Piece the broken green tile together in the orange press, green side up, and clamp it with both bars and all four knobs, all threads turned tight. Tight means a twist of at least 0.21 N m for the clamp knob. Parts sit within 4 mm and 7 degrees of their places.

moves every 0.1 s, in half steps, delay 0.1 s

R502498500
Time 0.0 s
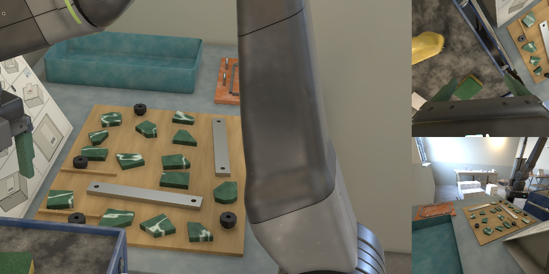C532 R434623403500600500559500581110e506517371

B498498500
B491494500
B482488500
B473481500
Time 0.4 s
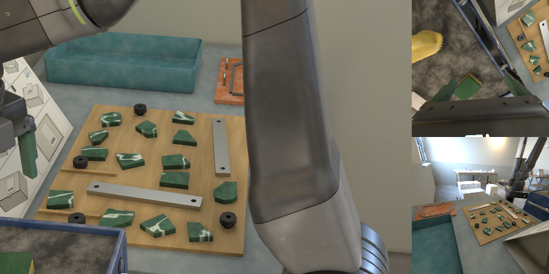C532 R436623403501600500559500581110e508517370

B465475500
B458471500
B453468500
R502500500 B449464500
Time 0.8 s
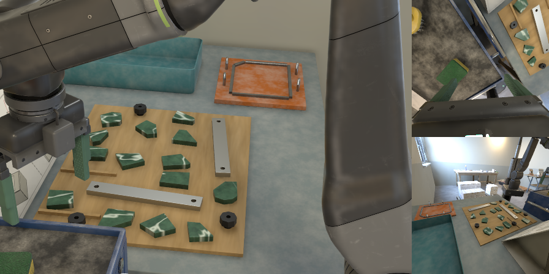C532 R456623403500600500559500581110e526517370

B446462500
B445461500
B445462500
B447463500
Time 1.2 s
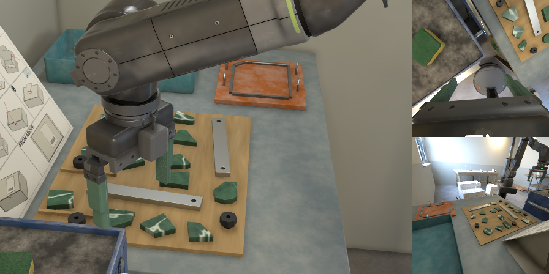C532 R484623402500600500559500581110e553517369

B450465500
B454468500
B460472500
B467477500
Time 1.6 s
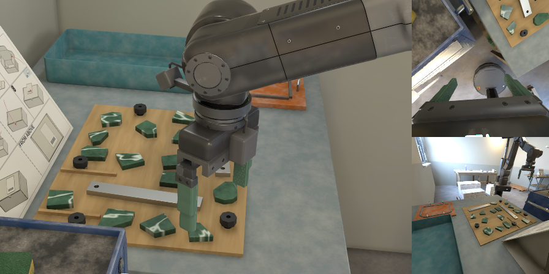C532 R513623401500600500559500581110e585517369

B475483500
B484489500
B493494500
B500496501
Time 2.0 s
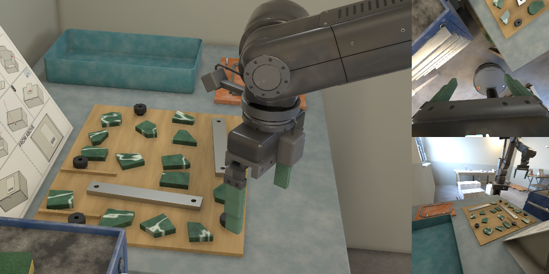C532 R522623401500600500559500581110e594517369

B504492504
B507485509
B509477513
B512471516
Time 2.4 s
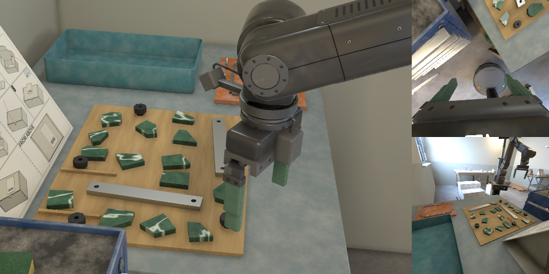C532 R522623404500600500557500582110e595517374

B515464520
B518459523
B521454526
B523449529
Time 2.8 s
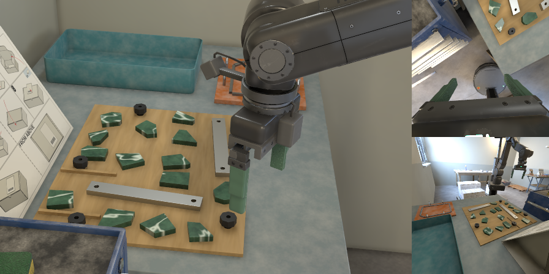C532 R523623414500600500552500585110e598517385

B525445531
B526441533
B528438535
B529436536
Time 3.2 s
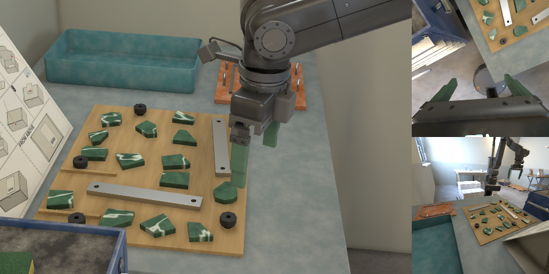C532 R523623428500600500544500590110e600517406

B530435537
B530435537
B530435537
B530435537
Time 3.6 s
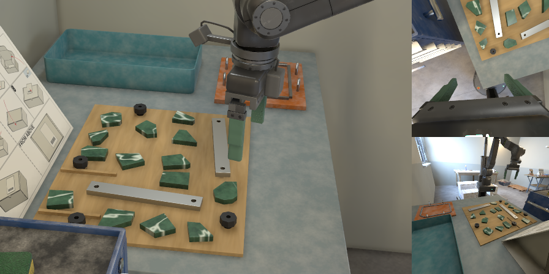C532 R520623448500600500533500595110e599517438

B529437536
B528439535
B526442533
B524446531
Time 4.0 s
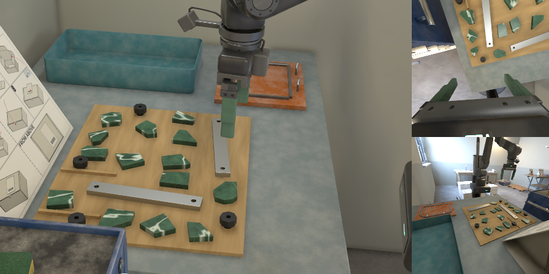C532 R516623462500600500523500597110e597517456

B522450528
B520455526
B518460523
B515466519
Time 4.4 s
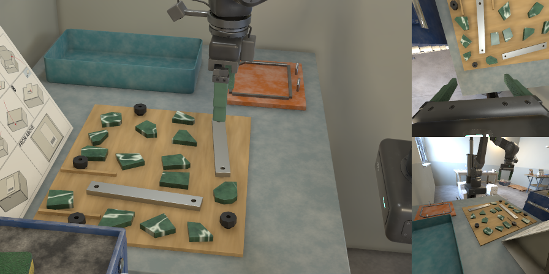C532 R512623474500600500515500599110e592517476

B512472515
B509479512
B506486508
B503493504
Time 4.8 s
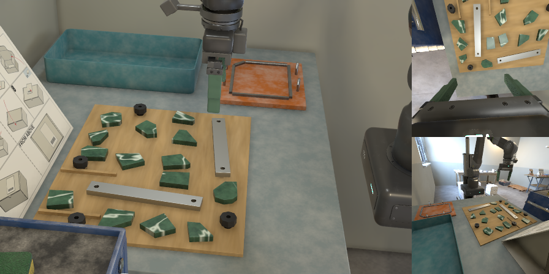C532 R510623480500600500511500599110e589517487

hold
hold
hold
hold
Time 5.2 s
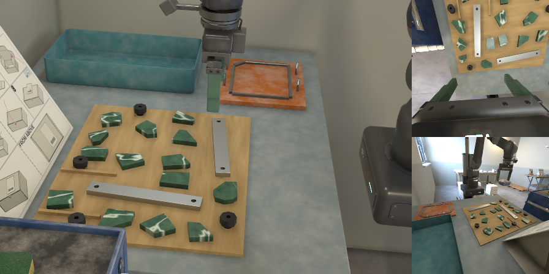C532 R510623480500600500511500599110e589517488

R500500502
R492502510500506500500
R480504520500512500500
R461508537500524500500
R442512555500536500500
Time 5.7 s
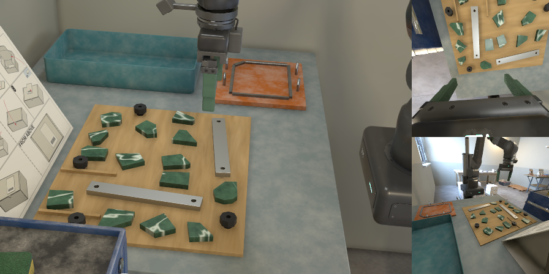C532 R507624482500600500515500599110e587518489

R421518573500548500500
R409520582500554502500
R411520582500554502500
R420518576500550502500
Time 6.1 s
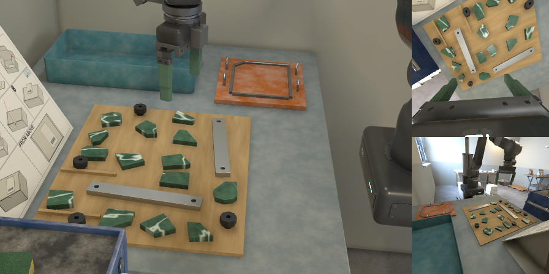C532 R489628499500600500551500586110e568526493

R433514563500540502500
R448510547500532500500
R466506532500522500500
R480504520500512502500
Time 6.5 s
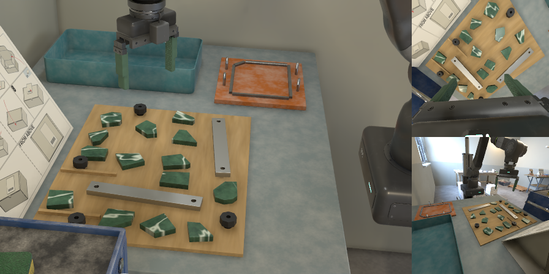C532 R475631511501600499573500568110e557533497

R492500510500506502500
hold
hold
hold
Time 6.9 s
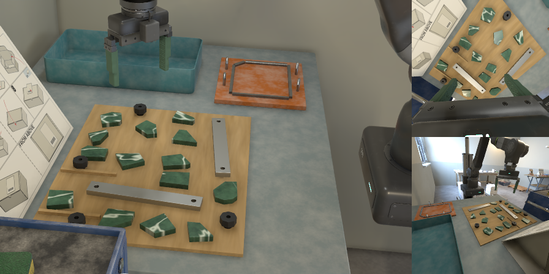C532 R473632513500600500576500565110e556533498

hold
hold
R504498497
hold
R504496499
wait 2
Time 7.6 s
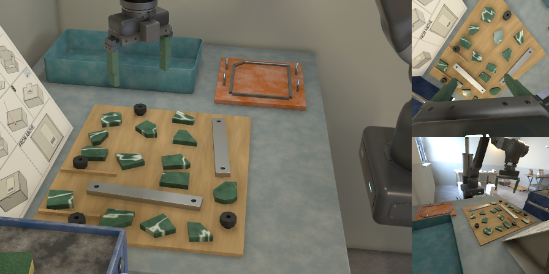C532 R473631513500600500576500565110e556533498

R502500500
hold
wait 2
R502488500
R502478502
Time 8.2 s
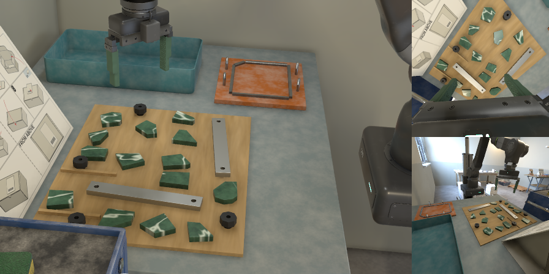C532 R473631513500600500576500565110e556533498

R507478505500496500500
R513486512500490500500
R524496526500480500500
R537504543500470500460
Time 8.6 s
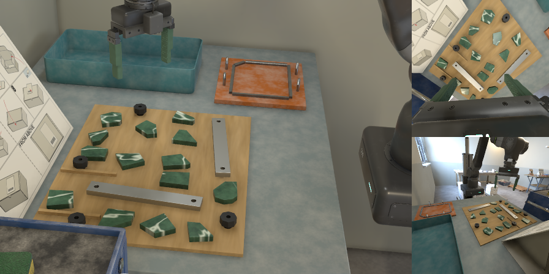C532 R475628514500600500572500569110e558532498

R553514561500458500460
R563526569502448500460
R561544567502450500500
R553560561500456500465
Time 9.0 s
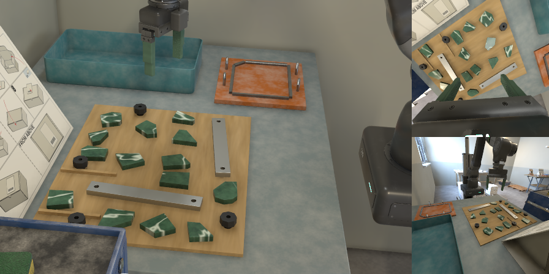C532 R486632527500600500546500589083e563528503

R543572548500464500500
R534576536502472500500
R523578524502482500500
R518576517500488500500
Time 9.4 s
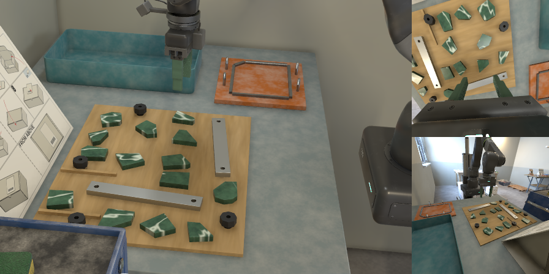C532 R494648537500600500523500597058e561530508

R512576510500492500500
R507572507500494500500
R505568503
R502560502
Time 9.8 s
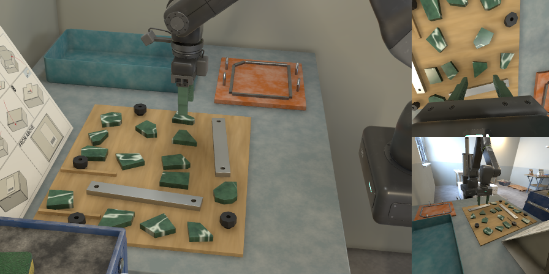C532 R496664539501600500517500599058e553536511

R502544500
R502526500
R504512499
R502502500
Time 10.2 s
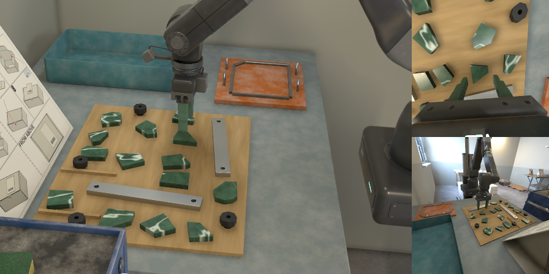C532 R496673539500600500517500599058e547542513

hold
hold
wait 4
R502508498
R500520498
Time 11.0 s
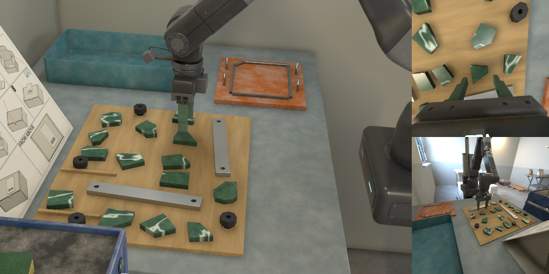C532 R496674539500600500517500599058e547542513

R500534498
R500540500500502502500
R502532500
R502520500
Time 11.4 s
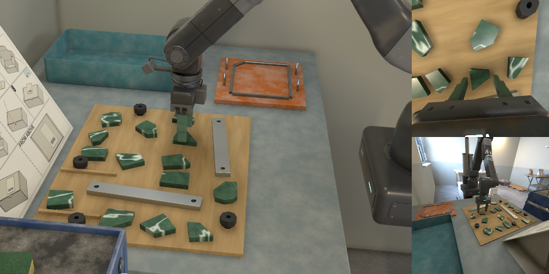C532 R496681539500600500518500598058e543546513

R502508500
hold
R502498500500500500460
R502498500500500500460
R502500500500500500460
hold
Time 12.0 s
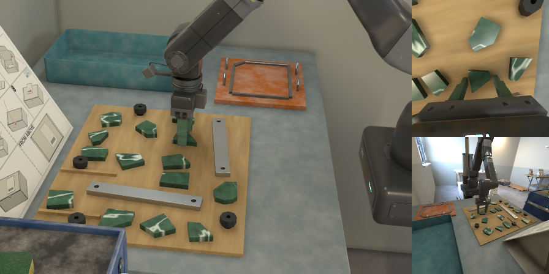C532 R496683539500600500518500598058e542547514

hold
R502498498500500500490
R502498498500500500490
R502498500500500500490
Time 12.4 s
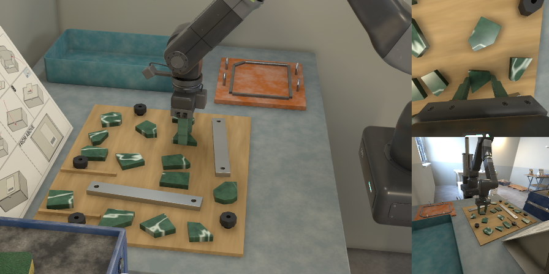C532 R496683539500600500518500598047e542547514

hold
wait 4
R502484500
R502466500
R505440503500496500500
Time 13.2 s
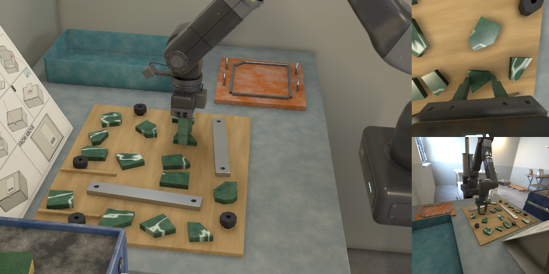C532 R496682539500600500518500598047e542547514

R511422512500492500500
R527428533500482500500
R544448556500470500500
R559472580500458500500
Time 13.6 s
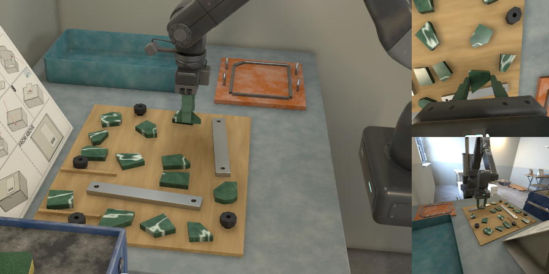C532 R499668543500600500511500599047e551538514

R571490596502448500500
R579500604502444500500
R579498604502442500500
R580498604502442500500
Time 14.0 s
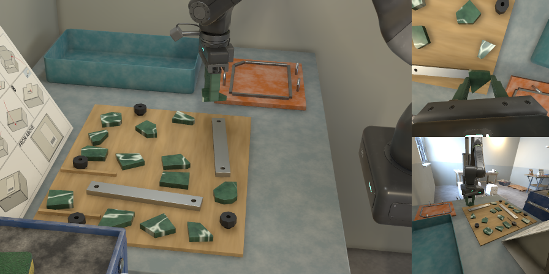C532 R513665562500600500475500597047e559535525

R580498604502442500500
R579498604500442500500
R579498604500442498500
R580500604502442498500
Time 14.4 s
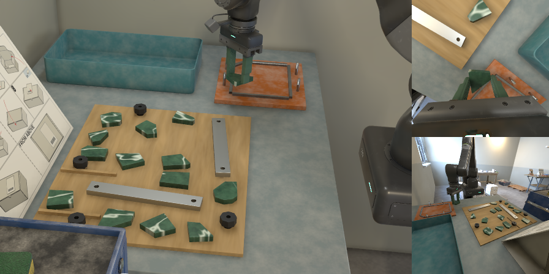C532 R529665585499600500437500577047e567535538

R579498604502442500500
R578498602502444500500
R575498599502444500500
R569500588502450500500
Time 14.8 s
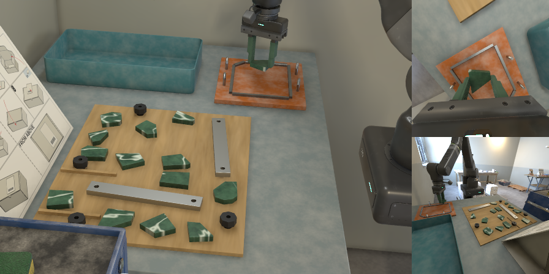C532 R548665611500600500408500540047e576539555

R558506574500458500500
R539524553500470500500
R525540532502480500500
R511538514
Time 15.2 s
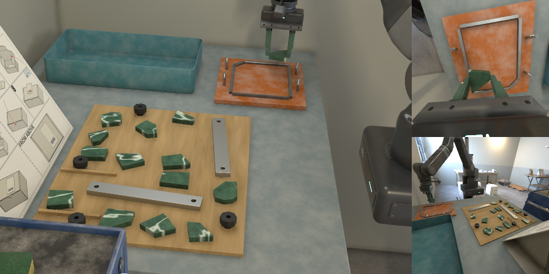C532 R559669625500600499401500513047e579545564

R505526503
R502512498
hold
hold
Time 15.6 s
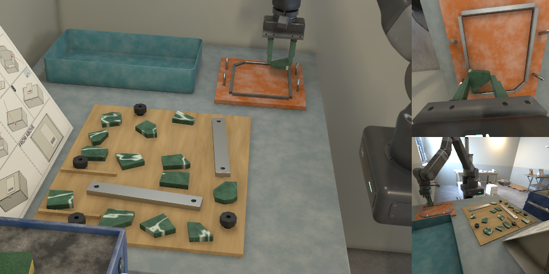C532 R560674627500600500401500511047e578547566

hold
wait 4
R502506500
R502516502
R502522502
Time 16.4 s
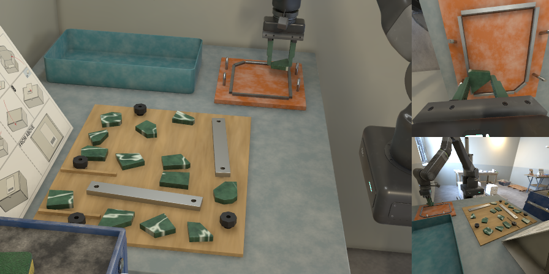C532 R560675627500600500401500511047e578548567

R502522500
R502520498
R502514498
R504506497
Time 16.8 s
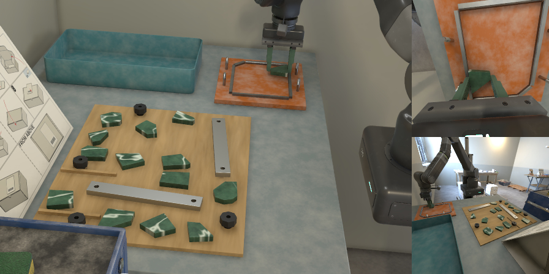C532 R560680627500600500401500511047e577550569

hold
R503498495
hold
R502498498
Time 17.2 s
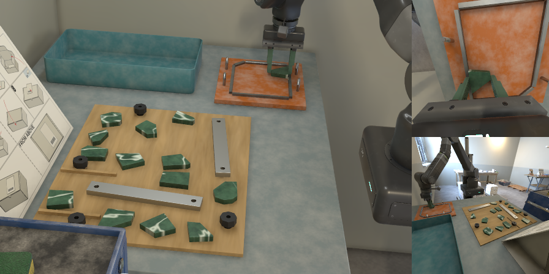C532 R561680627500600500401500511047e577550569

hold
hold
R502498498500500500510
R502498498500500500507
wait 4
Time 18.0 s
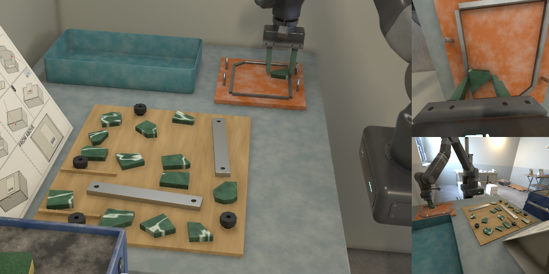C532 R561680627500600500401500511054e577550569

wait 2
R500484498
R500466498
R496442491
R492428479500502500508
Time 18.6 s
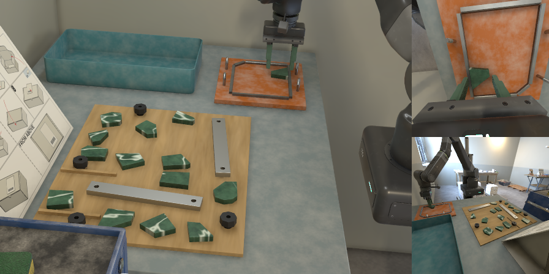C532 R560674626500600500401500511054e578546566

R474440454500508500500
R458462427500512500500
R443482403500516500500
R436494388500520500500
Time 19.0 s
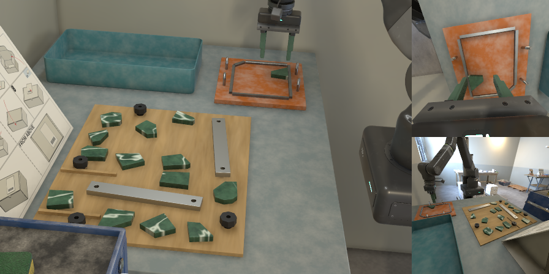C532 R552664612500600501402500519062e577538554

R433500383500520500500
R431500383500520500500
R431498383498520500500
R433498383498520502500
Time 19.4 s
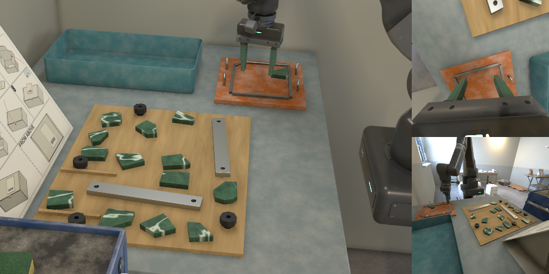C532 R539665590501600501405501532062e571534543

R434498385500520502500
R433498383500520500500
R431500383498520500500
R431500383498520502500
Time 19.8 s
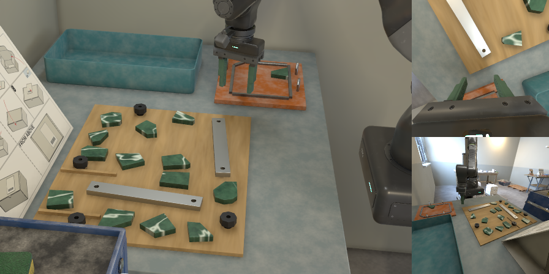C532 R524665565501600501411500546062e565532528

R434498385498520502500
R433498383498520500500
R431498383498520500500
R432500385500520500500
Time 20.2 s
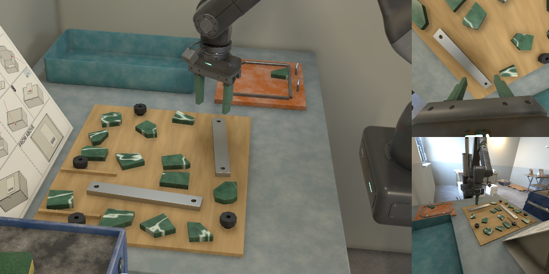C532 R509665540501600500419500559062e559532514

R432498385500520500500
R432498385498520502500
R434500385498520502500
R434500385498520500500
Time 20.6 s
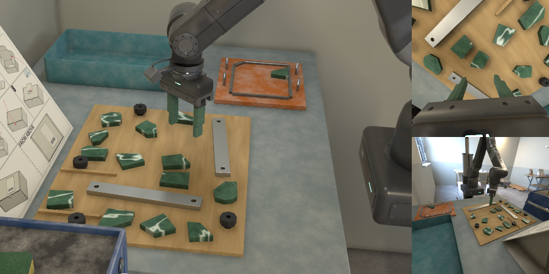C532 R492665512500600501430500571062e552536497

R432498385498520500500
R432498385498520502500
R434500385498520502500
R434500387500520500500
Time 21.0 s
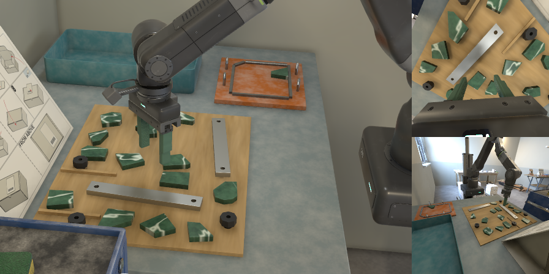C532 R479665490500600500440500580062e547541487

R438500396500518500500
R444504407498516500500
R460518433498512502500
R475534456498508502500
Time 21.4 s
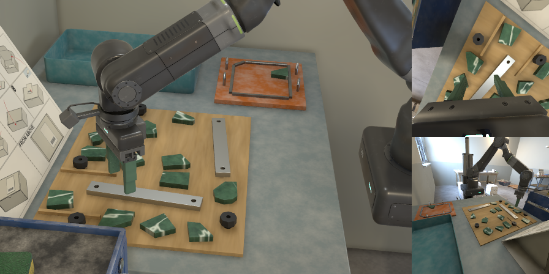C532 R466666469500600501451500587062e541550475

R490536480
R497528495
R500512502
hold
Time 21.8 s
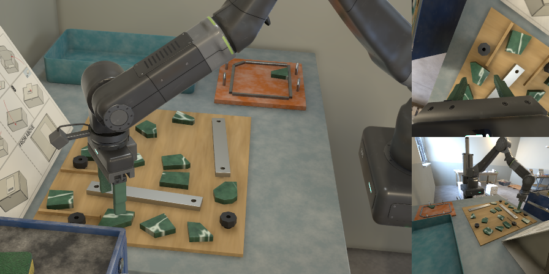C532 R464673464500600500453500588062e537557471

R503498504
hold
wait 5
R501498504
hold
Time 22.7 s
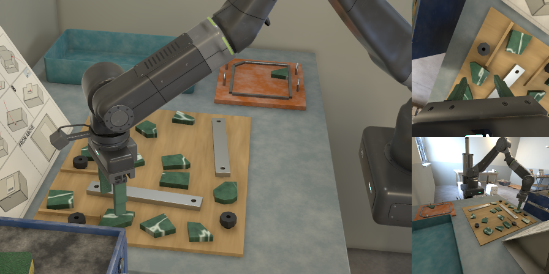C532 R464673464500600500453500588062e537557471

R502498502
hold
R502500502
R502508502
R502518502
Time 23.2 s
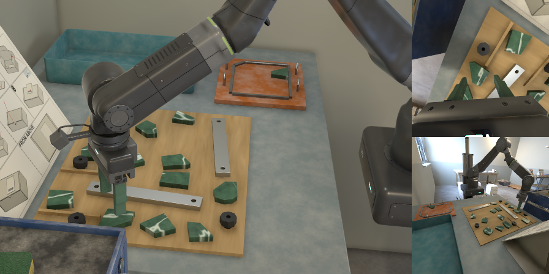C532 R464674465500600500453500588062e537557471

R502532500
R502538500
R502532500
R502520502500500500500
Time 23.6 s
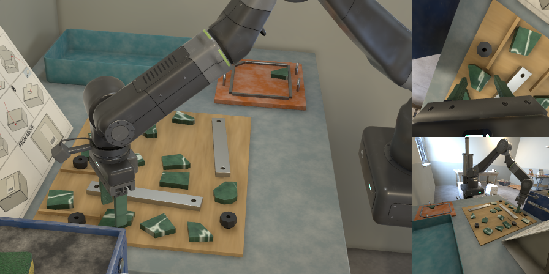C532 R464680465500600500453500588062e535560470

R502508502
R502502502
hold
R502498502500500500460
R502498502500500500460
R502498502500500500460
hold
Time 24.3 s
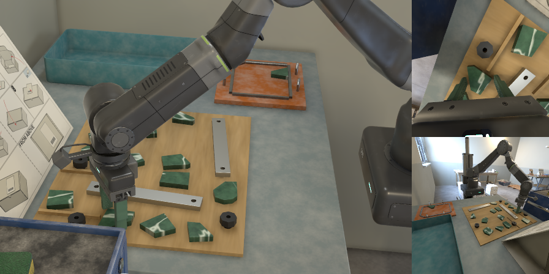C532 R464682464500600500453500588062e533562470

hold
R502498502500500500490
R502498502500500500490
R502498502500500500490
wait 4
R500484502
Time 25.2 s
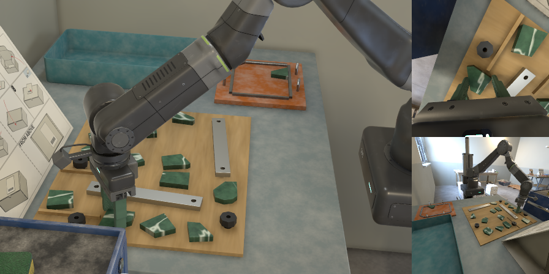C532 R464682465500600500453500588052e534562470

R502466502
R506440507
R509422516
R523428542
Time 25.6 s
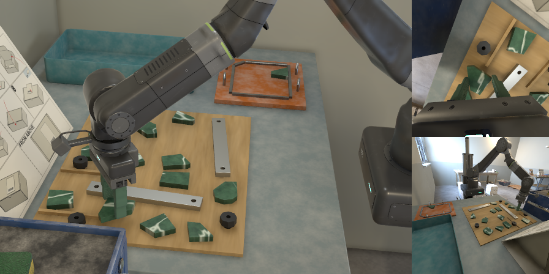C532 R465671466500600500453500588052e538555472

R539450570
R552474594
R561488608
R564496615500498500500
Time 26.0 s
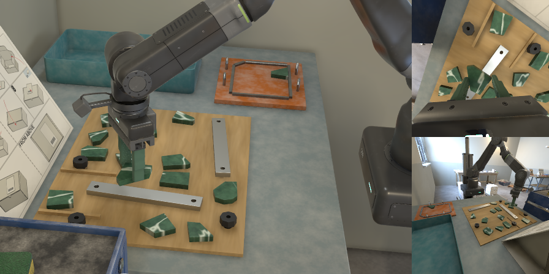C532 R473665481500600500453500588052e543547479

R565498617
R564500615
R564498615
R564498615
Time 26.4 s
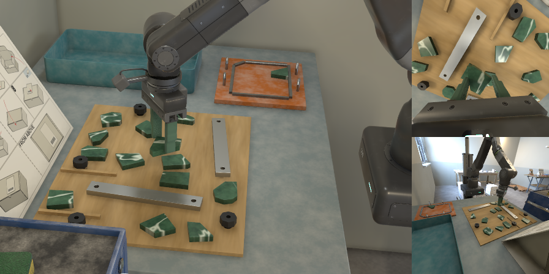C532 R488665510500600500452500588052e550538496

R564498615
R564498613
R564498613
R564498615502498500500
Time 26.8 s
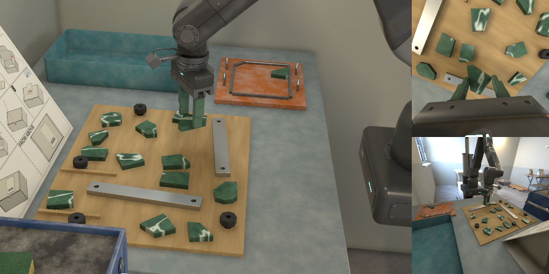C532 R500665531500600500452500588052e554535506

R564498615
R564498613
R562498614
R562498614
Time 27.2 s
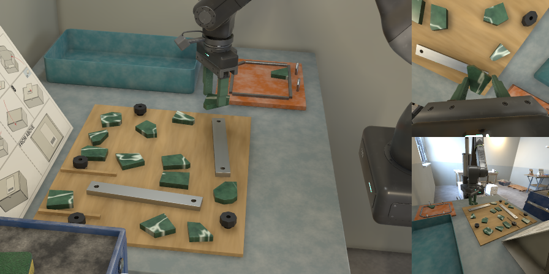C532 R514665556500600500451500587052e559533520

R564498613
R564498615
R562498616502498500500
R562500614
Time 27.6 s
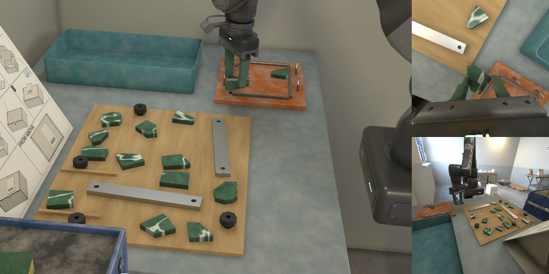C532 R528665581500600500451500587052e565534534

R562498612
R562498614
R564498613
R564498613
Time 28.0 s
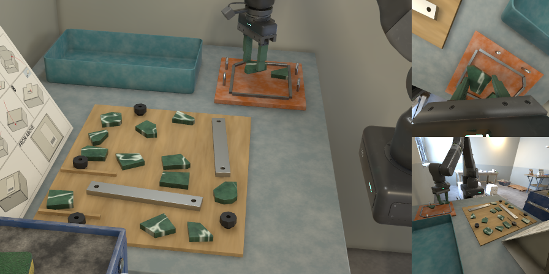C532 R541665606500600500451500587052e571538548

R564498612500498500500
R558498603
R551504590
R538522564
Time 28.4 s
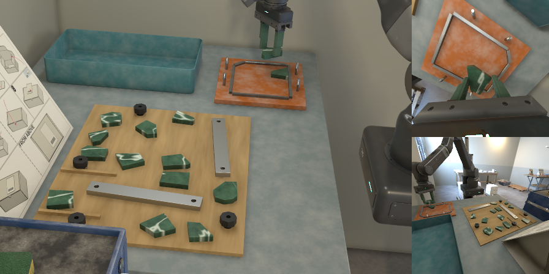C532 R554665630500600500450500586052e577544562

R523538540
R510536518
R505524505502500500500
R502512498
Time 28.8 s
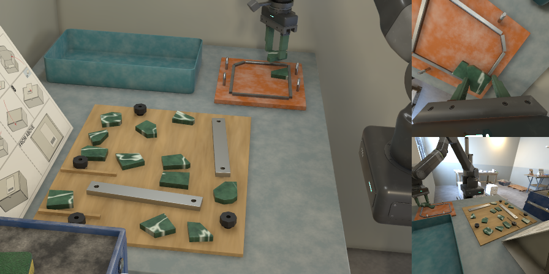C532 R558673638500600500450500586052e578552571

hold
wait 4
R501496496
hold
R501498496
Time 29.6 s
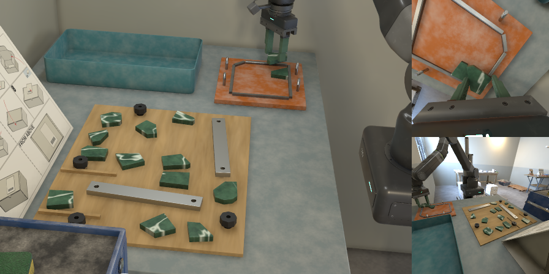C532 R558673638500600500450500586052e578552571

hold
hold
R502510498
R502524498
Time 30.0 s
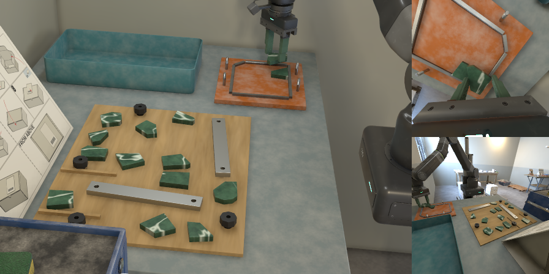C532 R558673637500600500450500586052e578552571

R502528498502502500500
R502522498
R506510499
R510500500
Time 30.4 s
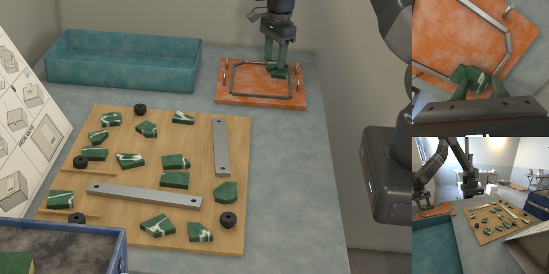C532 R558679637500600501450499587052e576555573

hold
hold
R502498498
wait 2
R502498498500500500510
R502498498500500500507
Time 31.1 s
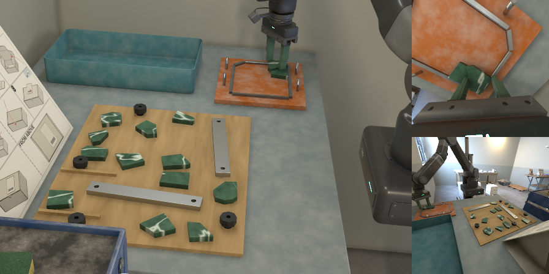C532 R559679637500600501451499587052e577555573

hold
hold
hold
hold
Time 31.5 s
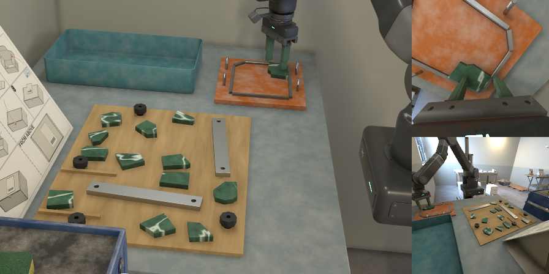C532 R559679637500600501451499587059e577555573

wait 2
R500484498
R500468498
R496444491500498500500
R488432480500496500500
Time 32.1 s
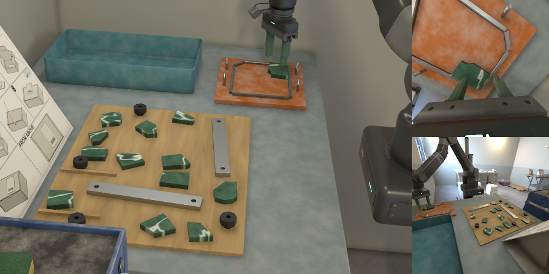C532 R559675637500600501450499587059e578553572

R471444457500492500500
R452468434500486500500
R433486414500482500500
R422494400498480500500
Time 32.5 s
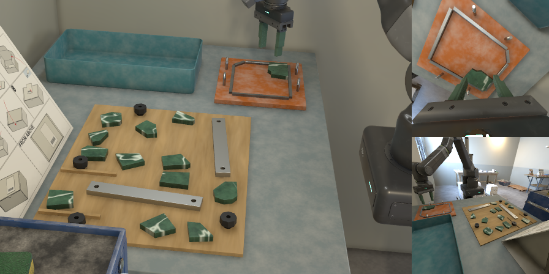C532 R551665627500600501444499583059e577545563

R419498394498478500500
R419498394500478500500
R421498394500478500500
R421498394500478500500
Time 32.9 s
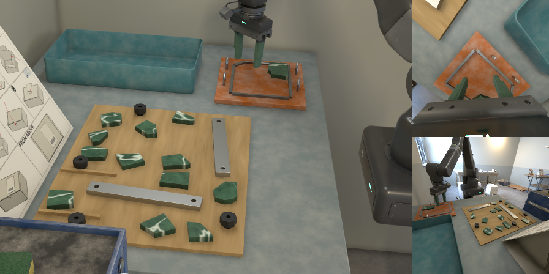C532 R531665601501600501430500571059e567539547

R420498396498478500500
R421498394498480500500
R421500394498480502500
R421498394500478502500
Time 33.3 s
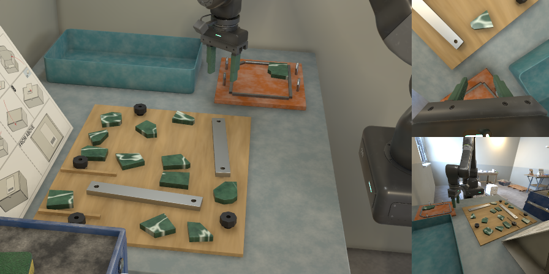C532 R516665582501600501421500561059e561539537

R421498394500478500500
R419498394498478500500
R419500394498478500500
R420498396500478502500
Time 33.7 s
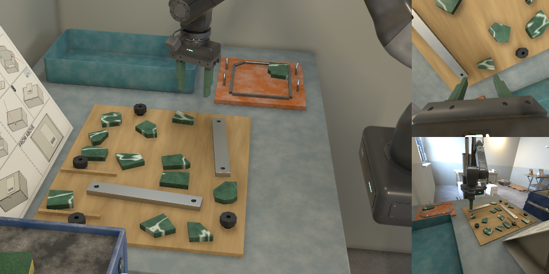C532 R498665559501600501412500547059e553539524

R421498396500478502500
R421498396498478500500
R419498394498478500500
R419498394498478500500
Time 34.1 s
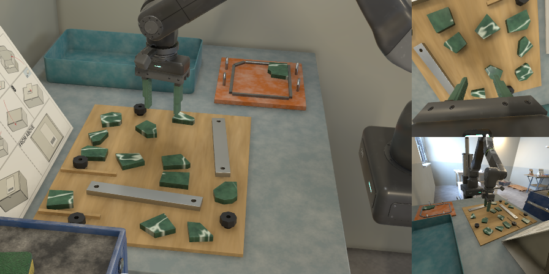C532 R481665536500600501405500531059e545543511

R421498396498480500500
R421500396500480500500
R420500396500478502500
R420498396498478502500
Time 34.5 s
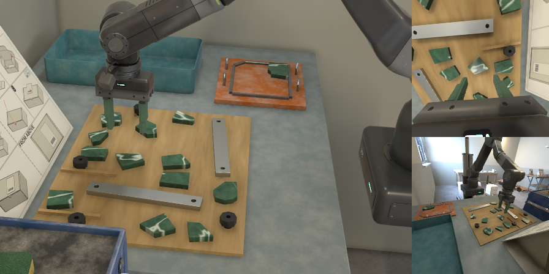C532 R463665513501600501401501516059e537551499

R422498398498478500500
R422498398498478500500
R427500405498480502500
R438504417500482502500
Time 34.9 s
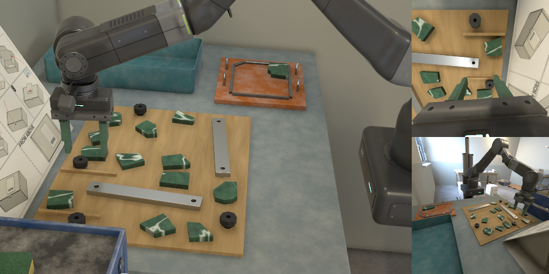C532 R445665491501600500400501499059e529563487

R455520440500488500500
R470536461498492500500
R484536483
R497526495
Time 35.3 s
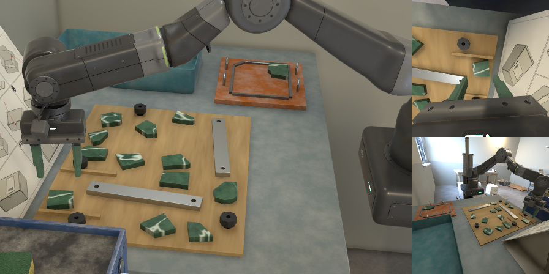C532 R436670479501600500400501491059e523577480

R502512502
R502502502500500502500
hold
R502498502
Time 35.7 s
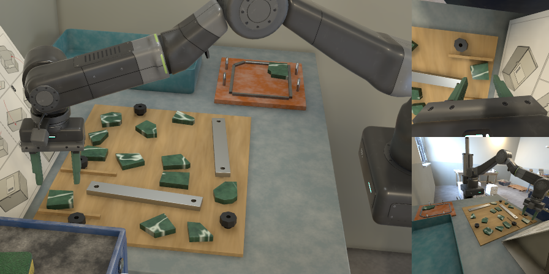C532 R436673479500600500400500491059e522579479

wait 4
R502498502
R503498504
hold
hold
hold
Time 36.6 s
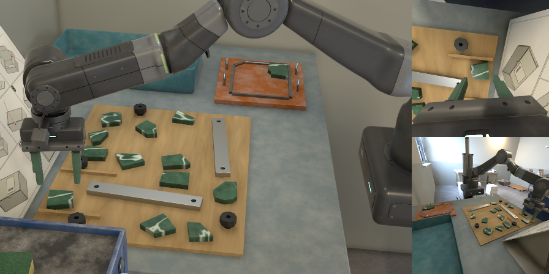C532 R436673479500600500400500491059e522579479

R502508502
R502520502
R502532502
R502538502
R504534501
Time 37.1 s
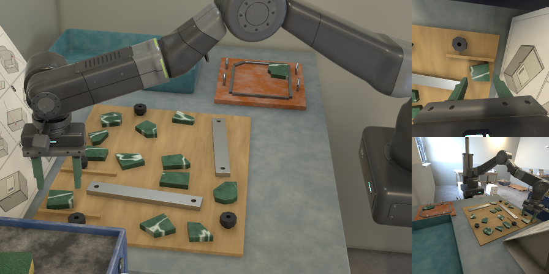C532 R436677479500600500400500491059e521581479

R502520502
R502508502
hold
hold
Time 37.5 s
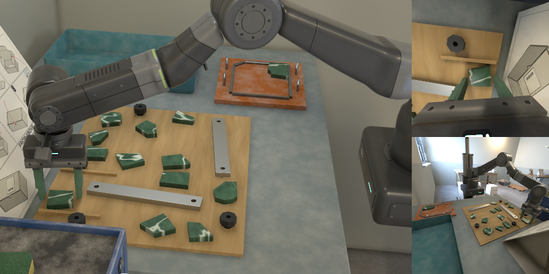C532 R436682479500600500400500491059e520583479

R502498500500500500460
R502498500500500500460
R502498502500500500460
hold
hold
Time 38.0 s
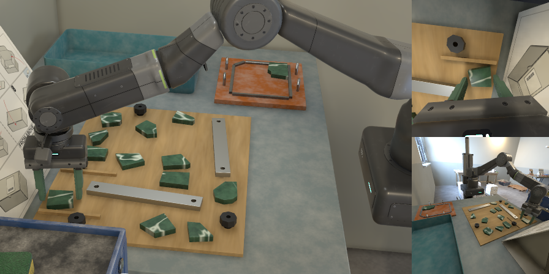C532 R436682479500600500400500491059e520584479

R502498500500500500490
R502498500500500500490
R502498500500500500490
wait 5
R502484502
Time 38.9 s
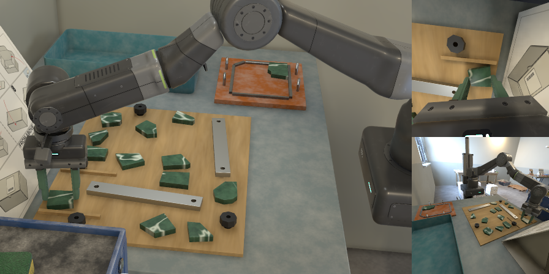C532 R436682479500600500400500491048e520584479

R503466504
R506438507500502500500
R511422514500508500500
R525428534500522500500
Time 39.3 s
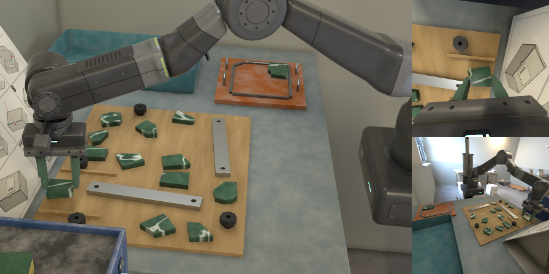C532 R437673480500600500400500492048e522580479

R540450557500534500500
R558472582498548500500
R571488598500560500500
R577496605500566500500
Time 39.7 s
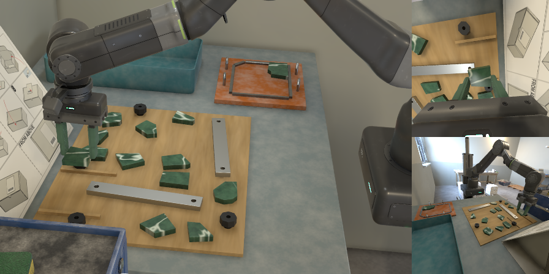C532 R448665497500600500404500528048e530561489

R577498605500566500500
R577498607500566498500
R577498607500568498500
R577498607500568500500
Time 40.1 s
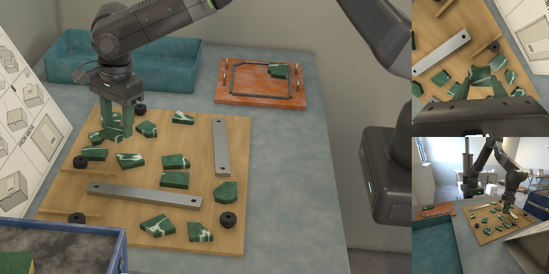C532 R463665517500600499425500566048e536553498

R579498606502566500500
R579498606502566500500
R577498607500566500500
R577498607500566500500
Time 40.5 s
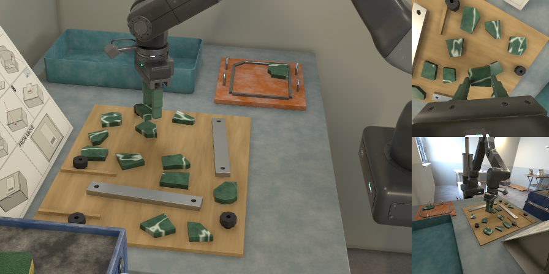C532 R481665543499600500472500596048e545544514

R577498605500566498500
R577498605500566498500
R577498605502568500500
R577498605502568500500
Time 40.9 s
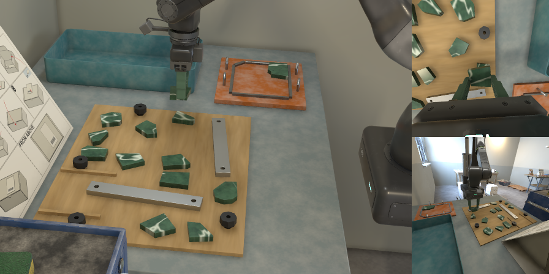C532 R495665563500600499516501599048e550542523

R577498605500566500500
R577498605500566500500
R577498605502566500500
R577498605502566498500
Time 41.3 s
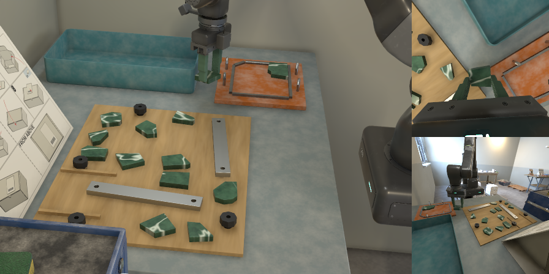C532 R514665589499600500567501575048e559541540

R577498605500566498500
R577498605500566500500
R577498605502566500500
R576498603502566500500
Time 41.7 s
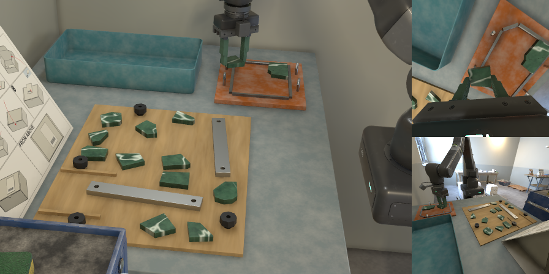C532 R530665612500600499594500533048e566544553

R573498597502564500500
R565500587500556500500
R554504573500546500500
R539520551502534500500
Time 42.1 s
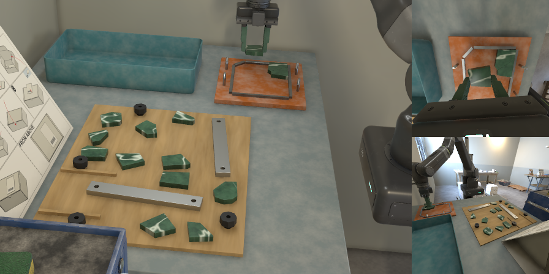C532 R543665630500600499600500495048e571548562

R525536532502520500500
R511536514502510500500
R505526503
R502512498
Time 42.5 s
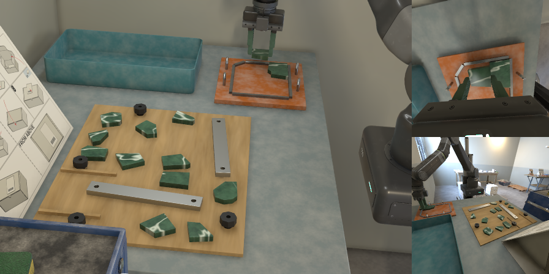C532 R547672636500600500598500481048e573554569

R502502498
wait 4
R501498496
hold
R499496496
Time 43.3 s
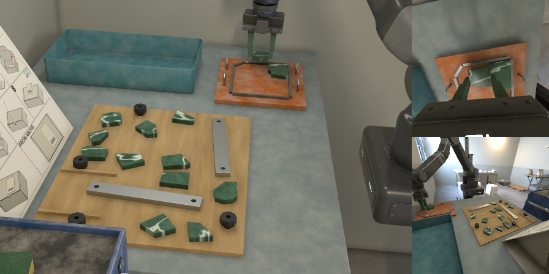C532 R547673636500600500598500482048e572554570

hold
R502498498
hold
R502512498
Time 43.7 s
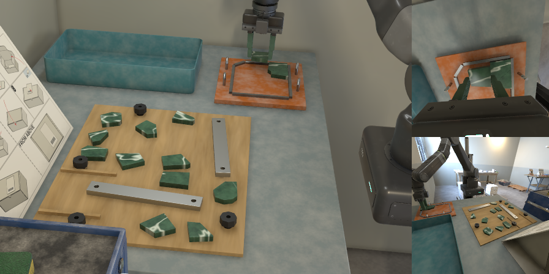C532 R547673636500600500598500482048e572554569

R502524498
R502528498
R502522500
R504512499
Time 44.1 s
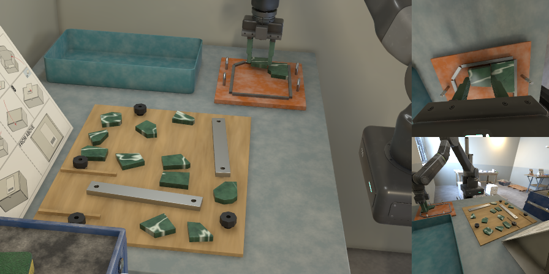C532 R547678636500600500598500482048e571557571

R506502501
R506496501
hold
hold
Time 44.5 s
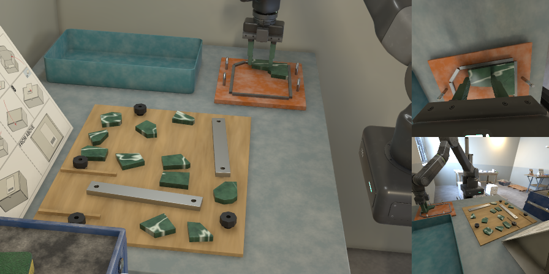C532 R548679636500600500598500482048e571558572

hold
hold
R502498500502500500510
R502498500500500500507
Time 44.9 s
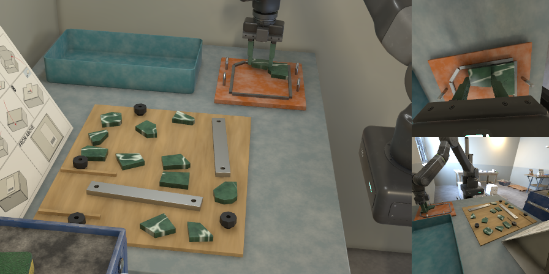C532 R548679636500600500598500482047e571558572

hold
hold
hold
hold
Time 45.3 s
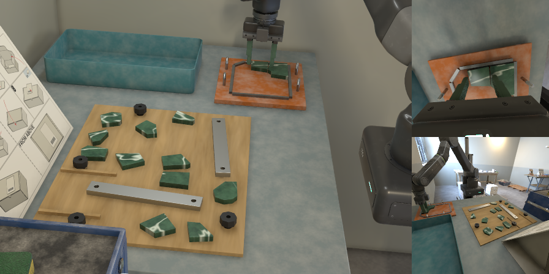C532 R548679637500600500598500482054e571558572

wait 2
R502484498
R499466496
R496444491
R490432480500504500496
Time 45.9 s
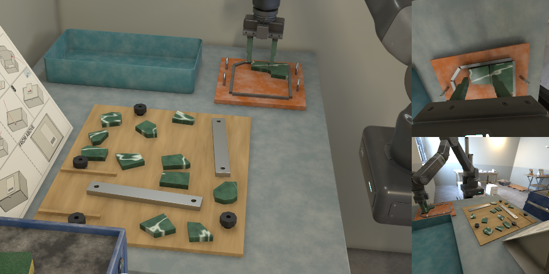C532 R548676636500600500598500482054e572556571

R474442454502510500500
R457466427500516500500
R440486404500520500500
R431496392500524500500
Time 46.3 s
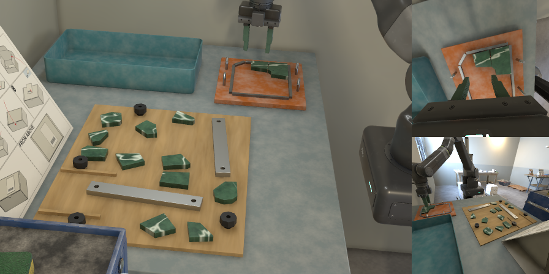C532 R540665625500600500596500473050e570545558

R424498389500524500500
R423498391498524502500
R419498394498526502500
R415498395500526500500
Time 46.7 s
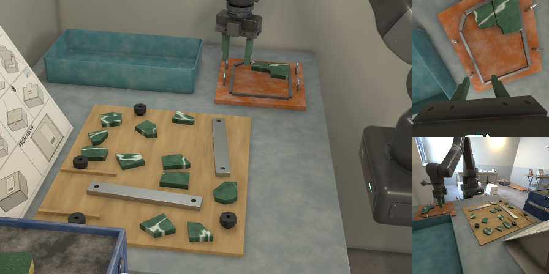C532 R526665604500600501591500458050e564542548

R412498400500524500500
R409498402498524500500
R405498407498526502500
R402498410500526502500
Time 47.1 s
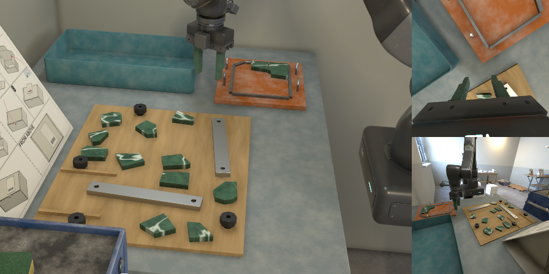C532 R507665583500600500581500442050e555542536

R399498415500524500500
R395500417498524500500
R393498418498526502500
R396498419500526502500
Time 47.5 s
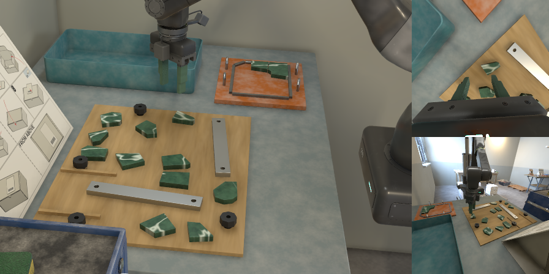C532 R481665562500600500567500426050e542549523

R396498419500524500500
R396500421500524500500
R401500426500522502500
R415504436498520502500
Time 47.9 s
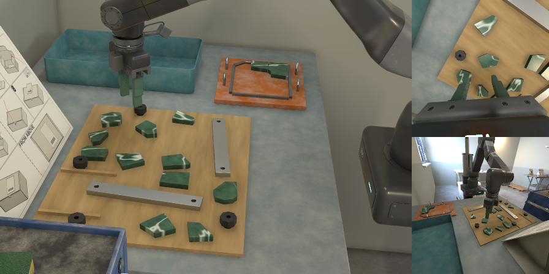C532 R461665547501600500554500416050e534557516

R439522453498514502500
R461538471500510500500
R481538486
R495528495
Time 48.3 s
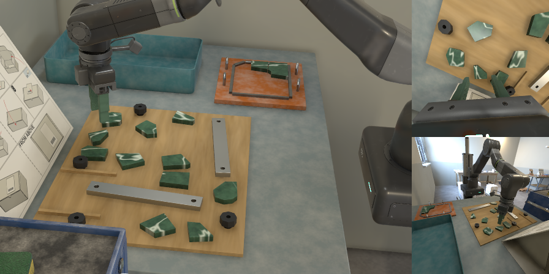C532 R447669536501600500544500410050e526569510

hold
R502502500
R502498500
hold
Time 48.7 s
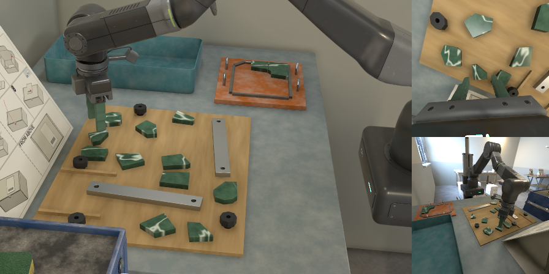C532 R446673535501600500544500410050e524572510

hold
hold
hold
R502498502
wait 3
R502510500
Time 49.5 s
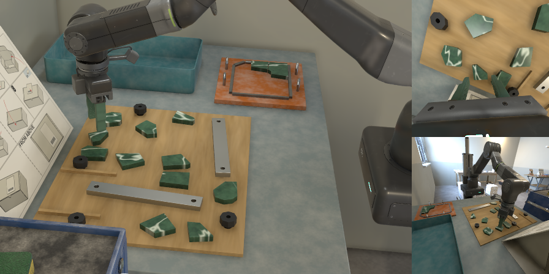C532 R446673536500600500544500410050e524572510

R502522500
R502534500
R502538500
R502532500
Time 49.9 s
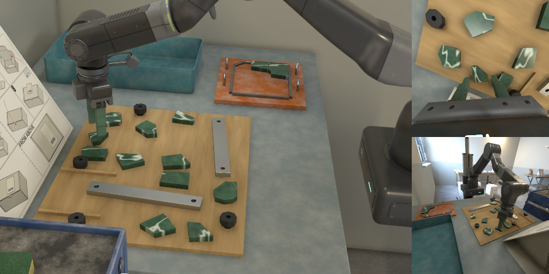C532 R446678536501600500544500410050e523574510

R502520500
R502508500
hold
hold
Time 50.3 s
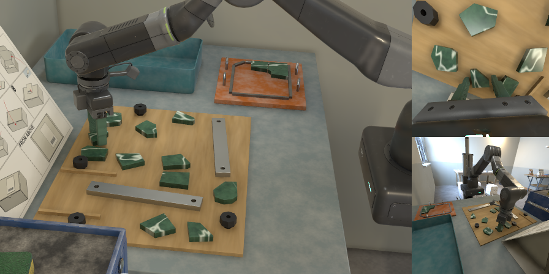C532 R446683536501600500544500410050e522577510

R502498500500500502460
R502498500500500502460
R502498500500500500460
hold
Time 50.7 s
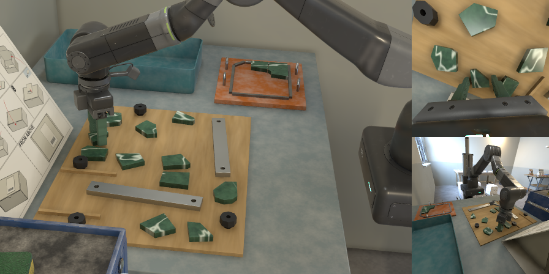C532 R446683536500600500544500410049e522576510

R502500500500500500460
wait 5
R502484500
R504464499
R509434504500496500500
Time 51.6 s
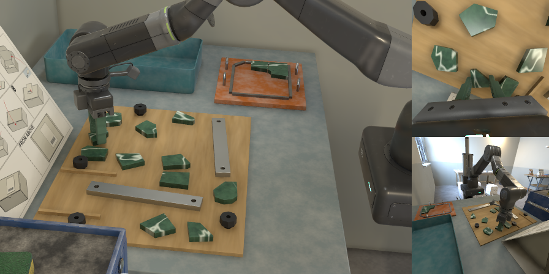C532 R446682536500600500544500410039e522576510

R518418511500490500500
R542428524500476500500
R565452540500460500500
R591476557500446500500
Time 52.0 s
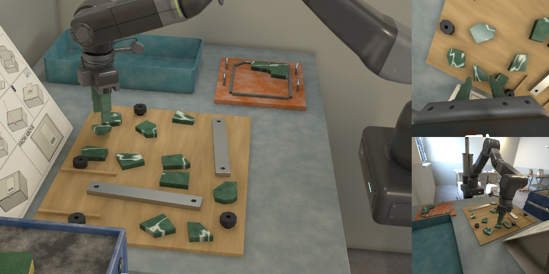C532 R450668538500600500552500414034e528565511

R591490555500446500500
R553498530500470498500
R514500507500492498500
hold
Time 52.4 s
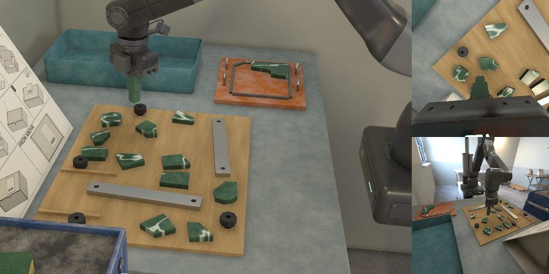C532 R466664548500600500577500436000e537554516

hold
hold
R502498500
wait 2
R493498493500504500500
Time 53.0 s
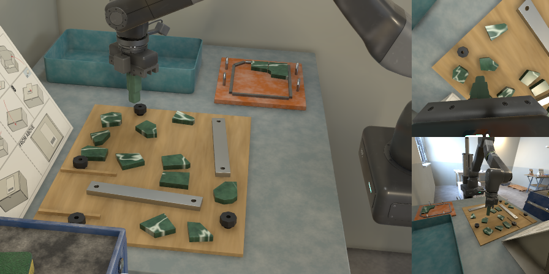C532 R466665548500600500577500436000e536554517

R481498486500512500500
R461498471500524500500
R447500462500534500500
R438502456500538502500
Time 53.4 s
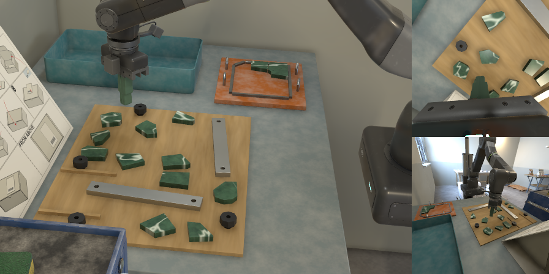C532 R460665544500600500568500427000e534557515

R438506458500538502500
R454522466500528500500
R471538479500518500540
R488536490500508502540
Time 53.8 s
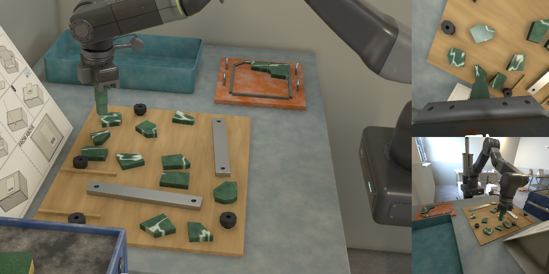C532 R448668536501600500549500413000e527566510

R497524496500502502540
R502510500500500500540
R502504500500500500532
hold
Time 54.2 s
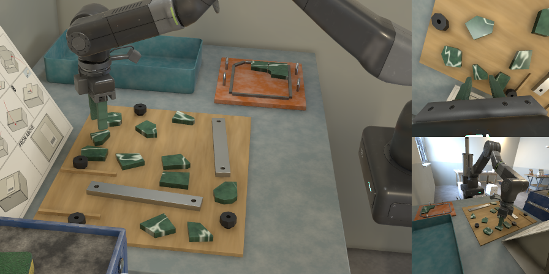C532 R447673536500600500546500411051e525570510

hold
hold
R502508500
R502520500500502500500
R502532500
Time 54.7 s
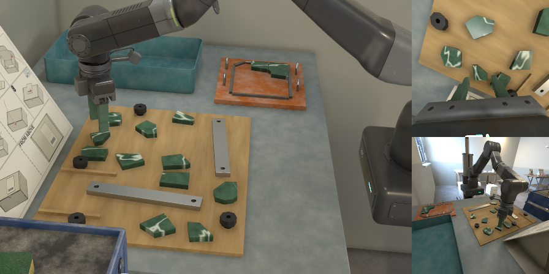C532 R447675536500600500546500411051e525571510

R502538500500502500500
R502532500
R502520500
R502508500
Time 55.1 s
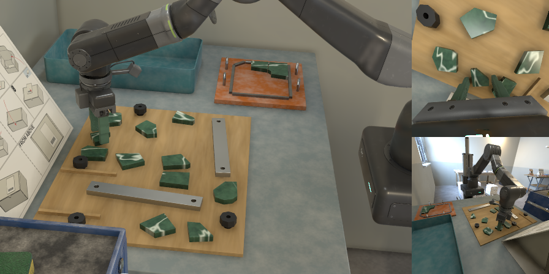C532 R447682536500600500545500411051e522575510

hold
R502498500
R502498500500500500460
R502498500500500500460
R502498500500500500460
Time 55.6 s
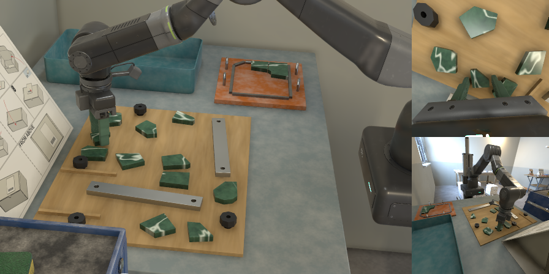C532 R447683536500600500545500411051e522576510

R502498500500500500460
R502498500500500502490
R502498500500500502490
R502498500500500500490
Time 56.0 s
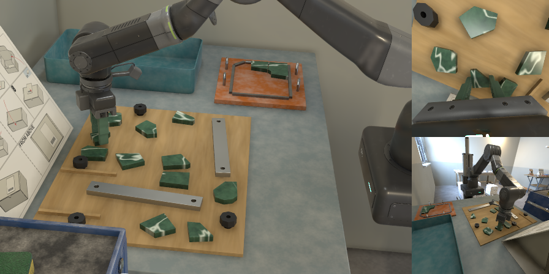C532 R447683536500600500545500411039e522575510

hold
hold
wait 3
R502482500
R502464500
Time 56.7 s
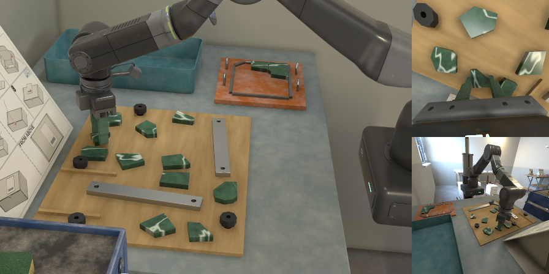C532 R447683536500600500545500411039e523575510

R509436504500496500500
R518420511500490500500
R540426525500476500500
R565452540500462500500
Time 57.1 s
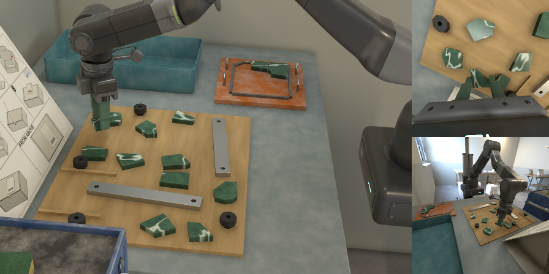C532 R450669537500600500550500413039e529564511

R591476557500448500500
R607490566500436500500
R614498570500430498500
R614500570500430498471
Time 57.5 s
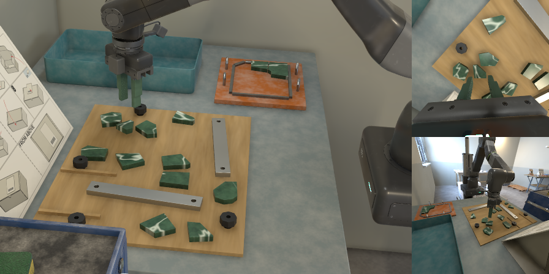C532 R467664548499600500577501436029e537553516

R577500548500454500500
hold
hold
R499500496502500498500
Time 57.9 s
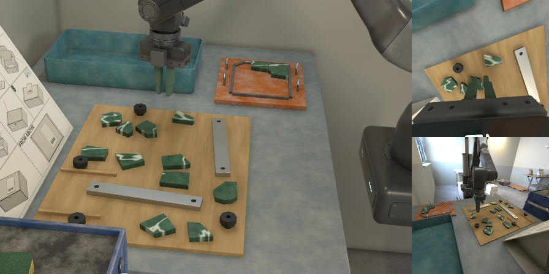C532 R482665558499600499594501465000e544547522

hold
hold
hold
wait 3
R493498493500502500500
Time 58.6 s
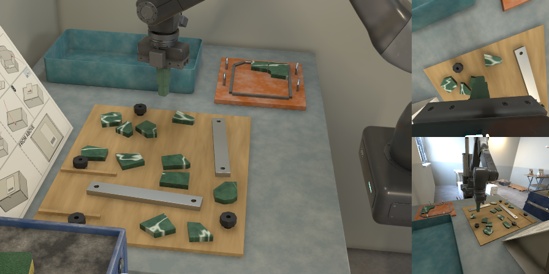C532 R482665558500600500594500465000e544547522

R478498484500506500500
R455498470500512500500
R437500460500516500500
R427504454500518500500
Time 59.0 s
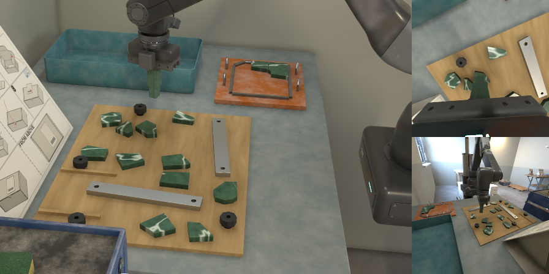C532 R475665554500600500591500459000e542549520

R430510455500520502500
R448528466500514502500
R469542480500508500540
R486538491500504500540
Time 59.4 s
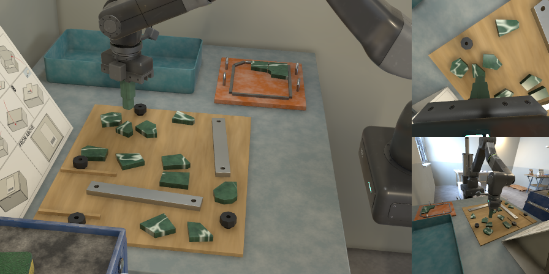C532 R462669545500600500586500449000e534557515

R497524496500502502540
R502510500500500502540
R502502500500500500528
hold
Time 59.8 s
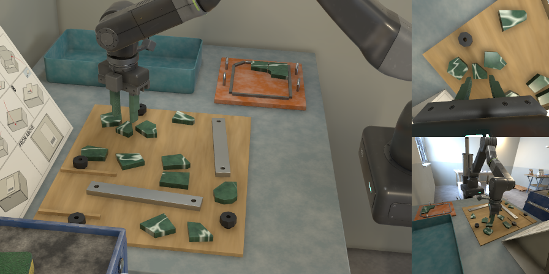C532 R461674545500600500585500448048e531562515

hold
hold
R502510500
R502522500500502502500
R502534500
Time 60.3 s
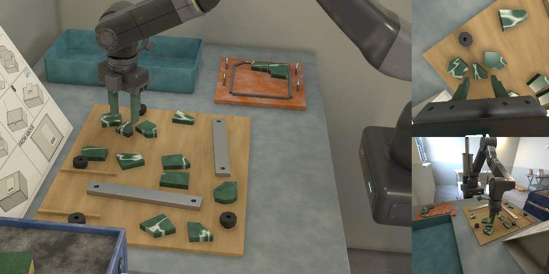C532 R461676545500600500585500447049e530563515

R502536500498502500500
R502532500
R502522500500502500500
hold
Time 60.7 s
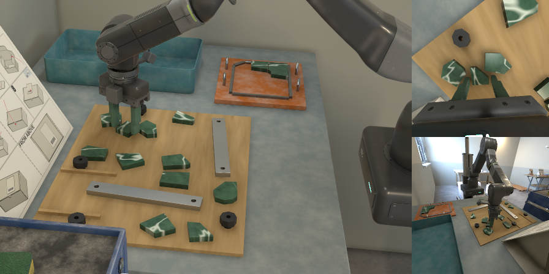C532 R461683545500600499584500446049e528567516

hold
R502498500
R502500500500500500460
R502500500500500500460
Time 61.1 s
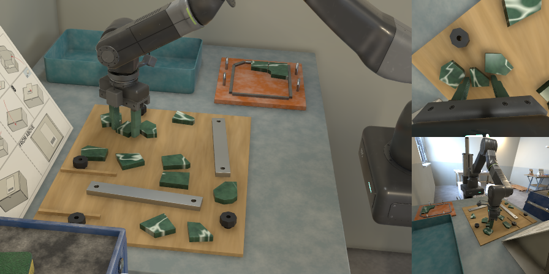C532 R461684545500600500584500446049e528567516

R502498500500500500460
hold
R502498500500500500460
R502498500500500500490
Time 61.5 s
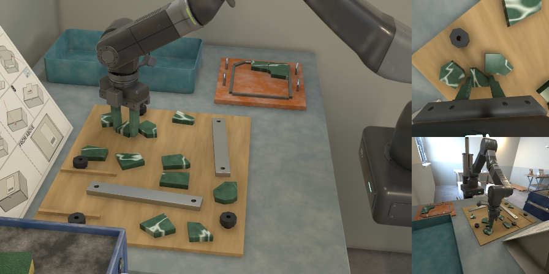C532 R461684545500600500584500446039e528567516

R502498500500500502490
R502498498500500502490
hold
R500498500
hold
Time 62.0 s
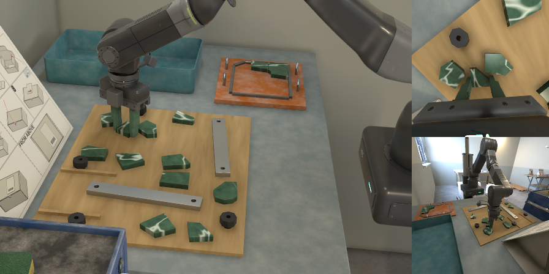C532 R461684545499600500584500446039e528567516

R502498500
hold
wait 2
R502486500
R502474500
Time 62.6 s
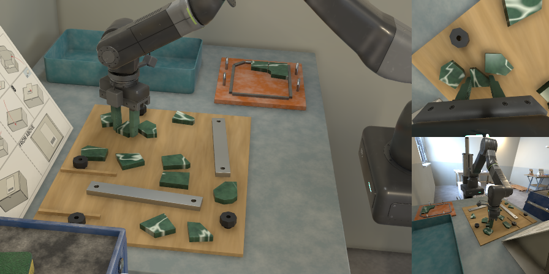C532 R461684545499600500584500446039e528566516

R502470500
R502476500
R502486500
hold
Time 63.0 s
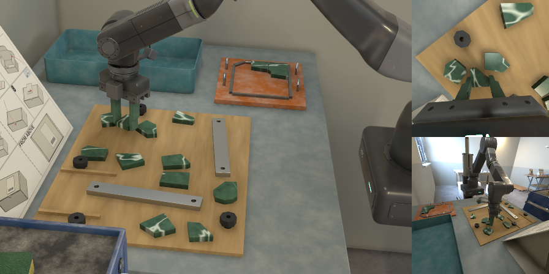C532 R461678545499600500584500446039e530564516

hold
R502484500
R502464500
R505434505500496500500
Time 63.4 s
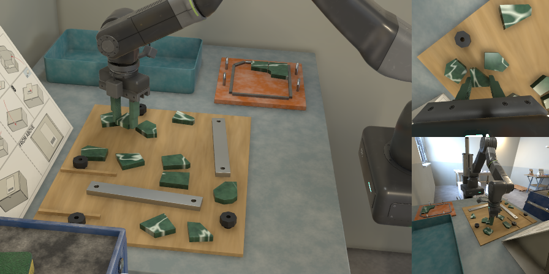C532 R461677545499600500584500446039e530563515

R513416512500490500500
R529422533500478500500
R548442555500466498500
R567468578500452498500
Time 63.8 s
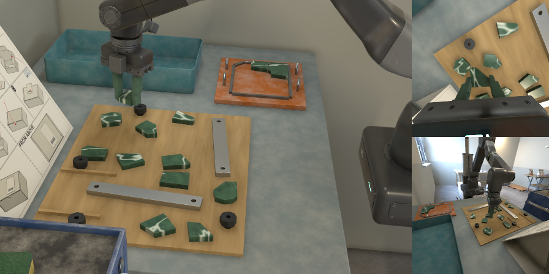C532 R464662548499600500588501453039e536554516

R580488594500440500500
R586498603500436500500
R586498603502436500500
R586500603502434500500
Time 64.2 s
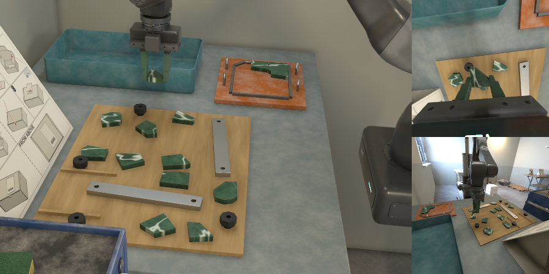C532 R480658568500600499600500492039e545548527

R588498602502434500500
R588498602500434500500
R586498601500434500500
R586498601502434498500
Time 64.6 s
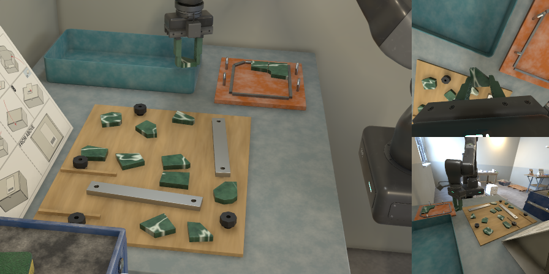C532 R498658590500600499592501540039e553545539

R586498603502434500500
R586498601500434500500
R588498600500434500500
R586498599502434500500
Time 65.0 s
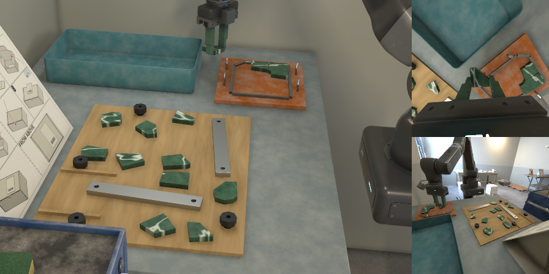C532 R516659613500600499562501578039e561547551

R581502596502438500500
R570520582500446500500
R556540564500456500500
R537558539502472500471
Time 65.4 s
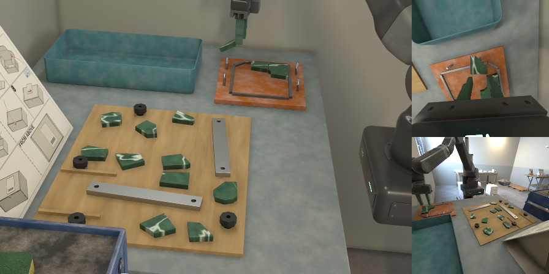C532 R533660633500600499522501598029e568551564

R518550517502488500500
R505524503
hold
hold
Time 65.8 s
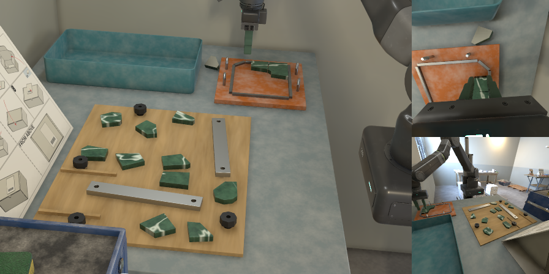C532 R538670639501600499509501600029e568558570

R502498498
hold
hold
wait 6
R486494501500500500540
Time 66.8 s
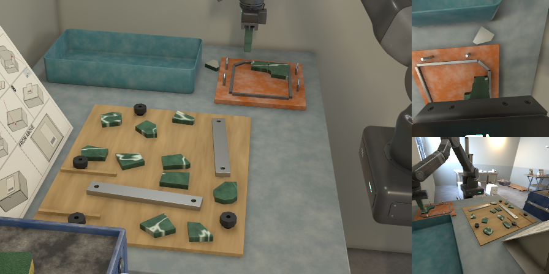C532 R538670639501600499509501600000e568558570

R469490506500500500540
R444488514500500500540
R427490521500500502540
R419494523502500502533
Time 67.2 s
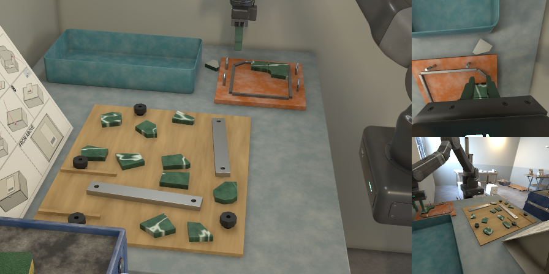C532 R529668642501600499509501600036e565561570

R427498521
R446498515
R469498508
R488498500
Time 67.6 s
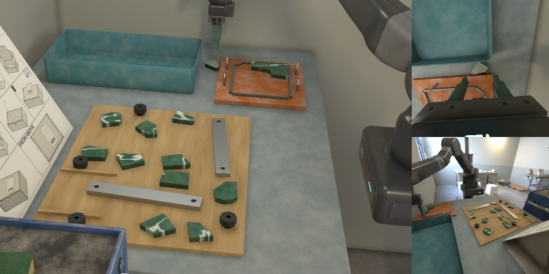C532 R515668646500600500509500600058e558571572

R498498498
hold
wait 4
R502508498500494500509
R501522496500488500500
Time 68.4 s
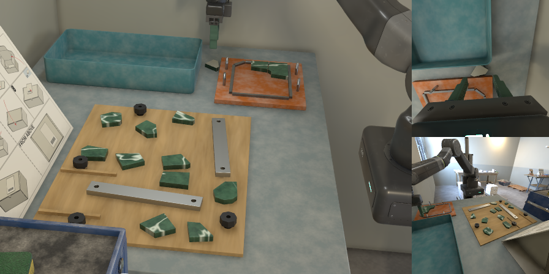C532 R514668646500600500509500600058e557573572

R501536494500480500500
R502544491500476500500
R503536493500480502500
R503522495500486502500
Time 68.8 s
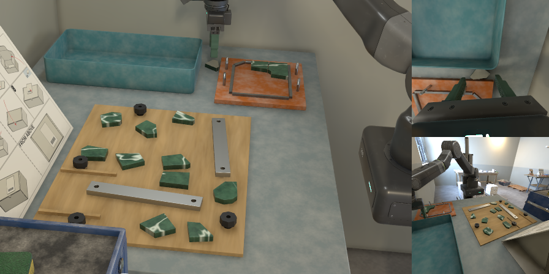C532 R514676645500600500496500600067e555576573

R504508497
hold
hold
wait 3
R500506498
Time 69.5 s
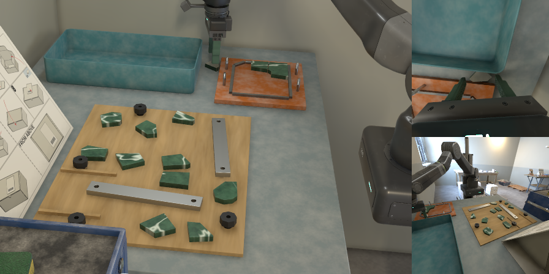C532 R514679645499600500490500599067e555577573

R500516498
R502524498
R502522498
R502520498
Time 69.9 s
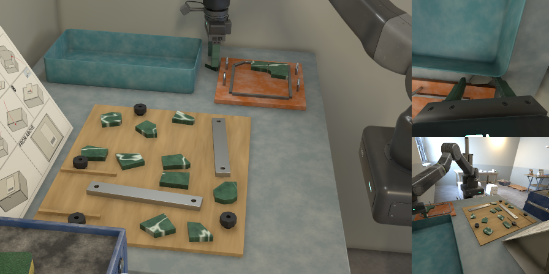C532 R514683645500600500490500599067e554580574

R502514498
R502508498
hold
hold
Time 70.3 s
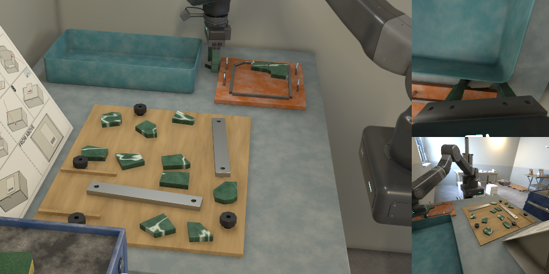C532 R514686645500600500490500599067e554581574

R502496500500500500460
R502496500500500500460
R502498498502500500460
hold
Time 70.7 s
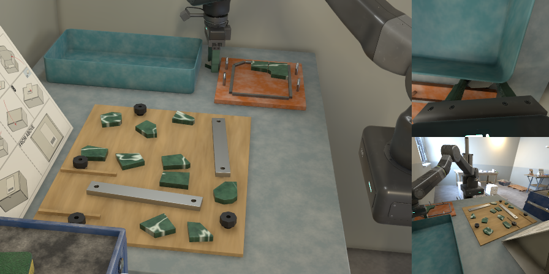C532 R514686645500600500490500599067e554581575

R502498498500500500460
R502498500500500500490
R502498500500500500490
R502498498500500500490
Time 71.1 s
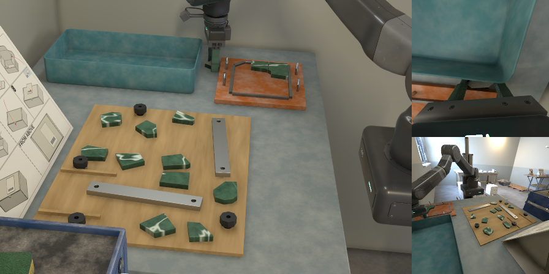C532 R514686645500600500490500599059e554581574

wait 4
R502484498
R502470498
R504458501
R511458506
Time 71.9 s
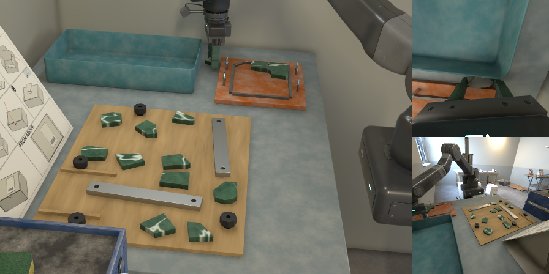C532 R514682645500600500489500599059e554579574

R526468517
R544484524500502500500
R558496515500506500500
R565498499500508500500
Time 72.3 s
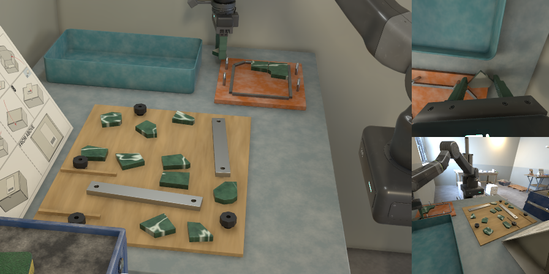C532 R523677649500600500492500600059e560575576

R566496482500510500500
R564498473500514500500
R557498460500518500500
R546498446500520500500
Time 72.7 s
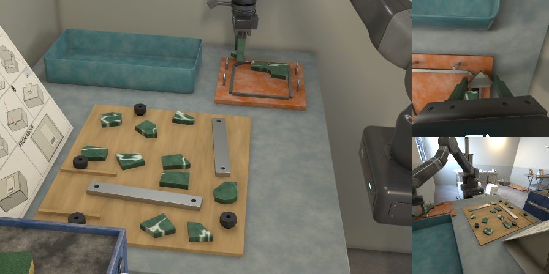C532 R534677645500600500500500600059e565567575

R531496434500522498500
R522496426500522498500
R517498423500522500500
R515498421500522500500
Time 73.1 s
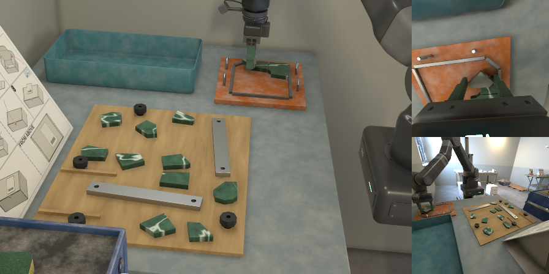C532 R541677631500600500516500599059e568557569

R513498422500522500500
R513500426500522500500
R512508440500518500500
R510516457500512500500
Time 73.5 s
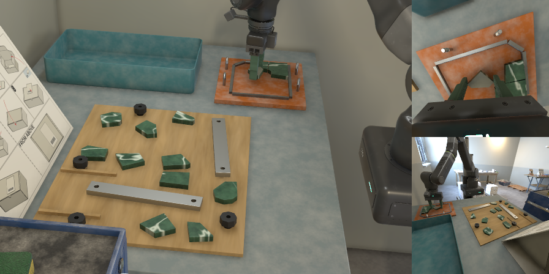C532 R544678614500600501533499594059e568548560

R505520476498506500500
R502518489
R502510498
hold
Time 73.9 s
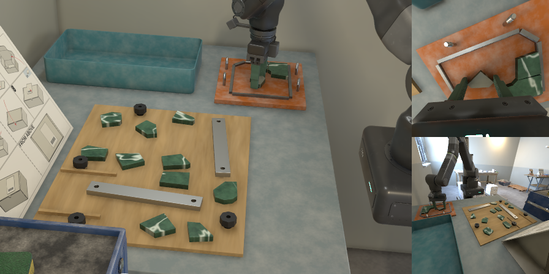C532 R544682611500600500536500593059e567549560

hold
R502498498500500500510
R502498498500500500508
hold
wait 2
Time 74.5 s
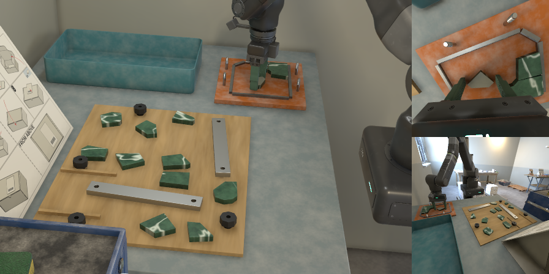C532 R544682611500600500536500593069e567549560

hold
hold
hold
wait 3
R502484500
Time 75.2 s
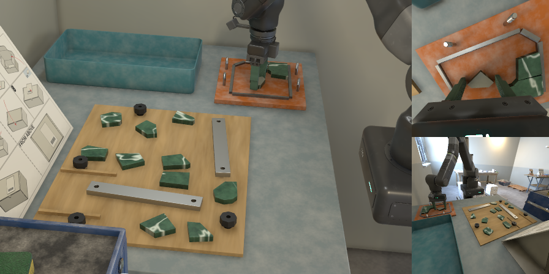C532 R544682611500600500536500593067e567549560

R502468500502502500500
R502460500510514498500
R502462498517530494500
R500472500525546495500
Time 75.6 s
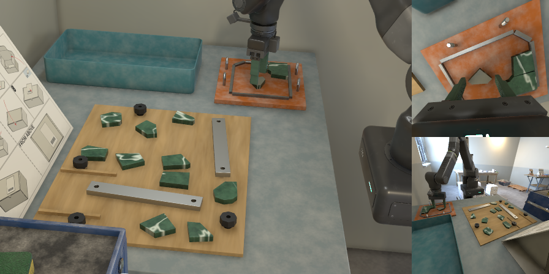C532 R544676611502600504543495590067e568544555

R501484504534556495485
R503492504538560496500
R500492502539560500500
R500492502540556506500
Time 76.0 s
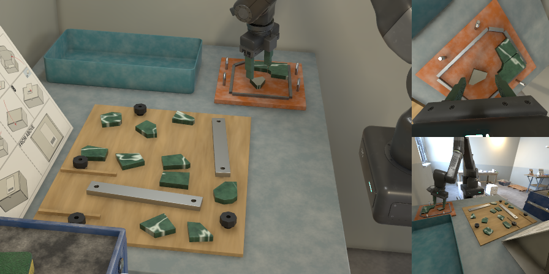C532 R544673612510597523570477567067e566542551

R500494502540552508500
R502498502541552512500
R503500504544552515500
R503500504544550517500
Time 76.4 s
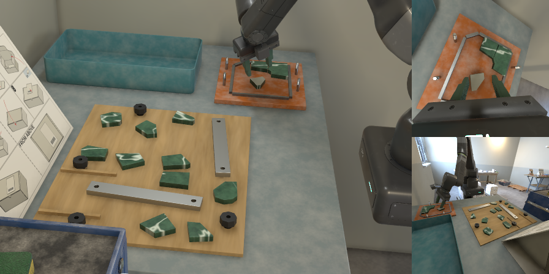C532 R544672613519587545591467526052e563543548

R498502502549550521500
R498504500550548524500
R500504500548542527500
R502502500542532524500
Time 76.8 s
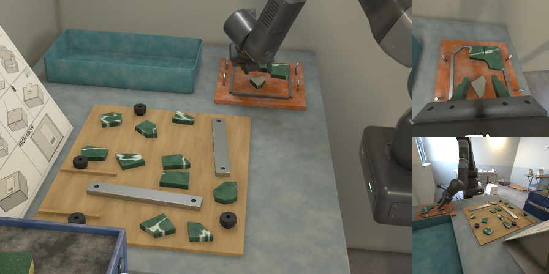C532 R544673614529569566596483476052e555551550

R502502500530522518500
R502500500518514511500
hold
R502500498
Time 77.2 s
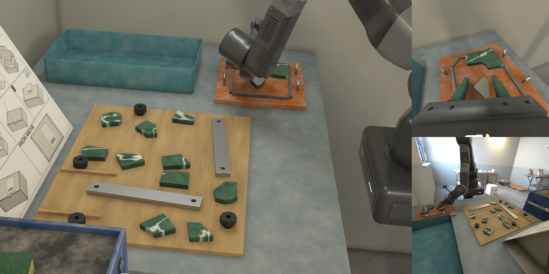C532 R544674614532559574592499461052e552555550

R502506498
R502516498
R502522500
R502522500
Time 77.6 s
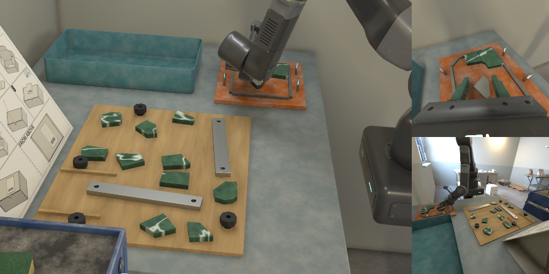C532 R544676614532559574592500461052e551556551

R502518498
R502512498500500502460
R502504498500500502460
R502500498500500500460
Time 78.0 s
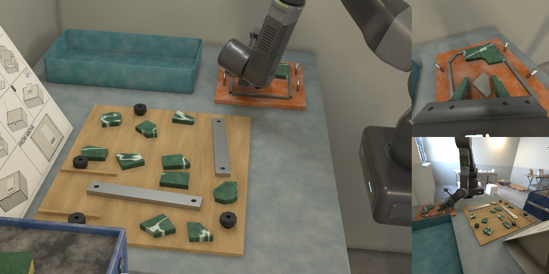C532 R544680614532559574592500461052e549560553

hold
hold
R502498498500500500490
R502498498500500500490
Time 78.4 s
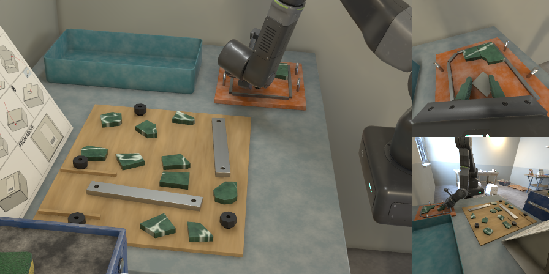C532 R544680614532559574592500461039e549560553

R502498498500500500490
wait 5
R502486498
R502472498500498500500
R504464497498490490500
R504468499494482481500
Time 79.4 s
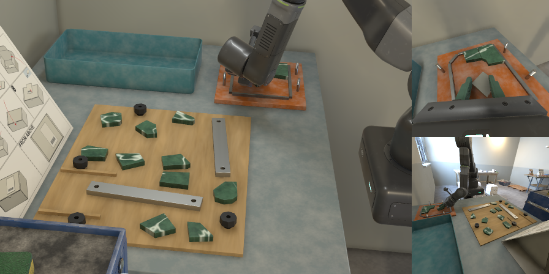C532 R544678614531559574592500461039e550558552

R502478500490472469500
R502490498488464460500
R502494498487460456500
R504494497487460456500
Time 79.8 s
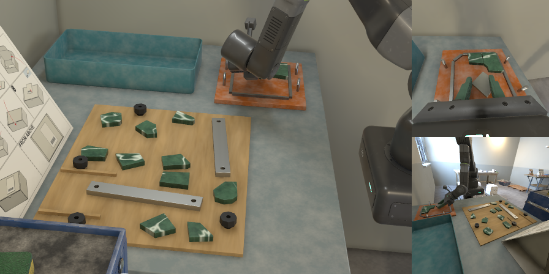C532 R544673614529558576595477481039e552554551

R504494497489462455500
R504496497489462455500
R502496498488462453500
R502494498488462453500
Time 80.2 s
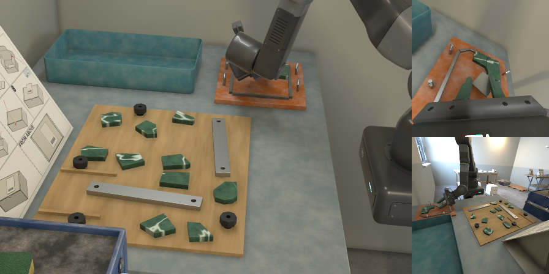C532 R544672614525556579583446511039e553554552

R504494497490462453500
R504496497490462453500
R504496497492462453500
R504496497492464453500
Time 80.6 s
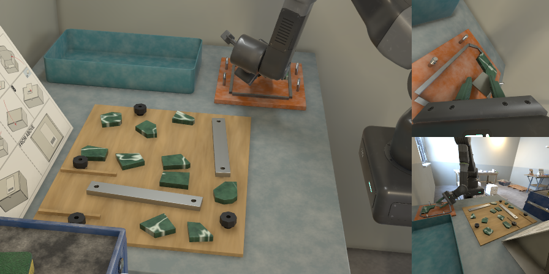C532 R545672614522554582552423537039e554554553

R504496497492464453500
R504496497492464453500
R502496498494464452500
R502496498496464450500
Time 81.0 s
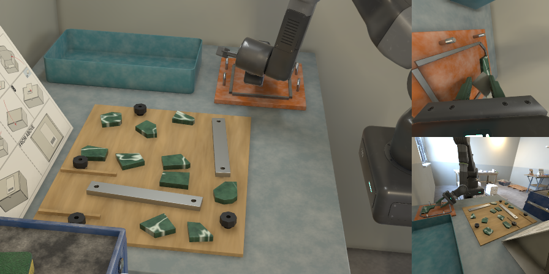C532 R545671613518551584511414550039e555554554

R501496496496466450500
R503498495496466450500
R504498497496466450500
R504498497498466449500
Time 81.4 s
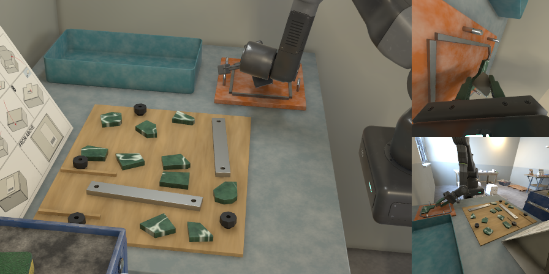C532 R545671613514548586465421550039e556554555

R504496497498468449500
R502498498498468449500
R502498498498468449500
R504498497499468447500
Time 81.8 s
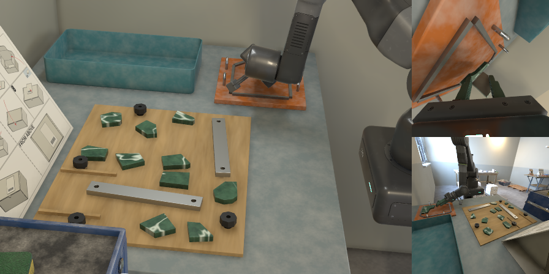C532 R545671613511546588428443538039e556555557

R504498497501468447500
R504498497501470447500
R504502497500472451500
R502506498501476457500
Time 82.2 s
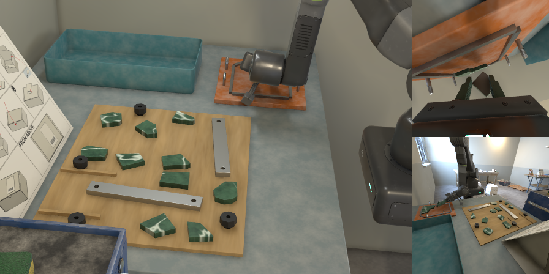C532 R546671613507542590404477518039e557557559

R502516498500484471500
R501524496501492485500
R502524498
R500520498
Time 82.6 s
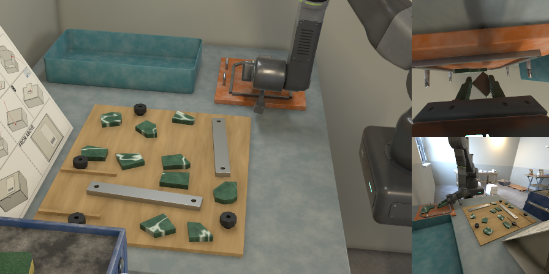C532 R546675613505541591400500506039e555561561

R502510498
R502502498500500500526
hold
hold
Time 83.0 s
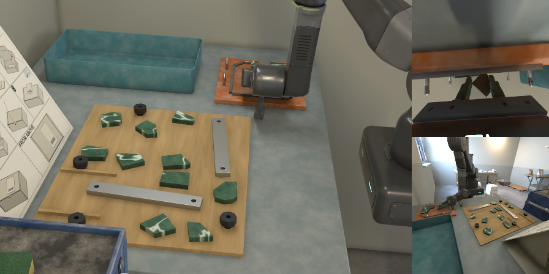C532 R546678613505540591400500505039e554564563

hold
hold
hold
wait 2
R502486498
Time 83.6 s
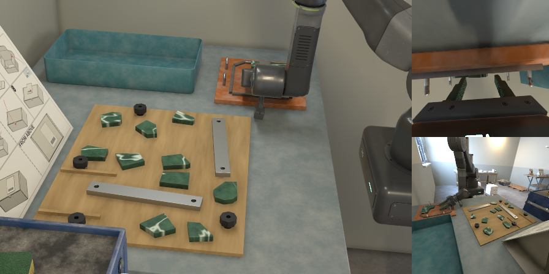C532 R546678613505540591400500505065e554564563

R502474498498500500500
R504470497485500499500
R503474495469498498485
R503486493453496497500
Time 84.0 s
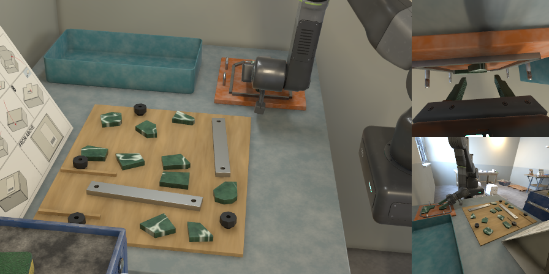C532 R546673612505547588400501505065e560554559

R504500489442496498500
R502504489447494499500
R502502489455494499500
R502502489461496498500
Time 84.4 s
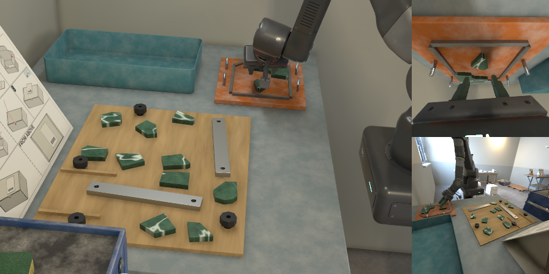C532 R546673611504574567400504501050e569544555

R500502490465496499500
R500500492471496500500
R503500493475498499500
R505500493477498499500
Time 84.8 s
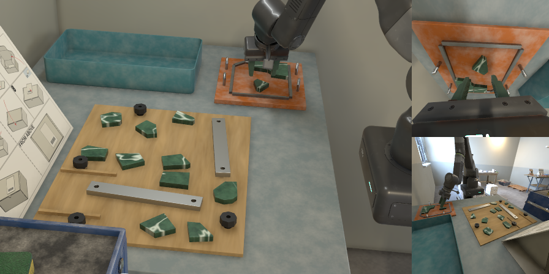C532 R546673610502589546400504497050e570540551

R504500491475498499500
R502500491475498499500
R502500489469496500500
R503500485459494500500
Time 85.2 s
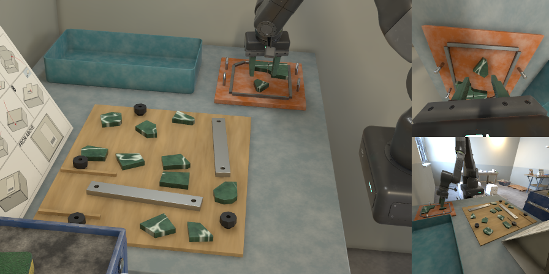C532 R547674609502595530400503494050e569540549

R501498485457494501500
R500498488468496502500
R502498491482498502500
hold
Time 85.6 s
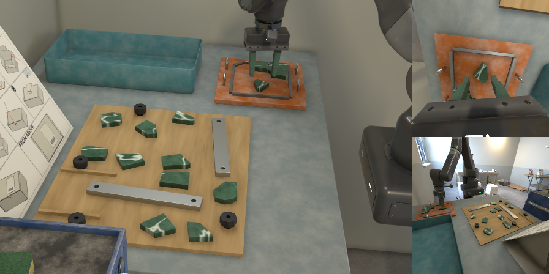C532 R546674607500600503400500490050e571541553

hold
R502498498
hold
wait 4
R502516500
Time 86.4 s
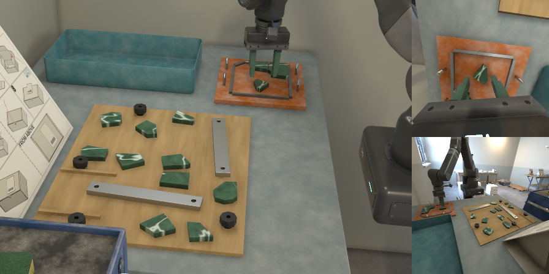C532 R547673606500600500401500490050e571542554

R502530500
R502534500
R502528498
R502516498
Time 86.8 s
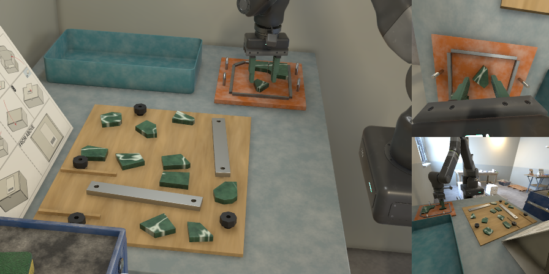C532 R547679606500600500401500490050e569545557

hold
hold
R502498498500500500460
R502498498500500500460
R502498500500500500460
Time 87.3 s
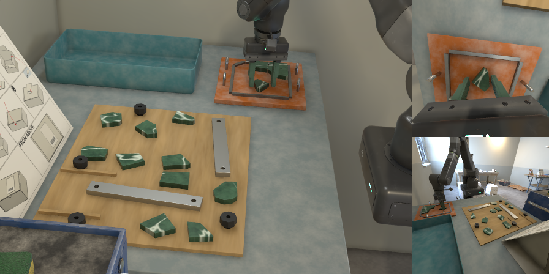C532 R547681606500600500401500490050e568546558

hold
R502498498500500500460
R502498498500500500490
R500498498500500500490
R500498498500500500490
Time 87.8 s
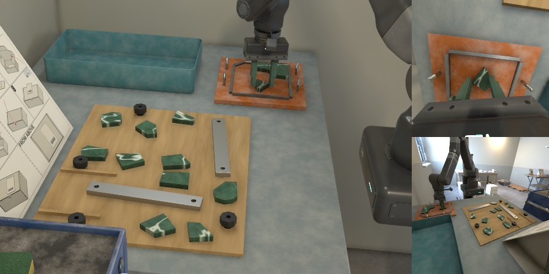C532 R547681606500600500401500490039e568546558

hold
hold
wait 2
R502486500
R500474502500504500500
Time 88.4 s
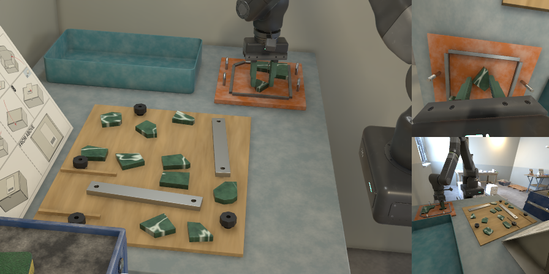C532 R547680607500600500401500490039e568546557

R498472513500514500500
R495478526500524500500
R491486537500532502500
R489494537500536500500
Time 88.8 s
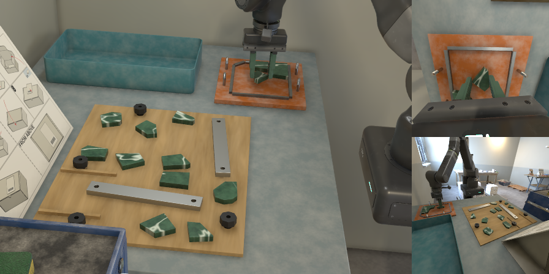C532 R546676611500600500400500503039e570545557

R489498537500536500500
R490498539502536500500
R492498538502536500500
R491498537500536500500
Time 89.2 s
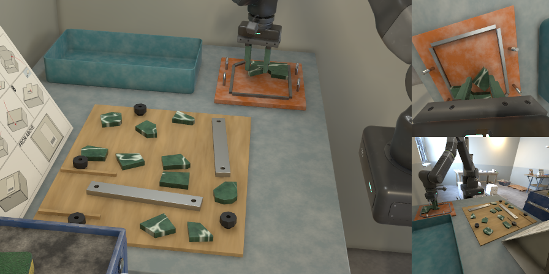C532 R543676620500600500406500533039e569549562

R489498537500536502500
R490498539500536502500
R492498538500536500500
R490498539500536500500
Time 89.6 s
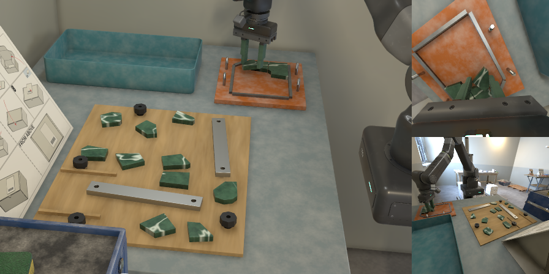C532 R540676629500600500418500557039e568554566

R489498537500536500500
R491498535502534500500
R495498526502526500500
R497496515500516500500
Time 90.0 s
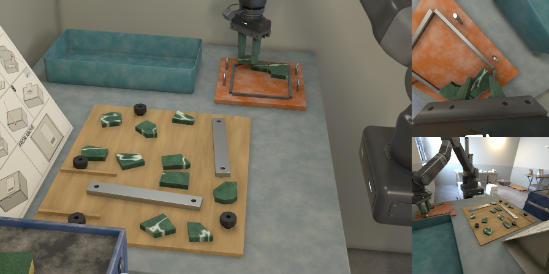C532 R538676637500600500434500575039e567559570

R499498506500508500500
hold
hold
R502496498
hold
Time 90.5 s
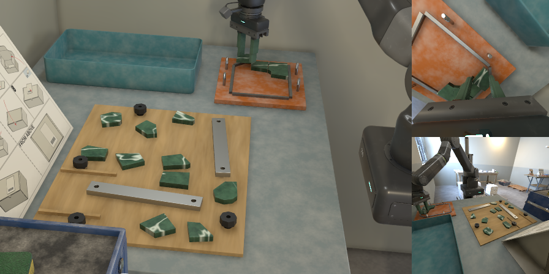C532 R538676638500600500437500577039e567560570

hold
R502506500
R500514500
R500516500
R502512498
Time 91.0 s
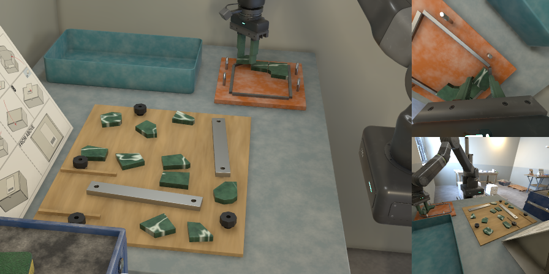C532 R538678638500600500437500577039e566561571

hold
R502502498
hold
hold
hold
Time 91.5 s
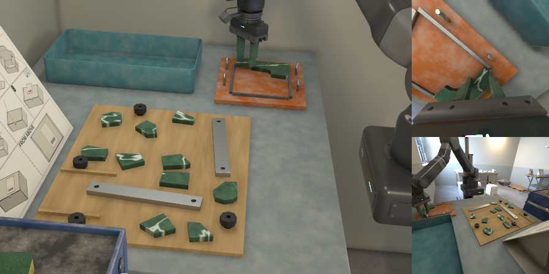C532 R538679638500600500437500577039e566562572

R502498498500500500510
R502498498500500500507
hold
hold
hold
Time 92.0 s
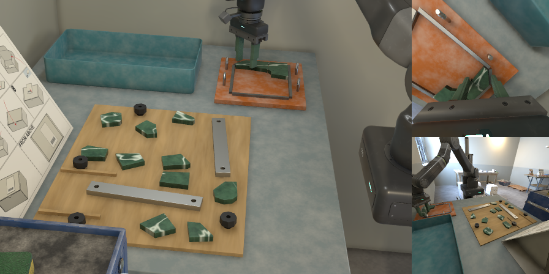C532 R538679638501600500437501577049e566562572

hold
hold
hold
R502484498
R502468498
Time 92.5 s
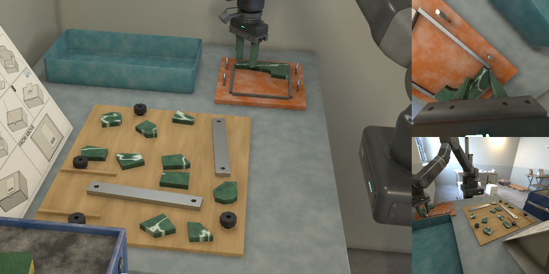C532 R538679638501600500437501577046e566562572

R500446492
R496432480500500500527
R486442454
R475462426500498500500
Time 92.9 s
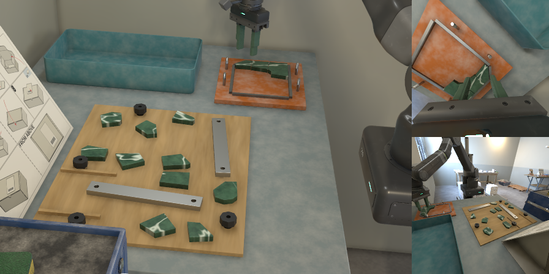C532 R537668635500600500437500577046e568556568

R463482401500496500500
R455492389500496500500
R447498382500496500500
R441498383500496500500
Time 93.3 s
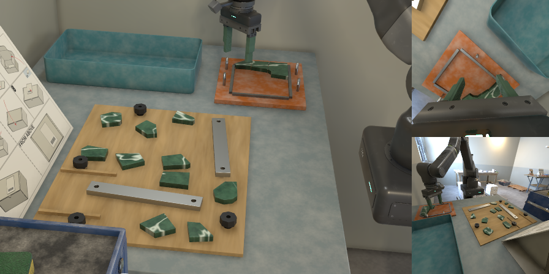C532 R528664614501600500435500576073e566546555

R436500388498496500500
R431498394498496500500
R426498397500496500500
R420498398500496502500
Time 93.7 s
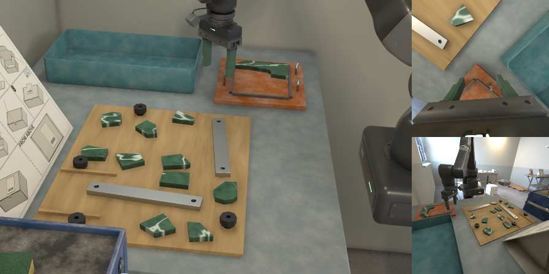C532 R513665590501600500433500574073e559542542

R416498401498496502500
R413498405498496500500
R413498405500496500500
R411498406500494502500
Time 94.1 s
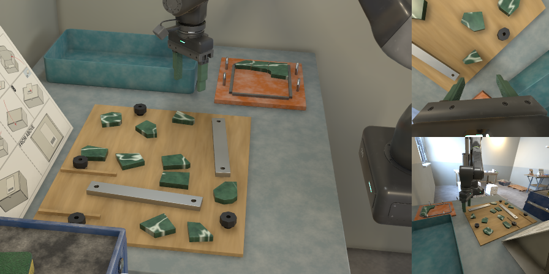C532 R495665569501600500430500572073e551543530

R413498405
R413498405498496500500
R413500405498496500500
R412498408500496502500
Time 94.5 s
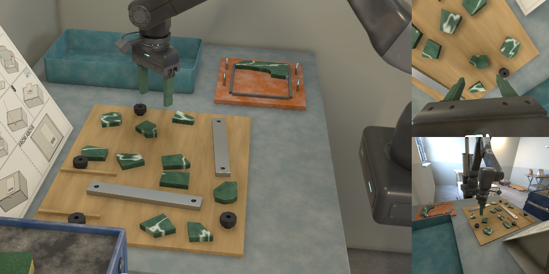C532 R476664549501600500428500569073e542548518

R412498408500496502500
R414498407500496500500
R421502414500496500500
R432506426498496502500
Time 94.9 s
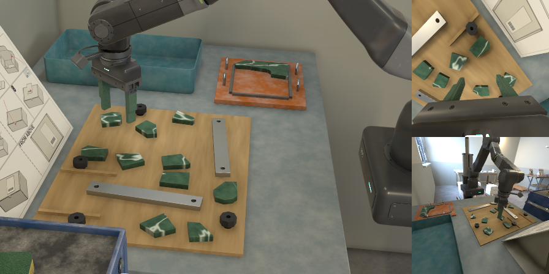C532 R457665529501600501426500567073e533556507

R450520447
R471534467
R487536484
R497526496500498500500
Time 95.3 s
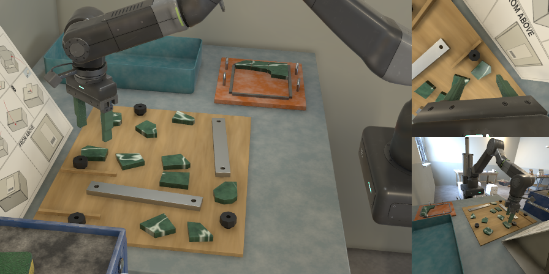C532 R447670519500600500425500566073e527566501

R500512500
hold
R502498500
hold
hold
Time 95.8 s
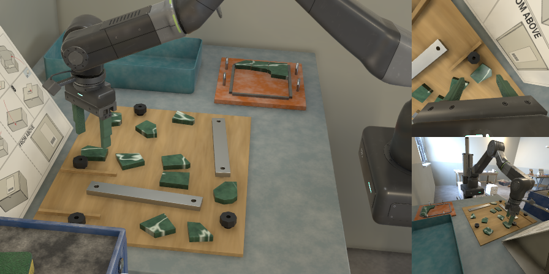C532 R447673519500600500425500566073e525568500

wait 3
R502498502
hold
R502498502
hold
hold
R502508502
R502520502
R502534502
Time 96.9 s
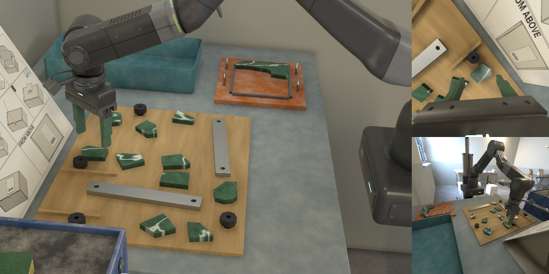C532 R447673519500600500425500566073e525568501

R500540500
R500534500
R502520500
R502508500
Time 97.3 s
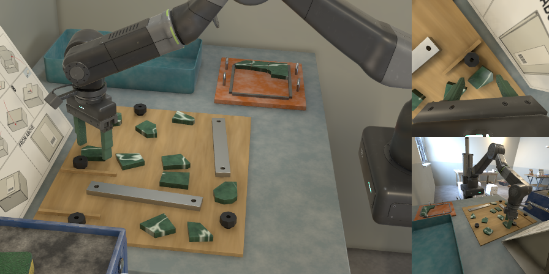C532 R446681519500600500425500566073e523573501

hold
hold
R502498500500502500460
R502498500500502500460
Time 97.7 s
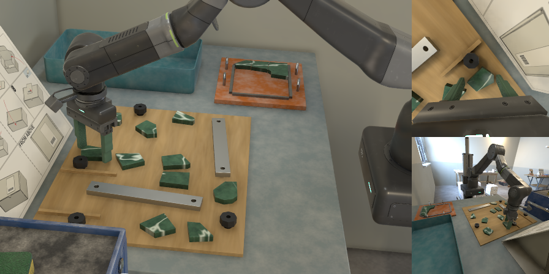C532 R446683519500600500425500566073e523574501

R502498500500500500460
hold
R502498502500500500460
R502498502500500502490
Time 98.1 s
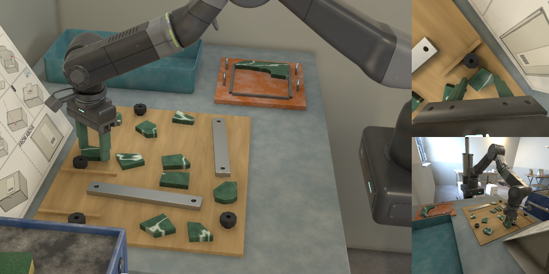C532 R447682519500600500425500566062e523574501

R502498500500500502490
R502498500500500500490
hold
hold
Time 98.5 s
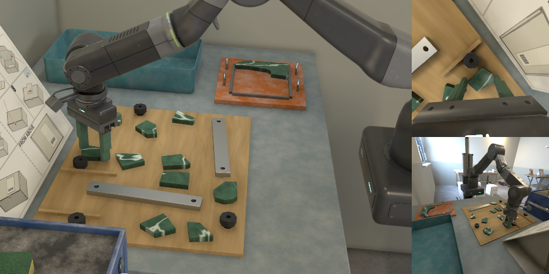C532 R447682519500600500425500566062e523573501

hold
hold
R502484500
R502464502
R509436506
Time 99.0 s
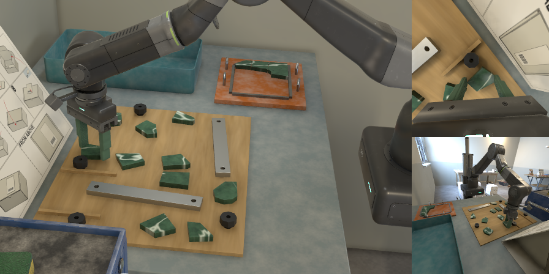C532 R447681519500600500425500566062e523573501

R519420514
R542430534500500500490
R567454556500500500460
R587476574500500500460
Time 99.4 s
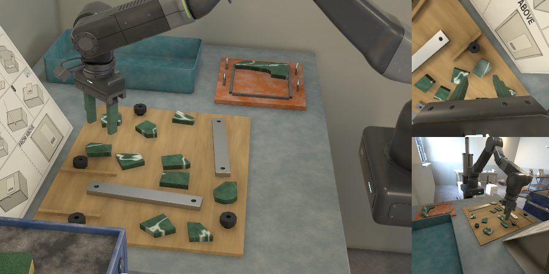C532 R453666524500600500425500566052e529562503

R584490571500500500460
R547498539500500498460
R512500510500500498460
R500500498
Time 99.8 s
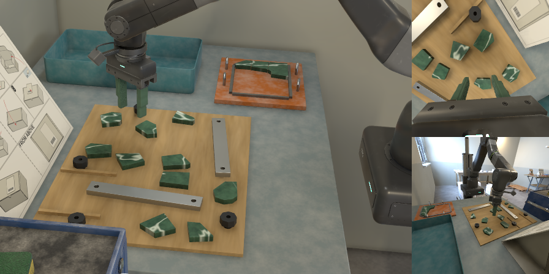C532 R466665536500600500425500566053e537552510

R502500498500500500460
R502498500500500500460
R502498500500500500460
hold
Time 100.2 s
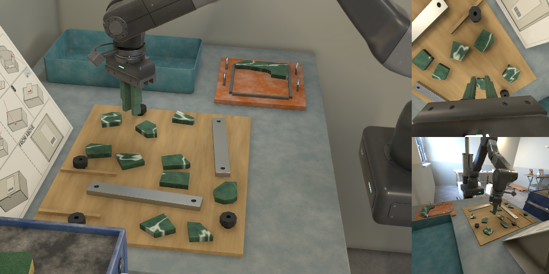C532 R466665536500600500425500566013e537552510

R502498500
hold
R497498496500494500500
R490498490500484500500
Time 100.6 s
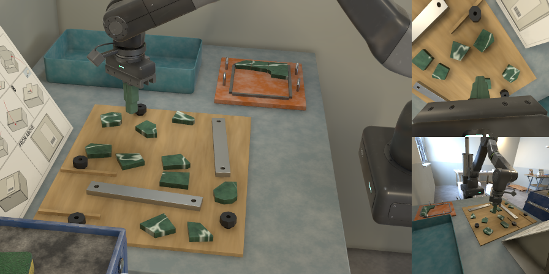C532 R465665536500600500424501565000e537552510

R473498479500464500500
R459500468500442502500
R447500460500428502500
R442498457500422500500
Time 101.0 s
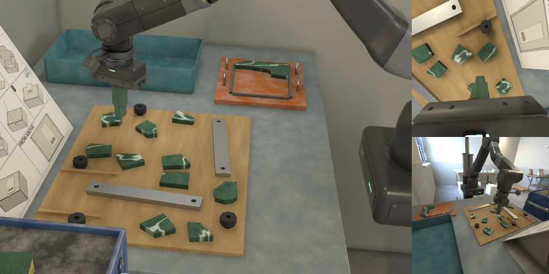C532 R457665529500600500405500531000e533557506

R450512463500432500500
R463530471500450502540
R480536484500470502540
R493532493500488500540
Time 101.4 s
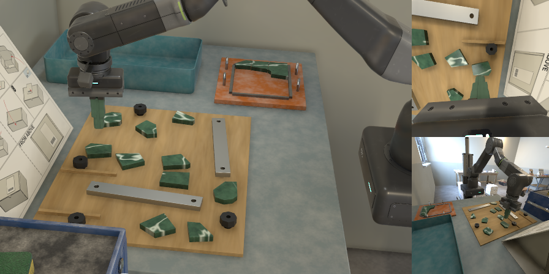C532 R449669523500600500400500494000e528564503

R500520500500498500540
R502508500500500502540
R504500499500500502540
R502498500500500500531
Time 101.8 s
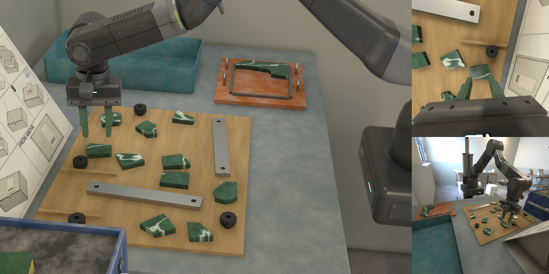C532 R448673523500600500400500491057e526567503

hold
hold
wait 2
R502508500
R502520500
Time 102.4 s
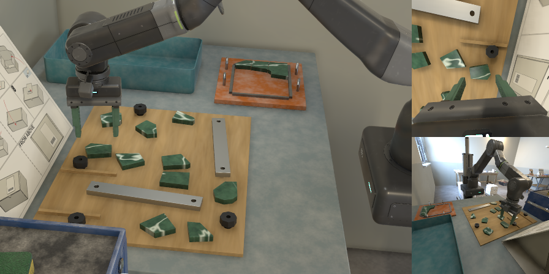C532 R448673523500600500400500491069e526567503

R502534500498500500500
R502538500
R500532502
R502520502
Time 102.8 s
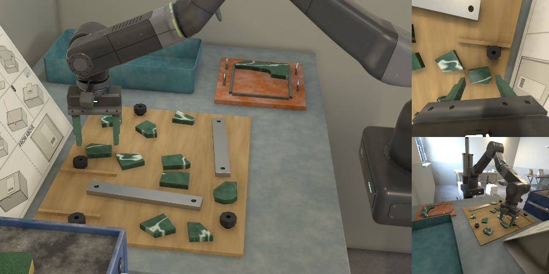C532 R448679523500600499400500491069e524571503

R502508500
hold
hold
R502498500500500500460
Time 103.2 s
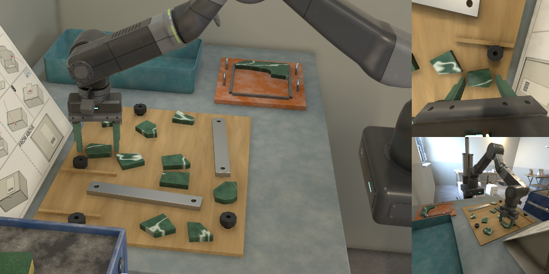C532 R448682523500600499400500491069e523573503

R502498500500500500460
R502498500500500500460
hold
R502498500500500500490
R502498500500500500490
R502498502500500500490
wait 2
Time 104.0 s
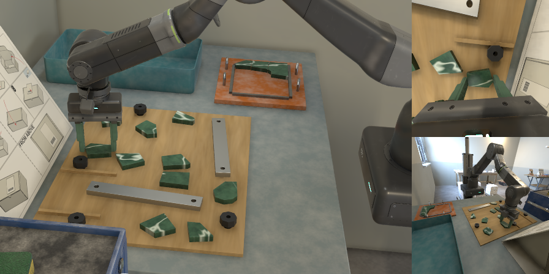C532 R448682523500600499400500491058e523573503

hold
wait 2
R502484500
R502466500
R507438505
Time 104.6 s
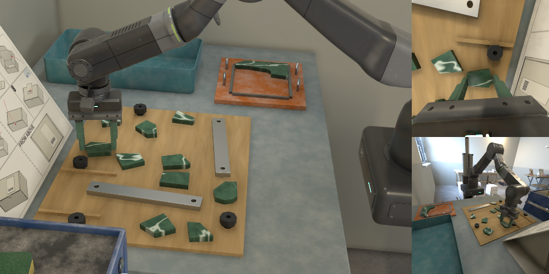C532 R448679523500600499400500491058e524571503

R517422513500502500500
R537430531
R559452547500502500500
R574474562500504500500
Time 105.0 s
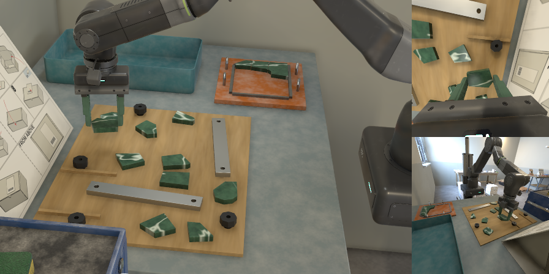C532 R455666529500600499400500493058e532559506

R581490567500504500500
R584498571500504500500
R586498570500504500500
R586498570500504500500
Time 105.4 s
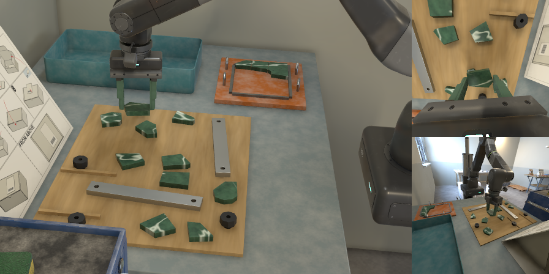C532 R473665544499600499400499496058e540549515

R583498569502504500500
R583498569502504498500
R583498569500504498500
R586498570500504500500
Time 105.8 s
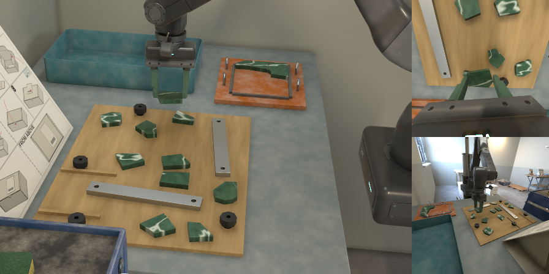C532 R491665559500600499400500499058e548543523

R586498570500504500500
R585498568500504500500
R583500569502504500500
R583498569502504500500
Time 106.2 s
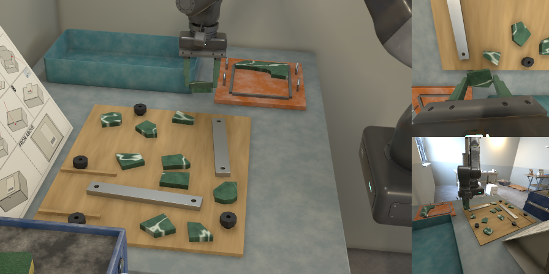C532 R507665573499600499400499501058e555540530

R583498569500504500500
R585498568500504498500
R583498569500504498500
R583498567502504500500
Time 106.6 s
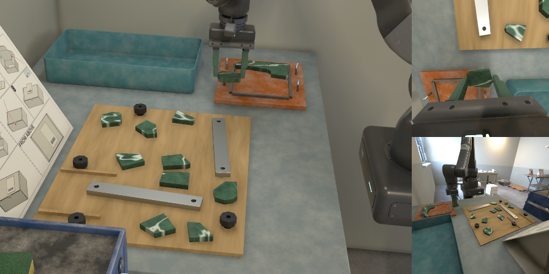C532 R525665588500600499400500504058e563538539

R583498567502504500500
R585498568500504500500
R583498569500504500500
R581500567502504500500
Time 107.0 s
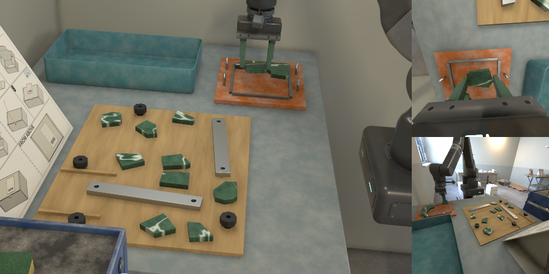C532 R543665603500600498400500507058e571537548

R576504560502504500500
R560520545
R541536530500502498500
R519538514
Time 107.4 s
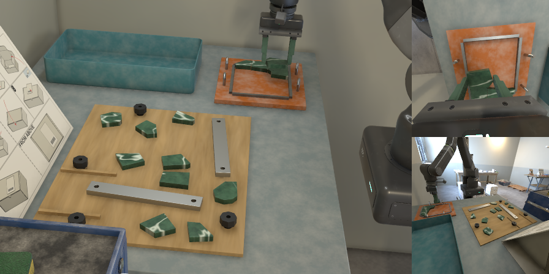C532 R558670616500600499400500510058e578541559

R505526503
R502512498
hold
hold
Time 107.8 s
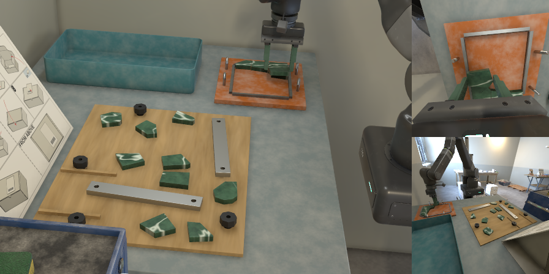C532 R558673617500600499401501510058e577543561

hold
hold
R500498498
R499498496
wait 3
R500506500
R500516500
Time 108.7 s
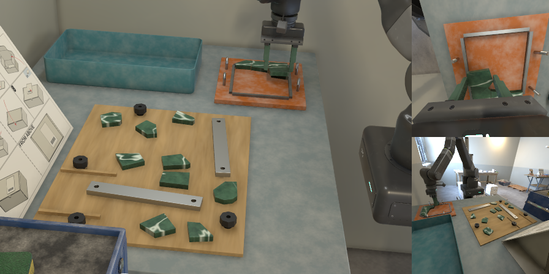C532 R558674616500600499401500510058e577543561

R500522500
R502520498
R502518498
R502514498
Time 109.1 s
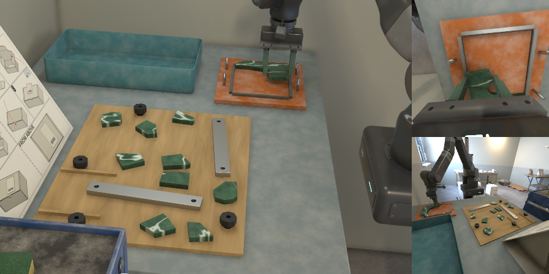C532 R558678617500600499401501510058e575546563

R504506499
hold
R504498497
hold
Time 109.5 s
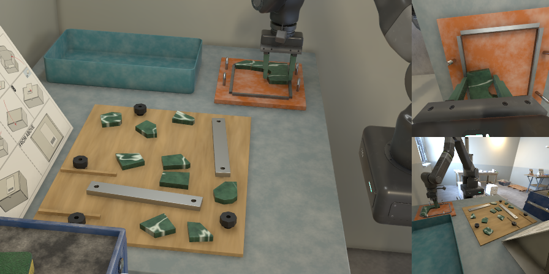C532 R558680617500600499401500510058e575547564

hold
hold
R502498500500500500510
R502498500500500500507
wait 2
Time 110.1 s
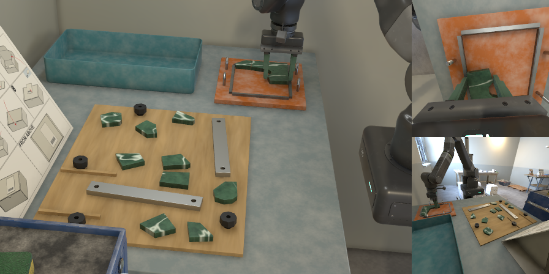C532 R559680617500600499401501510058e575547564

hold
hold
hold
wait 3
R502484498
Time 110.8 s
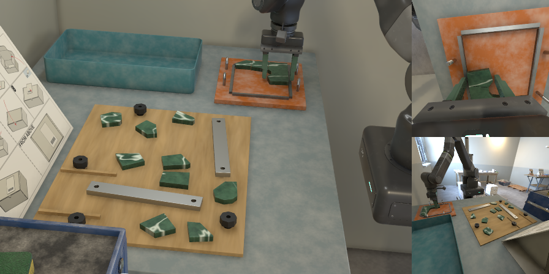C532 R559680617500600499401501510065e575547564

R501466496
R498444490500498500500
R494430479500496500484
R486440450500494500500
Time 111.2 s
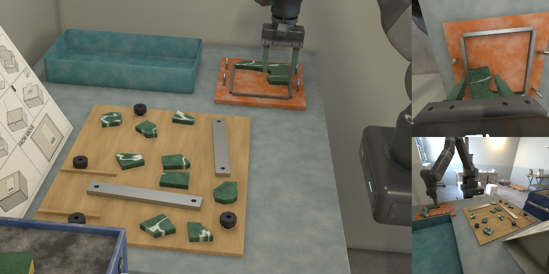C532 R558674616500600499400501510065e577543561

R475462419500492500500
R466484395500488500500
R459494382500486500500
R458498374500484500500
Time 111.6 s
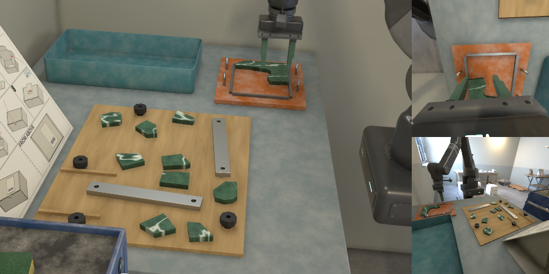C532 R553665601501600499400501503049e577534548

R458498374500484500500
R460500373498484502500
R458500374498484502500
R457498372498486500500
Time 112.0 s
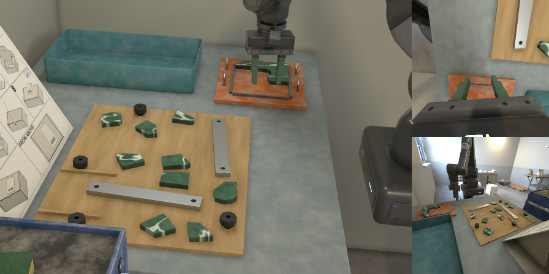C532 R543665570500600499401500490049e573528528

R457498372500486500500
R457500372500484502500
R457500372498484502500
R458498374498484500500
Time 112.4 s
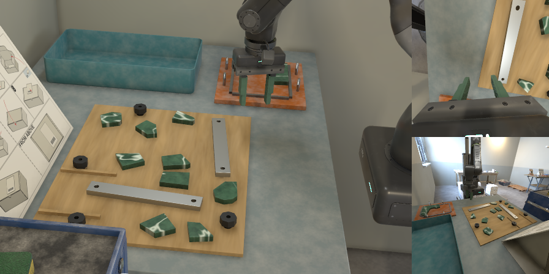C532 R534665543500600500402500478049e570526512

R458498374498486500500
R458500374498486500500
R456500374498484500500
R456500372498484500500
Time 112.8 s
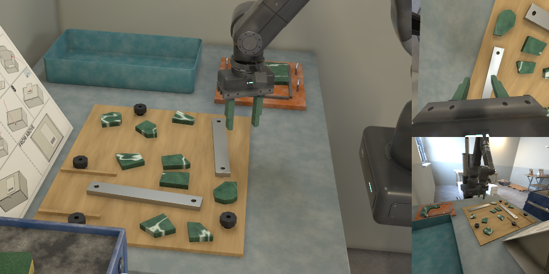C532 R526665520500600500405500469049e568526501

R456500372498484502500
R456500374500486502500
R456498374500486500500
R456498372498484500500
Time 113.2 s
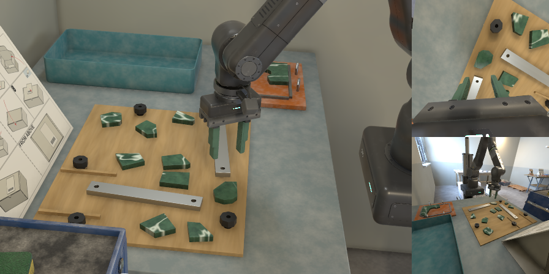C532 R515665489500600501410500457049e565529483

R458500376498484500500
R460500386498486500500
R465504399498488500500
R472520424498490500500
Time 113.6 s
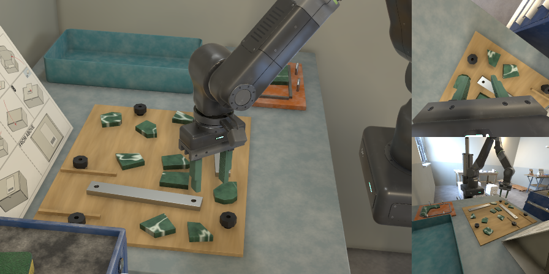C532 R508665466500600501414501448049e563532473

R484536452
R492538479498498500500
R499526494
R502512500
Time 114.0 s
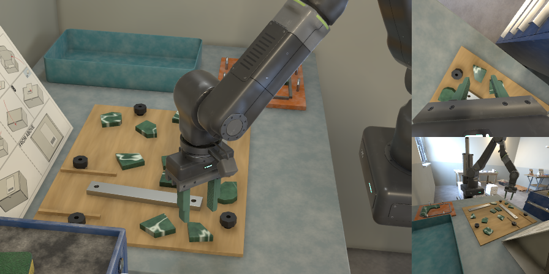C532 R503671454501600500417501444049e558538465

hold
hold
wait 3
R503498505
hold
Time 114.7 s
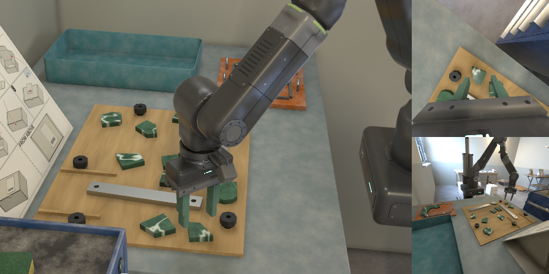C532 R503673454500600500417500444049e557539464

hold
hold
R502508502
R502520502
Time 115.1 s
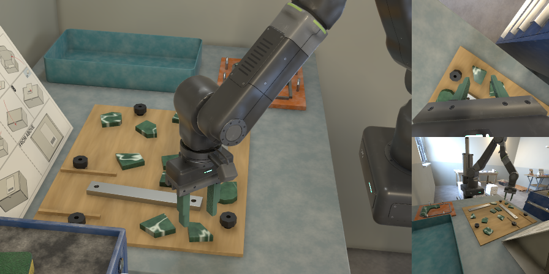C532 R503673454500600500417500444049e557539465

R502534502
R500540502
R502532502
R502520502500500502500
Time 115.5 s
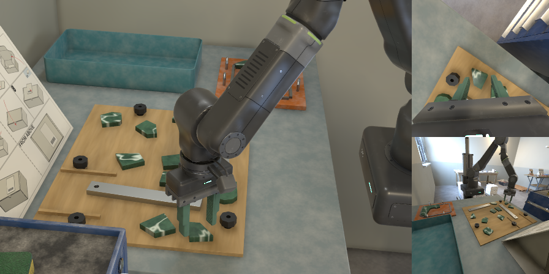C532 R503680454500600500417500444049e553543463

R502508502
hold
hold
R502498502500500500460
R502498502500500500460
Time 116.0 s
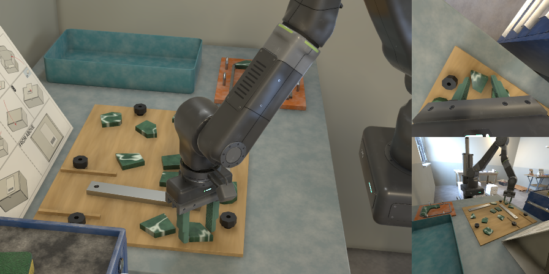C532 R503682454500600500417500444049e552545462

R502498502500500500460
hold
R502498502500500500490
R502498502500500500490
R502498500500500500490
hold
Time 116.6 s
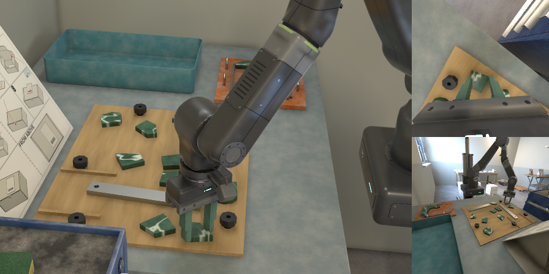C532 R503682454500600500417500444038e552545462

hold
hold
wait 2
R500484502
R501466504
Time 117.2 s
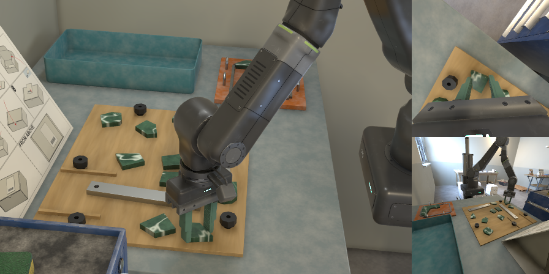C532 R503682454500600500417500444038e552544462

R504440509500502500500
R506422519500506500500
R509428545500514500500
R515452572500520500500
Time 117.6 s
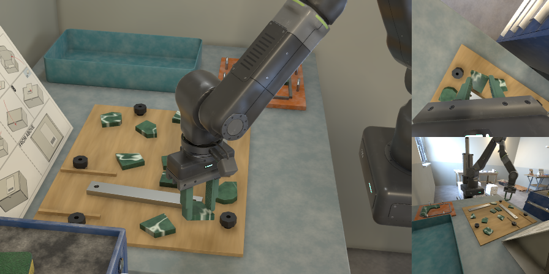C532 R504669457500600500415500447038e558538466

R517476594500526500500
R519490604500530500500
R520498608500532500500
R520500608500532500500
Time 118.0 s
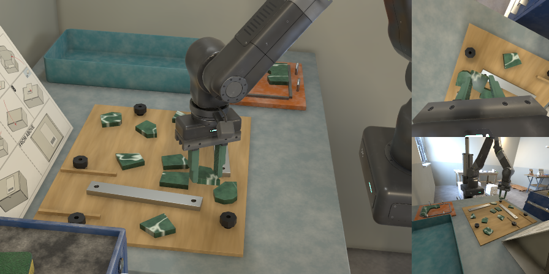C532 R508665480500600500405500468038e562531480

R520498608502530500500
R520498608502530500500
R520498608502530500500
R520498606500530500500
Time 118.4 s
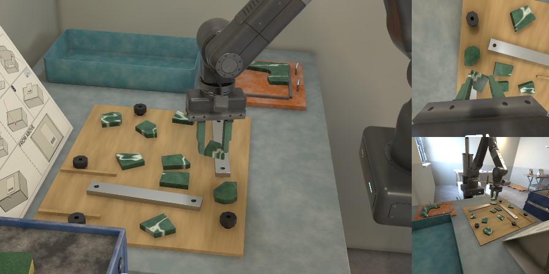C532 R511665501500600500401500488038e562529489

R520498606500530500500
R520498606502532500500
R520498606502532500500
R520498606502530500500
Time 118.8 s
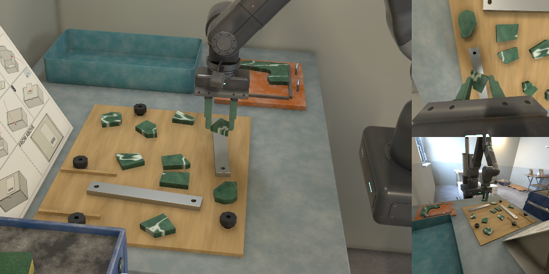C532 R515664524500600500401500511038e562529502

R520500608502530500500
R520500606502532500500
R520498606500532500500
R520498606500530502500
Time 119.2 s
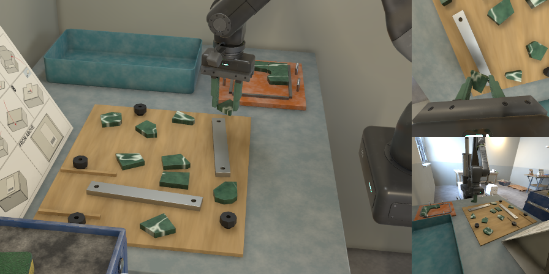C532 R519665547500600500406501534038e563530515

R520498606502530500500
R519498604502530500500
R519498604502530500500
R519498604502532500500
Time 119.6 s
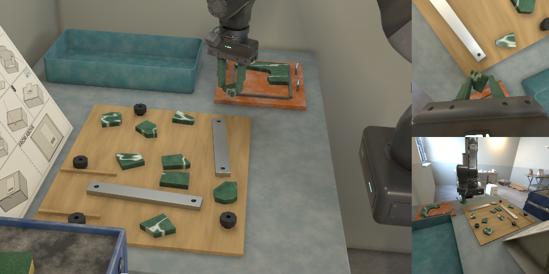C532 R523665570500600500416500554038e564533528

R518498607502532500500
R519498604500530500500
R521498604500530500500
R519498604502530502500
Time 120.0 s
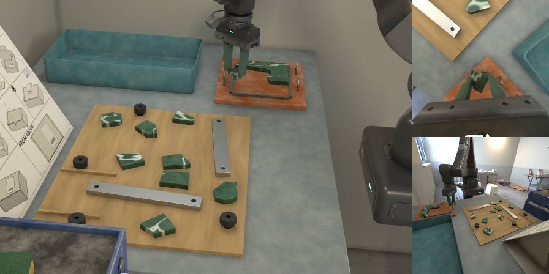C532 R527665596500600499433501574038e565539544

R519498604502532502500
R519498604502532500500
R518498600500530500500
R517504592500526500500
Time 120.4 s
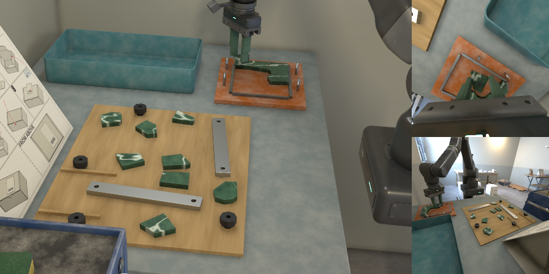C532 R531665619500600500452500588038e566547557

R514522569502520500500
R511538543502514500500
R504536520
R501526506
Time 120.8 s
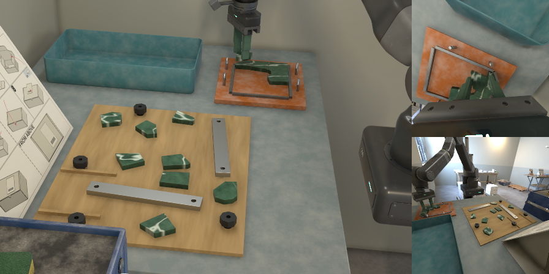C532 R533670630500600500462500592038e566554564

R502512498
hold
hold
R502498498
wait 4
R501498496
hold
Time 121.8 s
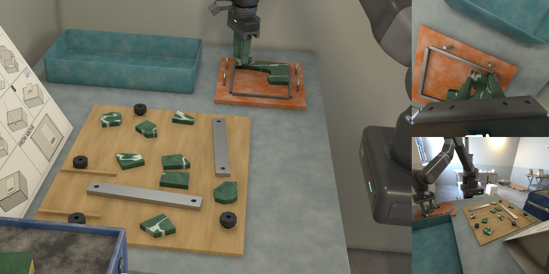C532 R533673630500600500462500592038e565556566

hold
hold
R502510498
R502524500
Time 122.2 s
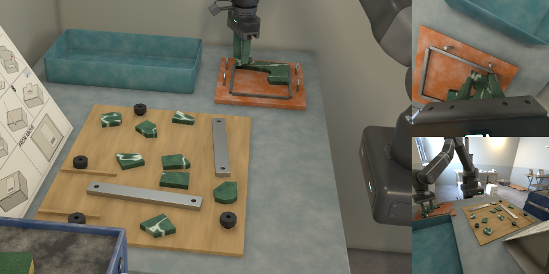C532 R533674630500600500462500592038e565556566

R502528500500498500500
R500520500
R500510498
R500502498
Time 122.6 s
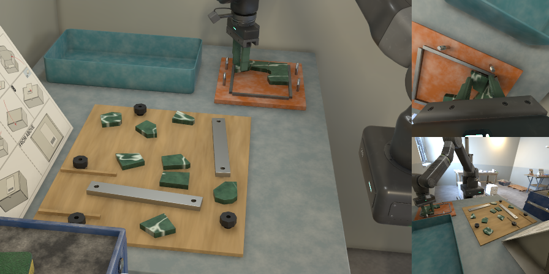C532 R533679630500600500461500592038e564559567

hold
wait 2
R502498500
R502498500500500500510
R502498500500500500507
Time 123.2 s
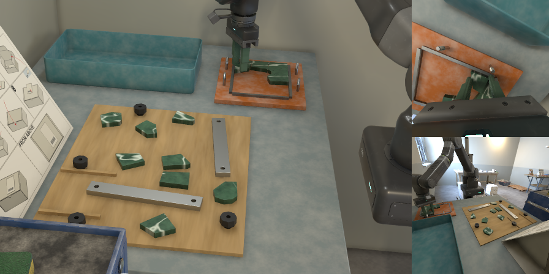C532 R533679631500600500461500592038e563559567

hold
hold
hold
hold
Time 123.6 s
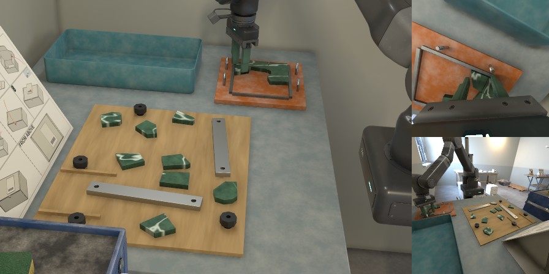C532 R533679631500600500461500592045e563559568

hold
hold
R502482498
R502464498
R502442489500504502500
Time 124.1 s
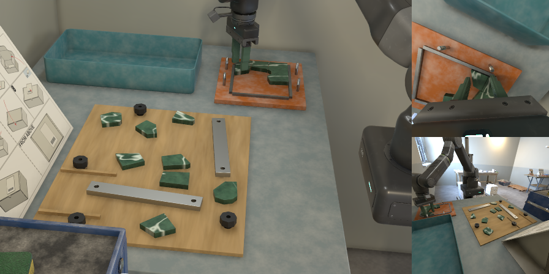C532 R533676631500600500461500592045e564557566

R499432476500510500514
R495444446500520500500
R491468416500532500500
R490486390500542500500
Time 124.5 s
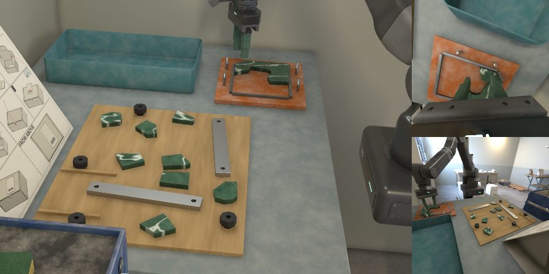C532 R532665623500600500472500596045e566550560

R488494374500550500500
R488498364500554500500
R488498362500554500500
R486498364498554500500
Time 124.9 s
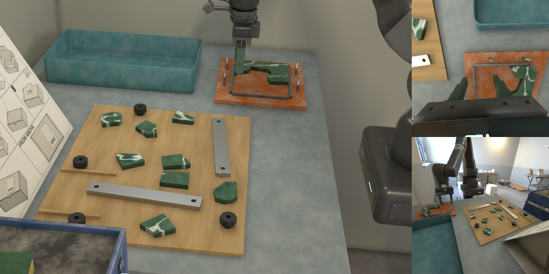C532 R529665596500600501509499600059e566539545

R487498366498554500500
R487500366498554500500
R486500364500554500500
R486498364500554500500
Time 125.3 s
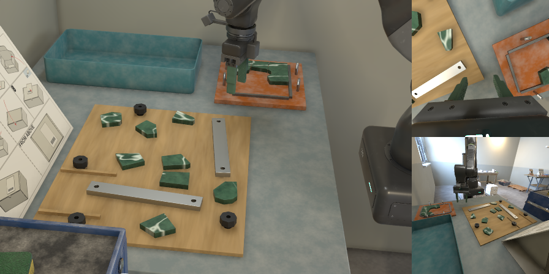C532 R526665567500600501547499588059e565532529

R488498364498554500500
R488498364498554502500
R486498364498554502500
R486500364498554500500
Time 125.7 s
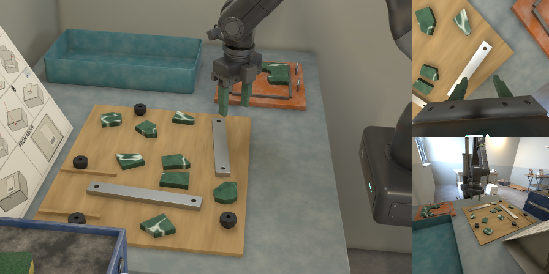C532 R523664537500600501578500563059e565528513

R485500364498554500500
R485498364498554500500
R485498368498552500500
R488500380498548500500
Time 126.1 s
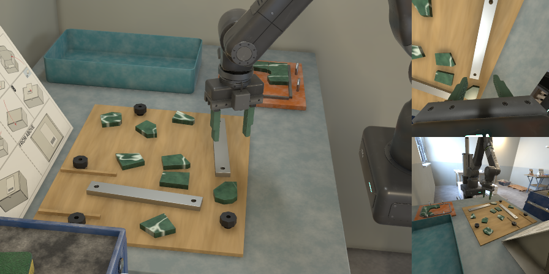C532 R520664505500600501597500523059e566527493

R489504396498542500500
R490520422498532500500
R494536448498520500500
R497538476498510500500
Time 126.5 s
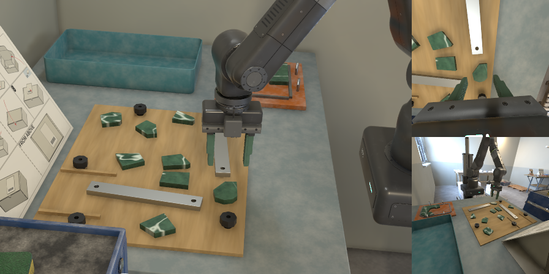C532 R518669487500600501600500499059e563530483

R498528492
R500514500
hold
hold
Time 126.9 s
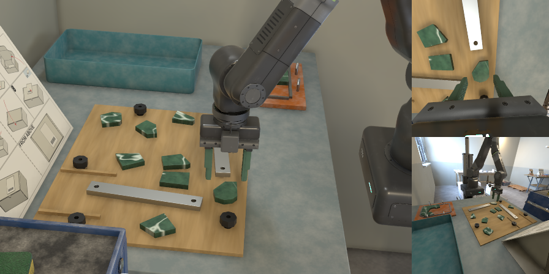C532 R517673486500600500600500498059e560532481

hold
hold
R502500502
R503500504
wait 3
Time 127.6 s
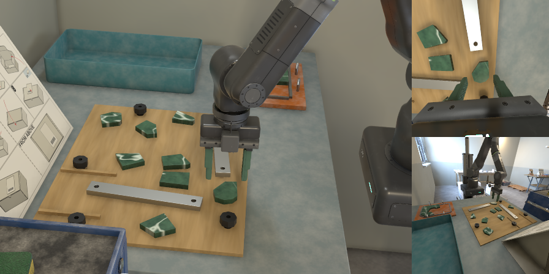C532 R517673487500600500600500498059e560532482

R500508500
R500520502
R502534502
R502540502500502500500
R502534500
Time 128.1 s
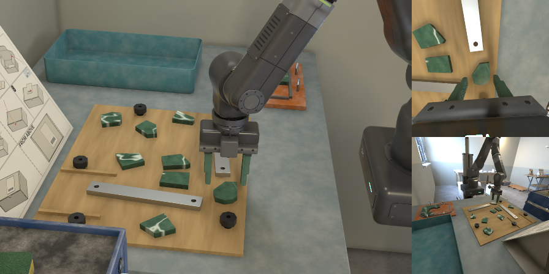C532 R517677487500600500600500498059e556535481

R502520500
R502508502
hold
hold
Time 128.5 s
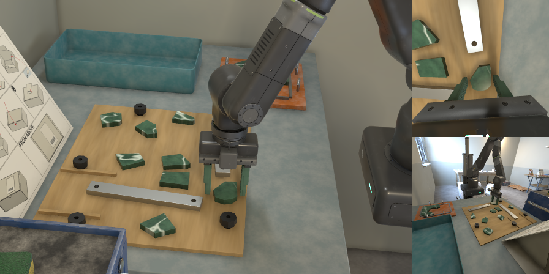C532 R517682487500600500600500497059e552538480

R502498500500500500460
R502498500500500500460
R502498500500500500460
R502498502500500500460
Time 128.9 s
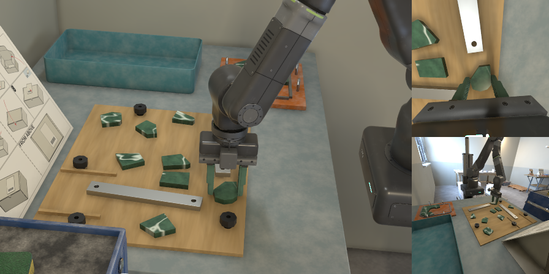C532 R517682487500600500600500497048e552538480

R502498502500500502490
R502498500500500502490
R502498500500500500490
hold
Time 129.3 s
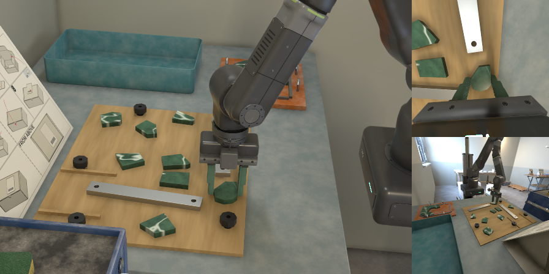C532 R517682487500600500600500497048e552538479

hold
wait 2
R502486502
R502468502
R504440507500498500500
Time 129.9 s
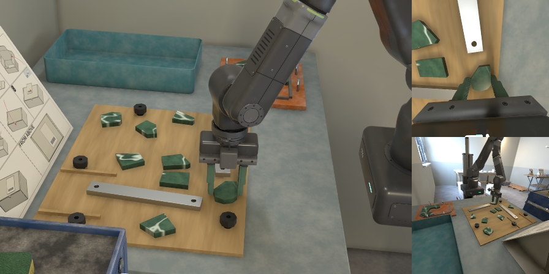C532 R517682487500600500600500497048e553538480

R506422517500494500500
R511430545500488500500
R516450570500482500500
R520474590500478500500
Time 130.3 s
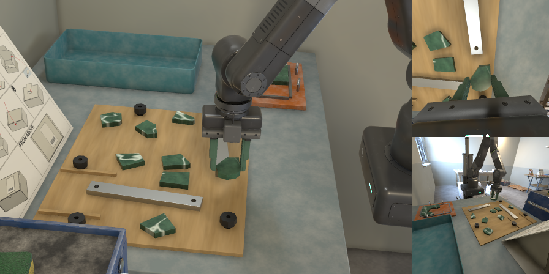C532 R519667493500600500600500503048e566527488

R523490601500474500500
R524498605502472500500
R524500605502472500500
R524500605502472500500
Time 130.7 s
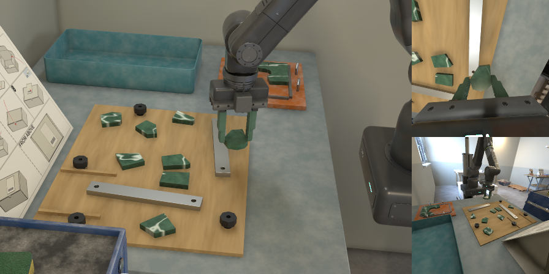C532 R523665512500600500598500520048e567526497

R524498605500472500500
R524498605500472500500
R524498605502472502500
R524500605502472500500
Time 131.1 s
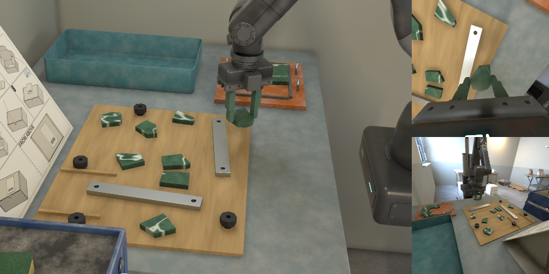C532 R528664535500600499592500540048e568526510

R524500605502472500500
R524500605502472500500
R524498605502472500500
R524498605502472500500
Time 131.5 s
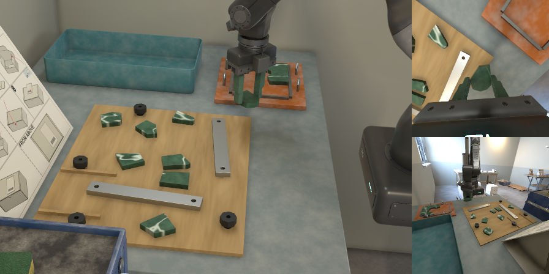C532 R533665558500600499581501558048e569528523

R524498605502472500500
R523498603502472500500
R523500603502472500500
R523498603500472500500
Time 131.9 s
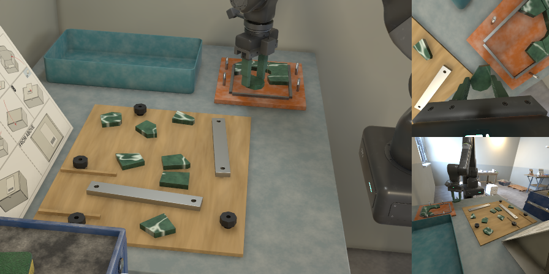C532 R538664580500600500567500574048e570532536

R525498603500472500500
R525498603502472500500
R523498601502472500500
R522500598502474502500
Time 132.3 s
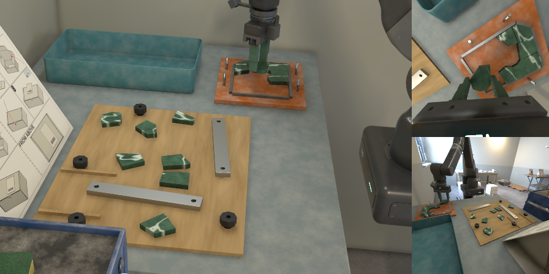C532 R543665603500600499550500586048e572537549

R520506590502476502500
R516522566500482500500
R511536543500488500500
R506536519502494500500
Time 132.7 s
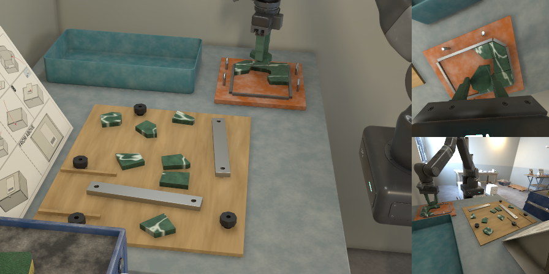C532 R547668623500600499534501594048e573547562

R503526505
R502512498
hold
hold
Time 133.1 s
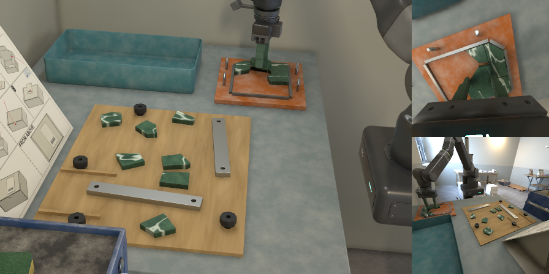C532 R547673625500600500532500595048e572549564

hold
hold
hold
R501496496
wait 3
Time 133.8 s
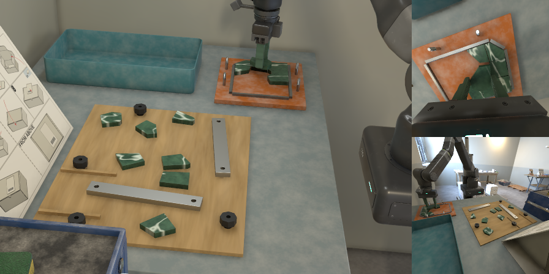C532 R547673625500600500532500595048e572549564

R502512498
R502526498
R500528498
R500522500
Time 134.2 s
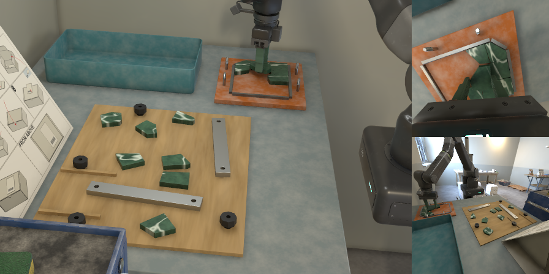C532 R547677625500600500532500595048e571550565

R504512499
R506502499
hold
hold
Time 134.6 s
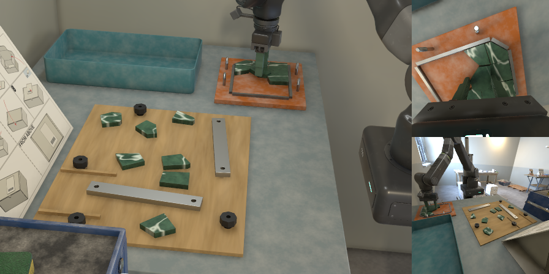C532 R547679625500600500532500595048e570552566

hold
R502498498500500500510
R502498498500500500507
hold
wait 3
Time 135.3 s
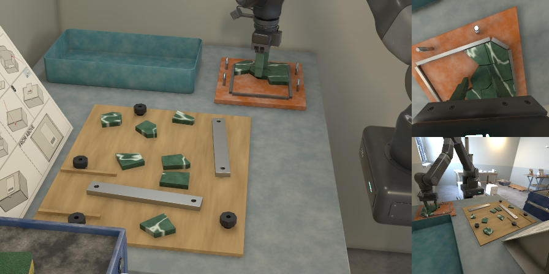C532 R547679625500600500532500595055e570552566

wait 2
R502482500
R502464498
R496442491500496500500
R490432482500488500509
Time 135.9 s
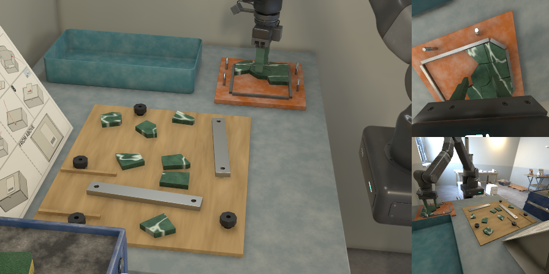C532 R547674625500600500532500595055e571550565

R472442461500472500500
R453468440500458500500
R434488418500442500500
R423496403500432500500
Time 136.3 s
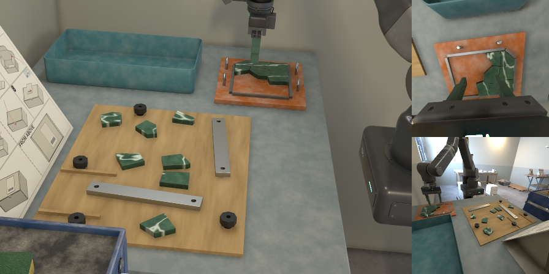C532 R540665615500600500508500600064e571543556

R417498394500426500500
R417498392500426500500
R417498392500426500500
R417498394500424500500
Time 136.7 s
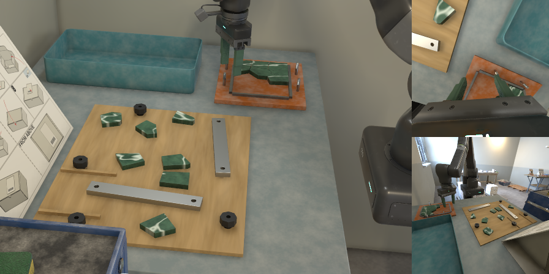C532 R521665593500600501455500589064e563540543

R418498396498426500500
R420498400498428500500
R431498410498436502500
R442504424500446502500
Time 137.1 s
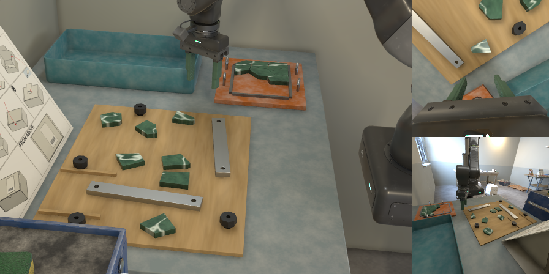C532 R504665571501600500415500552064e555540531

R458520443500462500500
R472536463498476500500
R488536482498488502500
R499528494500496502500
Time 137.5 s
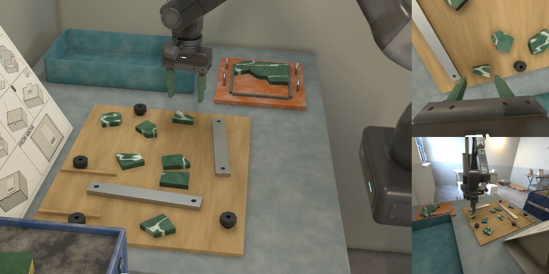C532 R495670561500600500404500528064e549543524

hold
R500502500500500500500
hold
R502500500
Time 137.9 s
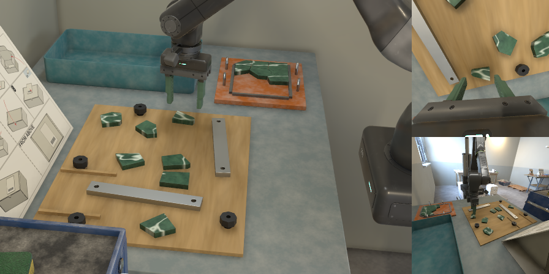C532 R495673560500600500404500527064e547545525

hold
hold
R502508498
R502520498
R502532500
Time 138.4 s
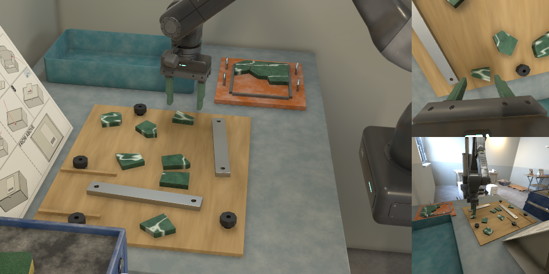C532 R495674560500600500404500528064e546546525

R502538500500502500500
R502532500
R502520500
R502508500
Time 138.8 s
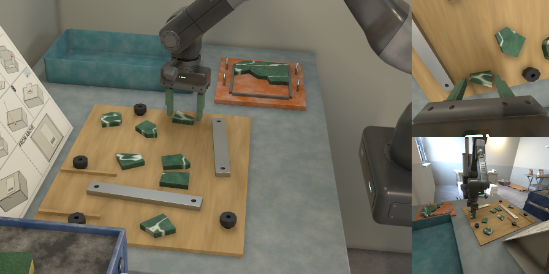C532 R495681560500600500404500528064e543550526

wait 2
R502498498500500500460
R502498498500500500460
R500498498500500500460
hold
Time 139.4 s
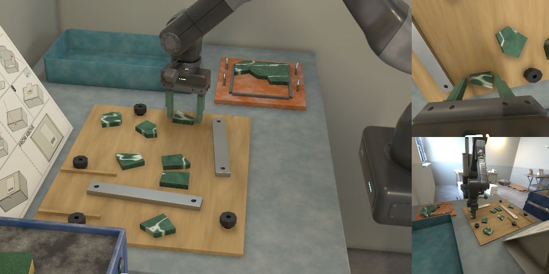C532 R495682560500600500404500528064e542551526

R502500500500500500460
R502500500500500500490
R502500500500500500490
R502500500500500500490
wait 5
R502484500
R502468500
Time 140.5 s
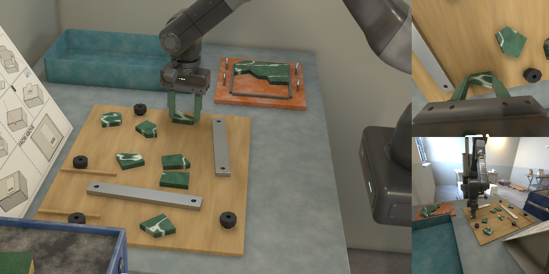C532 R495682560500600500404500528052e542551526

R506440501500504502500
R511422504500512502500
R518430511500522500500
R524454518500532498500
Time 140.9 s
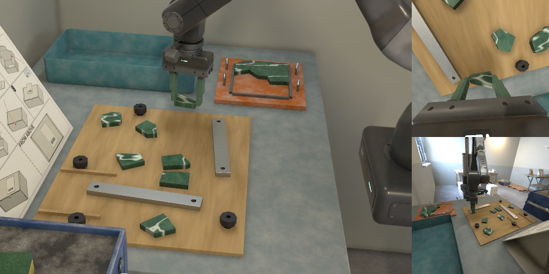C532 R497669561499600500406499534052e548544525

R526476519500536500500
R528488519500538500500
R530496518500538500500
R528498519500536500500
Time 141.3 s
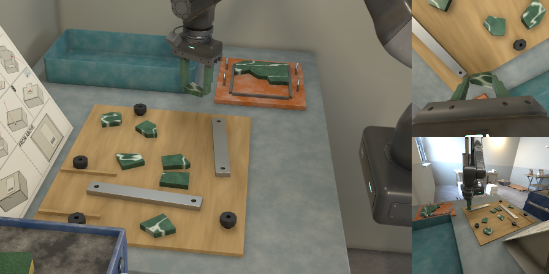C532 R502665566500600500419500558052e553540526

R528498519500536500500
R530498518500538500500
R530498518502538500500
R529498521502536500500
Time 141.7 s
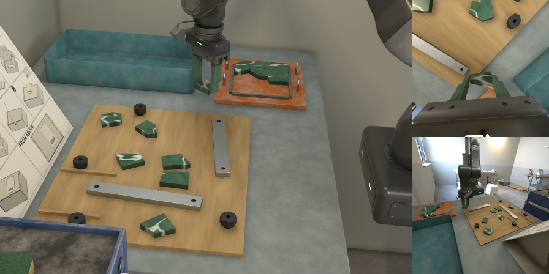C532 R508665570500600500438500579052e556538529

R528498519500536500500
R528498519500538500500
R528498519500538500500
R528498519500536500500
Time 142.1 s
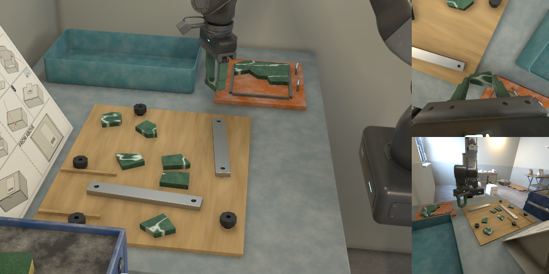C532 R514665575500600500462500593052e559537531

R530498518500536500500
R530498518500538500500
R530498518500538500500
R528498519500538500500
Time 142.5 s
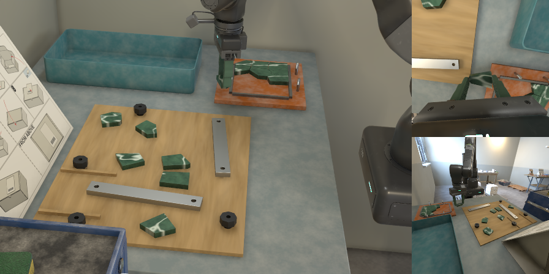C532 R520665579500600500490500599052e562536534

R528498519500536500500
R528498519500536500500
R530498518500538500500
R530498518500538500500
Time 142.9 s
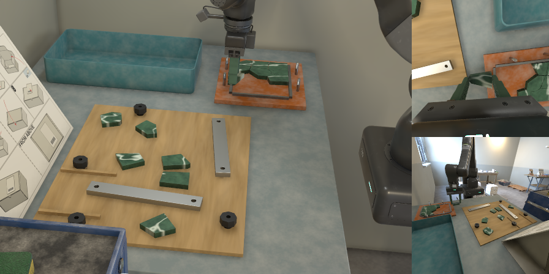C532 R526665583500600500517500598052e564536537

R528498519502536500500
R528498519502536500500
R530498516500538500500
R530498516500538500500
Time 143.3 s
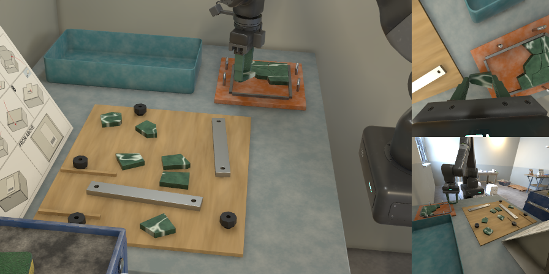C532 R532665588500600500544500590052e567535539

R530498518500536500500
R528498519500536500500
R528498519500538500500
R528498517500538500500
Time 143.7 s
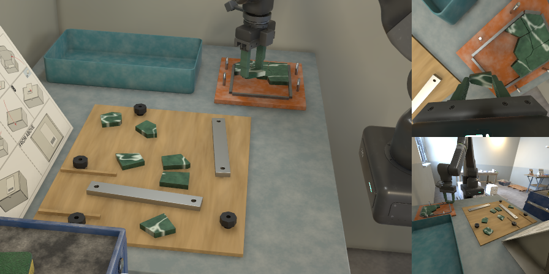C532 R538665592500600500567500574052e570535542

R530498518500538500500
R530498518500536500500
R528498519500536500500
R528498517502538500500
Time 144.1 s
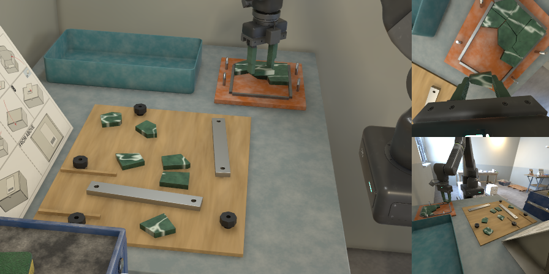C532 R544665597500600500585500552052e573535545

R528498519502538500500
R528498519500536500500
R528498519500536500500
R530498518500538500500
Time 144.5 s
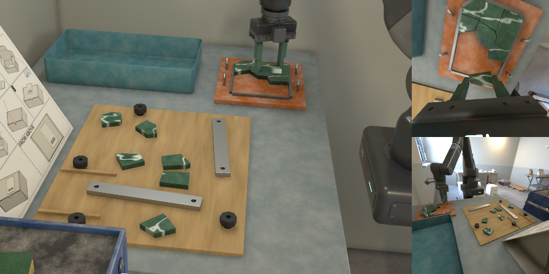C532 R550665601500600500596500526052e576535547

R530500516500538500500
R528504517500536500500
R524520516500532500500
R519536512500526500500
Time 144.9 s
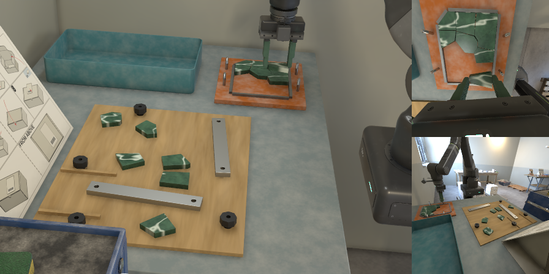C532 R556667606500600500600500496052e578536552

R511536506502514500500
R506526501
R502512498
hold
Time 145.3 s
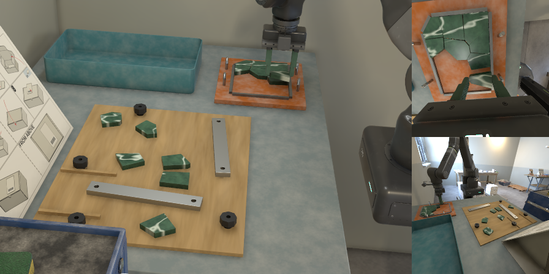C532 R558673607500600500599500490052e577539555

hold
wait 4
R502512500500502500500
R500526500
R500530500
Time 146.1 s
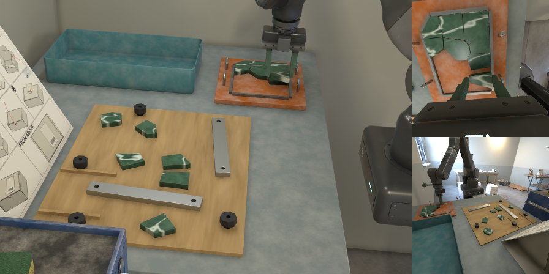C532 R558675607500600500599500489052e575541557

R502522498
R504512499
R506502501
hold
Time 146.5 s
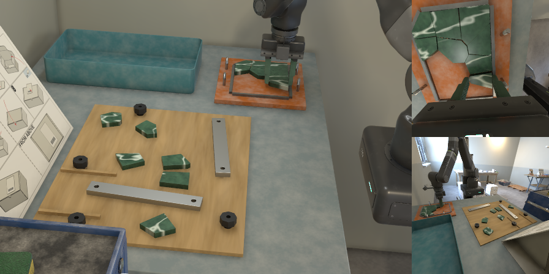C532 R558679607500600500599500489052e574543558

hold
hold
R502498498500502500510
R502498498500502500507
hold
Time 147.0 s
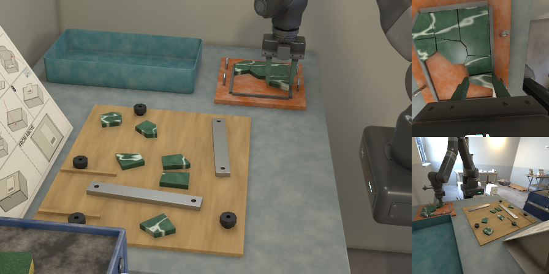C532 R558679607500600500599500488052e574543559

hold
hold
hold
hold
hold
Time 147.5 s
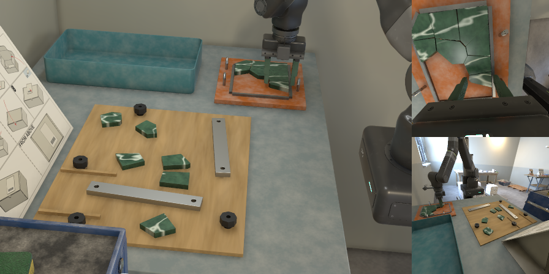C532 R558679607500600500599500488059e574543559

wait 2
R502484500
R500466498
R494444491500498502500
R486432480500496500500
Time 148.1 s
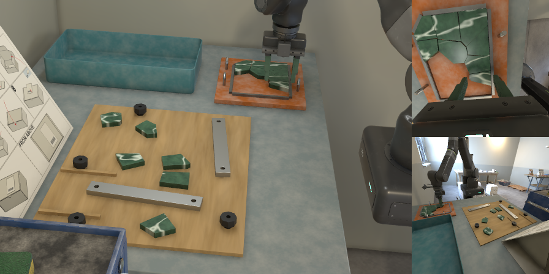C532 R558674607500600500599500488059e577539555

R463444461500494500500
R441468439500490500500
R422486420500486500500
R412496408500484500500
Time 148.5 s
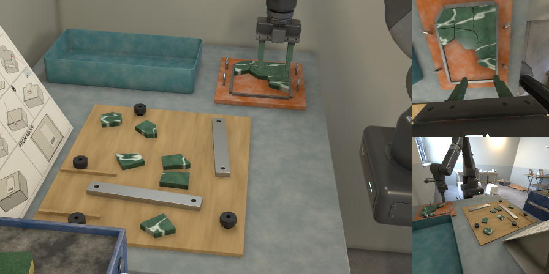C532 R548665597500600500600500494059e574533544

R407498405500484500500
R407498403498484500500
R409498402498484500500
R409500402500484502500
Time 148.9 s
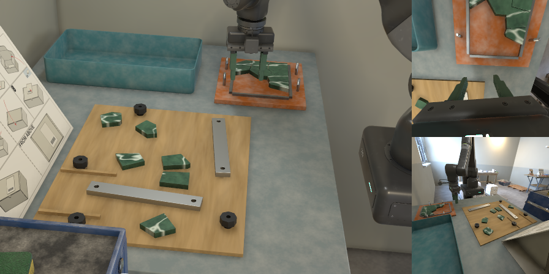C532 R531664580500600500600500505059e567533535

R407500403500484502500
R407498405498482500500
R407498405498482500500
R407498405500484502500
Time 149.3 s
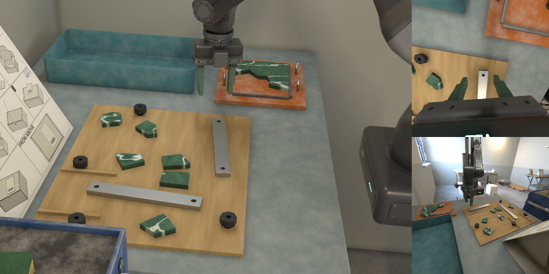C532 R510665559500600500598500518059e558535523

R407498403500484502500
R407500405498484500500
R407498405498484500500
R409498406498484502500
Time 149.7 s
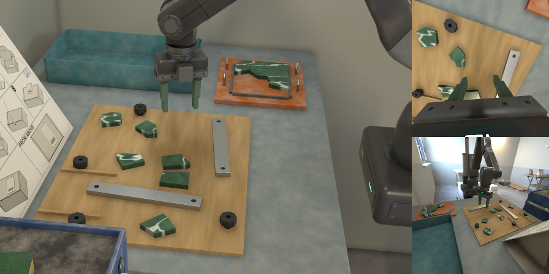C532 R490664538500600500596500529059e549540511

R416500411500484502500
R425504423500486500500
R443520442498490500500
R464536464498494502500
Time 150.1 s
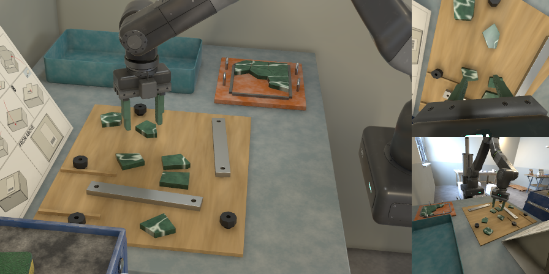C532 R471665519500600501592499540059e540547501

R484536483
R497526495
R502514500
R502504502500500500500
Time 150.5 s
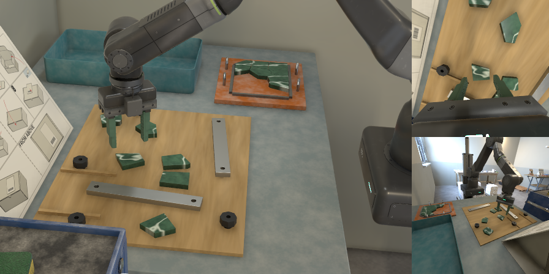C532 R466672514500600500590500543059e535553498

hold
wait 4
R502500502
hold
hold
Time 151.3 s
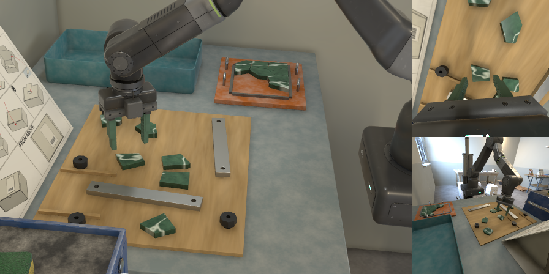C532 R466673514500600500590500543059e535553498

hold
R502508500
R502520500
R502532502
R502538502
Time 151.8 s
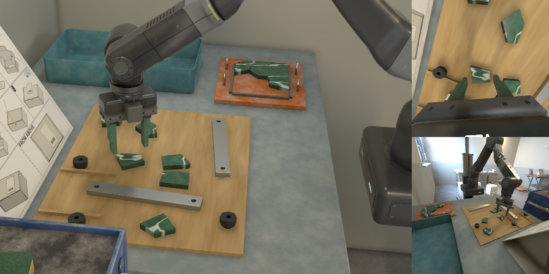C532 R466677514500600500590500543059e533556498

R502534500
R502522500
hold
hold
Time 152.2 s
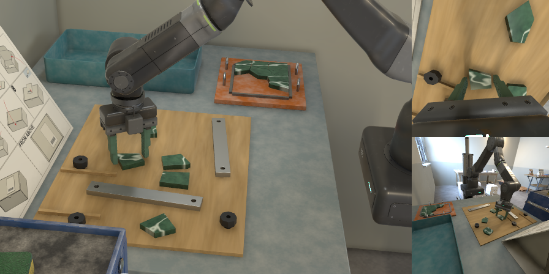C532 R466682514500600500590500543059e531559498

R502498500500500500460
R502500500500500500460
R502500500500500500460
hold
R502498500500500500460
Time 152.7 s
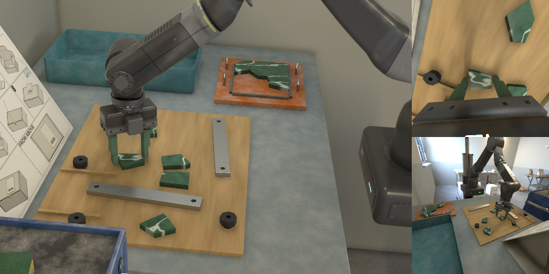C532 R466682514500600500590500543050e531559498

R502498500500500500490
R502498500500500500490
R500498502500500500490
hold
R502498500
hold
R502498500
hold
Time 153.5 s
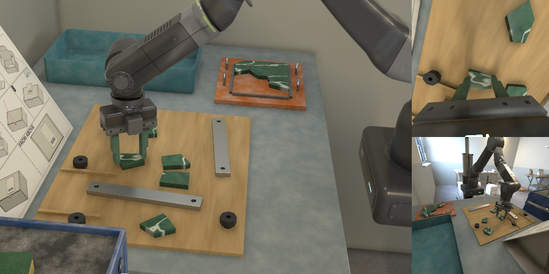C532 R466682514500600500590500543049e531559498

hold
R502484500
R502464502
R507438507
R517420515500502500500
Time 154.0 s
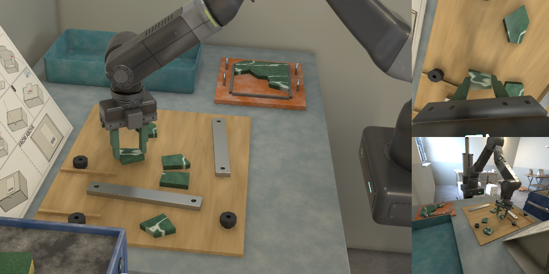C532 R467678515500600500590500543049e532557498

R537428533500506500500
R557452552500510500500
R573476567500514500500
R580490573500514500500
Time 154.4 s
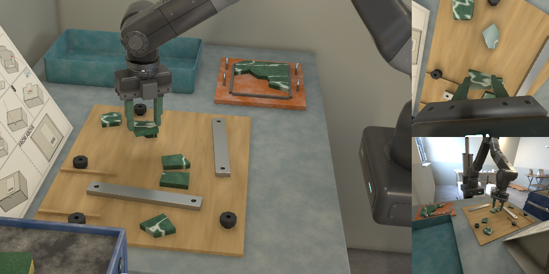C532 R476665523500600500593500538049e542546502

R583498575500514500500
R583500575500514500500
R583500575500514498500
R583498575500514498500
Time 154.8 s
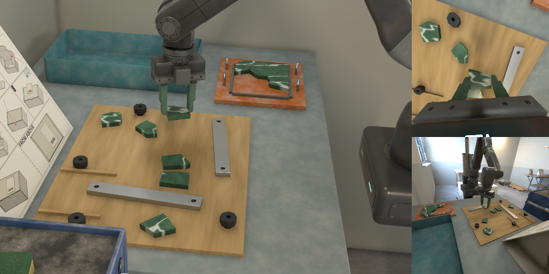C532 R495665541500600500596500526049e552538513

R583498575502514500500
R583498575502514500500
R582498573500514500500
R582498573500514500500
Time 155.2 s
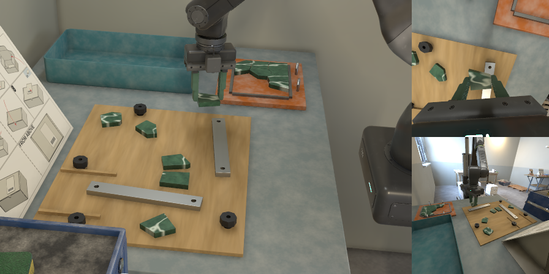C532 R511665556500600500599500517049e557535520

R583498575502514500500
R581498575502514500500
R582498573500514498500
R582498573500514498500
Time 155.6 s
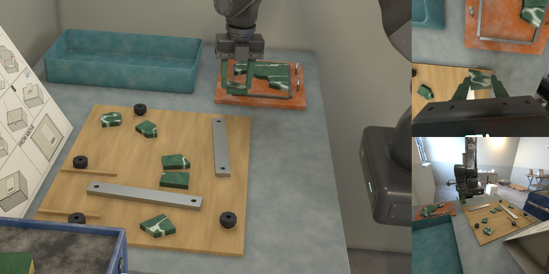C532 R528665572499600500600501507049e565532529

R582500573502514500500
R582500573502514500500
R580500571502514500500
R573504567502512500500
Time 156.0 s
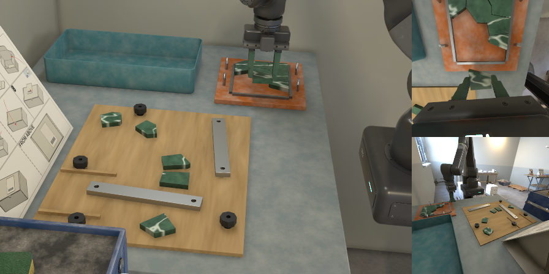C532 R546665588500600500600500496049e573532539

R557520552500510500500
R537536533500506498500
R519538514
R507528503502502500500
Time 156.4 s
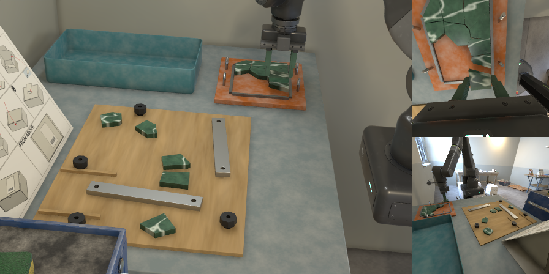C532 R556671599500600499600500490049e577535549

R502514498
hold
hold
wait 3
R499496496
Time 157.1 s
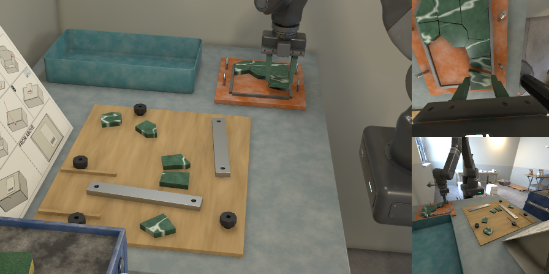C532 R557673599500600500599500489049e575537551

hold
hold
hold
R502512498
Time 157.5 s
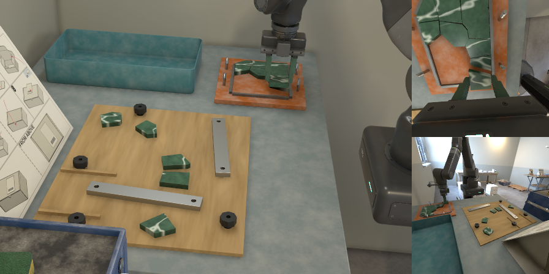C532 R556673599500600500599500489049e575537551

R502526498
R502528500
R502520500
R505510497
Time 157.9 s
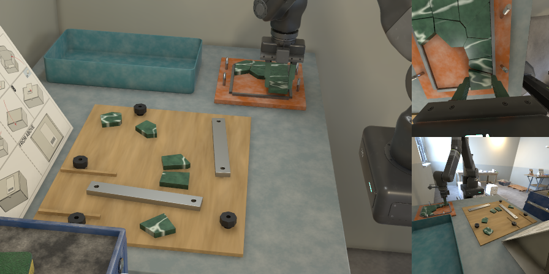C532 R557678599500600500599500489049e573540553

R509502494
hold
R504498497500502500500
hold
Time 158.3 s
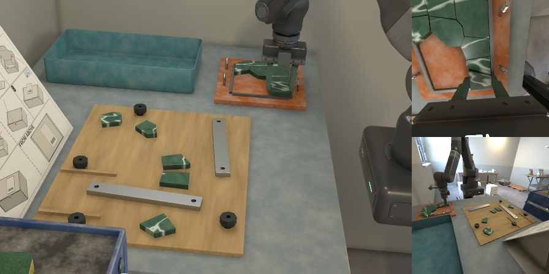C532 R558679598500600500599500489049e573540554

hold
R500498500500500500510
R500498500500500500507
hold
R502498498
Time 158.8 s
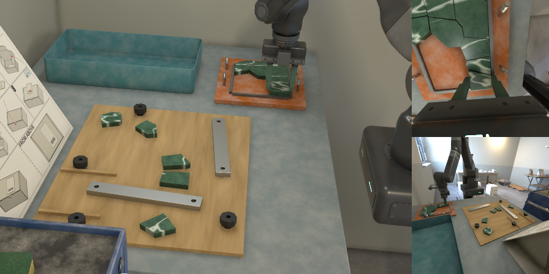C532 R558679598500600500599500488049e573540554

hold
hold
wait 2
R502484498
R502468498
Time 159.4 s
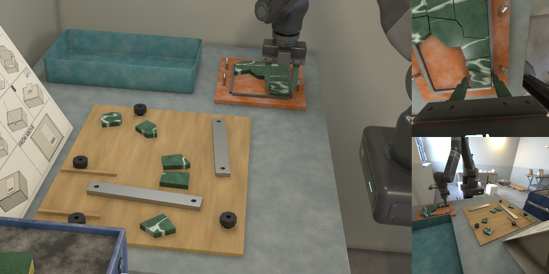C532 R558679598500600500599499488056e574540554

R494446493500498500500
R483432487500494500497
R460442474500488500500
R434466458500480500500
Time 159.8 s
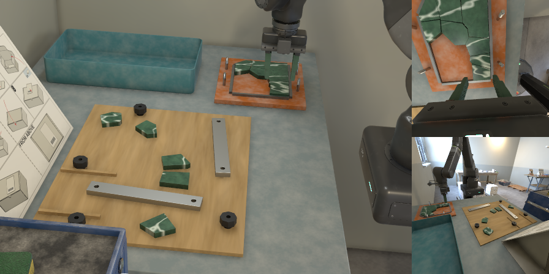C532 R556669597500600500600500490056e577534548

R411486443500474500500
R395496434500470500500
R390500431498468500500
R390500431498468502500
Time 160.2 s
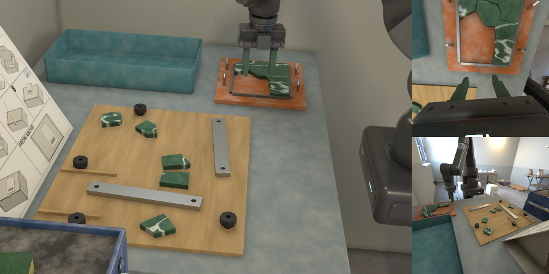C532 R535665584501600500599499512053e567534536

R388498431500468502500
R389498429500466502500
R389498429500466502500
R390498431498468500500
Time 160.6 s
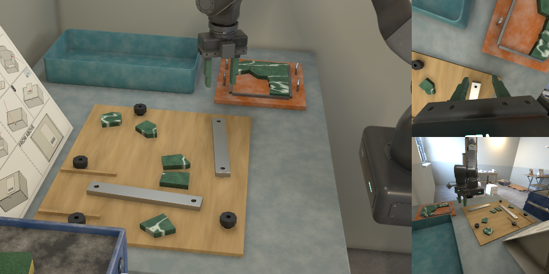C532 R513665571500600500594499533053e559537530

R390498431498468500500
R392500432500470502500
R401500436500472502500
R413504446500474502500
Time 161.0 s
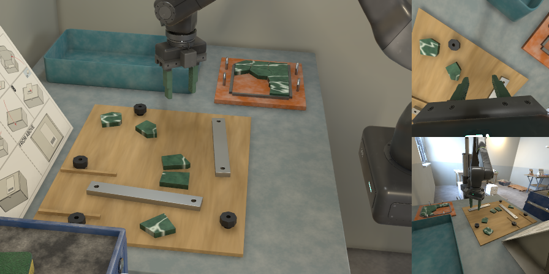C532 R489665557501600500584499554053e548543521

R437520462498480502500
R460536475498488502500
R481536488
R495526495500498500500
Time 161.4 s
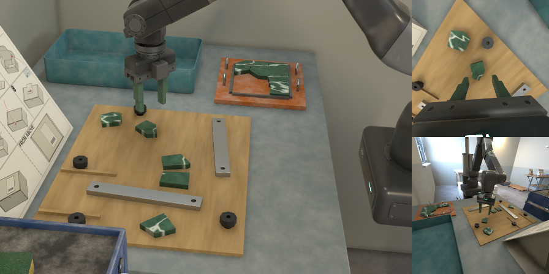C532 R475669548500600500575500566053e539551517

R502512500
hold
hold
hold
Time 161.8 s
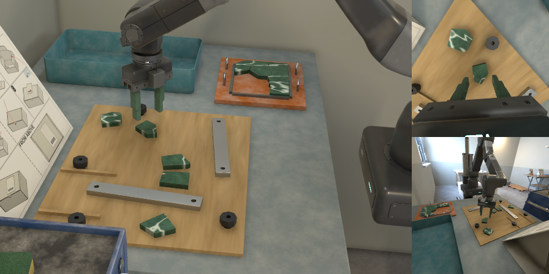C532 R474673547500600500574500567053e537553517

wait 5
R504508499
R504520499
R502534500
R500540500
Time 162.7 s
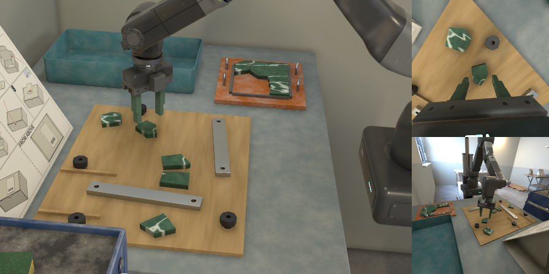C532 R474676547500600500574500567053e536554517

R500532500
R502520500
hold
R502502500
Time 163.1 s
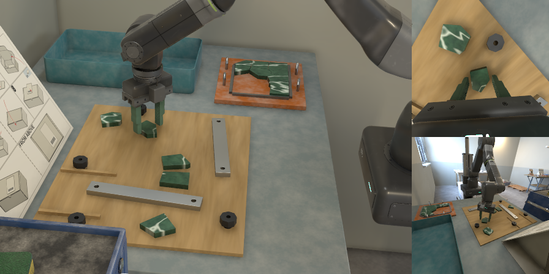C532 R474682547500600500574500567053e533559518

R502498500500500500460
R502498500500500500460
R502498500500502502460
hold
R502498500500500500500
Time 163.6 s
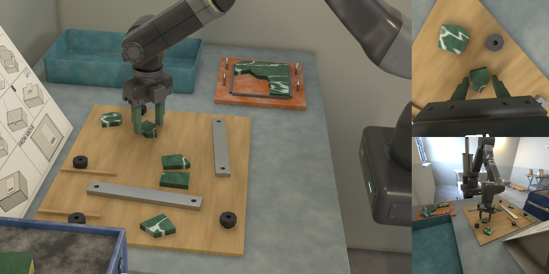C532 R474682547500600500575500566050e533558518

R502498500500498500460
R502498500500500500490
R502498498500500500490
R502498498500500500490
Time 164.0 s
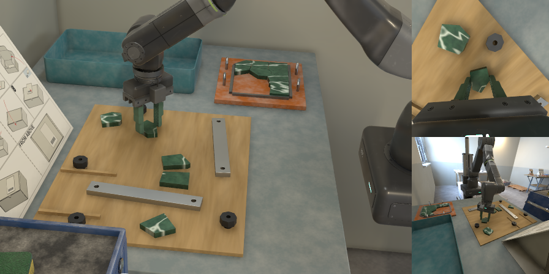C532 R474682547500600500575500567042e533558518

hold
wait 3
R502484500
R502468500
R507440503500504500500
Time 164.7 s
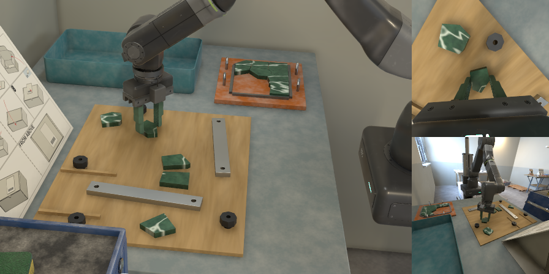C532 R474680547500600500575500566042e535557517

R514422509500508500500
R529428521500518500500
R545450530500530500500
R552474536500536500500
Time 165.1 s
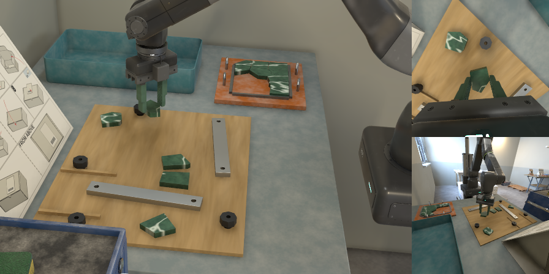C532 R477668550500600500579500561042e541549518

R555490538500536500500
R557498537500536500500
R557498537500536500500
R555498538500536500500
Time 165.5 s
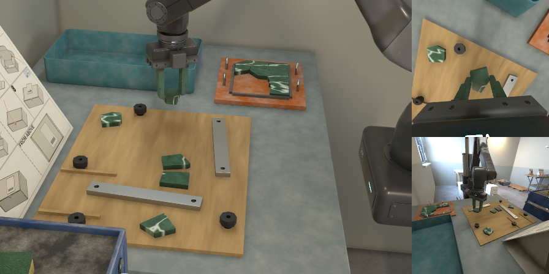C532 R489665558499600500593501538042e548543522

R555500538502538498500
R555498540502538500500
R553498540500536500500
R552498543500536500500
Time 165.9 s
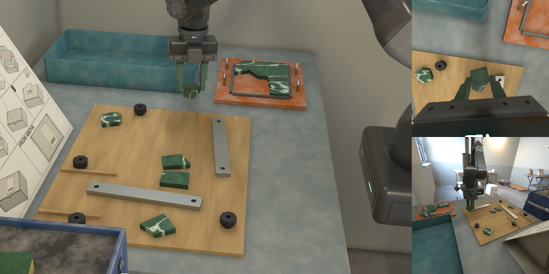C532 R500665566500600500599500510042e553540527

R550498543500536500500
R548498543500536500500
R546498546500538500500
R542498546500538500500
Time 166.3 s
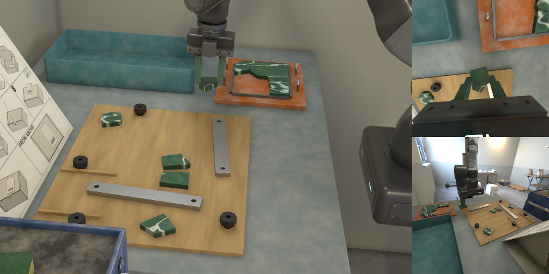C532 R511665576499600500599500483042e558539532

R543498548502536500500
R541498551502536500500
R539498551500536500500
R535498552500536500500
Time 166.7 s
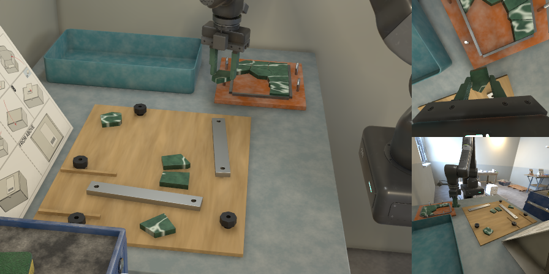C532 R520665587500600500590501456042e562539538

R536498554500536500500
R534498554500538500500
R532498557502538500500
R530498557502536500500
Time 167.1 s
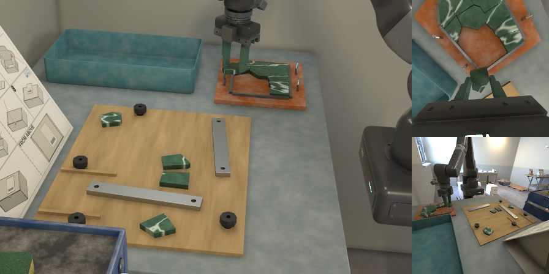C532 R528665601500600500572500431042e565541547

R530498557500536500500
R528500559500536500500
R528504558502536500500
R523520544502528500500
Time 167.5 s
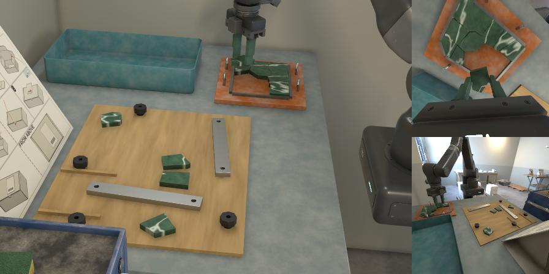C532 R533665612500600500553500415042e567543553

R517536531500520500500
R509536514500510500500
R505526503
R502512498
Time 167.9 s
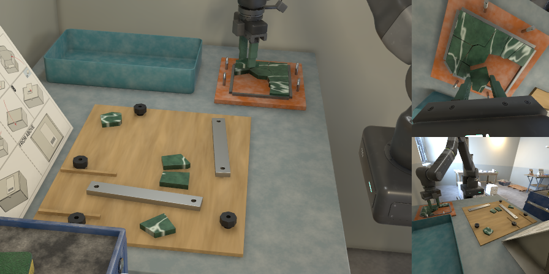C532 R537671620500600500539500408042e567549560

hold
hold
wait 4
R502496498
hold
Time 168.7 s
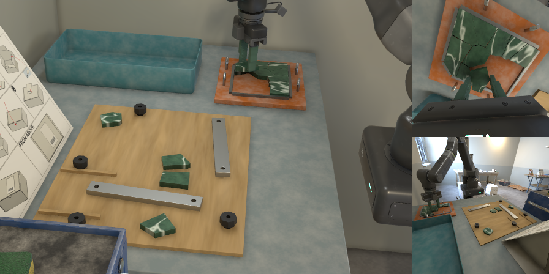C532 R537673620500600500539500408042e566550560

hold
hold
R500512498
R500526498
R502528498
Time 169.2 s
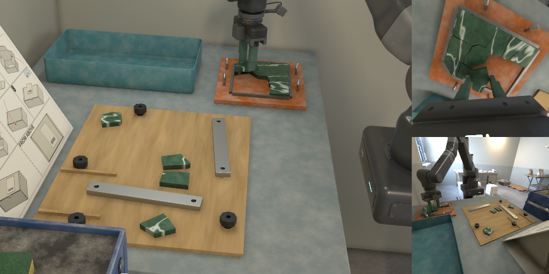C532 R536675620500600500539500408042e565551561

R502520500
R503510504
R501502506
hold
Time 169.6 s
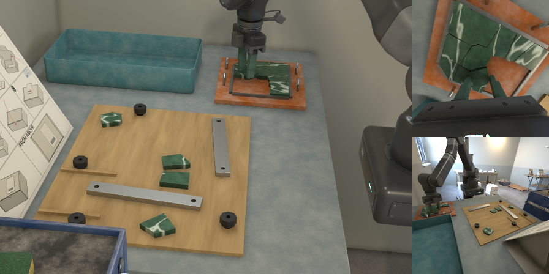C532 R536679620500600500539500408042e565553562

hold
hold
R502498498500500502510
R502498498500500502507
hold
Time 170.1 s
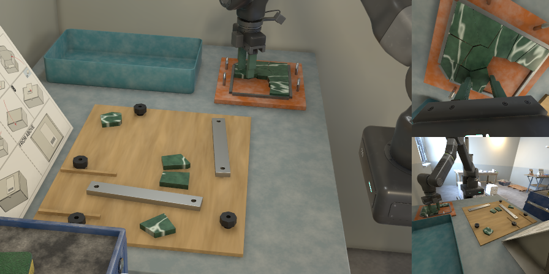C532 R536679621500600500539500408042e565553563

hold
hold
hold
hold
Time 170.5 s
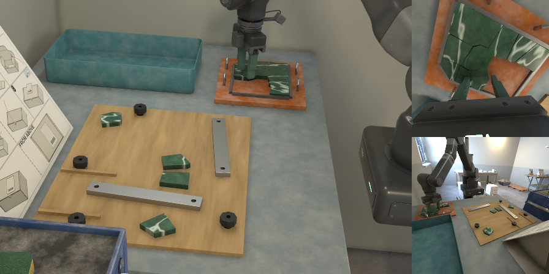C532 R536679621499600500539500408049e565553563

hold
R502484500
R500466498
R498442490500498500500
R493430477500496500519
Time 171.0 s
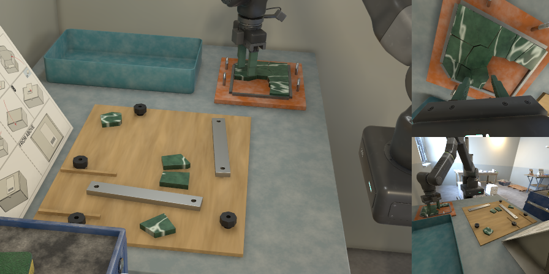C532 R536676621499600500539500408049e566551562

R483444448500488500500
R473468420500482500500
R464486393500476500500
R459494380500472500500
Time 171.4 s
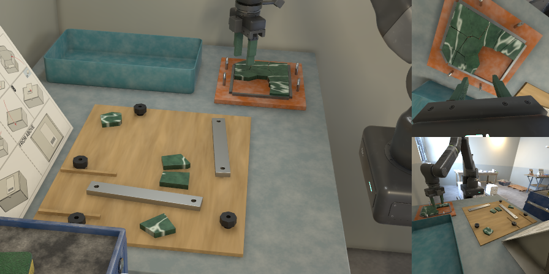C532 R532665611499600500547501412066e567543552

R456498372500470500500
R456500372500468500500
R456500372500470500500
R457498372500470500500
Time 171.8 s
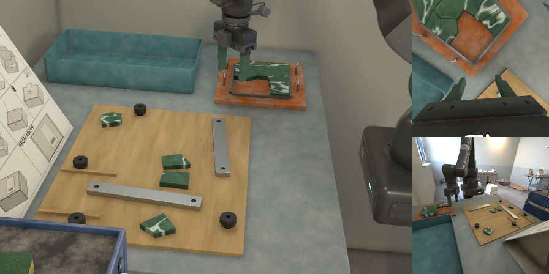C532 R523665584500600501565501424068e563537537

R457498372498470500500
R456498372498470500500
R456498372498470500500
R456498372500470500500
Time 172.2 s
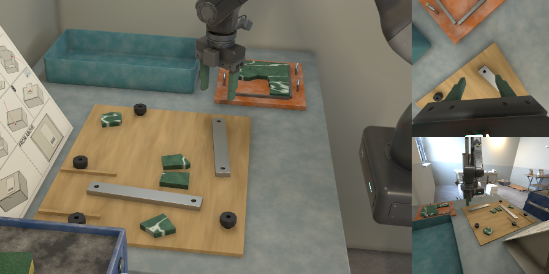C532 R513665557500600501580501441068e560534521

R456498374500470500500
R456498374498470500500
R456498374498470500500
R456500376498470500500
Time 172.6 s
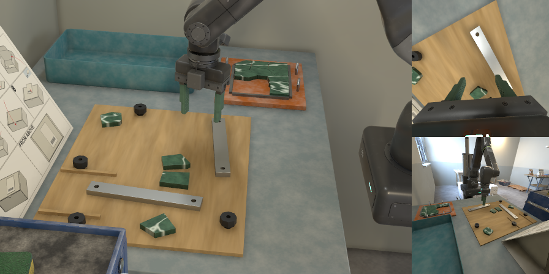C532 R503665529500600501592500460068e556533506

R458500384498472500500
R465504399498476500500
R475522426498482500500
R485538454500490500500
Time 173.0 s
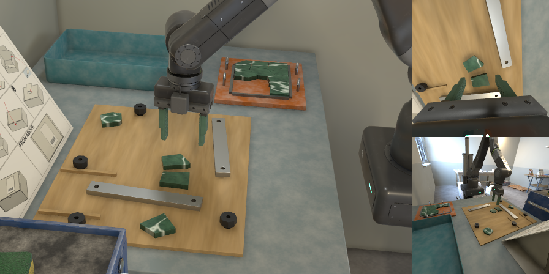C532 R494665504500600500598500480068e553536493

R492540479500496500500
R499528494
R502512500
hold
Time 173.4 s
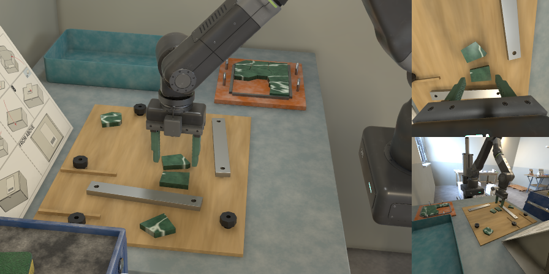C532 R492673498500600501599500485068e548540489

R502500502
hold
hold
hold
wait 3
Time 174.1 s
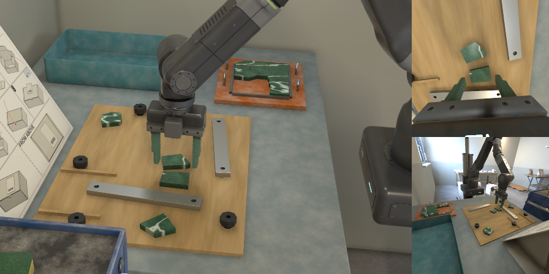C532 R492673498500600500599500485068e547541489

R502500502
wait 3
R500508502
R500520502
R502532502
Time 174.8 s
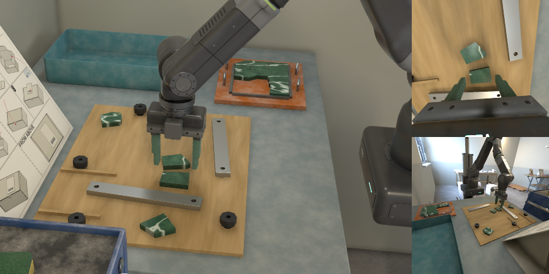C532 R492675498500600500599500485068e547541489

R502538502
R502532502
R502520500
R502508500
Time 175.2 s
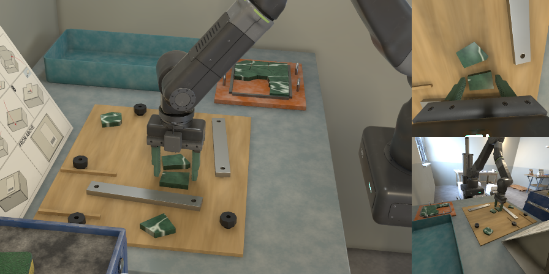C532 R492682499500600500599500485068e542546488

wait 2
R502498502500500500460
R502498502500500500460
R502498500500500500460
hold
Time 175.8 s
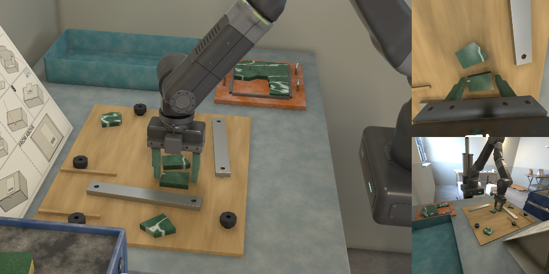C532 R492683499500600500599500485058e542546488

R500500500498500502490
R500500502498500502490
R500500502500500500490
hold
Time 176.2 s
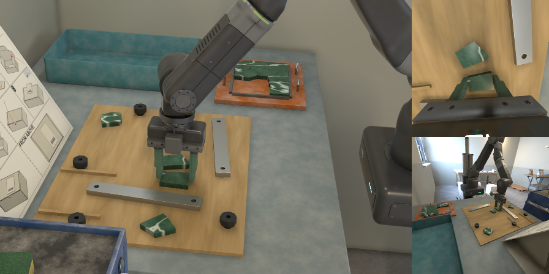C532 R492683499500600500599500485058e542546489

hold
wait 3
R502484500
R502466502
R506438507
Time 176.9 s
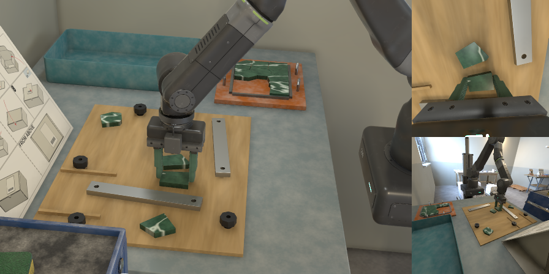C532 R492681499500600500599500485058e544544489

R510420520
R522428547
R531450571500498500500
R537474590
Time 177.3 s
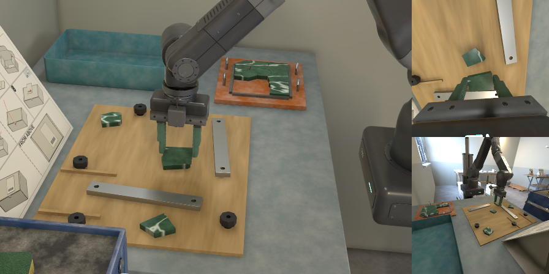C532 R494668503500600500599500485058e551537492

R541492600
R544500603
R546498603500498500500
R545498601
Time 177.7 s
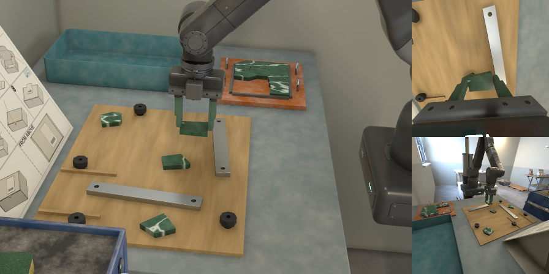C532 R502665524500600500599500486058e556533504

R543498601
R543498601502498500500
R544498603
R543500601
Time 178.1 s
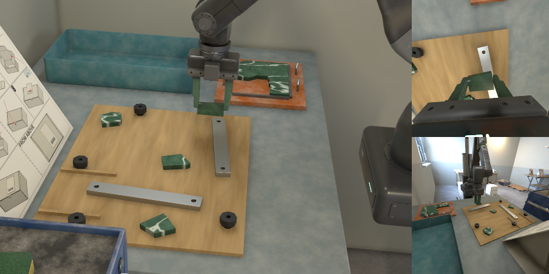C532 R512665546500600499599500487058e559532516

R543500601
R543498601502498500500
R543498601
R543498599
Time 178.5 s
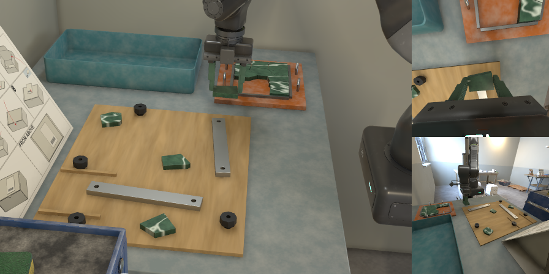C532 R521665569500600500599500488058e563534529

R545498599
R542500597500498500500
R539504592
R531522569
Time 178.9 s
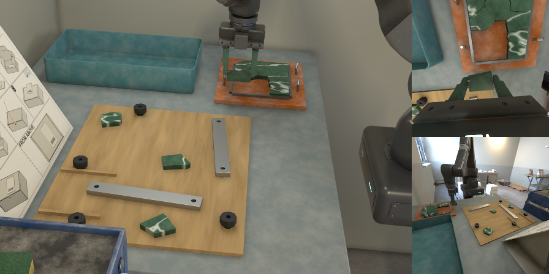C532 R530665591500600499599500489058e566537541

R521538545
R510540520
R503528505
R502512498
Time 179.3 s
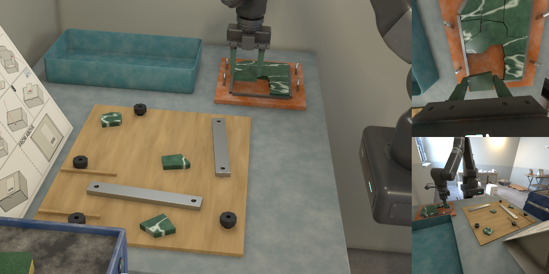C532 R534672602500600499599500489058e565543550

hold
hold
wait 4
R499496496
hold
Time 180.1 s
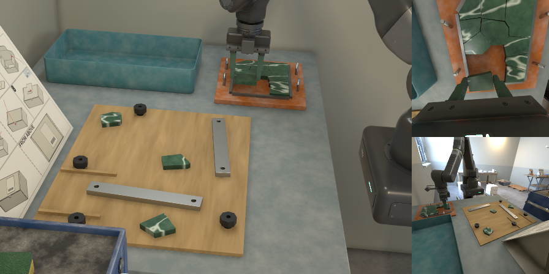C532 R534674602500600500599500489058e565544551

R502498498
hold
hold
R502506498
R502514498500500502500
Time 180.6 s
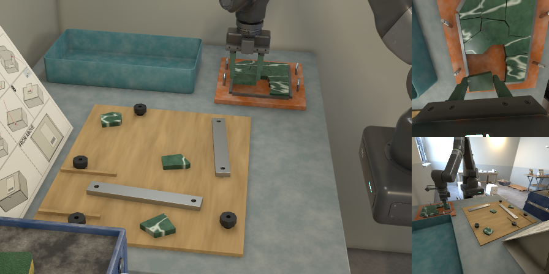C532 R534674602500600500599500489058e565544551

R502520498
R502522500
R502518500
R502514498
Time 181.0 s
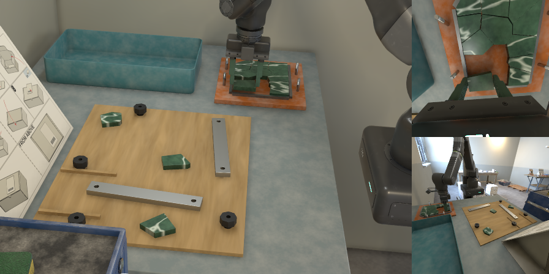C532 R534679602499600500599501489058e563546553

R499506496
R497500495
hold
hold
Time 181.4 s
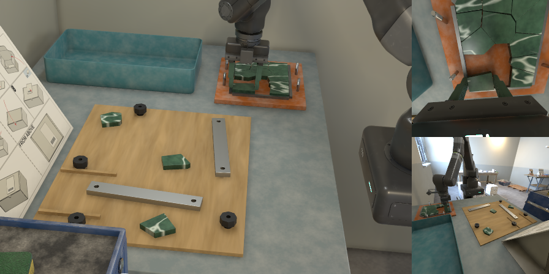C532 R534680601499600500599501489058e562547553

hold
R500498498498500502510
R500498498498500502507
R500498498500500500500
hold
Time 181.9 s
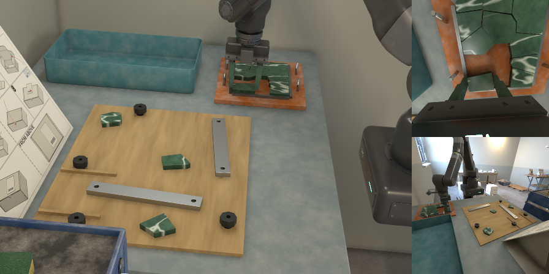C532 R534680601499600499599501490058e562547553

R502498498
hold
hold
hold
R502482498
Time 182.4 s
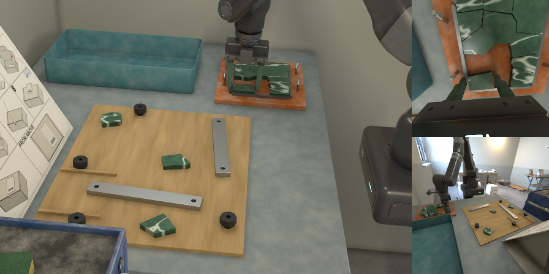C532 R534680601499600499599501490065e562547553

R501464496
R498440488500498500500
R495428476500496500500
R483440448500490500500
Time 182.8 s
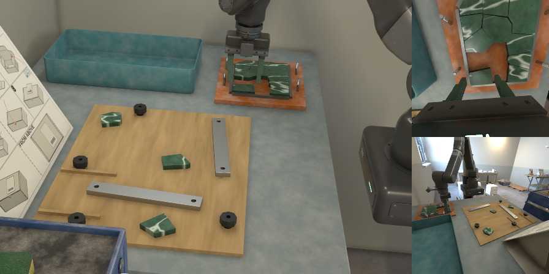C532 R533671600499600499600501491065e566540548

R473466416500484500500
R463486389500478500500
R458494376500476500500
R455498370500474500500
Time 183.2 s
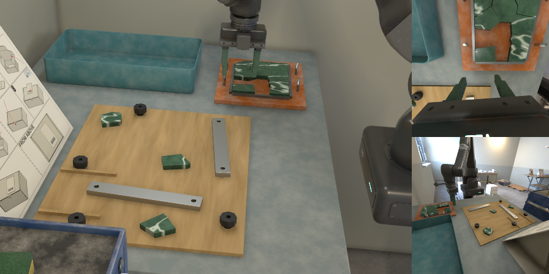C532 R528665584499600499600501501065e566535538

R455500370500474500500
R455498370500474500500
R455498370500476500500
R457498370500476500500
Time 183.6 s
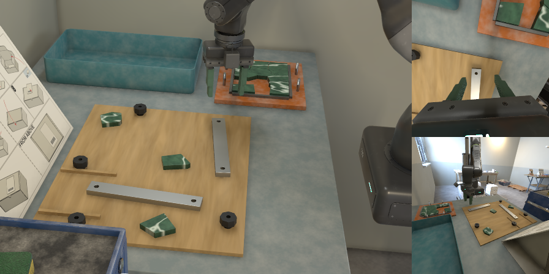C532 R518665557500600500598500520065e562532522

R455500370498474500500
R455498370498474500500
R455498370498474500500
R455498370498476502500
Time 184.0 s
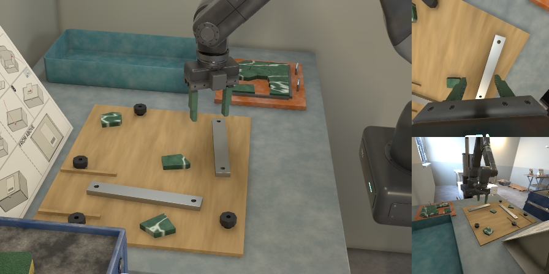C532 R508665529500600500592500539065e559532506

R455500370498476502500
R456500372500474500500
R454500373500474500500
R454498373498474500500
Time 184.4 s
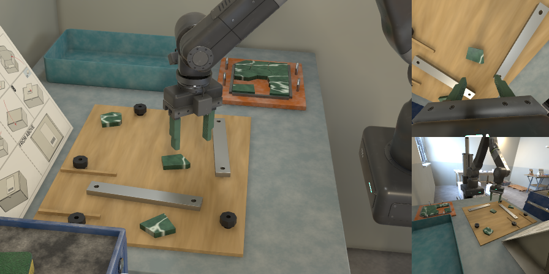C532 R498665501500600501583500555065e556534491

R456498374498476500500
R459500382498478500500
R464504395500480500500
R472520422500484500500
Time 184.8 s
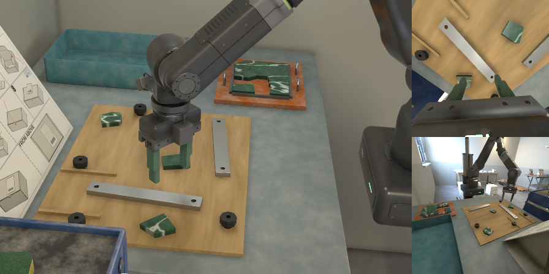C532 R489665474500600500572500569065e552539477

R481536449498488500500
R493538477
R499526494
R500512502
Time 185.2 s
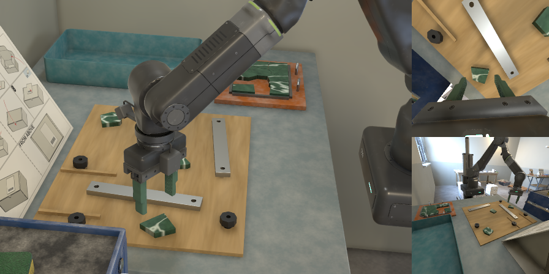C532 R484672461500600500565500576065e547546469

hold
hold
R502498502
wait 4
R503498504
hold
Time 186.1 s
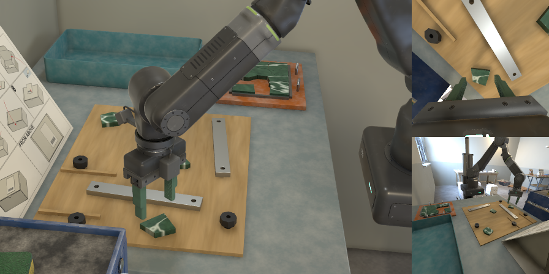C532 R484673461500600500566500576065e547546469

R503498504
hold
hold
R502508502
R502520502
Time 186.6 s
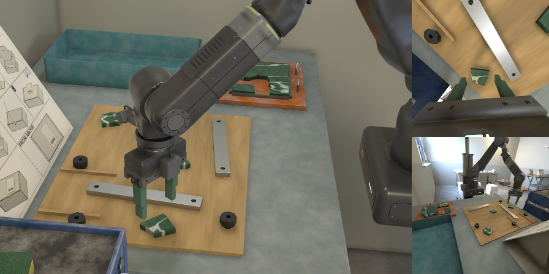C532 R484673462500600500566500576065e547546469

R500534502
R500538502
R502532502
R502520502
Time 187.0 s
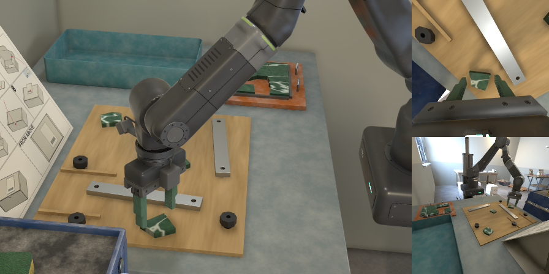C532 R484679462500600500566500576065e544550468

R502510502
hold
hold
R502496502500500500460
R502498502500500500460
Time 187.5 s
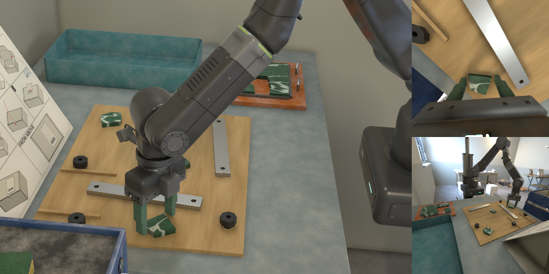C532 R484682462500600500566500576065e542552468

R502498500500500500460
R502498500500500500460
R502498502500500500490
R502498502500500500490
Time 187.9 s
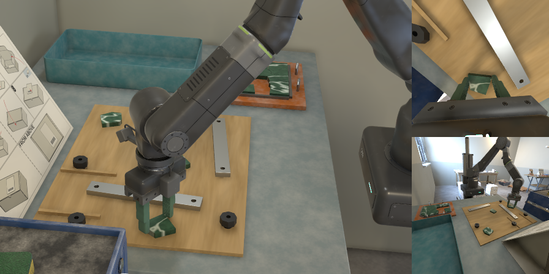C532 R484682462500600500566500576052e542552467

R500498502500500500490
hold
hold
R502498502
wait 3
R502484502
R503464504
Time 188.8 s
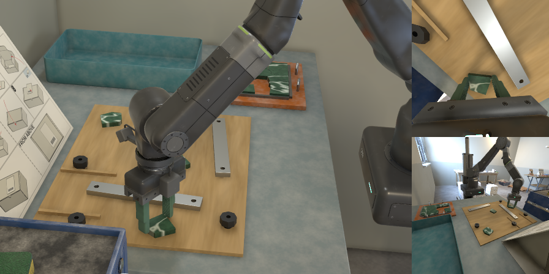C532 R484682462500600500566500576052e543551468

R506438509500496500500
R508420519500492500500
R514428540500482500500
R523452561500470500500
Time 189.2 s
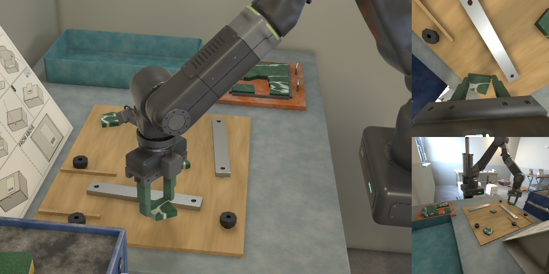C532 R485669465500600500562500578052e550542473

R527478574500464500500
R528492578500462500500
R528498578500462500500
R528498576500462500500
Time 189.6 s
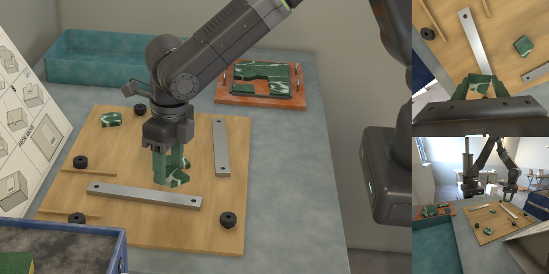C532 R490665480500600500539500592052e553537481

R526498576500462500500
R526500578502462500500
R528498578502462500500
R530498578500462500500
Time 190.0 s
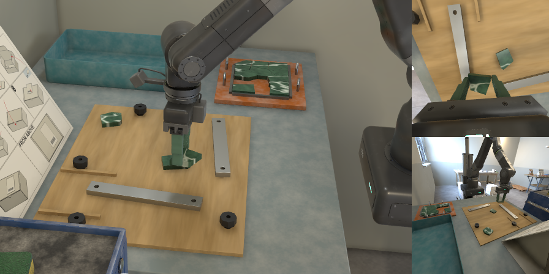C532 R495665495500600500515500599052e554535488

R528498576500462500500
R526498576500462500500
R526498576502462500500
R528498578502462500500
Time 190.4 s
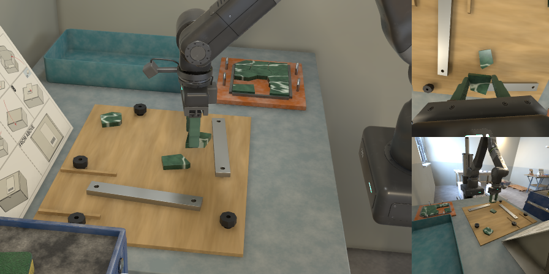C532 R501664514500600499483501599052e557533499

R528498576500462500500
R528498576500462502500
R528500576502460502500
R528500576502460500500
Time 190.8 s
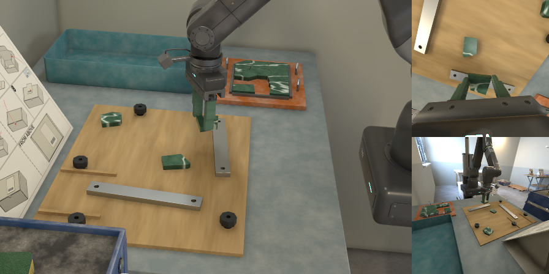C532 R506664528500600499459500591052e558532506

R528498576500462500500
R528498576500462500500
R528498576502462500500
R528498576502462500500
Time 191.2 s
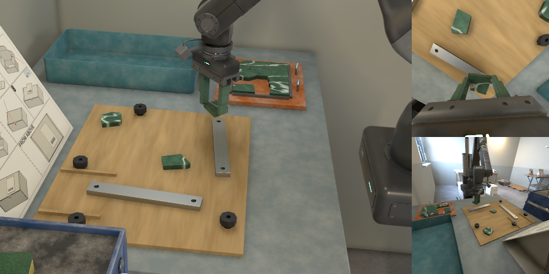C532 R512665545499600499434500575052e560532515

R528498576500462500500
R528498576500462500500
R525498574502462500500
R527498574502462500500
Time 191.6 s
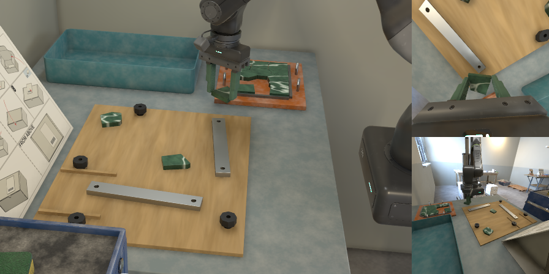C532 R518665562500600499416500554052e562533525

R528498576502462500500
R528500576500462500500
R527498574500460502500
R527498574502460502500
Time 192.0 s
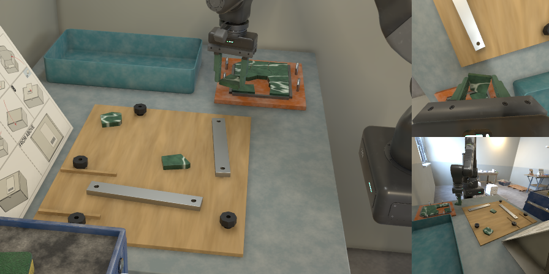C532 R523665578500600499404500528052e563535534

R527498574502462500500
R525498574502462500500
R527498574500462500500
R527504570500464500500
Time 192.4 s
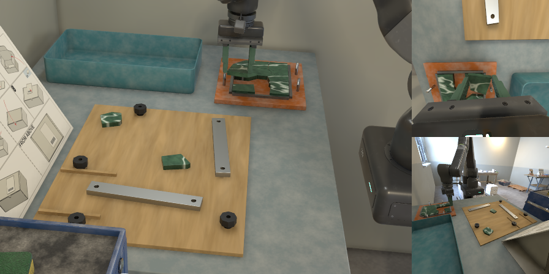C532 R529665595500600500400500499052e566538543

R522522557502470500500
R516536538502480500500
R508536519500490500500
R503528505500496502500
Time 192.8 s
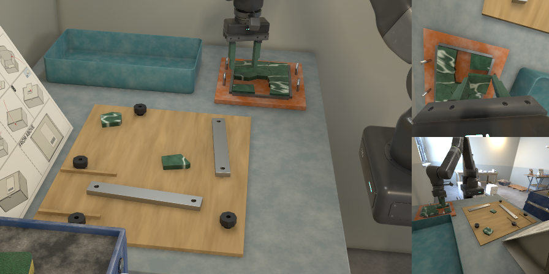C532 R533669607500600500403500477052e566544552

R502512500
hold
R502498498
hold
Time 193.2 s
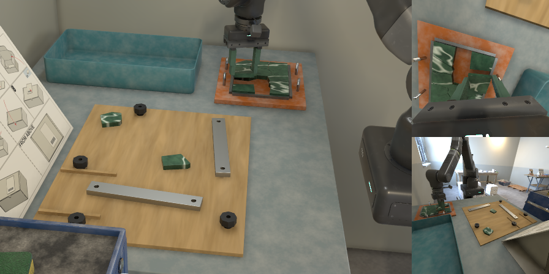C532 R533673608499600500403499475052e565546554

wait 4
R501498496
hold
R501496496
hold
R502498498
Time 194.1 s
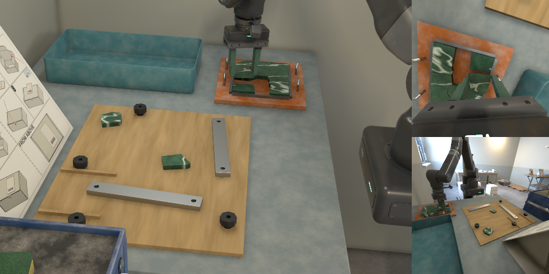C532 R533673608499600500403499476052e565546554

R502500498
R502512498
R502522498
R502526500
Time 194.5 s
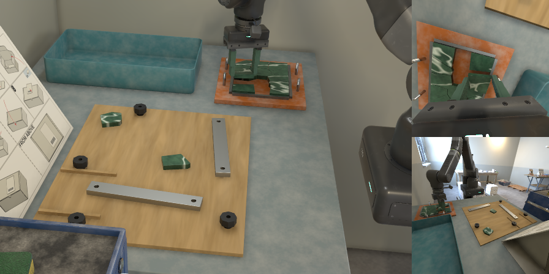C532 R533674608499600500403499476052e564546554

R500520500500500502500
R502510498
hold
hold
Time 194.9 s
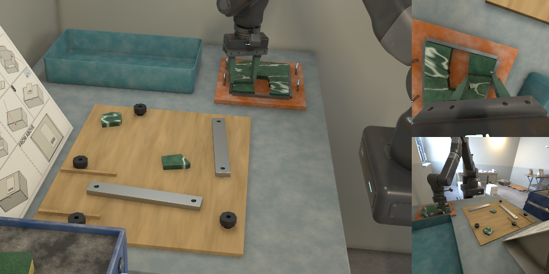C532 R533679608499600500403498476052e563549556

hold
R500498500500500500510
R502498500500500500507
R502498498
hold
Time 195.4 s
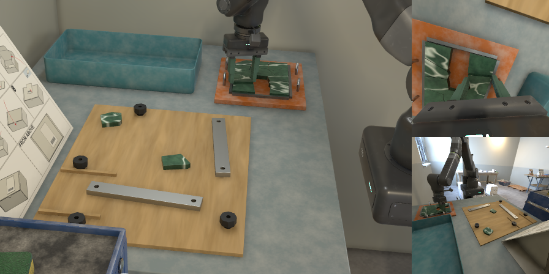C532 R533679608499600499403499476052e563549556

hold
hold
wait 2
R502484498
R502466498500502500500
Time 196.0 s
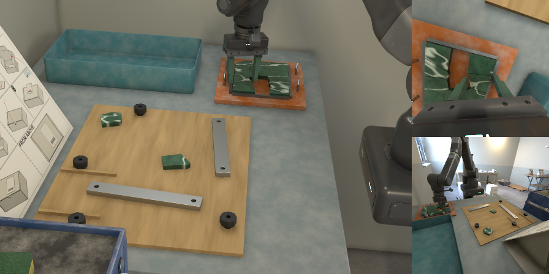C532 R533679608499600499403499476059e563548556

R496444493500504500500
R487432484500508500500
R466444464500520500500
R446468444500534500500
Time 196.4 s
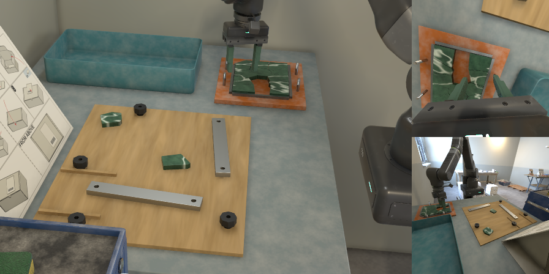C532 R531667606498600500402498481059e566542549

R425488423500548498500
R415496411498556498500
R405498407498558500500
R402498410500560500500
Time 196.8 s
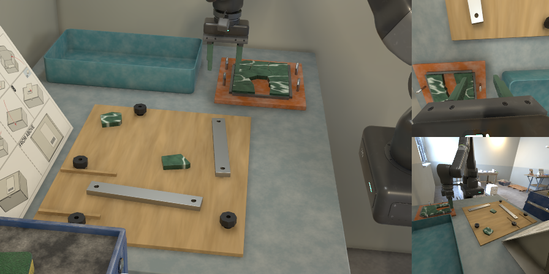C532 R517665592499600499401499511059e560541541

R397498415500560500500
R392498422500562500500
R386498431500562500500
R384498440500562500500
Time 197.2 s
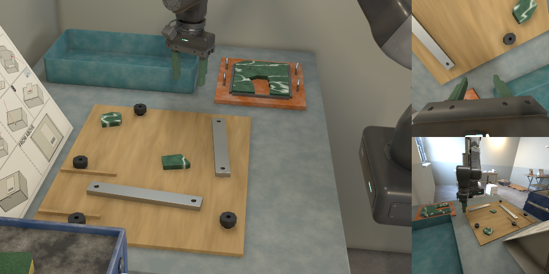C532 R494665574500600500415500553059e549545531

R379500449498560500500
R379498455498558502500
R390500463500552502500
R407502472500546500500
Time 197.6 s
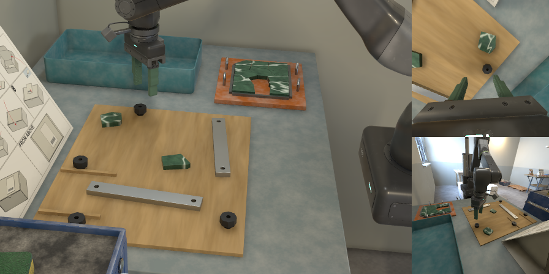C532 R465665561500600500451500587059e534560523

R433520481500534500500
R456536486500522502500
R480536494500510502500
R496526499
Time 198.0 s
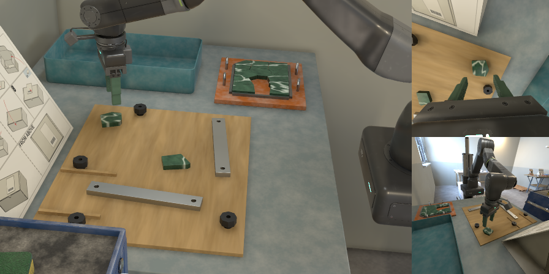C532 R452669558500600500471500596059e527570522

R502514500
hold
hold
hold
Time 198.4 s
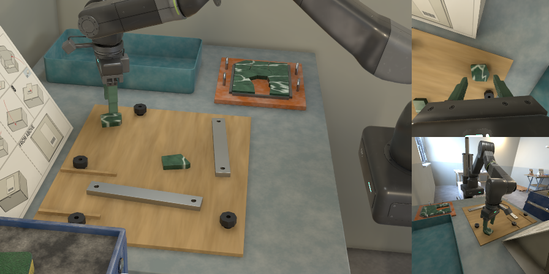C532 R451673557500600500472500596059e526572522

R500506500
R500518500
R502532500
R502540500
R502534500
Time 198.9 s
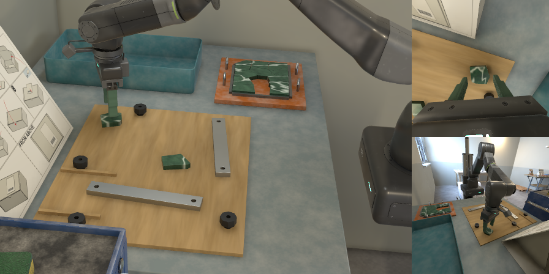C532 R451677558500600500472500596059e525574522

R502520498
R504508497
hold
hold
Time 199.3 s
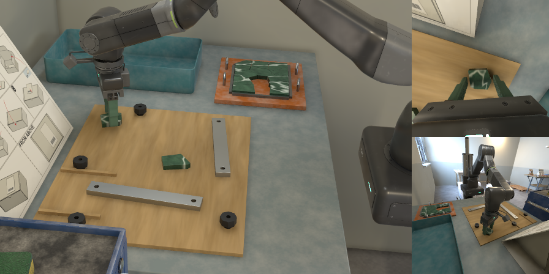C532 R451682557500600500472500596059e524577522

R500498500500502500460
R500498500500502500460
R502498500500500500460
hold
R502498500500500500460
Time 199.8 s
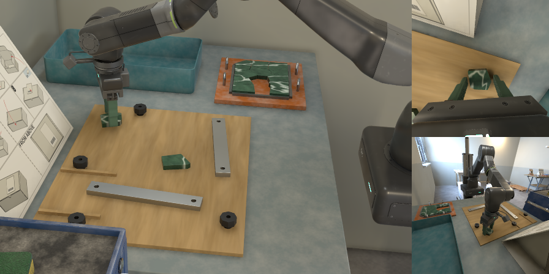C532 R451682558500600500472500596050e524578523

R502498500500500500490
R502498500500500500490
R502498498500500500490
hold
hold
R502498500
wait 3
R502484500
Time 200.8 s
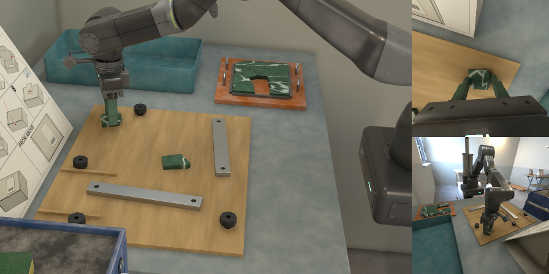C532 R451682558500600500472500596050e524578523

R504464499
R511436502
R522422506
R548430515
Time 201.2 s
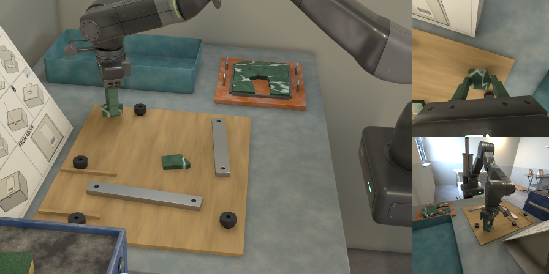C532 R452673558500600500472500596050e526573522

R576452523
R594474530
R603490532
R605498534
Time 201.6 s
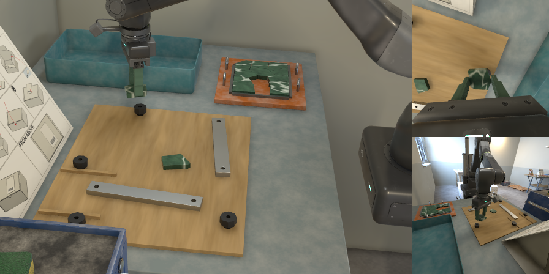C532 R471665564500600500472500596050e538555525

R605498534
R605498536
R604498540
R601498547
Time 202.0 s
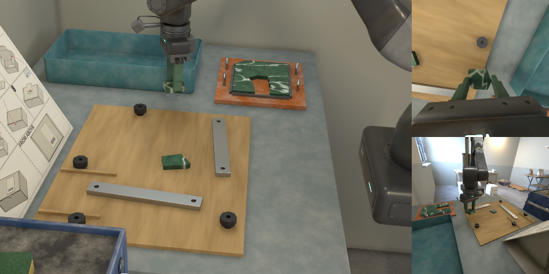C532 R494665573500600500472500596050e549545530

R600498549
R597498554
R594498558
R590500563
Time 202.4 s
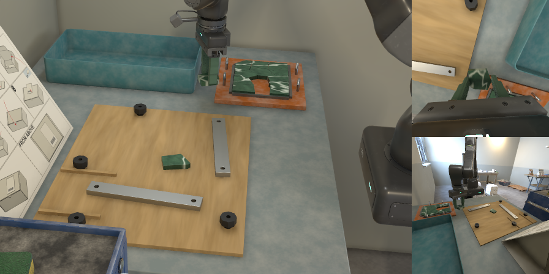C532 R512665583500600500472500596050e557541535

R589498566
R583496569
R582498571
R580500571
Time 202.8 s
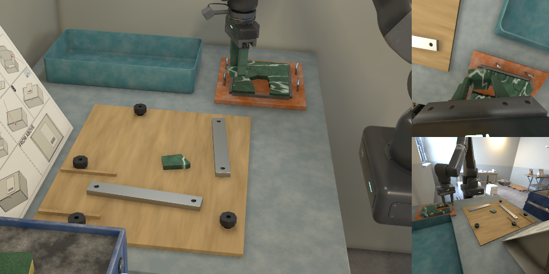C532 R533665600500600500472500596050e567539546

R575504568
R557520552
R537536533
R518536517
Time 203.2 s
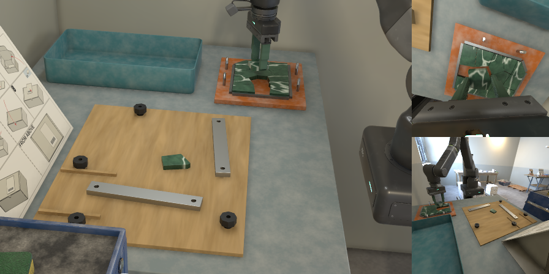C532 R544668611500600499472500596050e572541553

R505526505
R502514498
hold
hold
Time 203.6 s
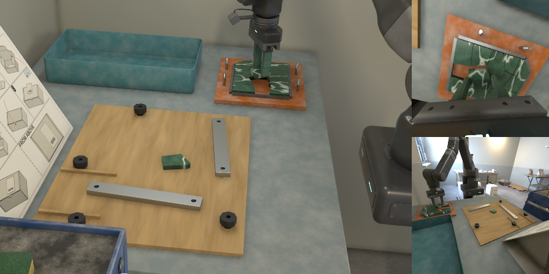C532 R546673613500600500472500596050e571544557

hold
R500510500
R500524500
R502528500
R502522498
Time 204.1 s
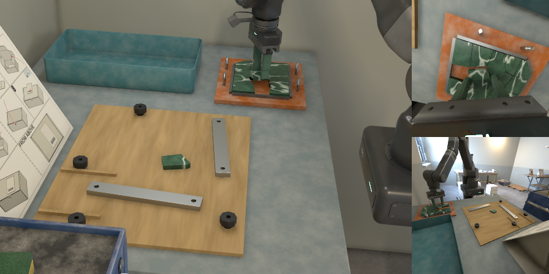C532 R546676613500600500472500596050e570546559

R500510498
hold
R500498500
hold
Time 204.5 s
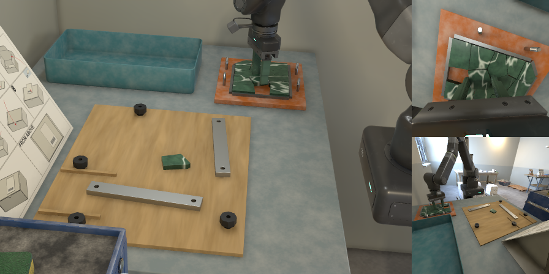C532 R545679613500600500472500596050e568548560

hold
hold
R502498498500500500510
R502498498500500500507
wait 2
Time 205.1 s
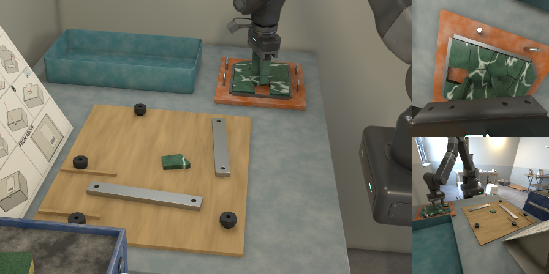C532 R545679613500600500472500596060e568548560

hold
hold
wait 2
R502484498
R502466498
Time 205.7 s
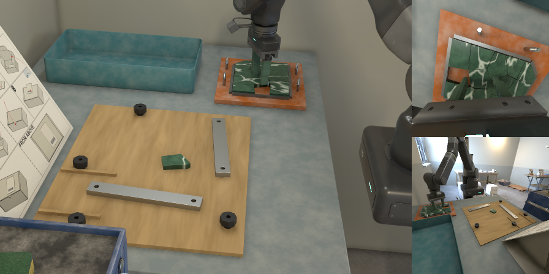C532 R545679613500600500472500596057e568548560

R498442490500504500500
R492430479500508500509
R476444454500516500500
R462468426500526500500
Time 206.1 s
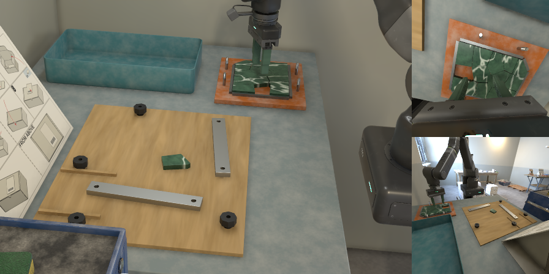C532 R544669611500600500475500597057e572542555

R449486402500536500500
R440494388500540500500
R437498382500542500500
R437500380500544500500
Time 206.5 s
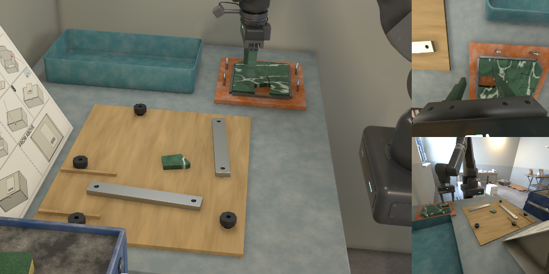C532 R532665589501600500503500600066e567535538

R437498380500544502500
R437498380498544502500
R437498382498544502500
R437500382498544500500
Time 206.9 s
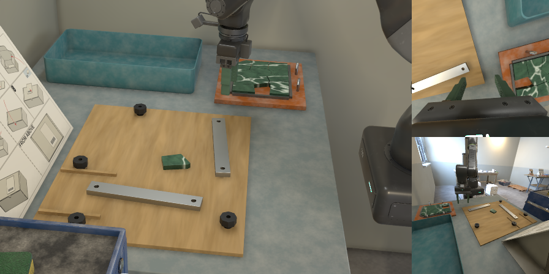C532 R518665563500600500535500594066e561533523

R437500380500544500500
R437498380500544500500
R437498382498544502500
R438498384498544502500
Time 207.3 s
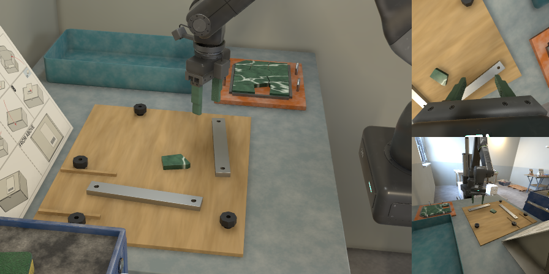C532 R506665541501600501560499580066e557534512

R443500393498540500500
R451504408498534500500
R464520434498526502500
R477536458500516500500
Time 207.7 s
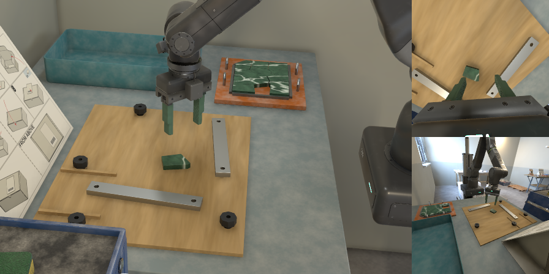C532 R494665518500600500581500559066e552536500

R488536480500508500500
R496528493
R504514499
hold
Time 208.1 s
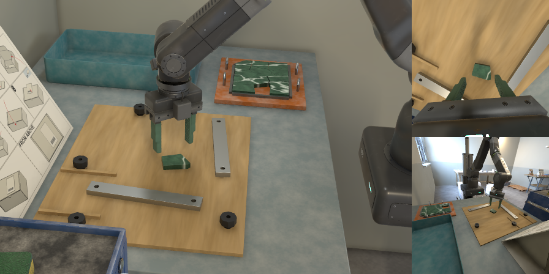C532 R490673512500600501585499552066e546541497

hold
hold
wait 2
R500498502
hold
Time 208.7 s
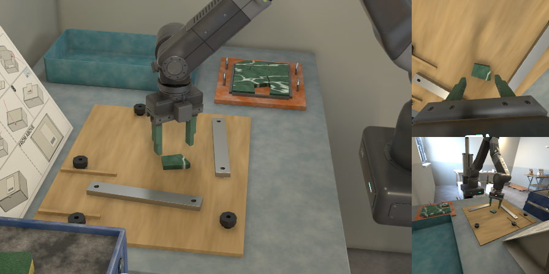C532 R490673512500600500585500552066e546541497

R502500502
hold
hold
R502508500
R502520502
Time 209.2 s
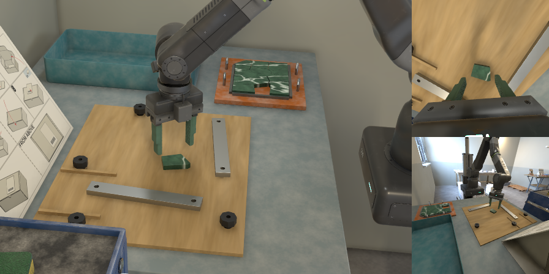C532 R490673512500600500585500552066e546542497

R502532502
R502540500
R502534500
R500520500
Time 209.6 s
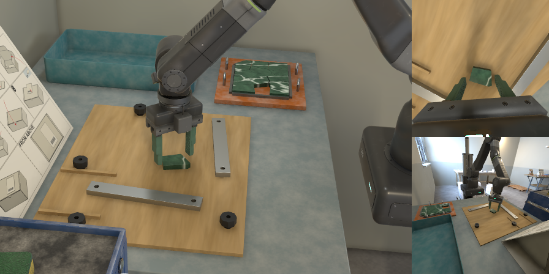C532 R490681512500600500585500552066e541546497

R502508500
hold
hold
R500498502500500500460
R500498502500500500460
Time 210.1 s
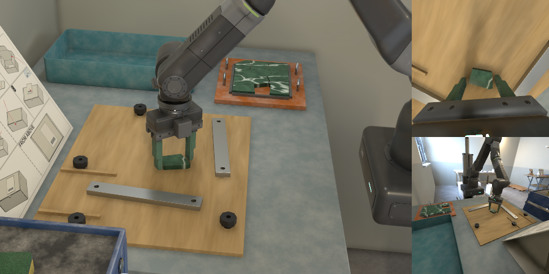C532 R490682512500600500585500552066e540547497

R502498500500500500460
R502498500500500500460
R502498500498500500490
R502498500498500500490
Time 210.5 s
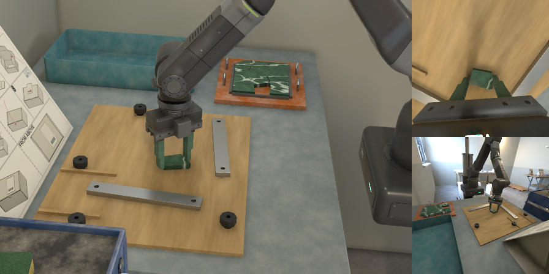C532 R490682512500600500585500552055e540547497

R502498500500500502490
hold
hold
hold
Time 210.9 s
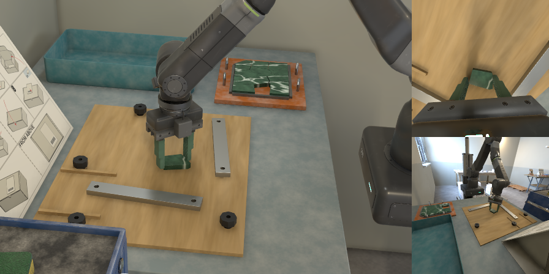C532 R490682512500600500585500552055e541547497

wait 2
R502484502
R502466502
R506440507500498500500
R511424514500494498500
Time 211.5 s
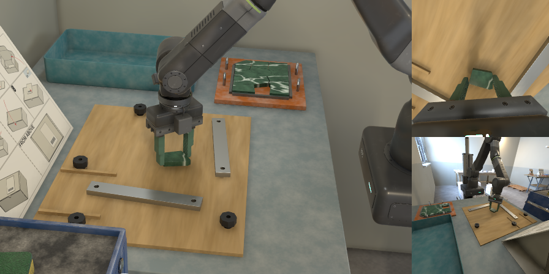C532 R490679513499600500585501552055e543545497

R526430536500484498500
R541450559500476500500
R551474577500468500500
R556492584500464500500
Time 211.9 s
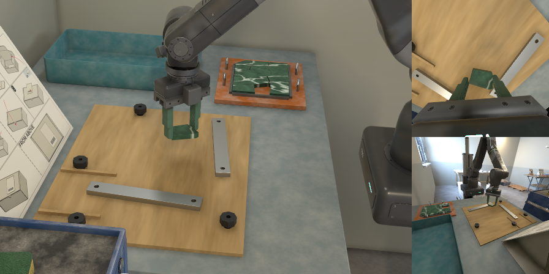C532 R495665520500600500579500561055e552536501

R559500588500464500500
R559500588502462500500
R558498586502462500500
R558498586502462500500
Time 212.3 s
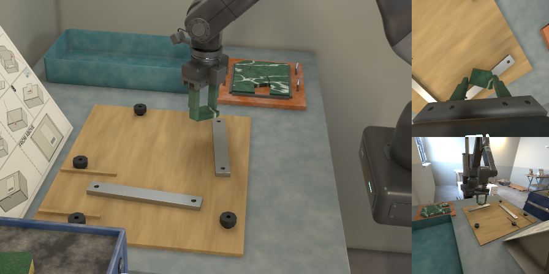C532 R509665541500600500556501583055e559532514

R558498586500462500500
R558498586500462500500
R558498586502462500500
R558498586502462500500
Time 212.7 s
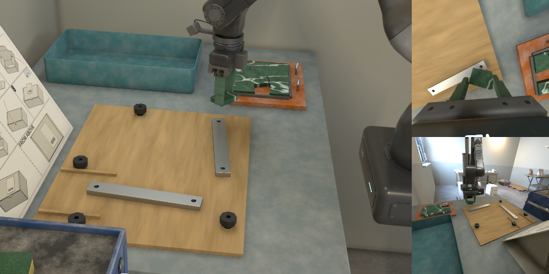C532 R520665557500600499534501594055e563532522

R558498586502464500500
R558498586502464500500
R558498584500462500500
R558500584500462500500
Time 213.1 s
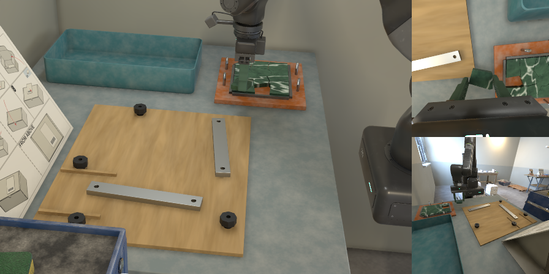C532 R532665577500600500508500600055e568532533

R556500583502464500500
R552504575502466500500
R540520557502474500500
R526538536500484500500
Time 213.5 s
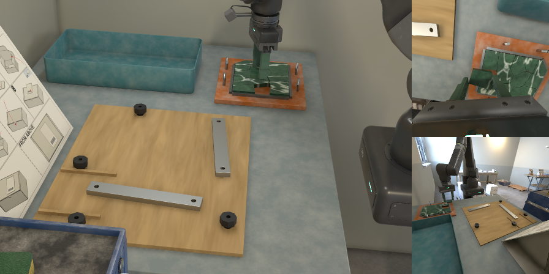C532 R544665594500600499481501598055e573534544

R511538516502492500500
R505526503
R502512498
hold
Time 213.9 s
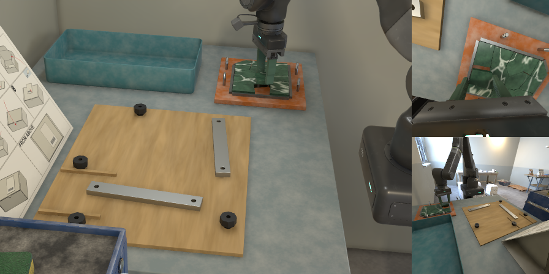C532 R547673600500600500473500596055e571539550

hold
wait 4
R501496496
hold
R502498498
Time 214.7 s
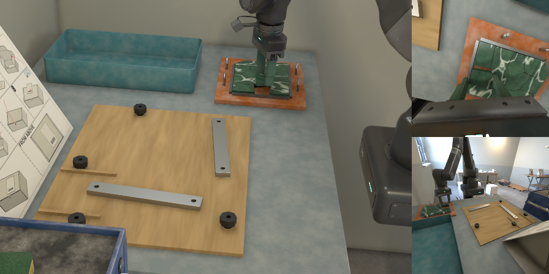C532 R547673599500600500473500596055e571539551

hold
R502500498
R502512498
R502524500
R502526500
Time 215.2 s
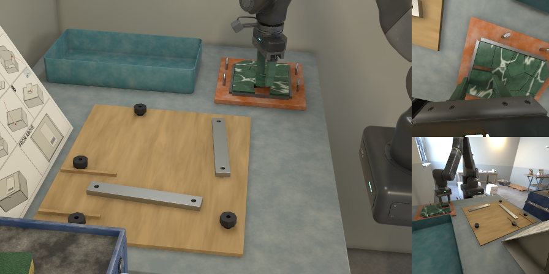C532 R547674599500600500473500596055e570540551

R502522498
R502512498
hold
hold
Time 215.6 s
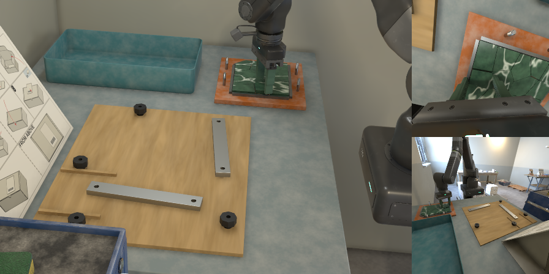C532 R547679599500600500473500596055e568543553

R502498498500500500510
R502498498500500500507
hold
hold
hold
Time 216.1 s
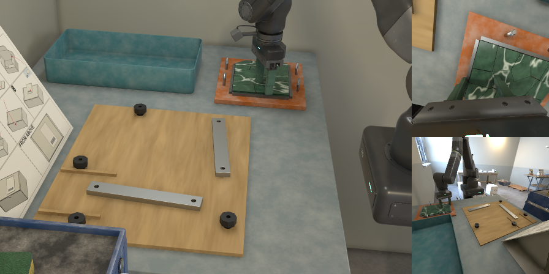C532 R547679599500600500473500596062e568543553

hold
R502484498
R500466498
R496442491
R489428478500502500480
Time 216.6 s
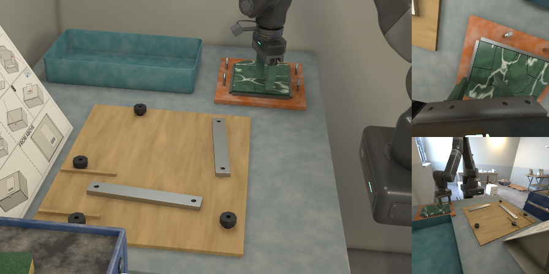C532 R547675599500600500473500596062e570541552

R474442450500506500500
R456466423500508500500
R441486400500512500500
R434494389500514500500
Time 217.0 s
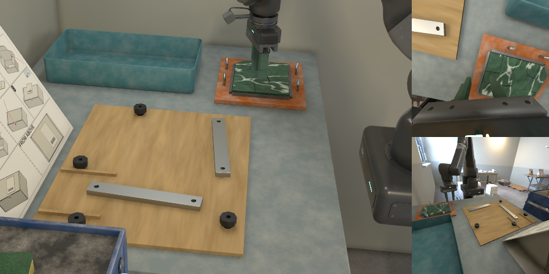C532 R539664587500600500478500597042e572533541

R433500383498512500500
R433500381498512502500
R431498381500514502500
R431498381500514500500
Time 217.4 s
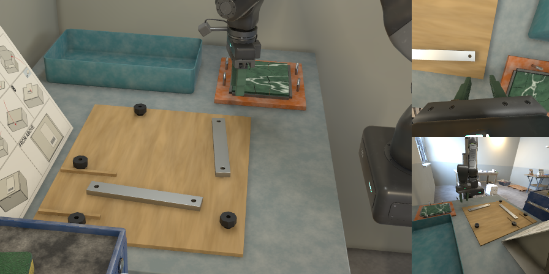C532 R523664559500600500489500599042e565531523

R431500381498514500500
R431500381498514500500
R431498383498512500500
R429498384498512502500
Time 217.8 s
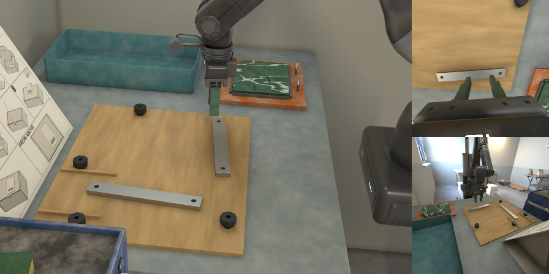C532 R510664537501600500498500600042e560531512

R431500383500514502500
R431500381500514500500
R429498382498514500500
R432500385498512500500
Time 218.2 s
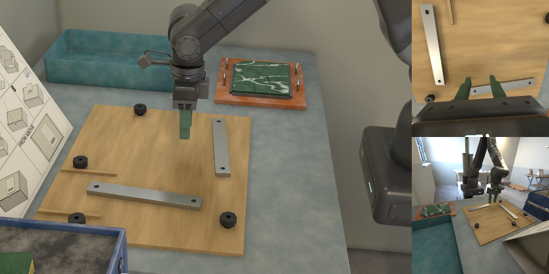C532 R494664512500600501508499600042e554535498

R435498391498512502500
R441500400498512502500
R453502420498510500500
R466508442500506500500
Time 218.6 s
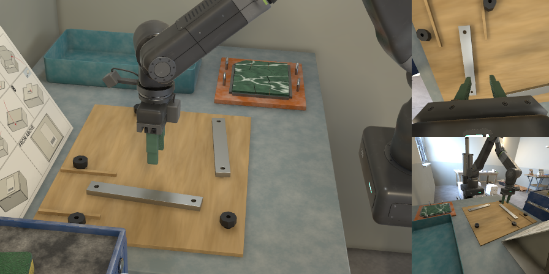C532 R481664489500600500517500599042e548540486

R481514467
R493518487498502500500
R500512498
hold
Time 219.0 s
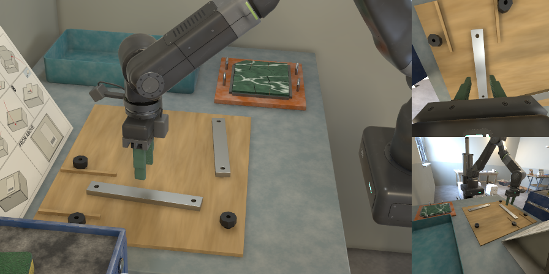C532 R477668482500600500520500598042e545545481

hold
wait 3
R503500504
hold
hold
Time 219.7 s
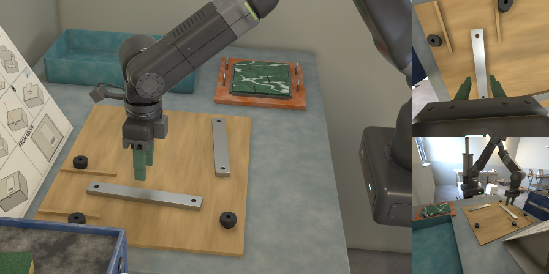C532 R477668483500600500520500598042e544545481

R502498502
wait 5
R502508502
R502520502
R502540502
R502552502
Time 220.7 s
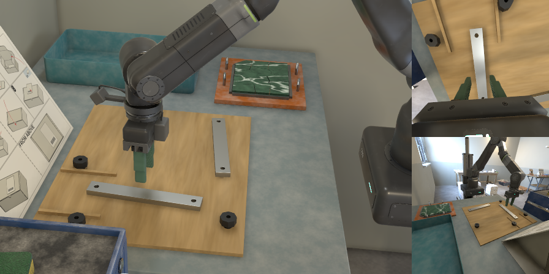C532 R477671483500600500520500598042e542548481

R502550502
R502542500
R502530500
R502518502
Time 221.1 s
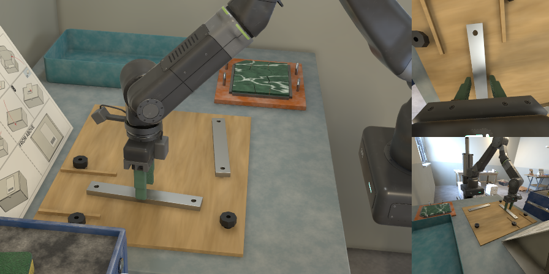C532 R477681483500600500520500598042e538552480

R500508502
hold
hold
R502498502500500502460
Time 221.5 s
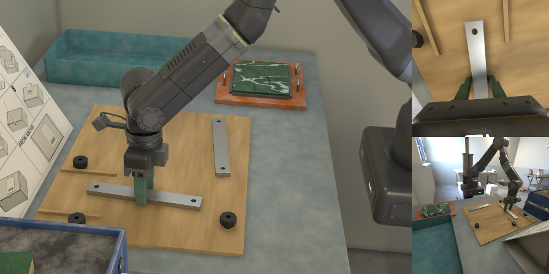C532 R477683483500600500520500598042e537554480

R502498502500500502460
R502498500500500500460
R502498500500500500469
hold
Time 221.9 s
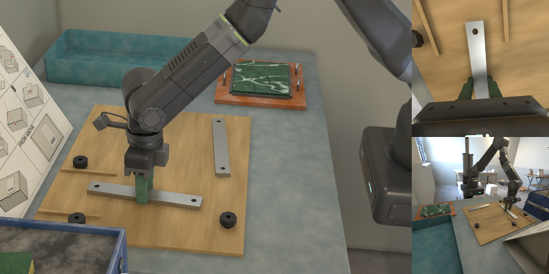C532 R477683483500600500520500598032e537554480

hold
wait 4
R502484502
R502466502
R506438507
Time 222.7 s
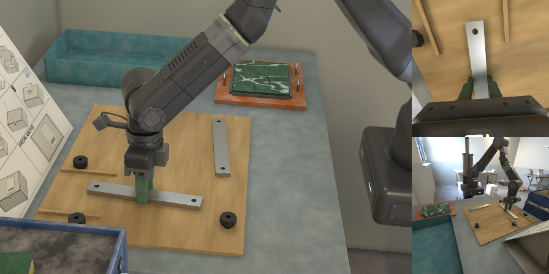C532 R477682483500600500519500598032e539552480

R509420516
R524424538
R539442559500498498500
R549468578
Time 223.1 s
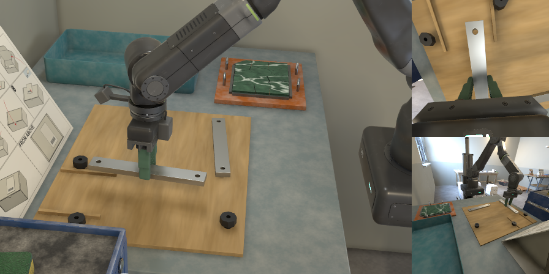C532 R480668487499600500519500598032e545544483

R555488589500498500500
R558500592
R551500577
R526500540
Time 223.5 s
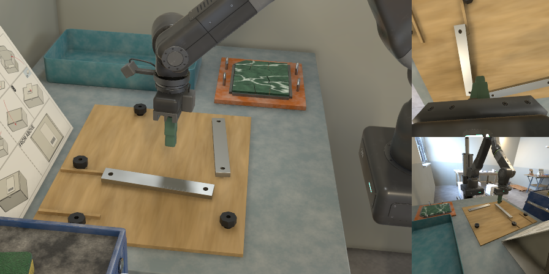C532 R492665507500600499518501598000e553536495

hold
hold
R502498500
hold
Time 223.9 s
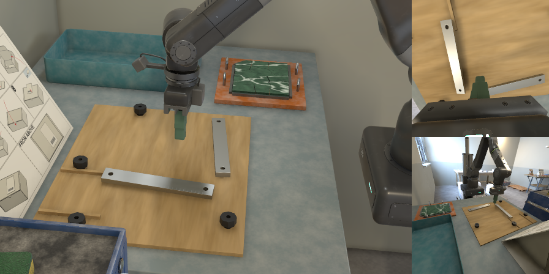C532 R494665510500600500518500598000e553536496

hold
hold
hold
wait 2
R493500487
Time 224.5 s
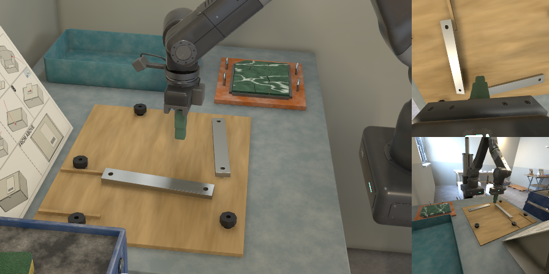C532 R494665510500600500518500598000e553536496

R486500470
R473498446
R463498430
R463502430
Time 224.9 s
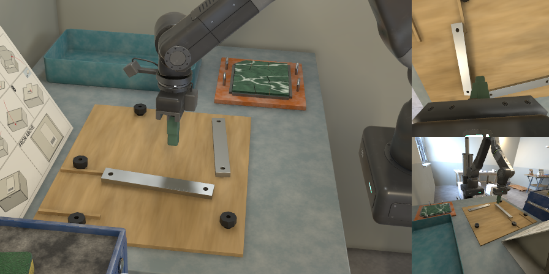C532 R488665500500600500518500598000e550538490

R470506441500502500500
R483512465
R493516485500500500540
R500512498500500500540
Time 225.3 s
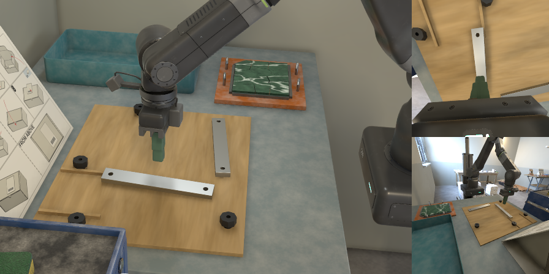C532 R483667491500600500519500598000e548541486

R502502500498500502540
R502498502498500502540
R502498502500500500523
hold
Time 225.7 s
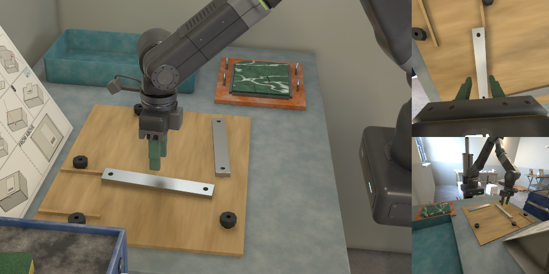C532 R483668491500600500519500598042e547542486

hold
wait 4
R502508500
R502520500
R502538502
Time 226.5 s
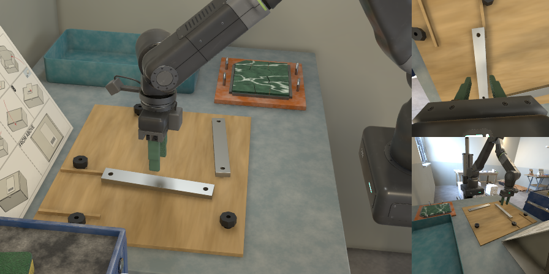C532 R483669491500600500519500598042e546542485

R502552502
R502552502
R502542500
R502528500
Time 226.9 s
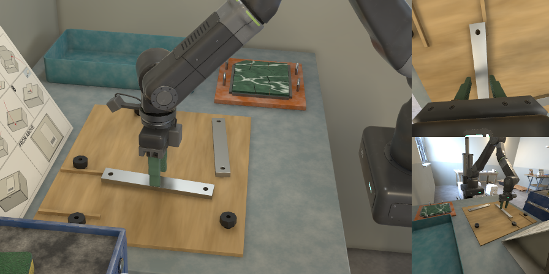C532 R483679491500600500519500598042e541548485

R502520500
hold
hold
R502498502
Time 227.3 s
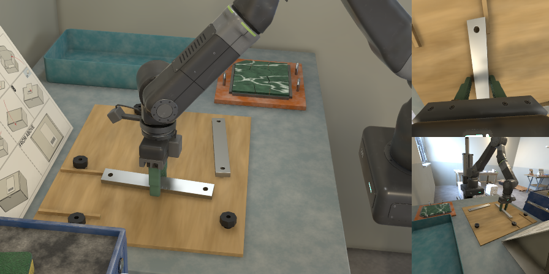C532 R483683491500600500519500598042e539551484

R502500502500500500460
R502500502500500500460
R502498500500500500460
hold
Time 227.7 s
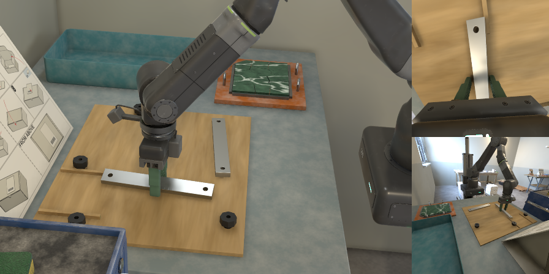C532 R483684491500600500519500598035e539551484

R500498500500500500490
R500498502500500500490
R502498502500500502490
hold
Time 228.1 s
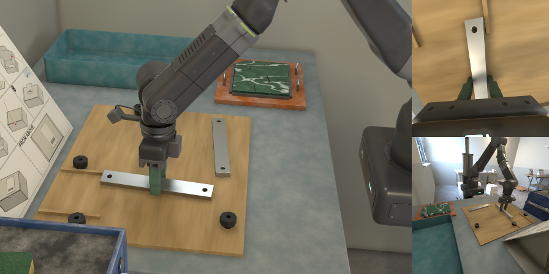C532 R483684491500600500519500598033e539551484

hold
hold
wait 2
R500484502
R502466502
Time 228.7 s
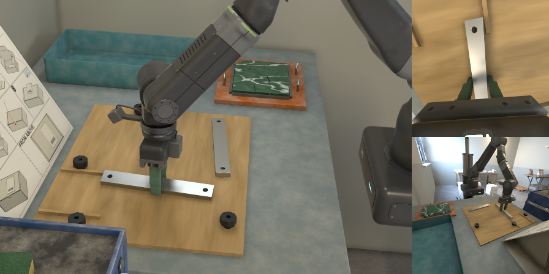C532 R483683491500600500519500598033e539551484

R506438507
R511418516
R524422538
R539442561500498498500
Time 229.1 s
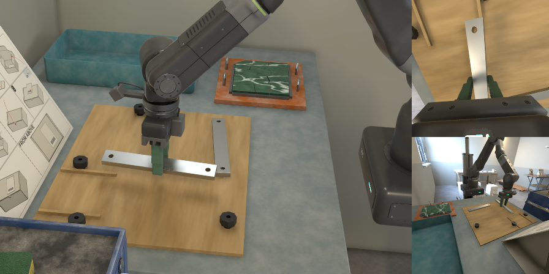C532 R485670493499600500519500598033e545543486

R549470582
R555488589500498500500
R558496592
R558498592500498500500
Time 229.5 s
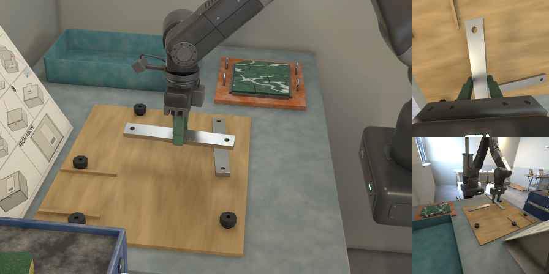C532 R497665513500600500517500599033e554534498

R558498592
R558498592
R558498592502498500500
R558498592
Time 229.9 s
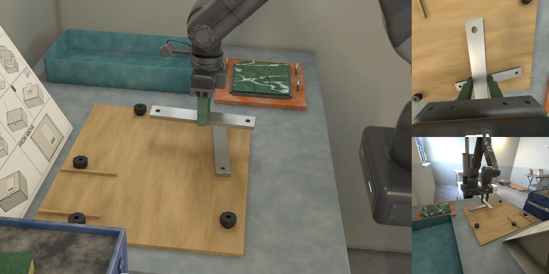C532 R507665531500600499516501599033e558532506

R558498592
R557498590500498500500
R555498591
R556496593
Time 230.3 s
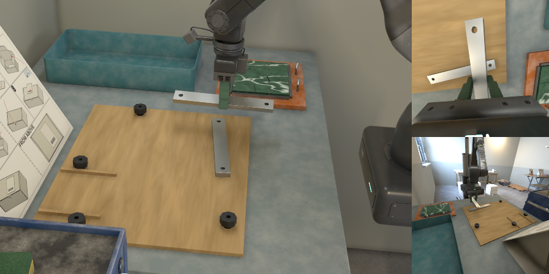C532 R519665551500600499515501599033e562531517

R558496592502498500500
R557498590
R553498591
R550498594
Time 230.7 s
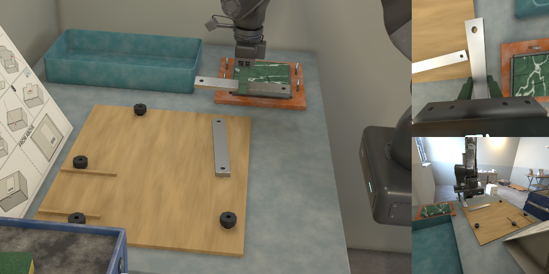C532 R533665573500600500514500599033e568531532

R548498596500498500500
R544498597
R538498598502498500500
R533496599
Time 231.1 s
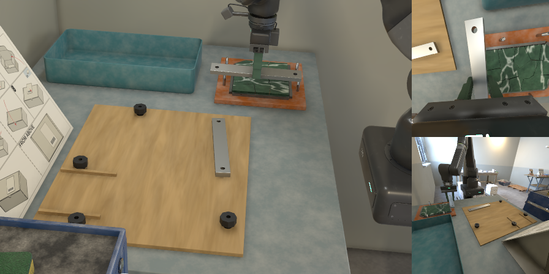C532 R541665592499600499513501599033e571534541

R527496603502498500500
R521496604
R517498603
R516500597500498500500
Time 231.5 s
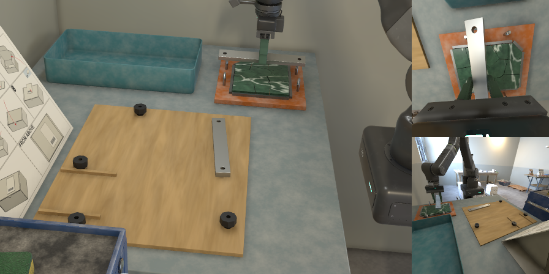C532 R546665615500600500511500599033e574539554

R512504579
R508510560
R504516532
R502518512
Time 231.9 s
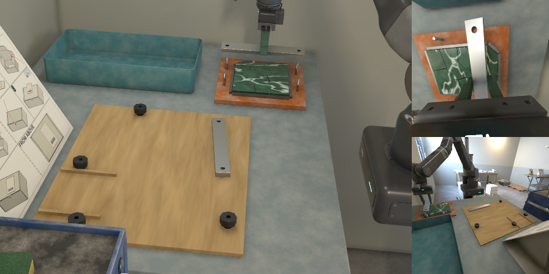C532 R549667631500600499510501599033e574548564

R502510500
hold
hold
hold
hold
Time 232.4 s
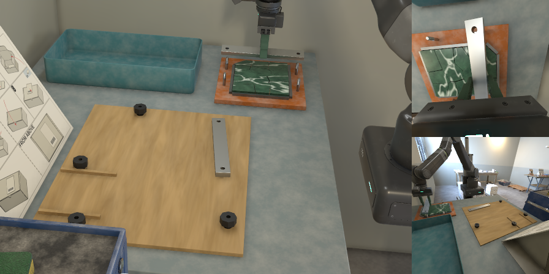C532 R549669632500600500510500599033e574550566

hold
hold
R499496496
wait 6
R504508497
R504516497
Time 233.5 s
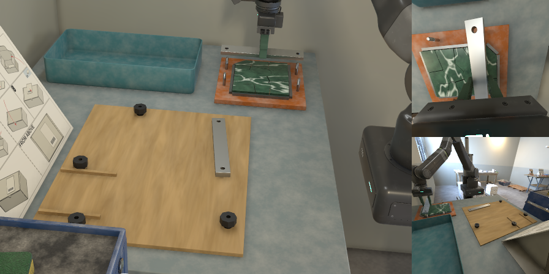C532 R548669631500600500510500599033e574550566

R504518497
R502514498
hold
R502500498
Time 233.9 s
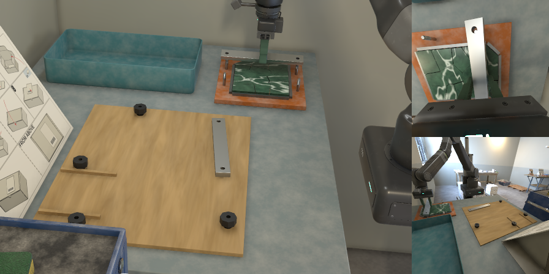C532 R549673631500600500510501599033e573552567

hold
hold
R502508498
R502520498
R502524500
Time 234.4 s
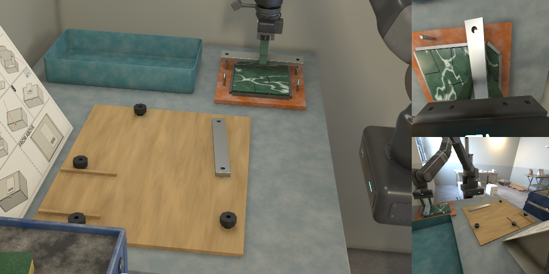C532 R549675631500600500510500599033e572553568

R502518498
R502512498
hold
hold
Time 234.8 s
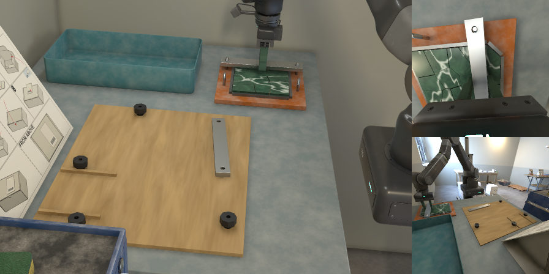C532 R549679631500600500510500599033e572555569

hold
R502496498502500500510
R502498498502500500509
hold
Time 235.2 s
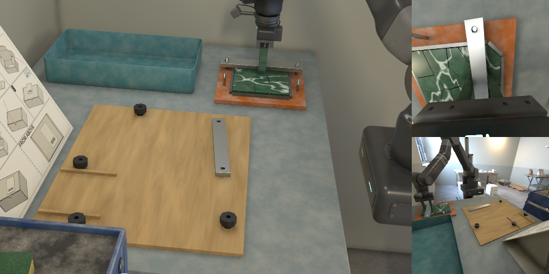C532 R549679631500600500510500599033e571555569

hold
hold
hold
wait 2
R500482498
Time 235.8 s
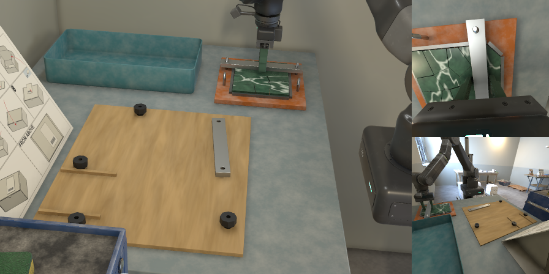C532 R549679631500600500510500599042e571555569

R499464496
R498442488500504500500
R495430476500510500500
R486442450500520500500
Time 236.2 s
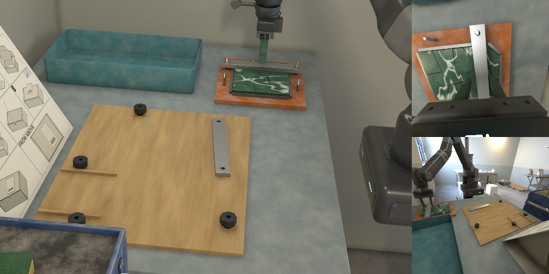C532 R548668629500600500514500599042e574548564

R475468419500532500500
R468488392500544500500
R463494377500550500500
R459498370498554502500
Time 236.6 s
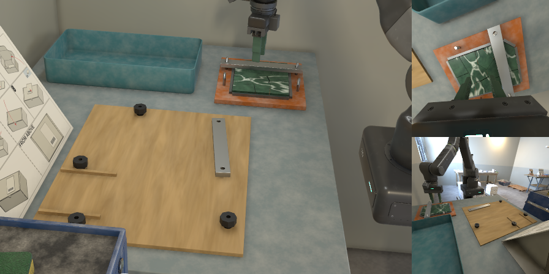C532 R542664611500600501538499592042e573541554

R459498370498554502500
R459498370498554500500
R459498370500556500500
R459500370500556500500
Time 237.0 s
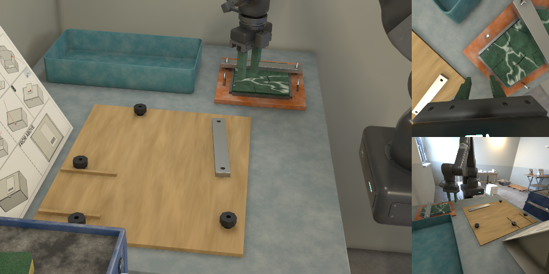C532 R532664580500600501575500566042e568533535

R459498370498554500500
R459498370498554500500
R461498369498554500500
R463500379498550502500
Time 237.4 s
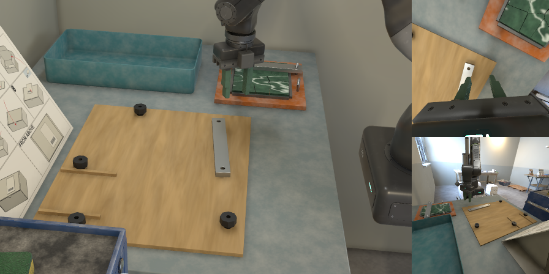C532 R524664555500600501593499536042e566530523

R466500395498544502500
R475502415498536500500
R479506439500526500500
R489516466500516500500
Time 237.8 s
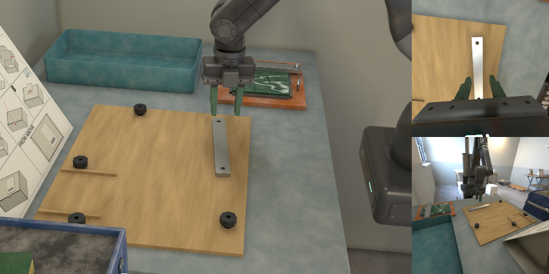C532 R517665533500600501600500505042e562529508

R497520484
R499512496
R502504500
hold
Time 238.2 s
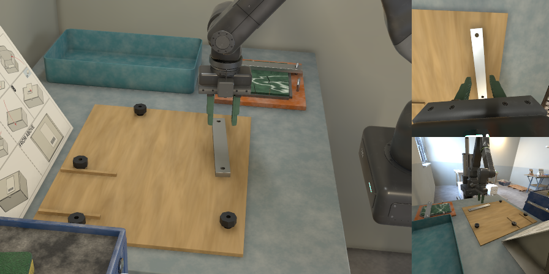C532 R516668531500600500600500502042e560531508

hold
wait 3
R502498502
hold
hold
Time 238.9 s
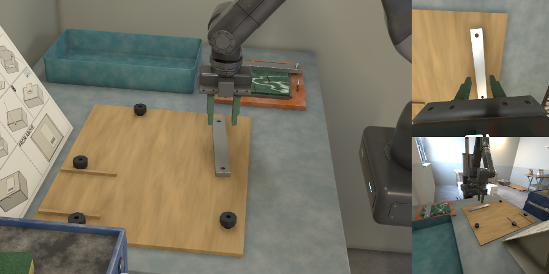C532 R517668531500600500600500502042e560531508

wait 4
R502510500
R502522500
R500538500
R502550500
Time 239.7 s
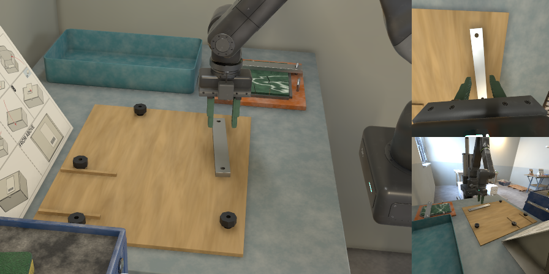C532 R516670532500600500600500502042e558532508

R502552500
R502544500
R502530500
R502518500
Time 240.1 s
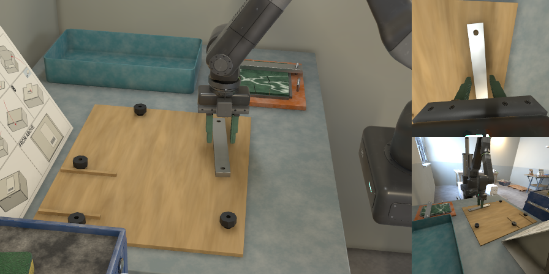C532 R516681532500600500600500502042e550539510

R502508500
hold
hold
R502498500500500500460
R502498500500500500460
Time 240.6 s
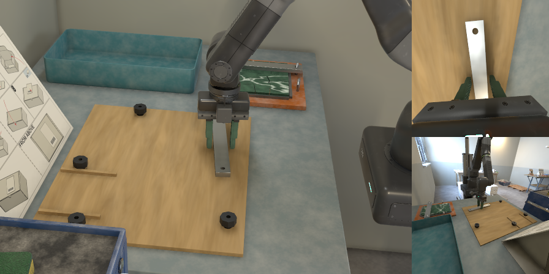C532 R516683532500600500600500502042e548540510

R500498500500500500460
R502498500500500500469
hold
hold
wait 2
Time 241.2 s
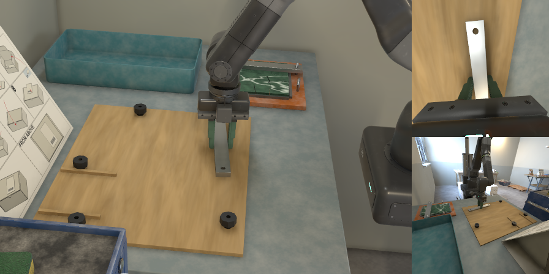C532 R516683532500600500600500502032e548540510

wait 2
R500484500
R502464502
R506436507500496502500
R509416514500492502500
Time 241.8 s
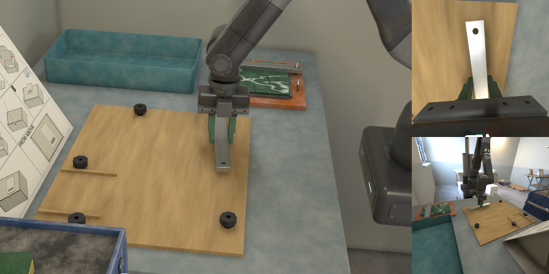C532 R517676532500600500600500503032e554536509

R515424536500480500500
R523448554500468500500
R526474566500464500500
R528490568500462500500
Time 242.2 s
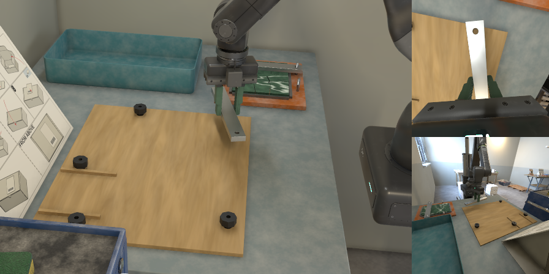C532 R520665541499600500598501520032e563529512

R528498568500462500500
R528498568502462500500
R530498567502462500500
R530498567502462500500
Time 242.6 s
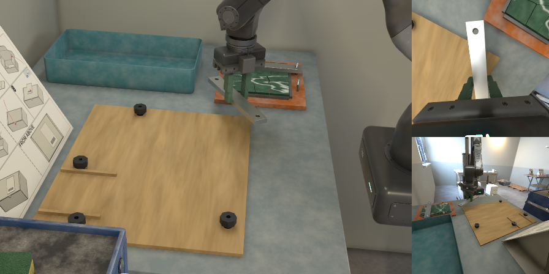C532 R526665556500600500588500547032e566529520

R530498567500462500500
R528496566500462500500
R528496566502460500500
R530498565502460500500
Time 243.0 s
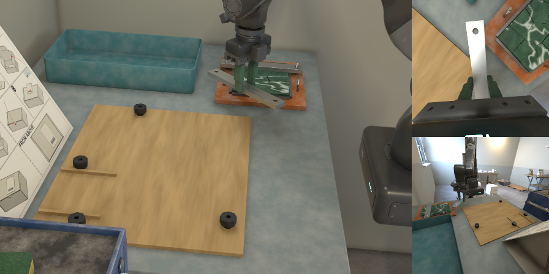C532 R532665571499600499571501570032e568531529

R530498565500462500500
R530498565500462500500
R528496568502462500500
R528496568502462500500
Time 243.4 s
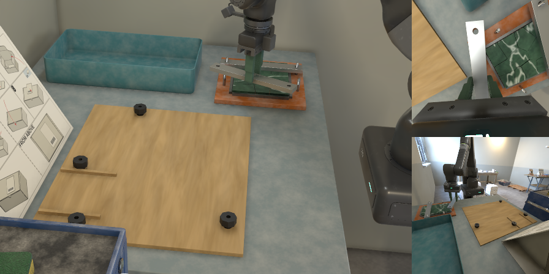C532 R538665585500600499548501588032e570533538

R528496566502462500500
R527498564502462500500
R526504558500466500500
R522510549500472500500
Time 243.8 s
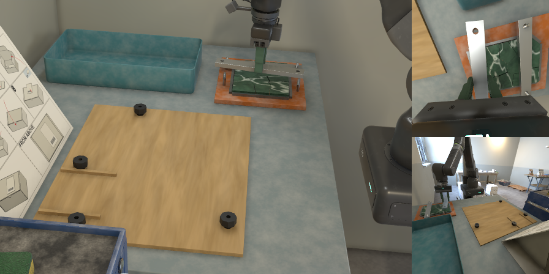C532 R544665601500600500519500598032e573536548

R514516528500482500500
R506518509
R502510500
R502502498
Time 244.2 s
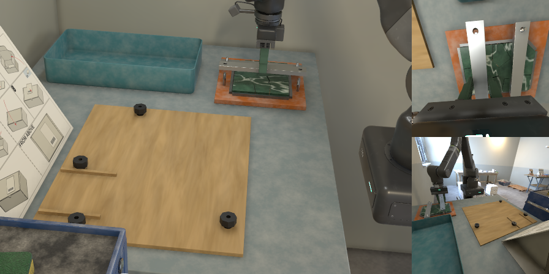C532 R546669605500600499510501599032e572539552

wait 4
R501496496
hold
hold
hold
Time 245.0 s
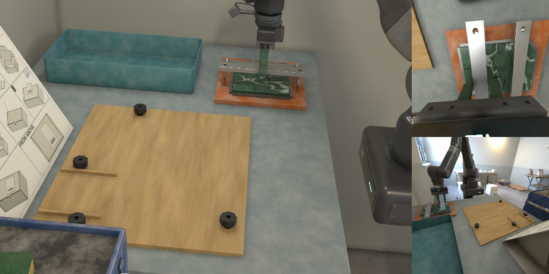C532 R546669605500600500511500599032e572539552

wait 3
R502506500
R502516500
R502518500
R502514498
R502508498
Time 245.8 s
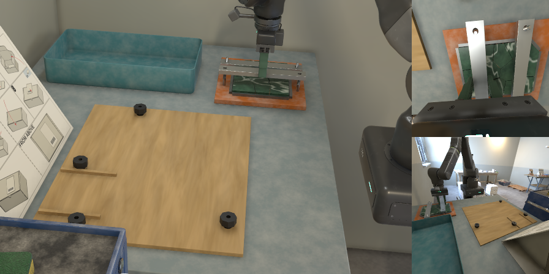C532 R546672605500600499511500599032e571541554

hold
hold
hold
R502506498
R502518498
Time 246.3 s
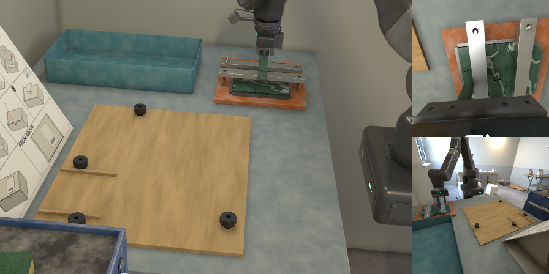C532 R546673605500600500511500599032e570542554

R502522498
R500518498
R502510498
hold
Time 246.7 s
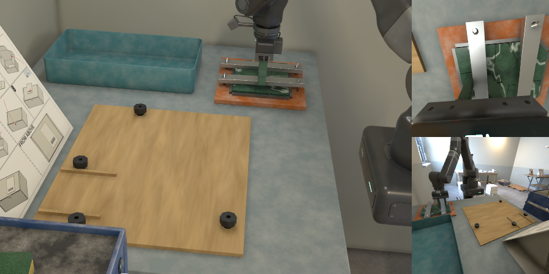C532 R546678605501600500511500599032e569544556

hold
R502504498500500502500
R501504496
R501504496500502502500
hold
R500504498500500502500
R498504498
R500504500500498502500
hold
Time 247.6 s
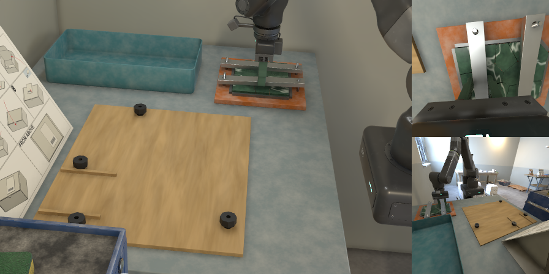C532 R546678605500600500511500599032e569544556

R502504500
hold
hold
R504504497
hold
R502504498
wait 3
R501504496
hold
R501504496500498500500
R500504498
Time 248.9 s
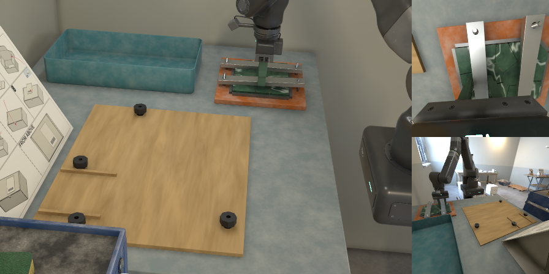C532 R546678605500600500511500599032e569544556

R498504498500500500500
R500504500
R502504500500502500500
hold
hold
R504504497
R504504497500500500500
hold
R502504498
hold
hold
R501504496
R501504496500502500500
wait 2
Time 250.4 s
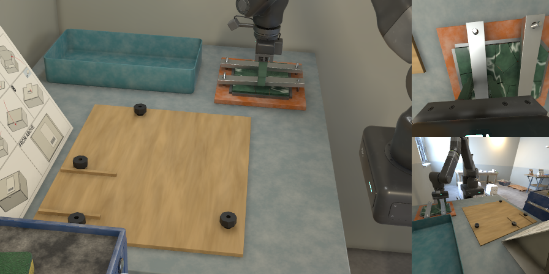C532 R546678605500600500511500599032e569544556

R499502496500500500500
R498502498
R500504500500498500500
R502504500500496500500
hold
R502502500
R504498497
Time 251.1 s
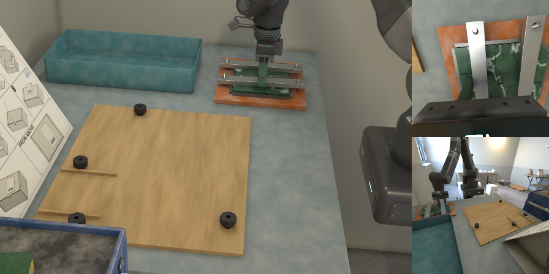C532 R546678606499600500509500600032e569545556

R505498497500502498500
R503498495
R500498498
hold
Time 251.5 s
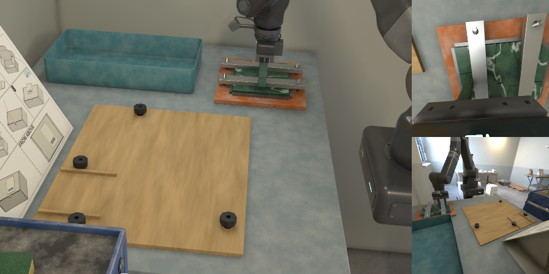C532 R546678605500600500510500599032e569544556

R500498498
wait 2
R502500498500500500510
R502500498500500500509
hold
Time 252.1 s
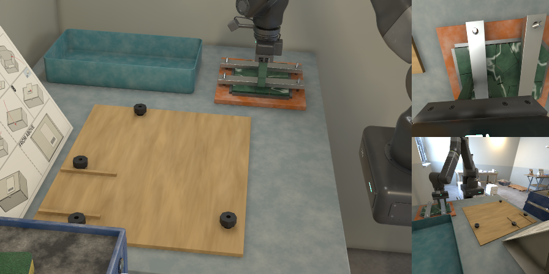C532 R546679605499600500510500599032e569544556

hold
hold
hold
hold
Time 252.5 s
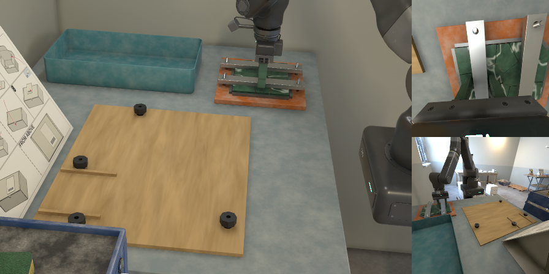C532 R546679605500600500510500599041e569545556

hold
R502484498
R501466496
R500444490502498500500
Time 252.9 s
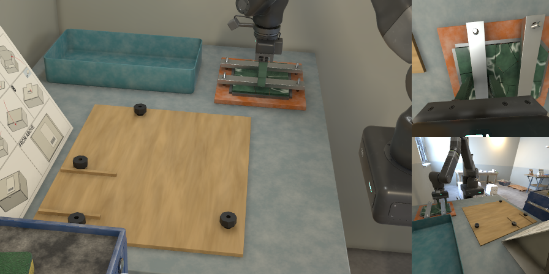C532 R546675605500600500510500599041e570543554

R497434476500494500500
R491446445500488500500
R485470415500480500500
R480488390500472500500
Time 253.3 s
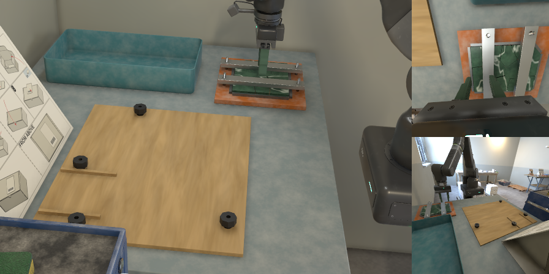C532 R544665597500600500504500600041e573536547

R476496374500468500500
R477500366500468500500
R477500366500468500500
R475498366498468500500
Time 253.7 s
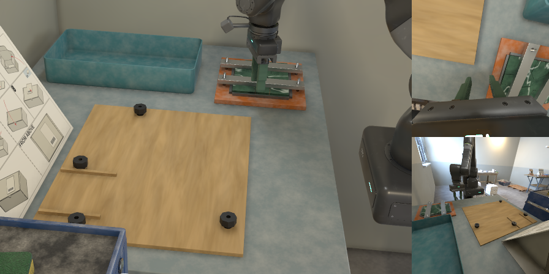C532 R539665570500600501481499598041e572530532

R475498366498468500500
R475500366498468500500
R475500366498466500500
R475498366500466502500
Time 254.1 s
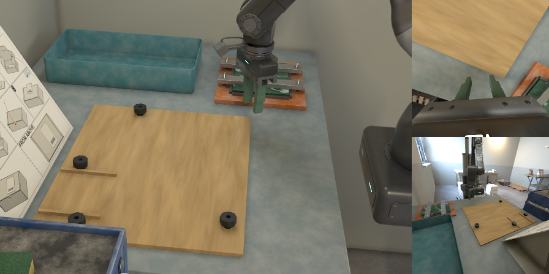C532 R533665538500600500455500589041e570525512

R475498366500468500500
R475500366498468500500
R473500367498468500500
R473500367498468500500
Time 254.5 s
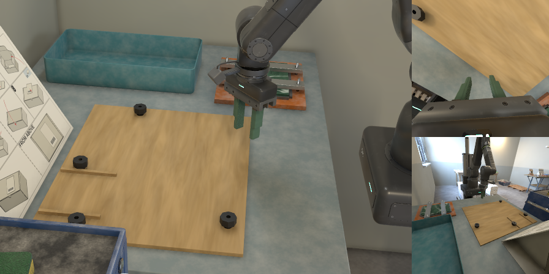C532 R527665510500600501434499576041e570525495

R472500365498468500500
R473500367498466500500
R473500369498468500500
R477500378498470500500
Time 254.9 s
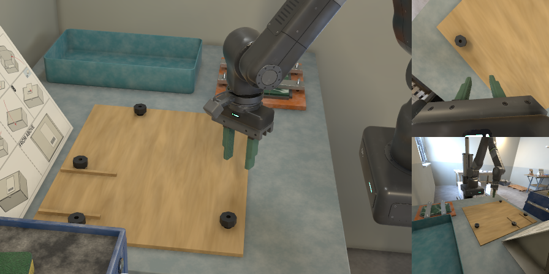C532 R522665481500600501418499558041e569526480

R478506392498474500500
R484524422498480500500
R488540449498488500500
R493538477498494500500
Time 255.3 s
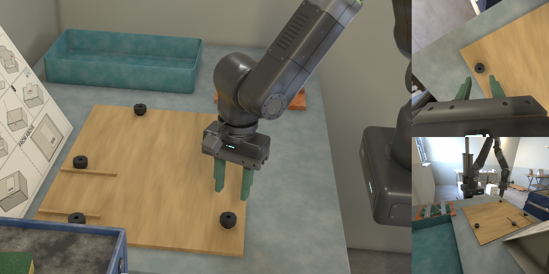C532 R519668464500600501411500545041e567530472

R499528494
R502514502
hold
hold
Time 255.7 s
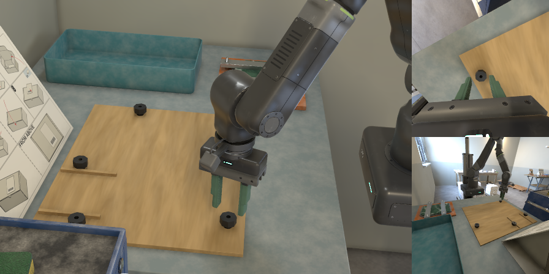C532 R518673463500600500410500544041e563534468

hold
hold
hold
R501500504
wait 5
R502498502
hold
hold
R502510502
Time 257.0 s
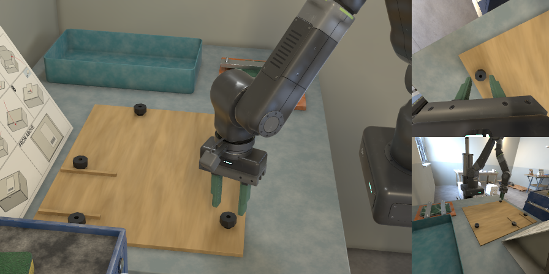C532 R518674463500600500410500544041e563534468

R503522504
R501532504
R500534502
R500530500
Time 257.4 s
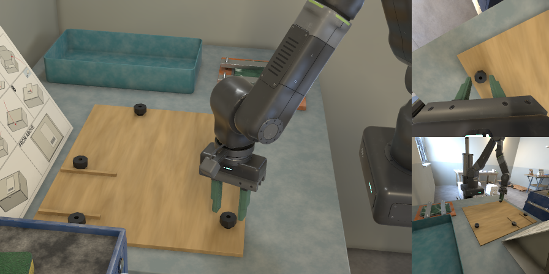C532 R518678463500600500410500544041e560536467

R502520502
R502510502
hold
hold
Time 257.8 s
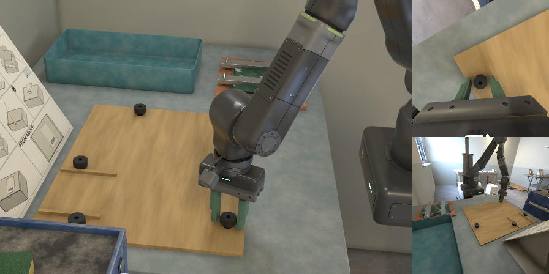C532 R518683463500600500410500544041e556540465

R502498502500502500460
hold
R502498502500500500500
hold
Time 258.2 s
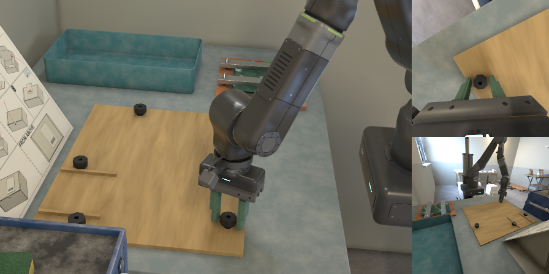C532 R518683463500600500410500544041e556540465

hold
hold
hold
hold
R500484500
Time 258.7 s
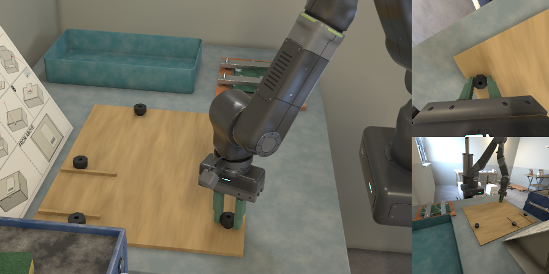C532 R518683463500600500410500544029e556540465

R502466502
R506438509500498500500
R510422520500496500500
R517428545500492500500
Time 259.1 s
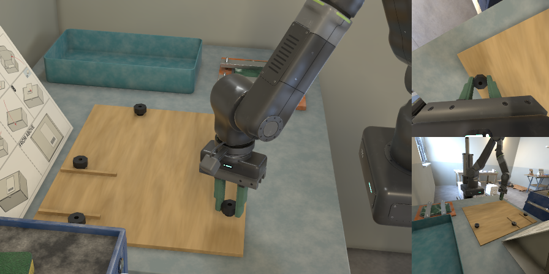C532 R518673464500600500410500543029e561535468

R527450572500488500500
R535474593500484500500
R539490602500482500500
R542498604500482500500
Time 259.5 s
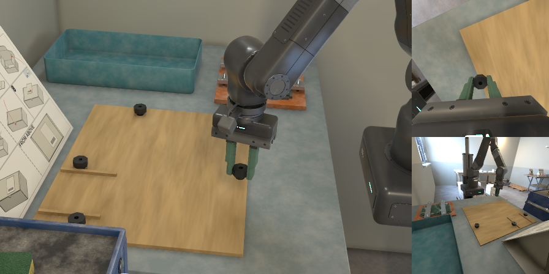C532 R524664480500600500406500534029e570526479

R542500604502482500500
R540500604502482500500
R540500604502482500500
R540500604502482502500
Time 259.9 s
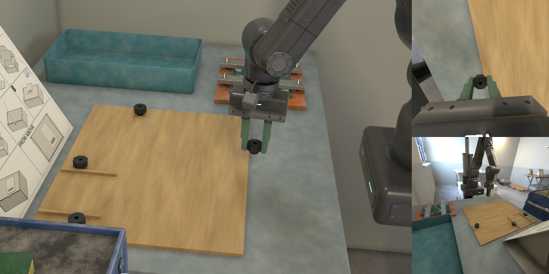C532 R533664503500600499402500521029e573523491

R539500602502482502500
R542500604502482500500
R540500604502482500500
R540500604502482500500
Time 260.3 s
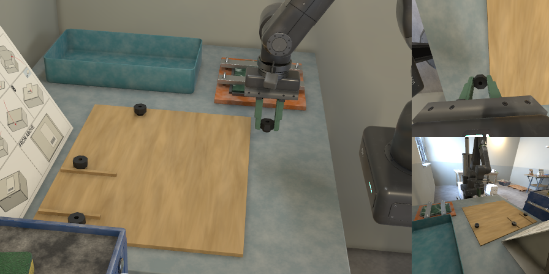C532 R541664525500600500400500508029e575522503

R540500604502482500500
R540500604502482500500
R540500604502480500500
R538498605502480500500
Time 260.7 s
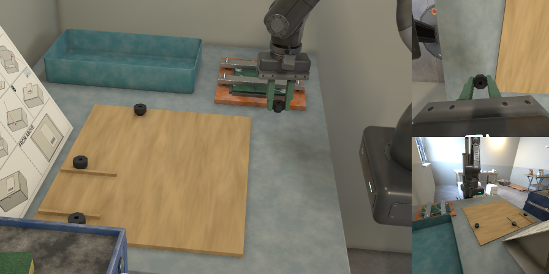C532 R550665547499600500400499494029e577522516

R540498604502482500500
R538500605502482500500
R538500605502482500500
R540500604502482500500
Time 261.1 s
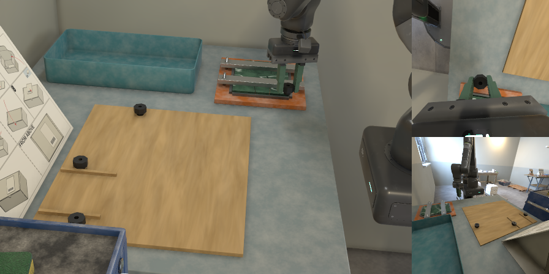C532 R558665569499600500402499480029e580524529

R539500602502482500500
R537500603502482498500
R536500597502482498500
R531504581502486500500
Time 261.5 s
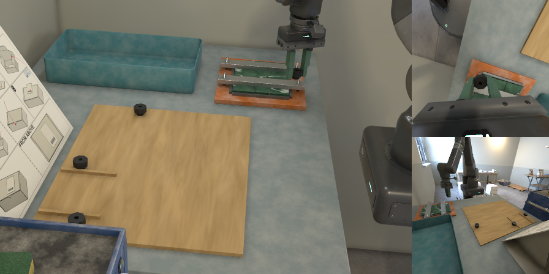C532 R567665594500600500406500466029e585529545

R525508560500490500500
R513514534500494500500
R505518513
R500512502502498500500
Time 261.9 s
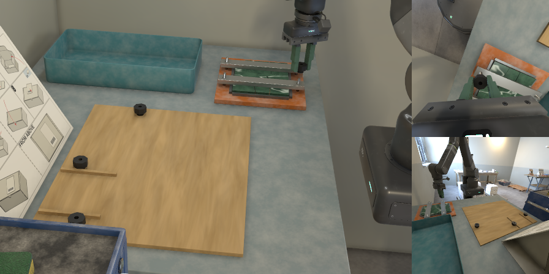C532 R571667603500600499408499461029e585532551

hold
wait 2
R502500498
hold
hold
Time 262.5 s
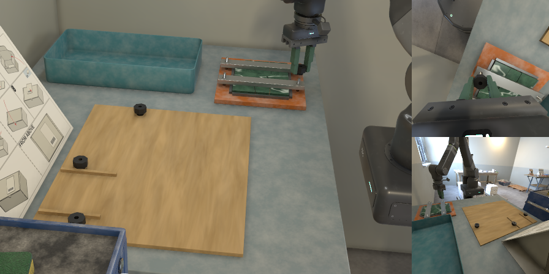C532 R571668603500600500408500460029e585533552

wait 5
R499498496
hold
hold
hold
R502508498
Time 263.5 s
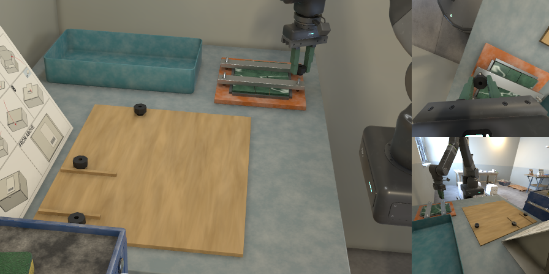C532 R571668603500600500408500460029e585533552

R501518496
R499522496
R500516498
R500508500
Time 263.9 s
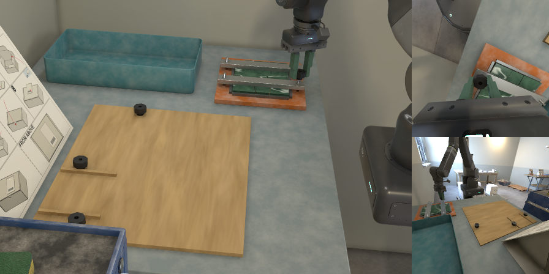C532 R570672603500600500408500460029e583535554

hold
hold
R502506498
R500502498
hold
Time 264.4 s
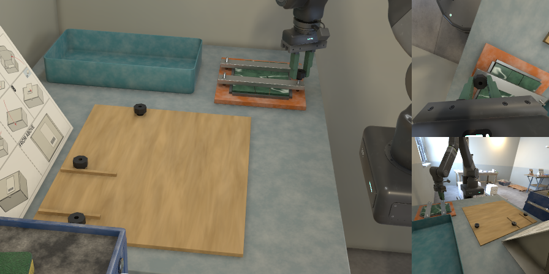C532 R570672603500600500408500460029e583535554

R498502500
R496502501
hold
hold
R498502498
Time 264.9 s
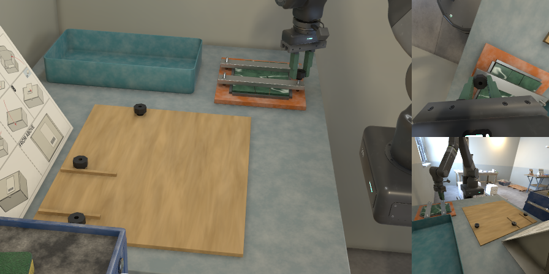C532 R570672603501600500408500460029e583535554

R497502496
hold
hold
R497502495
R498502492
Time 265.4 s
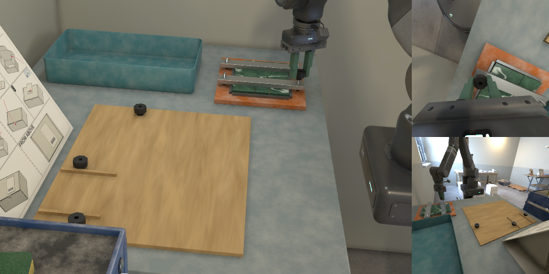C532 R570672603500600501408501460029e583535554

hold
hold
R500502492
R502502491
hold
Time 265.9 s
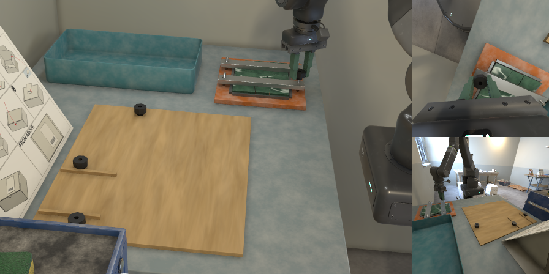C532 R570672603500600501408501460029e583535554

hold
hold
R504502499
hold
hold
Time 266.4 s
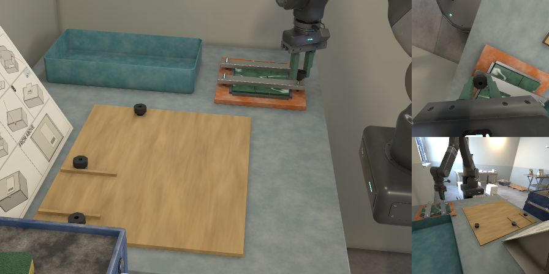C532 R570672602500600500408500460029e583535554

R504502499
hold
hold
R504502501
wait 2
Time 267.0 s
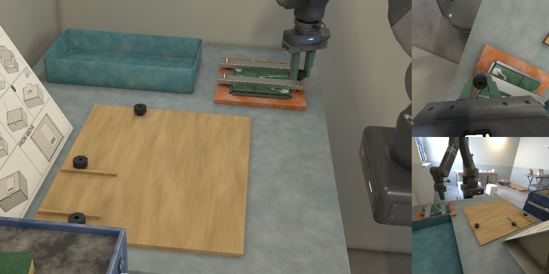C532 R571672602500600500408500460029e584535554

R502502502
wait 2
R500502502
R501502504
hold
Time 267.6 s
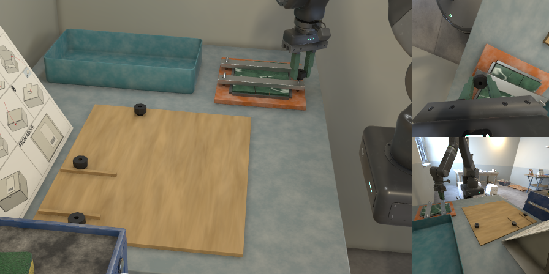C532 R571672602500600500408500460029e584535554

hold
hold
R498500500
hold
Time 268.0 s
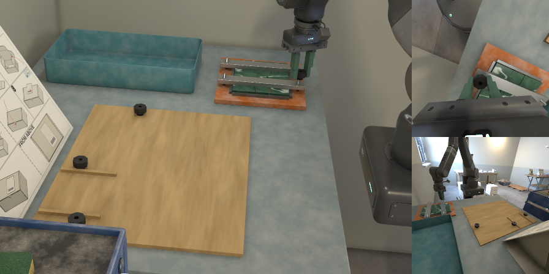C532 R571672603500600500408500460029e584535554

R498500498
hold
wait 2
R500502498
R502504498
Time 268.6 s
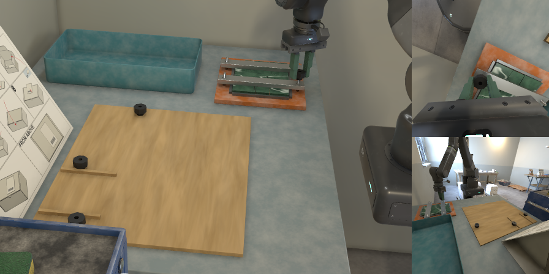C532 R571672603500600500408500460029e583535554

R502504498
hold
hold
hold
R500504498
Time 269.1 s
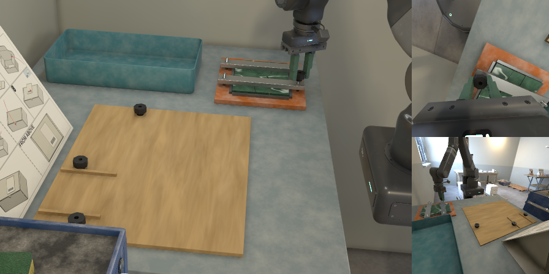C532 R571673603500600500408500460029e583536555

R500510498
hold
R500502498
hold
hold
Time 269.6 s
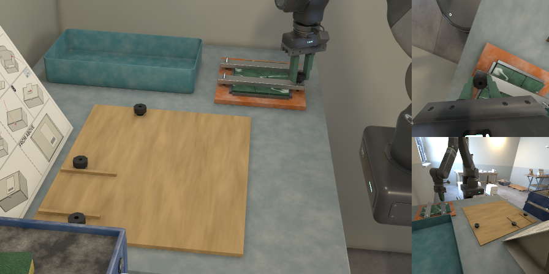C532 R571674603500600500408500460029e582536556

R500502498500548500500
R500502498500594500500
R500502498500612502500
R500502498500614502500
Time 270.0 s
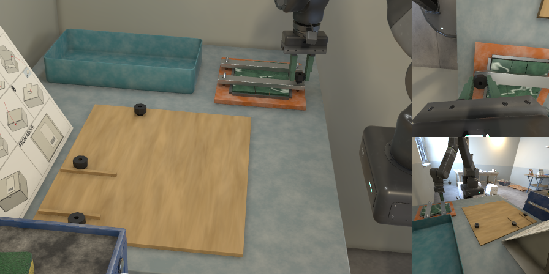C532 R571674603500600500400500503029e582536556

R500502498500616500500
R500502498500616500500
R500502498500614502500
R500502498500614502500
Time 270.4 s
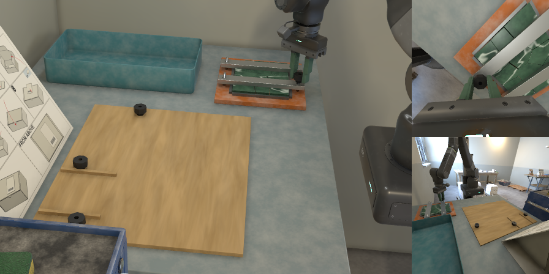C532 R571674603500600500444500583029e582536556

R500502498500616500500
R500502498500616500500
R500502498500614502500
R500502498500614502500
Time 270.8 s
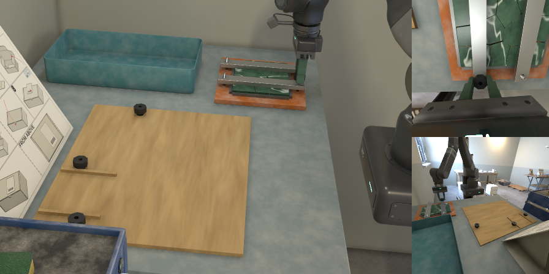C532 R571674603500600500515500599029e582536556

R500502498500614500500
R500500498500616502500
R500500498500616502500
R500500498500614500500
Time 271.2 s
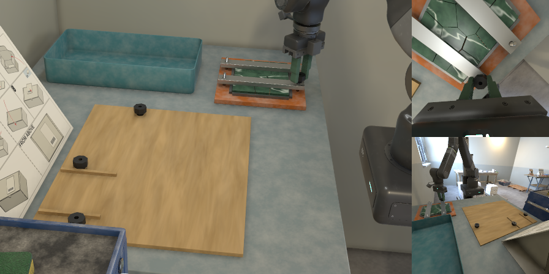C532 R571674603500600500584500554029e582536556

R500500498500612502500
R500500498500614502500
R500500498500614500500
R500500498500614502500
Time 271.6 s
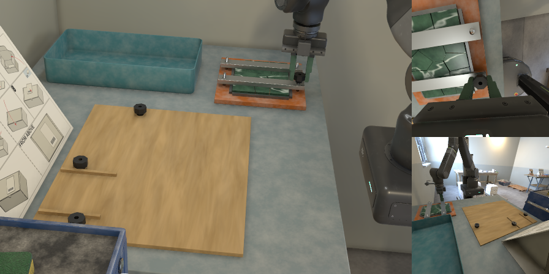C532 R571674603500600500596500473029e582536556

R500500498500614502500
R500500498500614500500
R500500498500614502500
R500500498500614502500
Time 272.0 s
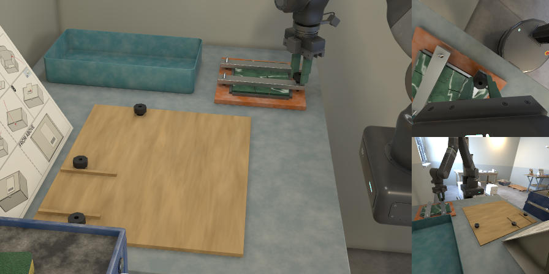C532 R571674603500600500534500406029e582536556

R500500498500614500500
R500500498500614502500
R500500498500612502500
R500500498500606500510
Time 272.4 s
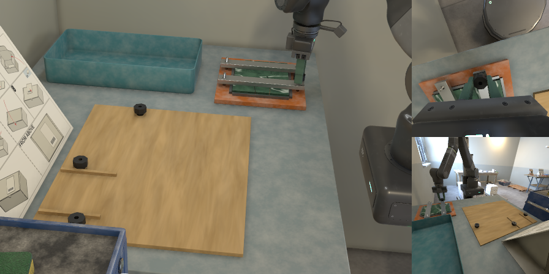C532 R571674603500600500462500408029e582537556

R500500498500568500509
hold
hold
hold
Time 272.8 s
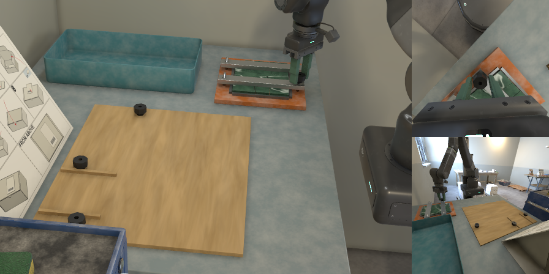C532 R570674603500600500429500430038e582537556

hold
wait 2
R502498498500454500500
R502498498500406500500
R500498498500386502500
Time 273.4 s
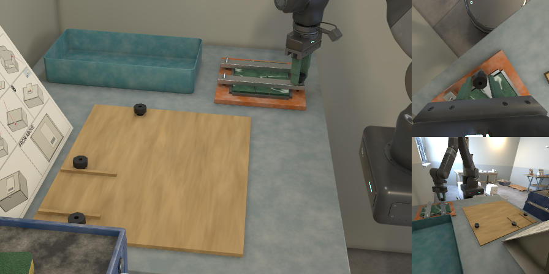C532 R571674603500600500456500410038e582537556

R500500500500384502500
R502500500502384500500
R502498498502386500500
R500498498500386500500
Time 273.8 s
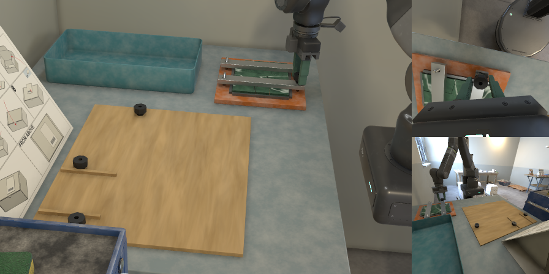C532 R571674603500600500529500404038e582537556

R500498498500384500500
R502500498500384500500
R502498498500386500500
R502498498500386500500
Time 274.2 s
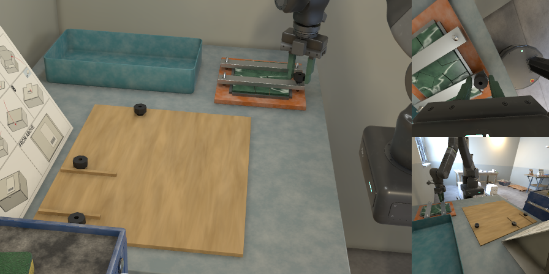C532 R571674603499600500591500460038e582537556

R500498498502384500500
R502500498502384500500
R502500498500386500500
R502498500500386500500
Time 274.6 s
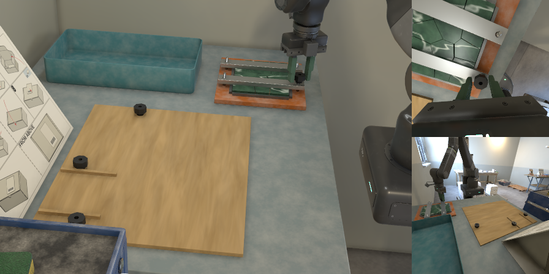C532 R571674603500600500586500552038e582537556

R500498500502384500500
R500498498502384500500
R500500498500386500500
R502498498500386500500
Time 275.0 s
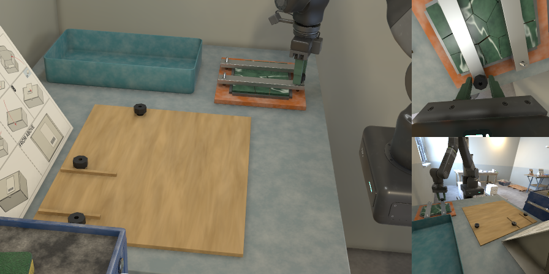C532 R570674603500600500527500596038e582537556

R502498498500384500500
R502498498502384500500
R500500498502392500462
R500500498500432500500
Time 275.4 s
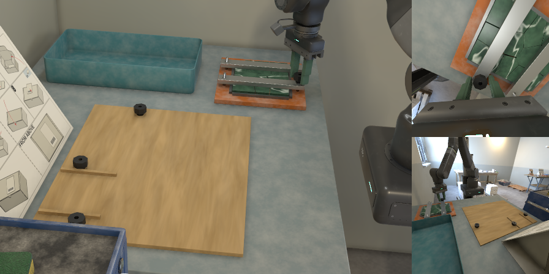C532 R571674603500600500445500584038e582537556

R502498498500476500500
R502498500
hold
hold
R500498500500508500500
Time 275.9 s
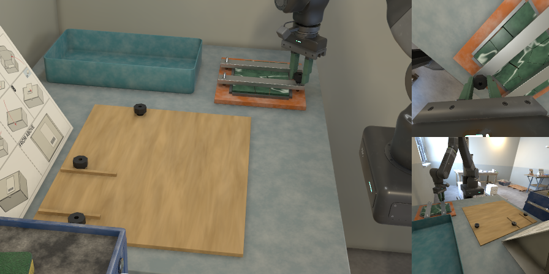C532 R571674603500600500430500571029e582537556

R500498500500548500500
R500498500500590500500
R500498500500612500500
R500498498500616500500
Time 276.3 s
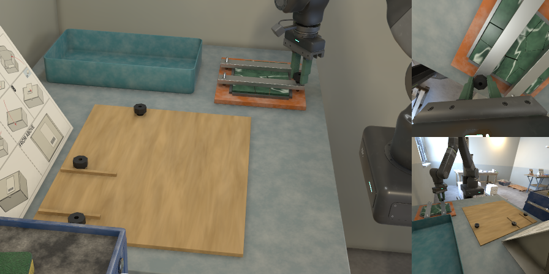C532 R571674603500600500457500590029e582537556

R500498498500616500500
R502498498500616500500
R502498498500616500500
R502498498500616500500
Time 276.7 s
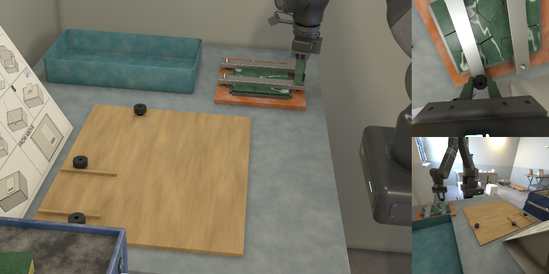C532 R571674603500600500541500591029e582537556

R502498498500616500500
R500498498500614500500
R500498498500614500500
R500498498500616502500
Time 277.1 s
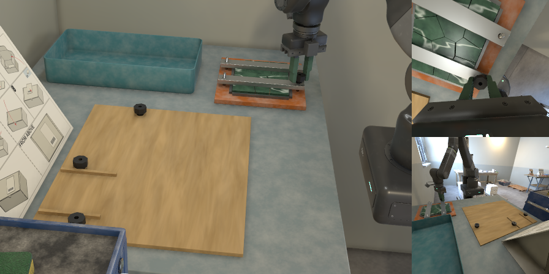C532 R571675603500600500598500519029e582537556

R500498498500616502500
R500498498498616500500
R500498498500616502500
R500496498500614502500
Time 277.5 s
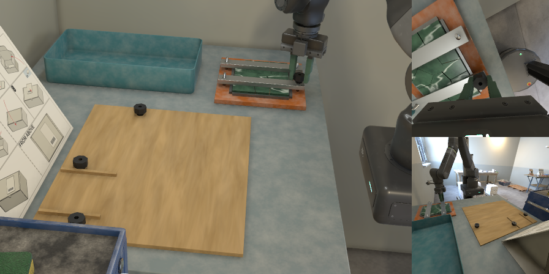C532 R571675603500600500578500438029e582537556

R500496498500614502500
R500496498500616502500
R498496498500616502500
R498496498500616500500
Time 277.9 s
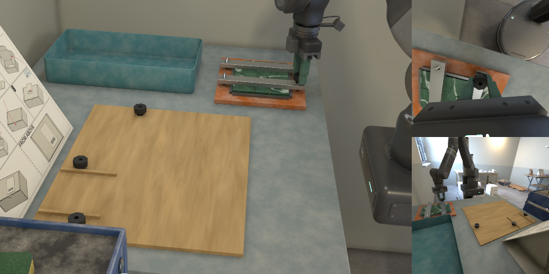C532 R571675603500600500515500401029e582537556

R498496498500616502500
R498496498500608502510
R498496498500568502509
hold
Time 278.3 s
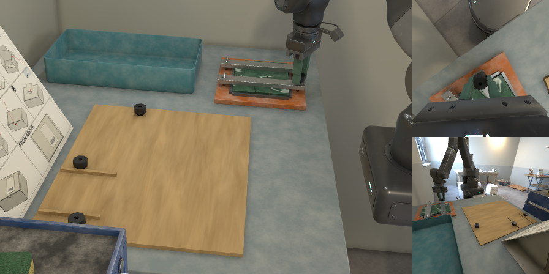C532 R571675603500600500437500423029e582537556

hold
hold
R502498498500500500500
hold
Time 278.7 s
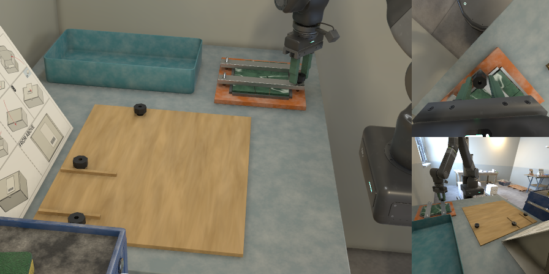C532 R570674603500600500429500430038e582536556

hold
R502500500500452500500
R502500500500404500500
R500500498500386500500
R500498498500386500500
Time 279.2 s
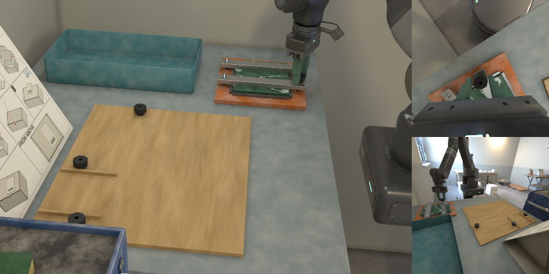C532 R571674603500600500466500406038e582537556

R502498498500386500500
R502498498500384500500
R502498498500384500500
R500498498500386502500
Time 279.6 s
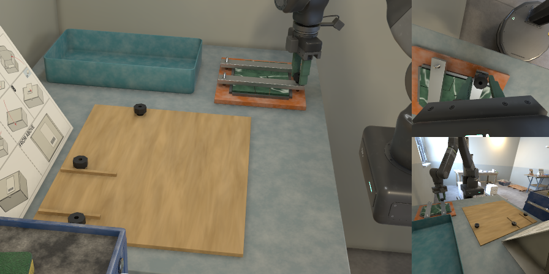C532 R571674603500600500539500408038e582537556

R500500498500386502500
R502500498502384500500
R502498498502384500500
R500498498500386500500
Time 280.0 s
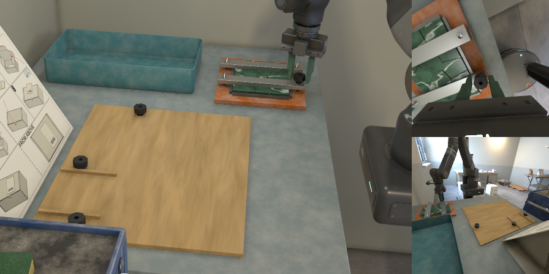C532 R571675603499600500595501469038e582537556

R500498500500386500500
R502498500500384500500
R502498498502384500500
R502500498502384500500
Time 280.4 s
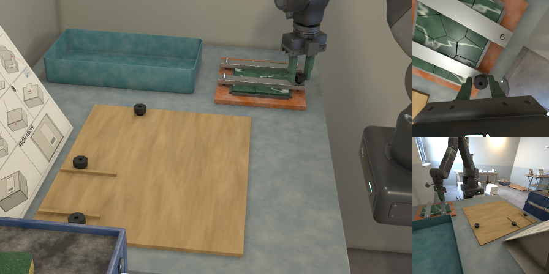C532 R571674603499600500579501561038e582537556

R500500498500386500500
R500498498500386500500
R502498498502384500500
R502498498502384500500
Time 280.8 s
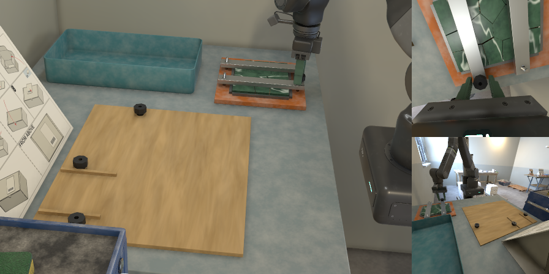C532 R570674603499600500517500599038e582537556

R502498498500386500500
R500498498500394500462
R500500498500432500500
hold
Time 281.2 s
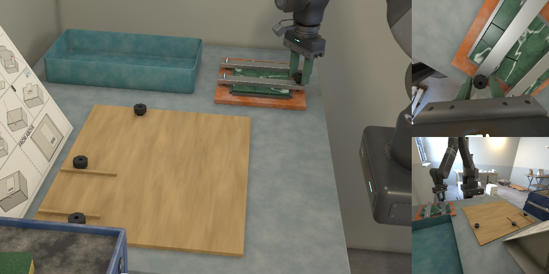C532 R571674603500600500438500579038e582537556

R502498500502496500500
hold
hold
R500498500500508500500
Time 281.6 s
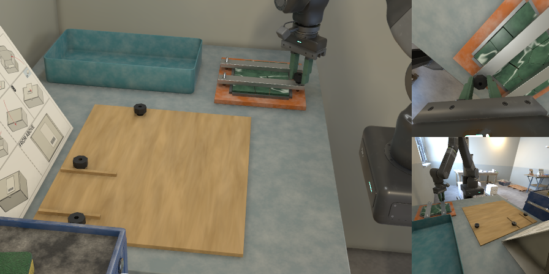C532 R571674603500600500430500571029e582537556

R500498500500548500500
R500498500500592500500
R502498500500612500500
R502498500500616500500
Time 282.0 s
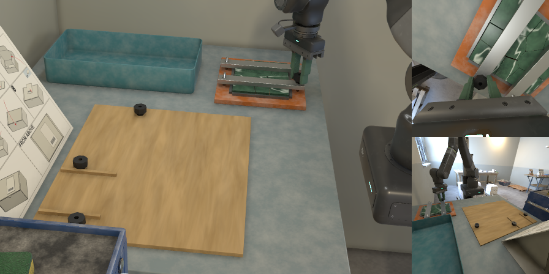C532 R570674603500600500458500591029e582537556

R502498500500616500500
R502498498500616500500
R502498498500614500500
R502498498500614500500
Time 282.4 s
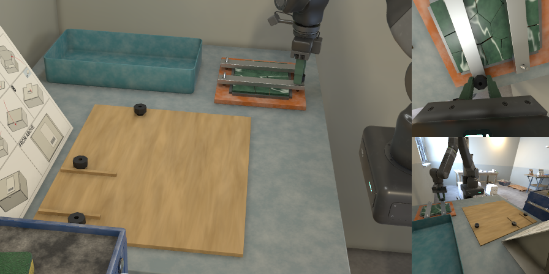C532 R570675603500600500550500586029e582537556

R502498498500616500500
R502498498500616500500
R502498498500616500500
R499496496500616500500
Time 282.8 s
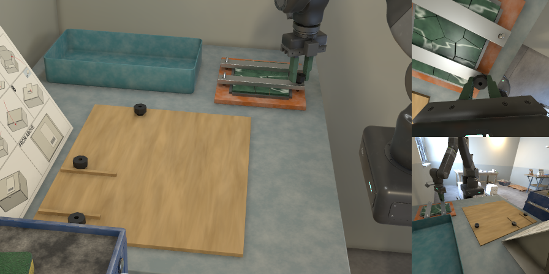C532 R571675603500600500596500529029e582537556

R499496496500614500500
R499496496500614502500
R499496496500616502500
R499496496498616500500
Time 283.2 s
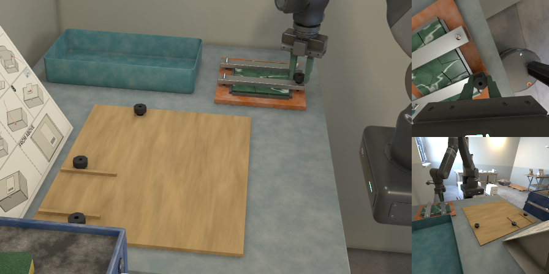C532 R571675603500600500578500438029e582537556

R500496498500616502500
R498496498500614502500
R498496498500614502500
R498496498500616502500
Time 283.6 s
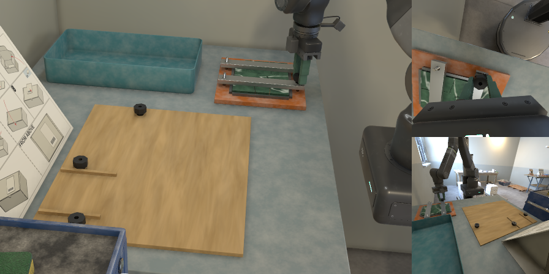C532 R571675603500600500515500401029e582537556

R498496498500616502500
R498496498500608502510
R498496498500568502509
hold
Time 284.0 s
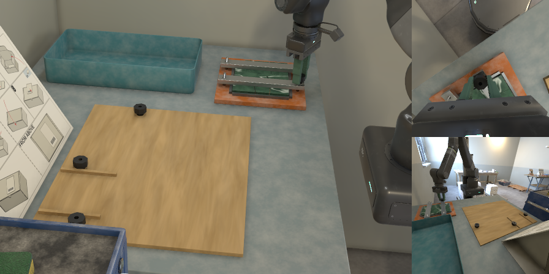C532 R571675603500600500437500423029e582537556

hold
hold
R500498500500500500500
hold
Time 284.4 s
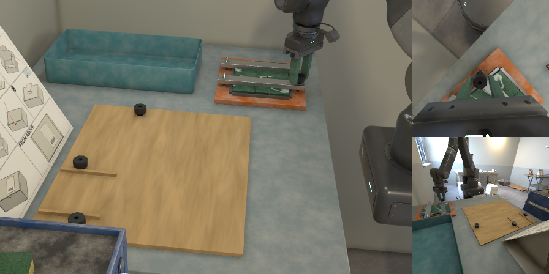C532 R570674603500600500429500430038e582537556

hold
R502500498
hold
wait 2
R502498498500452500500
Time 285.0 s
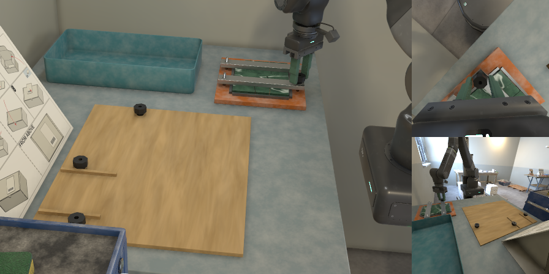C532 R571674603500600500429500430038e582537556

R502498498500406500500
R500498498500388500500
R500498498500386500500
R500500498500384500500
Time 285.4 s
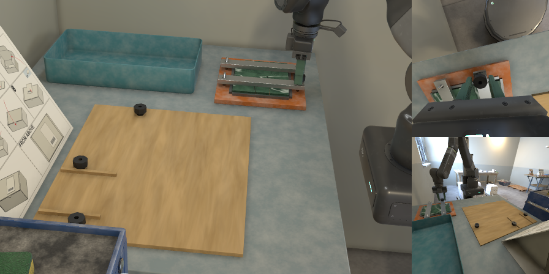C532 R570674603500600500497500400038e582537556

R502500498500384502500
R502498498500384502500
R502498500502384500500
R500498500502384500500
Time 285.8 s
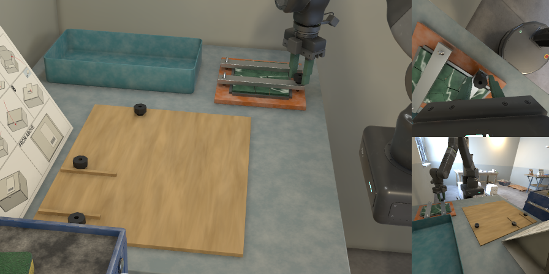C532 R571674603499600500574501433038e582537556

R500498498500386500500
R502498498500386500500
R502500498500384500500
R502500498502384500500
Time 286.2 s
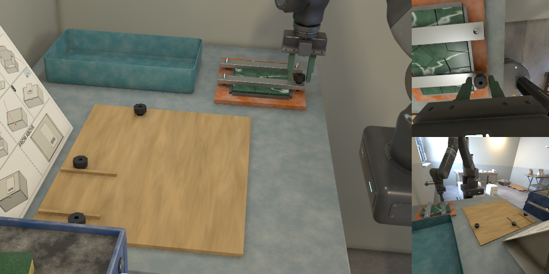C532 R571674603499600500599501512038e582537556

R500498498502386500500
R500498498500386500500
R500498500500384500500
R502498500502384500500
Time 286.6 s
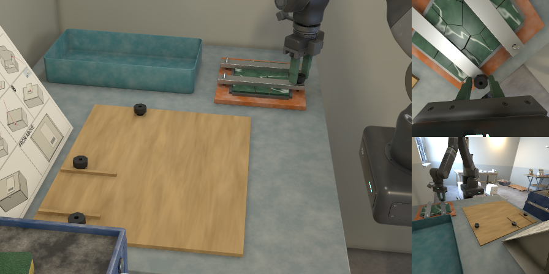C532 R570674603499600500565501576038e582537556

R502498498502386500500
R501500496500386500500
R502500498500384500500
R502498500502384500500
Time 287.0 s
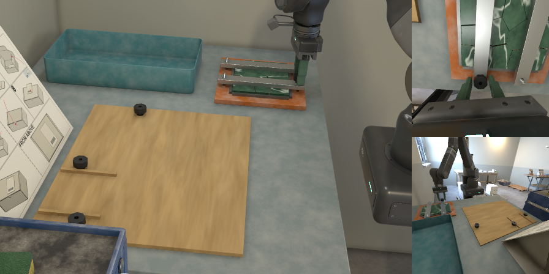C532 R571674603499600500485500599038e582537556

R500498498502394500462
R500498498500434500500
R502498498500474500500
hold
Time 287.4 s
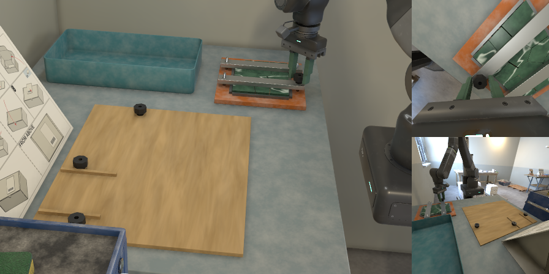C532 R571674603500600500430500572029e582537556

hold
hold
R500498500500510500500
R500498500500548500500
R500498500500590500500
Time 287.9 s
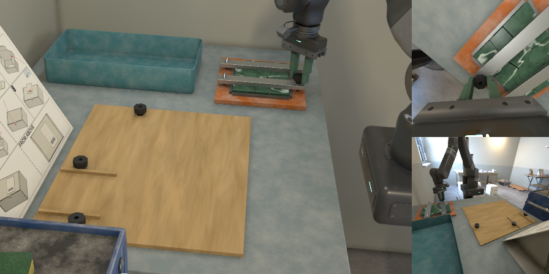C532 R571674603500600500431500573029e582537556

R500498500500612500500
R500498500500616500500
R500498498500616500500
R502498498500616500500
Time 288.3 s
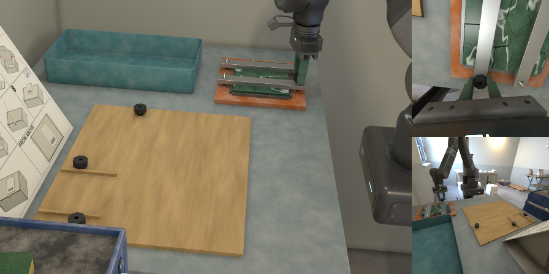C532 R571674603500600500499500600029e582537556

R502498498500616500500
R502498498500616500500
R502498498500616500500
R500498498500614500500
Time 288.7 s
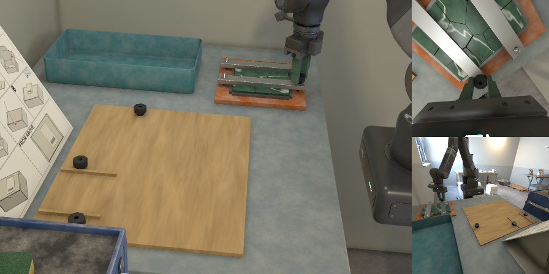C532 R571674603500600500575500566029e582537556

R500498498498614500500
R500498498498616500500
R500498498500616500500
R500498498500616500500
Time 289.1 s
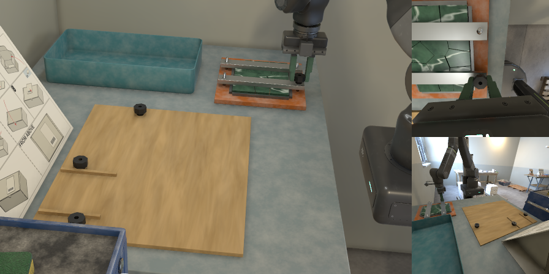C532 R571674603500600500597500476029e582537556

R500498498500616500500
R500498498500614502500
R500498498500614502500
R500498498500616502500
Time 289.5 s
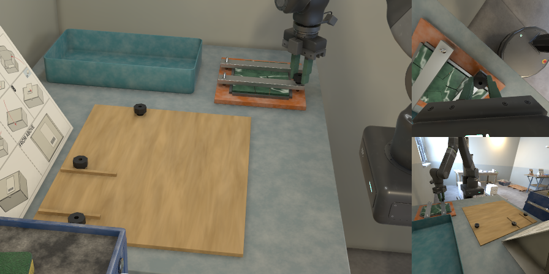C532 R571674603500600500555500416029e582537556

R498498498500616502500
R498498498500616502500
R498498498500616502500
R498498498500608502510
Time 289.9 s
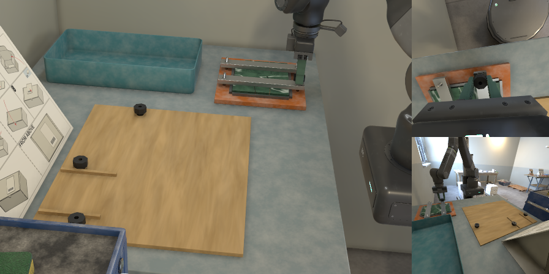C532 R571675603500600500473500404029e582537556

R498498498500568502509
hold
hold
hold
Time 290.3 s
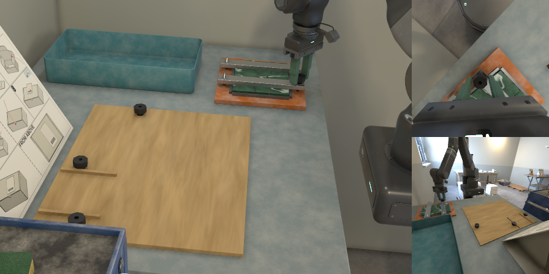C532 R570674603500600500429500430038e582537556

R502498500
hold
R502498498
hold
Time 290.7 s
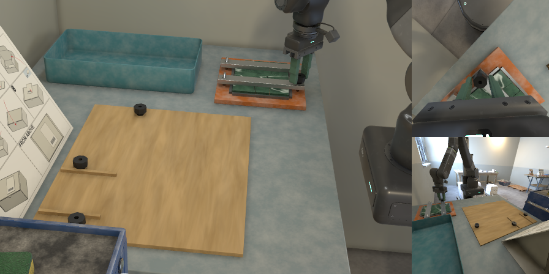C532 R571674603500600500429500430038e582537556

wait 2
R502500498500454500500
R502500498500406500500
R500498498500386500500
R500498498500384500500
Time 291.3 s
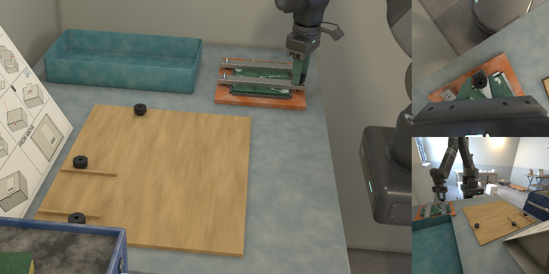C532 R571674603499600500466500406038e582537556

R500498498502384500500
R502498500502386500500
R502498498500386500500
R502500498500386500500
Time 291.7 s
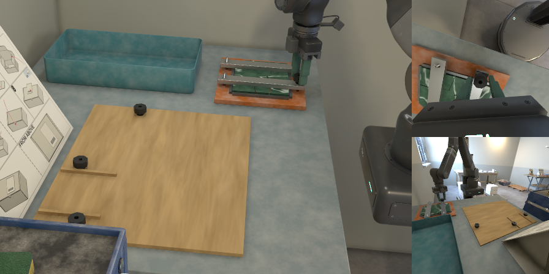C532 R570674603500600500539501408038e582536556

R500500498500384500500
R500498498500384500500
R502498500500384500500
R502498500502386500500
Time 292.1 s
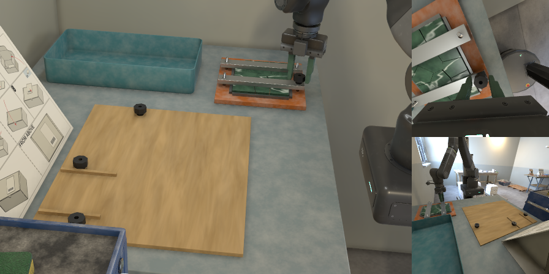C532 R570674603500600500595500470038e582537556

R502498498502386500500
R499498496500384500500
R500500498500384500500
R502500500500386500500
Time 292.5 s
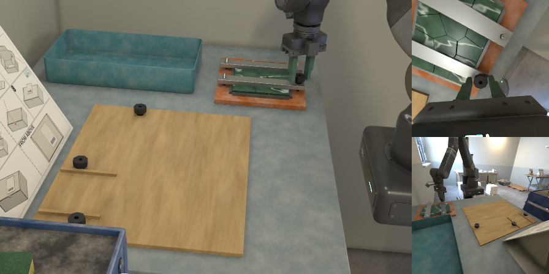C532 R570674603499600500579500561038e582537556

R502498498502386500500
R502498498502384500500
R500498498500384500500
R500500500500386500500
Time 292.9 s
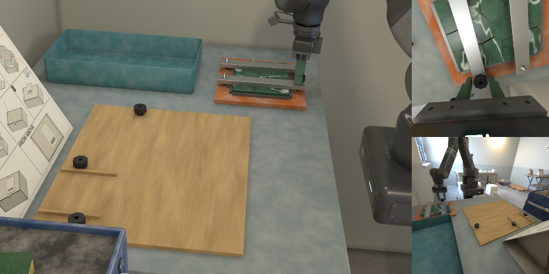C532 R571674603500600500516500599038e582536556

R502500498502386500500
R502498498502392500462
R500498498500432500500
R500498500500476500500
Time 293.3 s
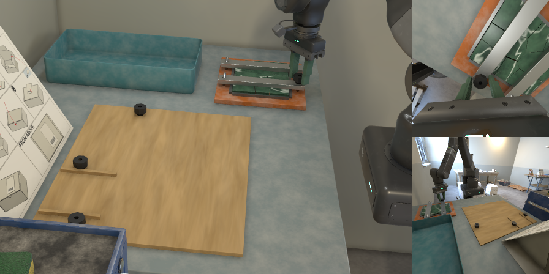C532 R570674603500600500433500574034e582537556

hold
R500498500500508500500
R500498500500548500500
R500498500500592500500
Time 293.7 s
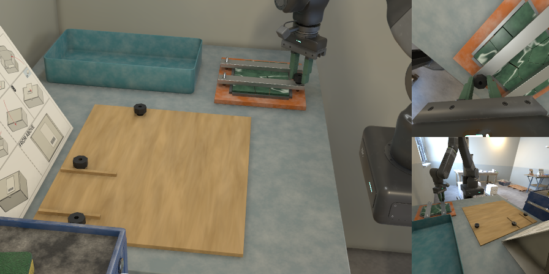C532 R571674603500600500434500575029e582537556

R500498500500612500500
R502498500500616500500
R502498498500616500500
R502498498500616500500
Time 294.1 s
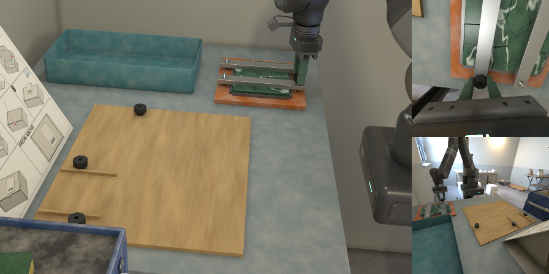C532 R570674603500600500510500600029e582537556

R502498498500616500500
R502498498500614500500
R502498498500614500500
R502498498500616500500
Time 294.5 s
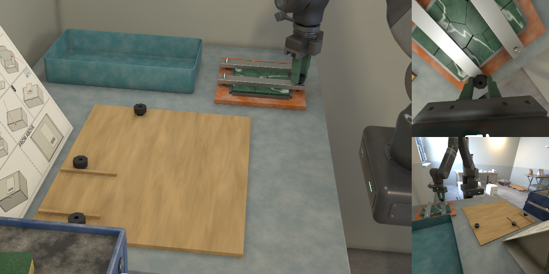C532 R571674603500600500581500558029e582537556

R500498498500616500500
R500498498500616500500
R499498496500616502500
R499498496500614502500
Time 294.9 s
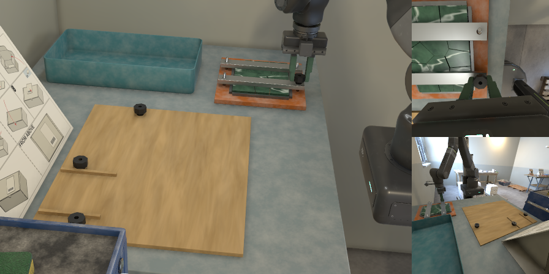C532 R571674603500600500597500476029e582537556

R500498498500614502500
R500498498500616502500
R500498498500616502500
R498498498500616502500
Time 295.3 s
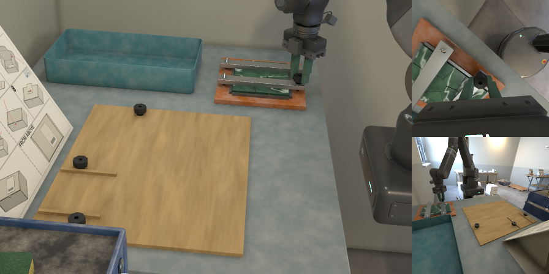C532 R571674603500600500555500416029e582537556

R498498498500616502500
R498498498500614502500
R498498498500614502500
R498498498500608502510
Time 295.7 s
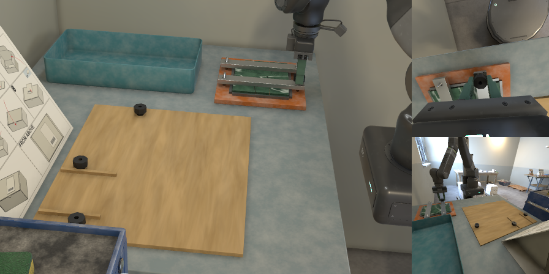C532 R571675603500600500473500404029e582537556

R498498498500568502509
R498498500500524502500
R498496500500504502500
R500498498
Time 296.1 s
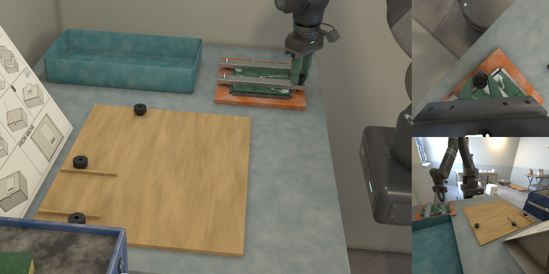C532 R571674603500600500429500430039e582537556

hold
hold
hold
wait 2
R502484498
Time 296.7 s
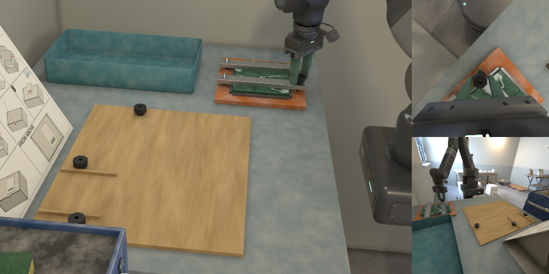C532 R570674603499600500429500430038e582537556

R500468498
R495454495500492500500
R484452491500482500504
R462468485500464500500
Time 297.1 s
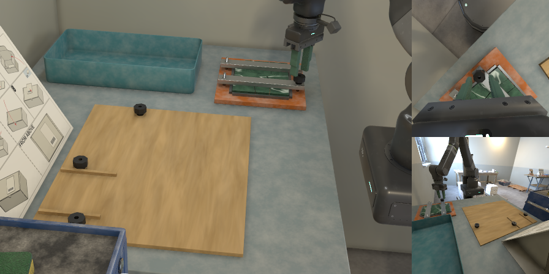C532 R570667603499600500432500427038e584533552

R441488479500444500500
R423498473500424500500
R410498467502412500500
R405498464502408500500
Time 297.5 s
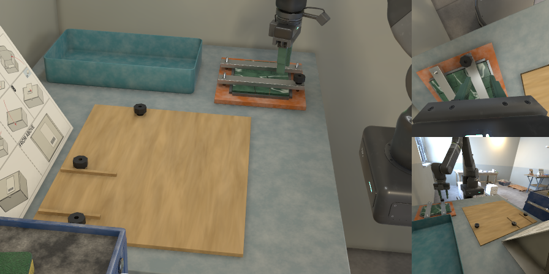C532 R553665597500600500480500402042e578533545

R405498464500408500500
R405500466498406500500
R405498466498406502500
R405498464500408502500
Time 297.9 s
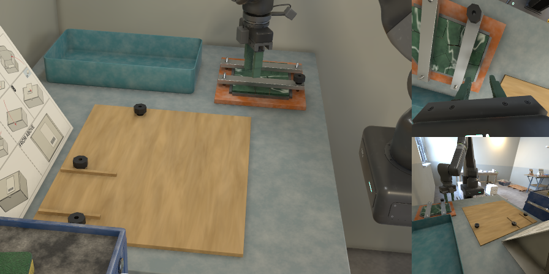C532 R532665590500600500548500412042e567536541

R405498464500408502500
R405498464500406500500
R405498466500406500500
R407498464500406502500
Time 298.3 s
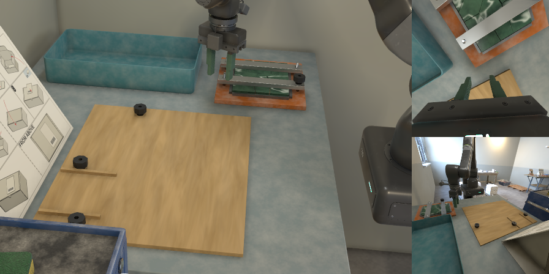C532 R511665583500600500593500463042e557540536

R407498464500406502500
R405498466500406500500
R405498466500406500500
R405498466500406500500
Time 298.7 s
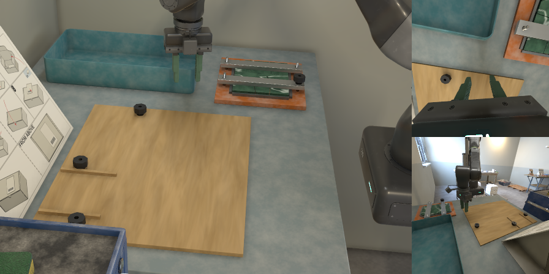C532 R493665576500600500597500524042e550545532

R409498465500410502500
R418500468500418502500
R429504474500428500500
R449522480500448500500
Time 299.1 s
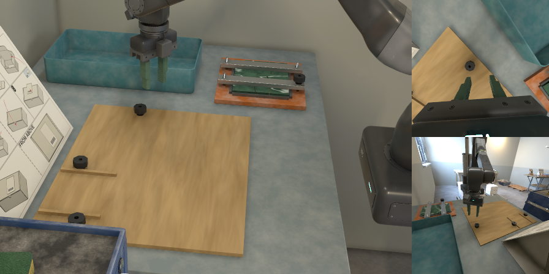C532 R472665569500600500558500581042e538556528

R467538488500466500500
R486538493500482502500
R497528496
R502512500
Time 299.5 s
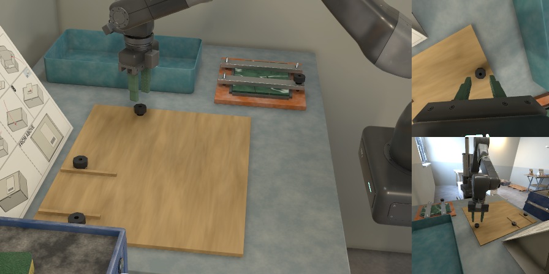C532 R468673567500600500544500590042e534562527

R502504500
hold
hold
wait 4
R500508500500502500500
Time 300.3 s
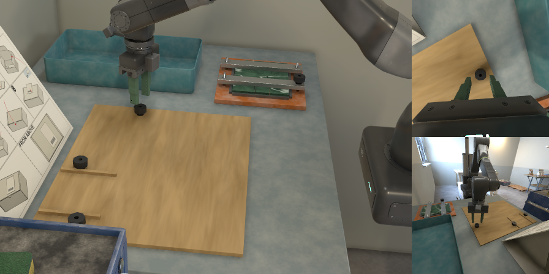C532 R468673567500600500544500590042e534562528

R500522500
R500532500500502500500
R500534498500502500500
R502530498
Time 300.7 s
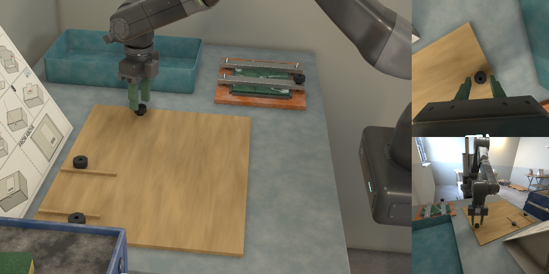C532 R467680568500600500546500589042e531566528

R502522498
R502510500
hold
hold
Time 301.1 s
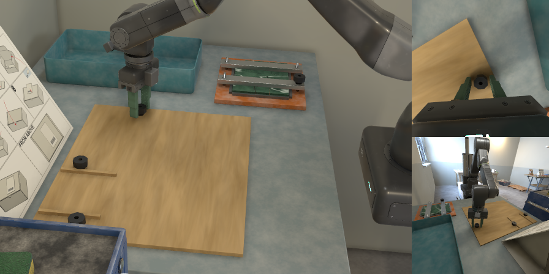C532 R467683568500600500546500589042e531568529

R502498498500500500460
R502498498500500500460
R502498498500500500460
R502498500500500500470
hold
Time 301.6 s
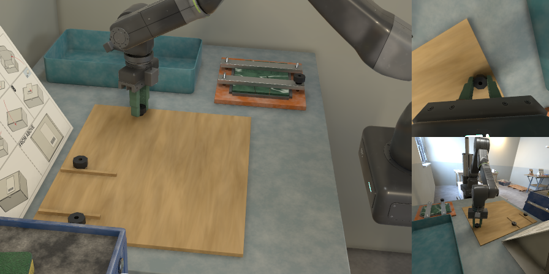C532 R467683567500600500546500589029e531568529

hold
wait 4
R502482498
R502464500
R504436501500496500500
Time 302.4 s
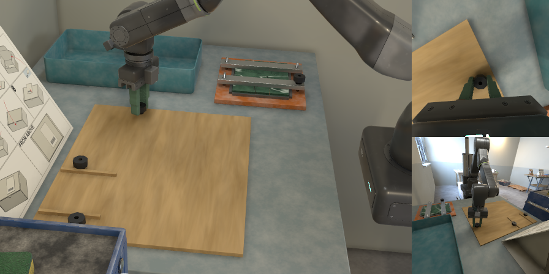C532 R467681567500600500546500589029e531567529

R507414503500492500500
R516412509500480500500
R523428514500470500500
R526450517500464500500
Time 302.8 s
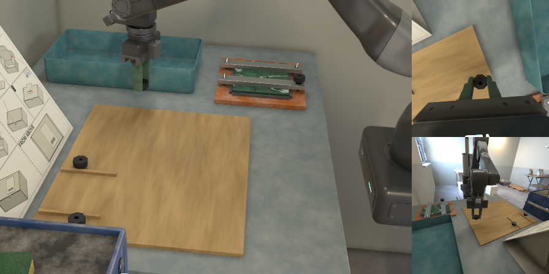C532 R469664569500600500536500593029e536558528

R528468519500462500500
R529484521500462500500
R528492519500462500500
R528496519500462500500
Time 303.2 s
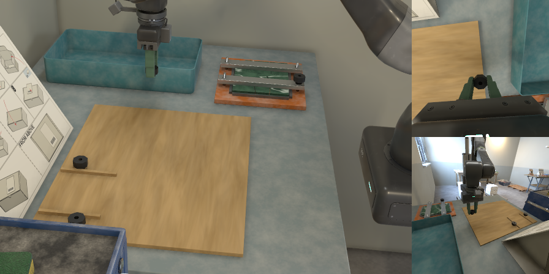C532 R475658573500600500509500600029e542552529

R528496519500462500500
R528498517502462500500
R528498517502462500500
R528500519500462500500
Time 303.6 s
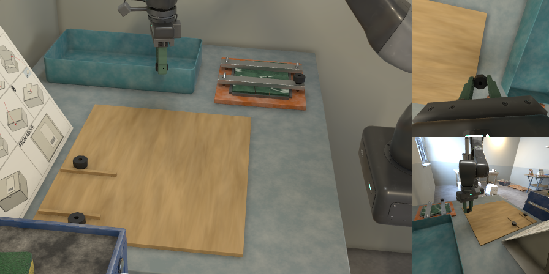C532 R481658578500600500480500598029e545550531

R526498519500462500500
R528498519500462500500
R528498519500462500500
R528498519500462500500
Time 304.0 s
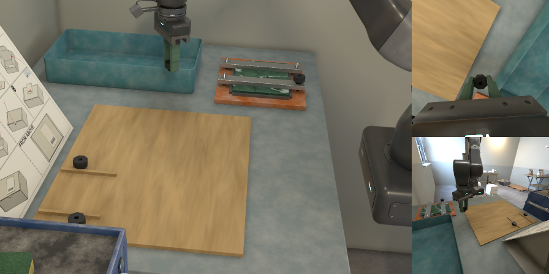C532 R487658582500600500453500588029e547549534

R528498517502462500500
R528498517502462500500
R528498517500462500500
R528498519500462500500
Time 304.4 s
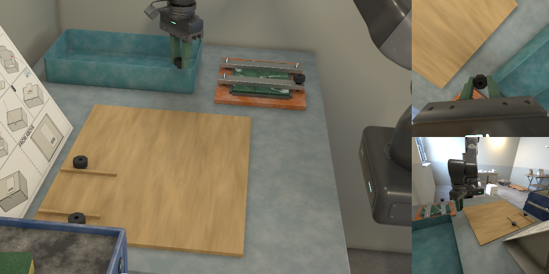C532 R493658587500600500427500569029e551547537

R528498519500462500500
R528498519500462500500
R526498517500462500500
R528498517500462500500
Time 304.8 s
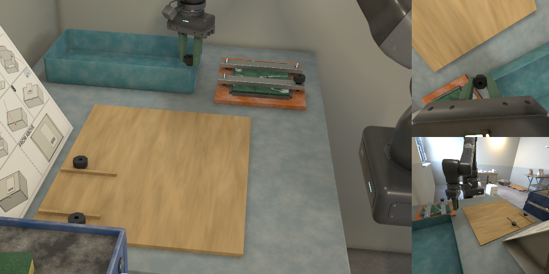C532 R498658591500600500412500548029e553546538

R528498517500462500500
R528498519500462500500
R528498519502462500500
R528498517502462502500
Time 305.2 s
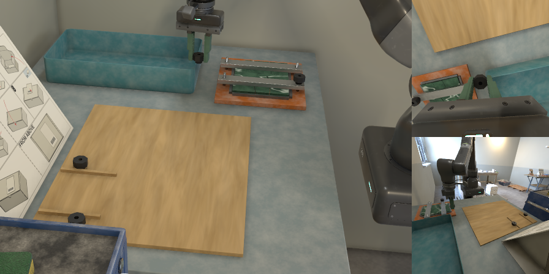C532 R504658595500600500402500521029e555545541

R528496517500462502500
R528496519500462500500
R526498519500462500500
R526500517500462500500
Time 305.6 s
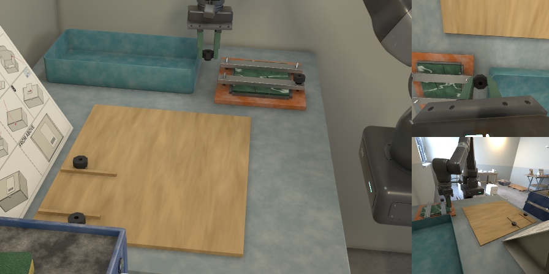C532 R509658599500600500400500493029e558544543

R528498517500462500500
R528498517500462500500
R528498519502462500500
R528502519502462500500
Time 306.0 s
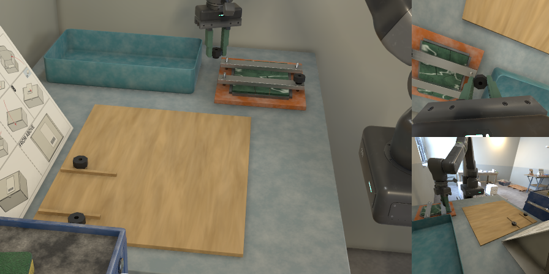C532 R516658604500600500408500461029e561543546

R528510517500464500500
R525528513500470500500
R518544511500476500500
R509540504500486500500
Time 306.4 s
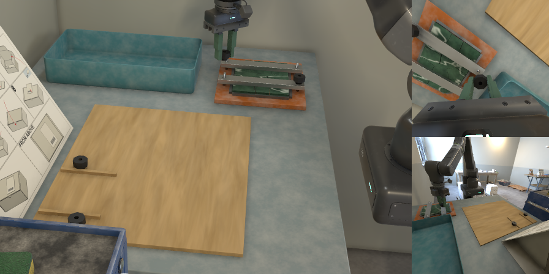C532 R520664608500600500419500441029e561545550

R504528501
R504514497
hold
hold
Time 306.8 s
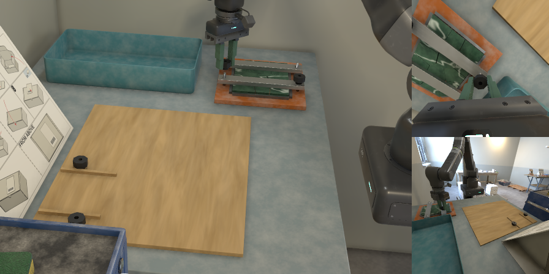C532 R521669608500600500420500439029e560547551

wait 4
R500508500
R500518500
R502520500
R502514498
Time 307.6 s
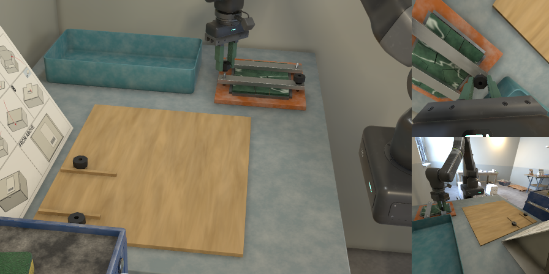C532 R521671608500600500420500440029e559549552

R502506498
R502506498500498500500
hold
hold
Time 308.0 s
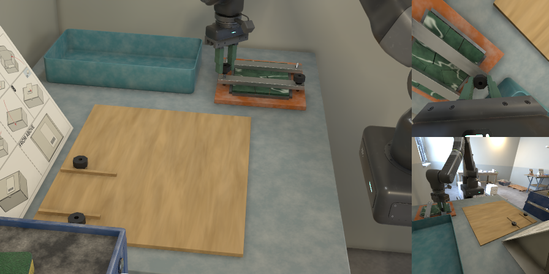C532 R521672608500600500421500439029e559549553

R502504498
R500500498
R498500500
R496500501
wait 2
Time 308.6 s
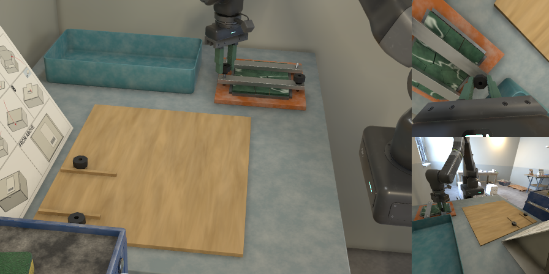C532 R521672608501600499421500439029e559550553

R496500499
hold
R495500497
hold
hold
R497500496
R497500495
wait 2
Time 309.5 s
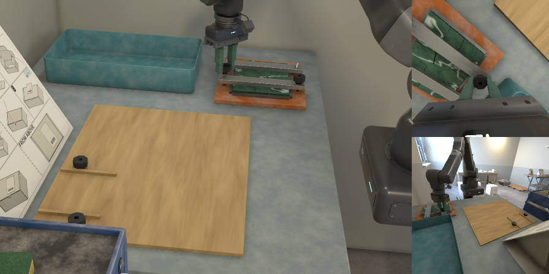C532 R521672608501600500421500439029e559549552

R499500494
R501500494
hold
hold
R503500495
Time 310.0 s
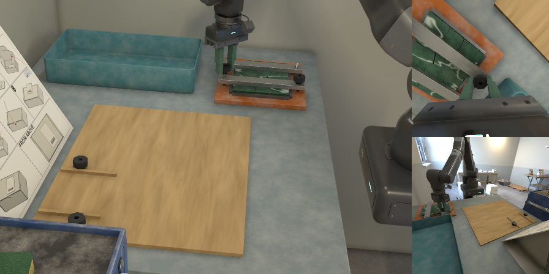C532 R521672608500600500421500439029e559549552

R504500497
R504500497
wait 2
R504500499
R504500501
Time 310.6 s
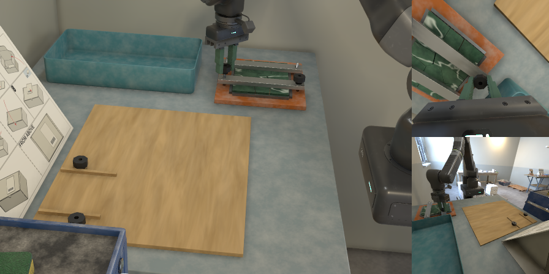C532 R521672608500600500421500439029e559549552

hold
hold
R502500498
R500504498
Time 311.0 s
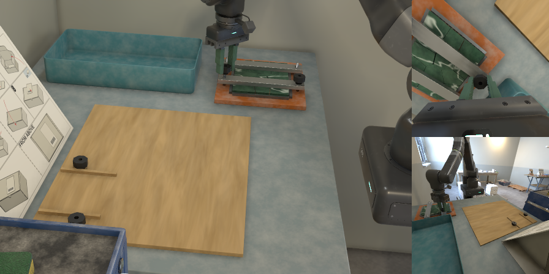C532 R521672608500600499421499439029e559549553

hold
hold
hold
R502504498
R502508498
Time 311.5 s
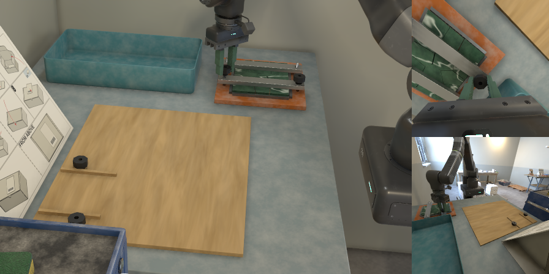C532 R521673608500600500421500439029e559550553

hold
R502502500
hold
hold
R502502500500548500500
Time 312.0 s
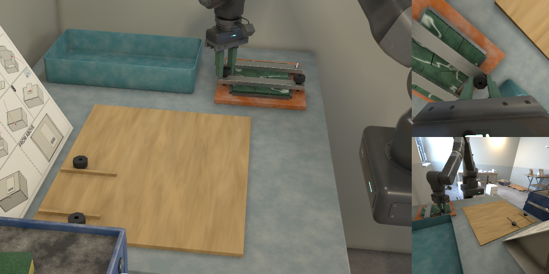C532 R521674608500600500421500439029e558550553

R502502500500594500500
R502502500500612500500
R502502500500614500500
R502500500500616500500
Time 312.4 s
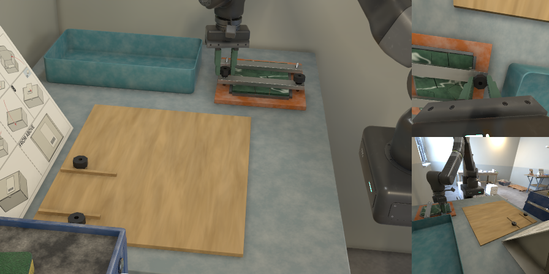C532 R521674608500600500400500499029e558550553

R502500500500616500500
R502500500500614500500
R502500500500614500500
R502500500500614500500
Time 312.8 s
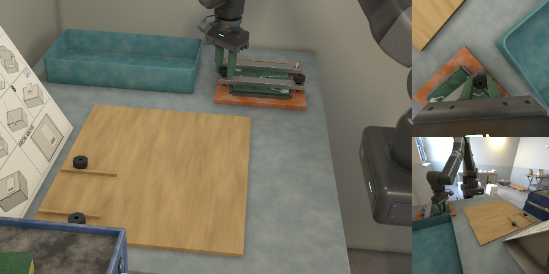C532 R521674608500600500433500574029e558550553

R502500500500614500500
R502500500500616500500
R502500500500616500500
R502500500500614500500
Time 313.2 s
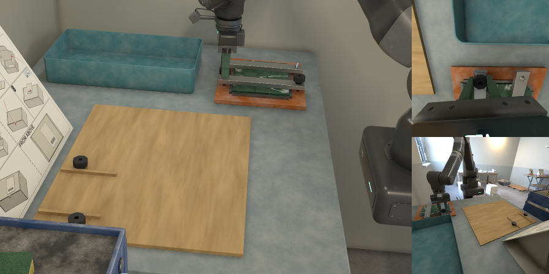C532 R521674608500600500521500598029e558550553

R502500500500614500500
R502500500500616500500
R502500500500616502500
R502500500500614502500
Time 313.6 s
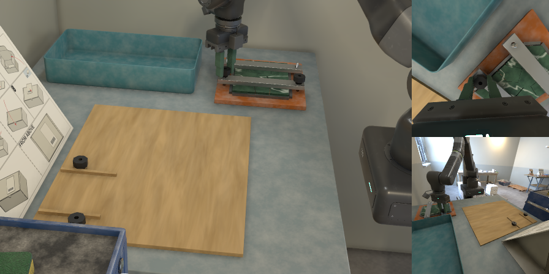C532 R521674608500600500581500558029e558550553

R502500500500614500500
R502500500500614502500
R502500500500616502500
R502500500500616502500
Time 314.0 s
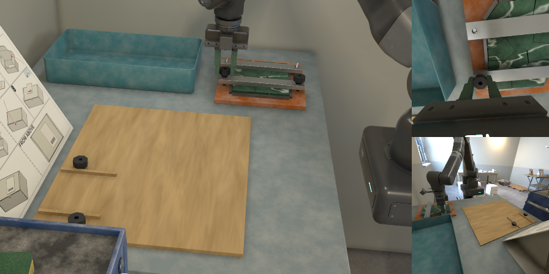C532 R521674608500600500598500478029e558550553

R502500500500614502500
R502500500500614502500
R502500500500614502500
R502500500500614500500
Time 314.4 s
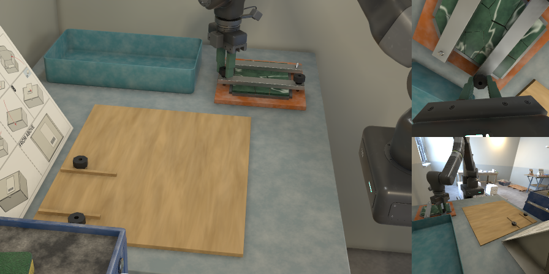C532 R521674608500600500539500408029e558550553

R502500500500614500500
R502500500500614502500
R502500500500606500510
R502500500500568500509
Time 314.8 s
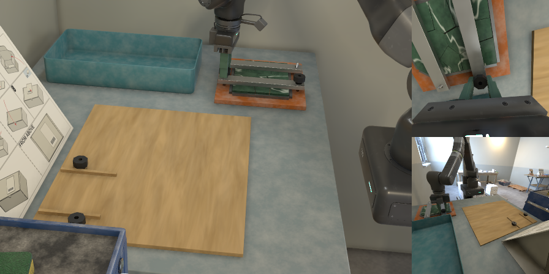C532 R521674608500600500467500406029e558550553

hold
hold
hold
hold
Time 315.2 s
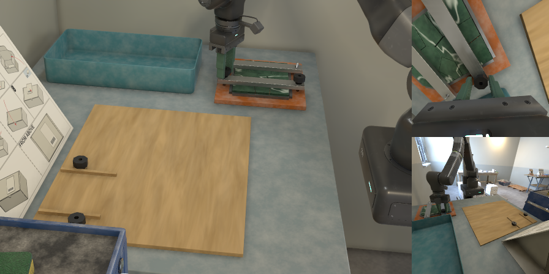C532 R521674608500600500449500414038e558551554

hold
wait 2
R502498498500454500500
R502498498500406500500
R502498498500388502500
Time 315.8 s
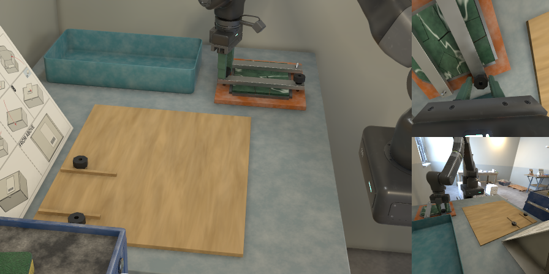C532 R521674608500600500470500405038e558551553

R502498498500388502500
R502496498502386500500
R502498498502386500500
R502498498500386500500
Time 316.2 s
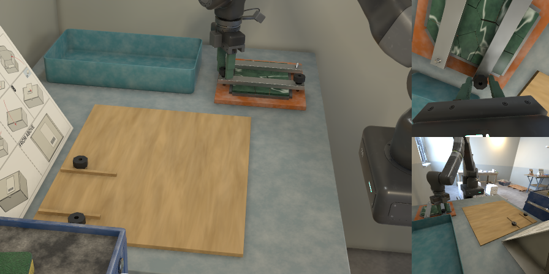C532 R521674608500600500551500414038e558550553

R502498500500386500500
R502498500500386500500
R502498498500388500500
R502498498500388500500
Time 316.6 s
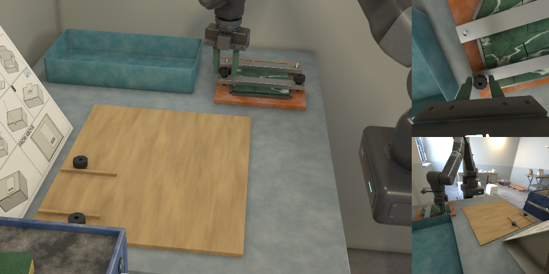C532 R521674608500600500598500482038e558550553

R502498498500386500500
R502498498500386500500
R502498498500386500500
R502498498500386500500
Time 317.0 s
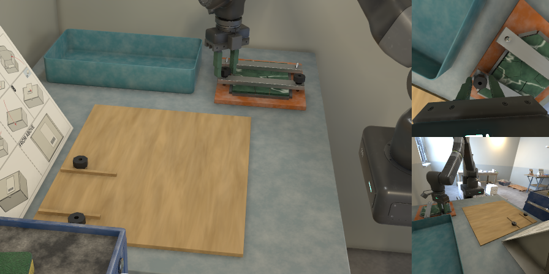C532 R521674608500600500579500561038e558550553

R500498500502386502500
R500498500502386502500
R502498498500386500500
R502498498500388500500
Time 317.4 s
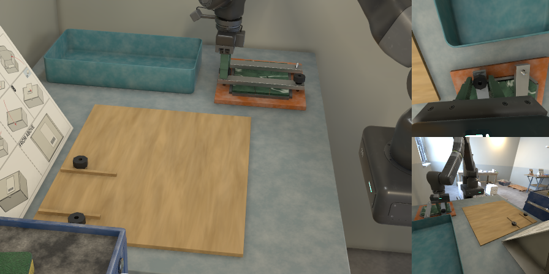C532 R521674608500600500496500600038e558550553

R502498498500388500500
R504498497502386500500
R502498498502386500500
R502498498500386500500
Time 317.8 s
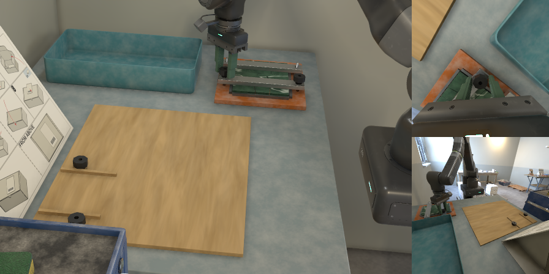C532 R521674608500600500430500571038e558550553

R502498498500386500500
R502498500500386502500
R502498498500394502462
R502498498500434500500
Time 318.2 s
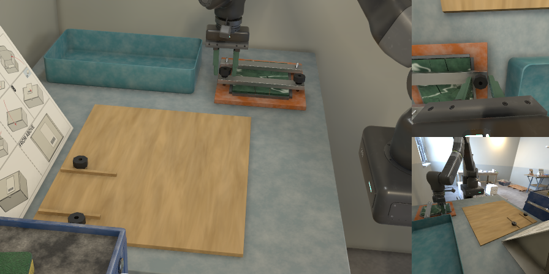C532 R521674608499600500401499486038e559550553

R502498498502476500500
hold
hold
hold
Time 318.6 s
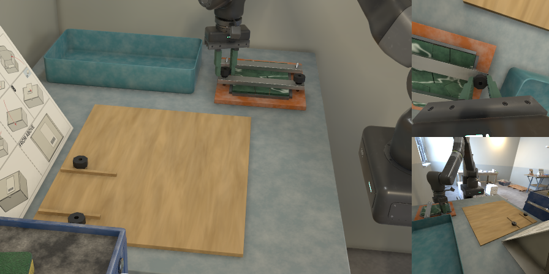C532 R521674608500600500403500475029e558550553

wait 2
R502498500500548500500
R502498500500594500500
R502498500500612500500
R502498498500614500500
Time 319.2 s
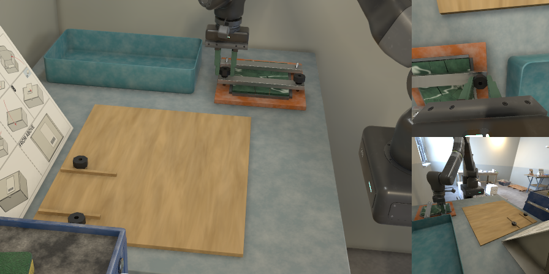C532 R521674608500600500402500519029e558550553

R502498498500614500500
R502498498498614500500
R502498500500614500500
R502498500500614500500
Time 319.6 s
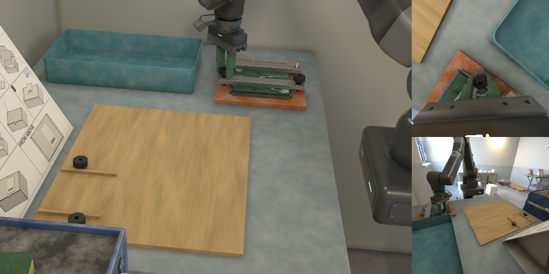C532 R521674608500600500459500591029e558550553

R502498500500614502500
R502498500500612502500
R502496500500612500500
R502496500500614500500
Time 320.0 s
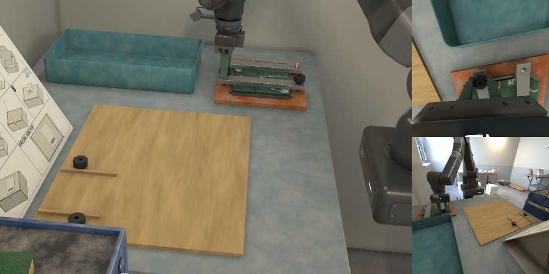C532 R521674608500600500531500595029e558550553

R502496500500614502500
R502496500500614502500
R502496500500614500500
R502496500500614500500
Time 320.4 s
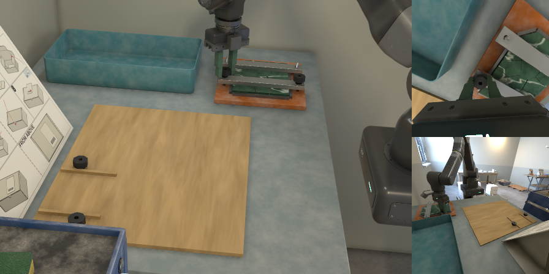C532 R521674608500600500592500540029e558550553

R502496500500614502500
R502496500500614502500
R502496500500614500500
R502496500500614500500
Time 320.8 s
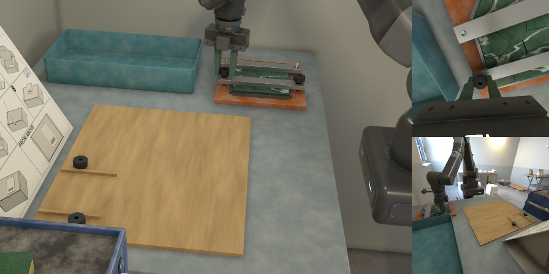C532 R521675608500600500591500458029e558551553

R502496500500614502500
R502496500500614500500
R502496500500614500500
R502496500500614500500
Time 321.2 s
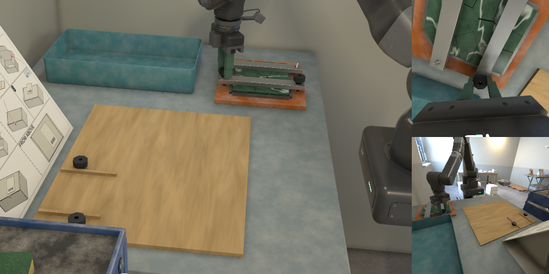C532 R521675608500600500528500404029e558551553

R502496500500614500500
R502496500500606500510
R502496500500566500509
R502496500500524500500
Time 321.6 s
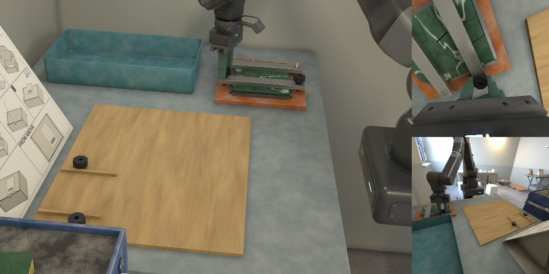C532 R521675608500600500452500412029e558551553

hold
hold
hold
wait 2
R502498498500452500500
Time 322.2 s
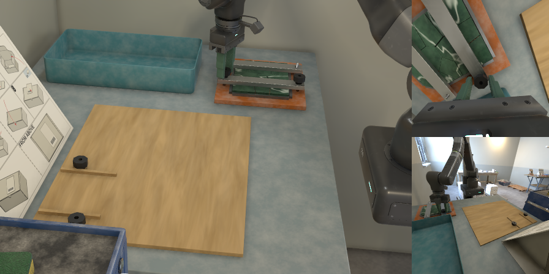C532 R521674608500600500449500414038e558551553

R502498498500406500500
R502498498500388502500
R502498498500386502500
R502498498502386500500
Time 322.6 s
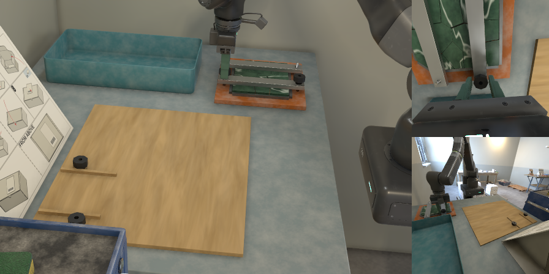C532 R521674608500600500501500400038e558551553

R502498498502386500500
R502498498500386500500
R502498500500388500500
R502498498500388500500
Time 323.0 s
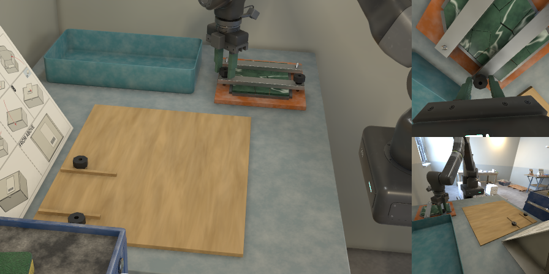C532 R521674608500600500576500435038e558550553

R502498498500386500500
R502498498500386500500
R502498500500386500500
R502498498500386500500
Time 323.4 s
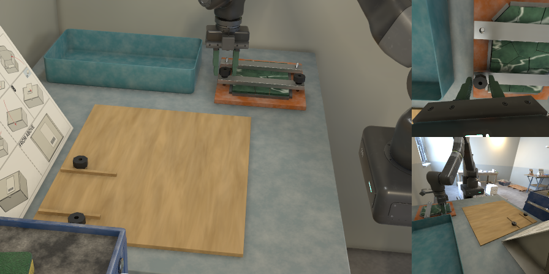C532 R521674608500600500599500513038e558550553

R502498498500386500500
R502498498500386502500
R502498498500388502500
R502498498502388500500
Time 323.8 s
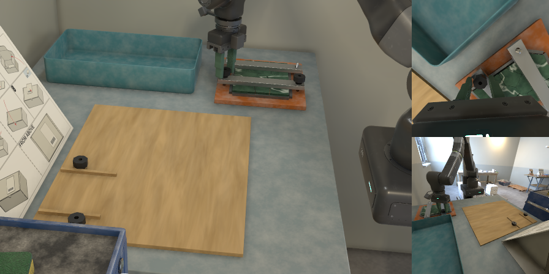C532 R521674608500600500556501583038e558550553

R502498498502386500500
R502498498500386500500
R502498500500386500500
R502498500502386500500
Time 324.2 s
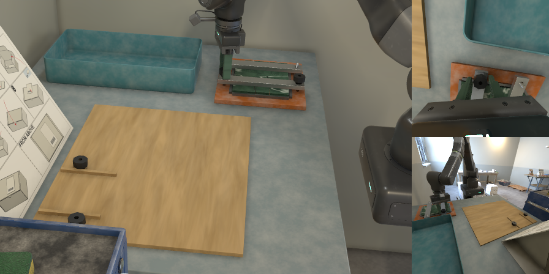C532 R521674608500600500475500597038e558550553

R502498498502386500500
R502496498500386500500
R502498498500386500500
R502498500500388502500
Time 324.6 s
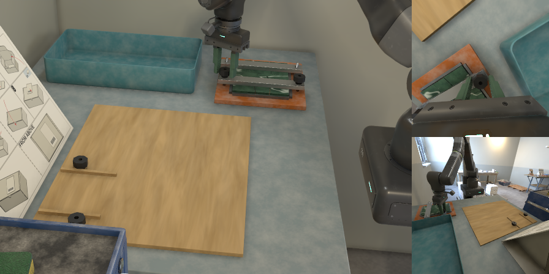C532 R521674608500600500407500536038e558550553

R502498498500396502462
R502498498500434500500
R502498498500474500500
hold
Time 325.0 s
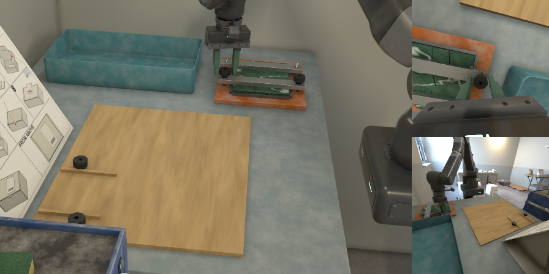C532 R521674608500600500403500476038e558550553

hold
hold
hold
hold
R502498498500548500500
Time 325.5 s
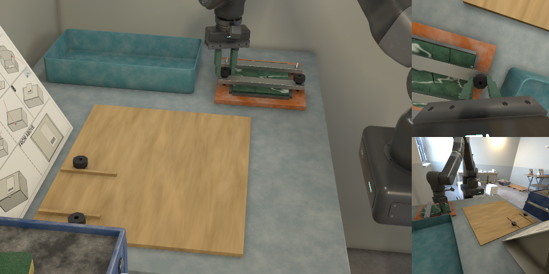C532 R521674608499600500403499475029e558550553

R502498498500594500500
R502498498500612500500
R502498500500614500500
R502498500500614500500
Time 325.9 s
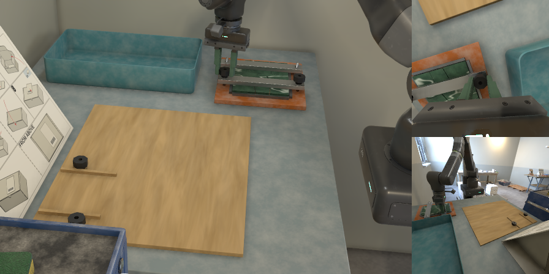C532 R521674608499600500408499539029e558550553

R502498500500614500500
R502498498500614500500
R502498498500614500500
R502498498498614500500
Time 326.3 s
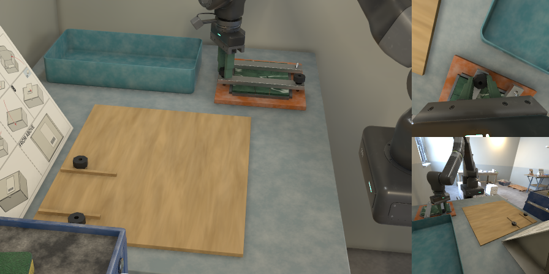C532 R521674608500600500469499595029e558550553

R502498500498614500500
R502498500498614500500
R502496500498614500500
R502496500498614500500
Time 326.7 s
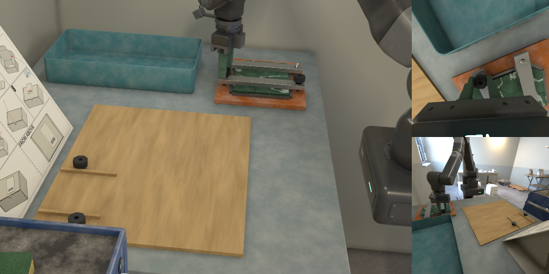C532 R521674608500600500550500586029e558550553

R502496500498614500500
R502496500500614502500
R502496500500614502500
R502496500500614502500
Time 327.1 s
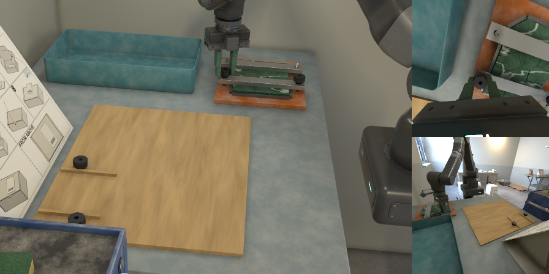C532 R521674608500600500600500509029e558550553

R502496500500614502500
R502496500500614502500
R502496500500614502500
R502496500500614502500
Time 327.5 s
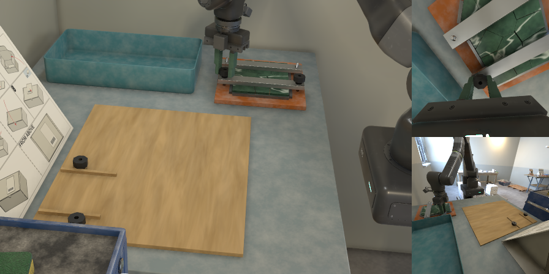C532 R521675608500600500580500440029e558551553

R502496500500614502500
R502496500500614502500
R502496500500614502500
R502496500500614500500
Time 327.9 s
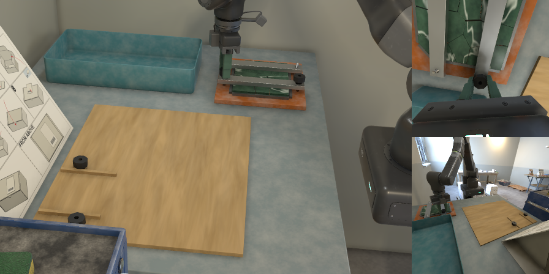C532 R521675608500600500497500400029e558551553

R502496500500606500510
R502496500500566500509
R502496500500524500500
hold
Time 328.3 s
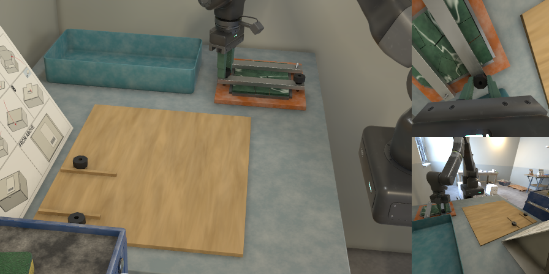C532 R521674608500600500449500414039e558551553

hold
hold
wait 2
R502498498500454500500
R502498498502406502500
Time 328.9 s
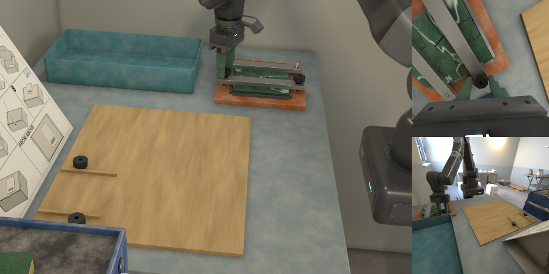C532 R521674608500600500449500414038e558551553

R502498498502388502500
R502498498500386500500
R502498498500386500500
R502498498500386500500
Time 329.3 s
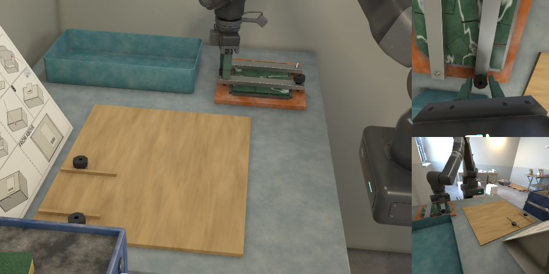C532 R521674608500600500532500405038e558550553

R502496498500386500500
R502498500500386500500
R502498500500388500500
R502498498502388500500
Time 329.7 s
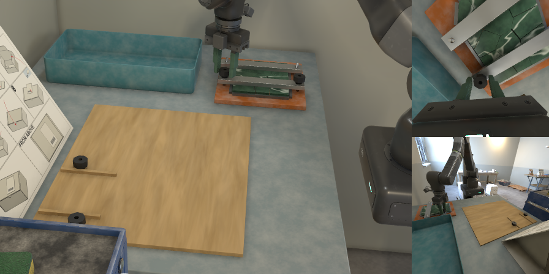C532 R521674608500600500588500452038e558550553

R502498498502386500500
R502498498500386500500
R502498498500386500500
R502498498500386500500
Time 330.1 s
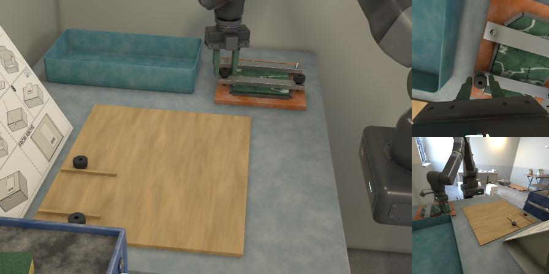C532 R521674608500600500594500534038e558550553

R502498498500386500500
R502498500500386500500
R502498500500388500500
R502498498500388500500
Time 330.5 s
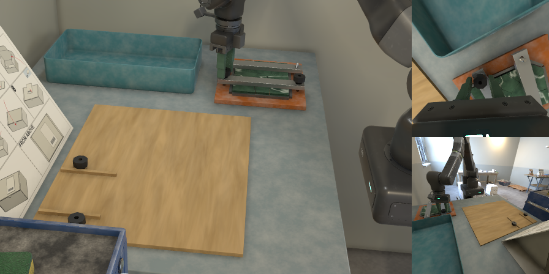C532 R521674608500600500537500593038e558550553

R502498498500386500500
R502498498500386502500
R502498498500386502500
R502498498502386500500
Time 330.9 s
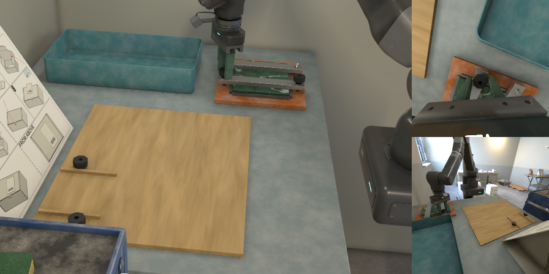C532 R521674608500600499455500590038e558551553

R502498498502386500500
R502498498500386500500
R502498500500388500500
R502498500500394502462
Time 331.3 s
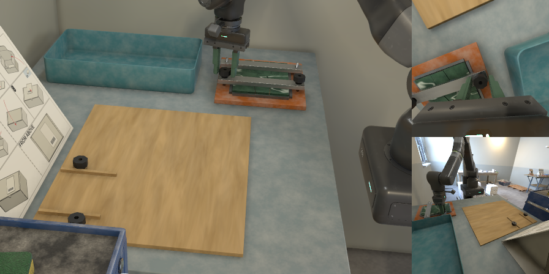C532 R521674608500600500403500526038e558550553

R502498498500432502500
hold
hold
hold
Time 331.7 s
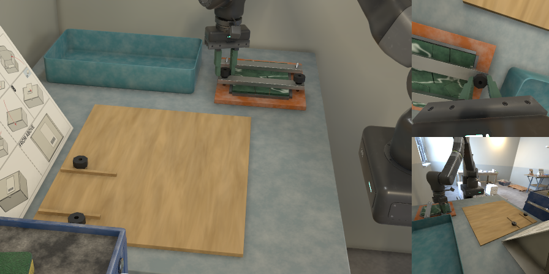C532 R521674608499600500403499475029e558550553

hold
R502498498500548500500
R502498498500594500500
R502498498500612500500
R502498498500612500500
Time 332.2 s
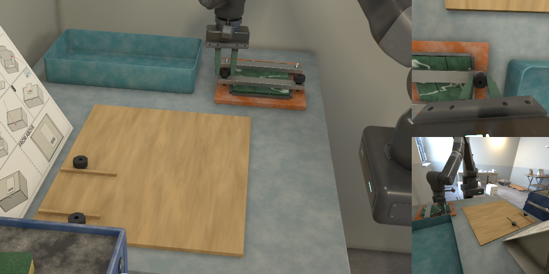C532 R521674608499600500402499519029e558550553

R502498498500614500500
R502498498500614500500
R502498498498614500500
R502498498498614500500
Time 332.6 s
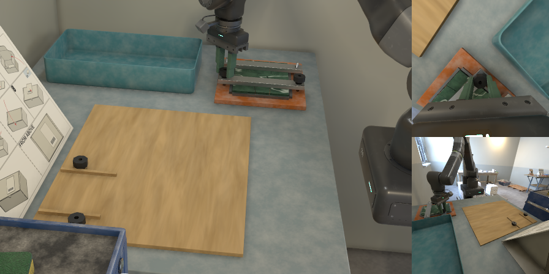C532 R521674608500600500441499580029e558550553

R502498498498614500500
R502498498498614500500
R502498498498614500500
R500498500498614500500
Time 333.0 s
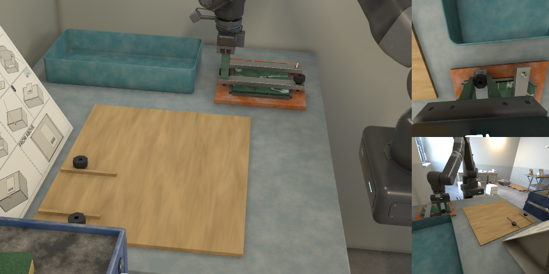C532 R521674608500600501521499598029e558550553

R500496500498614502500
R500496500498614502500
R502496500500614502500
R502496500500614502500
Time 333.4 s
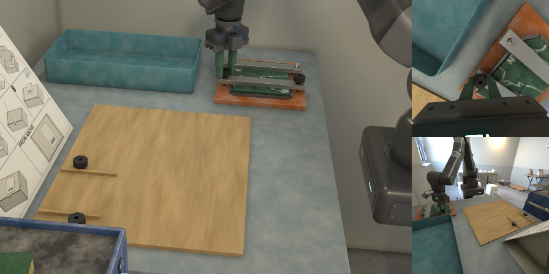C532 R521674608500600500592500540029e558551553

R502496500500614502500
R502496500500614502500
R502496500500614502500
R502496500500614502500
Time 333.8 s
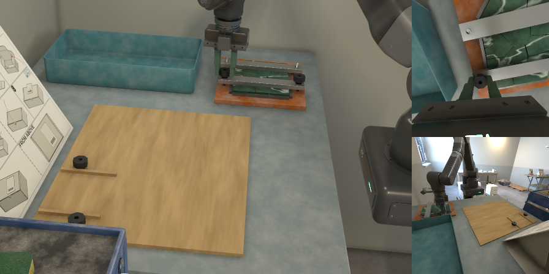C532 R521675608500600500595500467029e558551553

R502496500500614502500
R502496500500614502500
R502496500500614500500
R504496499500614500500
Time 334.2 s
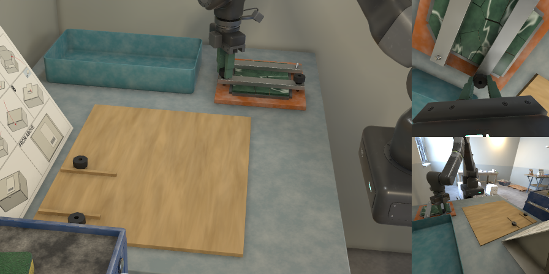C532 R521675608500600500538500408029e558551553

R504496499500612500500
R504496499500606500510
R504496499500568500509
hold
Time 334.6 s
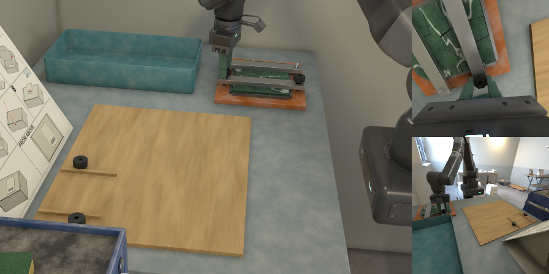C532 R521675608500600500452500412029e558551553

hold
hold
hold
hold
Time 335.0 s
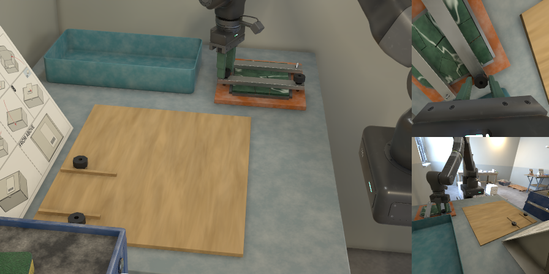C532 R521674608500600500449500414038e558550553

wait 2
R502498498500454500500
R502498498500406500500
R502498498502388500500
R502498498502388502500
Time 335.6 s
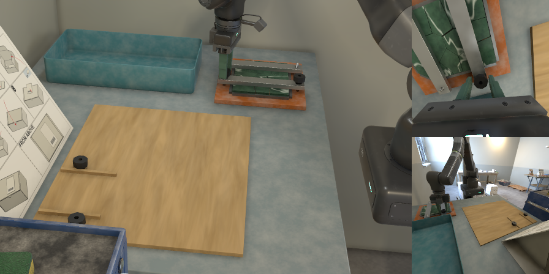C532 R521674608500600500480500402038e558550553

R502498498500386500500
R502498500500386500500
R500498498500386500500
R502498498500386500500
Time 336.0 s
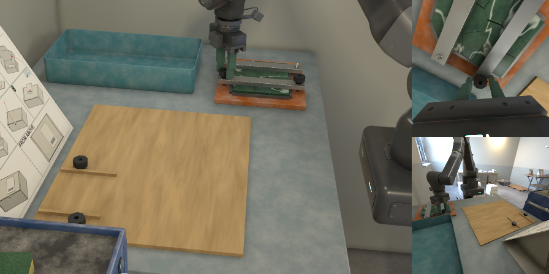C532 R521674608500600500568500427038e558550553

R502498498500386500500
R502498500500388500500
R502498498500388500500
R502498498500386500500
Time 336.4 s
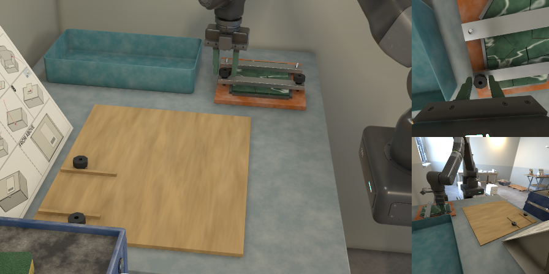C532 R521674608500600500600500502038e558550553

R502498498500386500500
R502498498500386500500
R502498498502386500500
R502498498502386502500
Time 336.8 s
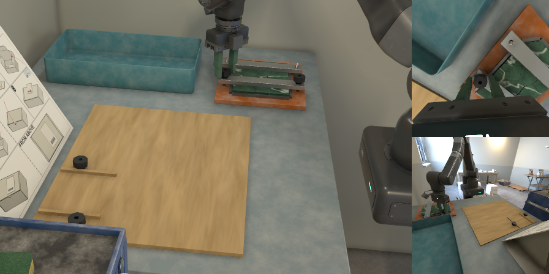C532 R521674608500600500572500569038e558551553

R502498498500386500500
R502498500500388500500
R502498500500388500500
R502498498500386500500
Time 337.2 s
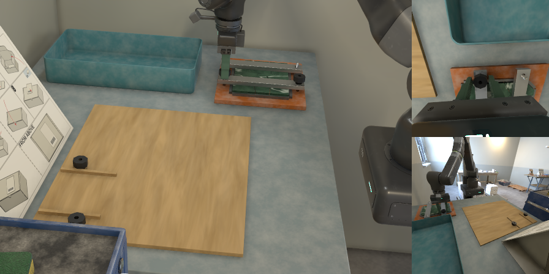C532 R521674608500600500496500600038e558550553

R502498498500386500500
R502498498500386502500
R502498500502386502500
R502498500502386500500
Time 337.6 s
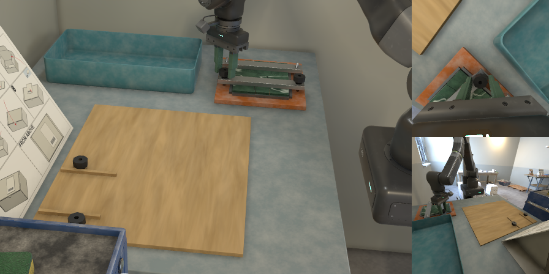C532 R521674608500600499423500563038e558550553

R502498498500386500500
R502498498500394500462
R502498498500434500500
R502498498500476500500
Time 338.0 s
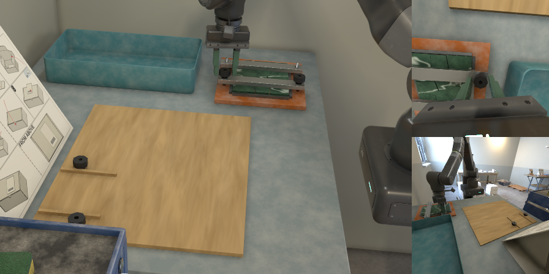C532 R521674608500600500401500486038e558551553

hold
hold
R502498498
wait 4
R504496497
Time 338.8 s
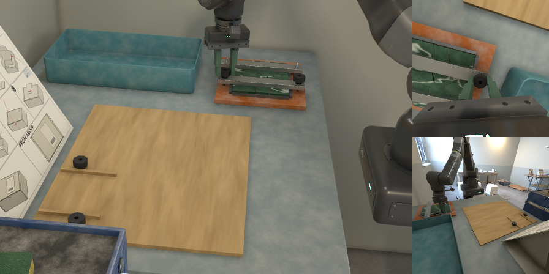C532 R521674608500600500403500475029e558551553

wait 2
R504496497500548500500
R504496497500596500500
R504496497500614500500
R504496497500616500500
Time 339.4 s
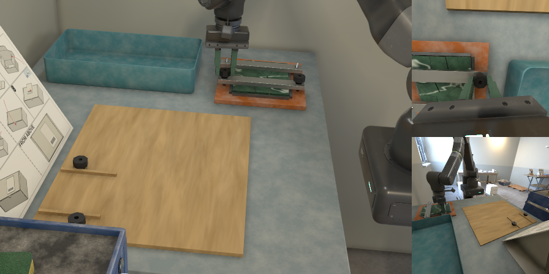C532 R521674608500600500402500519029e558550553

R504496497500616500500
R504496497500616500500
R504496497500616500500
R504496497500616500500
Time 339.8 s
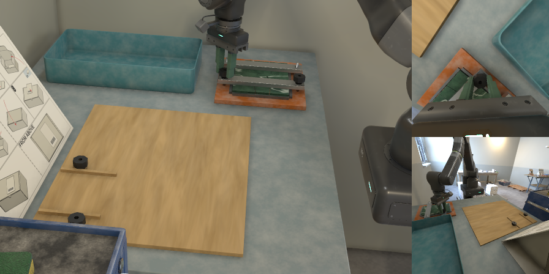C532 R521674608500600500441500581029e558550553

R502496498500616500500
R502496498500618500500
R502496498500618500500
R502496498500616500500
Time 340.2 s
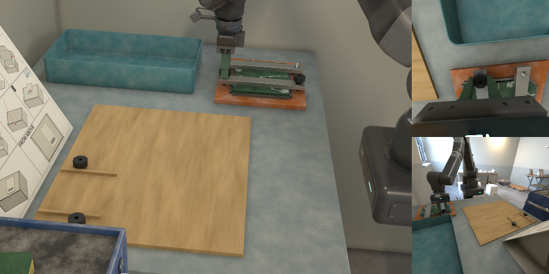C532 R521675608500600500534500594029e558550553

R502496500498614500500
R504496499498612500500
R504496499500598500500
R504496499500580500500
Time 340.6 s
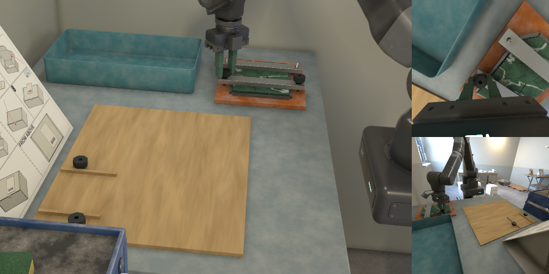C532 R521675608500600500592500539029e558550553

R504496499500572500500
R504496499500572500500
R504496499500572500500
R504496499500566500500
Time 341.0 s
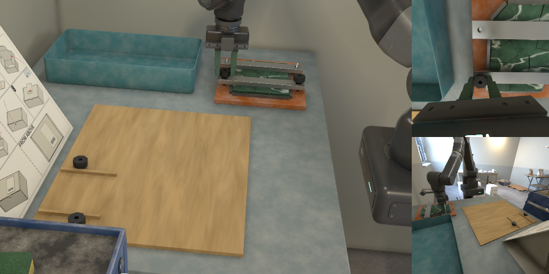C532 R521675608500600500600500493029e558550553

R504496499500542500500
hold
hold
hold
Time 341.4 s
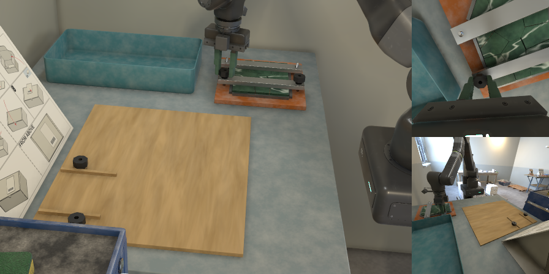C532 R521675608500600500593500463029e558550553

R504496499500528500500
R504496499500556500500
R504496499500566500500
R504496499500562500500
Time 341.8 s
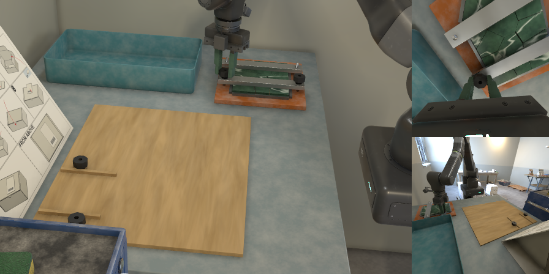C532 R521675608500600500580500440029e558550553

R504496499500542500500
hold
hold
hold
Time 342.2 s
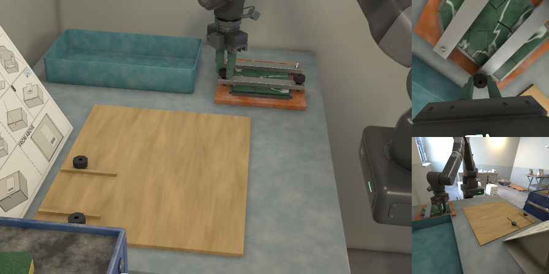C532 R521675608500600500565500424029e558551553

R504496499500522500500
R504496499500540500500
R504496499500548500500
R504496499500548500500
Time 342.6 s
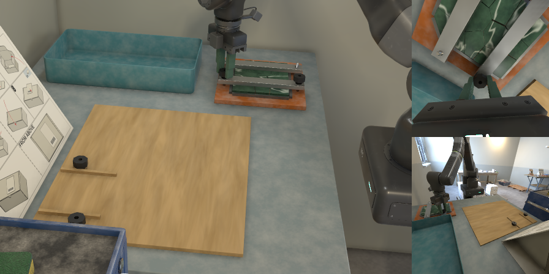C532 R521675608500600500554500416029e558550553

R504496499500532500500
hold
hold
R504496499500504500512
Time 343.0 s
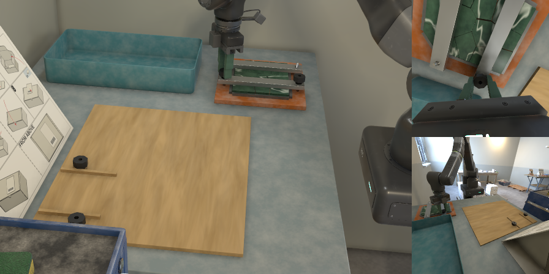C532 R521675608500600500535500406029e558550553

hold
hold
hold
hold
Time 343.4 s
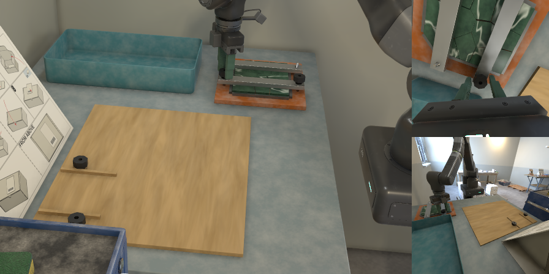C532 R521674608500600500534500406041e559550553

hold
hold
R502484498
R501468496
R500454490
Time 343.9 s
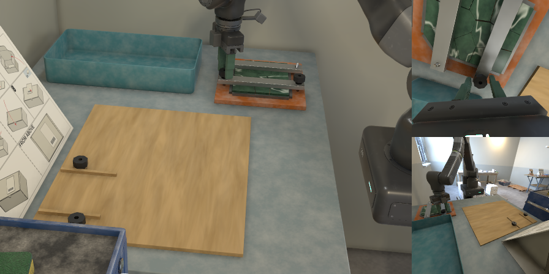C532 R521672608500600500534500406041e559549552

R496452478500498500500
R486466452500492500500
R476484423500486500500
R467496399500484500500
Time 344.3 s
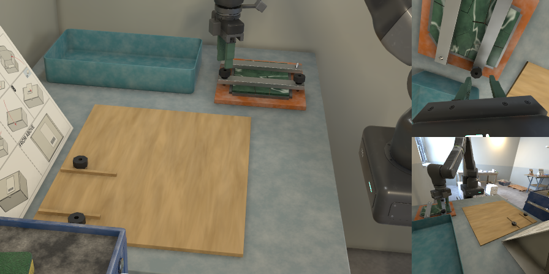C532 R519665601500600500537500407041e560543545

R462498383500482500500
R460498375500480500500
R460498375500478500500
R460498375500480500500
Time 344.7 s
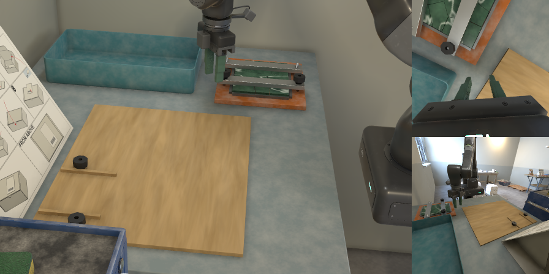C532 R512665579500600500548500412041e558539534

R460498375498480500500
R458498376498480500500
R457498378500480502500
R455500379500478502500
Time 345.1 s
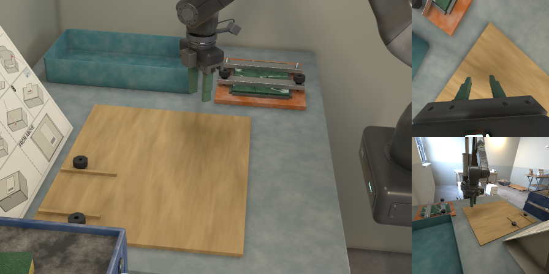C532 R502664553500600500561500421041e555537519

R453498379498478500500
R447498382498480500500
R443498383498480500500
R440498386500480500500
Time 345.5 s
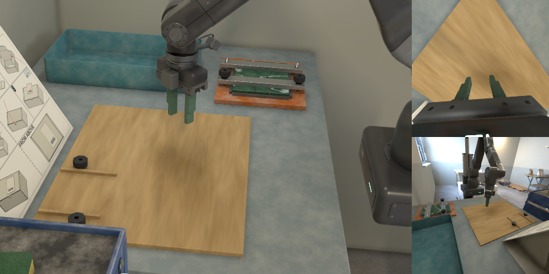C532 R492664527500600500573500432041e551537505

R438500388500480500500
R434500389498480500500
R431498392498478500500
R429498394498478500500
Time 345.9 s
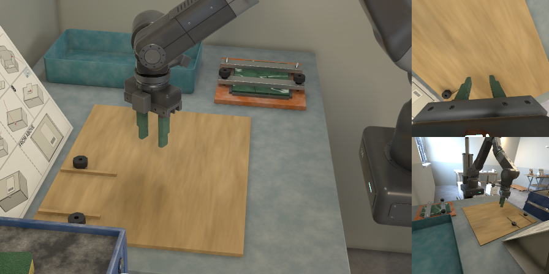C532 R476664499500600500584500445041e543545489

R427498394500480500500
R425498395500480502500
R426498397498480502500
R434500407498482500500
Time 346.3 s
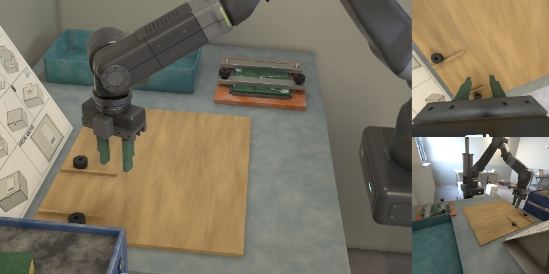C532 R462664479500600501590500457041e538553479

R443506420498484500500
R458524443498488502500
R474540464500492502500
R491538484
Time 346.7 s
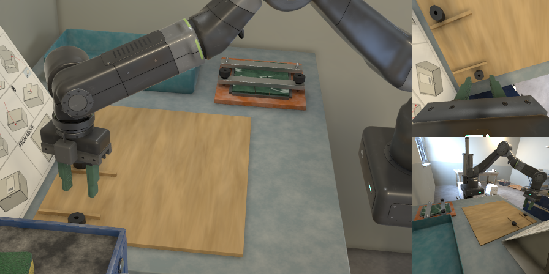C532 R449667461500600500595500468041e531565470

R497526496
hold
R503502504
hold
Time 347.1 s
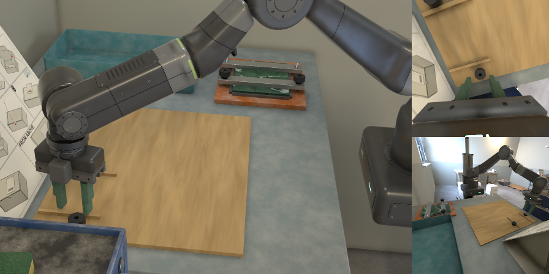C532 R447673459500600501595500470041e529570468

hold
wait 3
R501498506
hold
hold
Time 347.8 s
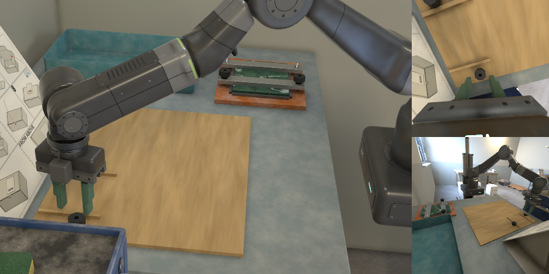C532 R447673460500600501595500470041e529570469

hold
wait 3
R502510502
R502522502
R504532501
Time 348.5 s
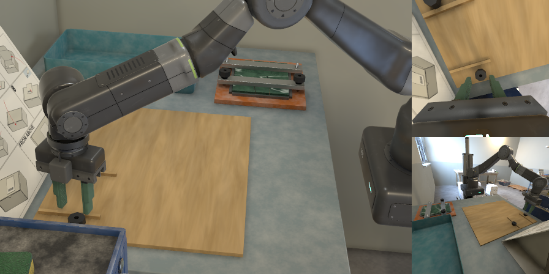C532 R447675460500600501595500470041e528572469

R502534502
R502530502
R502520502
R502508502
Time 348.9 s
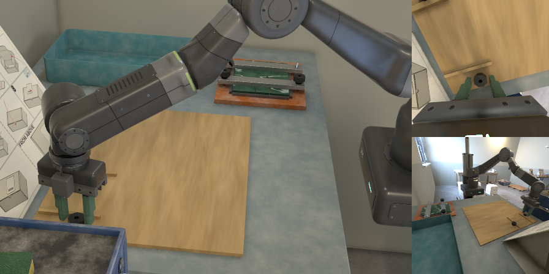C532 R447681460500600501595500470041e527575468

hold
R500498502498500500460
hold
R502498502500500500500
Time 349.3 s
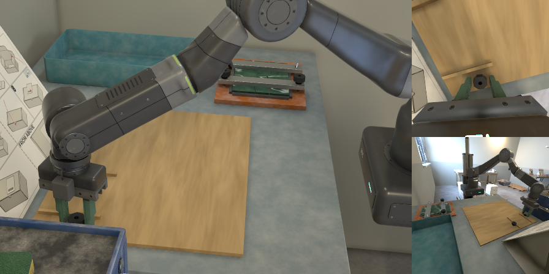C532 R447683460500600500595500470041e526575468

hold
hold
hold
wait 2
R502484502
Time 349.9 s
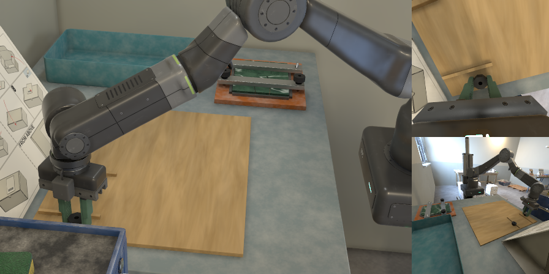C532 R448683460500600500595500470029e527575468

R502464502
R506436507500496500500
R513420516500490500500
R525426534500480500500
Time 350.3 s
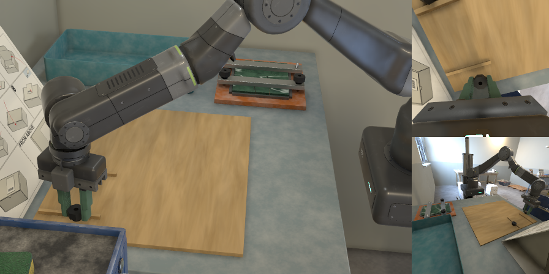C532 R448673461500600500596500472029e530568470

R539448549500470500500
R545474558500464500500
R545490560500462498500
R547498562500462498500
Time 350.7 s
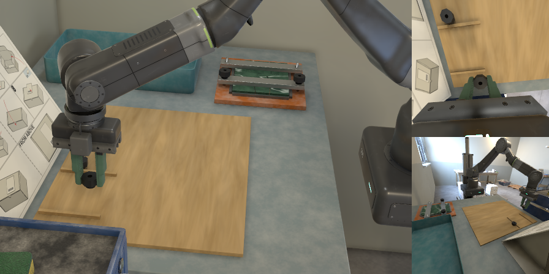C532 R455664469499600500600501491029e535558475

R547498560500462500500
R547498562500462500500
R547498562502462500500
R547498562502462500500
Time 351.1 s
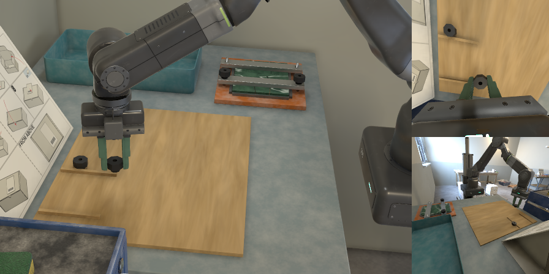C532 R464664482500600500598500519029e539550482

R545498560500462500500
R545500560500462500500
R547498560500462500500
R547498560500462500500
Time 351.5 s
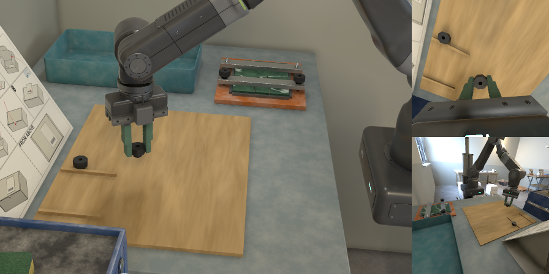C532 R475664497500600500587500550029e545543490

R547498562500462500500
R547498562502462500500
R547498560502462500500
R547498560500462500500
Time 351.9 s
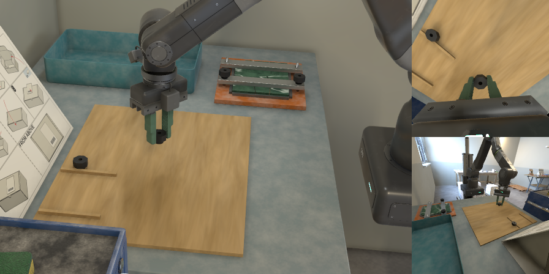C532 R484664509500600500572500570029e548540495

R547500560500462500500
R545498560500462500500
R545498560502462500500
R547498560502462500500
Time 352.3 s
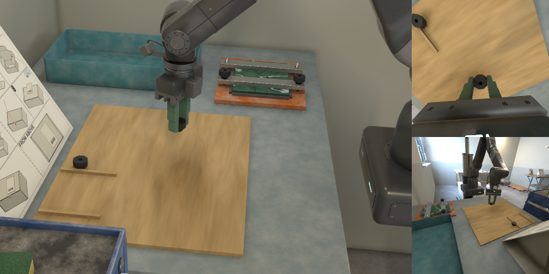C532 R493664522499600500549501587029e552536502

R547498558500462500500
R547498560500462498500
R547500560502462498500
R547500560502462500500
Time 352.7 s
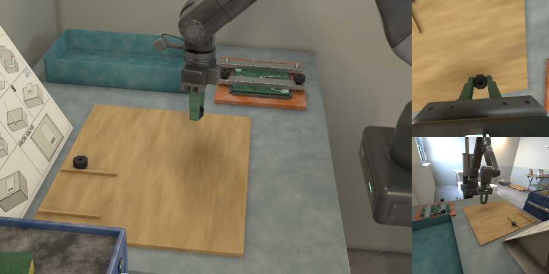C532 R503664535500600499523501597029e556534509

R545498560500462502500
R547498560500462500500
R547498558502462500500
R547500558502462500500
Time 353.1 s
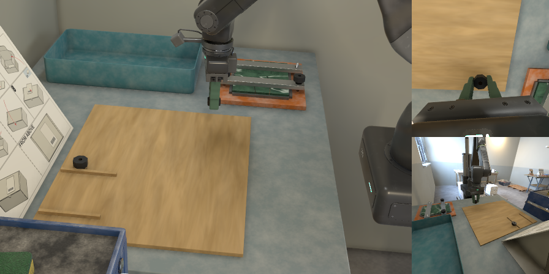C532 R513664548500600500494500600029e560532517

R547498560500462500500
R545498560500462500500
R547498560502462500500
R547498558502462500500
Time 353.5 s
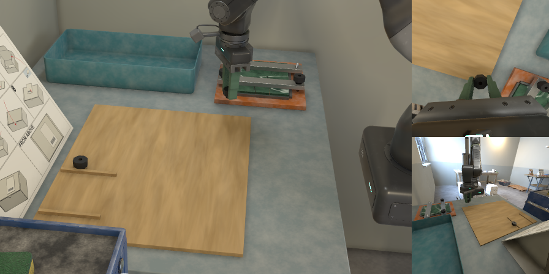C532 R523664561500600499466500594029e564531524

R547498558500462500500
R547498558500462500500
R547500558502462500500
R547498558502462500500
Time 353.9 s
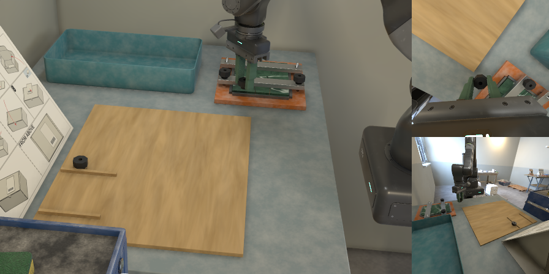C532 R532664574500600499441500581029e568531532

R547498558500462500500
R547498560500462500500
R545500560502462500500
R545500558502462500500
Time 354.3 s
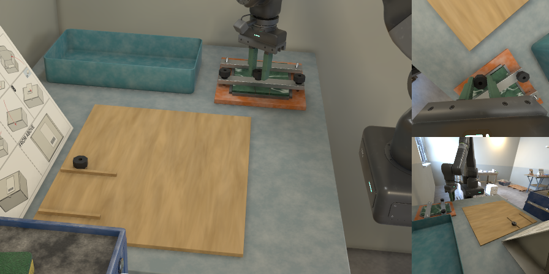C532 R542664587500600499421500561029e573532540

R546498556502462500500
R546498556500462500500
R543498552500464500500
R527498533502478500500
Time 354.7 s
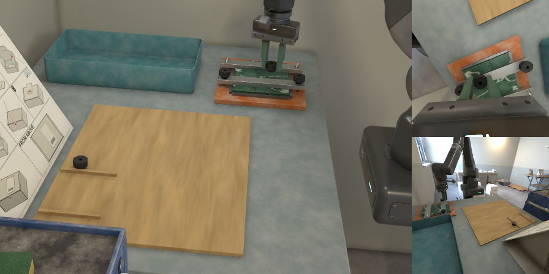C532 R552664600500600500407500536029e577534547

R510498510502492500500
hold
hold
hold
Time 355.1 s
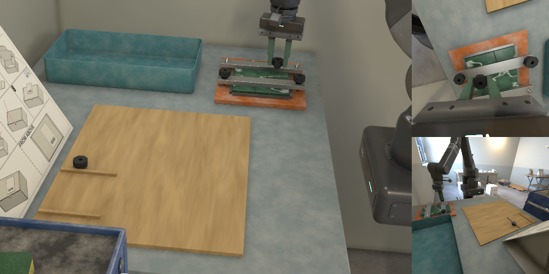C532 R555664604500600500404500526029e579534550

hold
R499498496
R499498494
hold
R502500498
hold
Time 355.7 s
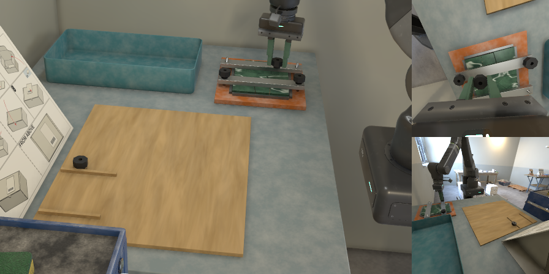C532 R555664604500600500404500527029e579534549

hold
R519498523500484500500
R539498549500468500500
R547498560500462500500
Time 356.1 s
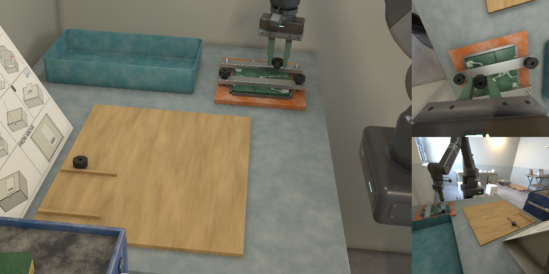C532 R557664607500600500402500519029e580536553

R547498558500462500500
R546498556502462500500
R547500558502462500500
R541502551500466500500
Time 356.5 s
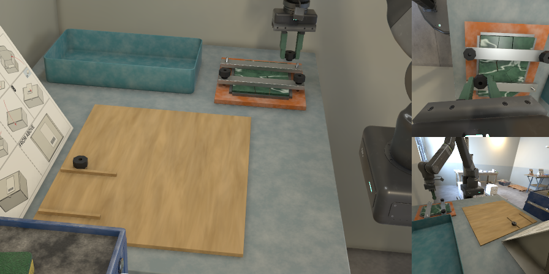C532 R567665621500600500400500490029e585539560

R533508542500472500500
R520514527502482500500
R508518509
R502512500
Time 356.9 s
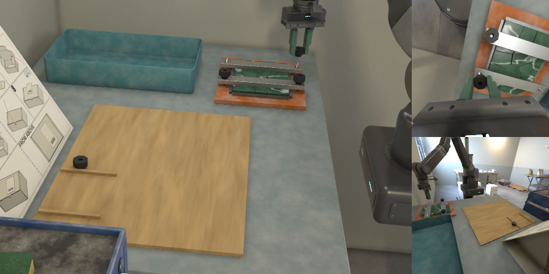C532 R573667628500600500404500473029e587541565

hold
R502498498500500500500
hold
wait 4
R500510500
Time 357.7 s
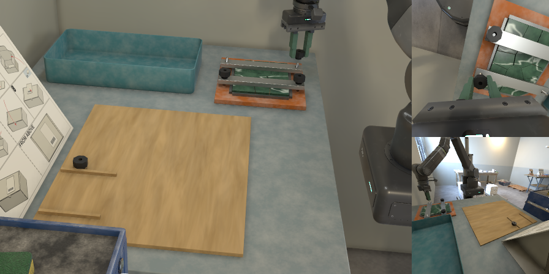C532 R573668628500600500404500473029e587542566

R500520500
R502520500
R502514500
R502508498
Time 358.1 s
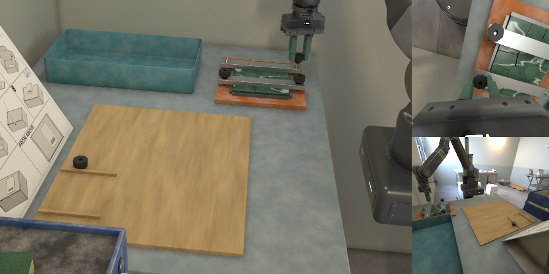C532 R573672629500600500404500473029e586544567

R500502498
hold
hold
R502504498
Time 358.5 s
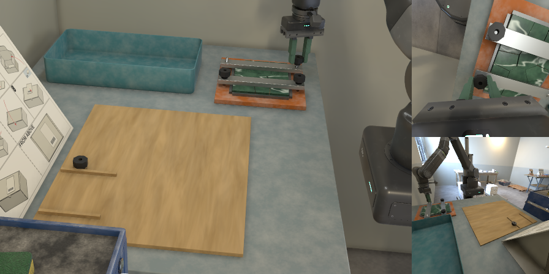C532 R573673629500600500404500473029e585545568

R502508498
R502506498
hold
hold
R500502498500546500500
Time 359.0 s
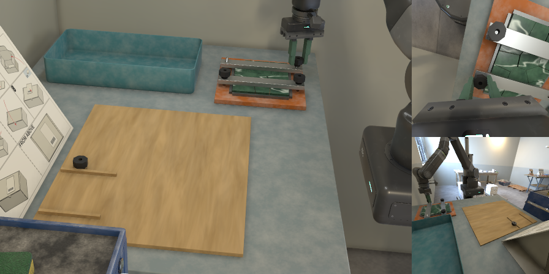C532 R573674629500600500404500473029e585545568

R500502498500594500500
R502502498500612500500
R502502500500614500500
R502502500500616500500
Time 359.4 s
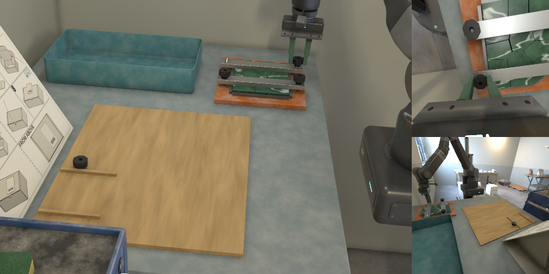C532 R573674629500600500407500536029e585545568

R502502498500616500500
R502502498500614500500
R502502498500614500500
R502502498500614500500
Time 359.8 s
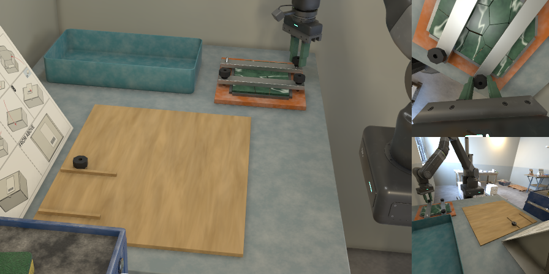C532 R573674629500600500455500589029e585545568

R502502498500614500500
R502502498500616500500
R502502498500616500500
R502502498500614500500
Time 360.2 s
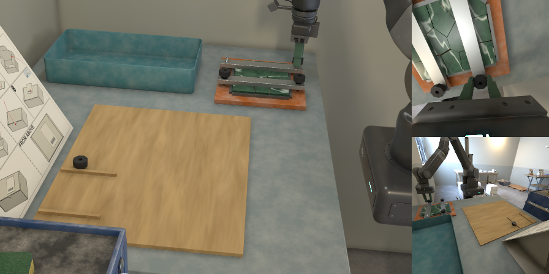C532 R573674629500600500537500593029e585545568

R502502498500614500500
R502502498500616500500
R502502498500616500500
R502502498500614500500
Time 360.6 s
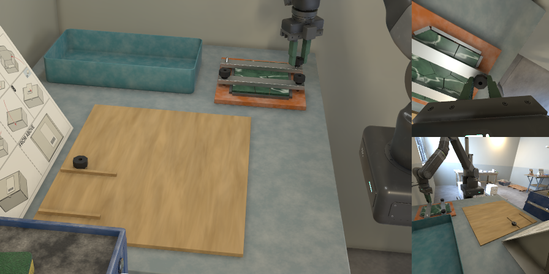C532 R573674629500600500594500534029e585546569

R502502498500614500500
R502502498500614500500
R502502498500616500500
R502502498500616500500
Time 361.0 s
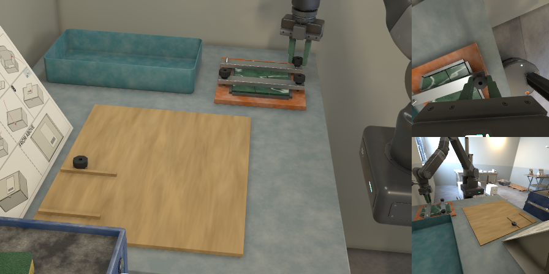C532 R573674629500600500588500453029e585546569

R502502498500614500500
R500500498500614500500
R500500498500616500500
R500500498500614500500
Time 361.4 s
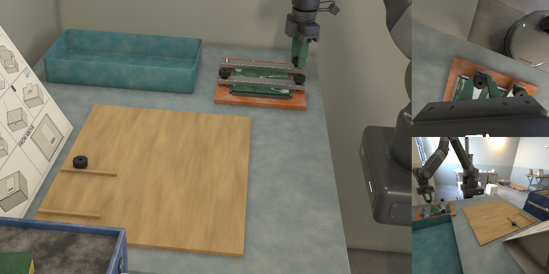C532 R573674629500600500523500403029e585546569

R500500498500614500500
R500500498502614500500
R500500498502606500510
R500500498500566500509
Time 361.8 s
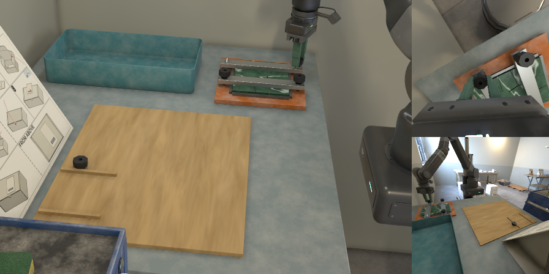C532 R573674629500600500434500424029e585546569

R500500498500524500500
hold
hold
hold
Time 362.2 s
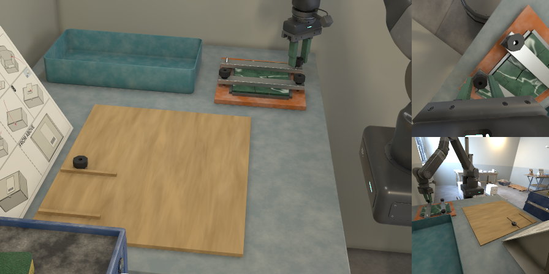C532 R573674629500600500421500439038e585546569

hold
hold
R502498500500452500500
R502498500500404500500
R502500498500386500500
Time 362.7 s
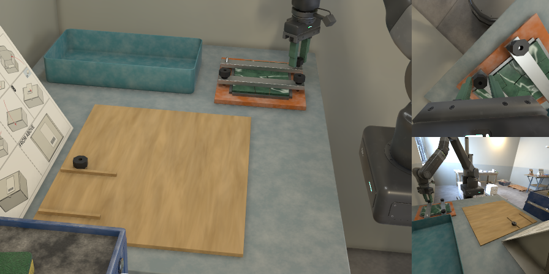C532 R573674629500600500438500422038e585546569

R502500498500386500500
R502498498500386500500
R500498498500386500500
R500498498500384502500
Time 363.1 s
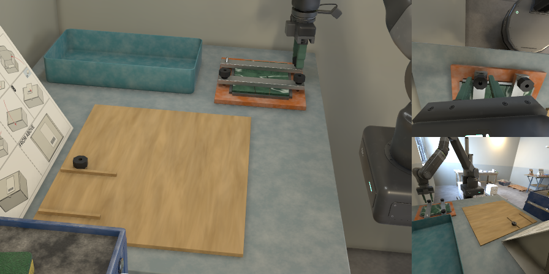C532 R573674629500600500528500404038e585546569

R502498498500384502500
R502498498500386500500
R500500498500386500500
R500500498500384500500
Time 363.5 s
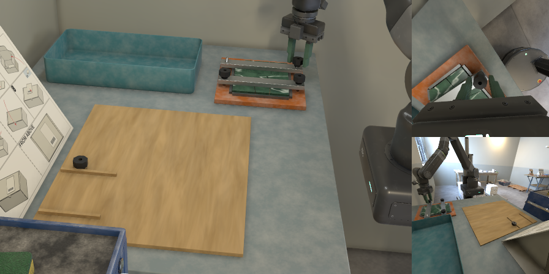C532 R573674629500600500586500449038e585546569

R502498500500384500500
R502498500500386500500
R502498498500386500500
R500498498500384500500
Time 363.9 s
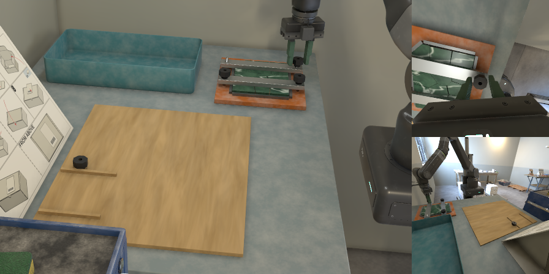C532 R573674629500600500595500531038e585546569

R500498498500384500500
R502500498500386500500
R502498498500386500500
R502498498500384500500
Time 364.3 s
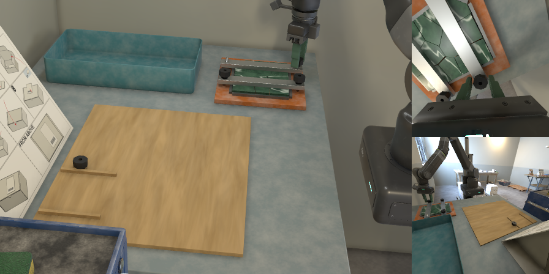C532 R573674629500600499529500596038e585546569

R500498498500384502500
R500498498500386502500
R502498500502394500462
R502498498502432500500
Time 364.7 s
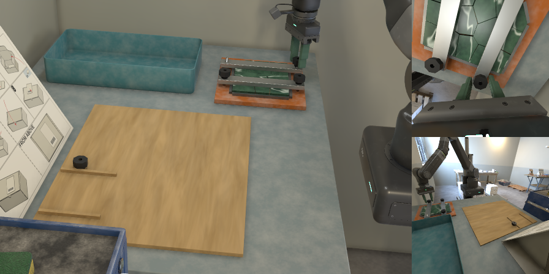C532 R573674629500600500456500590038e585546569

R500500498500474500500
hold
hold
hold
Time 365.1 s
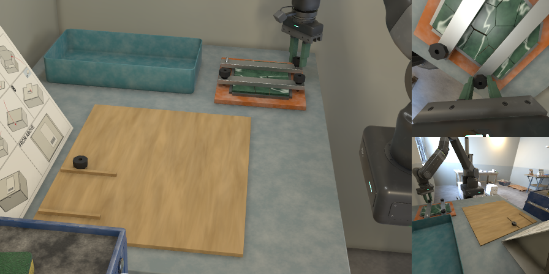C532 R573674629500600500438500579029e585546569

R502498498500508500500
R502498498500548500500
R502498498500590500500
R502498498500612500500
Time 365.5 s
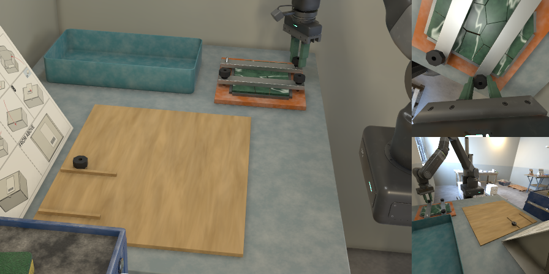C532 R573674629500600500459500591029e585546569

R502498498500616500500
R502498498500616500500
R502498498500614500500
R502498498500614500500
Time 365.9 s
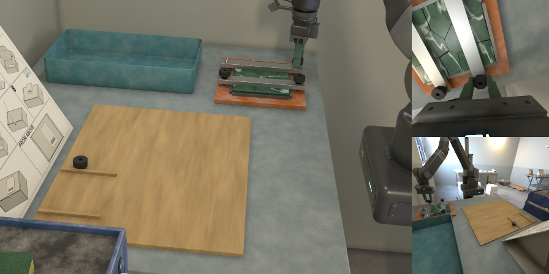C532 R573674629500600500542500591029e585546569

R502498498500616500500
R502498498500616500500
R502498498500614500500
R502498498500614500500
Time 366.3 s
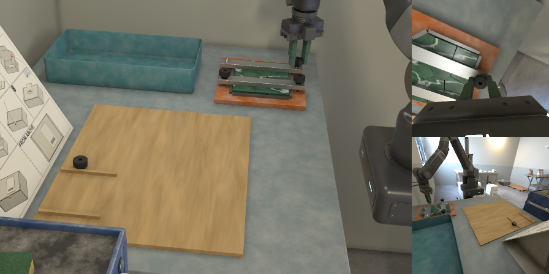C532 R573674629500600500596500528029e585546569

R502498498500616500500
R502498498500616500500
R502498498500616500500
R502498498500616500500
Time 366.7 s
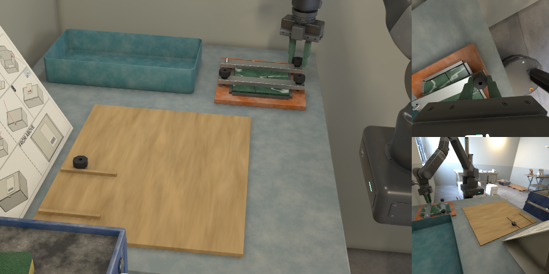C532 R573674629500600500584500446029e585546569

R502498498500614500500
R502498498500614500500
R502498498500616500500
R502498498500616500500
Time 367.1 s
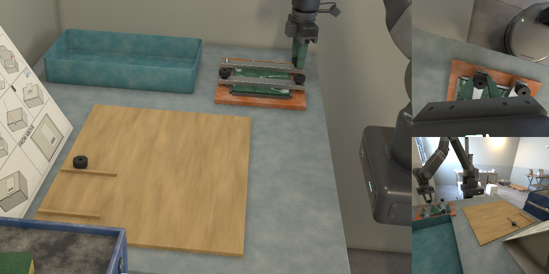C532 R573674629500600500514500401029e585546569

R502498498500616500500
R502498498500616500500
R502498498500606500510
R502498498500566500509
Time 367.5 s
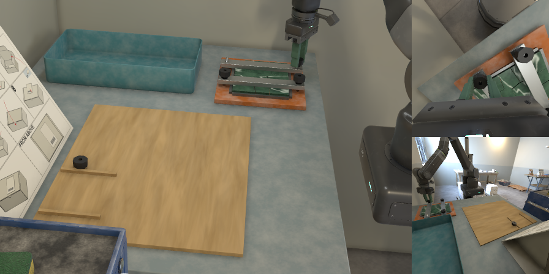C532 R573674629500600500435500424029e585546569

R502496498500526500500
hold
R500498498
hold
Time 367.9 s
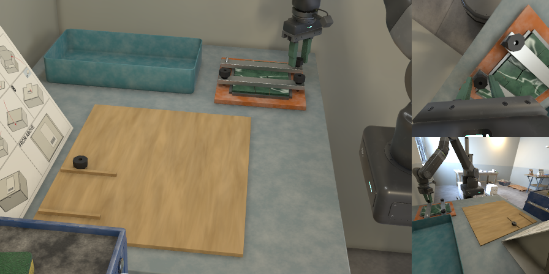C532 R573674629500600500421500439038e585546569

hold
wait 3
R502498500500452500500
R502498500500404500500
R502500498500386500500
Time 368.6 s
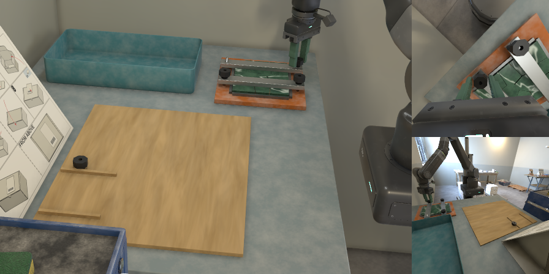C532 R573674629500600500446500416038e585546569

R500500498500386500500
R500498498500386500500
R500498498500384500500
R502498498500384500500
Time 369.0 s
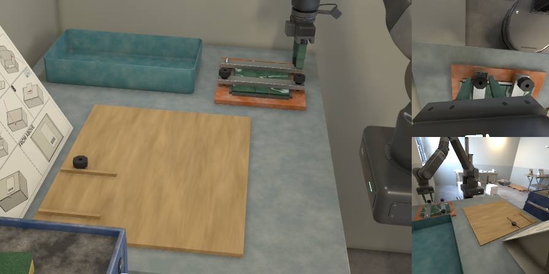C532 R573674629500600500517500402038e585546569

R502498498500384500500
R502498498500386500500
R502498498500386500500
R500498498500384500500
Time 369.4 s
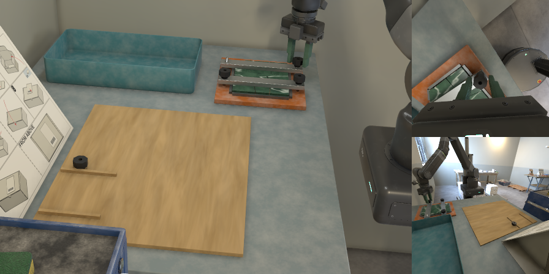C532 R573674629500600500591500458038e585546569

R500498500500384500500
R502498500500386500500
R502500498500386500500
R502500498500384500500
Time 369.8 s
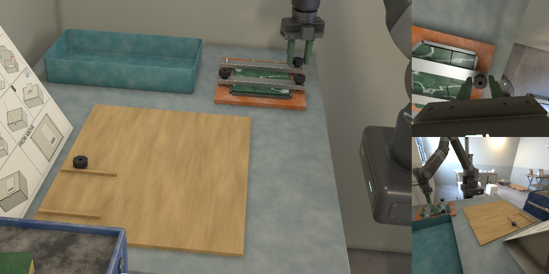C532 R573674629500600500595500531038e585546569

R500498498500384500500
R500498498500386500500
R500498498500386500500
R502498498500384500500
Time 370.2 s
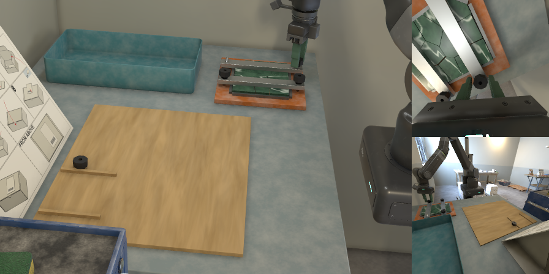C532 R573674629500600500538500592038e585546569

R502498498500384500500
R502498498500386500500
R500498498500394500462
R500500498500432500500
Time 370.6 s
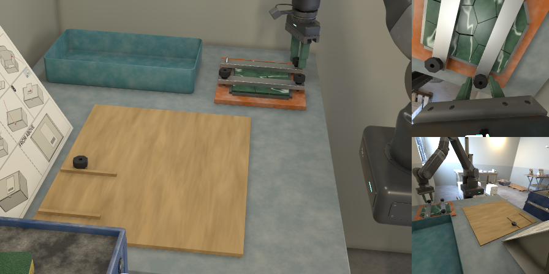C532 R573674629500600500448500585038e585546569

hold
R502498500500496500500
R502498500500508500500
R502498498502548500500
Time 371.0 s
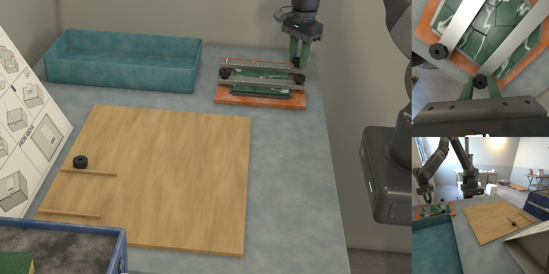C532 R573674629500600499439501579029e585546569

R502498498502590500500
R502498498500612500500
R502498498500616500500
R502498498500614500500
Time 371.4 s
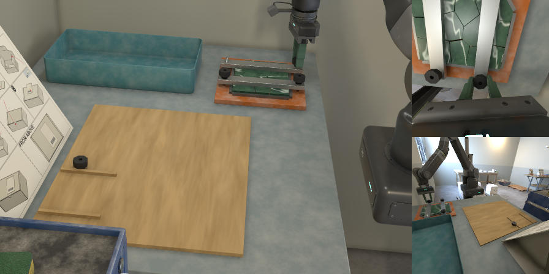C532 R573674629500600500511500599029e585546569

R502498498500614500500
R502498498500616500500
R502498498500616500500
R502498498500616500500
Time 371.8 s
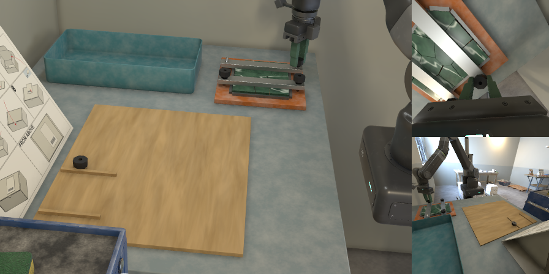C532 R573674629500600500582500557029e585546569

R502498498500616500500
R502498498500614500500
R502498498500614500500
R502498498500616500500
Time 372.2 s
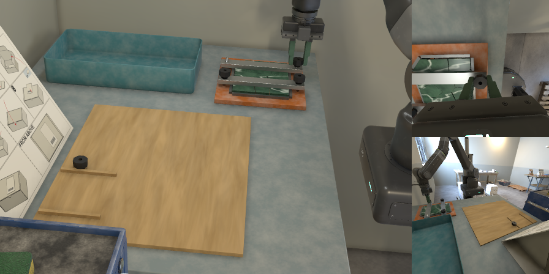C532 R573674629500600500597500475029e585546569

R502498498500616500500
R502498498500616500500
R502498498500614500500
R502498498500614500500
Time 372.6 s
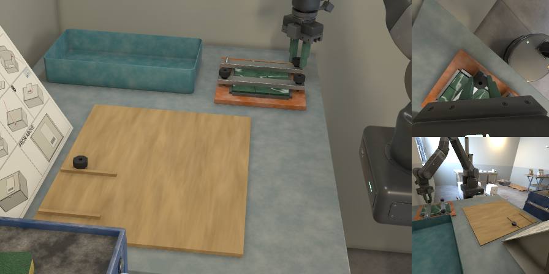C532 R573674629500600500545500411029e585546569

R500498498500616500500
R500498498500616500500
R500498498500616500500
R500498498500616500500
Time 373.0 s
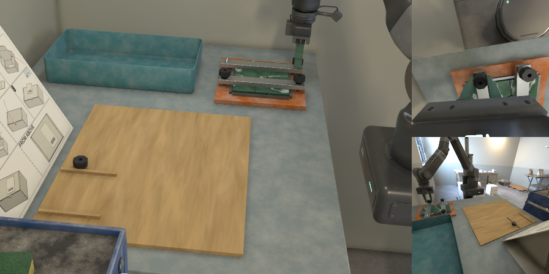C532 R573674629500600500461500408029e585546569

R500498498500606500510
R500498498500566500509
R502496498500526500500
hold
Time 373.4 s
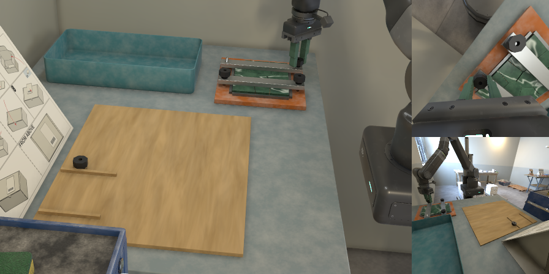C532 R573674629500600500421500438036e585546569

R502498498
hold
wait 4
R500498498500452500500
R500498498500404500500
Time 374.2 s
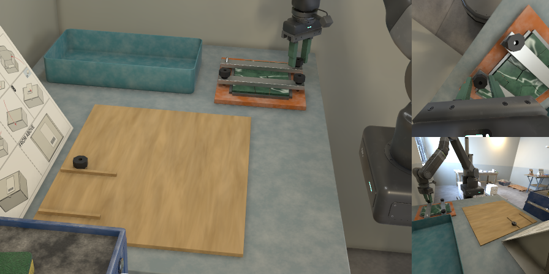C532 R573674629500600500421500439038e585546569

R500500500500386502500
R502500500500386502500
R502498498500386500500
R502498498500384500500
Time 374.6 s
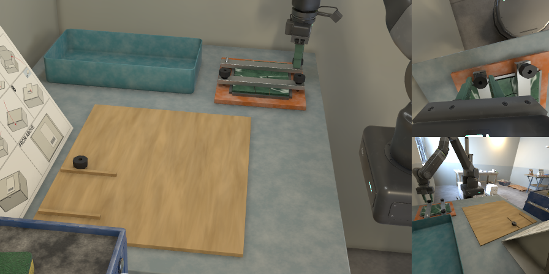C532 R573674629500600500486500401038e585546569

R500498498500384500500
R502498498500386500500
R500498498500386500500
R502498498500384500500
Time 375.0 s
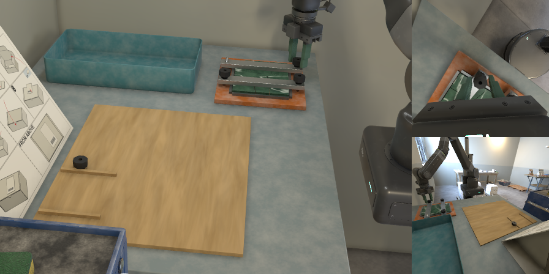C532 R573674629500600500565500424038e585546569

R502498498500384500500
R502498498500384500500
R500500498500386500500
R500500498500386500500
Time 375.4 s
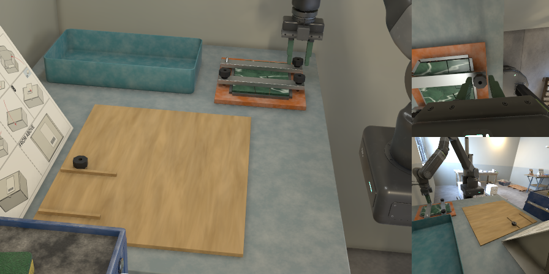C532 R573674629500600500600500500038e585546569

R500498500500384500500
R502498500500384500500
R502498498500386500500
R502498498500386500500
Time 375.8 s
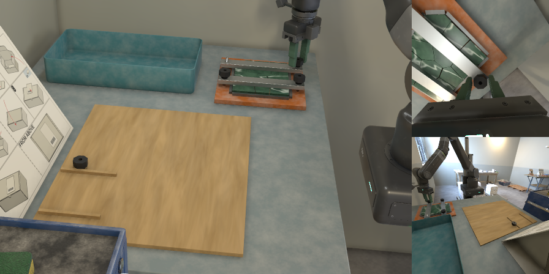C532 R573674629500600500557500582038e585546569

R500498498500384500500
R500498498500384500500
R502498498500386500500
R502498498500394502462
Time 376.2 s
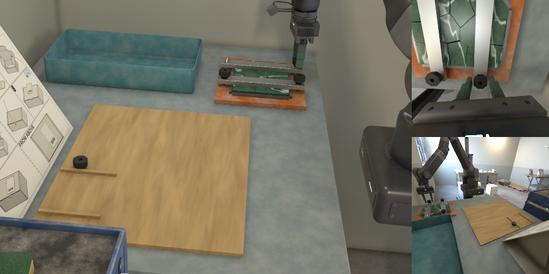C532 R573674629500600500486500599038e585546569

R502500498500432502500
hold
R500498498500496500500
hold
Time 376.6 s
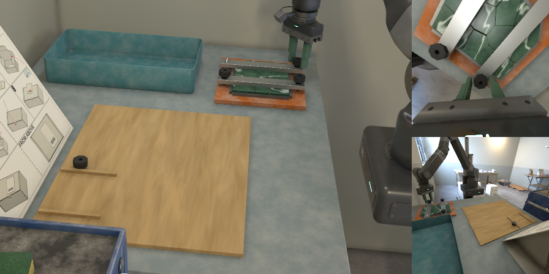C532 R573674629500600500439500579038e585546569

R502498498
R502498498500508500500
R502498498500548500500
R502498498500590500500
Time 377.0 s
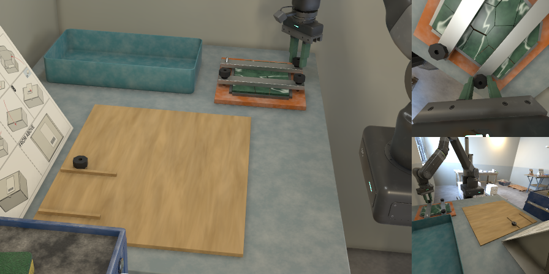C532 R573674629500600500440500580029e585546569

R502498498500612500500
R502498498500616500500
R502498498500614498500
R502498498500614498500
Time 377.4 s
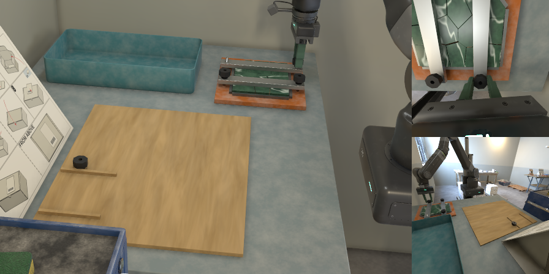C532 R573674629500600500522500598029e585546569

R502498498500616500500
R502498498500616500500
R502498498500614500500
R502498498500614500500
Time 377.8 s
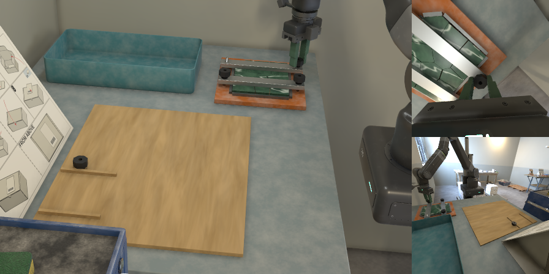C532 R573674629500600500582500557029e585546569

R502496498500616500500
R502496498500616500500
R502496498500616500500
R502496498500616500500
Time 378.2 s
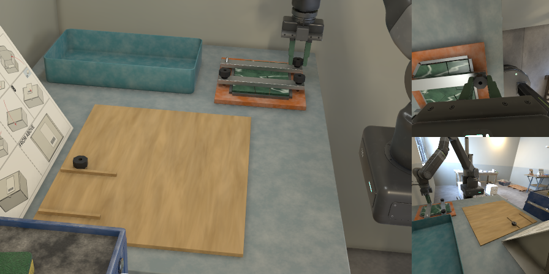C532 R573674629500600500597500475029e585546569

R502496498500614500500
R502496498500614500500
R502496498500616500500
R502496498500616500500
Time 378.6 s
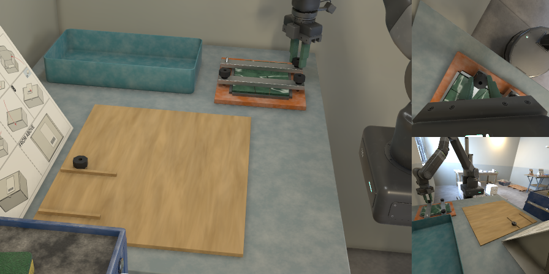C532 R573675629500600500545500411029e585546569

R502496498500616500500
R502496498500616500500
R502496498500614500500
R502496498500606500510
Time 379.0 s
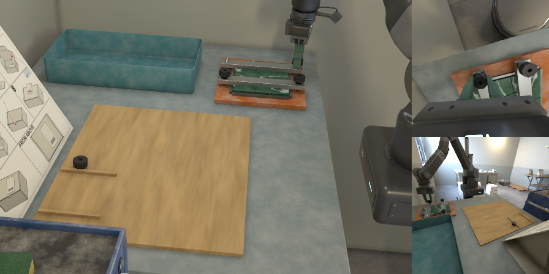C532 R573675629500600500461500408029e585546569

R502496498500568500509
R502496498500526500500
hold
hold
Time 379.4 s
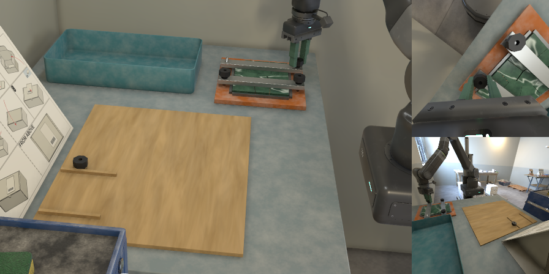C532 R573675629500600500421500439037e585546569

hold
hold
hold
R500498498500452500500
R500498498500404500500
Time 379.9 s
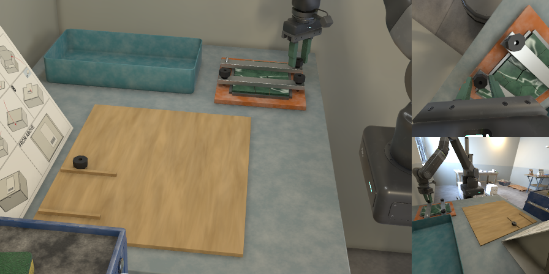C532 R573674629500600500423500436038e585546569

R500498498500386500500
R502498498500386500500
R502498498500386500500
R502500500500386500500
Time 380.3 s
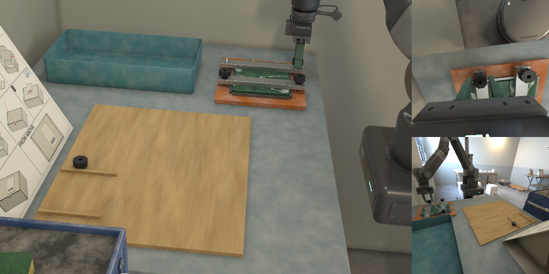C532 R573674629500600500496500400038e585546569

R502500500500384500500
R502498498500384500500
R500498498500384500500
R500498498500386500500
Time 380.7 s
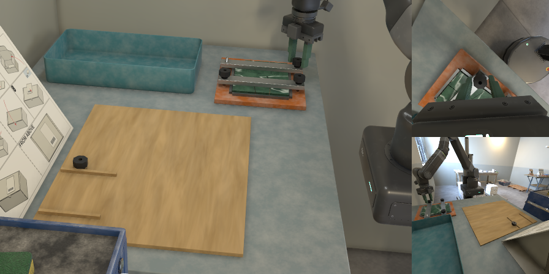C532 R573674629500600500573500432038e585546569

R500498498500386500500
R502498498500384500500
R502498498500384500500
R502498498500386500500
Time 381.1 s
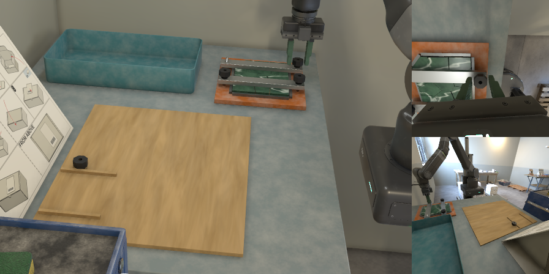C532 R573674629500600500599500511038e585546569

R500498498500386500500
R500500498500384500500
R502500498500384500500
R502498500500386500500
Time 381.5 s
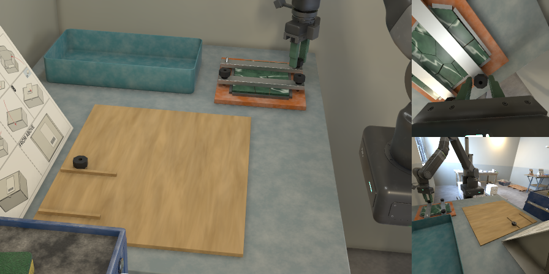C532 R573674629500600500557500582038e585546569

R502498500500386500500
R500498498500384500500
R500498498500384500500
R500498498500394500462
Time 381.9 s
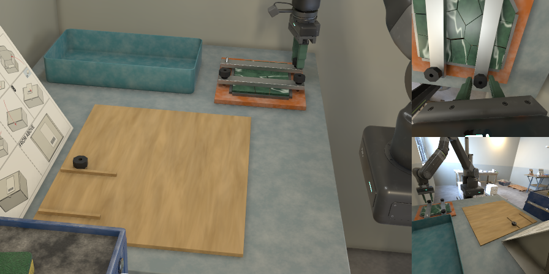C532 R573674629500600500475500597038e585546569

R502498498500434500500
R502498498502474500500
hold
hold
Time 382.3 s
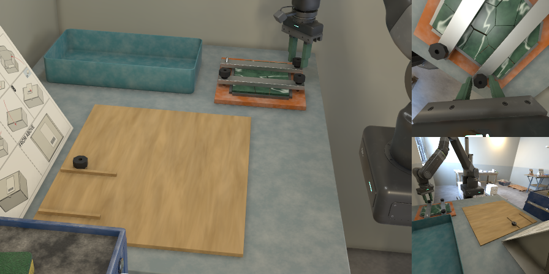C532 R573674629500600500438500579029e585546569

hold
R502500498500510500500
R502500498500548500500
R502500498500590500500
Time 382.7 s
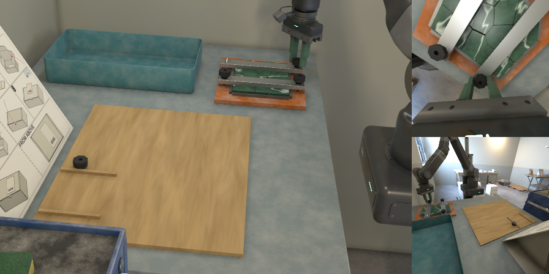C532 R573674629500600500451500587029e585546569

R502498498500610500500
R502498498500614500500
R502498498500616500500
R502498498500616500500
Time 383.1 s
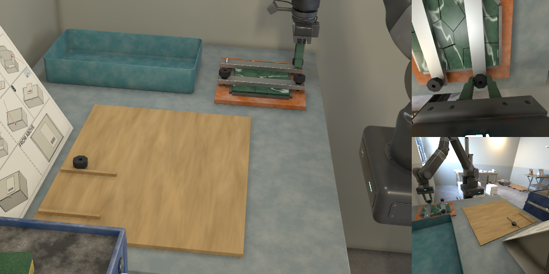C532 R573674629500600500521500598029e585546569

R502498498500616500500
R502498498500616500500
R502498498500616500500
R502498498500614500500
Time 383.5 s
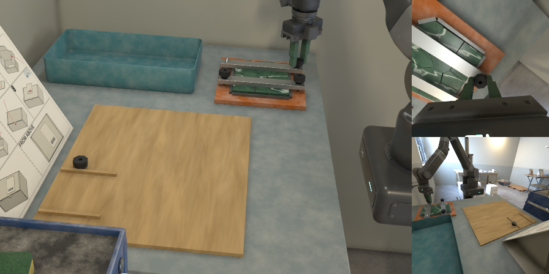C532 R573674629500600500588500548029e585546569

R502498498500614500500
R502498498500616500500
R502498498500616500500
R502498498500616500500
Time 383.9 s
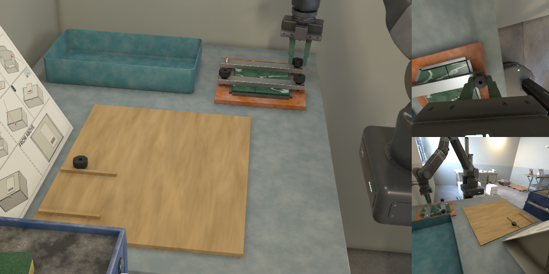C532 R573674629500600500594500465029e585546569

R502498498500614500500
R502498498500614500500
R502498498500616500500
R502498498500616500500
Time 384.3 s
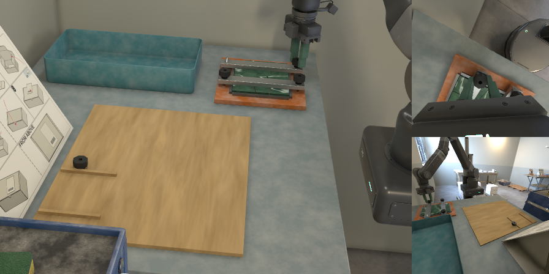C532 R573674629500600500535500406029e585546569

R502498498500616500500
R502498498500614500500
R502498498500614500500
R502498498500608500510
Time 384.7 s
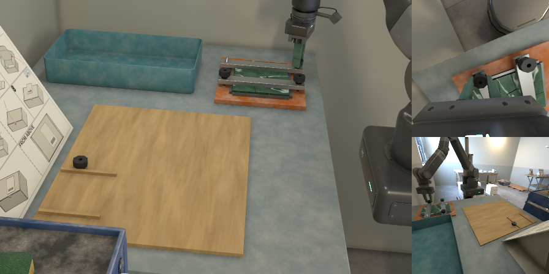C532 R573674629500600500443500418029e585546569

R502498498500568500509
R502498498500526500500
hold
hold
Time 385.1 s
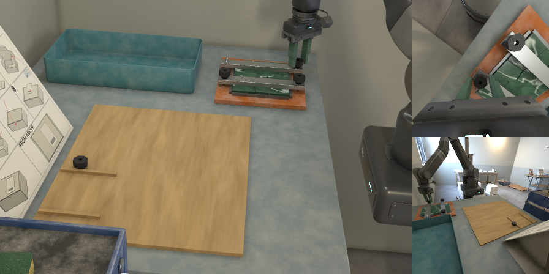C532 R573674629500600500421500439039e585546569

hold
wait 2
R500484498
R500468498500498500500
R494454493500496500500
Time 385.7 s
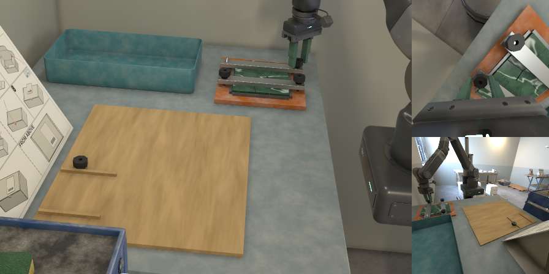C532 R573672629500600500421500439038e586544567

R487452484500490500504
R469468468500476500500
R449486451500462500500
R427498431500448500500
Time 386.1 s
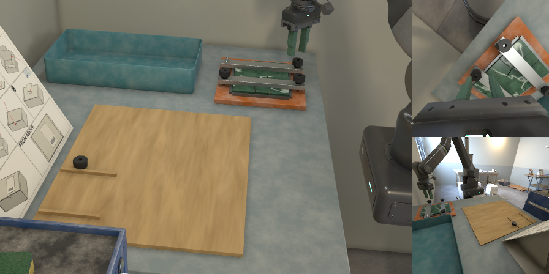C532 R568665624500600500429500429038e584539560

R412498418500440500500
R406498411500434500500
R404498411500432500500
R404498411500432500500
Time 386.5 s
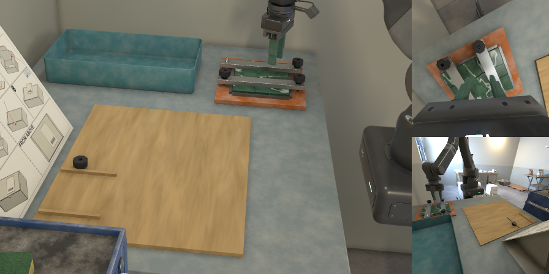C532 R552665609500600500462500407042e577537552

R404500409498432500500
R406498409498432502500
R406498409498432502500
R406498409500432500500
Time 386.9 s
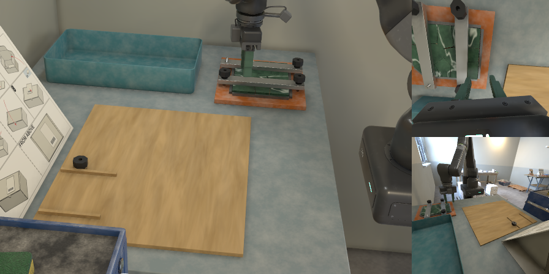C532 R531665590500600500513500401042e567536541

R404500411500432500500
R404498411498432502500
R406498409498432502500
R404498409500432500500
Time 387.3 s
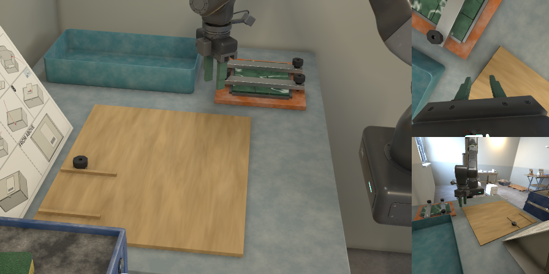C532 R510665571500600500560500420042e557538529

R404498409500432500500
R404498411498432502500
R406498411498432502500
R406498411500432500500
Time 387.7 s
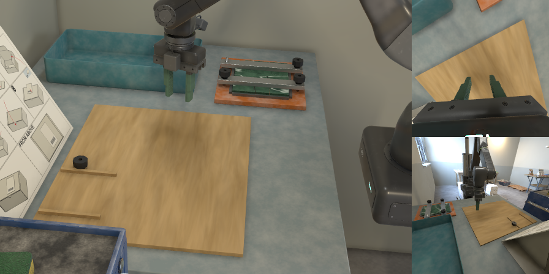C532 R486665549500600500594500466042e546544516

R404498411500432500500
R404498411498432500500
R406498411498432502500
R407500413500432502500
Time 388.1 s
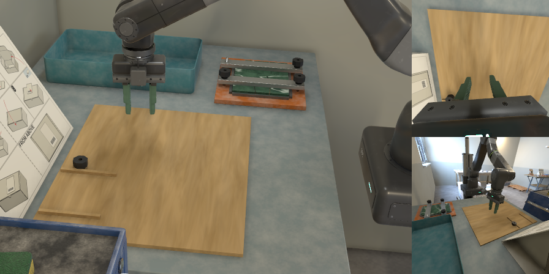C532 R468664532501600500599499510042e538550508

R409498416500434502500
R420500427498442500500
R434502438498452500500
R452518455500464502500
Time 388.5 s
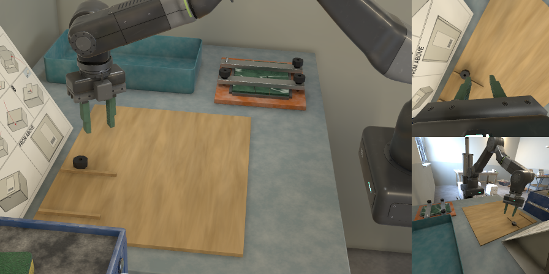C532 R449665514500600500583500555042e529562498

R469532470500476502500
R485534487
R495526497
R502512500500500500500
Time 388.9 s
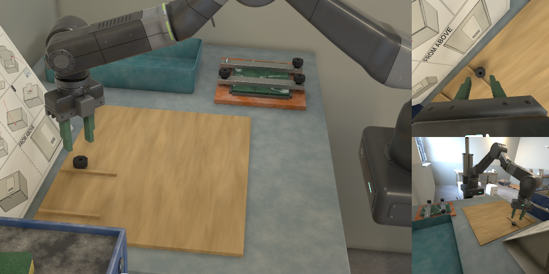C532 R441671507500600500571500570042e523572494

hold
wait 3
R502500502
R503498504
hold
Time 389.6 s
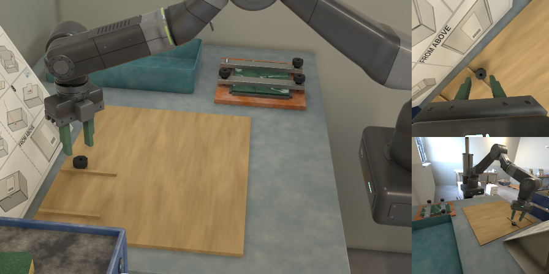C532 R441672507500600500571500570042e523573494

hold
hold
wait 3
R504510499
R504522501
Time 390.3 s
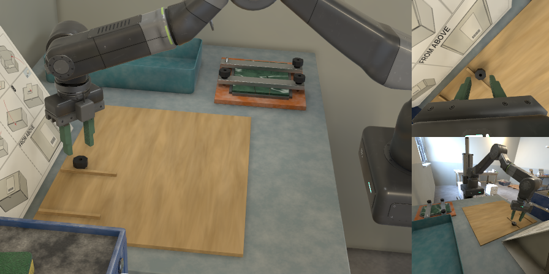C532 R441672508500600500571500570042e523572494

R502534502
R500536500
R502530500
R502520500
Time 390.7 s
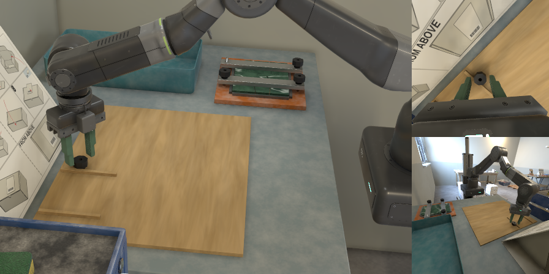C532 R441680507500600500571499570042e522576494

R502510502
hold
R502498500
R502498500500500500460
R502498500500500500460
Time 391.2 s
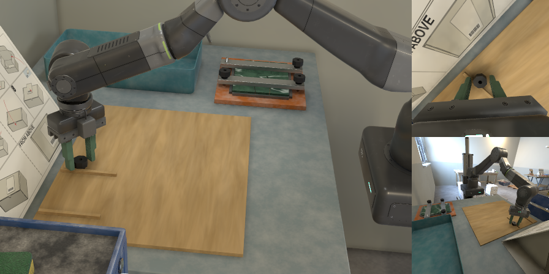C532 R441682507500600500571500570042e521577494

R502498502500500500460
R502498500500500500461
R502498500
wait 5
R502484502
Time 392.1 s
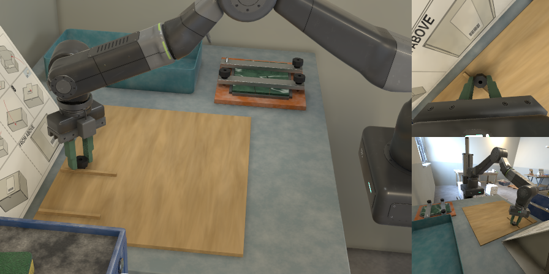C532 R441682507500600500571499570029e521577494

R502466502
R505438503498498502500
R508416509498494500500
R517408525500484500500
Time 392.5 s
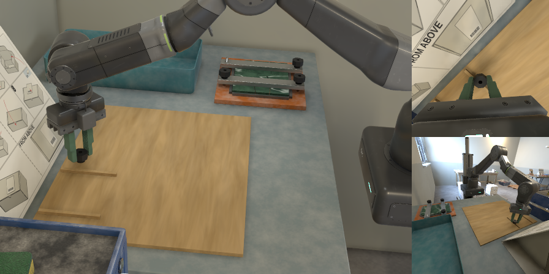C532 R441675508500600500571500571029e523573495

R527420541500474500500
R535444552500466500500
R538470556500464500500
R540488557502464500500
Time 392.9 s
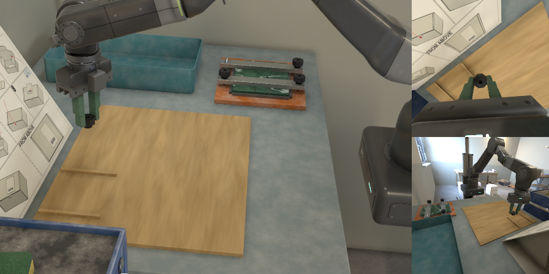C532 R447658517500600500554501584029e531559501

R540494557502462500500
R540498557500462500500
R538498557500462500500
R538500557500462500500
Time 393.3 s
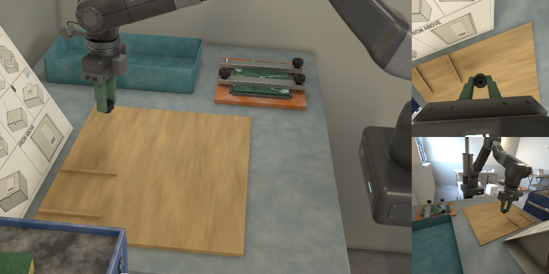C532 R455657529500600500529500596029e535554507

R538498557500464500500
R540498557500464500500
R540498557502462500500
R538498557502462500500
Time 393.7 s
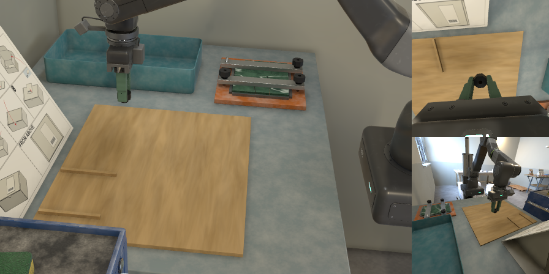C532 R463657542499600500501500600029e539551513

R540498555500462500500
R540498555500462500500
R538498556502464500500
R538498556502464500500
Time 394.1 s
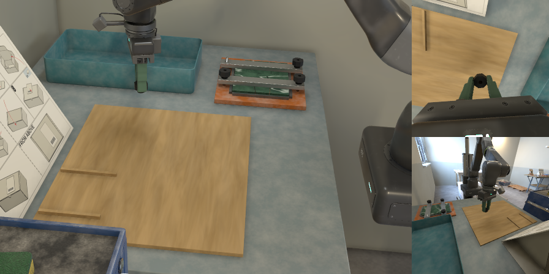C532 R471657553500600500476500597029e541549518

R540498557500462500500
R540498557500462500500
R538500556500462500500
R538498556500462500500
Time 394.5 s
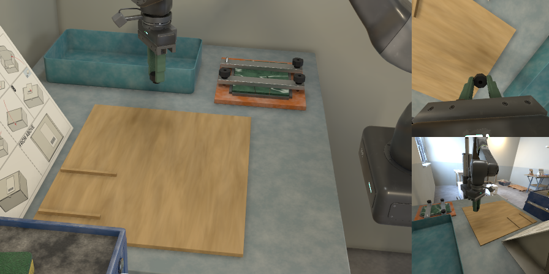C532 R480657567500600500447500585029e546547527

R538498556502464500500
R540498555502464500500
R540498555500462500500
R540498555500462500500
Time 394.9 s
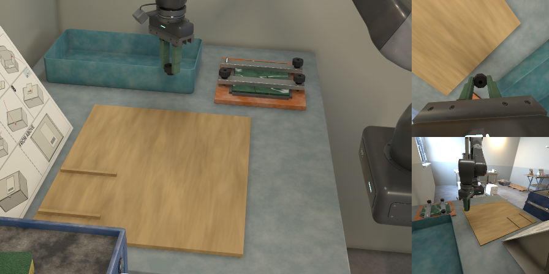C532 R487657578500600500428500570029e548546531

R540498555500462500500
R540498555502462500500
R538498556502462500500
R538498556500464500500
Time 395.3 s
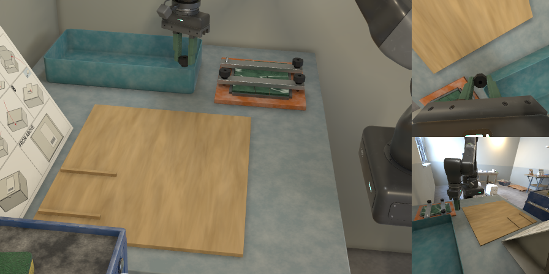C532 R495657590500600500411500546029e552546538

R538498556500464500500
R540498555500462502500
R539498553502462502500
R540498555502462500500
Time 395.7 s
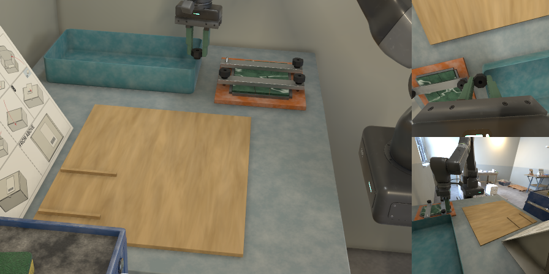C532 R504657604499600500401499516029e556547547

R538498556500462500500
R538498556500464500500
R540498555500464500500
R539496553502462500500
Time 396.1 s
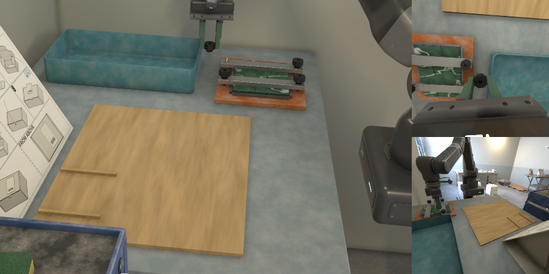C532 R511657615499600500400499492029e559549552

R538498556502462500500
R538502556500462500500
R537510552500464500500
R529526541502472502500
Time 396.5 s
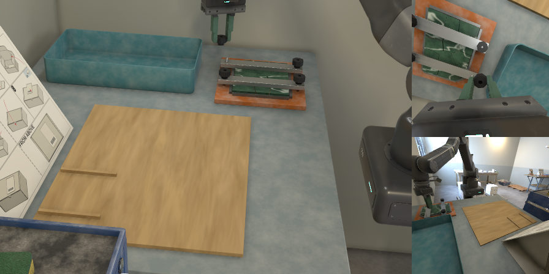C532 R520658629500600499408499461029e563553561

R522544526502480500500
R511542512500490500500
R505528503
R502510500
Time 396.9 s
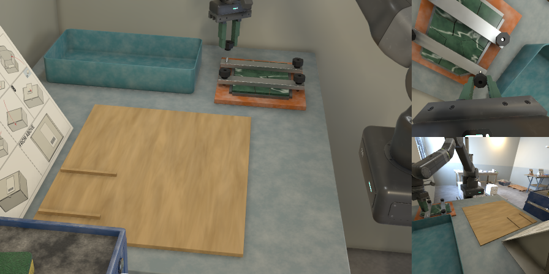C532 R524666634500600500413500450029e562558565

R502502498
hold
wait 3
R501498496
hold
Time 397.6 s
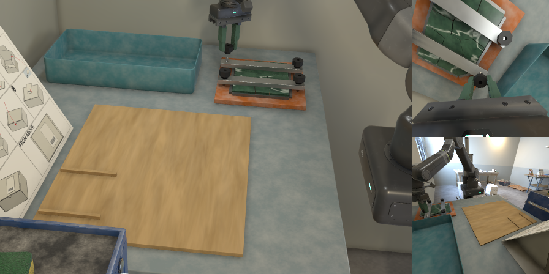C532 R524667634499600500413499450029e562559566

R501496496
hold
hold
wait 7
R502510498
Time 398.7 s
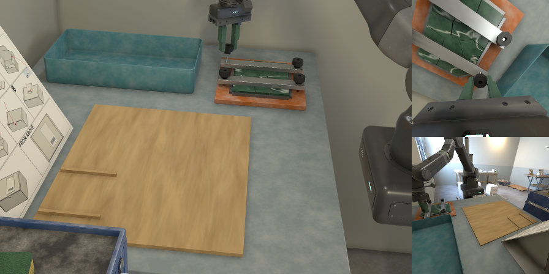C532 R524667634499600500413499450029e562558565

R502520500
R502522500
R502514500
R502506498
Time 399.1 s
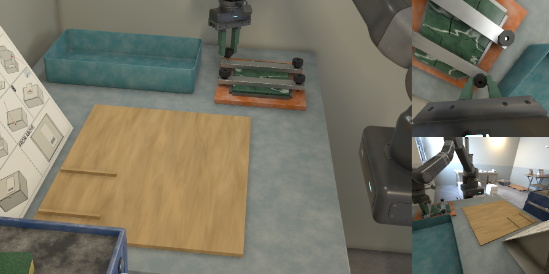C532 R524671634500600500413499450029e561560566

hold
hold
hold
R502504498
R502508498
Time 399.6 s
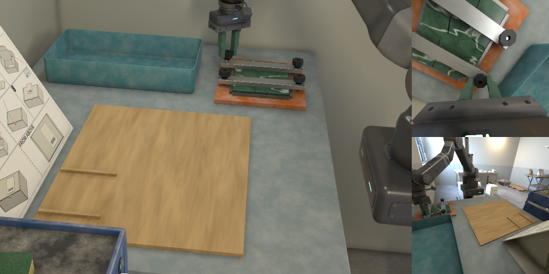C532 R524672634499600500413499450029e561561567

R502506498
hold
hold
R502502498500546500500
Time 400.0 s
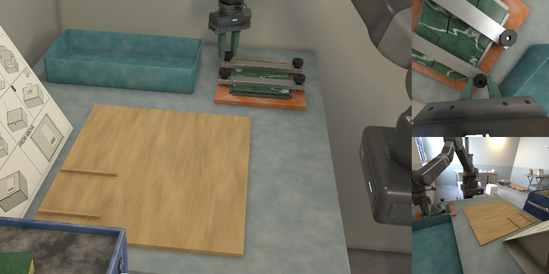C532 R524673634500600500413499450029e561561567

R502502498500592500500
R502502498500612500500
R502502498500614500500
R502502498498616500500
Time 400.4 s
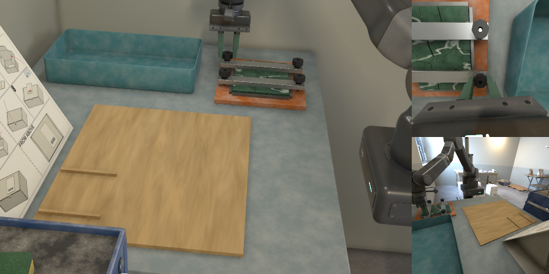C532 R524673634500600500403500522029e561561567

R502502498498616500500
R502502498500614500500
R502502498498614500500
R502502498498614500500
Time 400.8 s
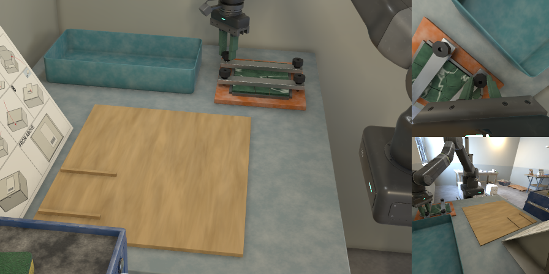C532 R524673634500600500443500582029e561561567

R502502498498616500500
R502502498498616500500
R502502498498614500500
R502502498498614500500
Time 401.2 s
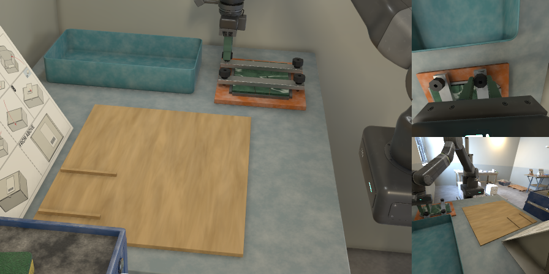C532 R524673634500600500533500594029e561561567

R502502498498614500500
R502502498498616500500
R502502498498616502500
R502502498498614502500
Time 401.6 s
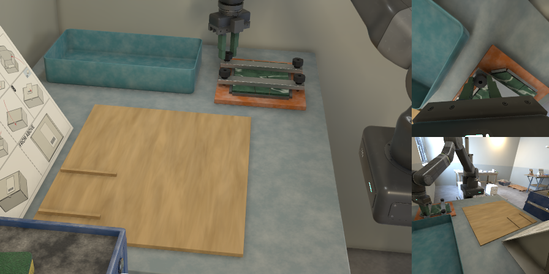C532 R524673634500600500588500547029e560561567

R502502498498614502500
R502502498498616502500
R502500498498616502500
R502500498498614502500
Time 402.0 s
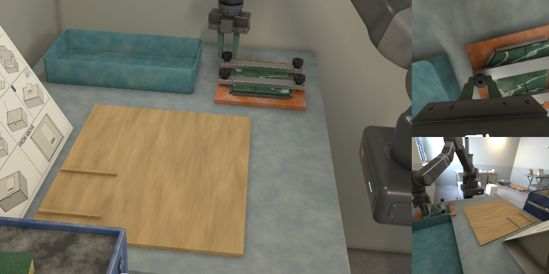C532 R524673634500600500590500456029e560561567

R502500498498614502500
R502500498498614502500
R502500498500614500500
R502500498500614500500
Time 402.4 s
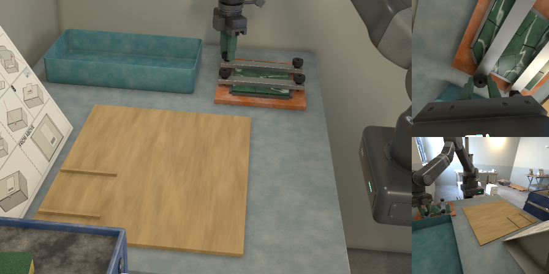C532 R524673634500600500536500407029e561561567

R502500498500614502500
R502500498500612500500
R502500498498604500510
R502500498500566500509
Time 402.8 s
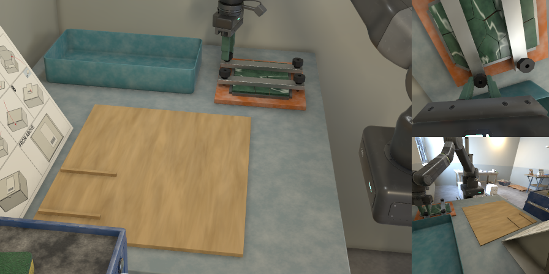C532 R524673634500600500456500410029e560561567

R502500498500526500500
hold
hold
hold
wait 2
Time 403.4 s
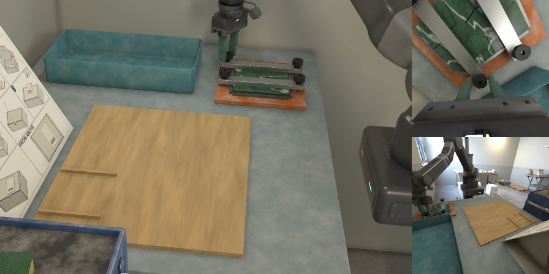C532 R524673634500600500438500421038e560561567

R502498500500452502500
R502498500500406502500
R502498498500388500500
R502498498502386500500
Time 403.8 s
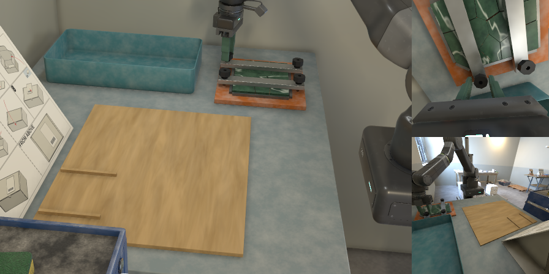C532 R524673634499600500478499402038e561561567

R502498498502386500500
R502498498500386500500
R500498498500386500500
R502498498500386502500
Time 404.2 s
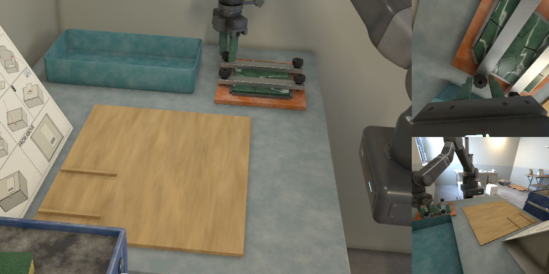C532 R524673634500600500559500419038e560562567

R502498498500388502500
R502498500500388500500
R502498500502386500500
R502498498502386500500
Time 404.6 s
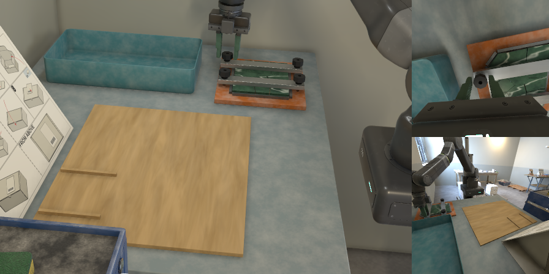C532 R524673634500600500599500490038e561562567

R502496498500386500500
R502498498500386500500
R502498498500386502500
R502498498500386502500
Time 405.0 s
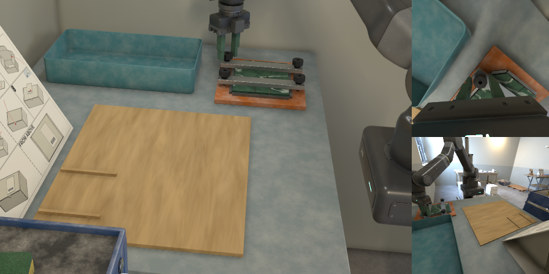C532 R524673634500600500573501568038e561562567

R502498498502386500500
R502498498502388500500
R502498498502388500500
R502498500500386500500
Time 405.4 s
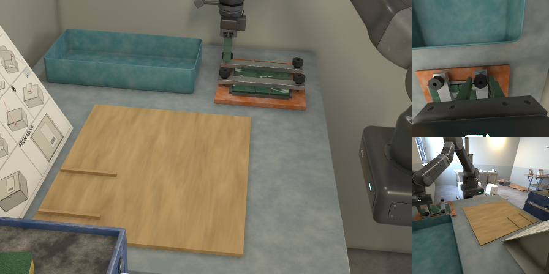C532 R523673634499600500498500600038e560562567

R502498498500386500500
R502498498500386502500
R502496498502386502500
R502496500502386500500
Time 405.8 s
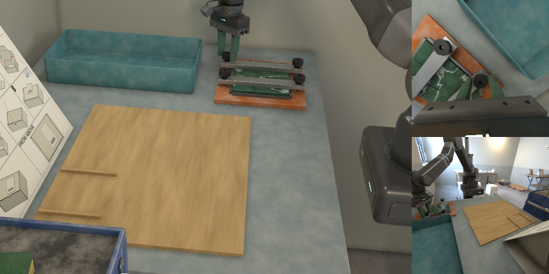C532 R524673634499600499424500564038e561562567

R502498498500386500500
R502500498500394500462
R502498498500434502500
R502498498500476502500
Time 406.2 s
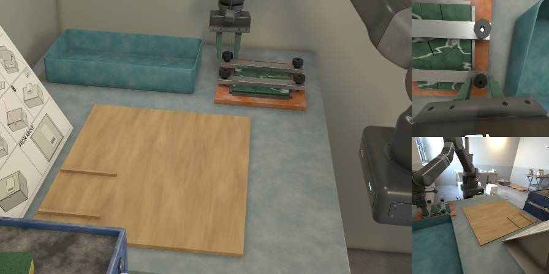C532 R523673634499600499401499489038e561562567

hold
hold
hold
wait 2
R502498498500548500500
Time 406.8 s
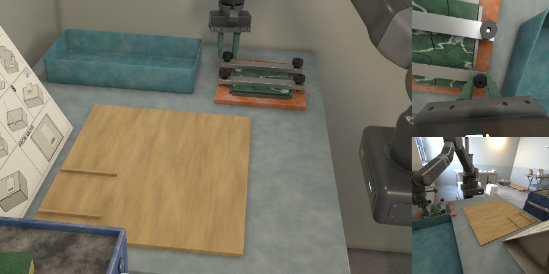C532 R524673634499600499401499487029e561561567

R502498498500594500500
R502498498500612500500
R502498498500614498500
R502498498498614498500
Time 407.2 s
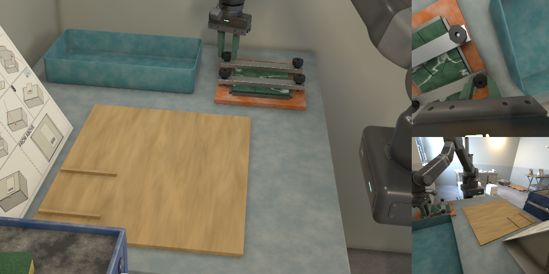C532 R524673634499600500414499551029e561561567

R502498498498614500500
R502498498498614500500
R502498498498614500500
R502498498498614500500
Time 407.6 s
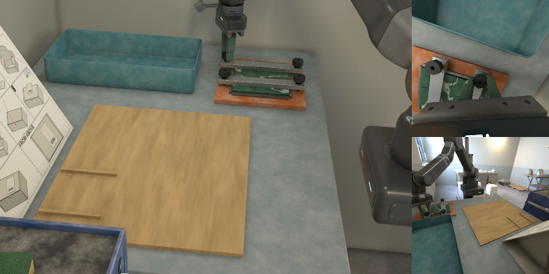C532 R524673634499600501481499598029e561561567

R502498498498614500500
R502498498498612500500
R502496498498612500500
R502496498498614500500
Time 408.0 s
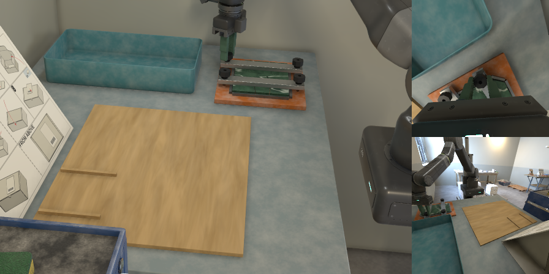C532 R524673634500600501560499580029e560561567

R502496498498614502500
R502496498498614502500
R502496498498614502500
R502496498498614502500
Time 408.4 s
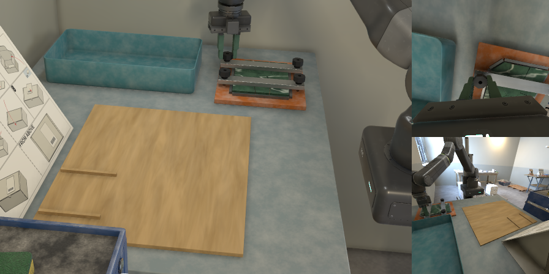C532 R524674634500600500600500508029e560561567

R502496498498614502500
R502496498498614502500
R502496498500614502500
R502496498500614502500
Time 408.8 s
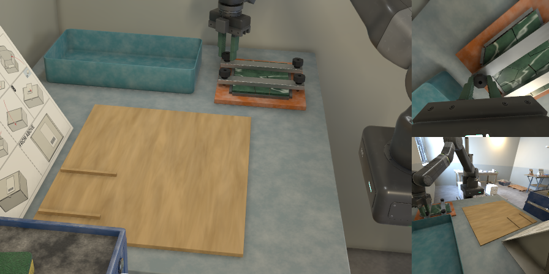C532 R524674634500600500572500430029e560562567

R502496498500614500500
R502496498500614500500
R502496498500614502500
R502496498500614500500
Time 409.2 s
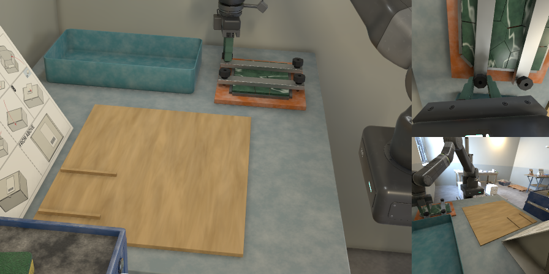C532 R524674634500600500495500400029e560562567

R502496498500606500510
R502496498500566500509
R502496498500524500500
hold
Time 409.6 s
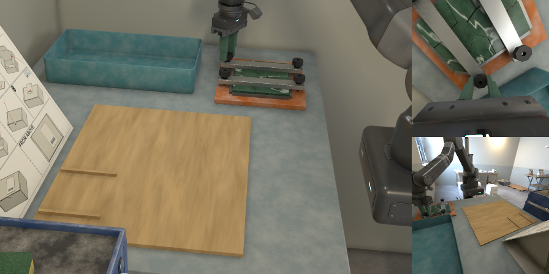C532 R524674634500600500439500421029e560561567

hold
hold
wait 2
R502498500500454502500
R502498500500406502500
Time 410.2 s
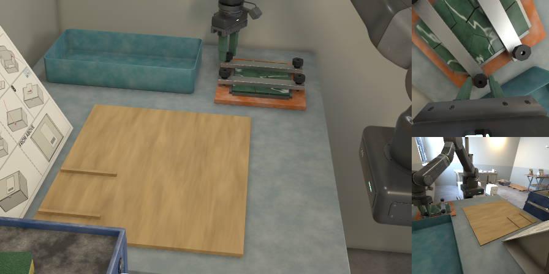C532 R524673634500600500439500421038e560561567

R502498498500388500500
R502498498500386500500
R502498498500386500500
R502498498502386500500
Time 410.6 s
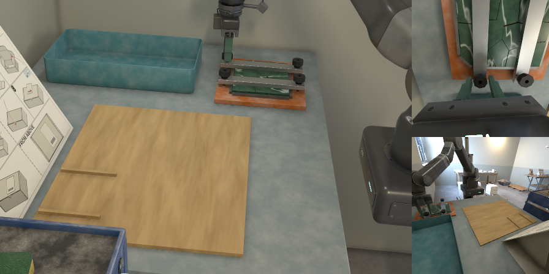C532 R524673634499600499520500402038e561562567

R502498498502386502500
R502496498500386502500
R502496500500388500500
R502498498502388500500
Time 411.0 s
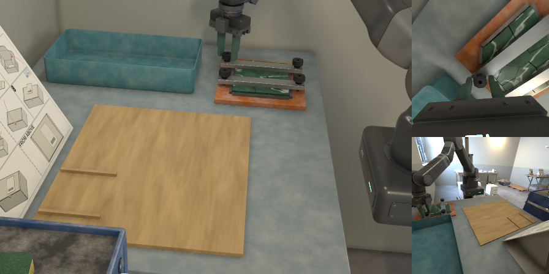C532 R524673634499600500581501442038e561561567

R502498498502386500500
R502498498500386500500
R502498498500386500500
R502498498500386500500
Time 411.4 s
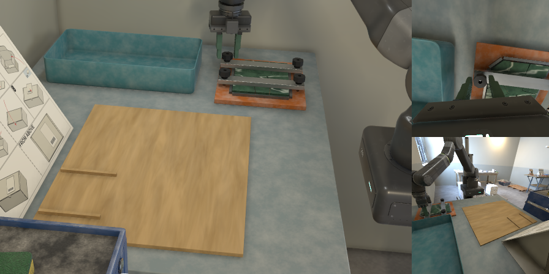C532 R524673634499600500598501522038e561561567

R502498498500386500500
R502498498500386500500
R502498500502386502500
R502498500502388502500
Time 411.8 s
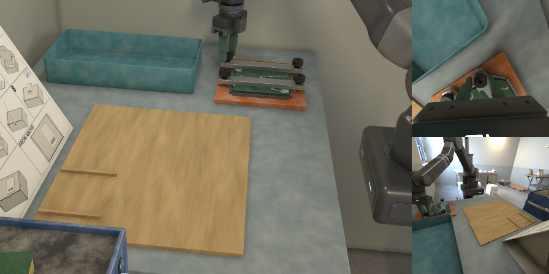C532 R524673634500600499548501588038e561562567

R502498498500388500500
R502498498500386500500
R502498498502386500500
R502496498502386502500
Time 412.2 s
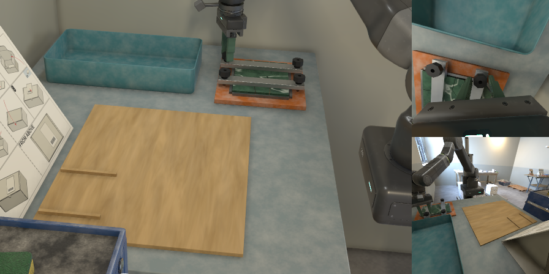C532 R524673634499600499467501594038e561562567

R500496498500386502500
R502498500500386500500
R502500498502386500500
R502498498502394500462
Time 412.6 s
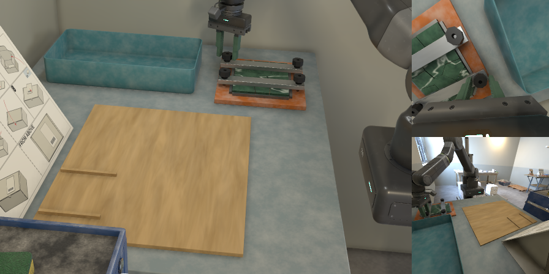C532 R524673634499600499407500537038e561562567

R502496498500434500500
R502498498500476502500
hold
hold
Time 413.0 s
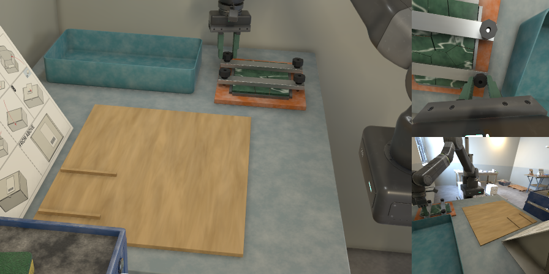C532 R524673634500600500401500487029e561561567

hold
R502498498500548500500
R502498498500594500500
R502498498500612500500
R502498498498614500500
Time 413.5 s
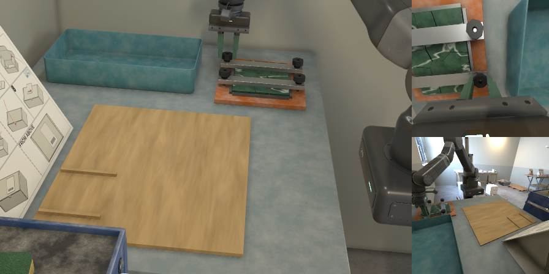C532 R524673634500600500405500531029e561561567

R502498498498614500500
R502498498500614500500
R502498498498614500500
R502498498498614500500
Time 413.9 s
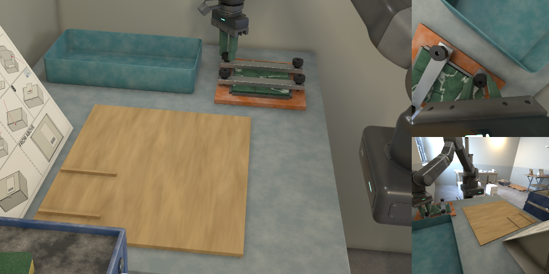C532 R524673634499600500451499587029e561561567

R502498498498614500500
R502498498498614500500
R502498498498614500500
R502498498498614500500
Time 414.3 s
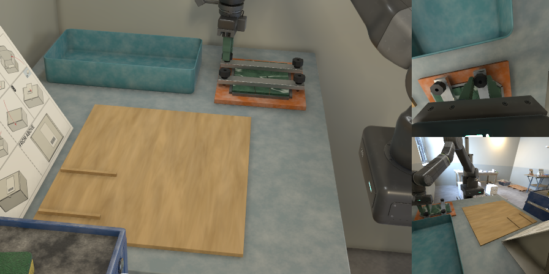C532 R524673634500600500543500590029e560561567

R502498498498614500500
R502498498498614500500
R502498498498614502500
R502498498498612502500
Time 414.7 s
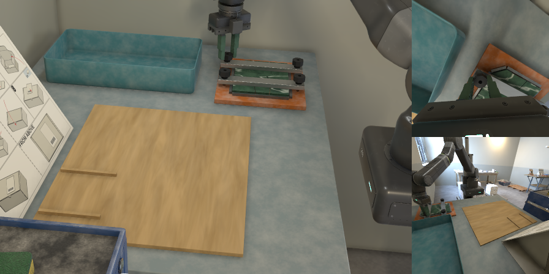C532 R524673634500600500596500528029e560561567

R502498498498612502500
R502498498498614502500
R502498498498614502500
R502498498500614500500
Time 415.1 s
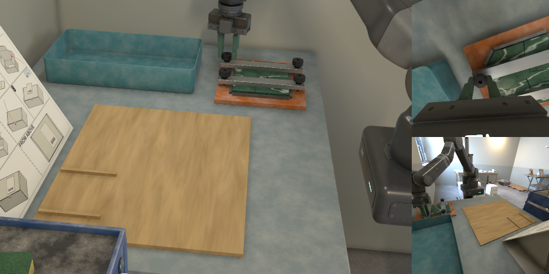C532 R524673634500600500590500456029e560561567

R502498498500614500500
R502496498500614500500
R502496498498614500500
R502496498498614500500
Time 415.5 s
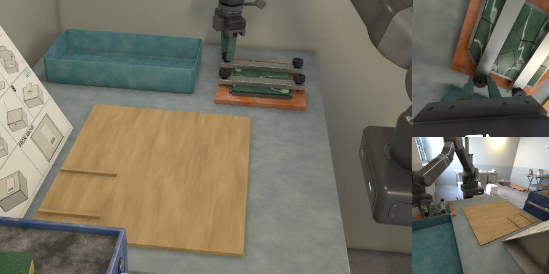C532 R524673634500600500527500404029e560561567

R502496498498614500500
R502496498498606500510
R502496498498566500509
R502496498500524500500
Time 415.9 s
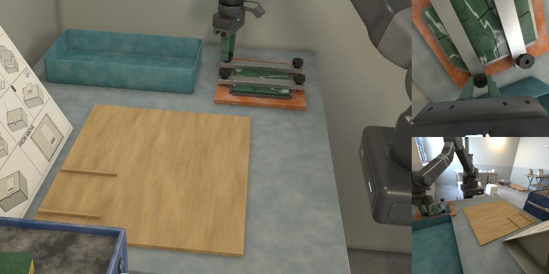C532 R524674634500600500448500415029e560561567

hold
hold
hold
hold
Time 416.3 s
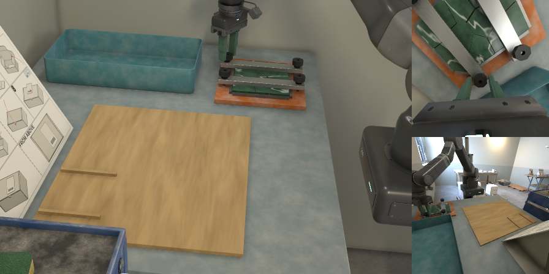C532 R524673634500600500439500421038e560561567

hold
R502498498500454502500
R502498498500406502500
R502498500500388500500
R502498500500388500500
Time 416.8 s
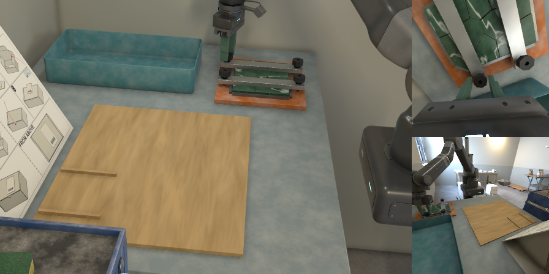C532 R524673634499600500468500405038e561561567

R502498498500386500500
R502498498502386500500
R502498498502386500500
R502498498500386500500
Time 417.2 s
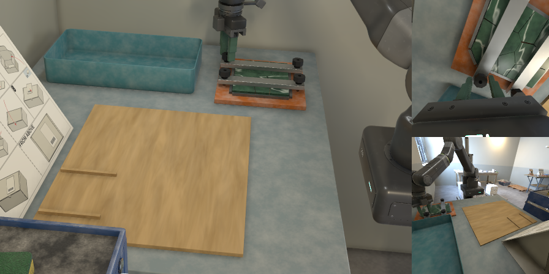C532 R524673634500600500550500413038e560562567

R502498498500386502500
R502498498500386502500
R502496498500388500500
R502498498502388500500
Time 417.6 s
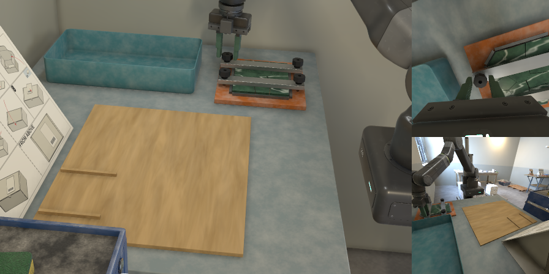C532 R524673634499600500600501490038e561561567

R502498498502386500500
R502498498500386500500
R502498500500386500500
R502498500500386500500
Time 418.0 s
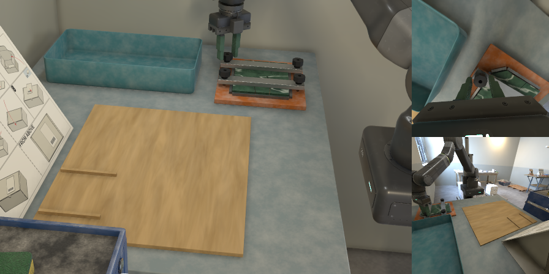C532 R524673634500600500580501560038e561561567

R502498498502386502500
R502498498502386502500
R502496498502386500500
R502498498500388500500
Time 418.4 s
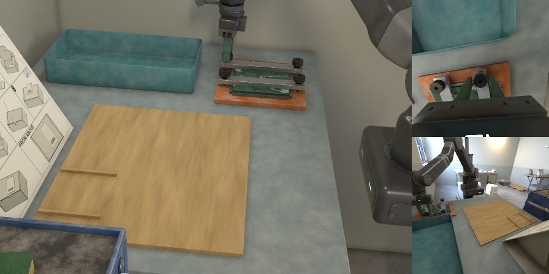C532 R524673634499600500508500600038e561561567

R502498498500388500500
R502498500502386500500
R502498498502386500500
R502498498500386500500
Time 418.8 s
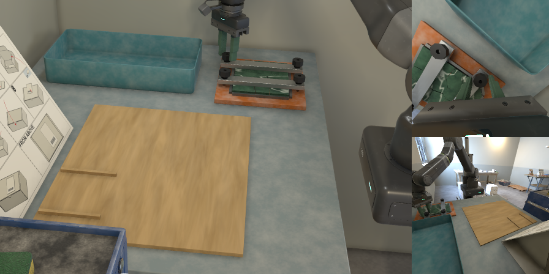C532 R524673634500600500431500572038e561561567

R502498498500386502500
R502498498500394502462
R502496498500434500500
R502498500500476500500
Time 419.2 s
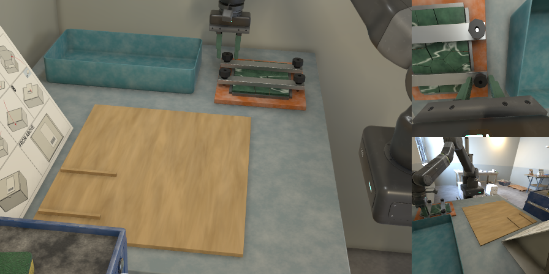C532 R524673634499600500400499498038e561561567

hold
R502498498
hold
hold
hold
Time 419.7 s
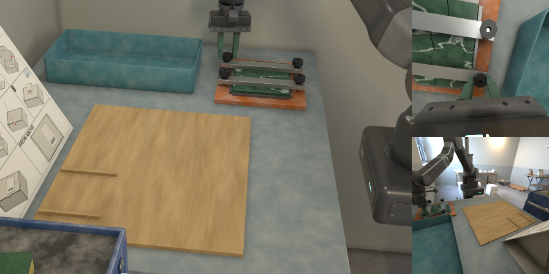C532 R524673634499600499401499488029e561562567

R502498498500546500500
R502498498500594500500
R502498498500612500500
R502498498500614500500
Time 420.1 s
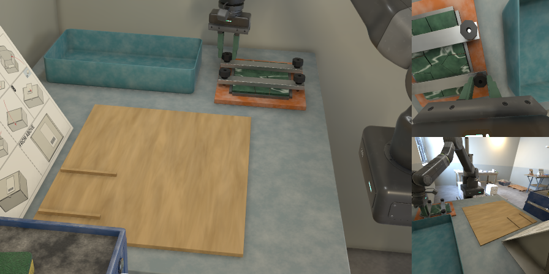C532 R524673634499600500409499541029e561561567

R502498498500614500500
R502496498498614500500
R502496498498614500500
R502496498498614500500
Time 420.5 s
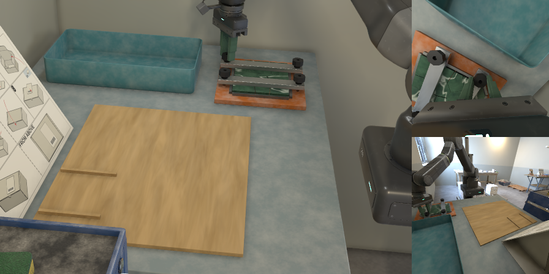C532 R524673634499600500460499592029e561561567

R502496498498614500500
R502496498498614500500
R502496498498614500500
R502496498498614500500
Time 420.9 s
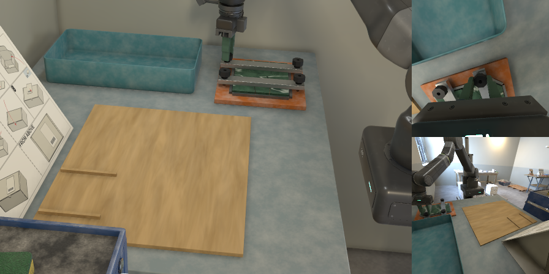C532 R524674634500600501543499591029e561561567

R502496498498614500500
R502496498498614502500
R502496498498614502500
R502496500498614502500
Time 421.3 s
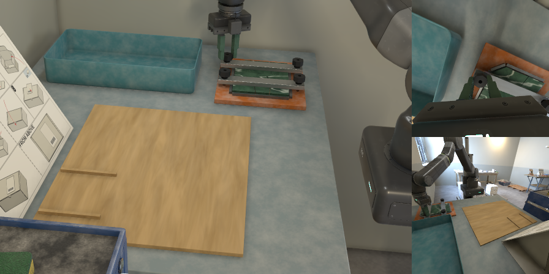C532 R524674634500600501596500528029e560561567

R502496500498614502500
R502496500498614502500
R502496500498614502500
R502496500500614502500
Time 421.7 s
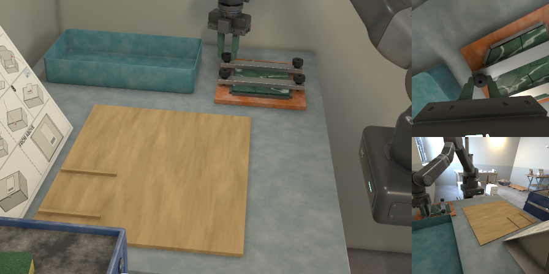C532 R524674634500600500585500447029e560562567

R502496500500614500500
R502496498500612500500
R502496498500612500500
R502496498500614500500
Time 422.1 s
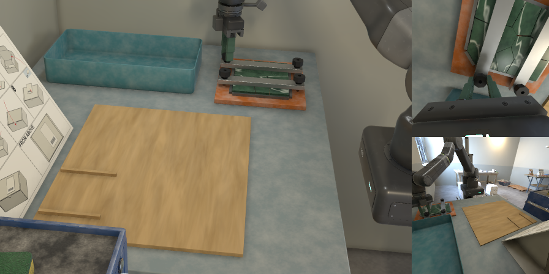C532 R523674634500600500517500401029e560562567

R502496498500614500500
R502496498498606500510
R502496498498568500509
hold
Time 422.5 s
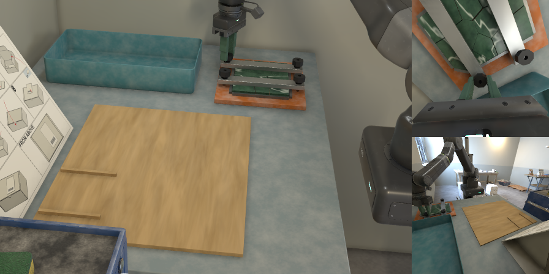C532 R523674634500600500440500420029e560562567

hold
R502496498500500500500
hold
R502498498
hold
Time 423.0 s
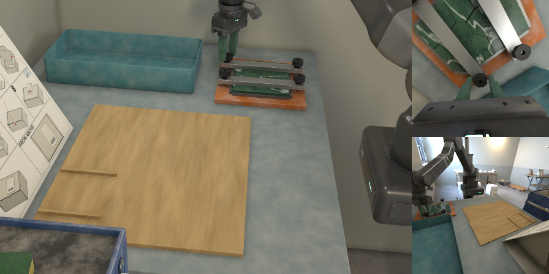C532 R523673634500600500439500421038e560561567

hold
R502498498500452500500
R502498498500406500500
R502498498500388502500
R502498500500388502500
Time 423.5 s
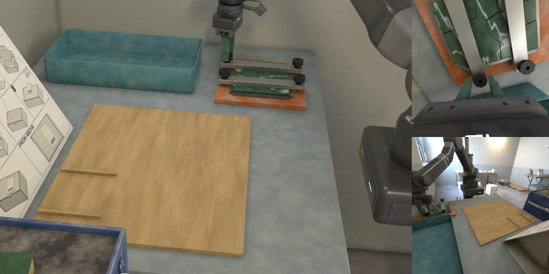C532 R523673634500600500478500402038e560562567

R504498499502386500500
R502498498502386500500
R502496498500386500500
R502498498500386500500
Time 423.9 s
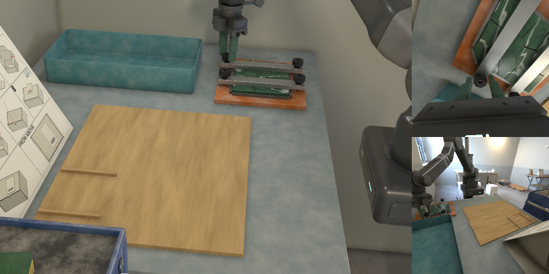C532 R524673634500600500567500426038e561561567

R502498498500386502500
R502498498500386502500
R502498500502388500500
R502498498502388500500
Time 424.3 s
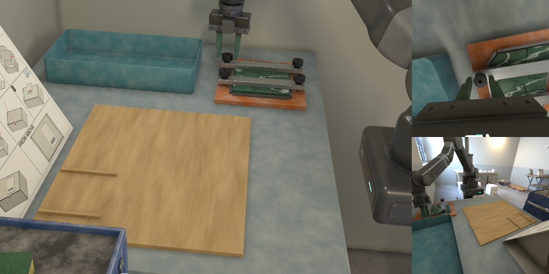C532 R524673634499600500600501490038e561561567

R502498498500386500500
R502498498500386500500
R502498498502386500500
R502498498502386500500
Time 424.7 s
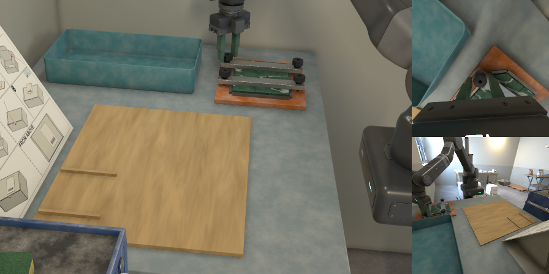C532 R524674634500600500573501568038e561562567

R502496498500386500500
R502498498500386500500
R502498500500386502500
R502498498500388502500
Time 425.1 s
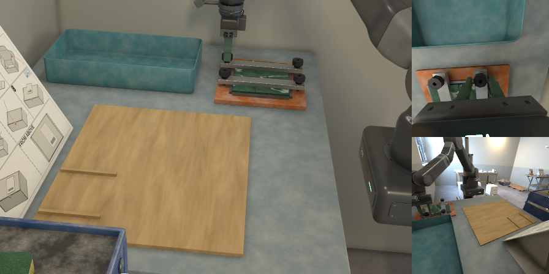C532 R524673634500600500497500600038e560561567

R502498498502388500500
R502498498502386500500
R502498498500386500500
R502498500500386502500
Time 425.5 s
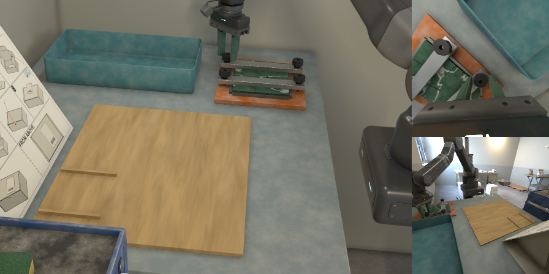C532 R524673634500600499417500556038e560562567

R502498500502386502500
R502496498502394500462
R500496498500434500500
R500498498500476500500
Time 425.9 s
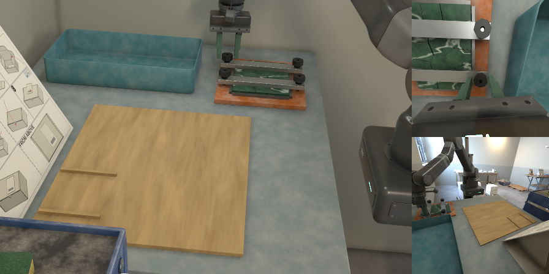C532 R524673634500600500400500492038e561561567

hold
hold
R502498498
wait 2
R502498498500548500500
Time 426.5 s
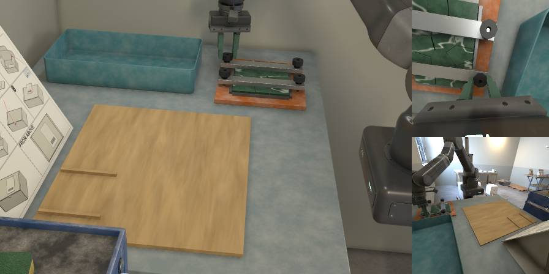C532 R524673634500600500401500488029e560562567

R502498498500596500500
R502498498500614500500
R502498498500614500500
R502498498500616500500
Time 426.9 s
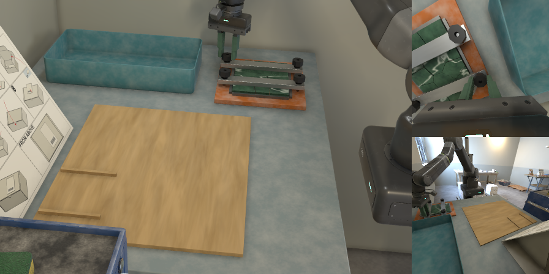C532 R524673634500600500420500560029e560561567

R502498498498616500500
R502498498498616500500
R502498498498616500500
R502496498498614500500
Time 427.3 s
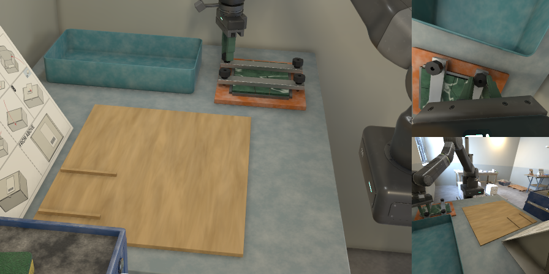C532 R524673634500600500494500600029e561561567

R500496498498614500500
R500496498498616500500
R500496498498616500500
R502496498498616502500
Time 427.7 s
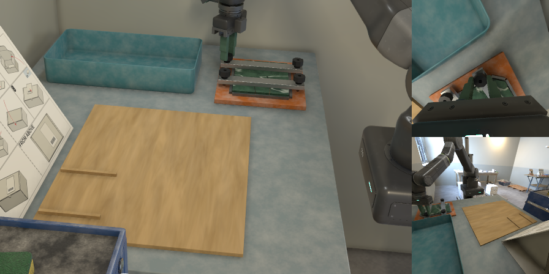C532 R524674634500600500563500578029e560561567

R502496500498614502500
R502496500498598502500
R502496500498580502500
R502496500498572502500
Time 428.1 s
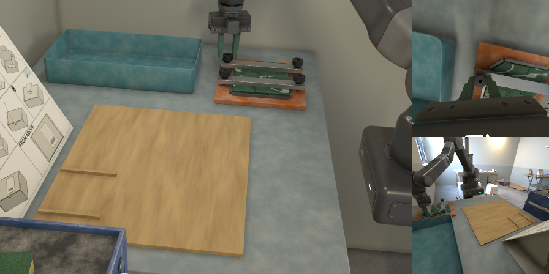C532 R524674634500600500600500506029e560562567

R502496500500572502500
R502496500500572502500
R502496500500566502500
R502496500500542502500
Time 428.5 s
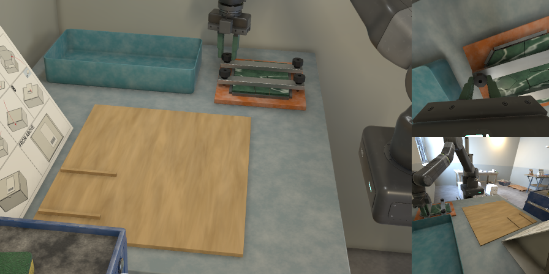C532 R524674634500600500592500461029e560562567

hold
hold
hold
R502496500500520500500
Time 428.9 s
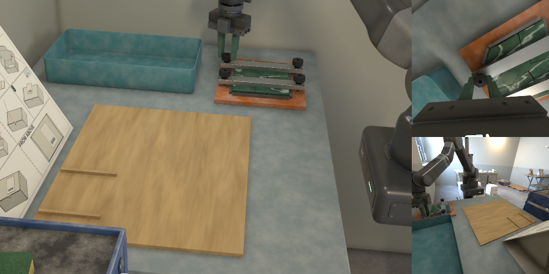C532 R524674634500600500587500450029e560562567

R502496500500540500500
R502496500500548500500
R502496500500546500500
R502496500500530500500
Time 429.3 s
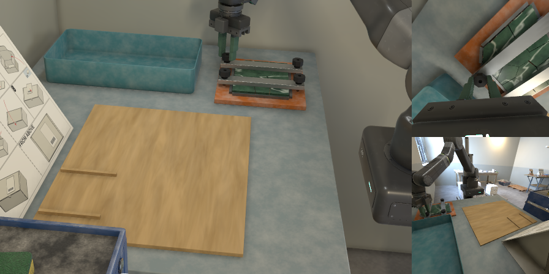C532 R523674634500600500571500429029e560562567

hold
hold
R502496500500522500500
R502496500500540500500
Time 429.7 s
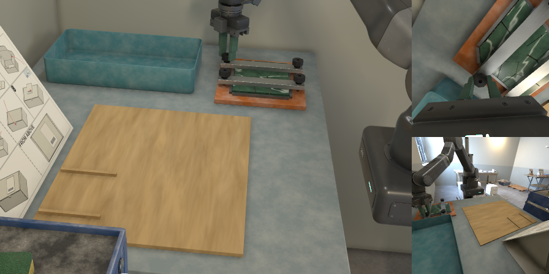C532 R523674634500600500561500421029e560562567

R502496500500548500500
R502496500500546500500
R502496498500532500500
hold
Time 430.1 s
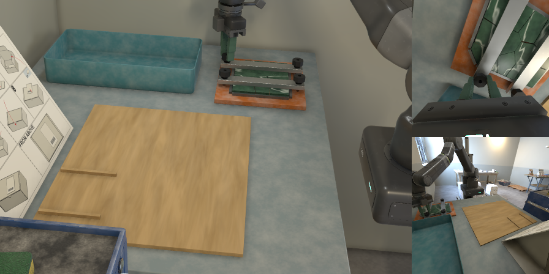C532 R524674634500600500538500407029e560562567

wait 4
R502494498
hold
hold
R502494498500522500500
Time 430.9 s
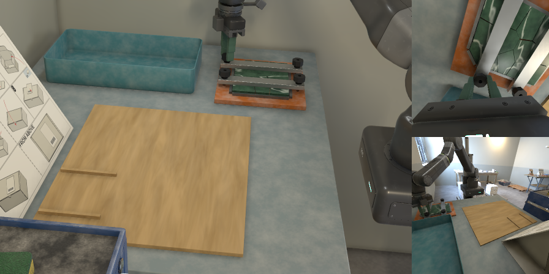C532 R524674634500600500535500406029e560562567

R502494498500542500500
R502494498500550500500
R502494498500548500500
R504496497500532500500
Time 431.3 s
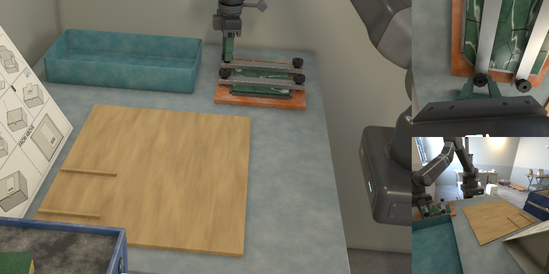C532 R523673634500600500506500400031e560562567

R504496497
hold
hold
R502496498500502500510
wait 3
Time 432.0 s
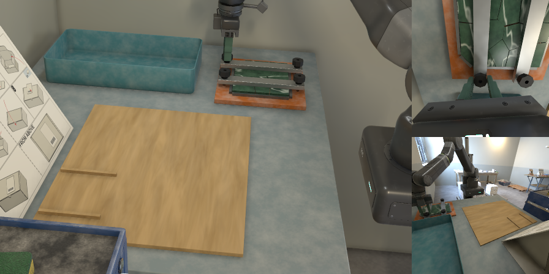C532 R523673634500600500501500400031e561561567

hold
hold
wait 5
R502500500
hold
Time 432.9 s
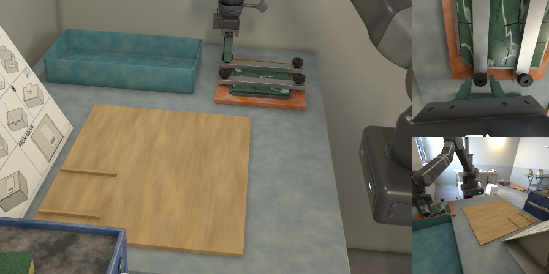C532 R523673634500600500500500400041e561561567

hold
hold
R502484498
R504470497500498500500
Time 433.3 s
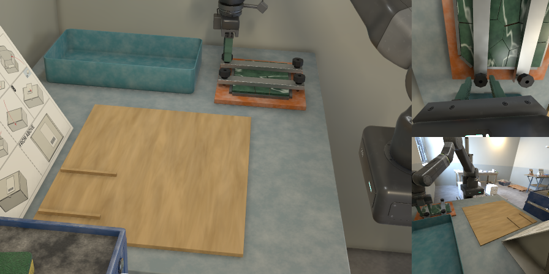C532 R524673634500600500500500400041e560562567

R515464495500490500500
R529468494500478500500
R552480494500458500500
R572492491500442502500
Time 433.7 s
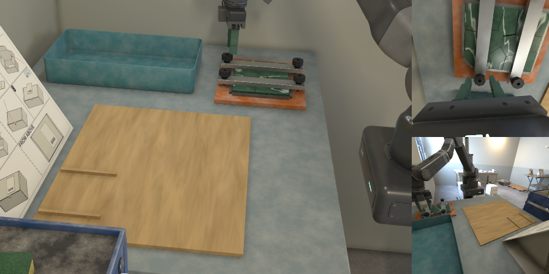C532 R528667633500600500512500401041e563557565

R590498490500428500500
R600496488502416500500
R605498487502412500500
R605498487500414500500
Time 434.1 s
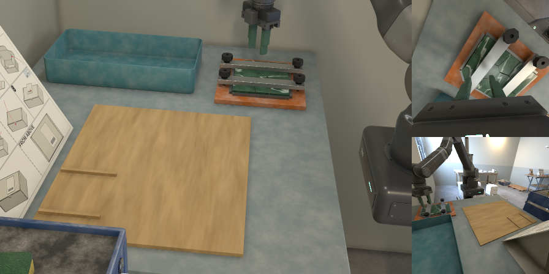C532 R547667632499600500563501422041e573549565

R596498489500422498500
R583498489500430498500
R565498491500442500500
R551498492500456500500
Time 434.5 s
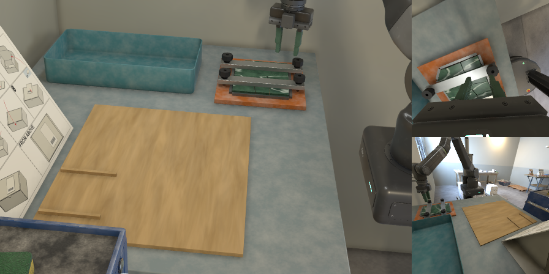C532 R568666629499600500596501472041e584543565

R536500495500470500500
R522498496500482498500
hold
R504498497502498500500
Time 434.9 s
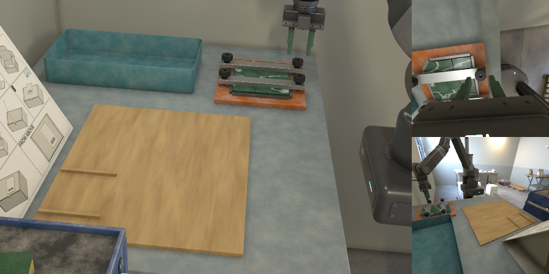C532 R573666629500600500599500487041e587542565

hold
R500498500500500500500
hold
hold
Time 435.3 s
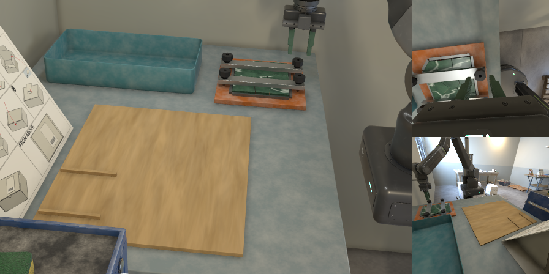C532 R573666629500600500599500487041e587542565

R501508496
R501518496
R500528498
R500534500
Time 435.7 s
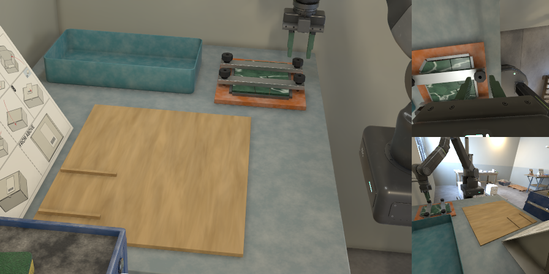C532 R573669629500600500599500487041e586543566

R502530498
R502518498
R502508498
hold
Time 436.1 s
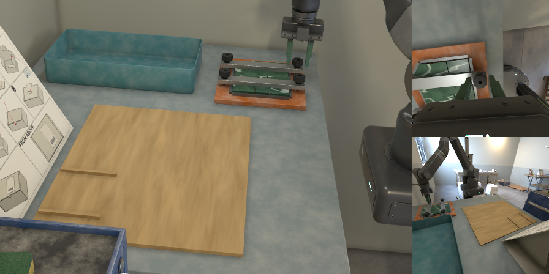C532 R573675629500600500599500487041e585546569

hold
R500498498500500500460
hold
hold
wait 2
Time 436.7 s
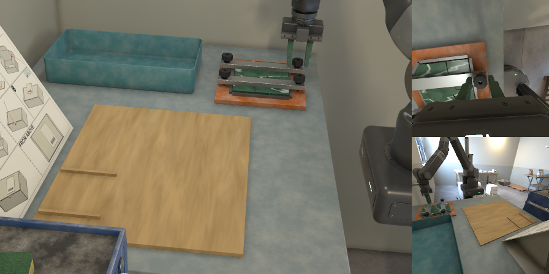C532 R573675629500600500599500487029e585546569

hold
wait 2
R502498498500514500500
R502498498500526500500
R502498498500532500500
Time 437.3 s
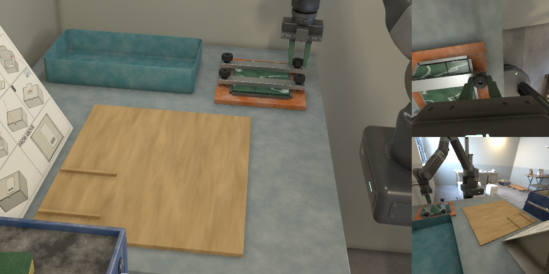C532 R573675629500600500598500482029e585546569

R502498498500532500500
R502498498500522500500
hold
hold
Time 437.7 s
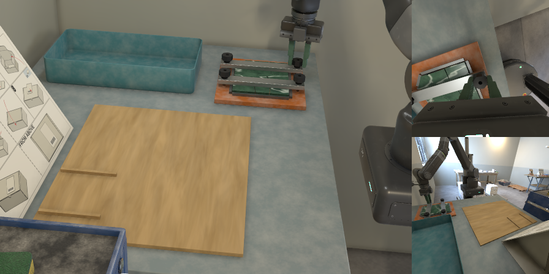C532 R573675629500600500594500467029e585546569

R502498498500522500500
R502498498502538500500
R502498498502530500500
R502498500500514502500
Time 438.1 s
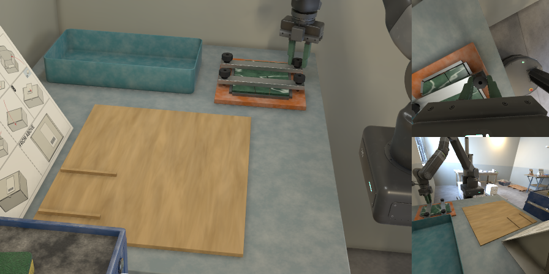C532 R573675629500600500588500453030e585546569

hold
R502498500500504500500
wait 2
R502498500500502500511
hold
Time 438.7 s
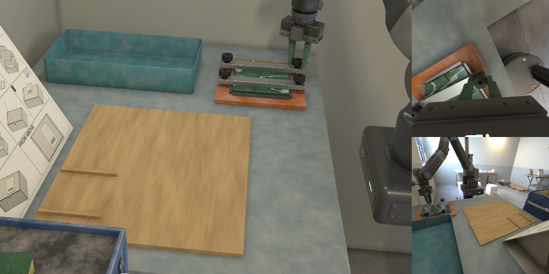C532 R573675629500600500587500451030e585546569

hold
hold
R502498498
hold
hold
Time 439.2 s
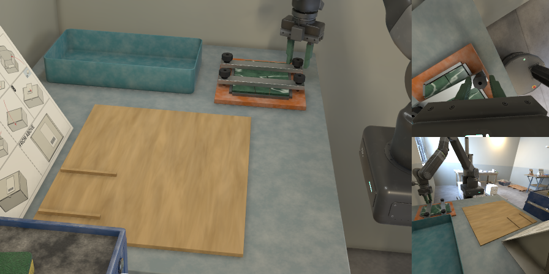C532 R573675629500600499587500450041e585546569

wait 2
R500486498
R502472498
R500460492502496500500
R500458480502490500500
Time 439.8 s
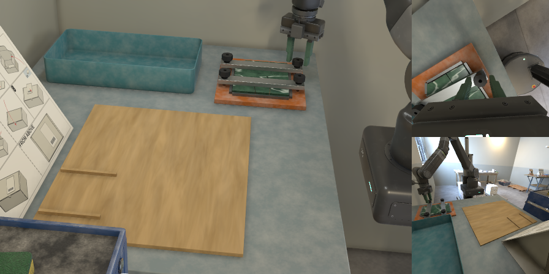C532 R573671628500600500587500450041e586543566

R496470458500478500500
R495488438500466500500
R493498424500458500500
R493498418500456500500
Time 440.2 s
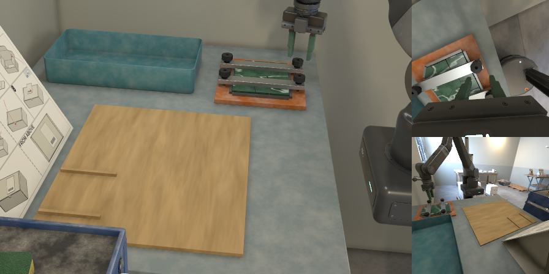C532 R573666621500600500593500464041e587538560

R493498428500460500500
R495498444498468500500
R496500462498480500500
R499498476500488500500
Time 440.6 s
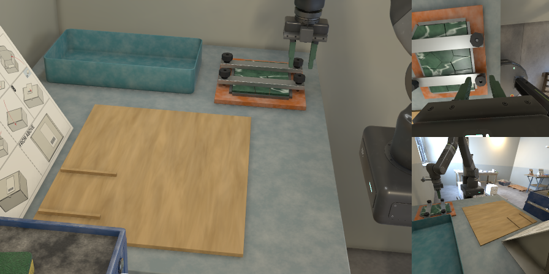C532 R571666606500600500600500493041e586533553

R500498488
hold
R502500498
hold
hold
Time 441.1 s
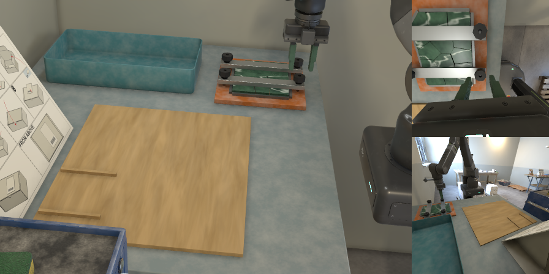C532 R571666603500600500600500498041e586532551

hold
R500508498
R500518498
R500530498
R502534500
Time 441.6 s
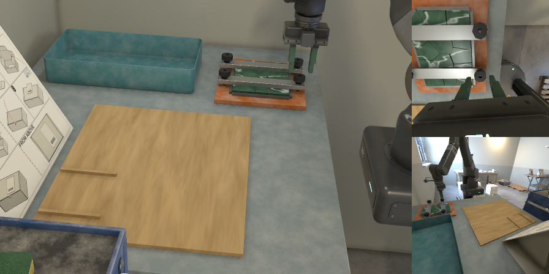C532 R571669603500600500600500498041e584534553

R502528498
R500518498
R500508498
hold
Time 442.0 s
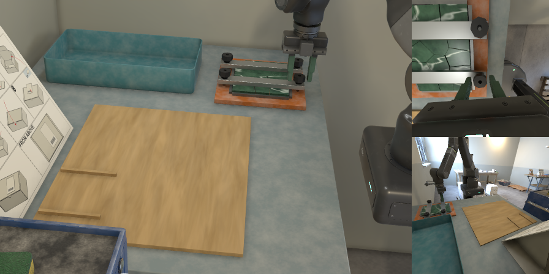C532 R571675603500600500600500498041e582537556

hold
R502498498500500500460
hold
hold
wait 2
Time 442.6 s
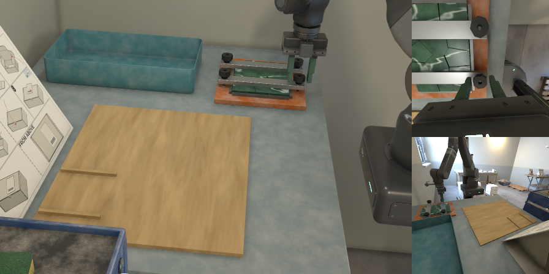C532 R571675603500600500600500498030e582537556

hold
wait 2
R502498500500512500500
R502498500500526500500
R502498498500534500500
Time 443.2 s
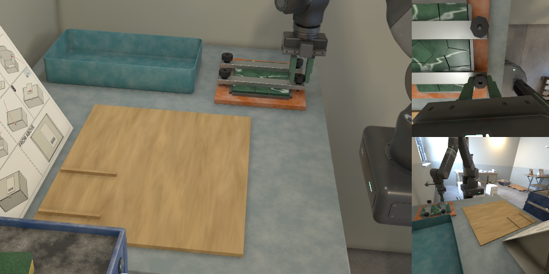C532 R571675603500600500600500496029e582537556

R502498498500532500500
R502498498500522500500
hold
hold
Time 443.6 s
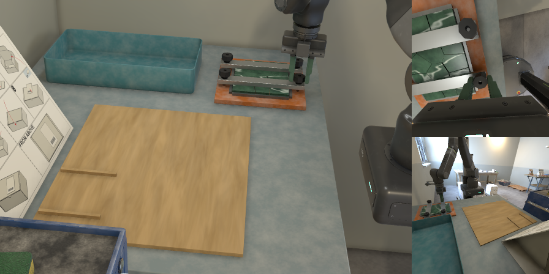C532 R571675603500600500597500478031e582537556

R502498500500502500510
hold
hold
R502498498500502500500
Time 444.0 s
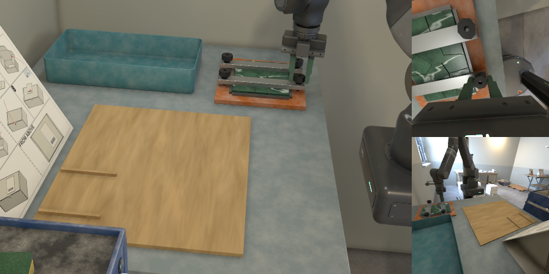C532 R571675603500600500597500477040e582537556

hold
hold
hold
R500486498500500500519
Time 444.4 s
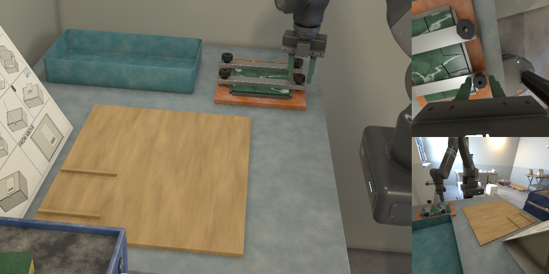C532 R571675603500600500597500476041e582537556

R502468498
R503438495
R506414489
R514400477
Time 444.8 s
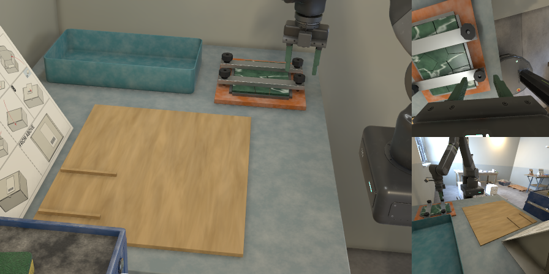C532 R571665602500600500597500476060e585533552

R520400467
R520410467
R517428472
R512450481
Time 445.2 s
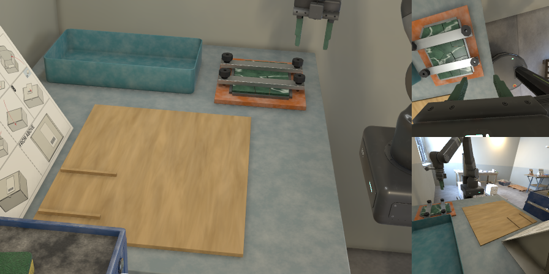C532 R575645596500600500597500476060e595522536

R508470488
R503486493
hold
hold
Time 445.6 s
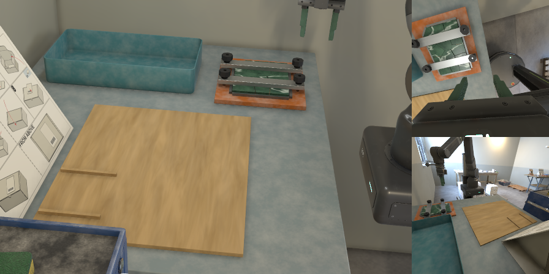C532 R576640594500600500597500476060e599519530

hold
hold
hold
hold
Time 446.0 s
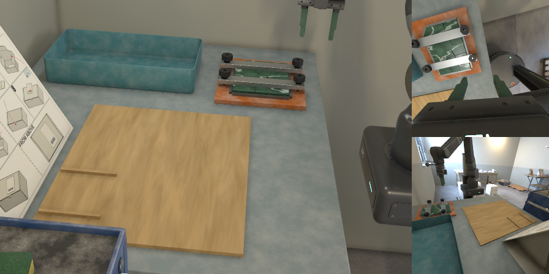C532 R576640594500600500597500476060e599519530

R500500498
hold
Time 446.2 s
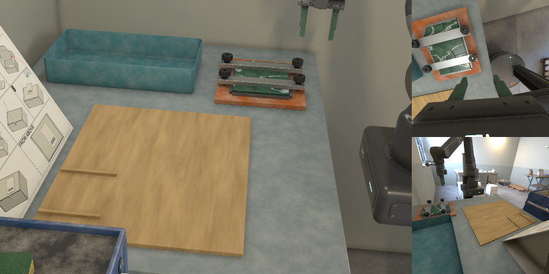C532 R576640594500600500597500476060e599519530

hold
hold
hold
hold
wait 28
done
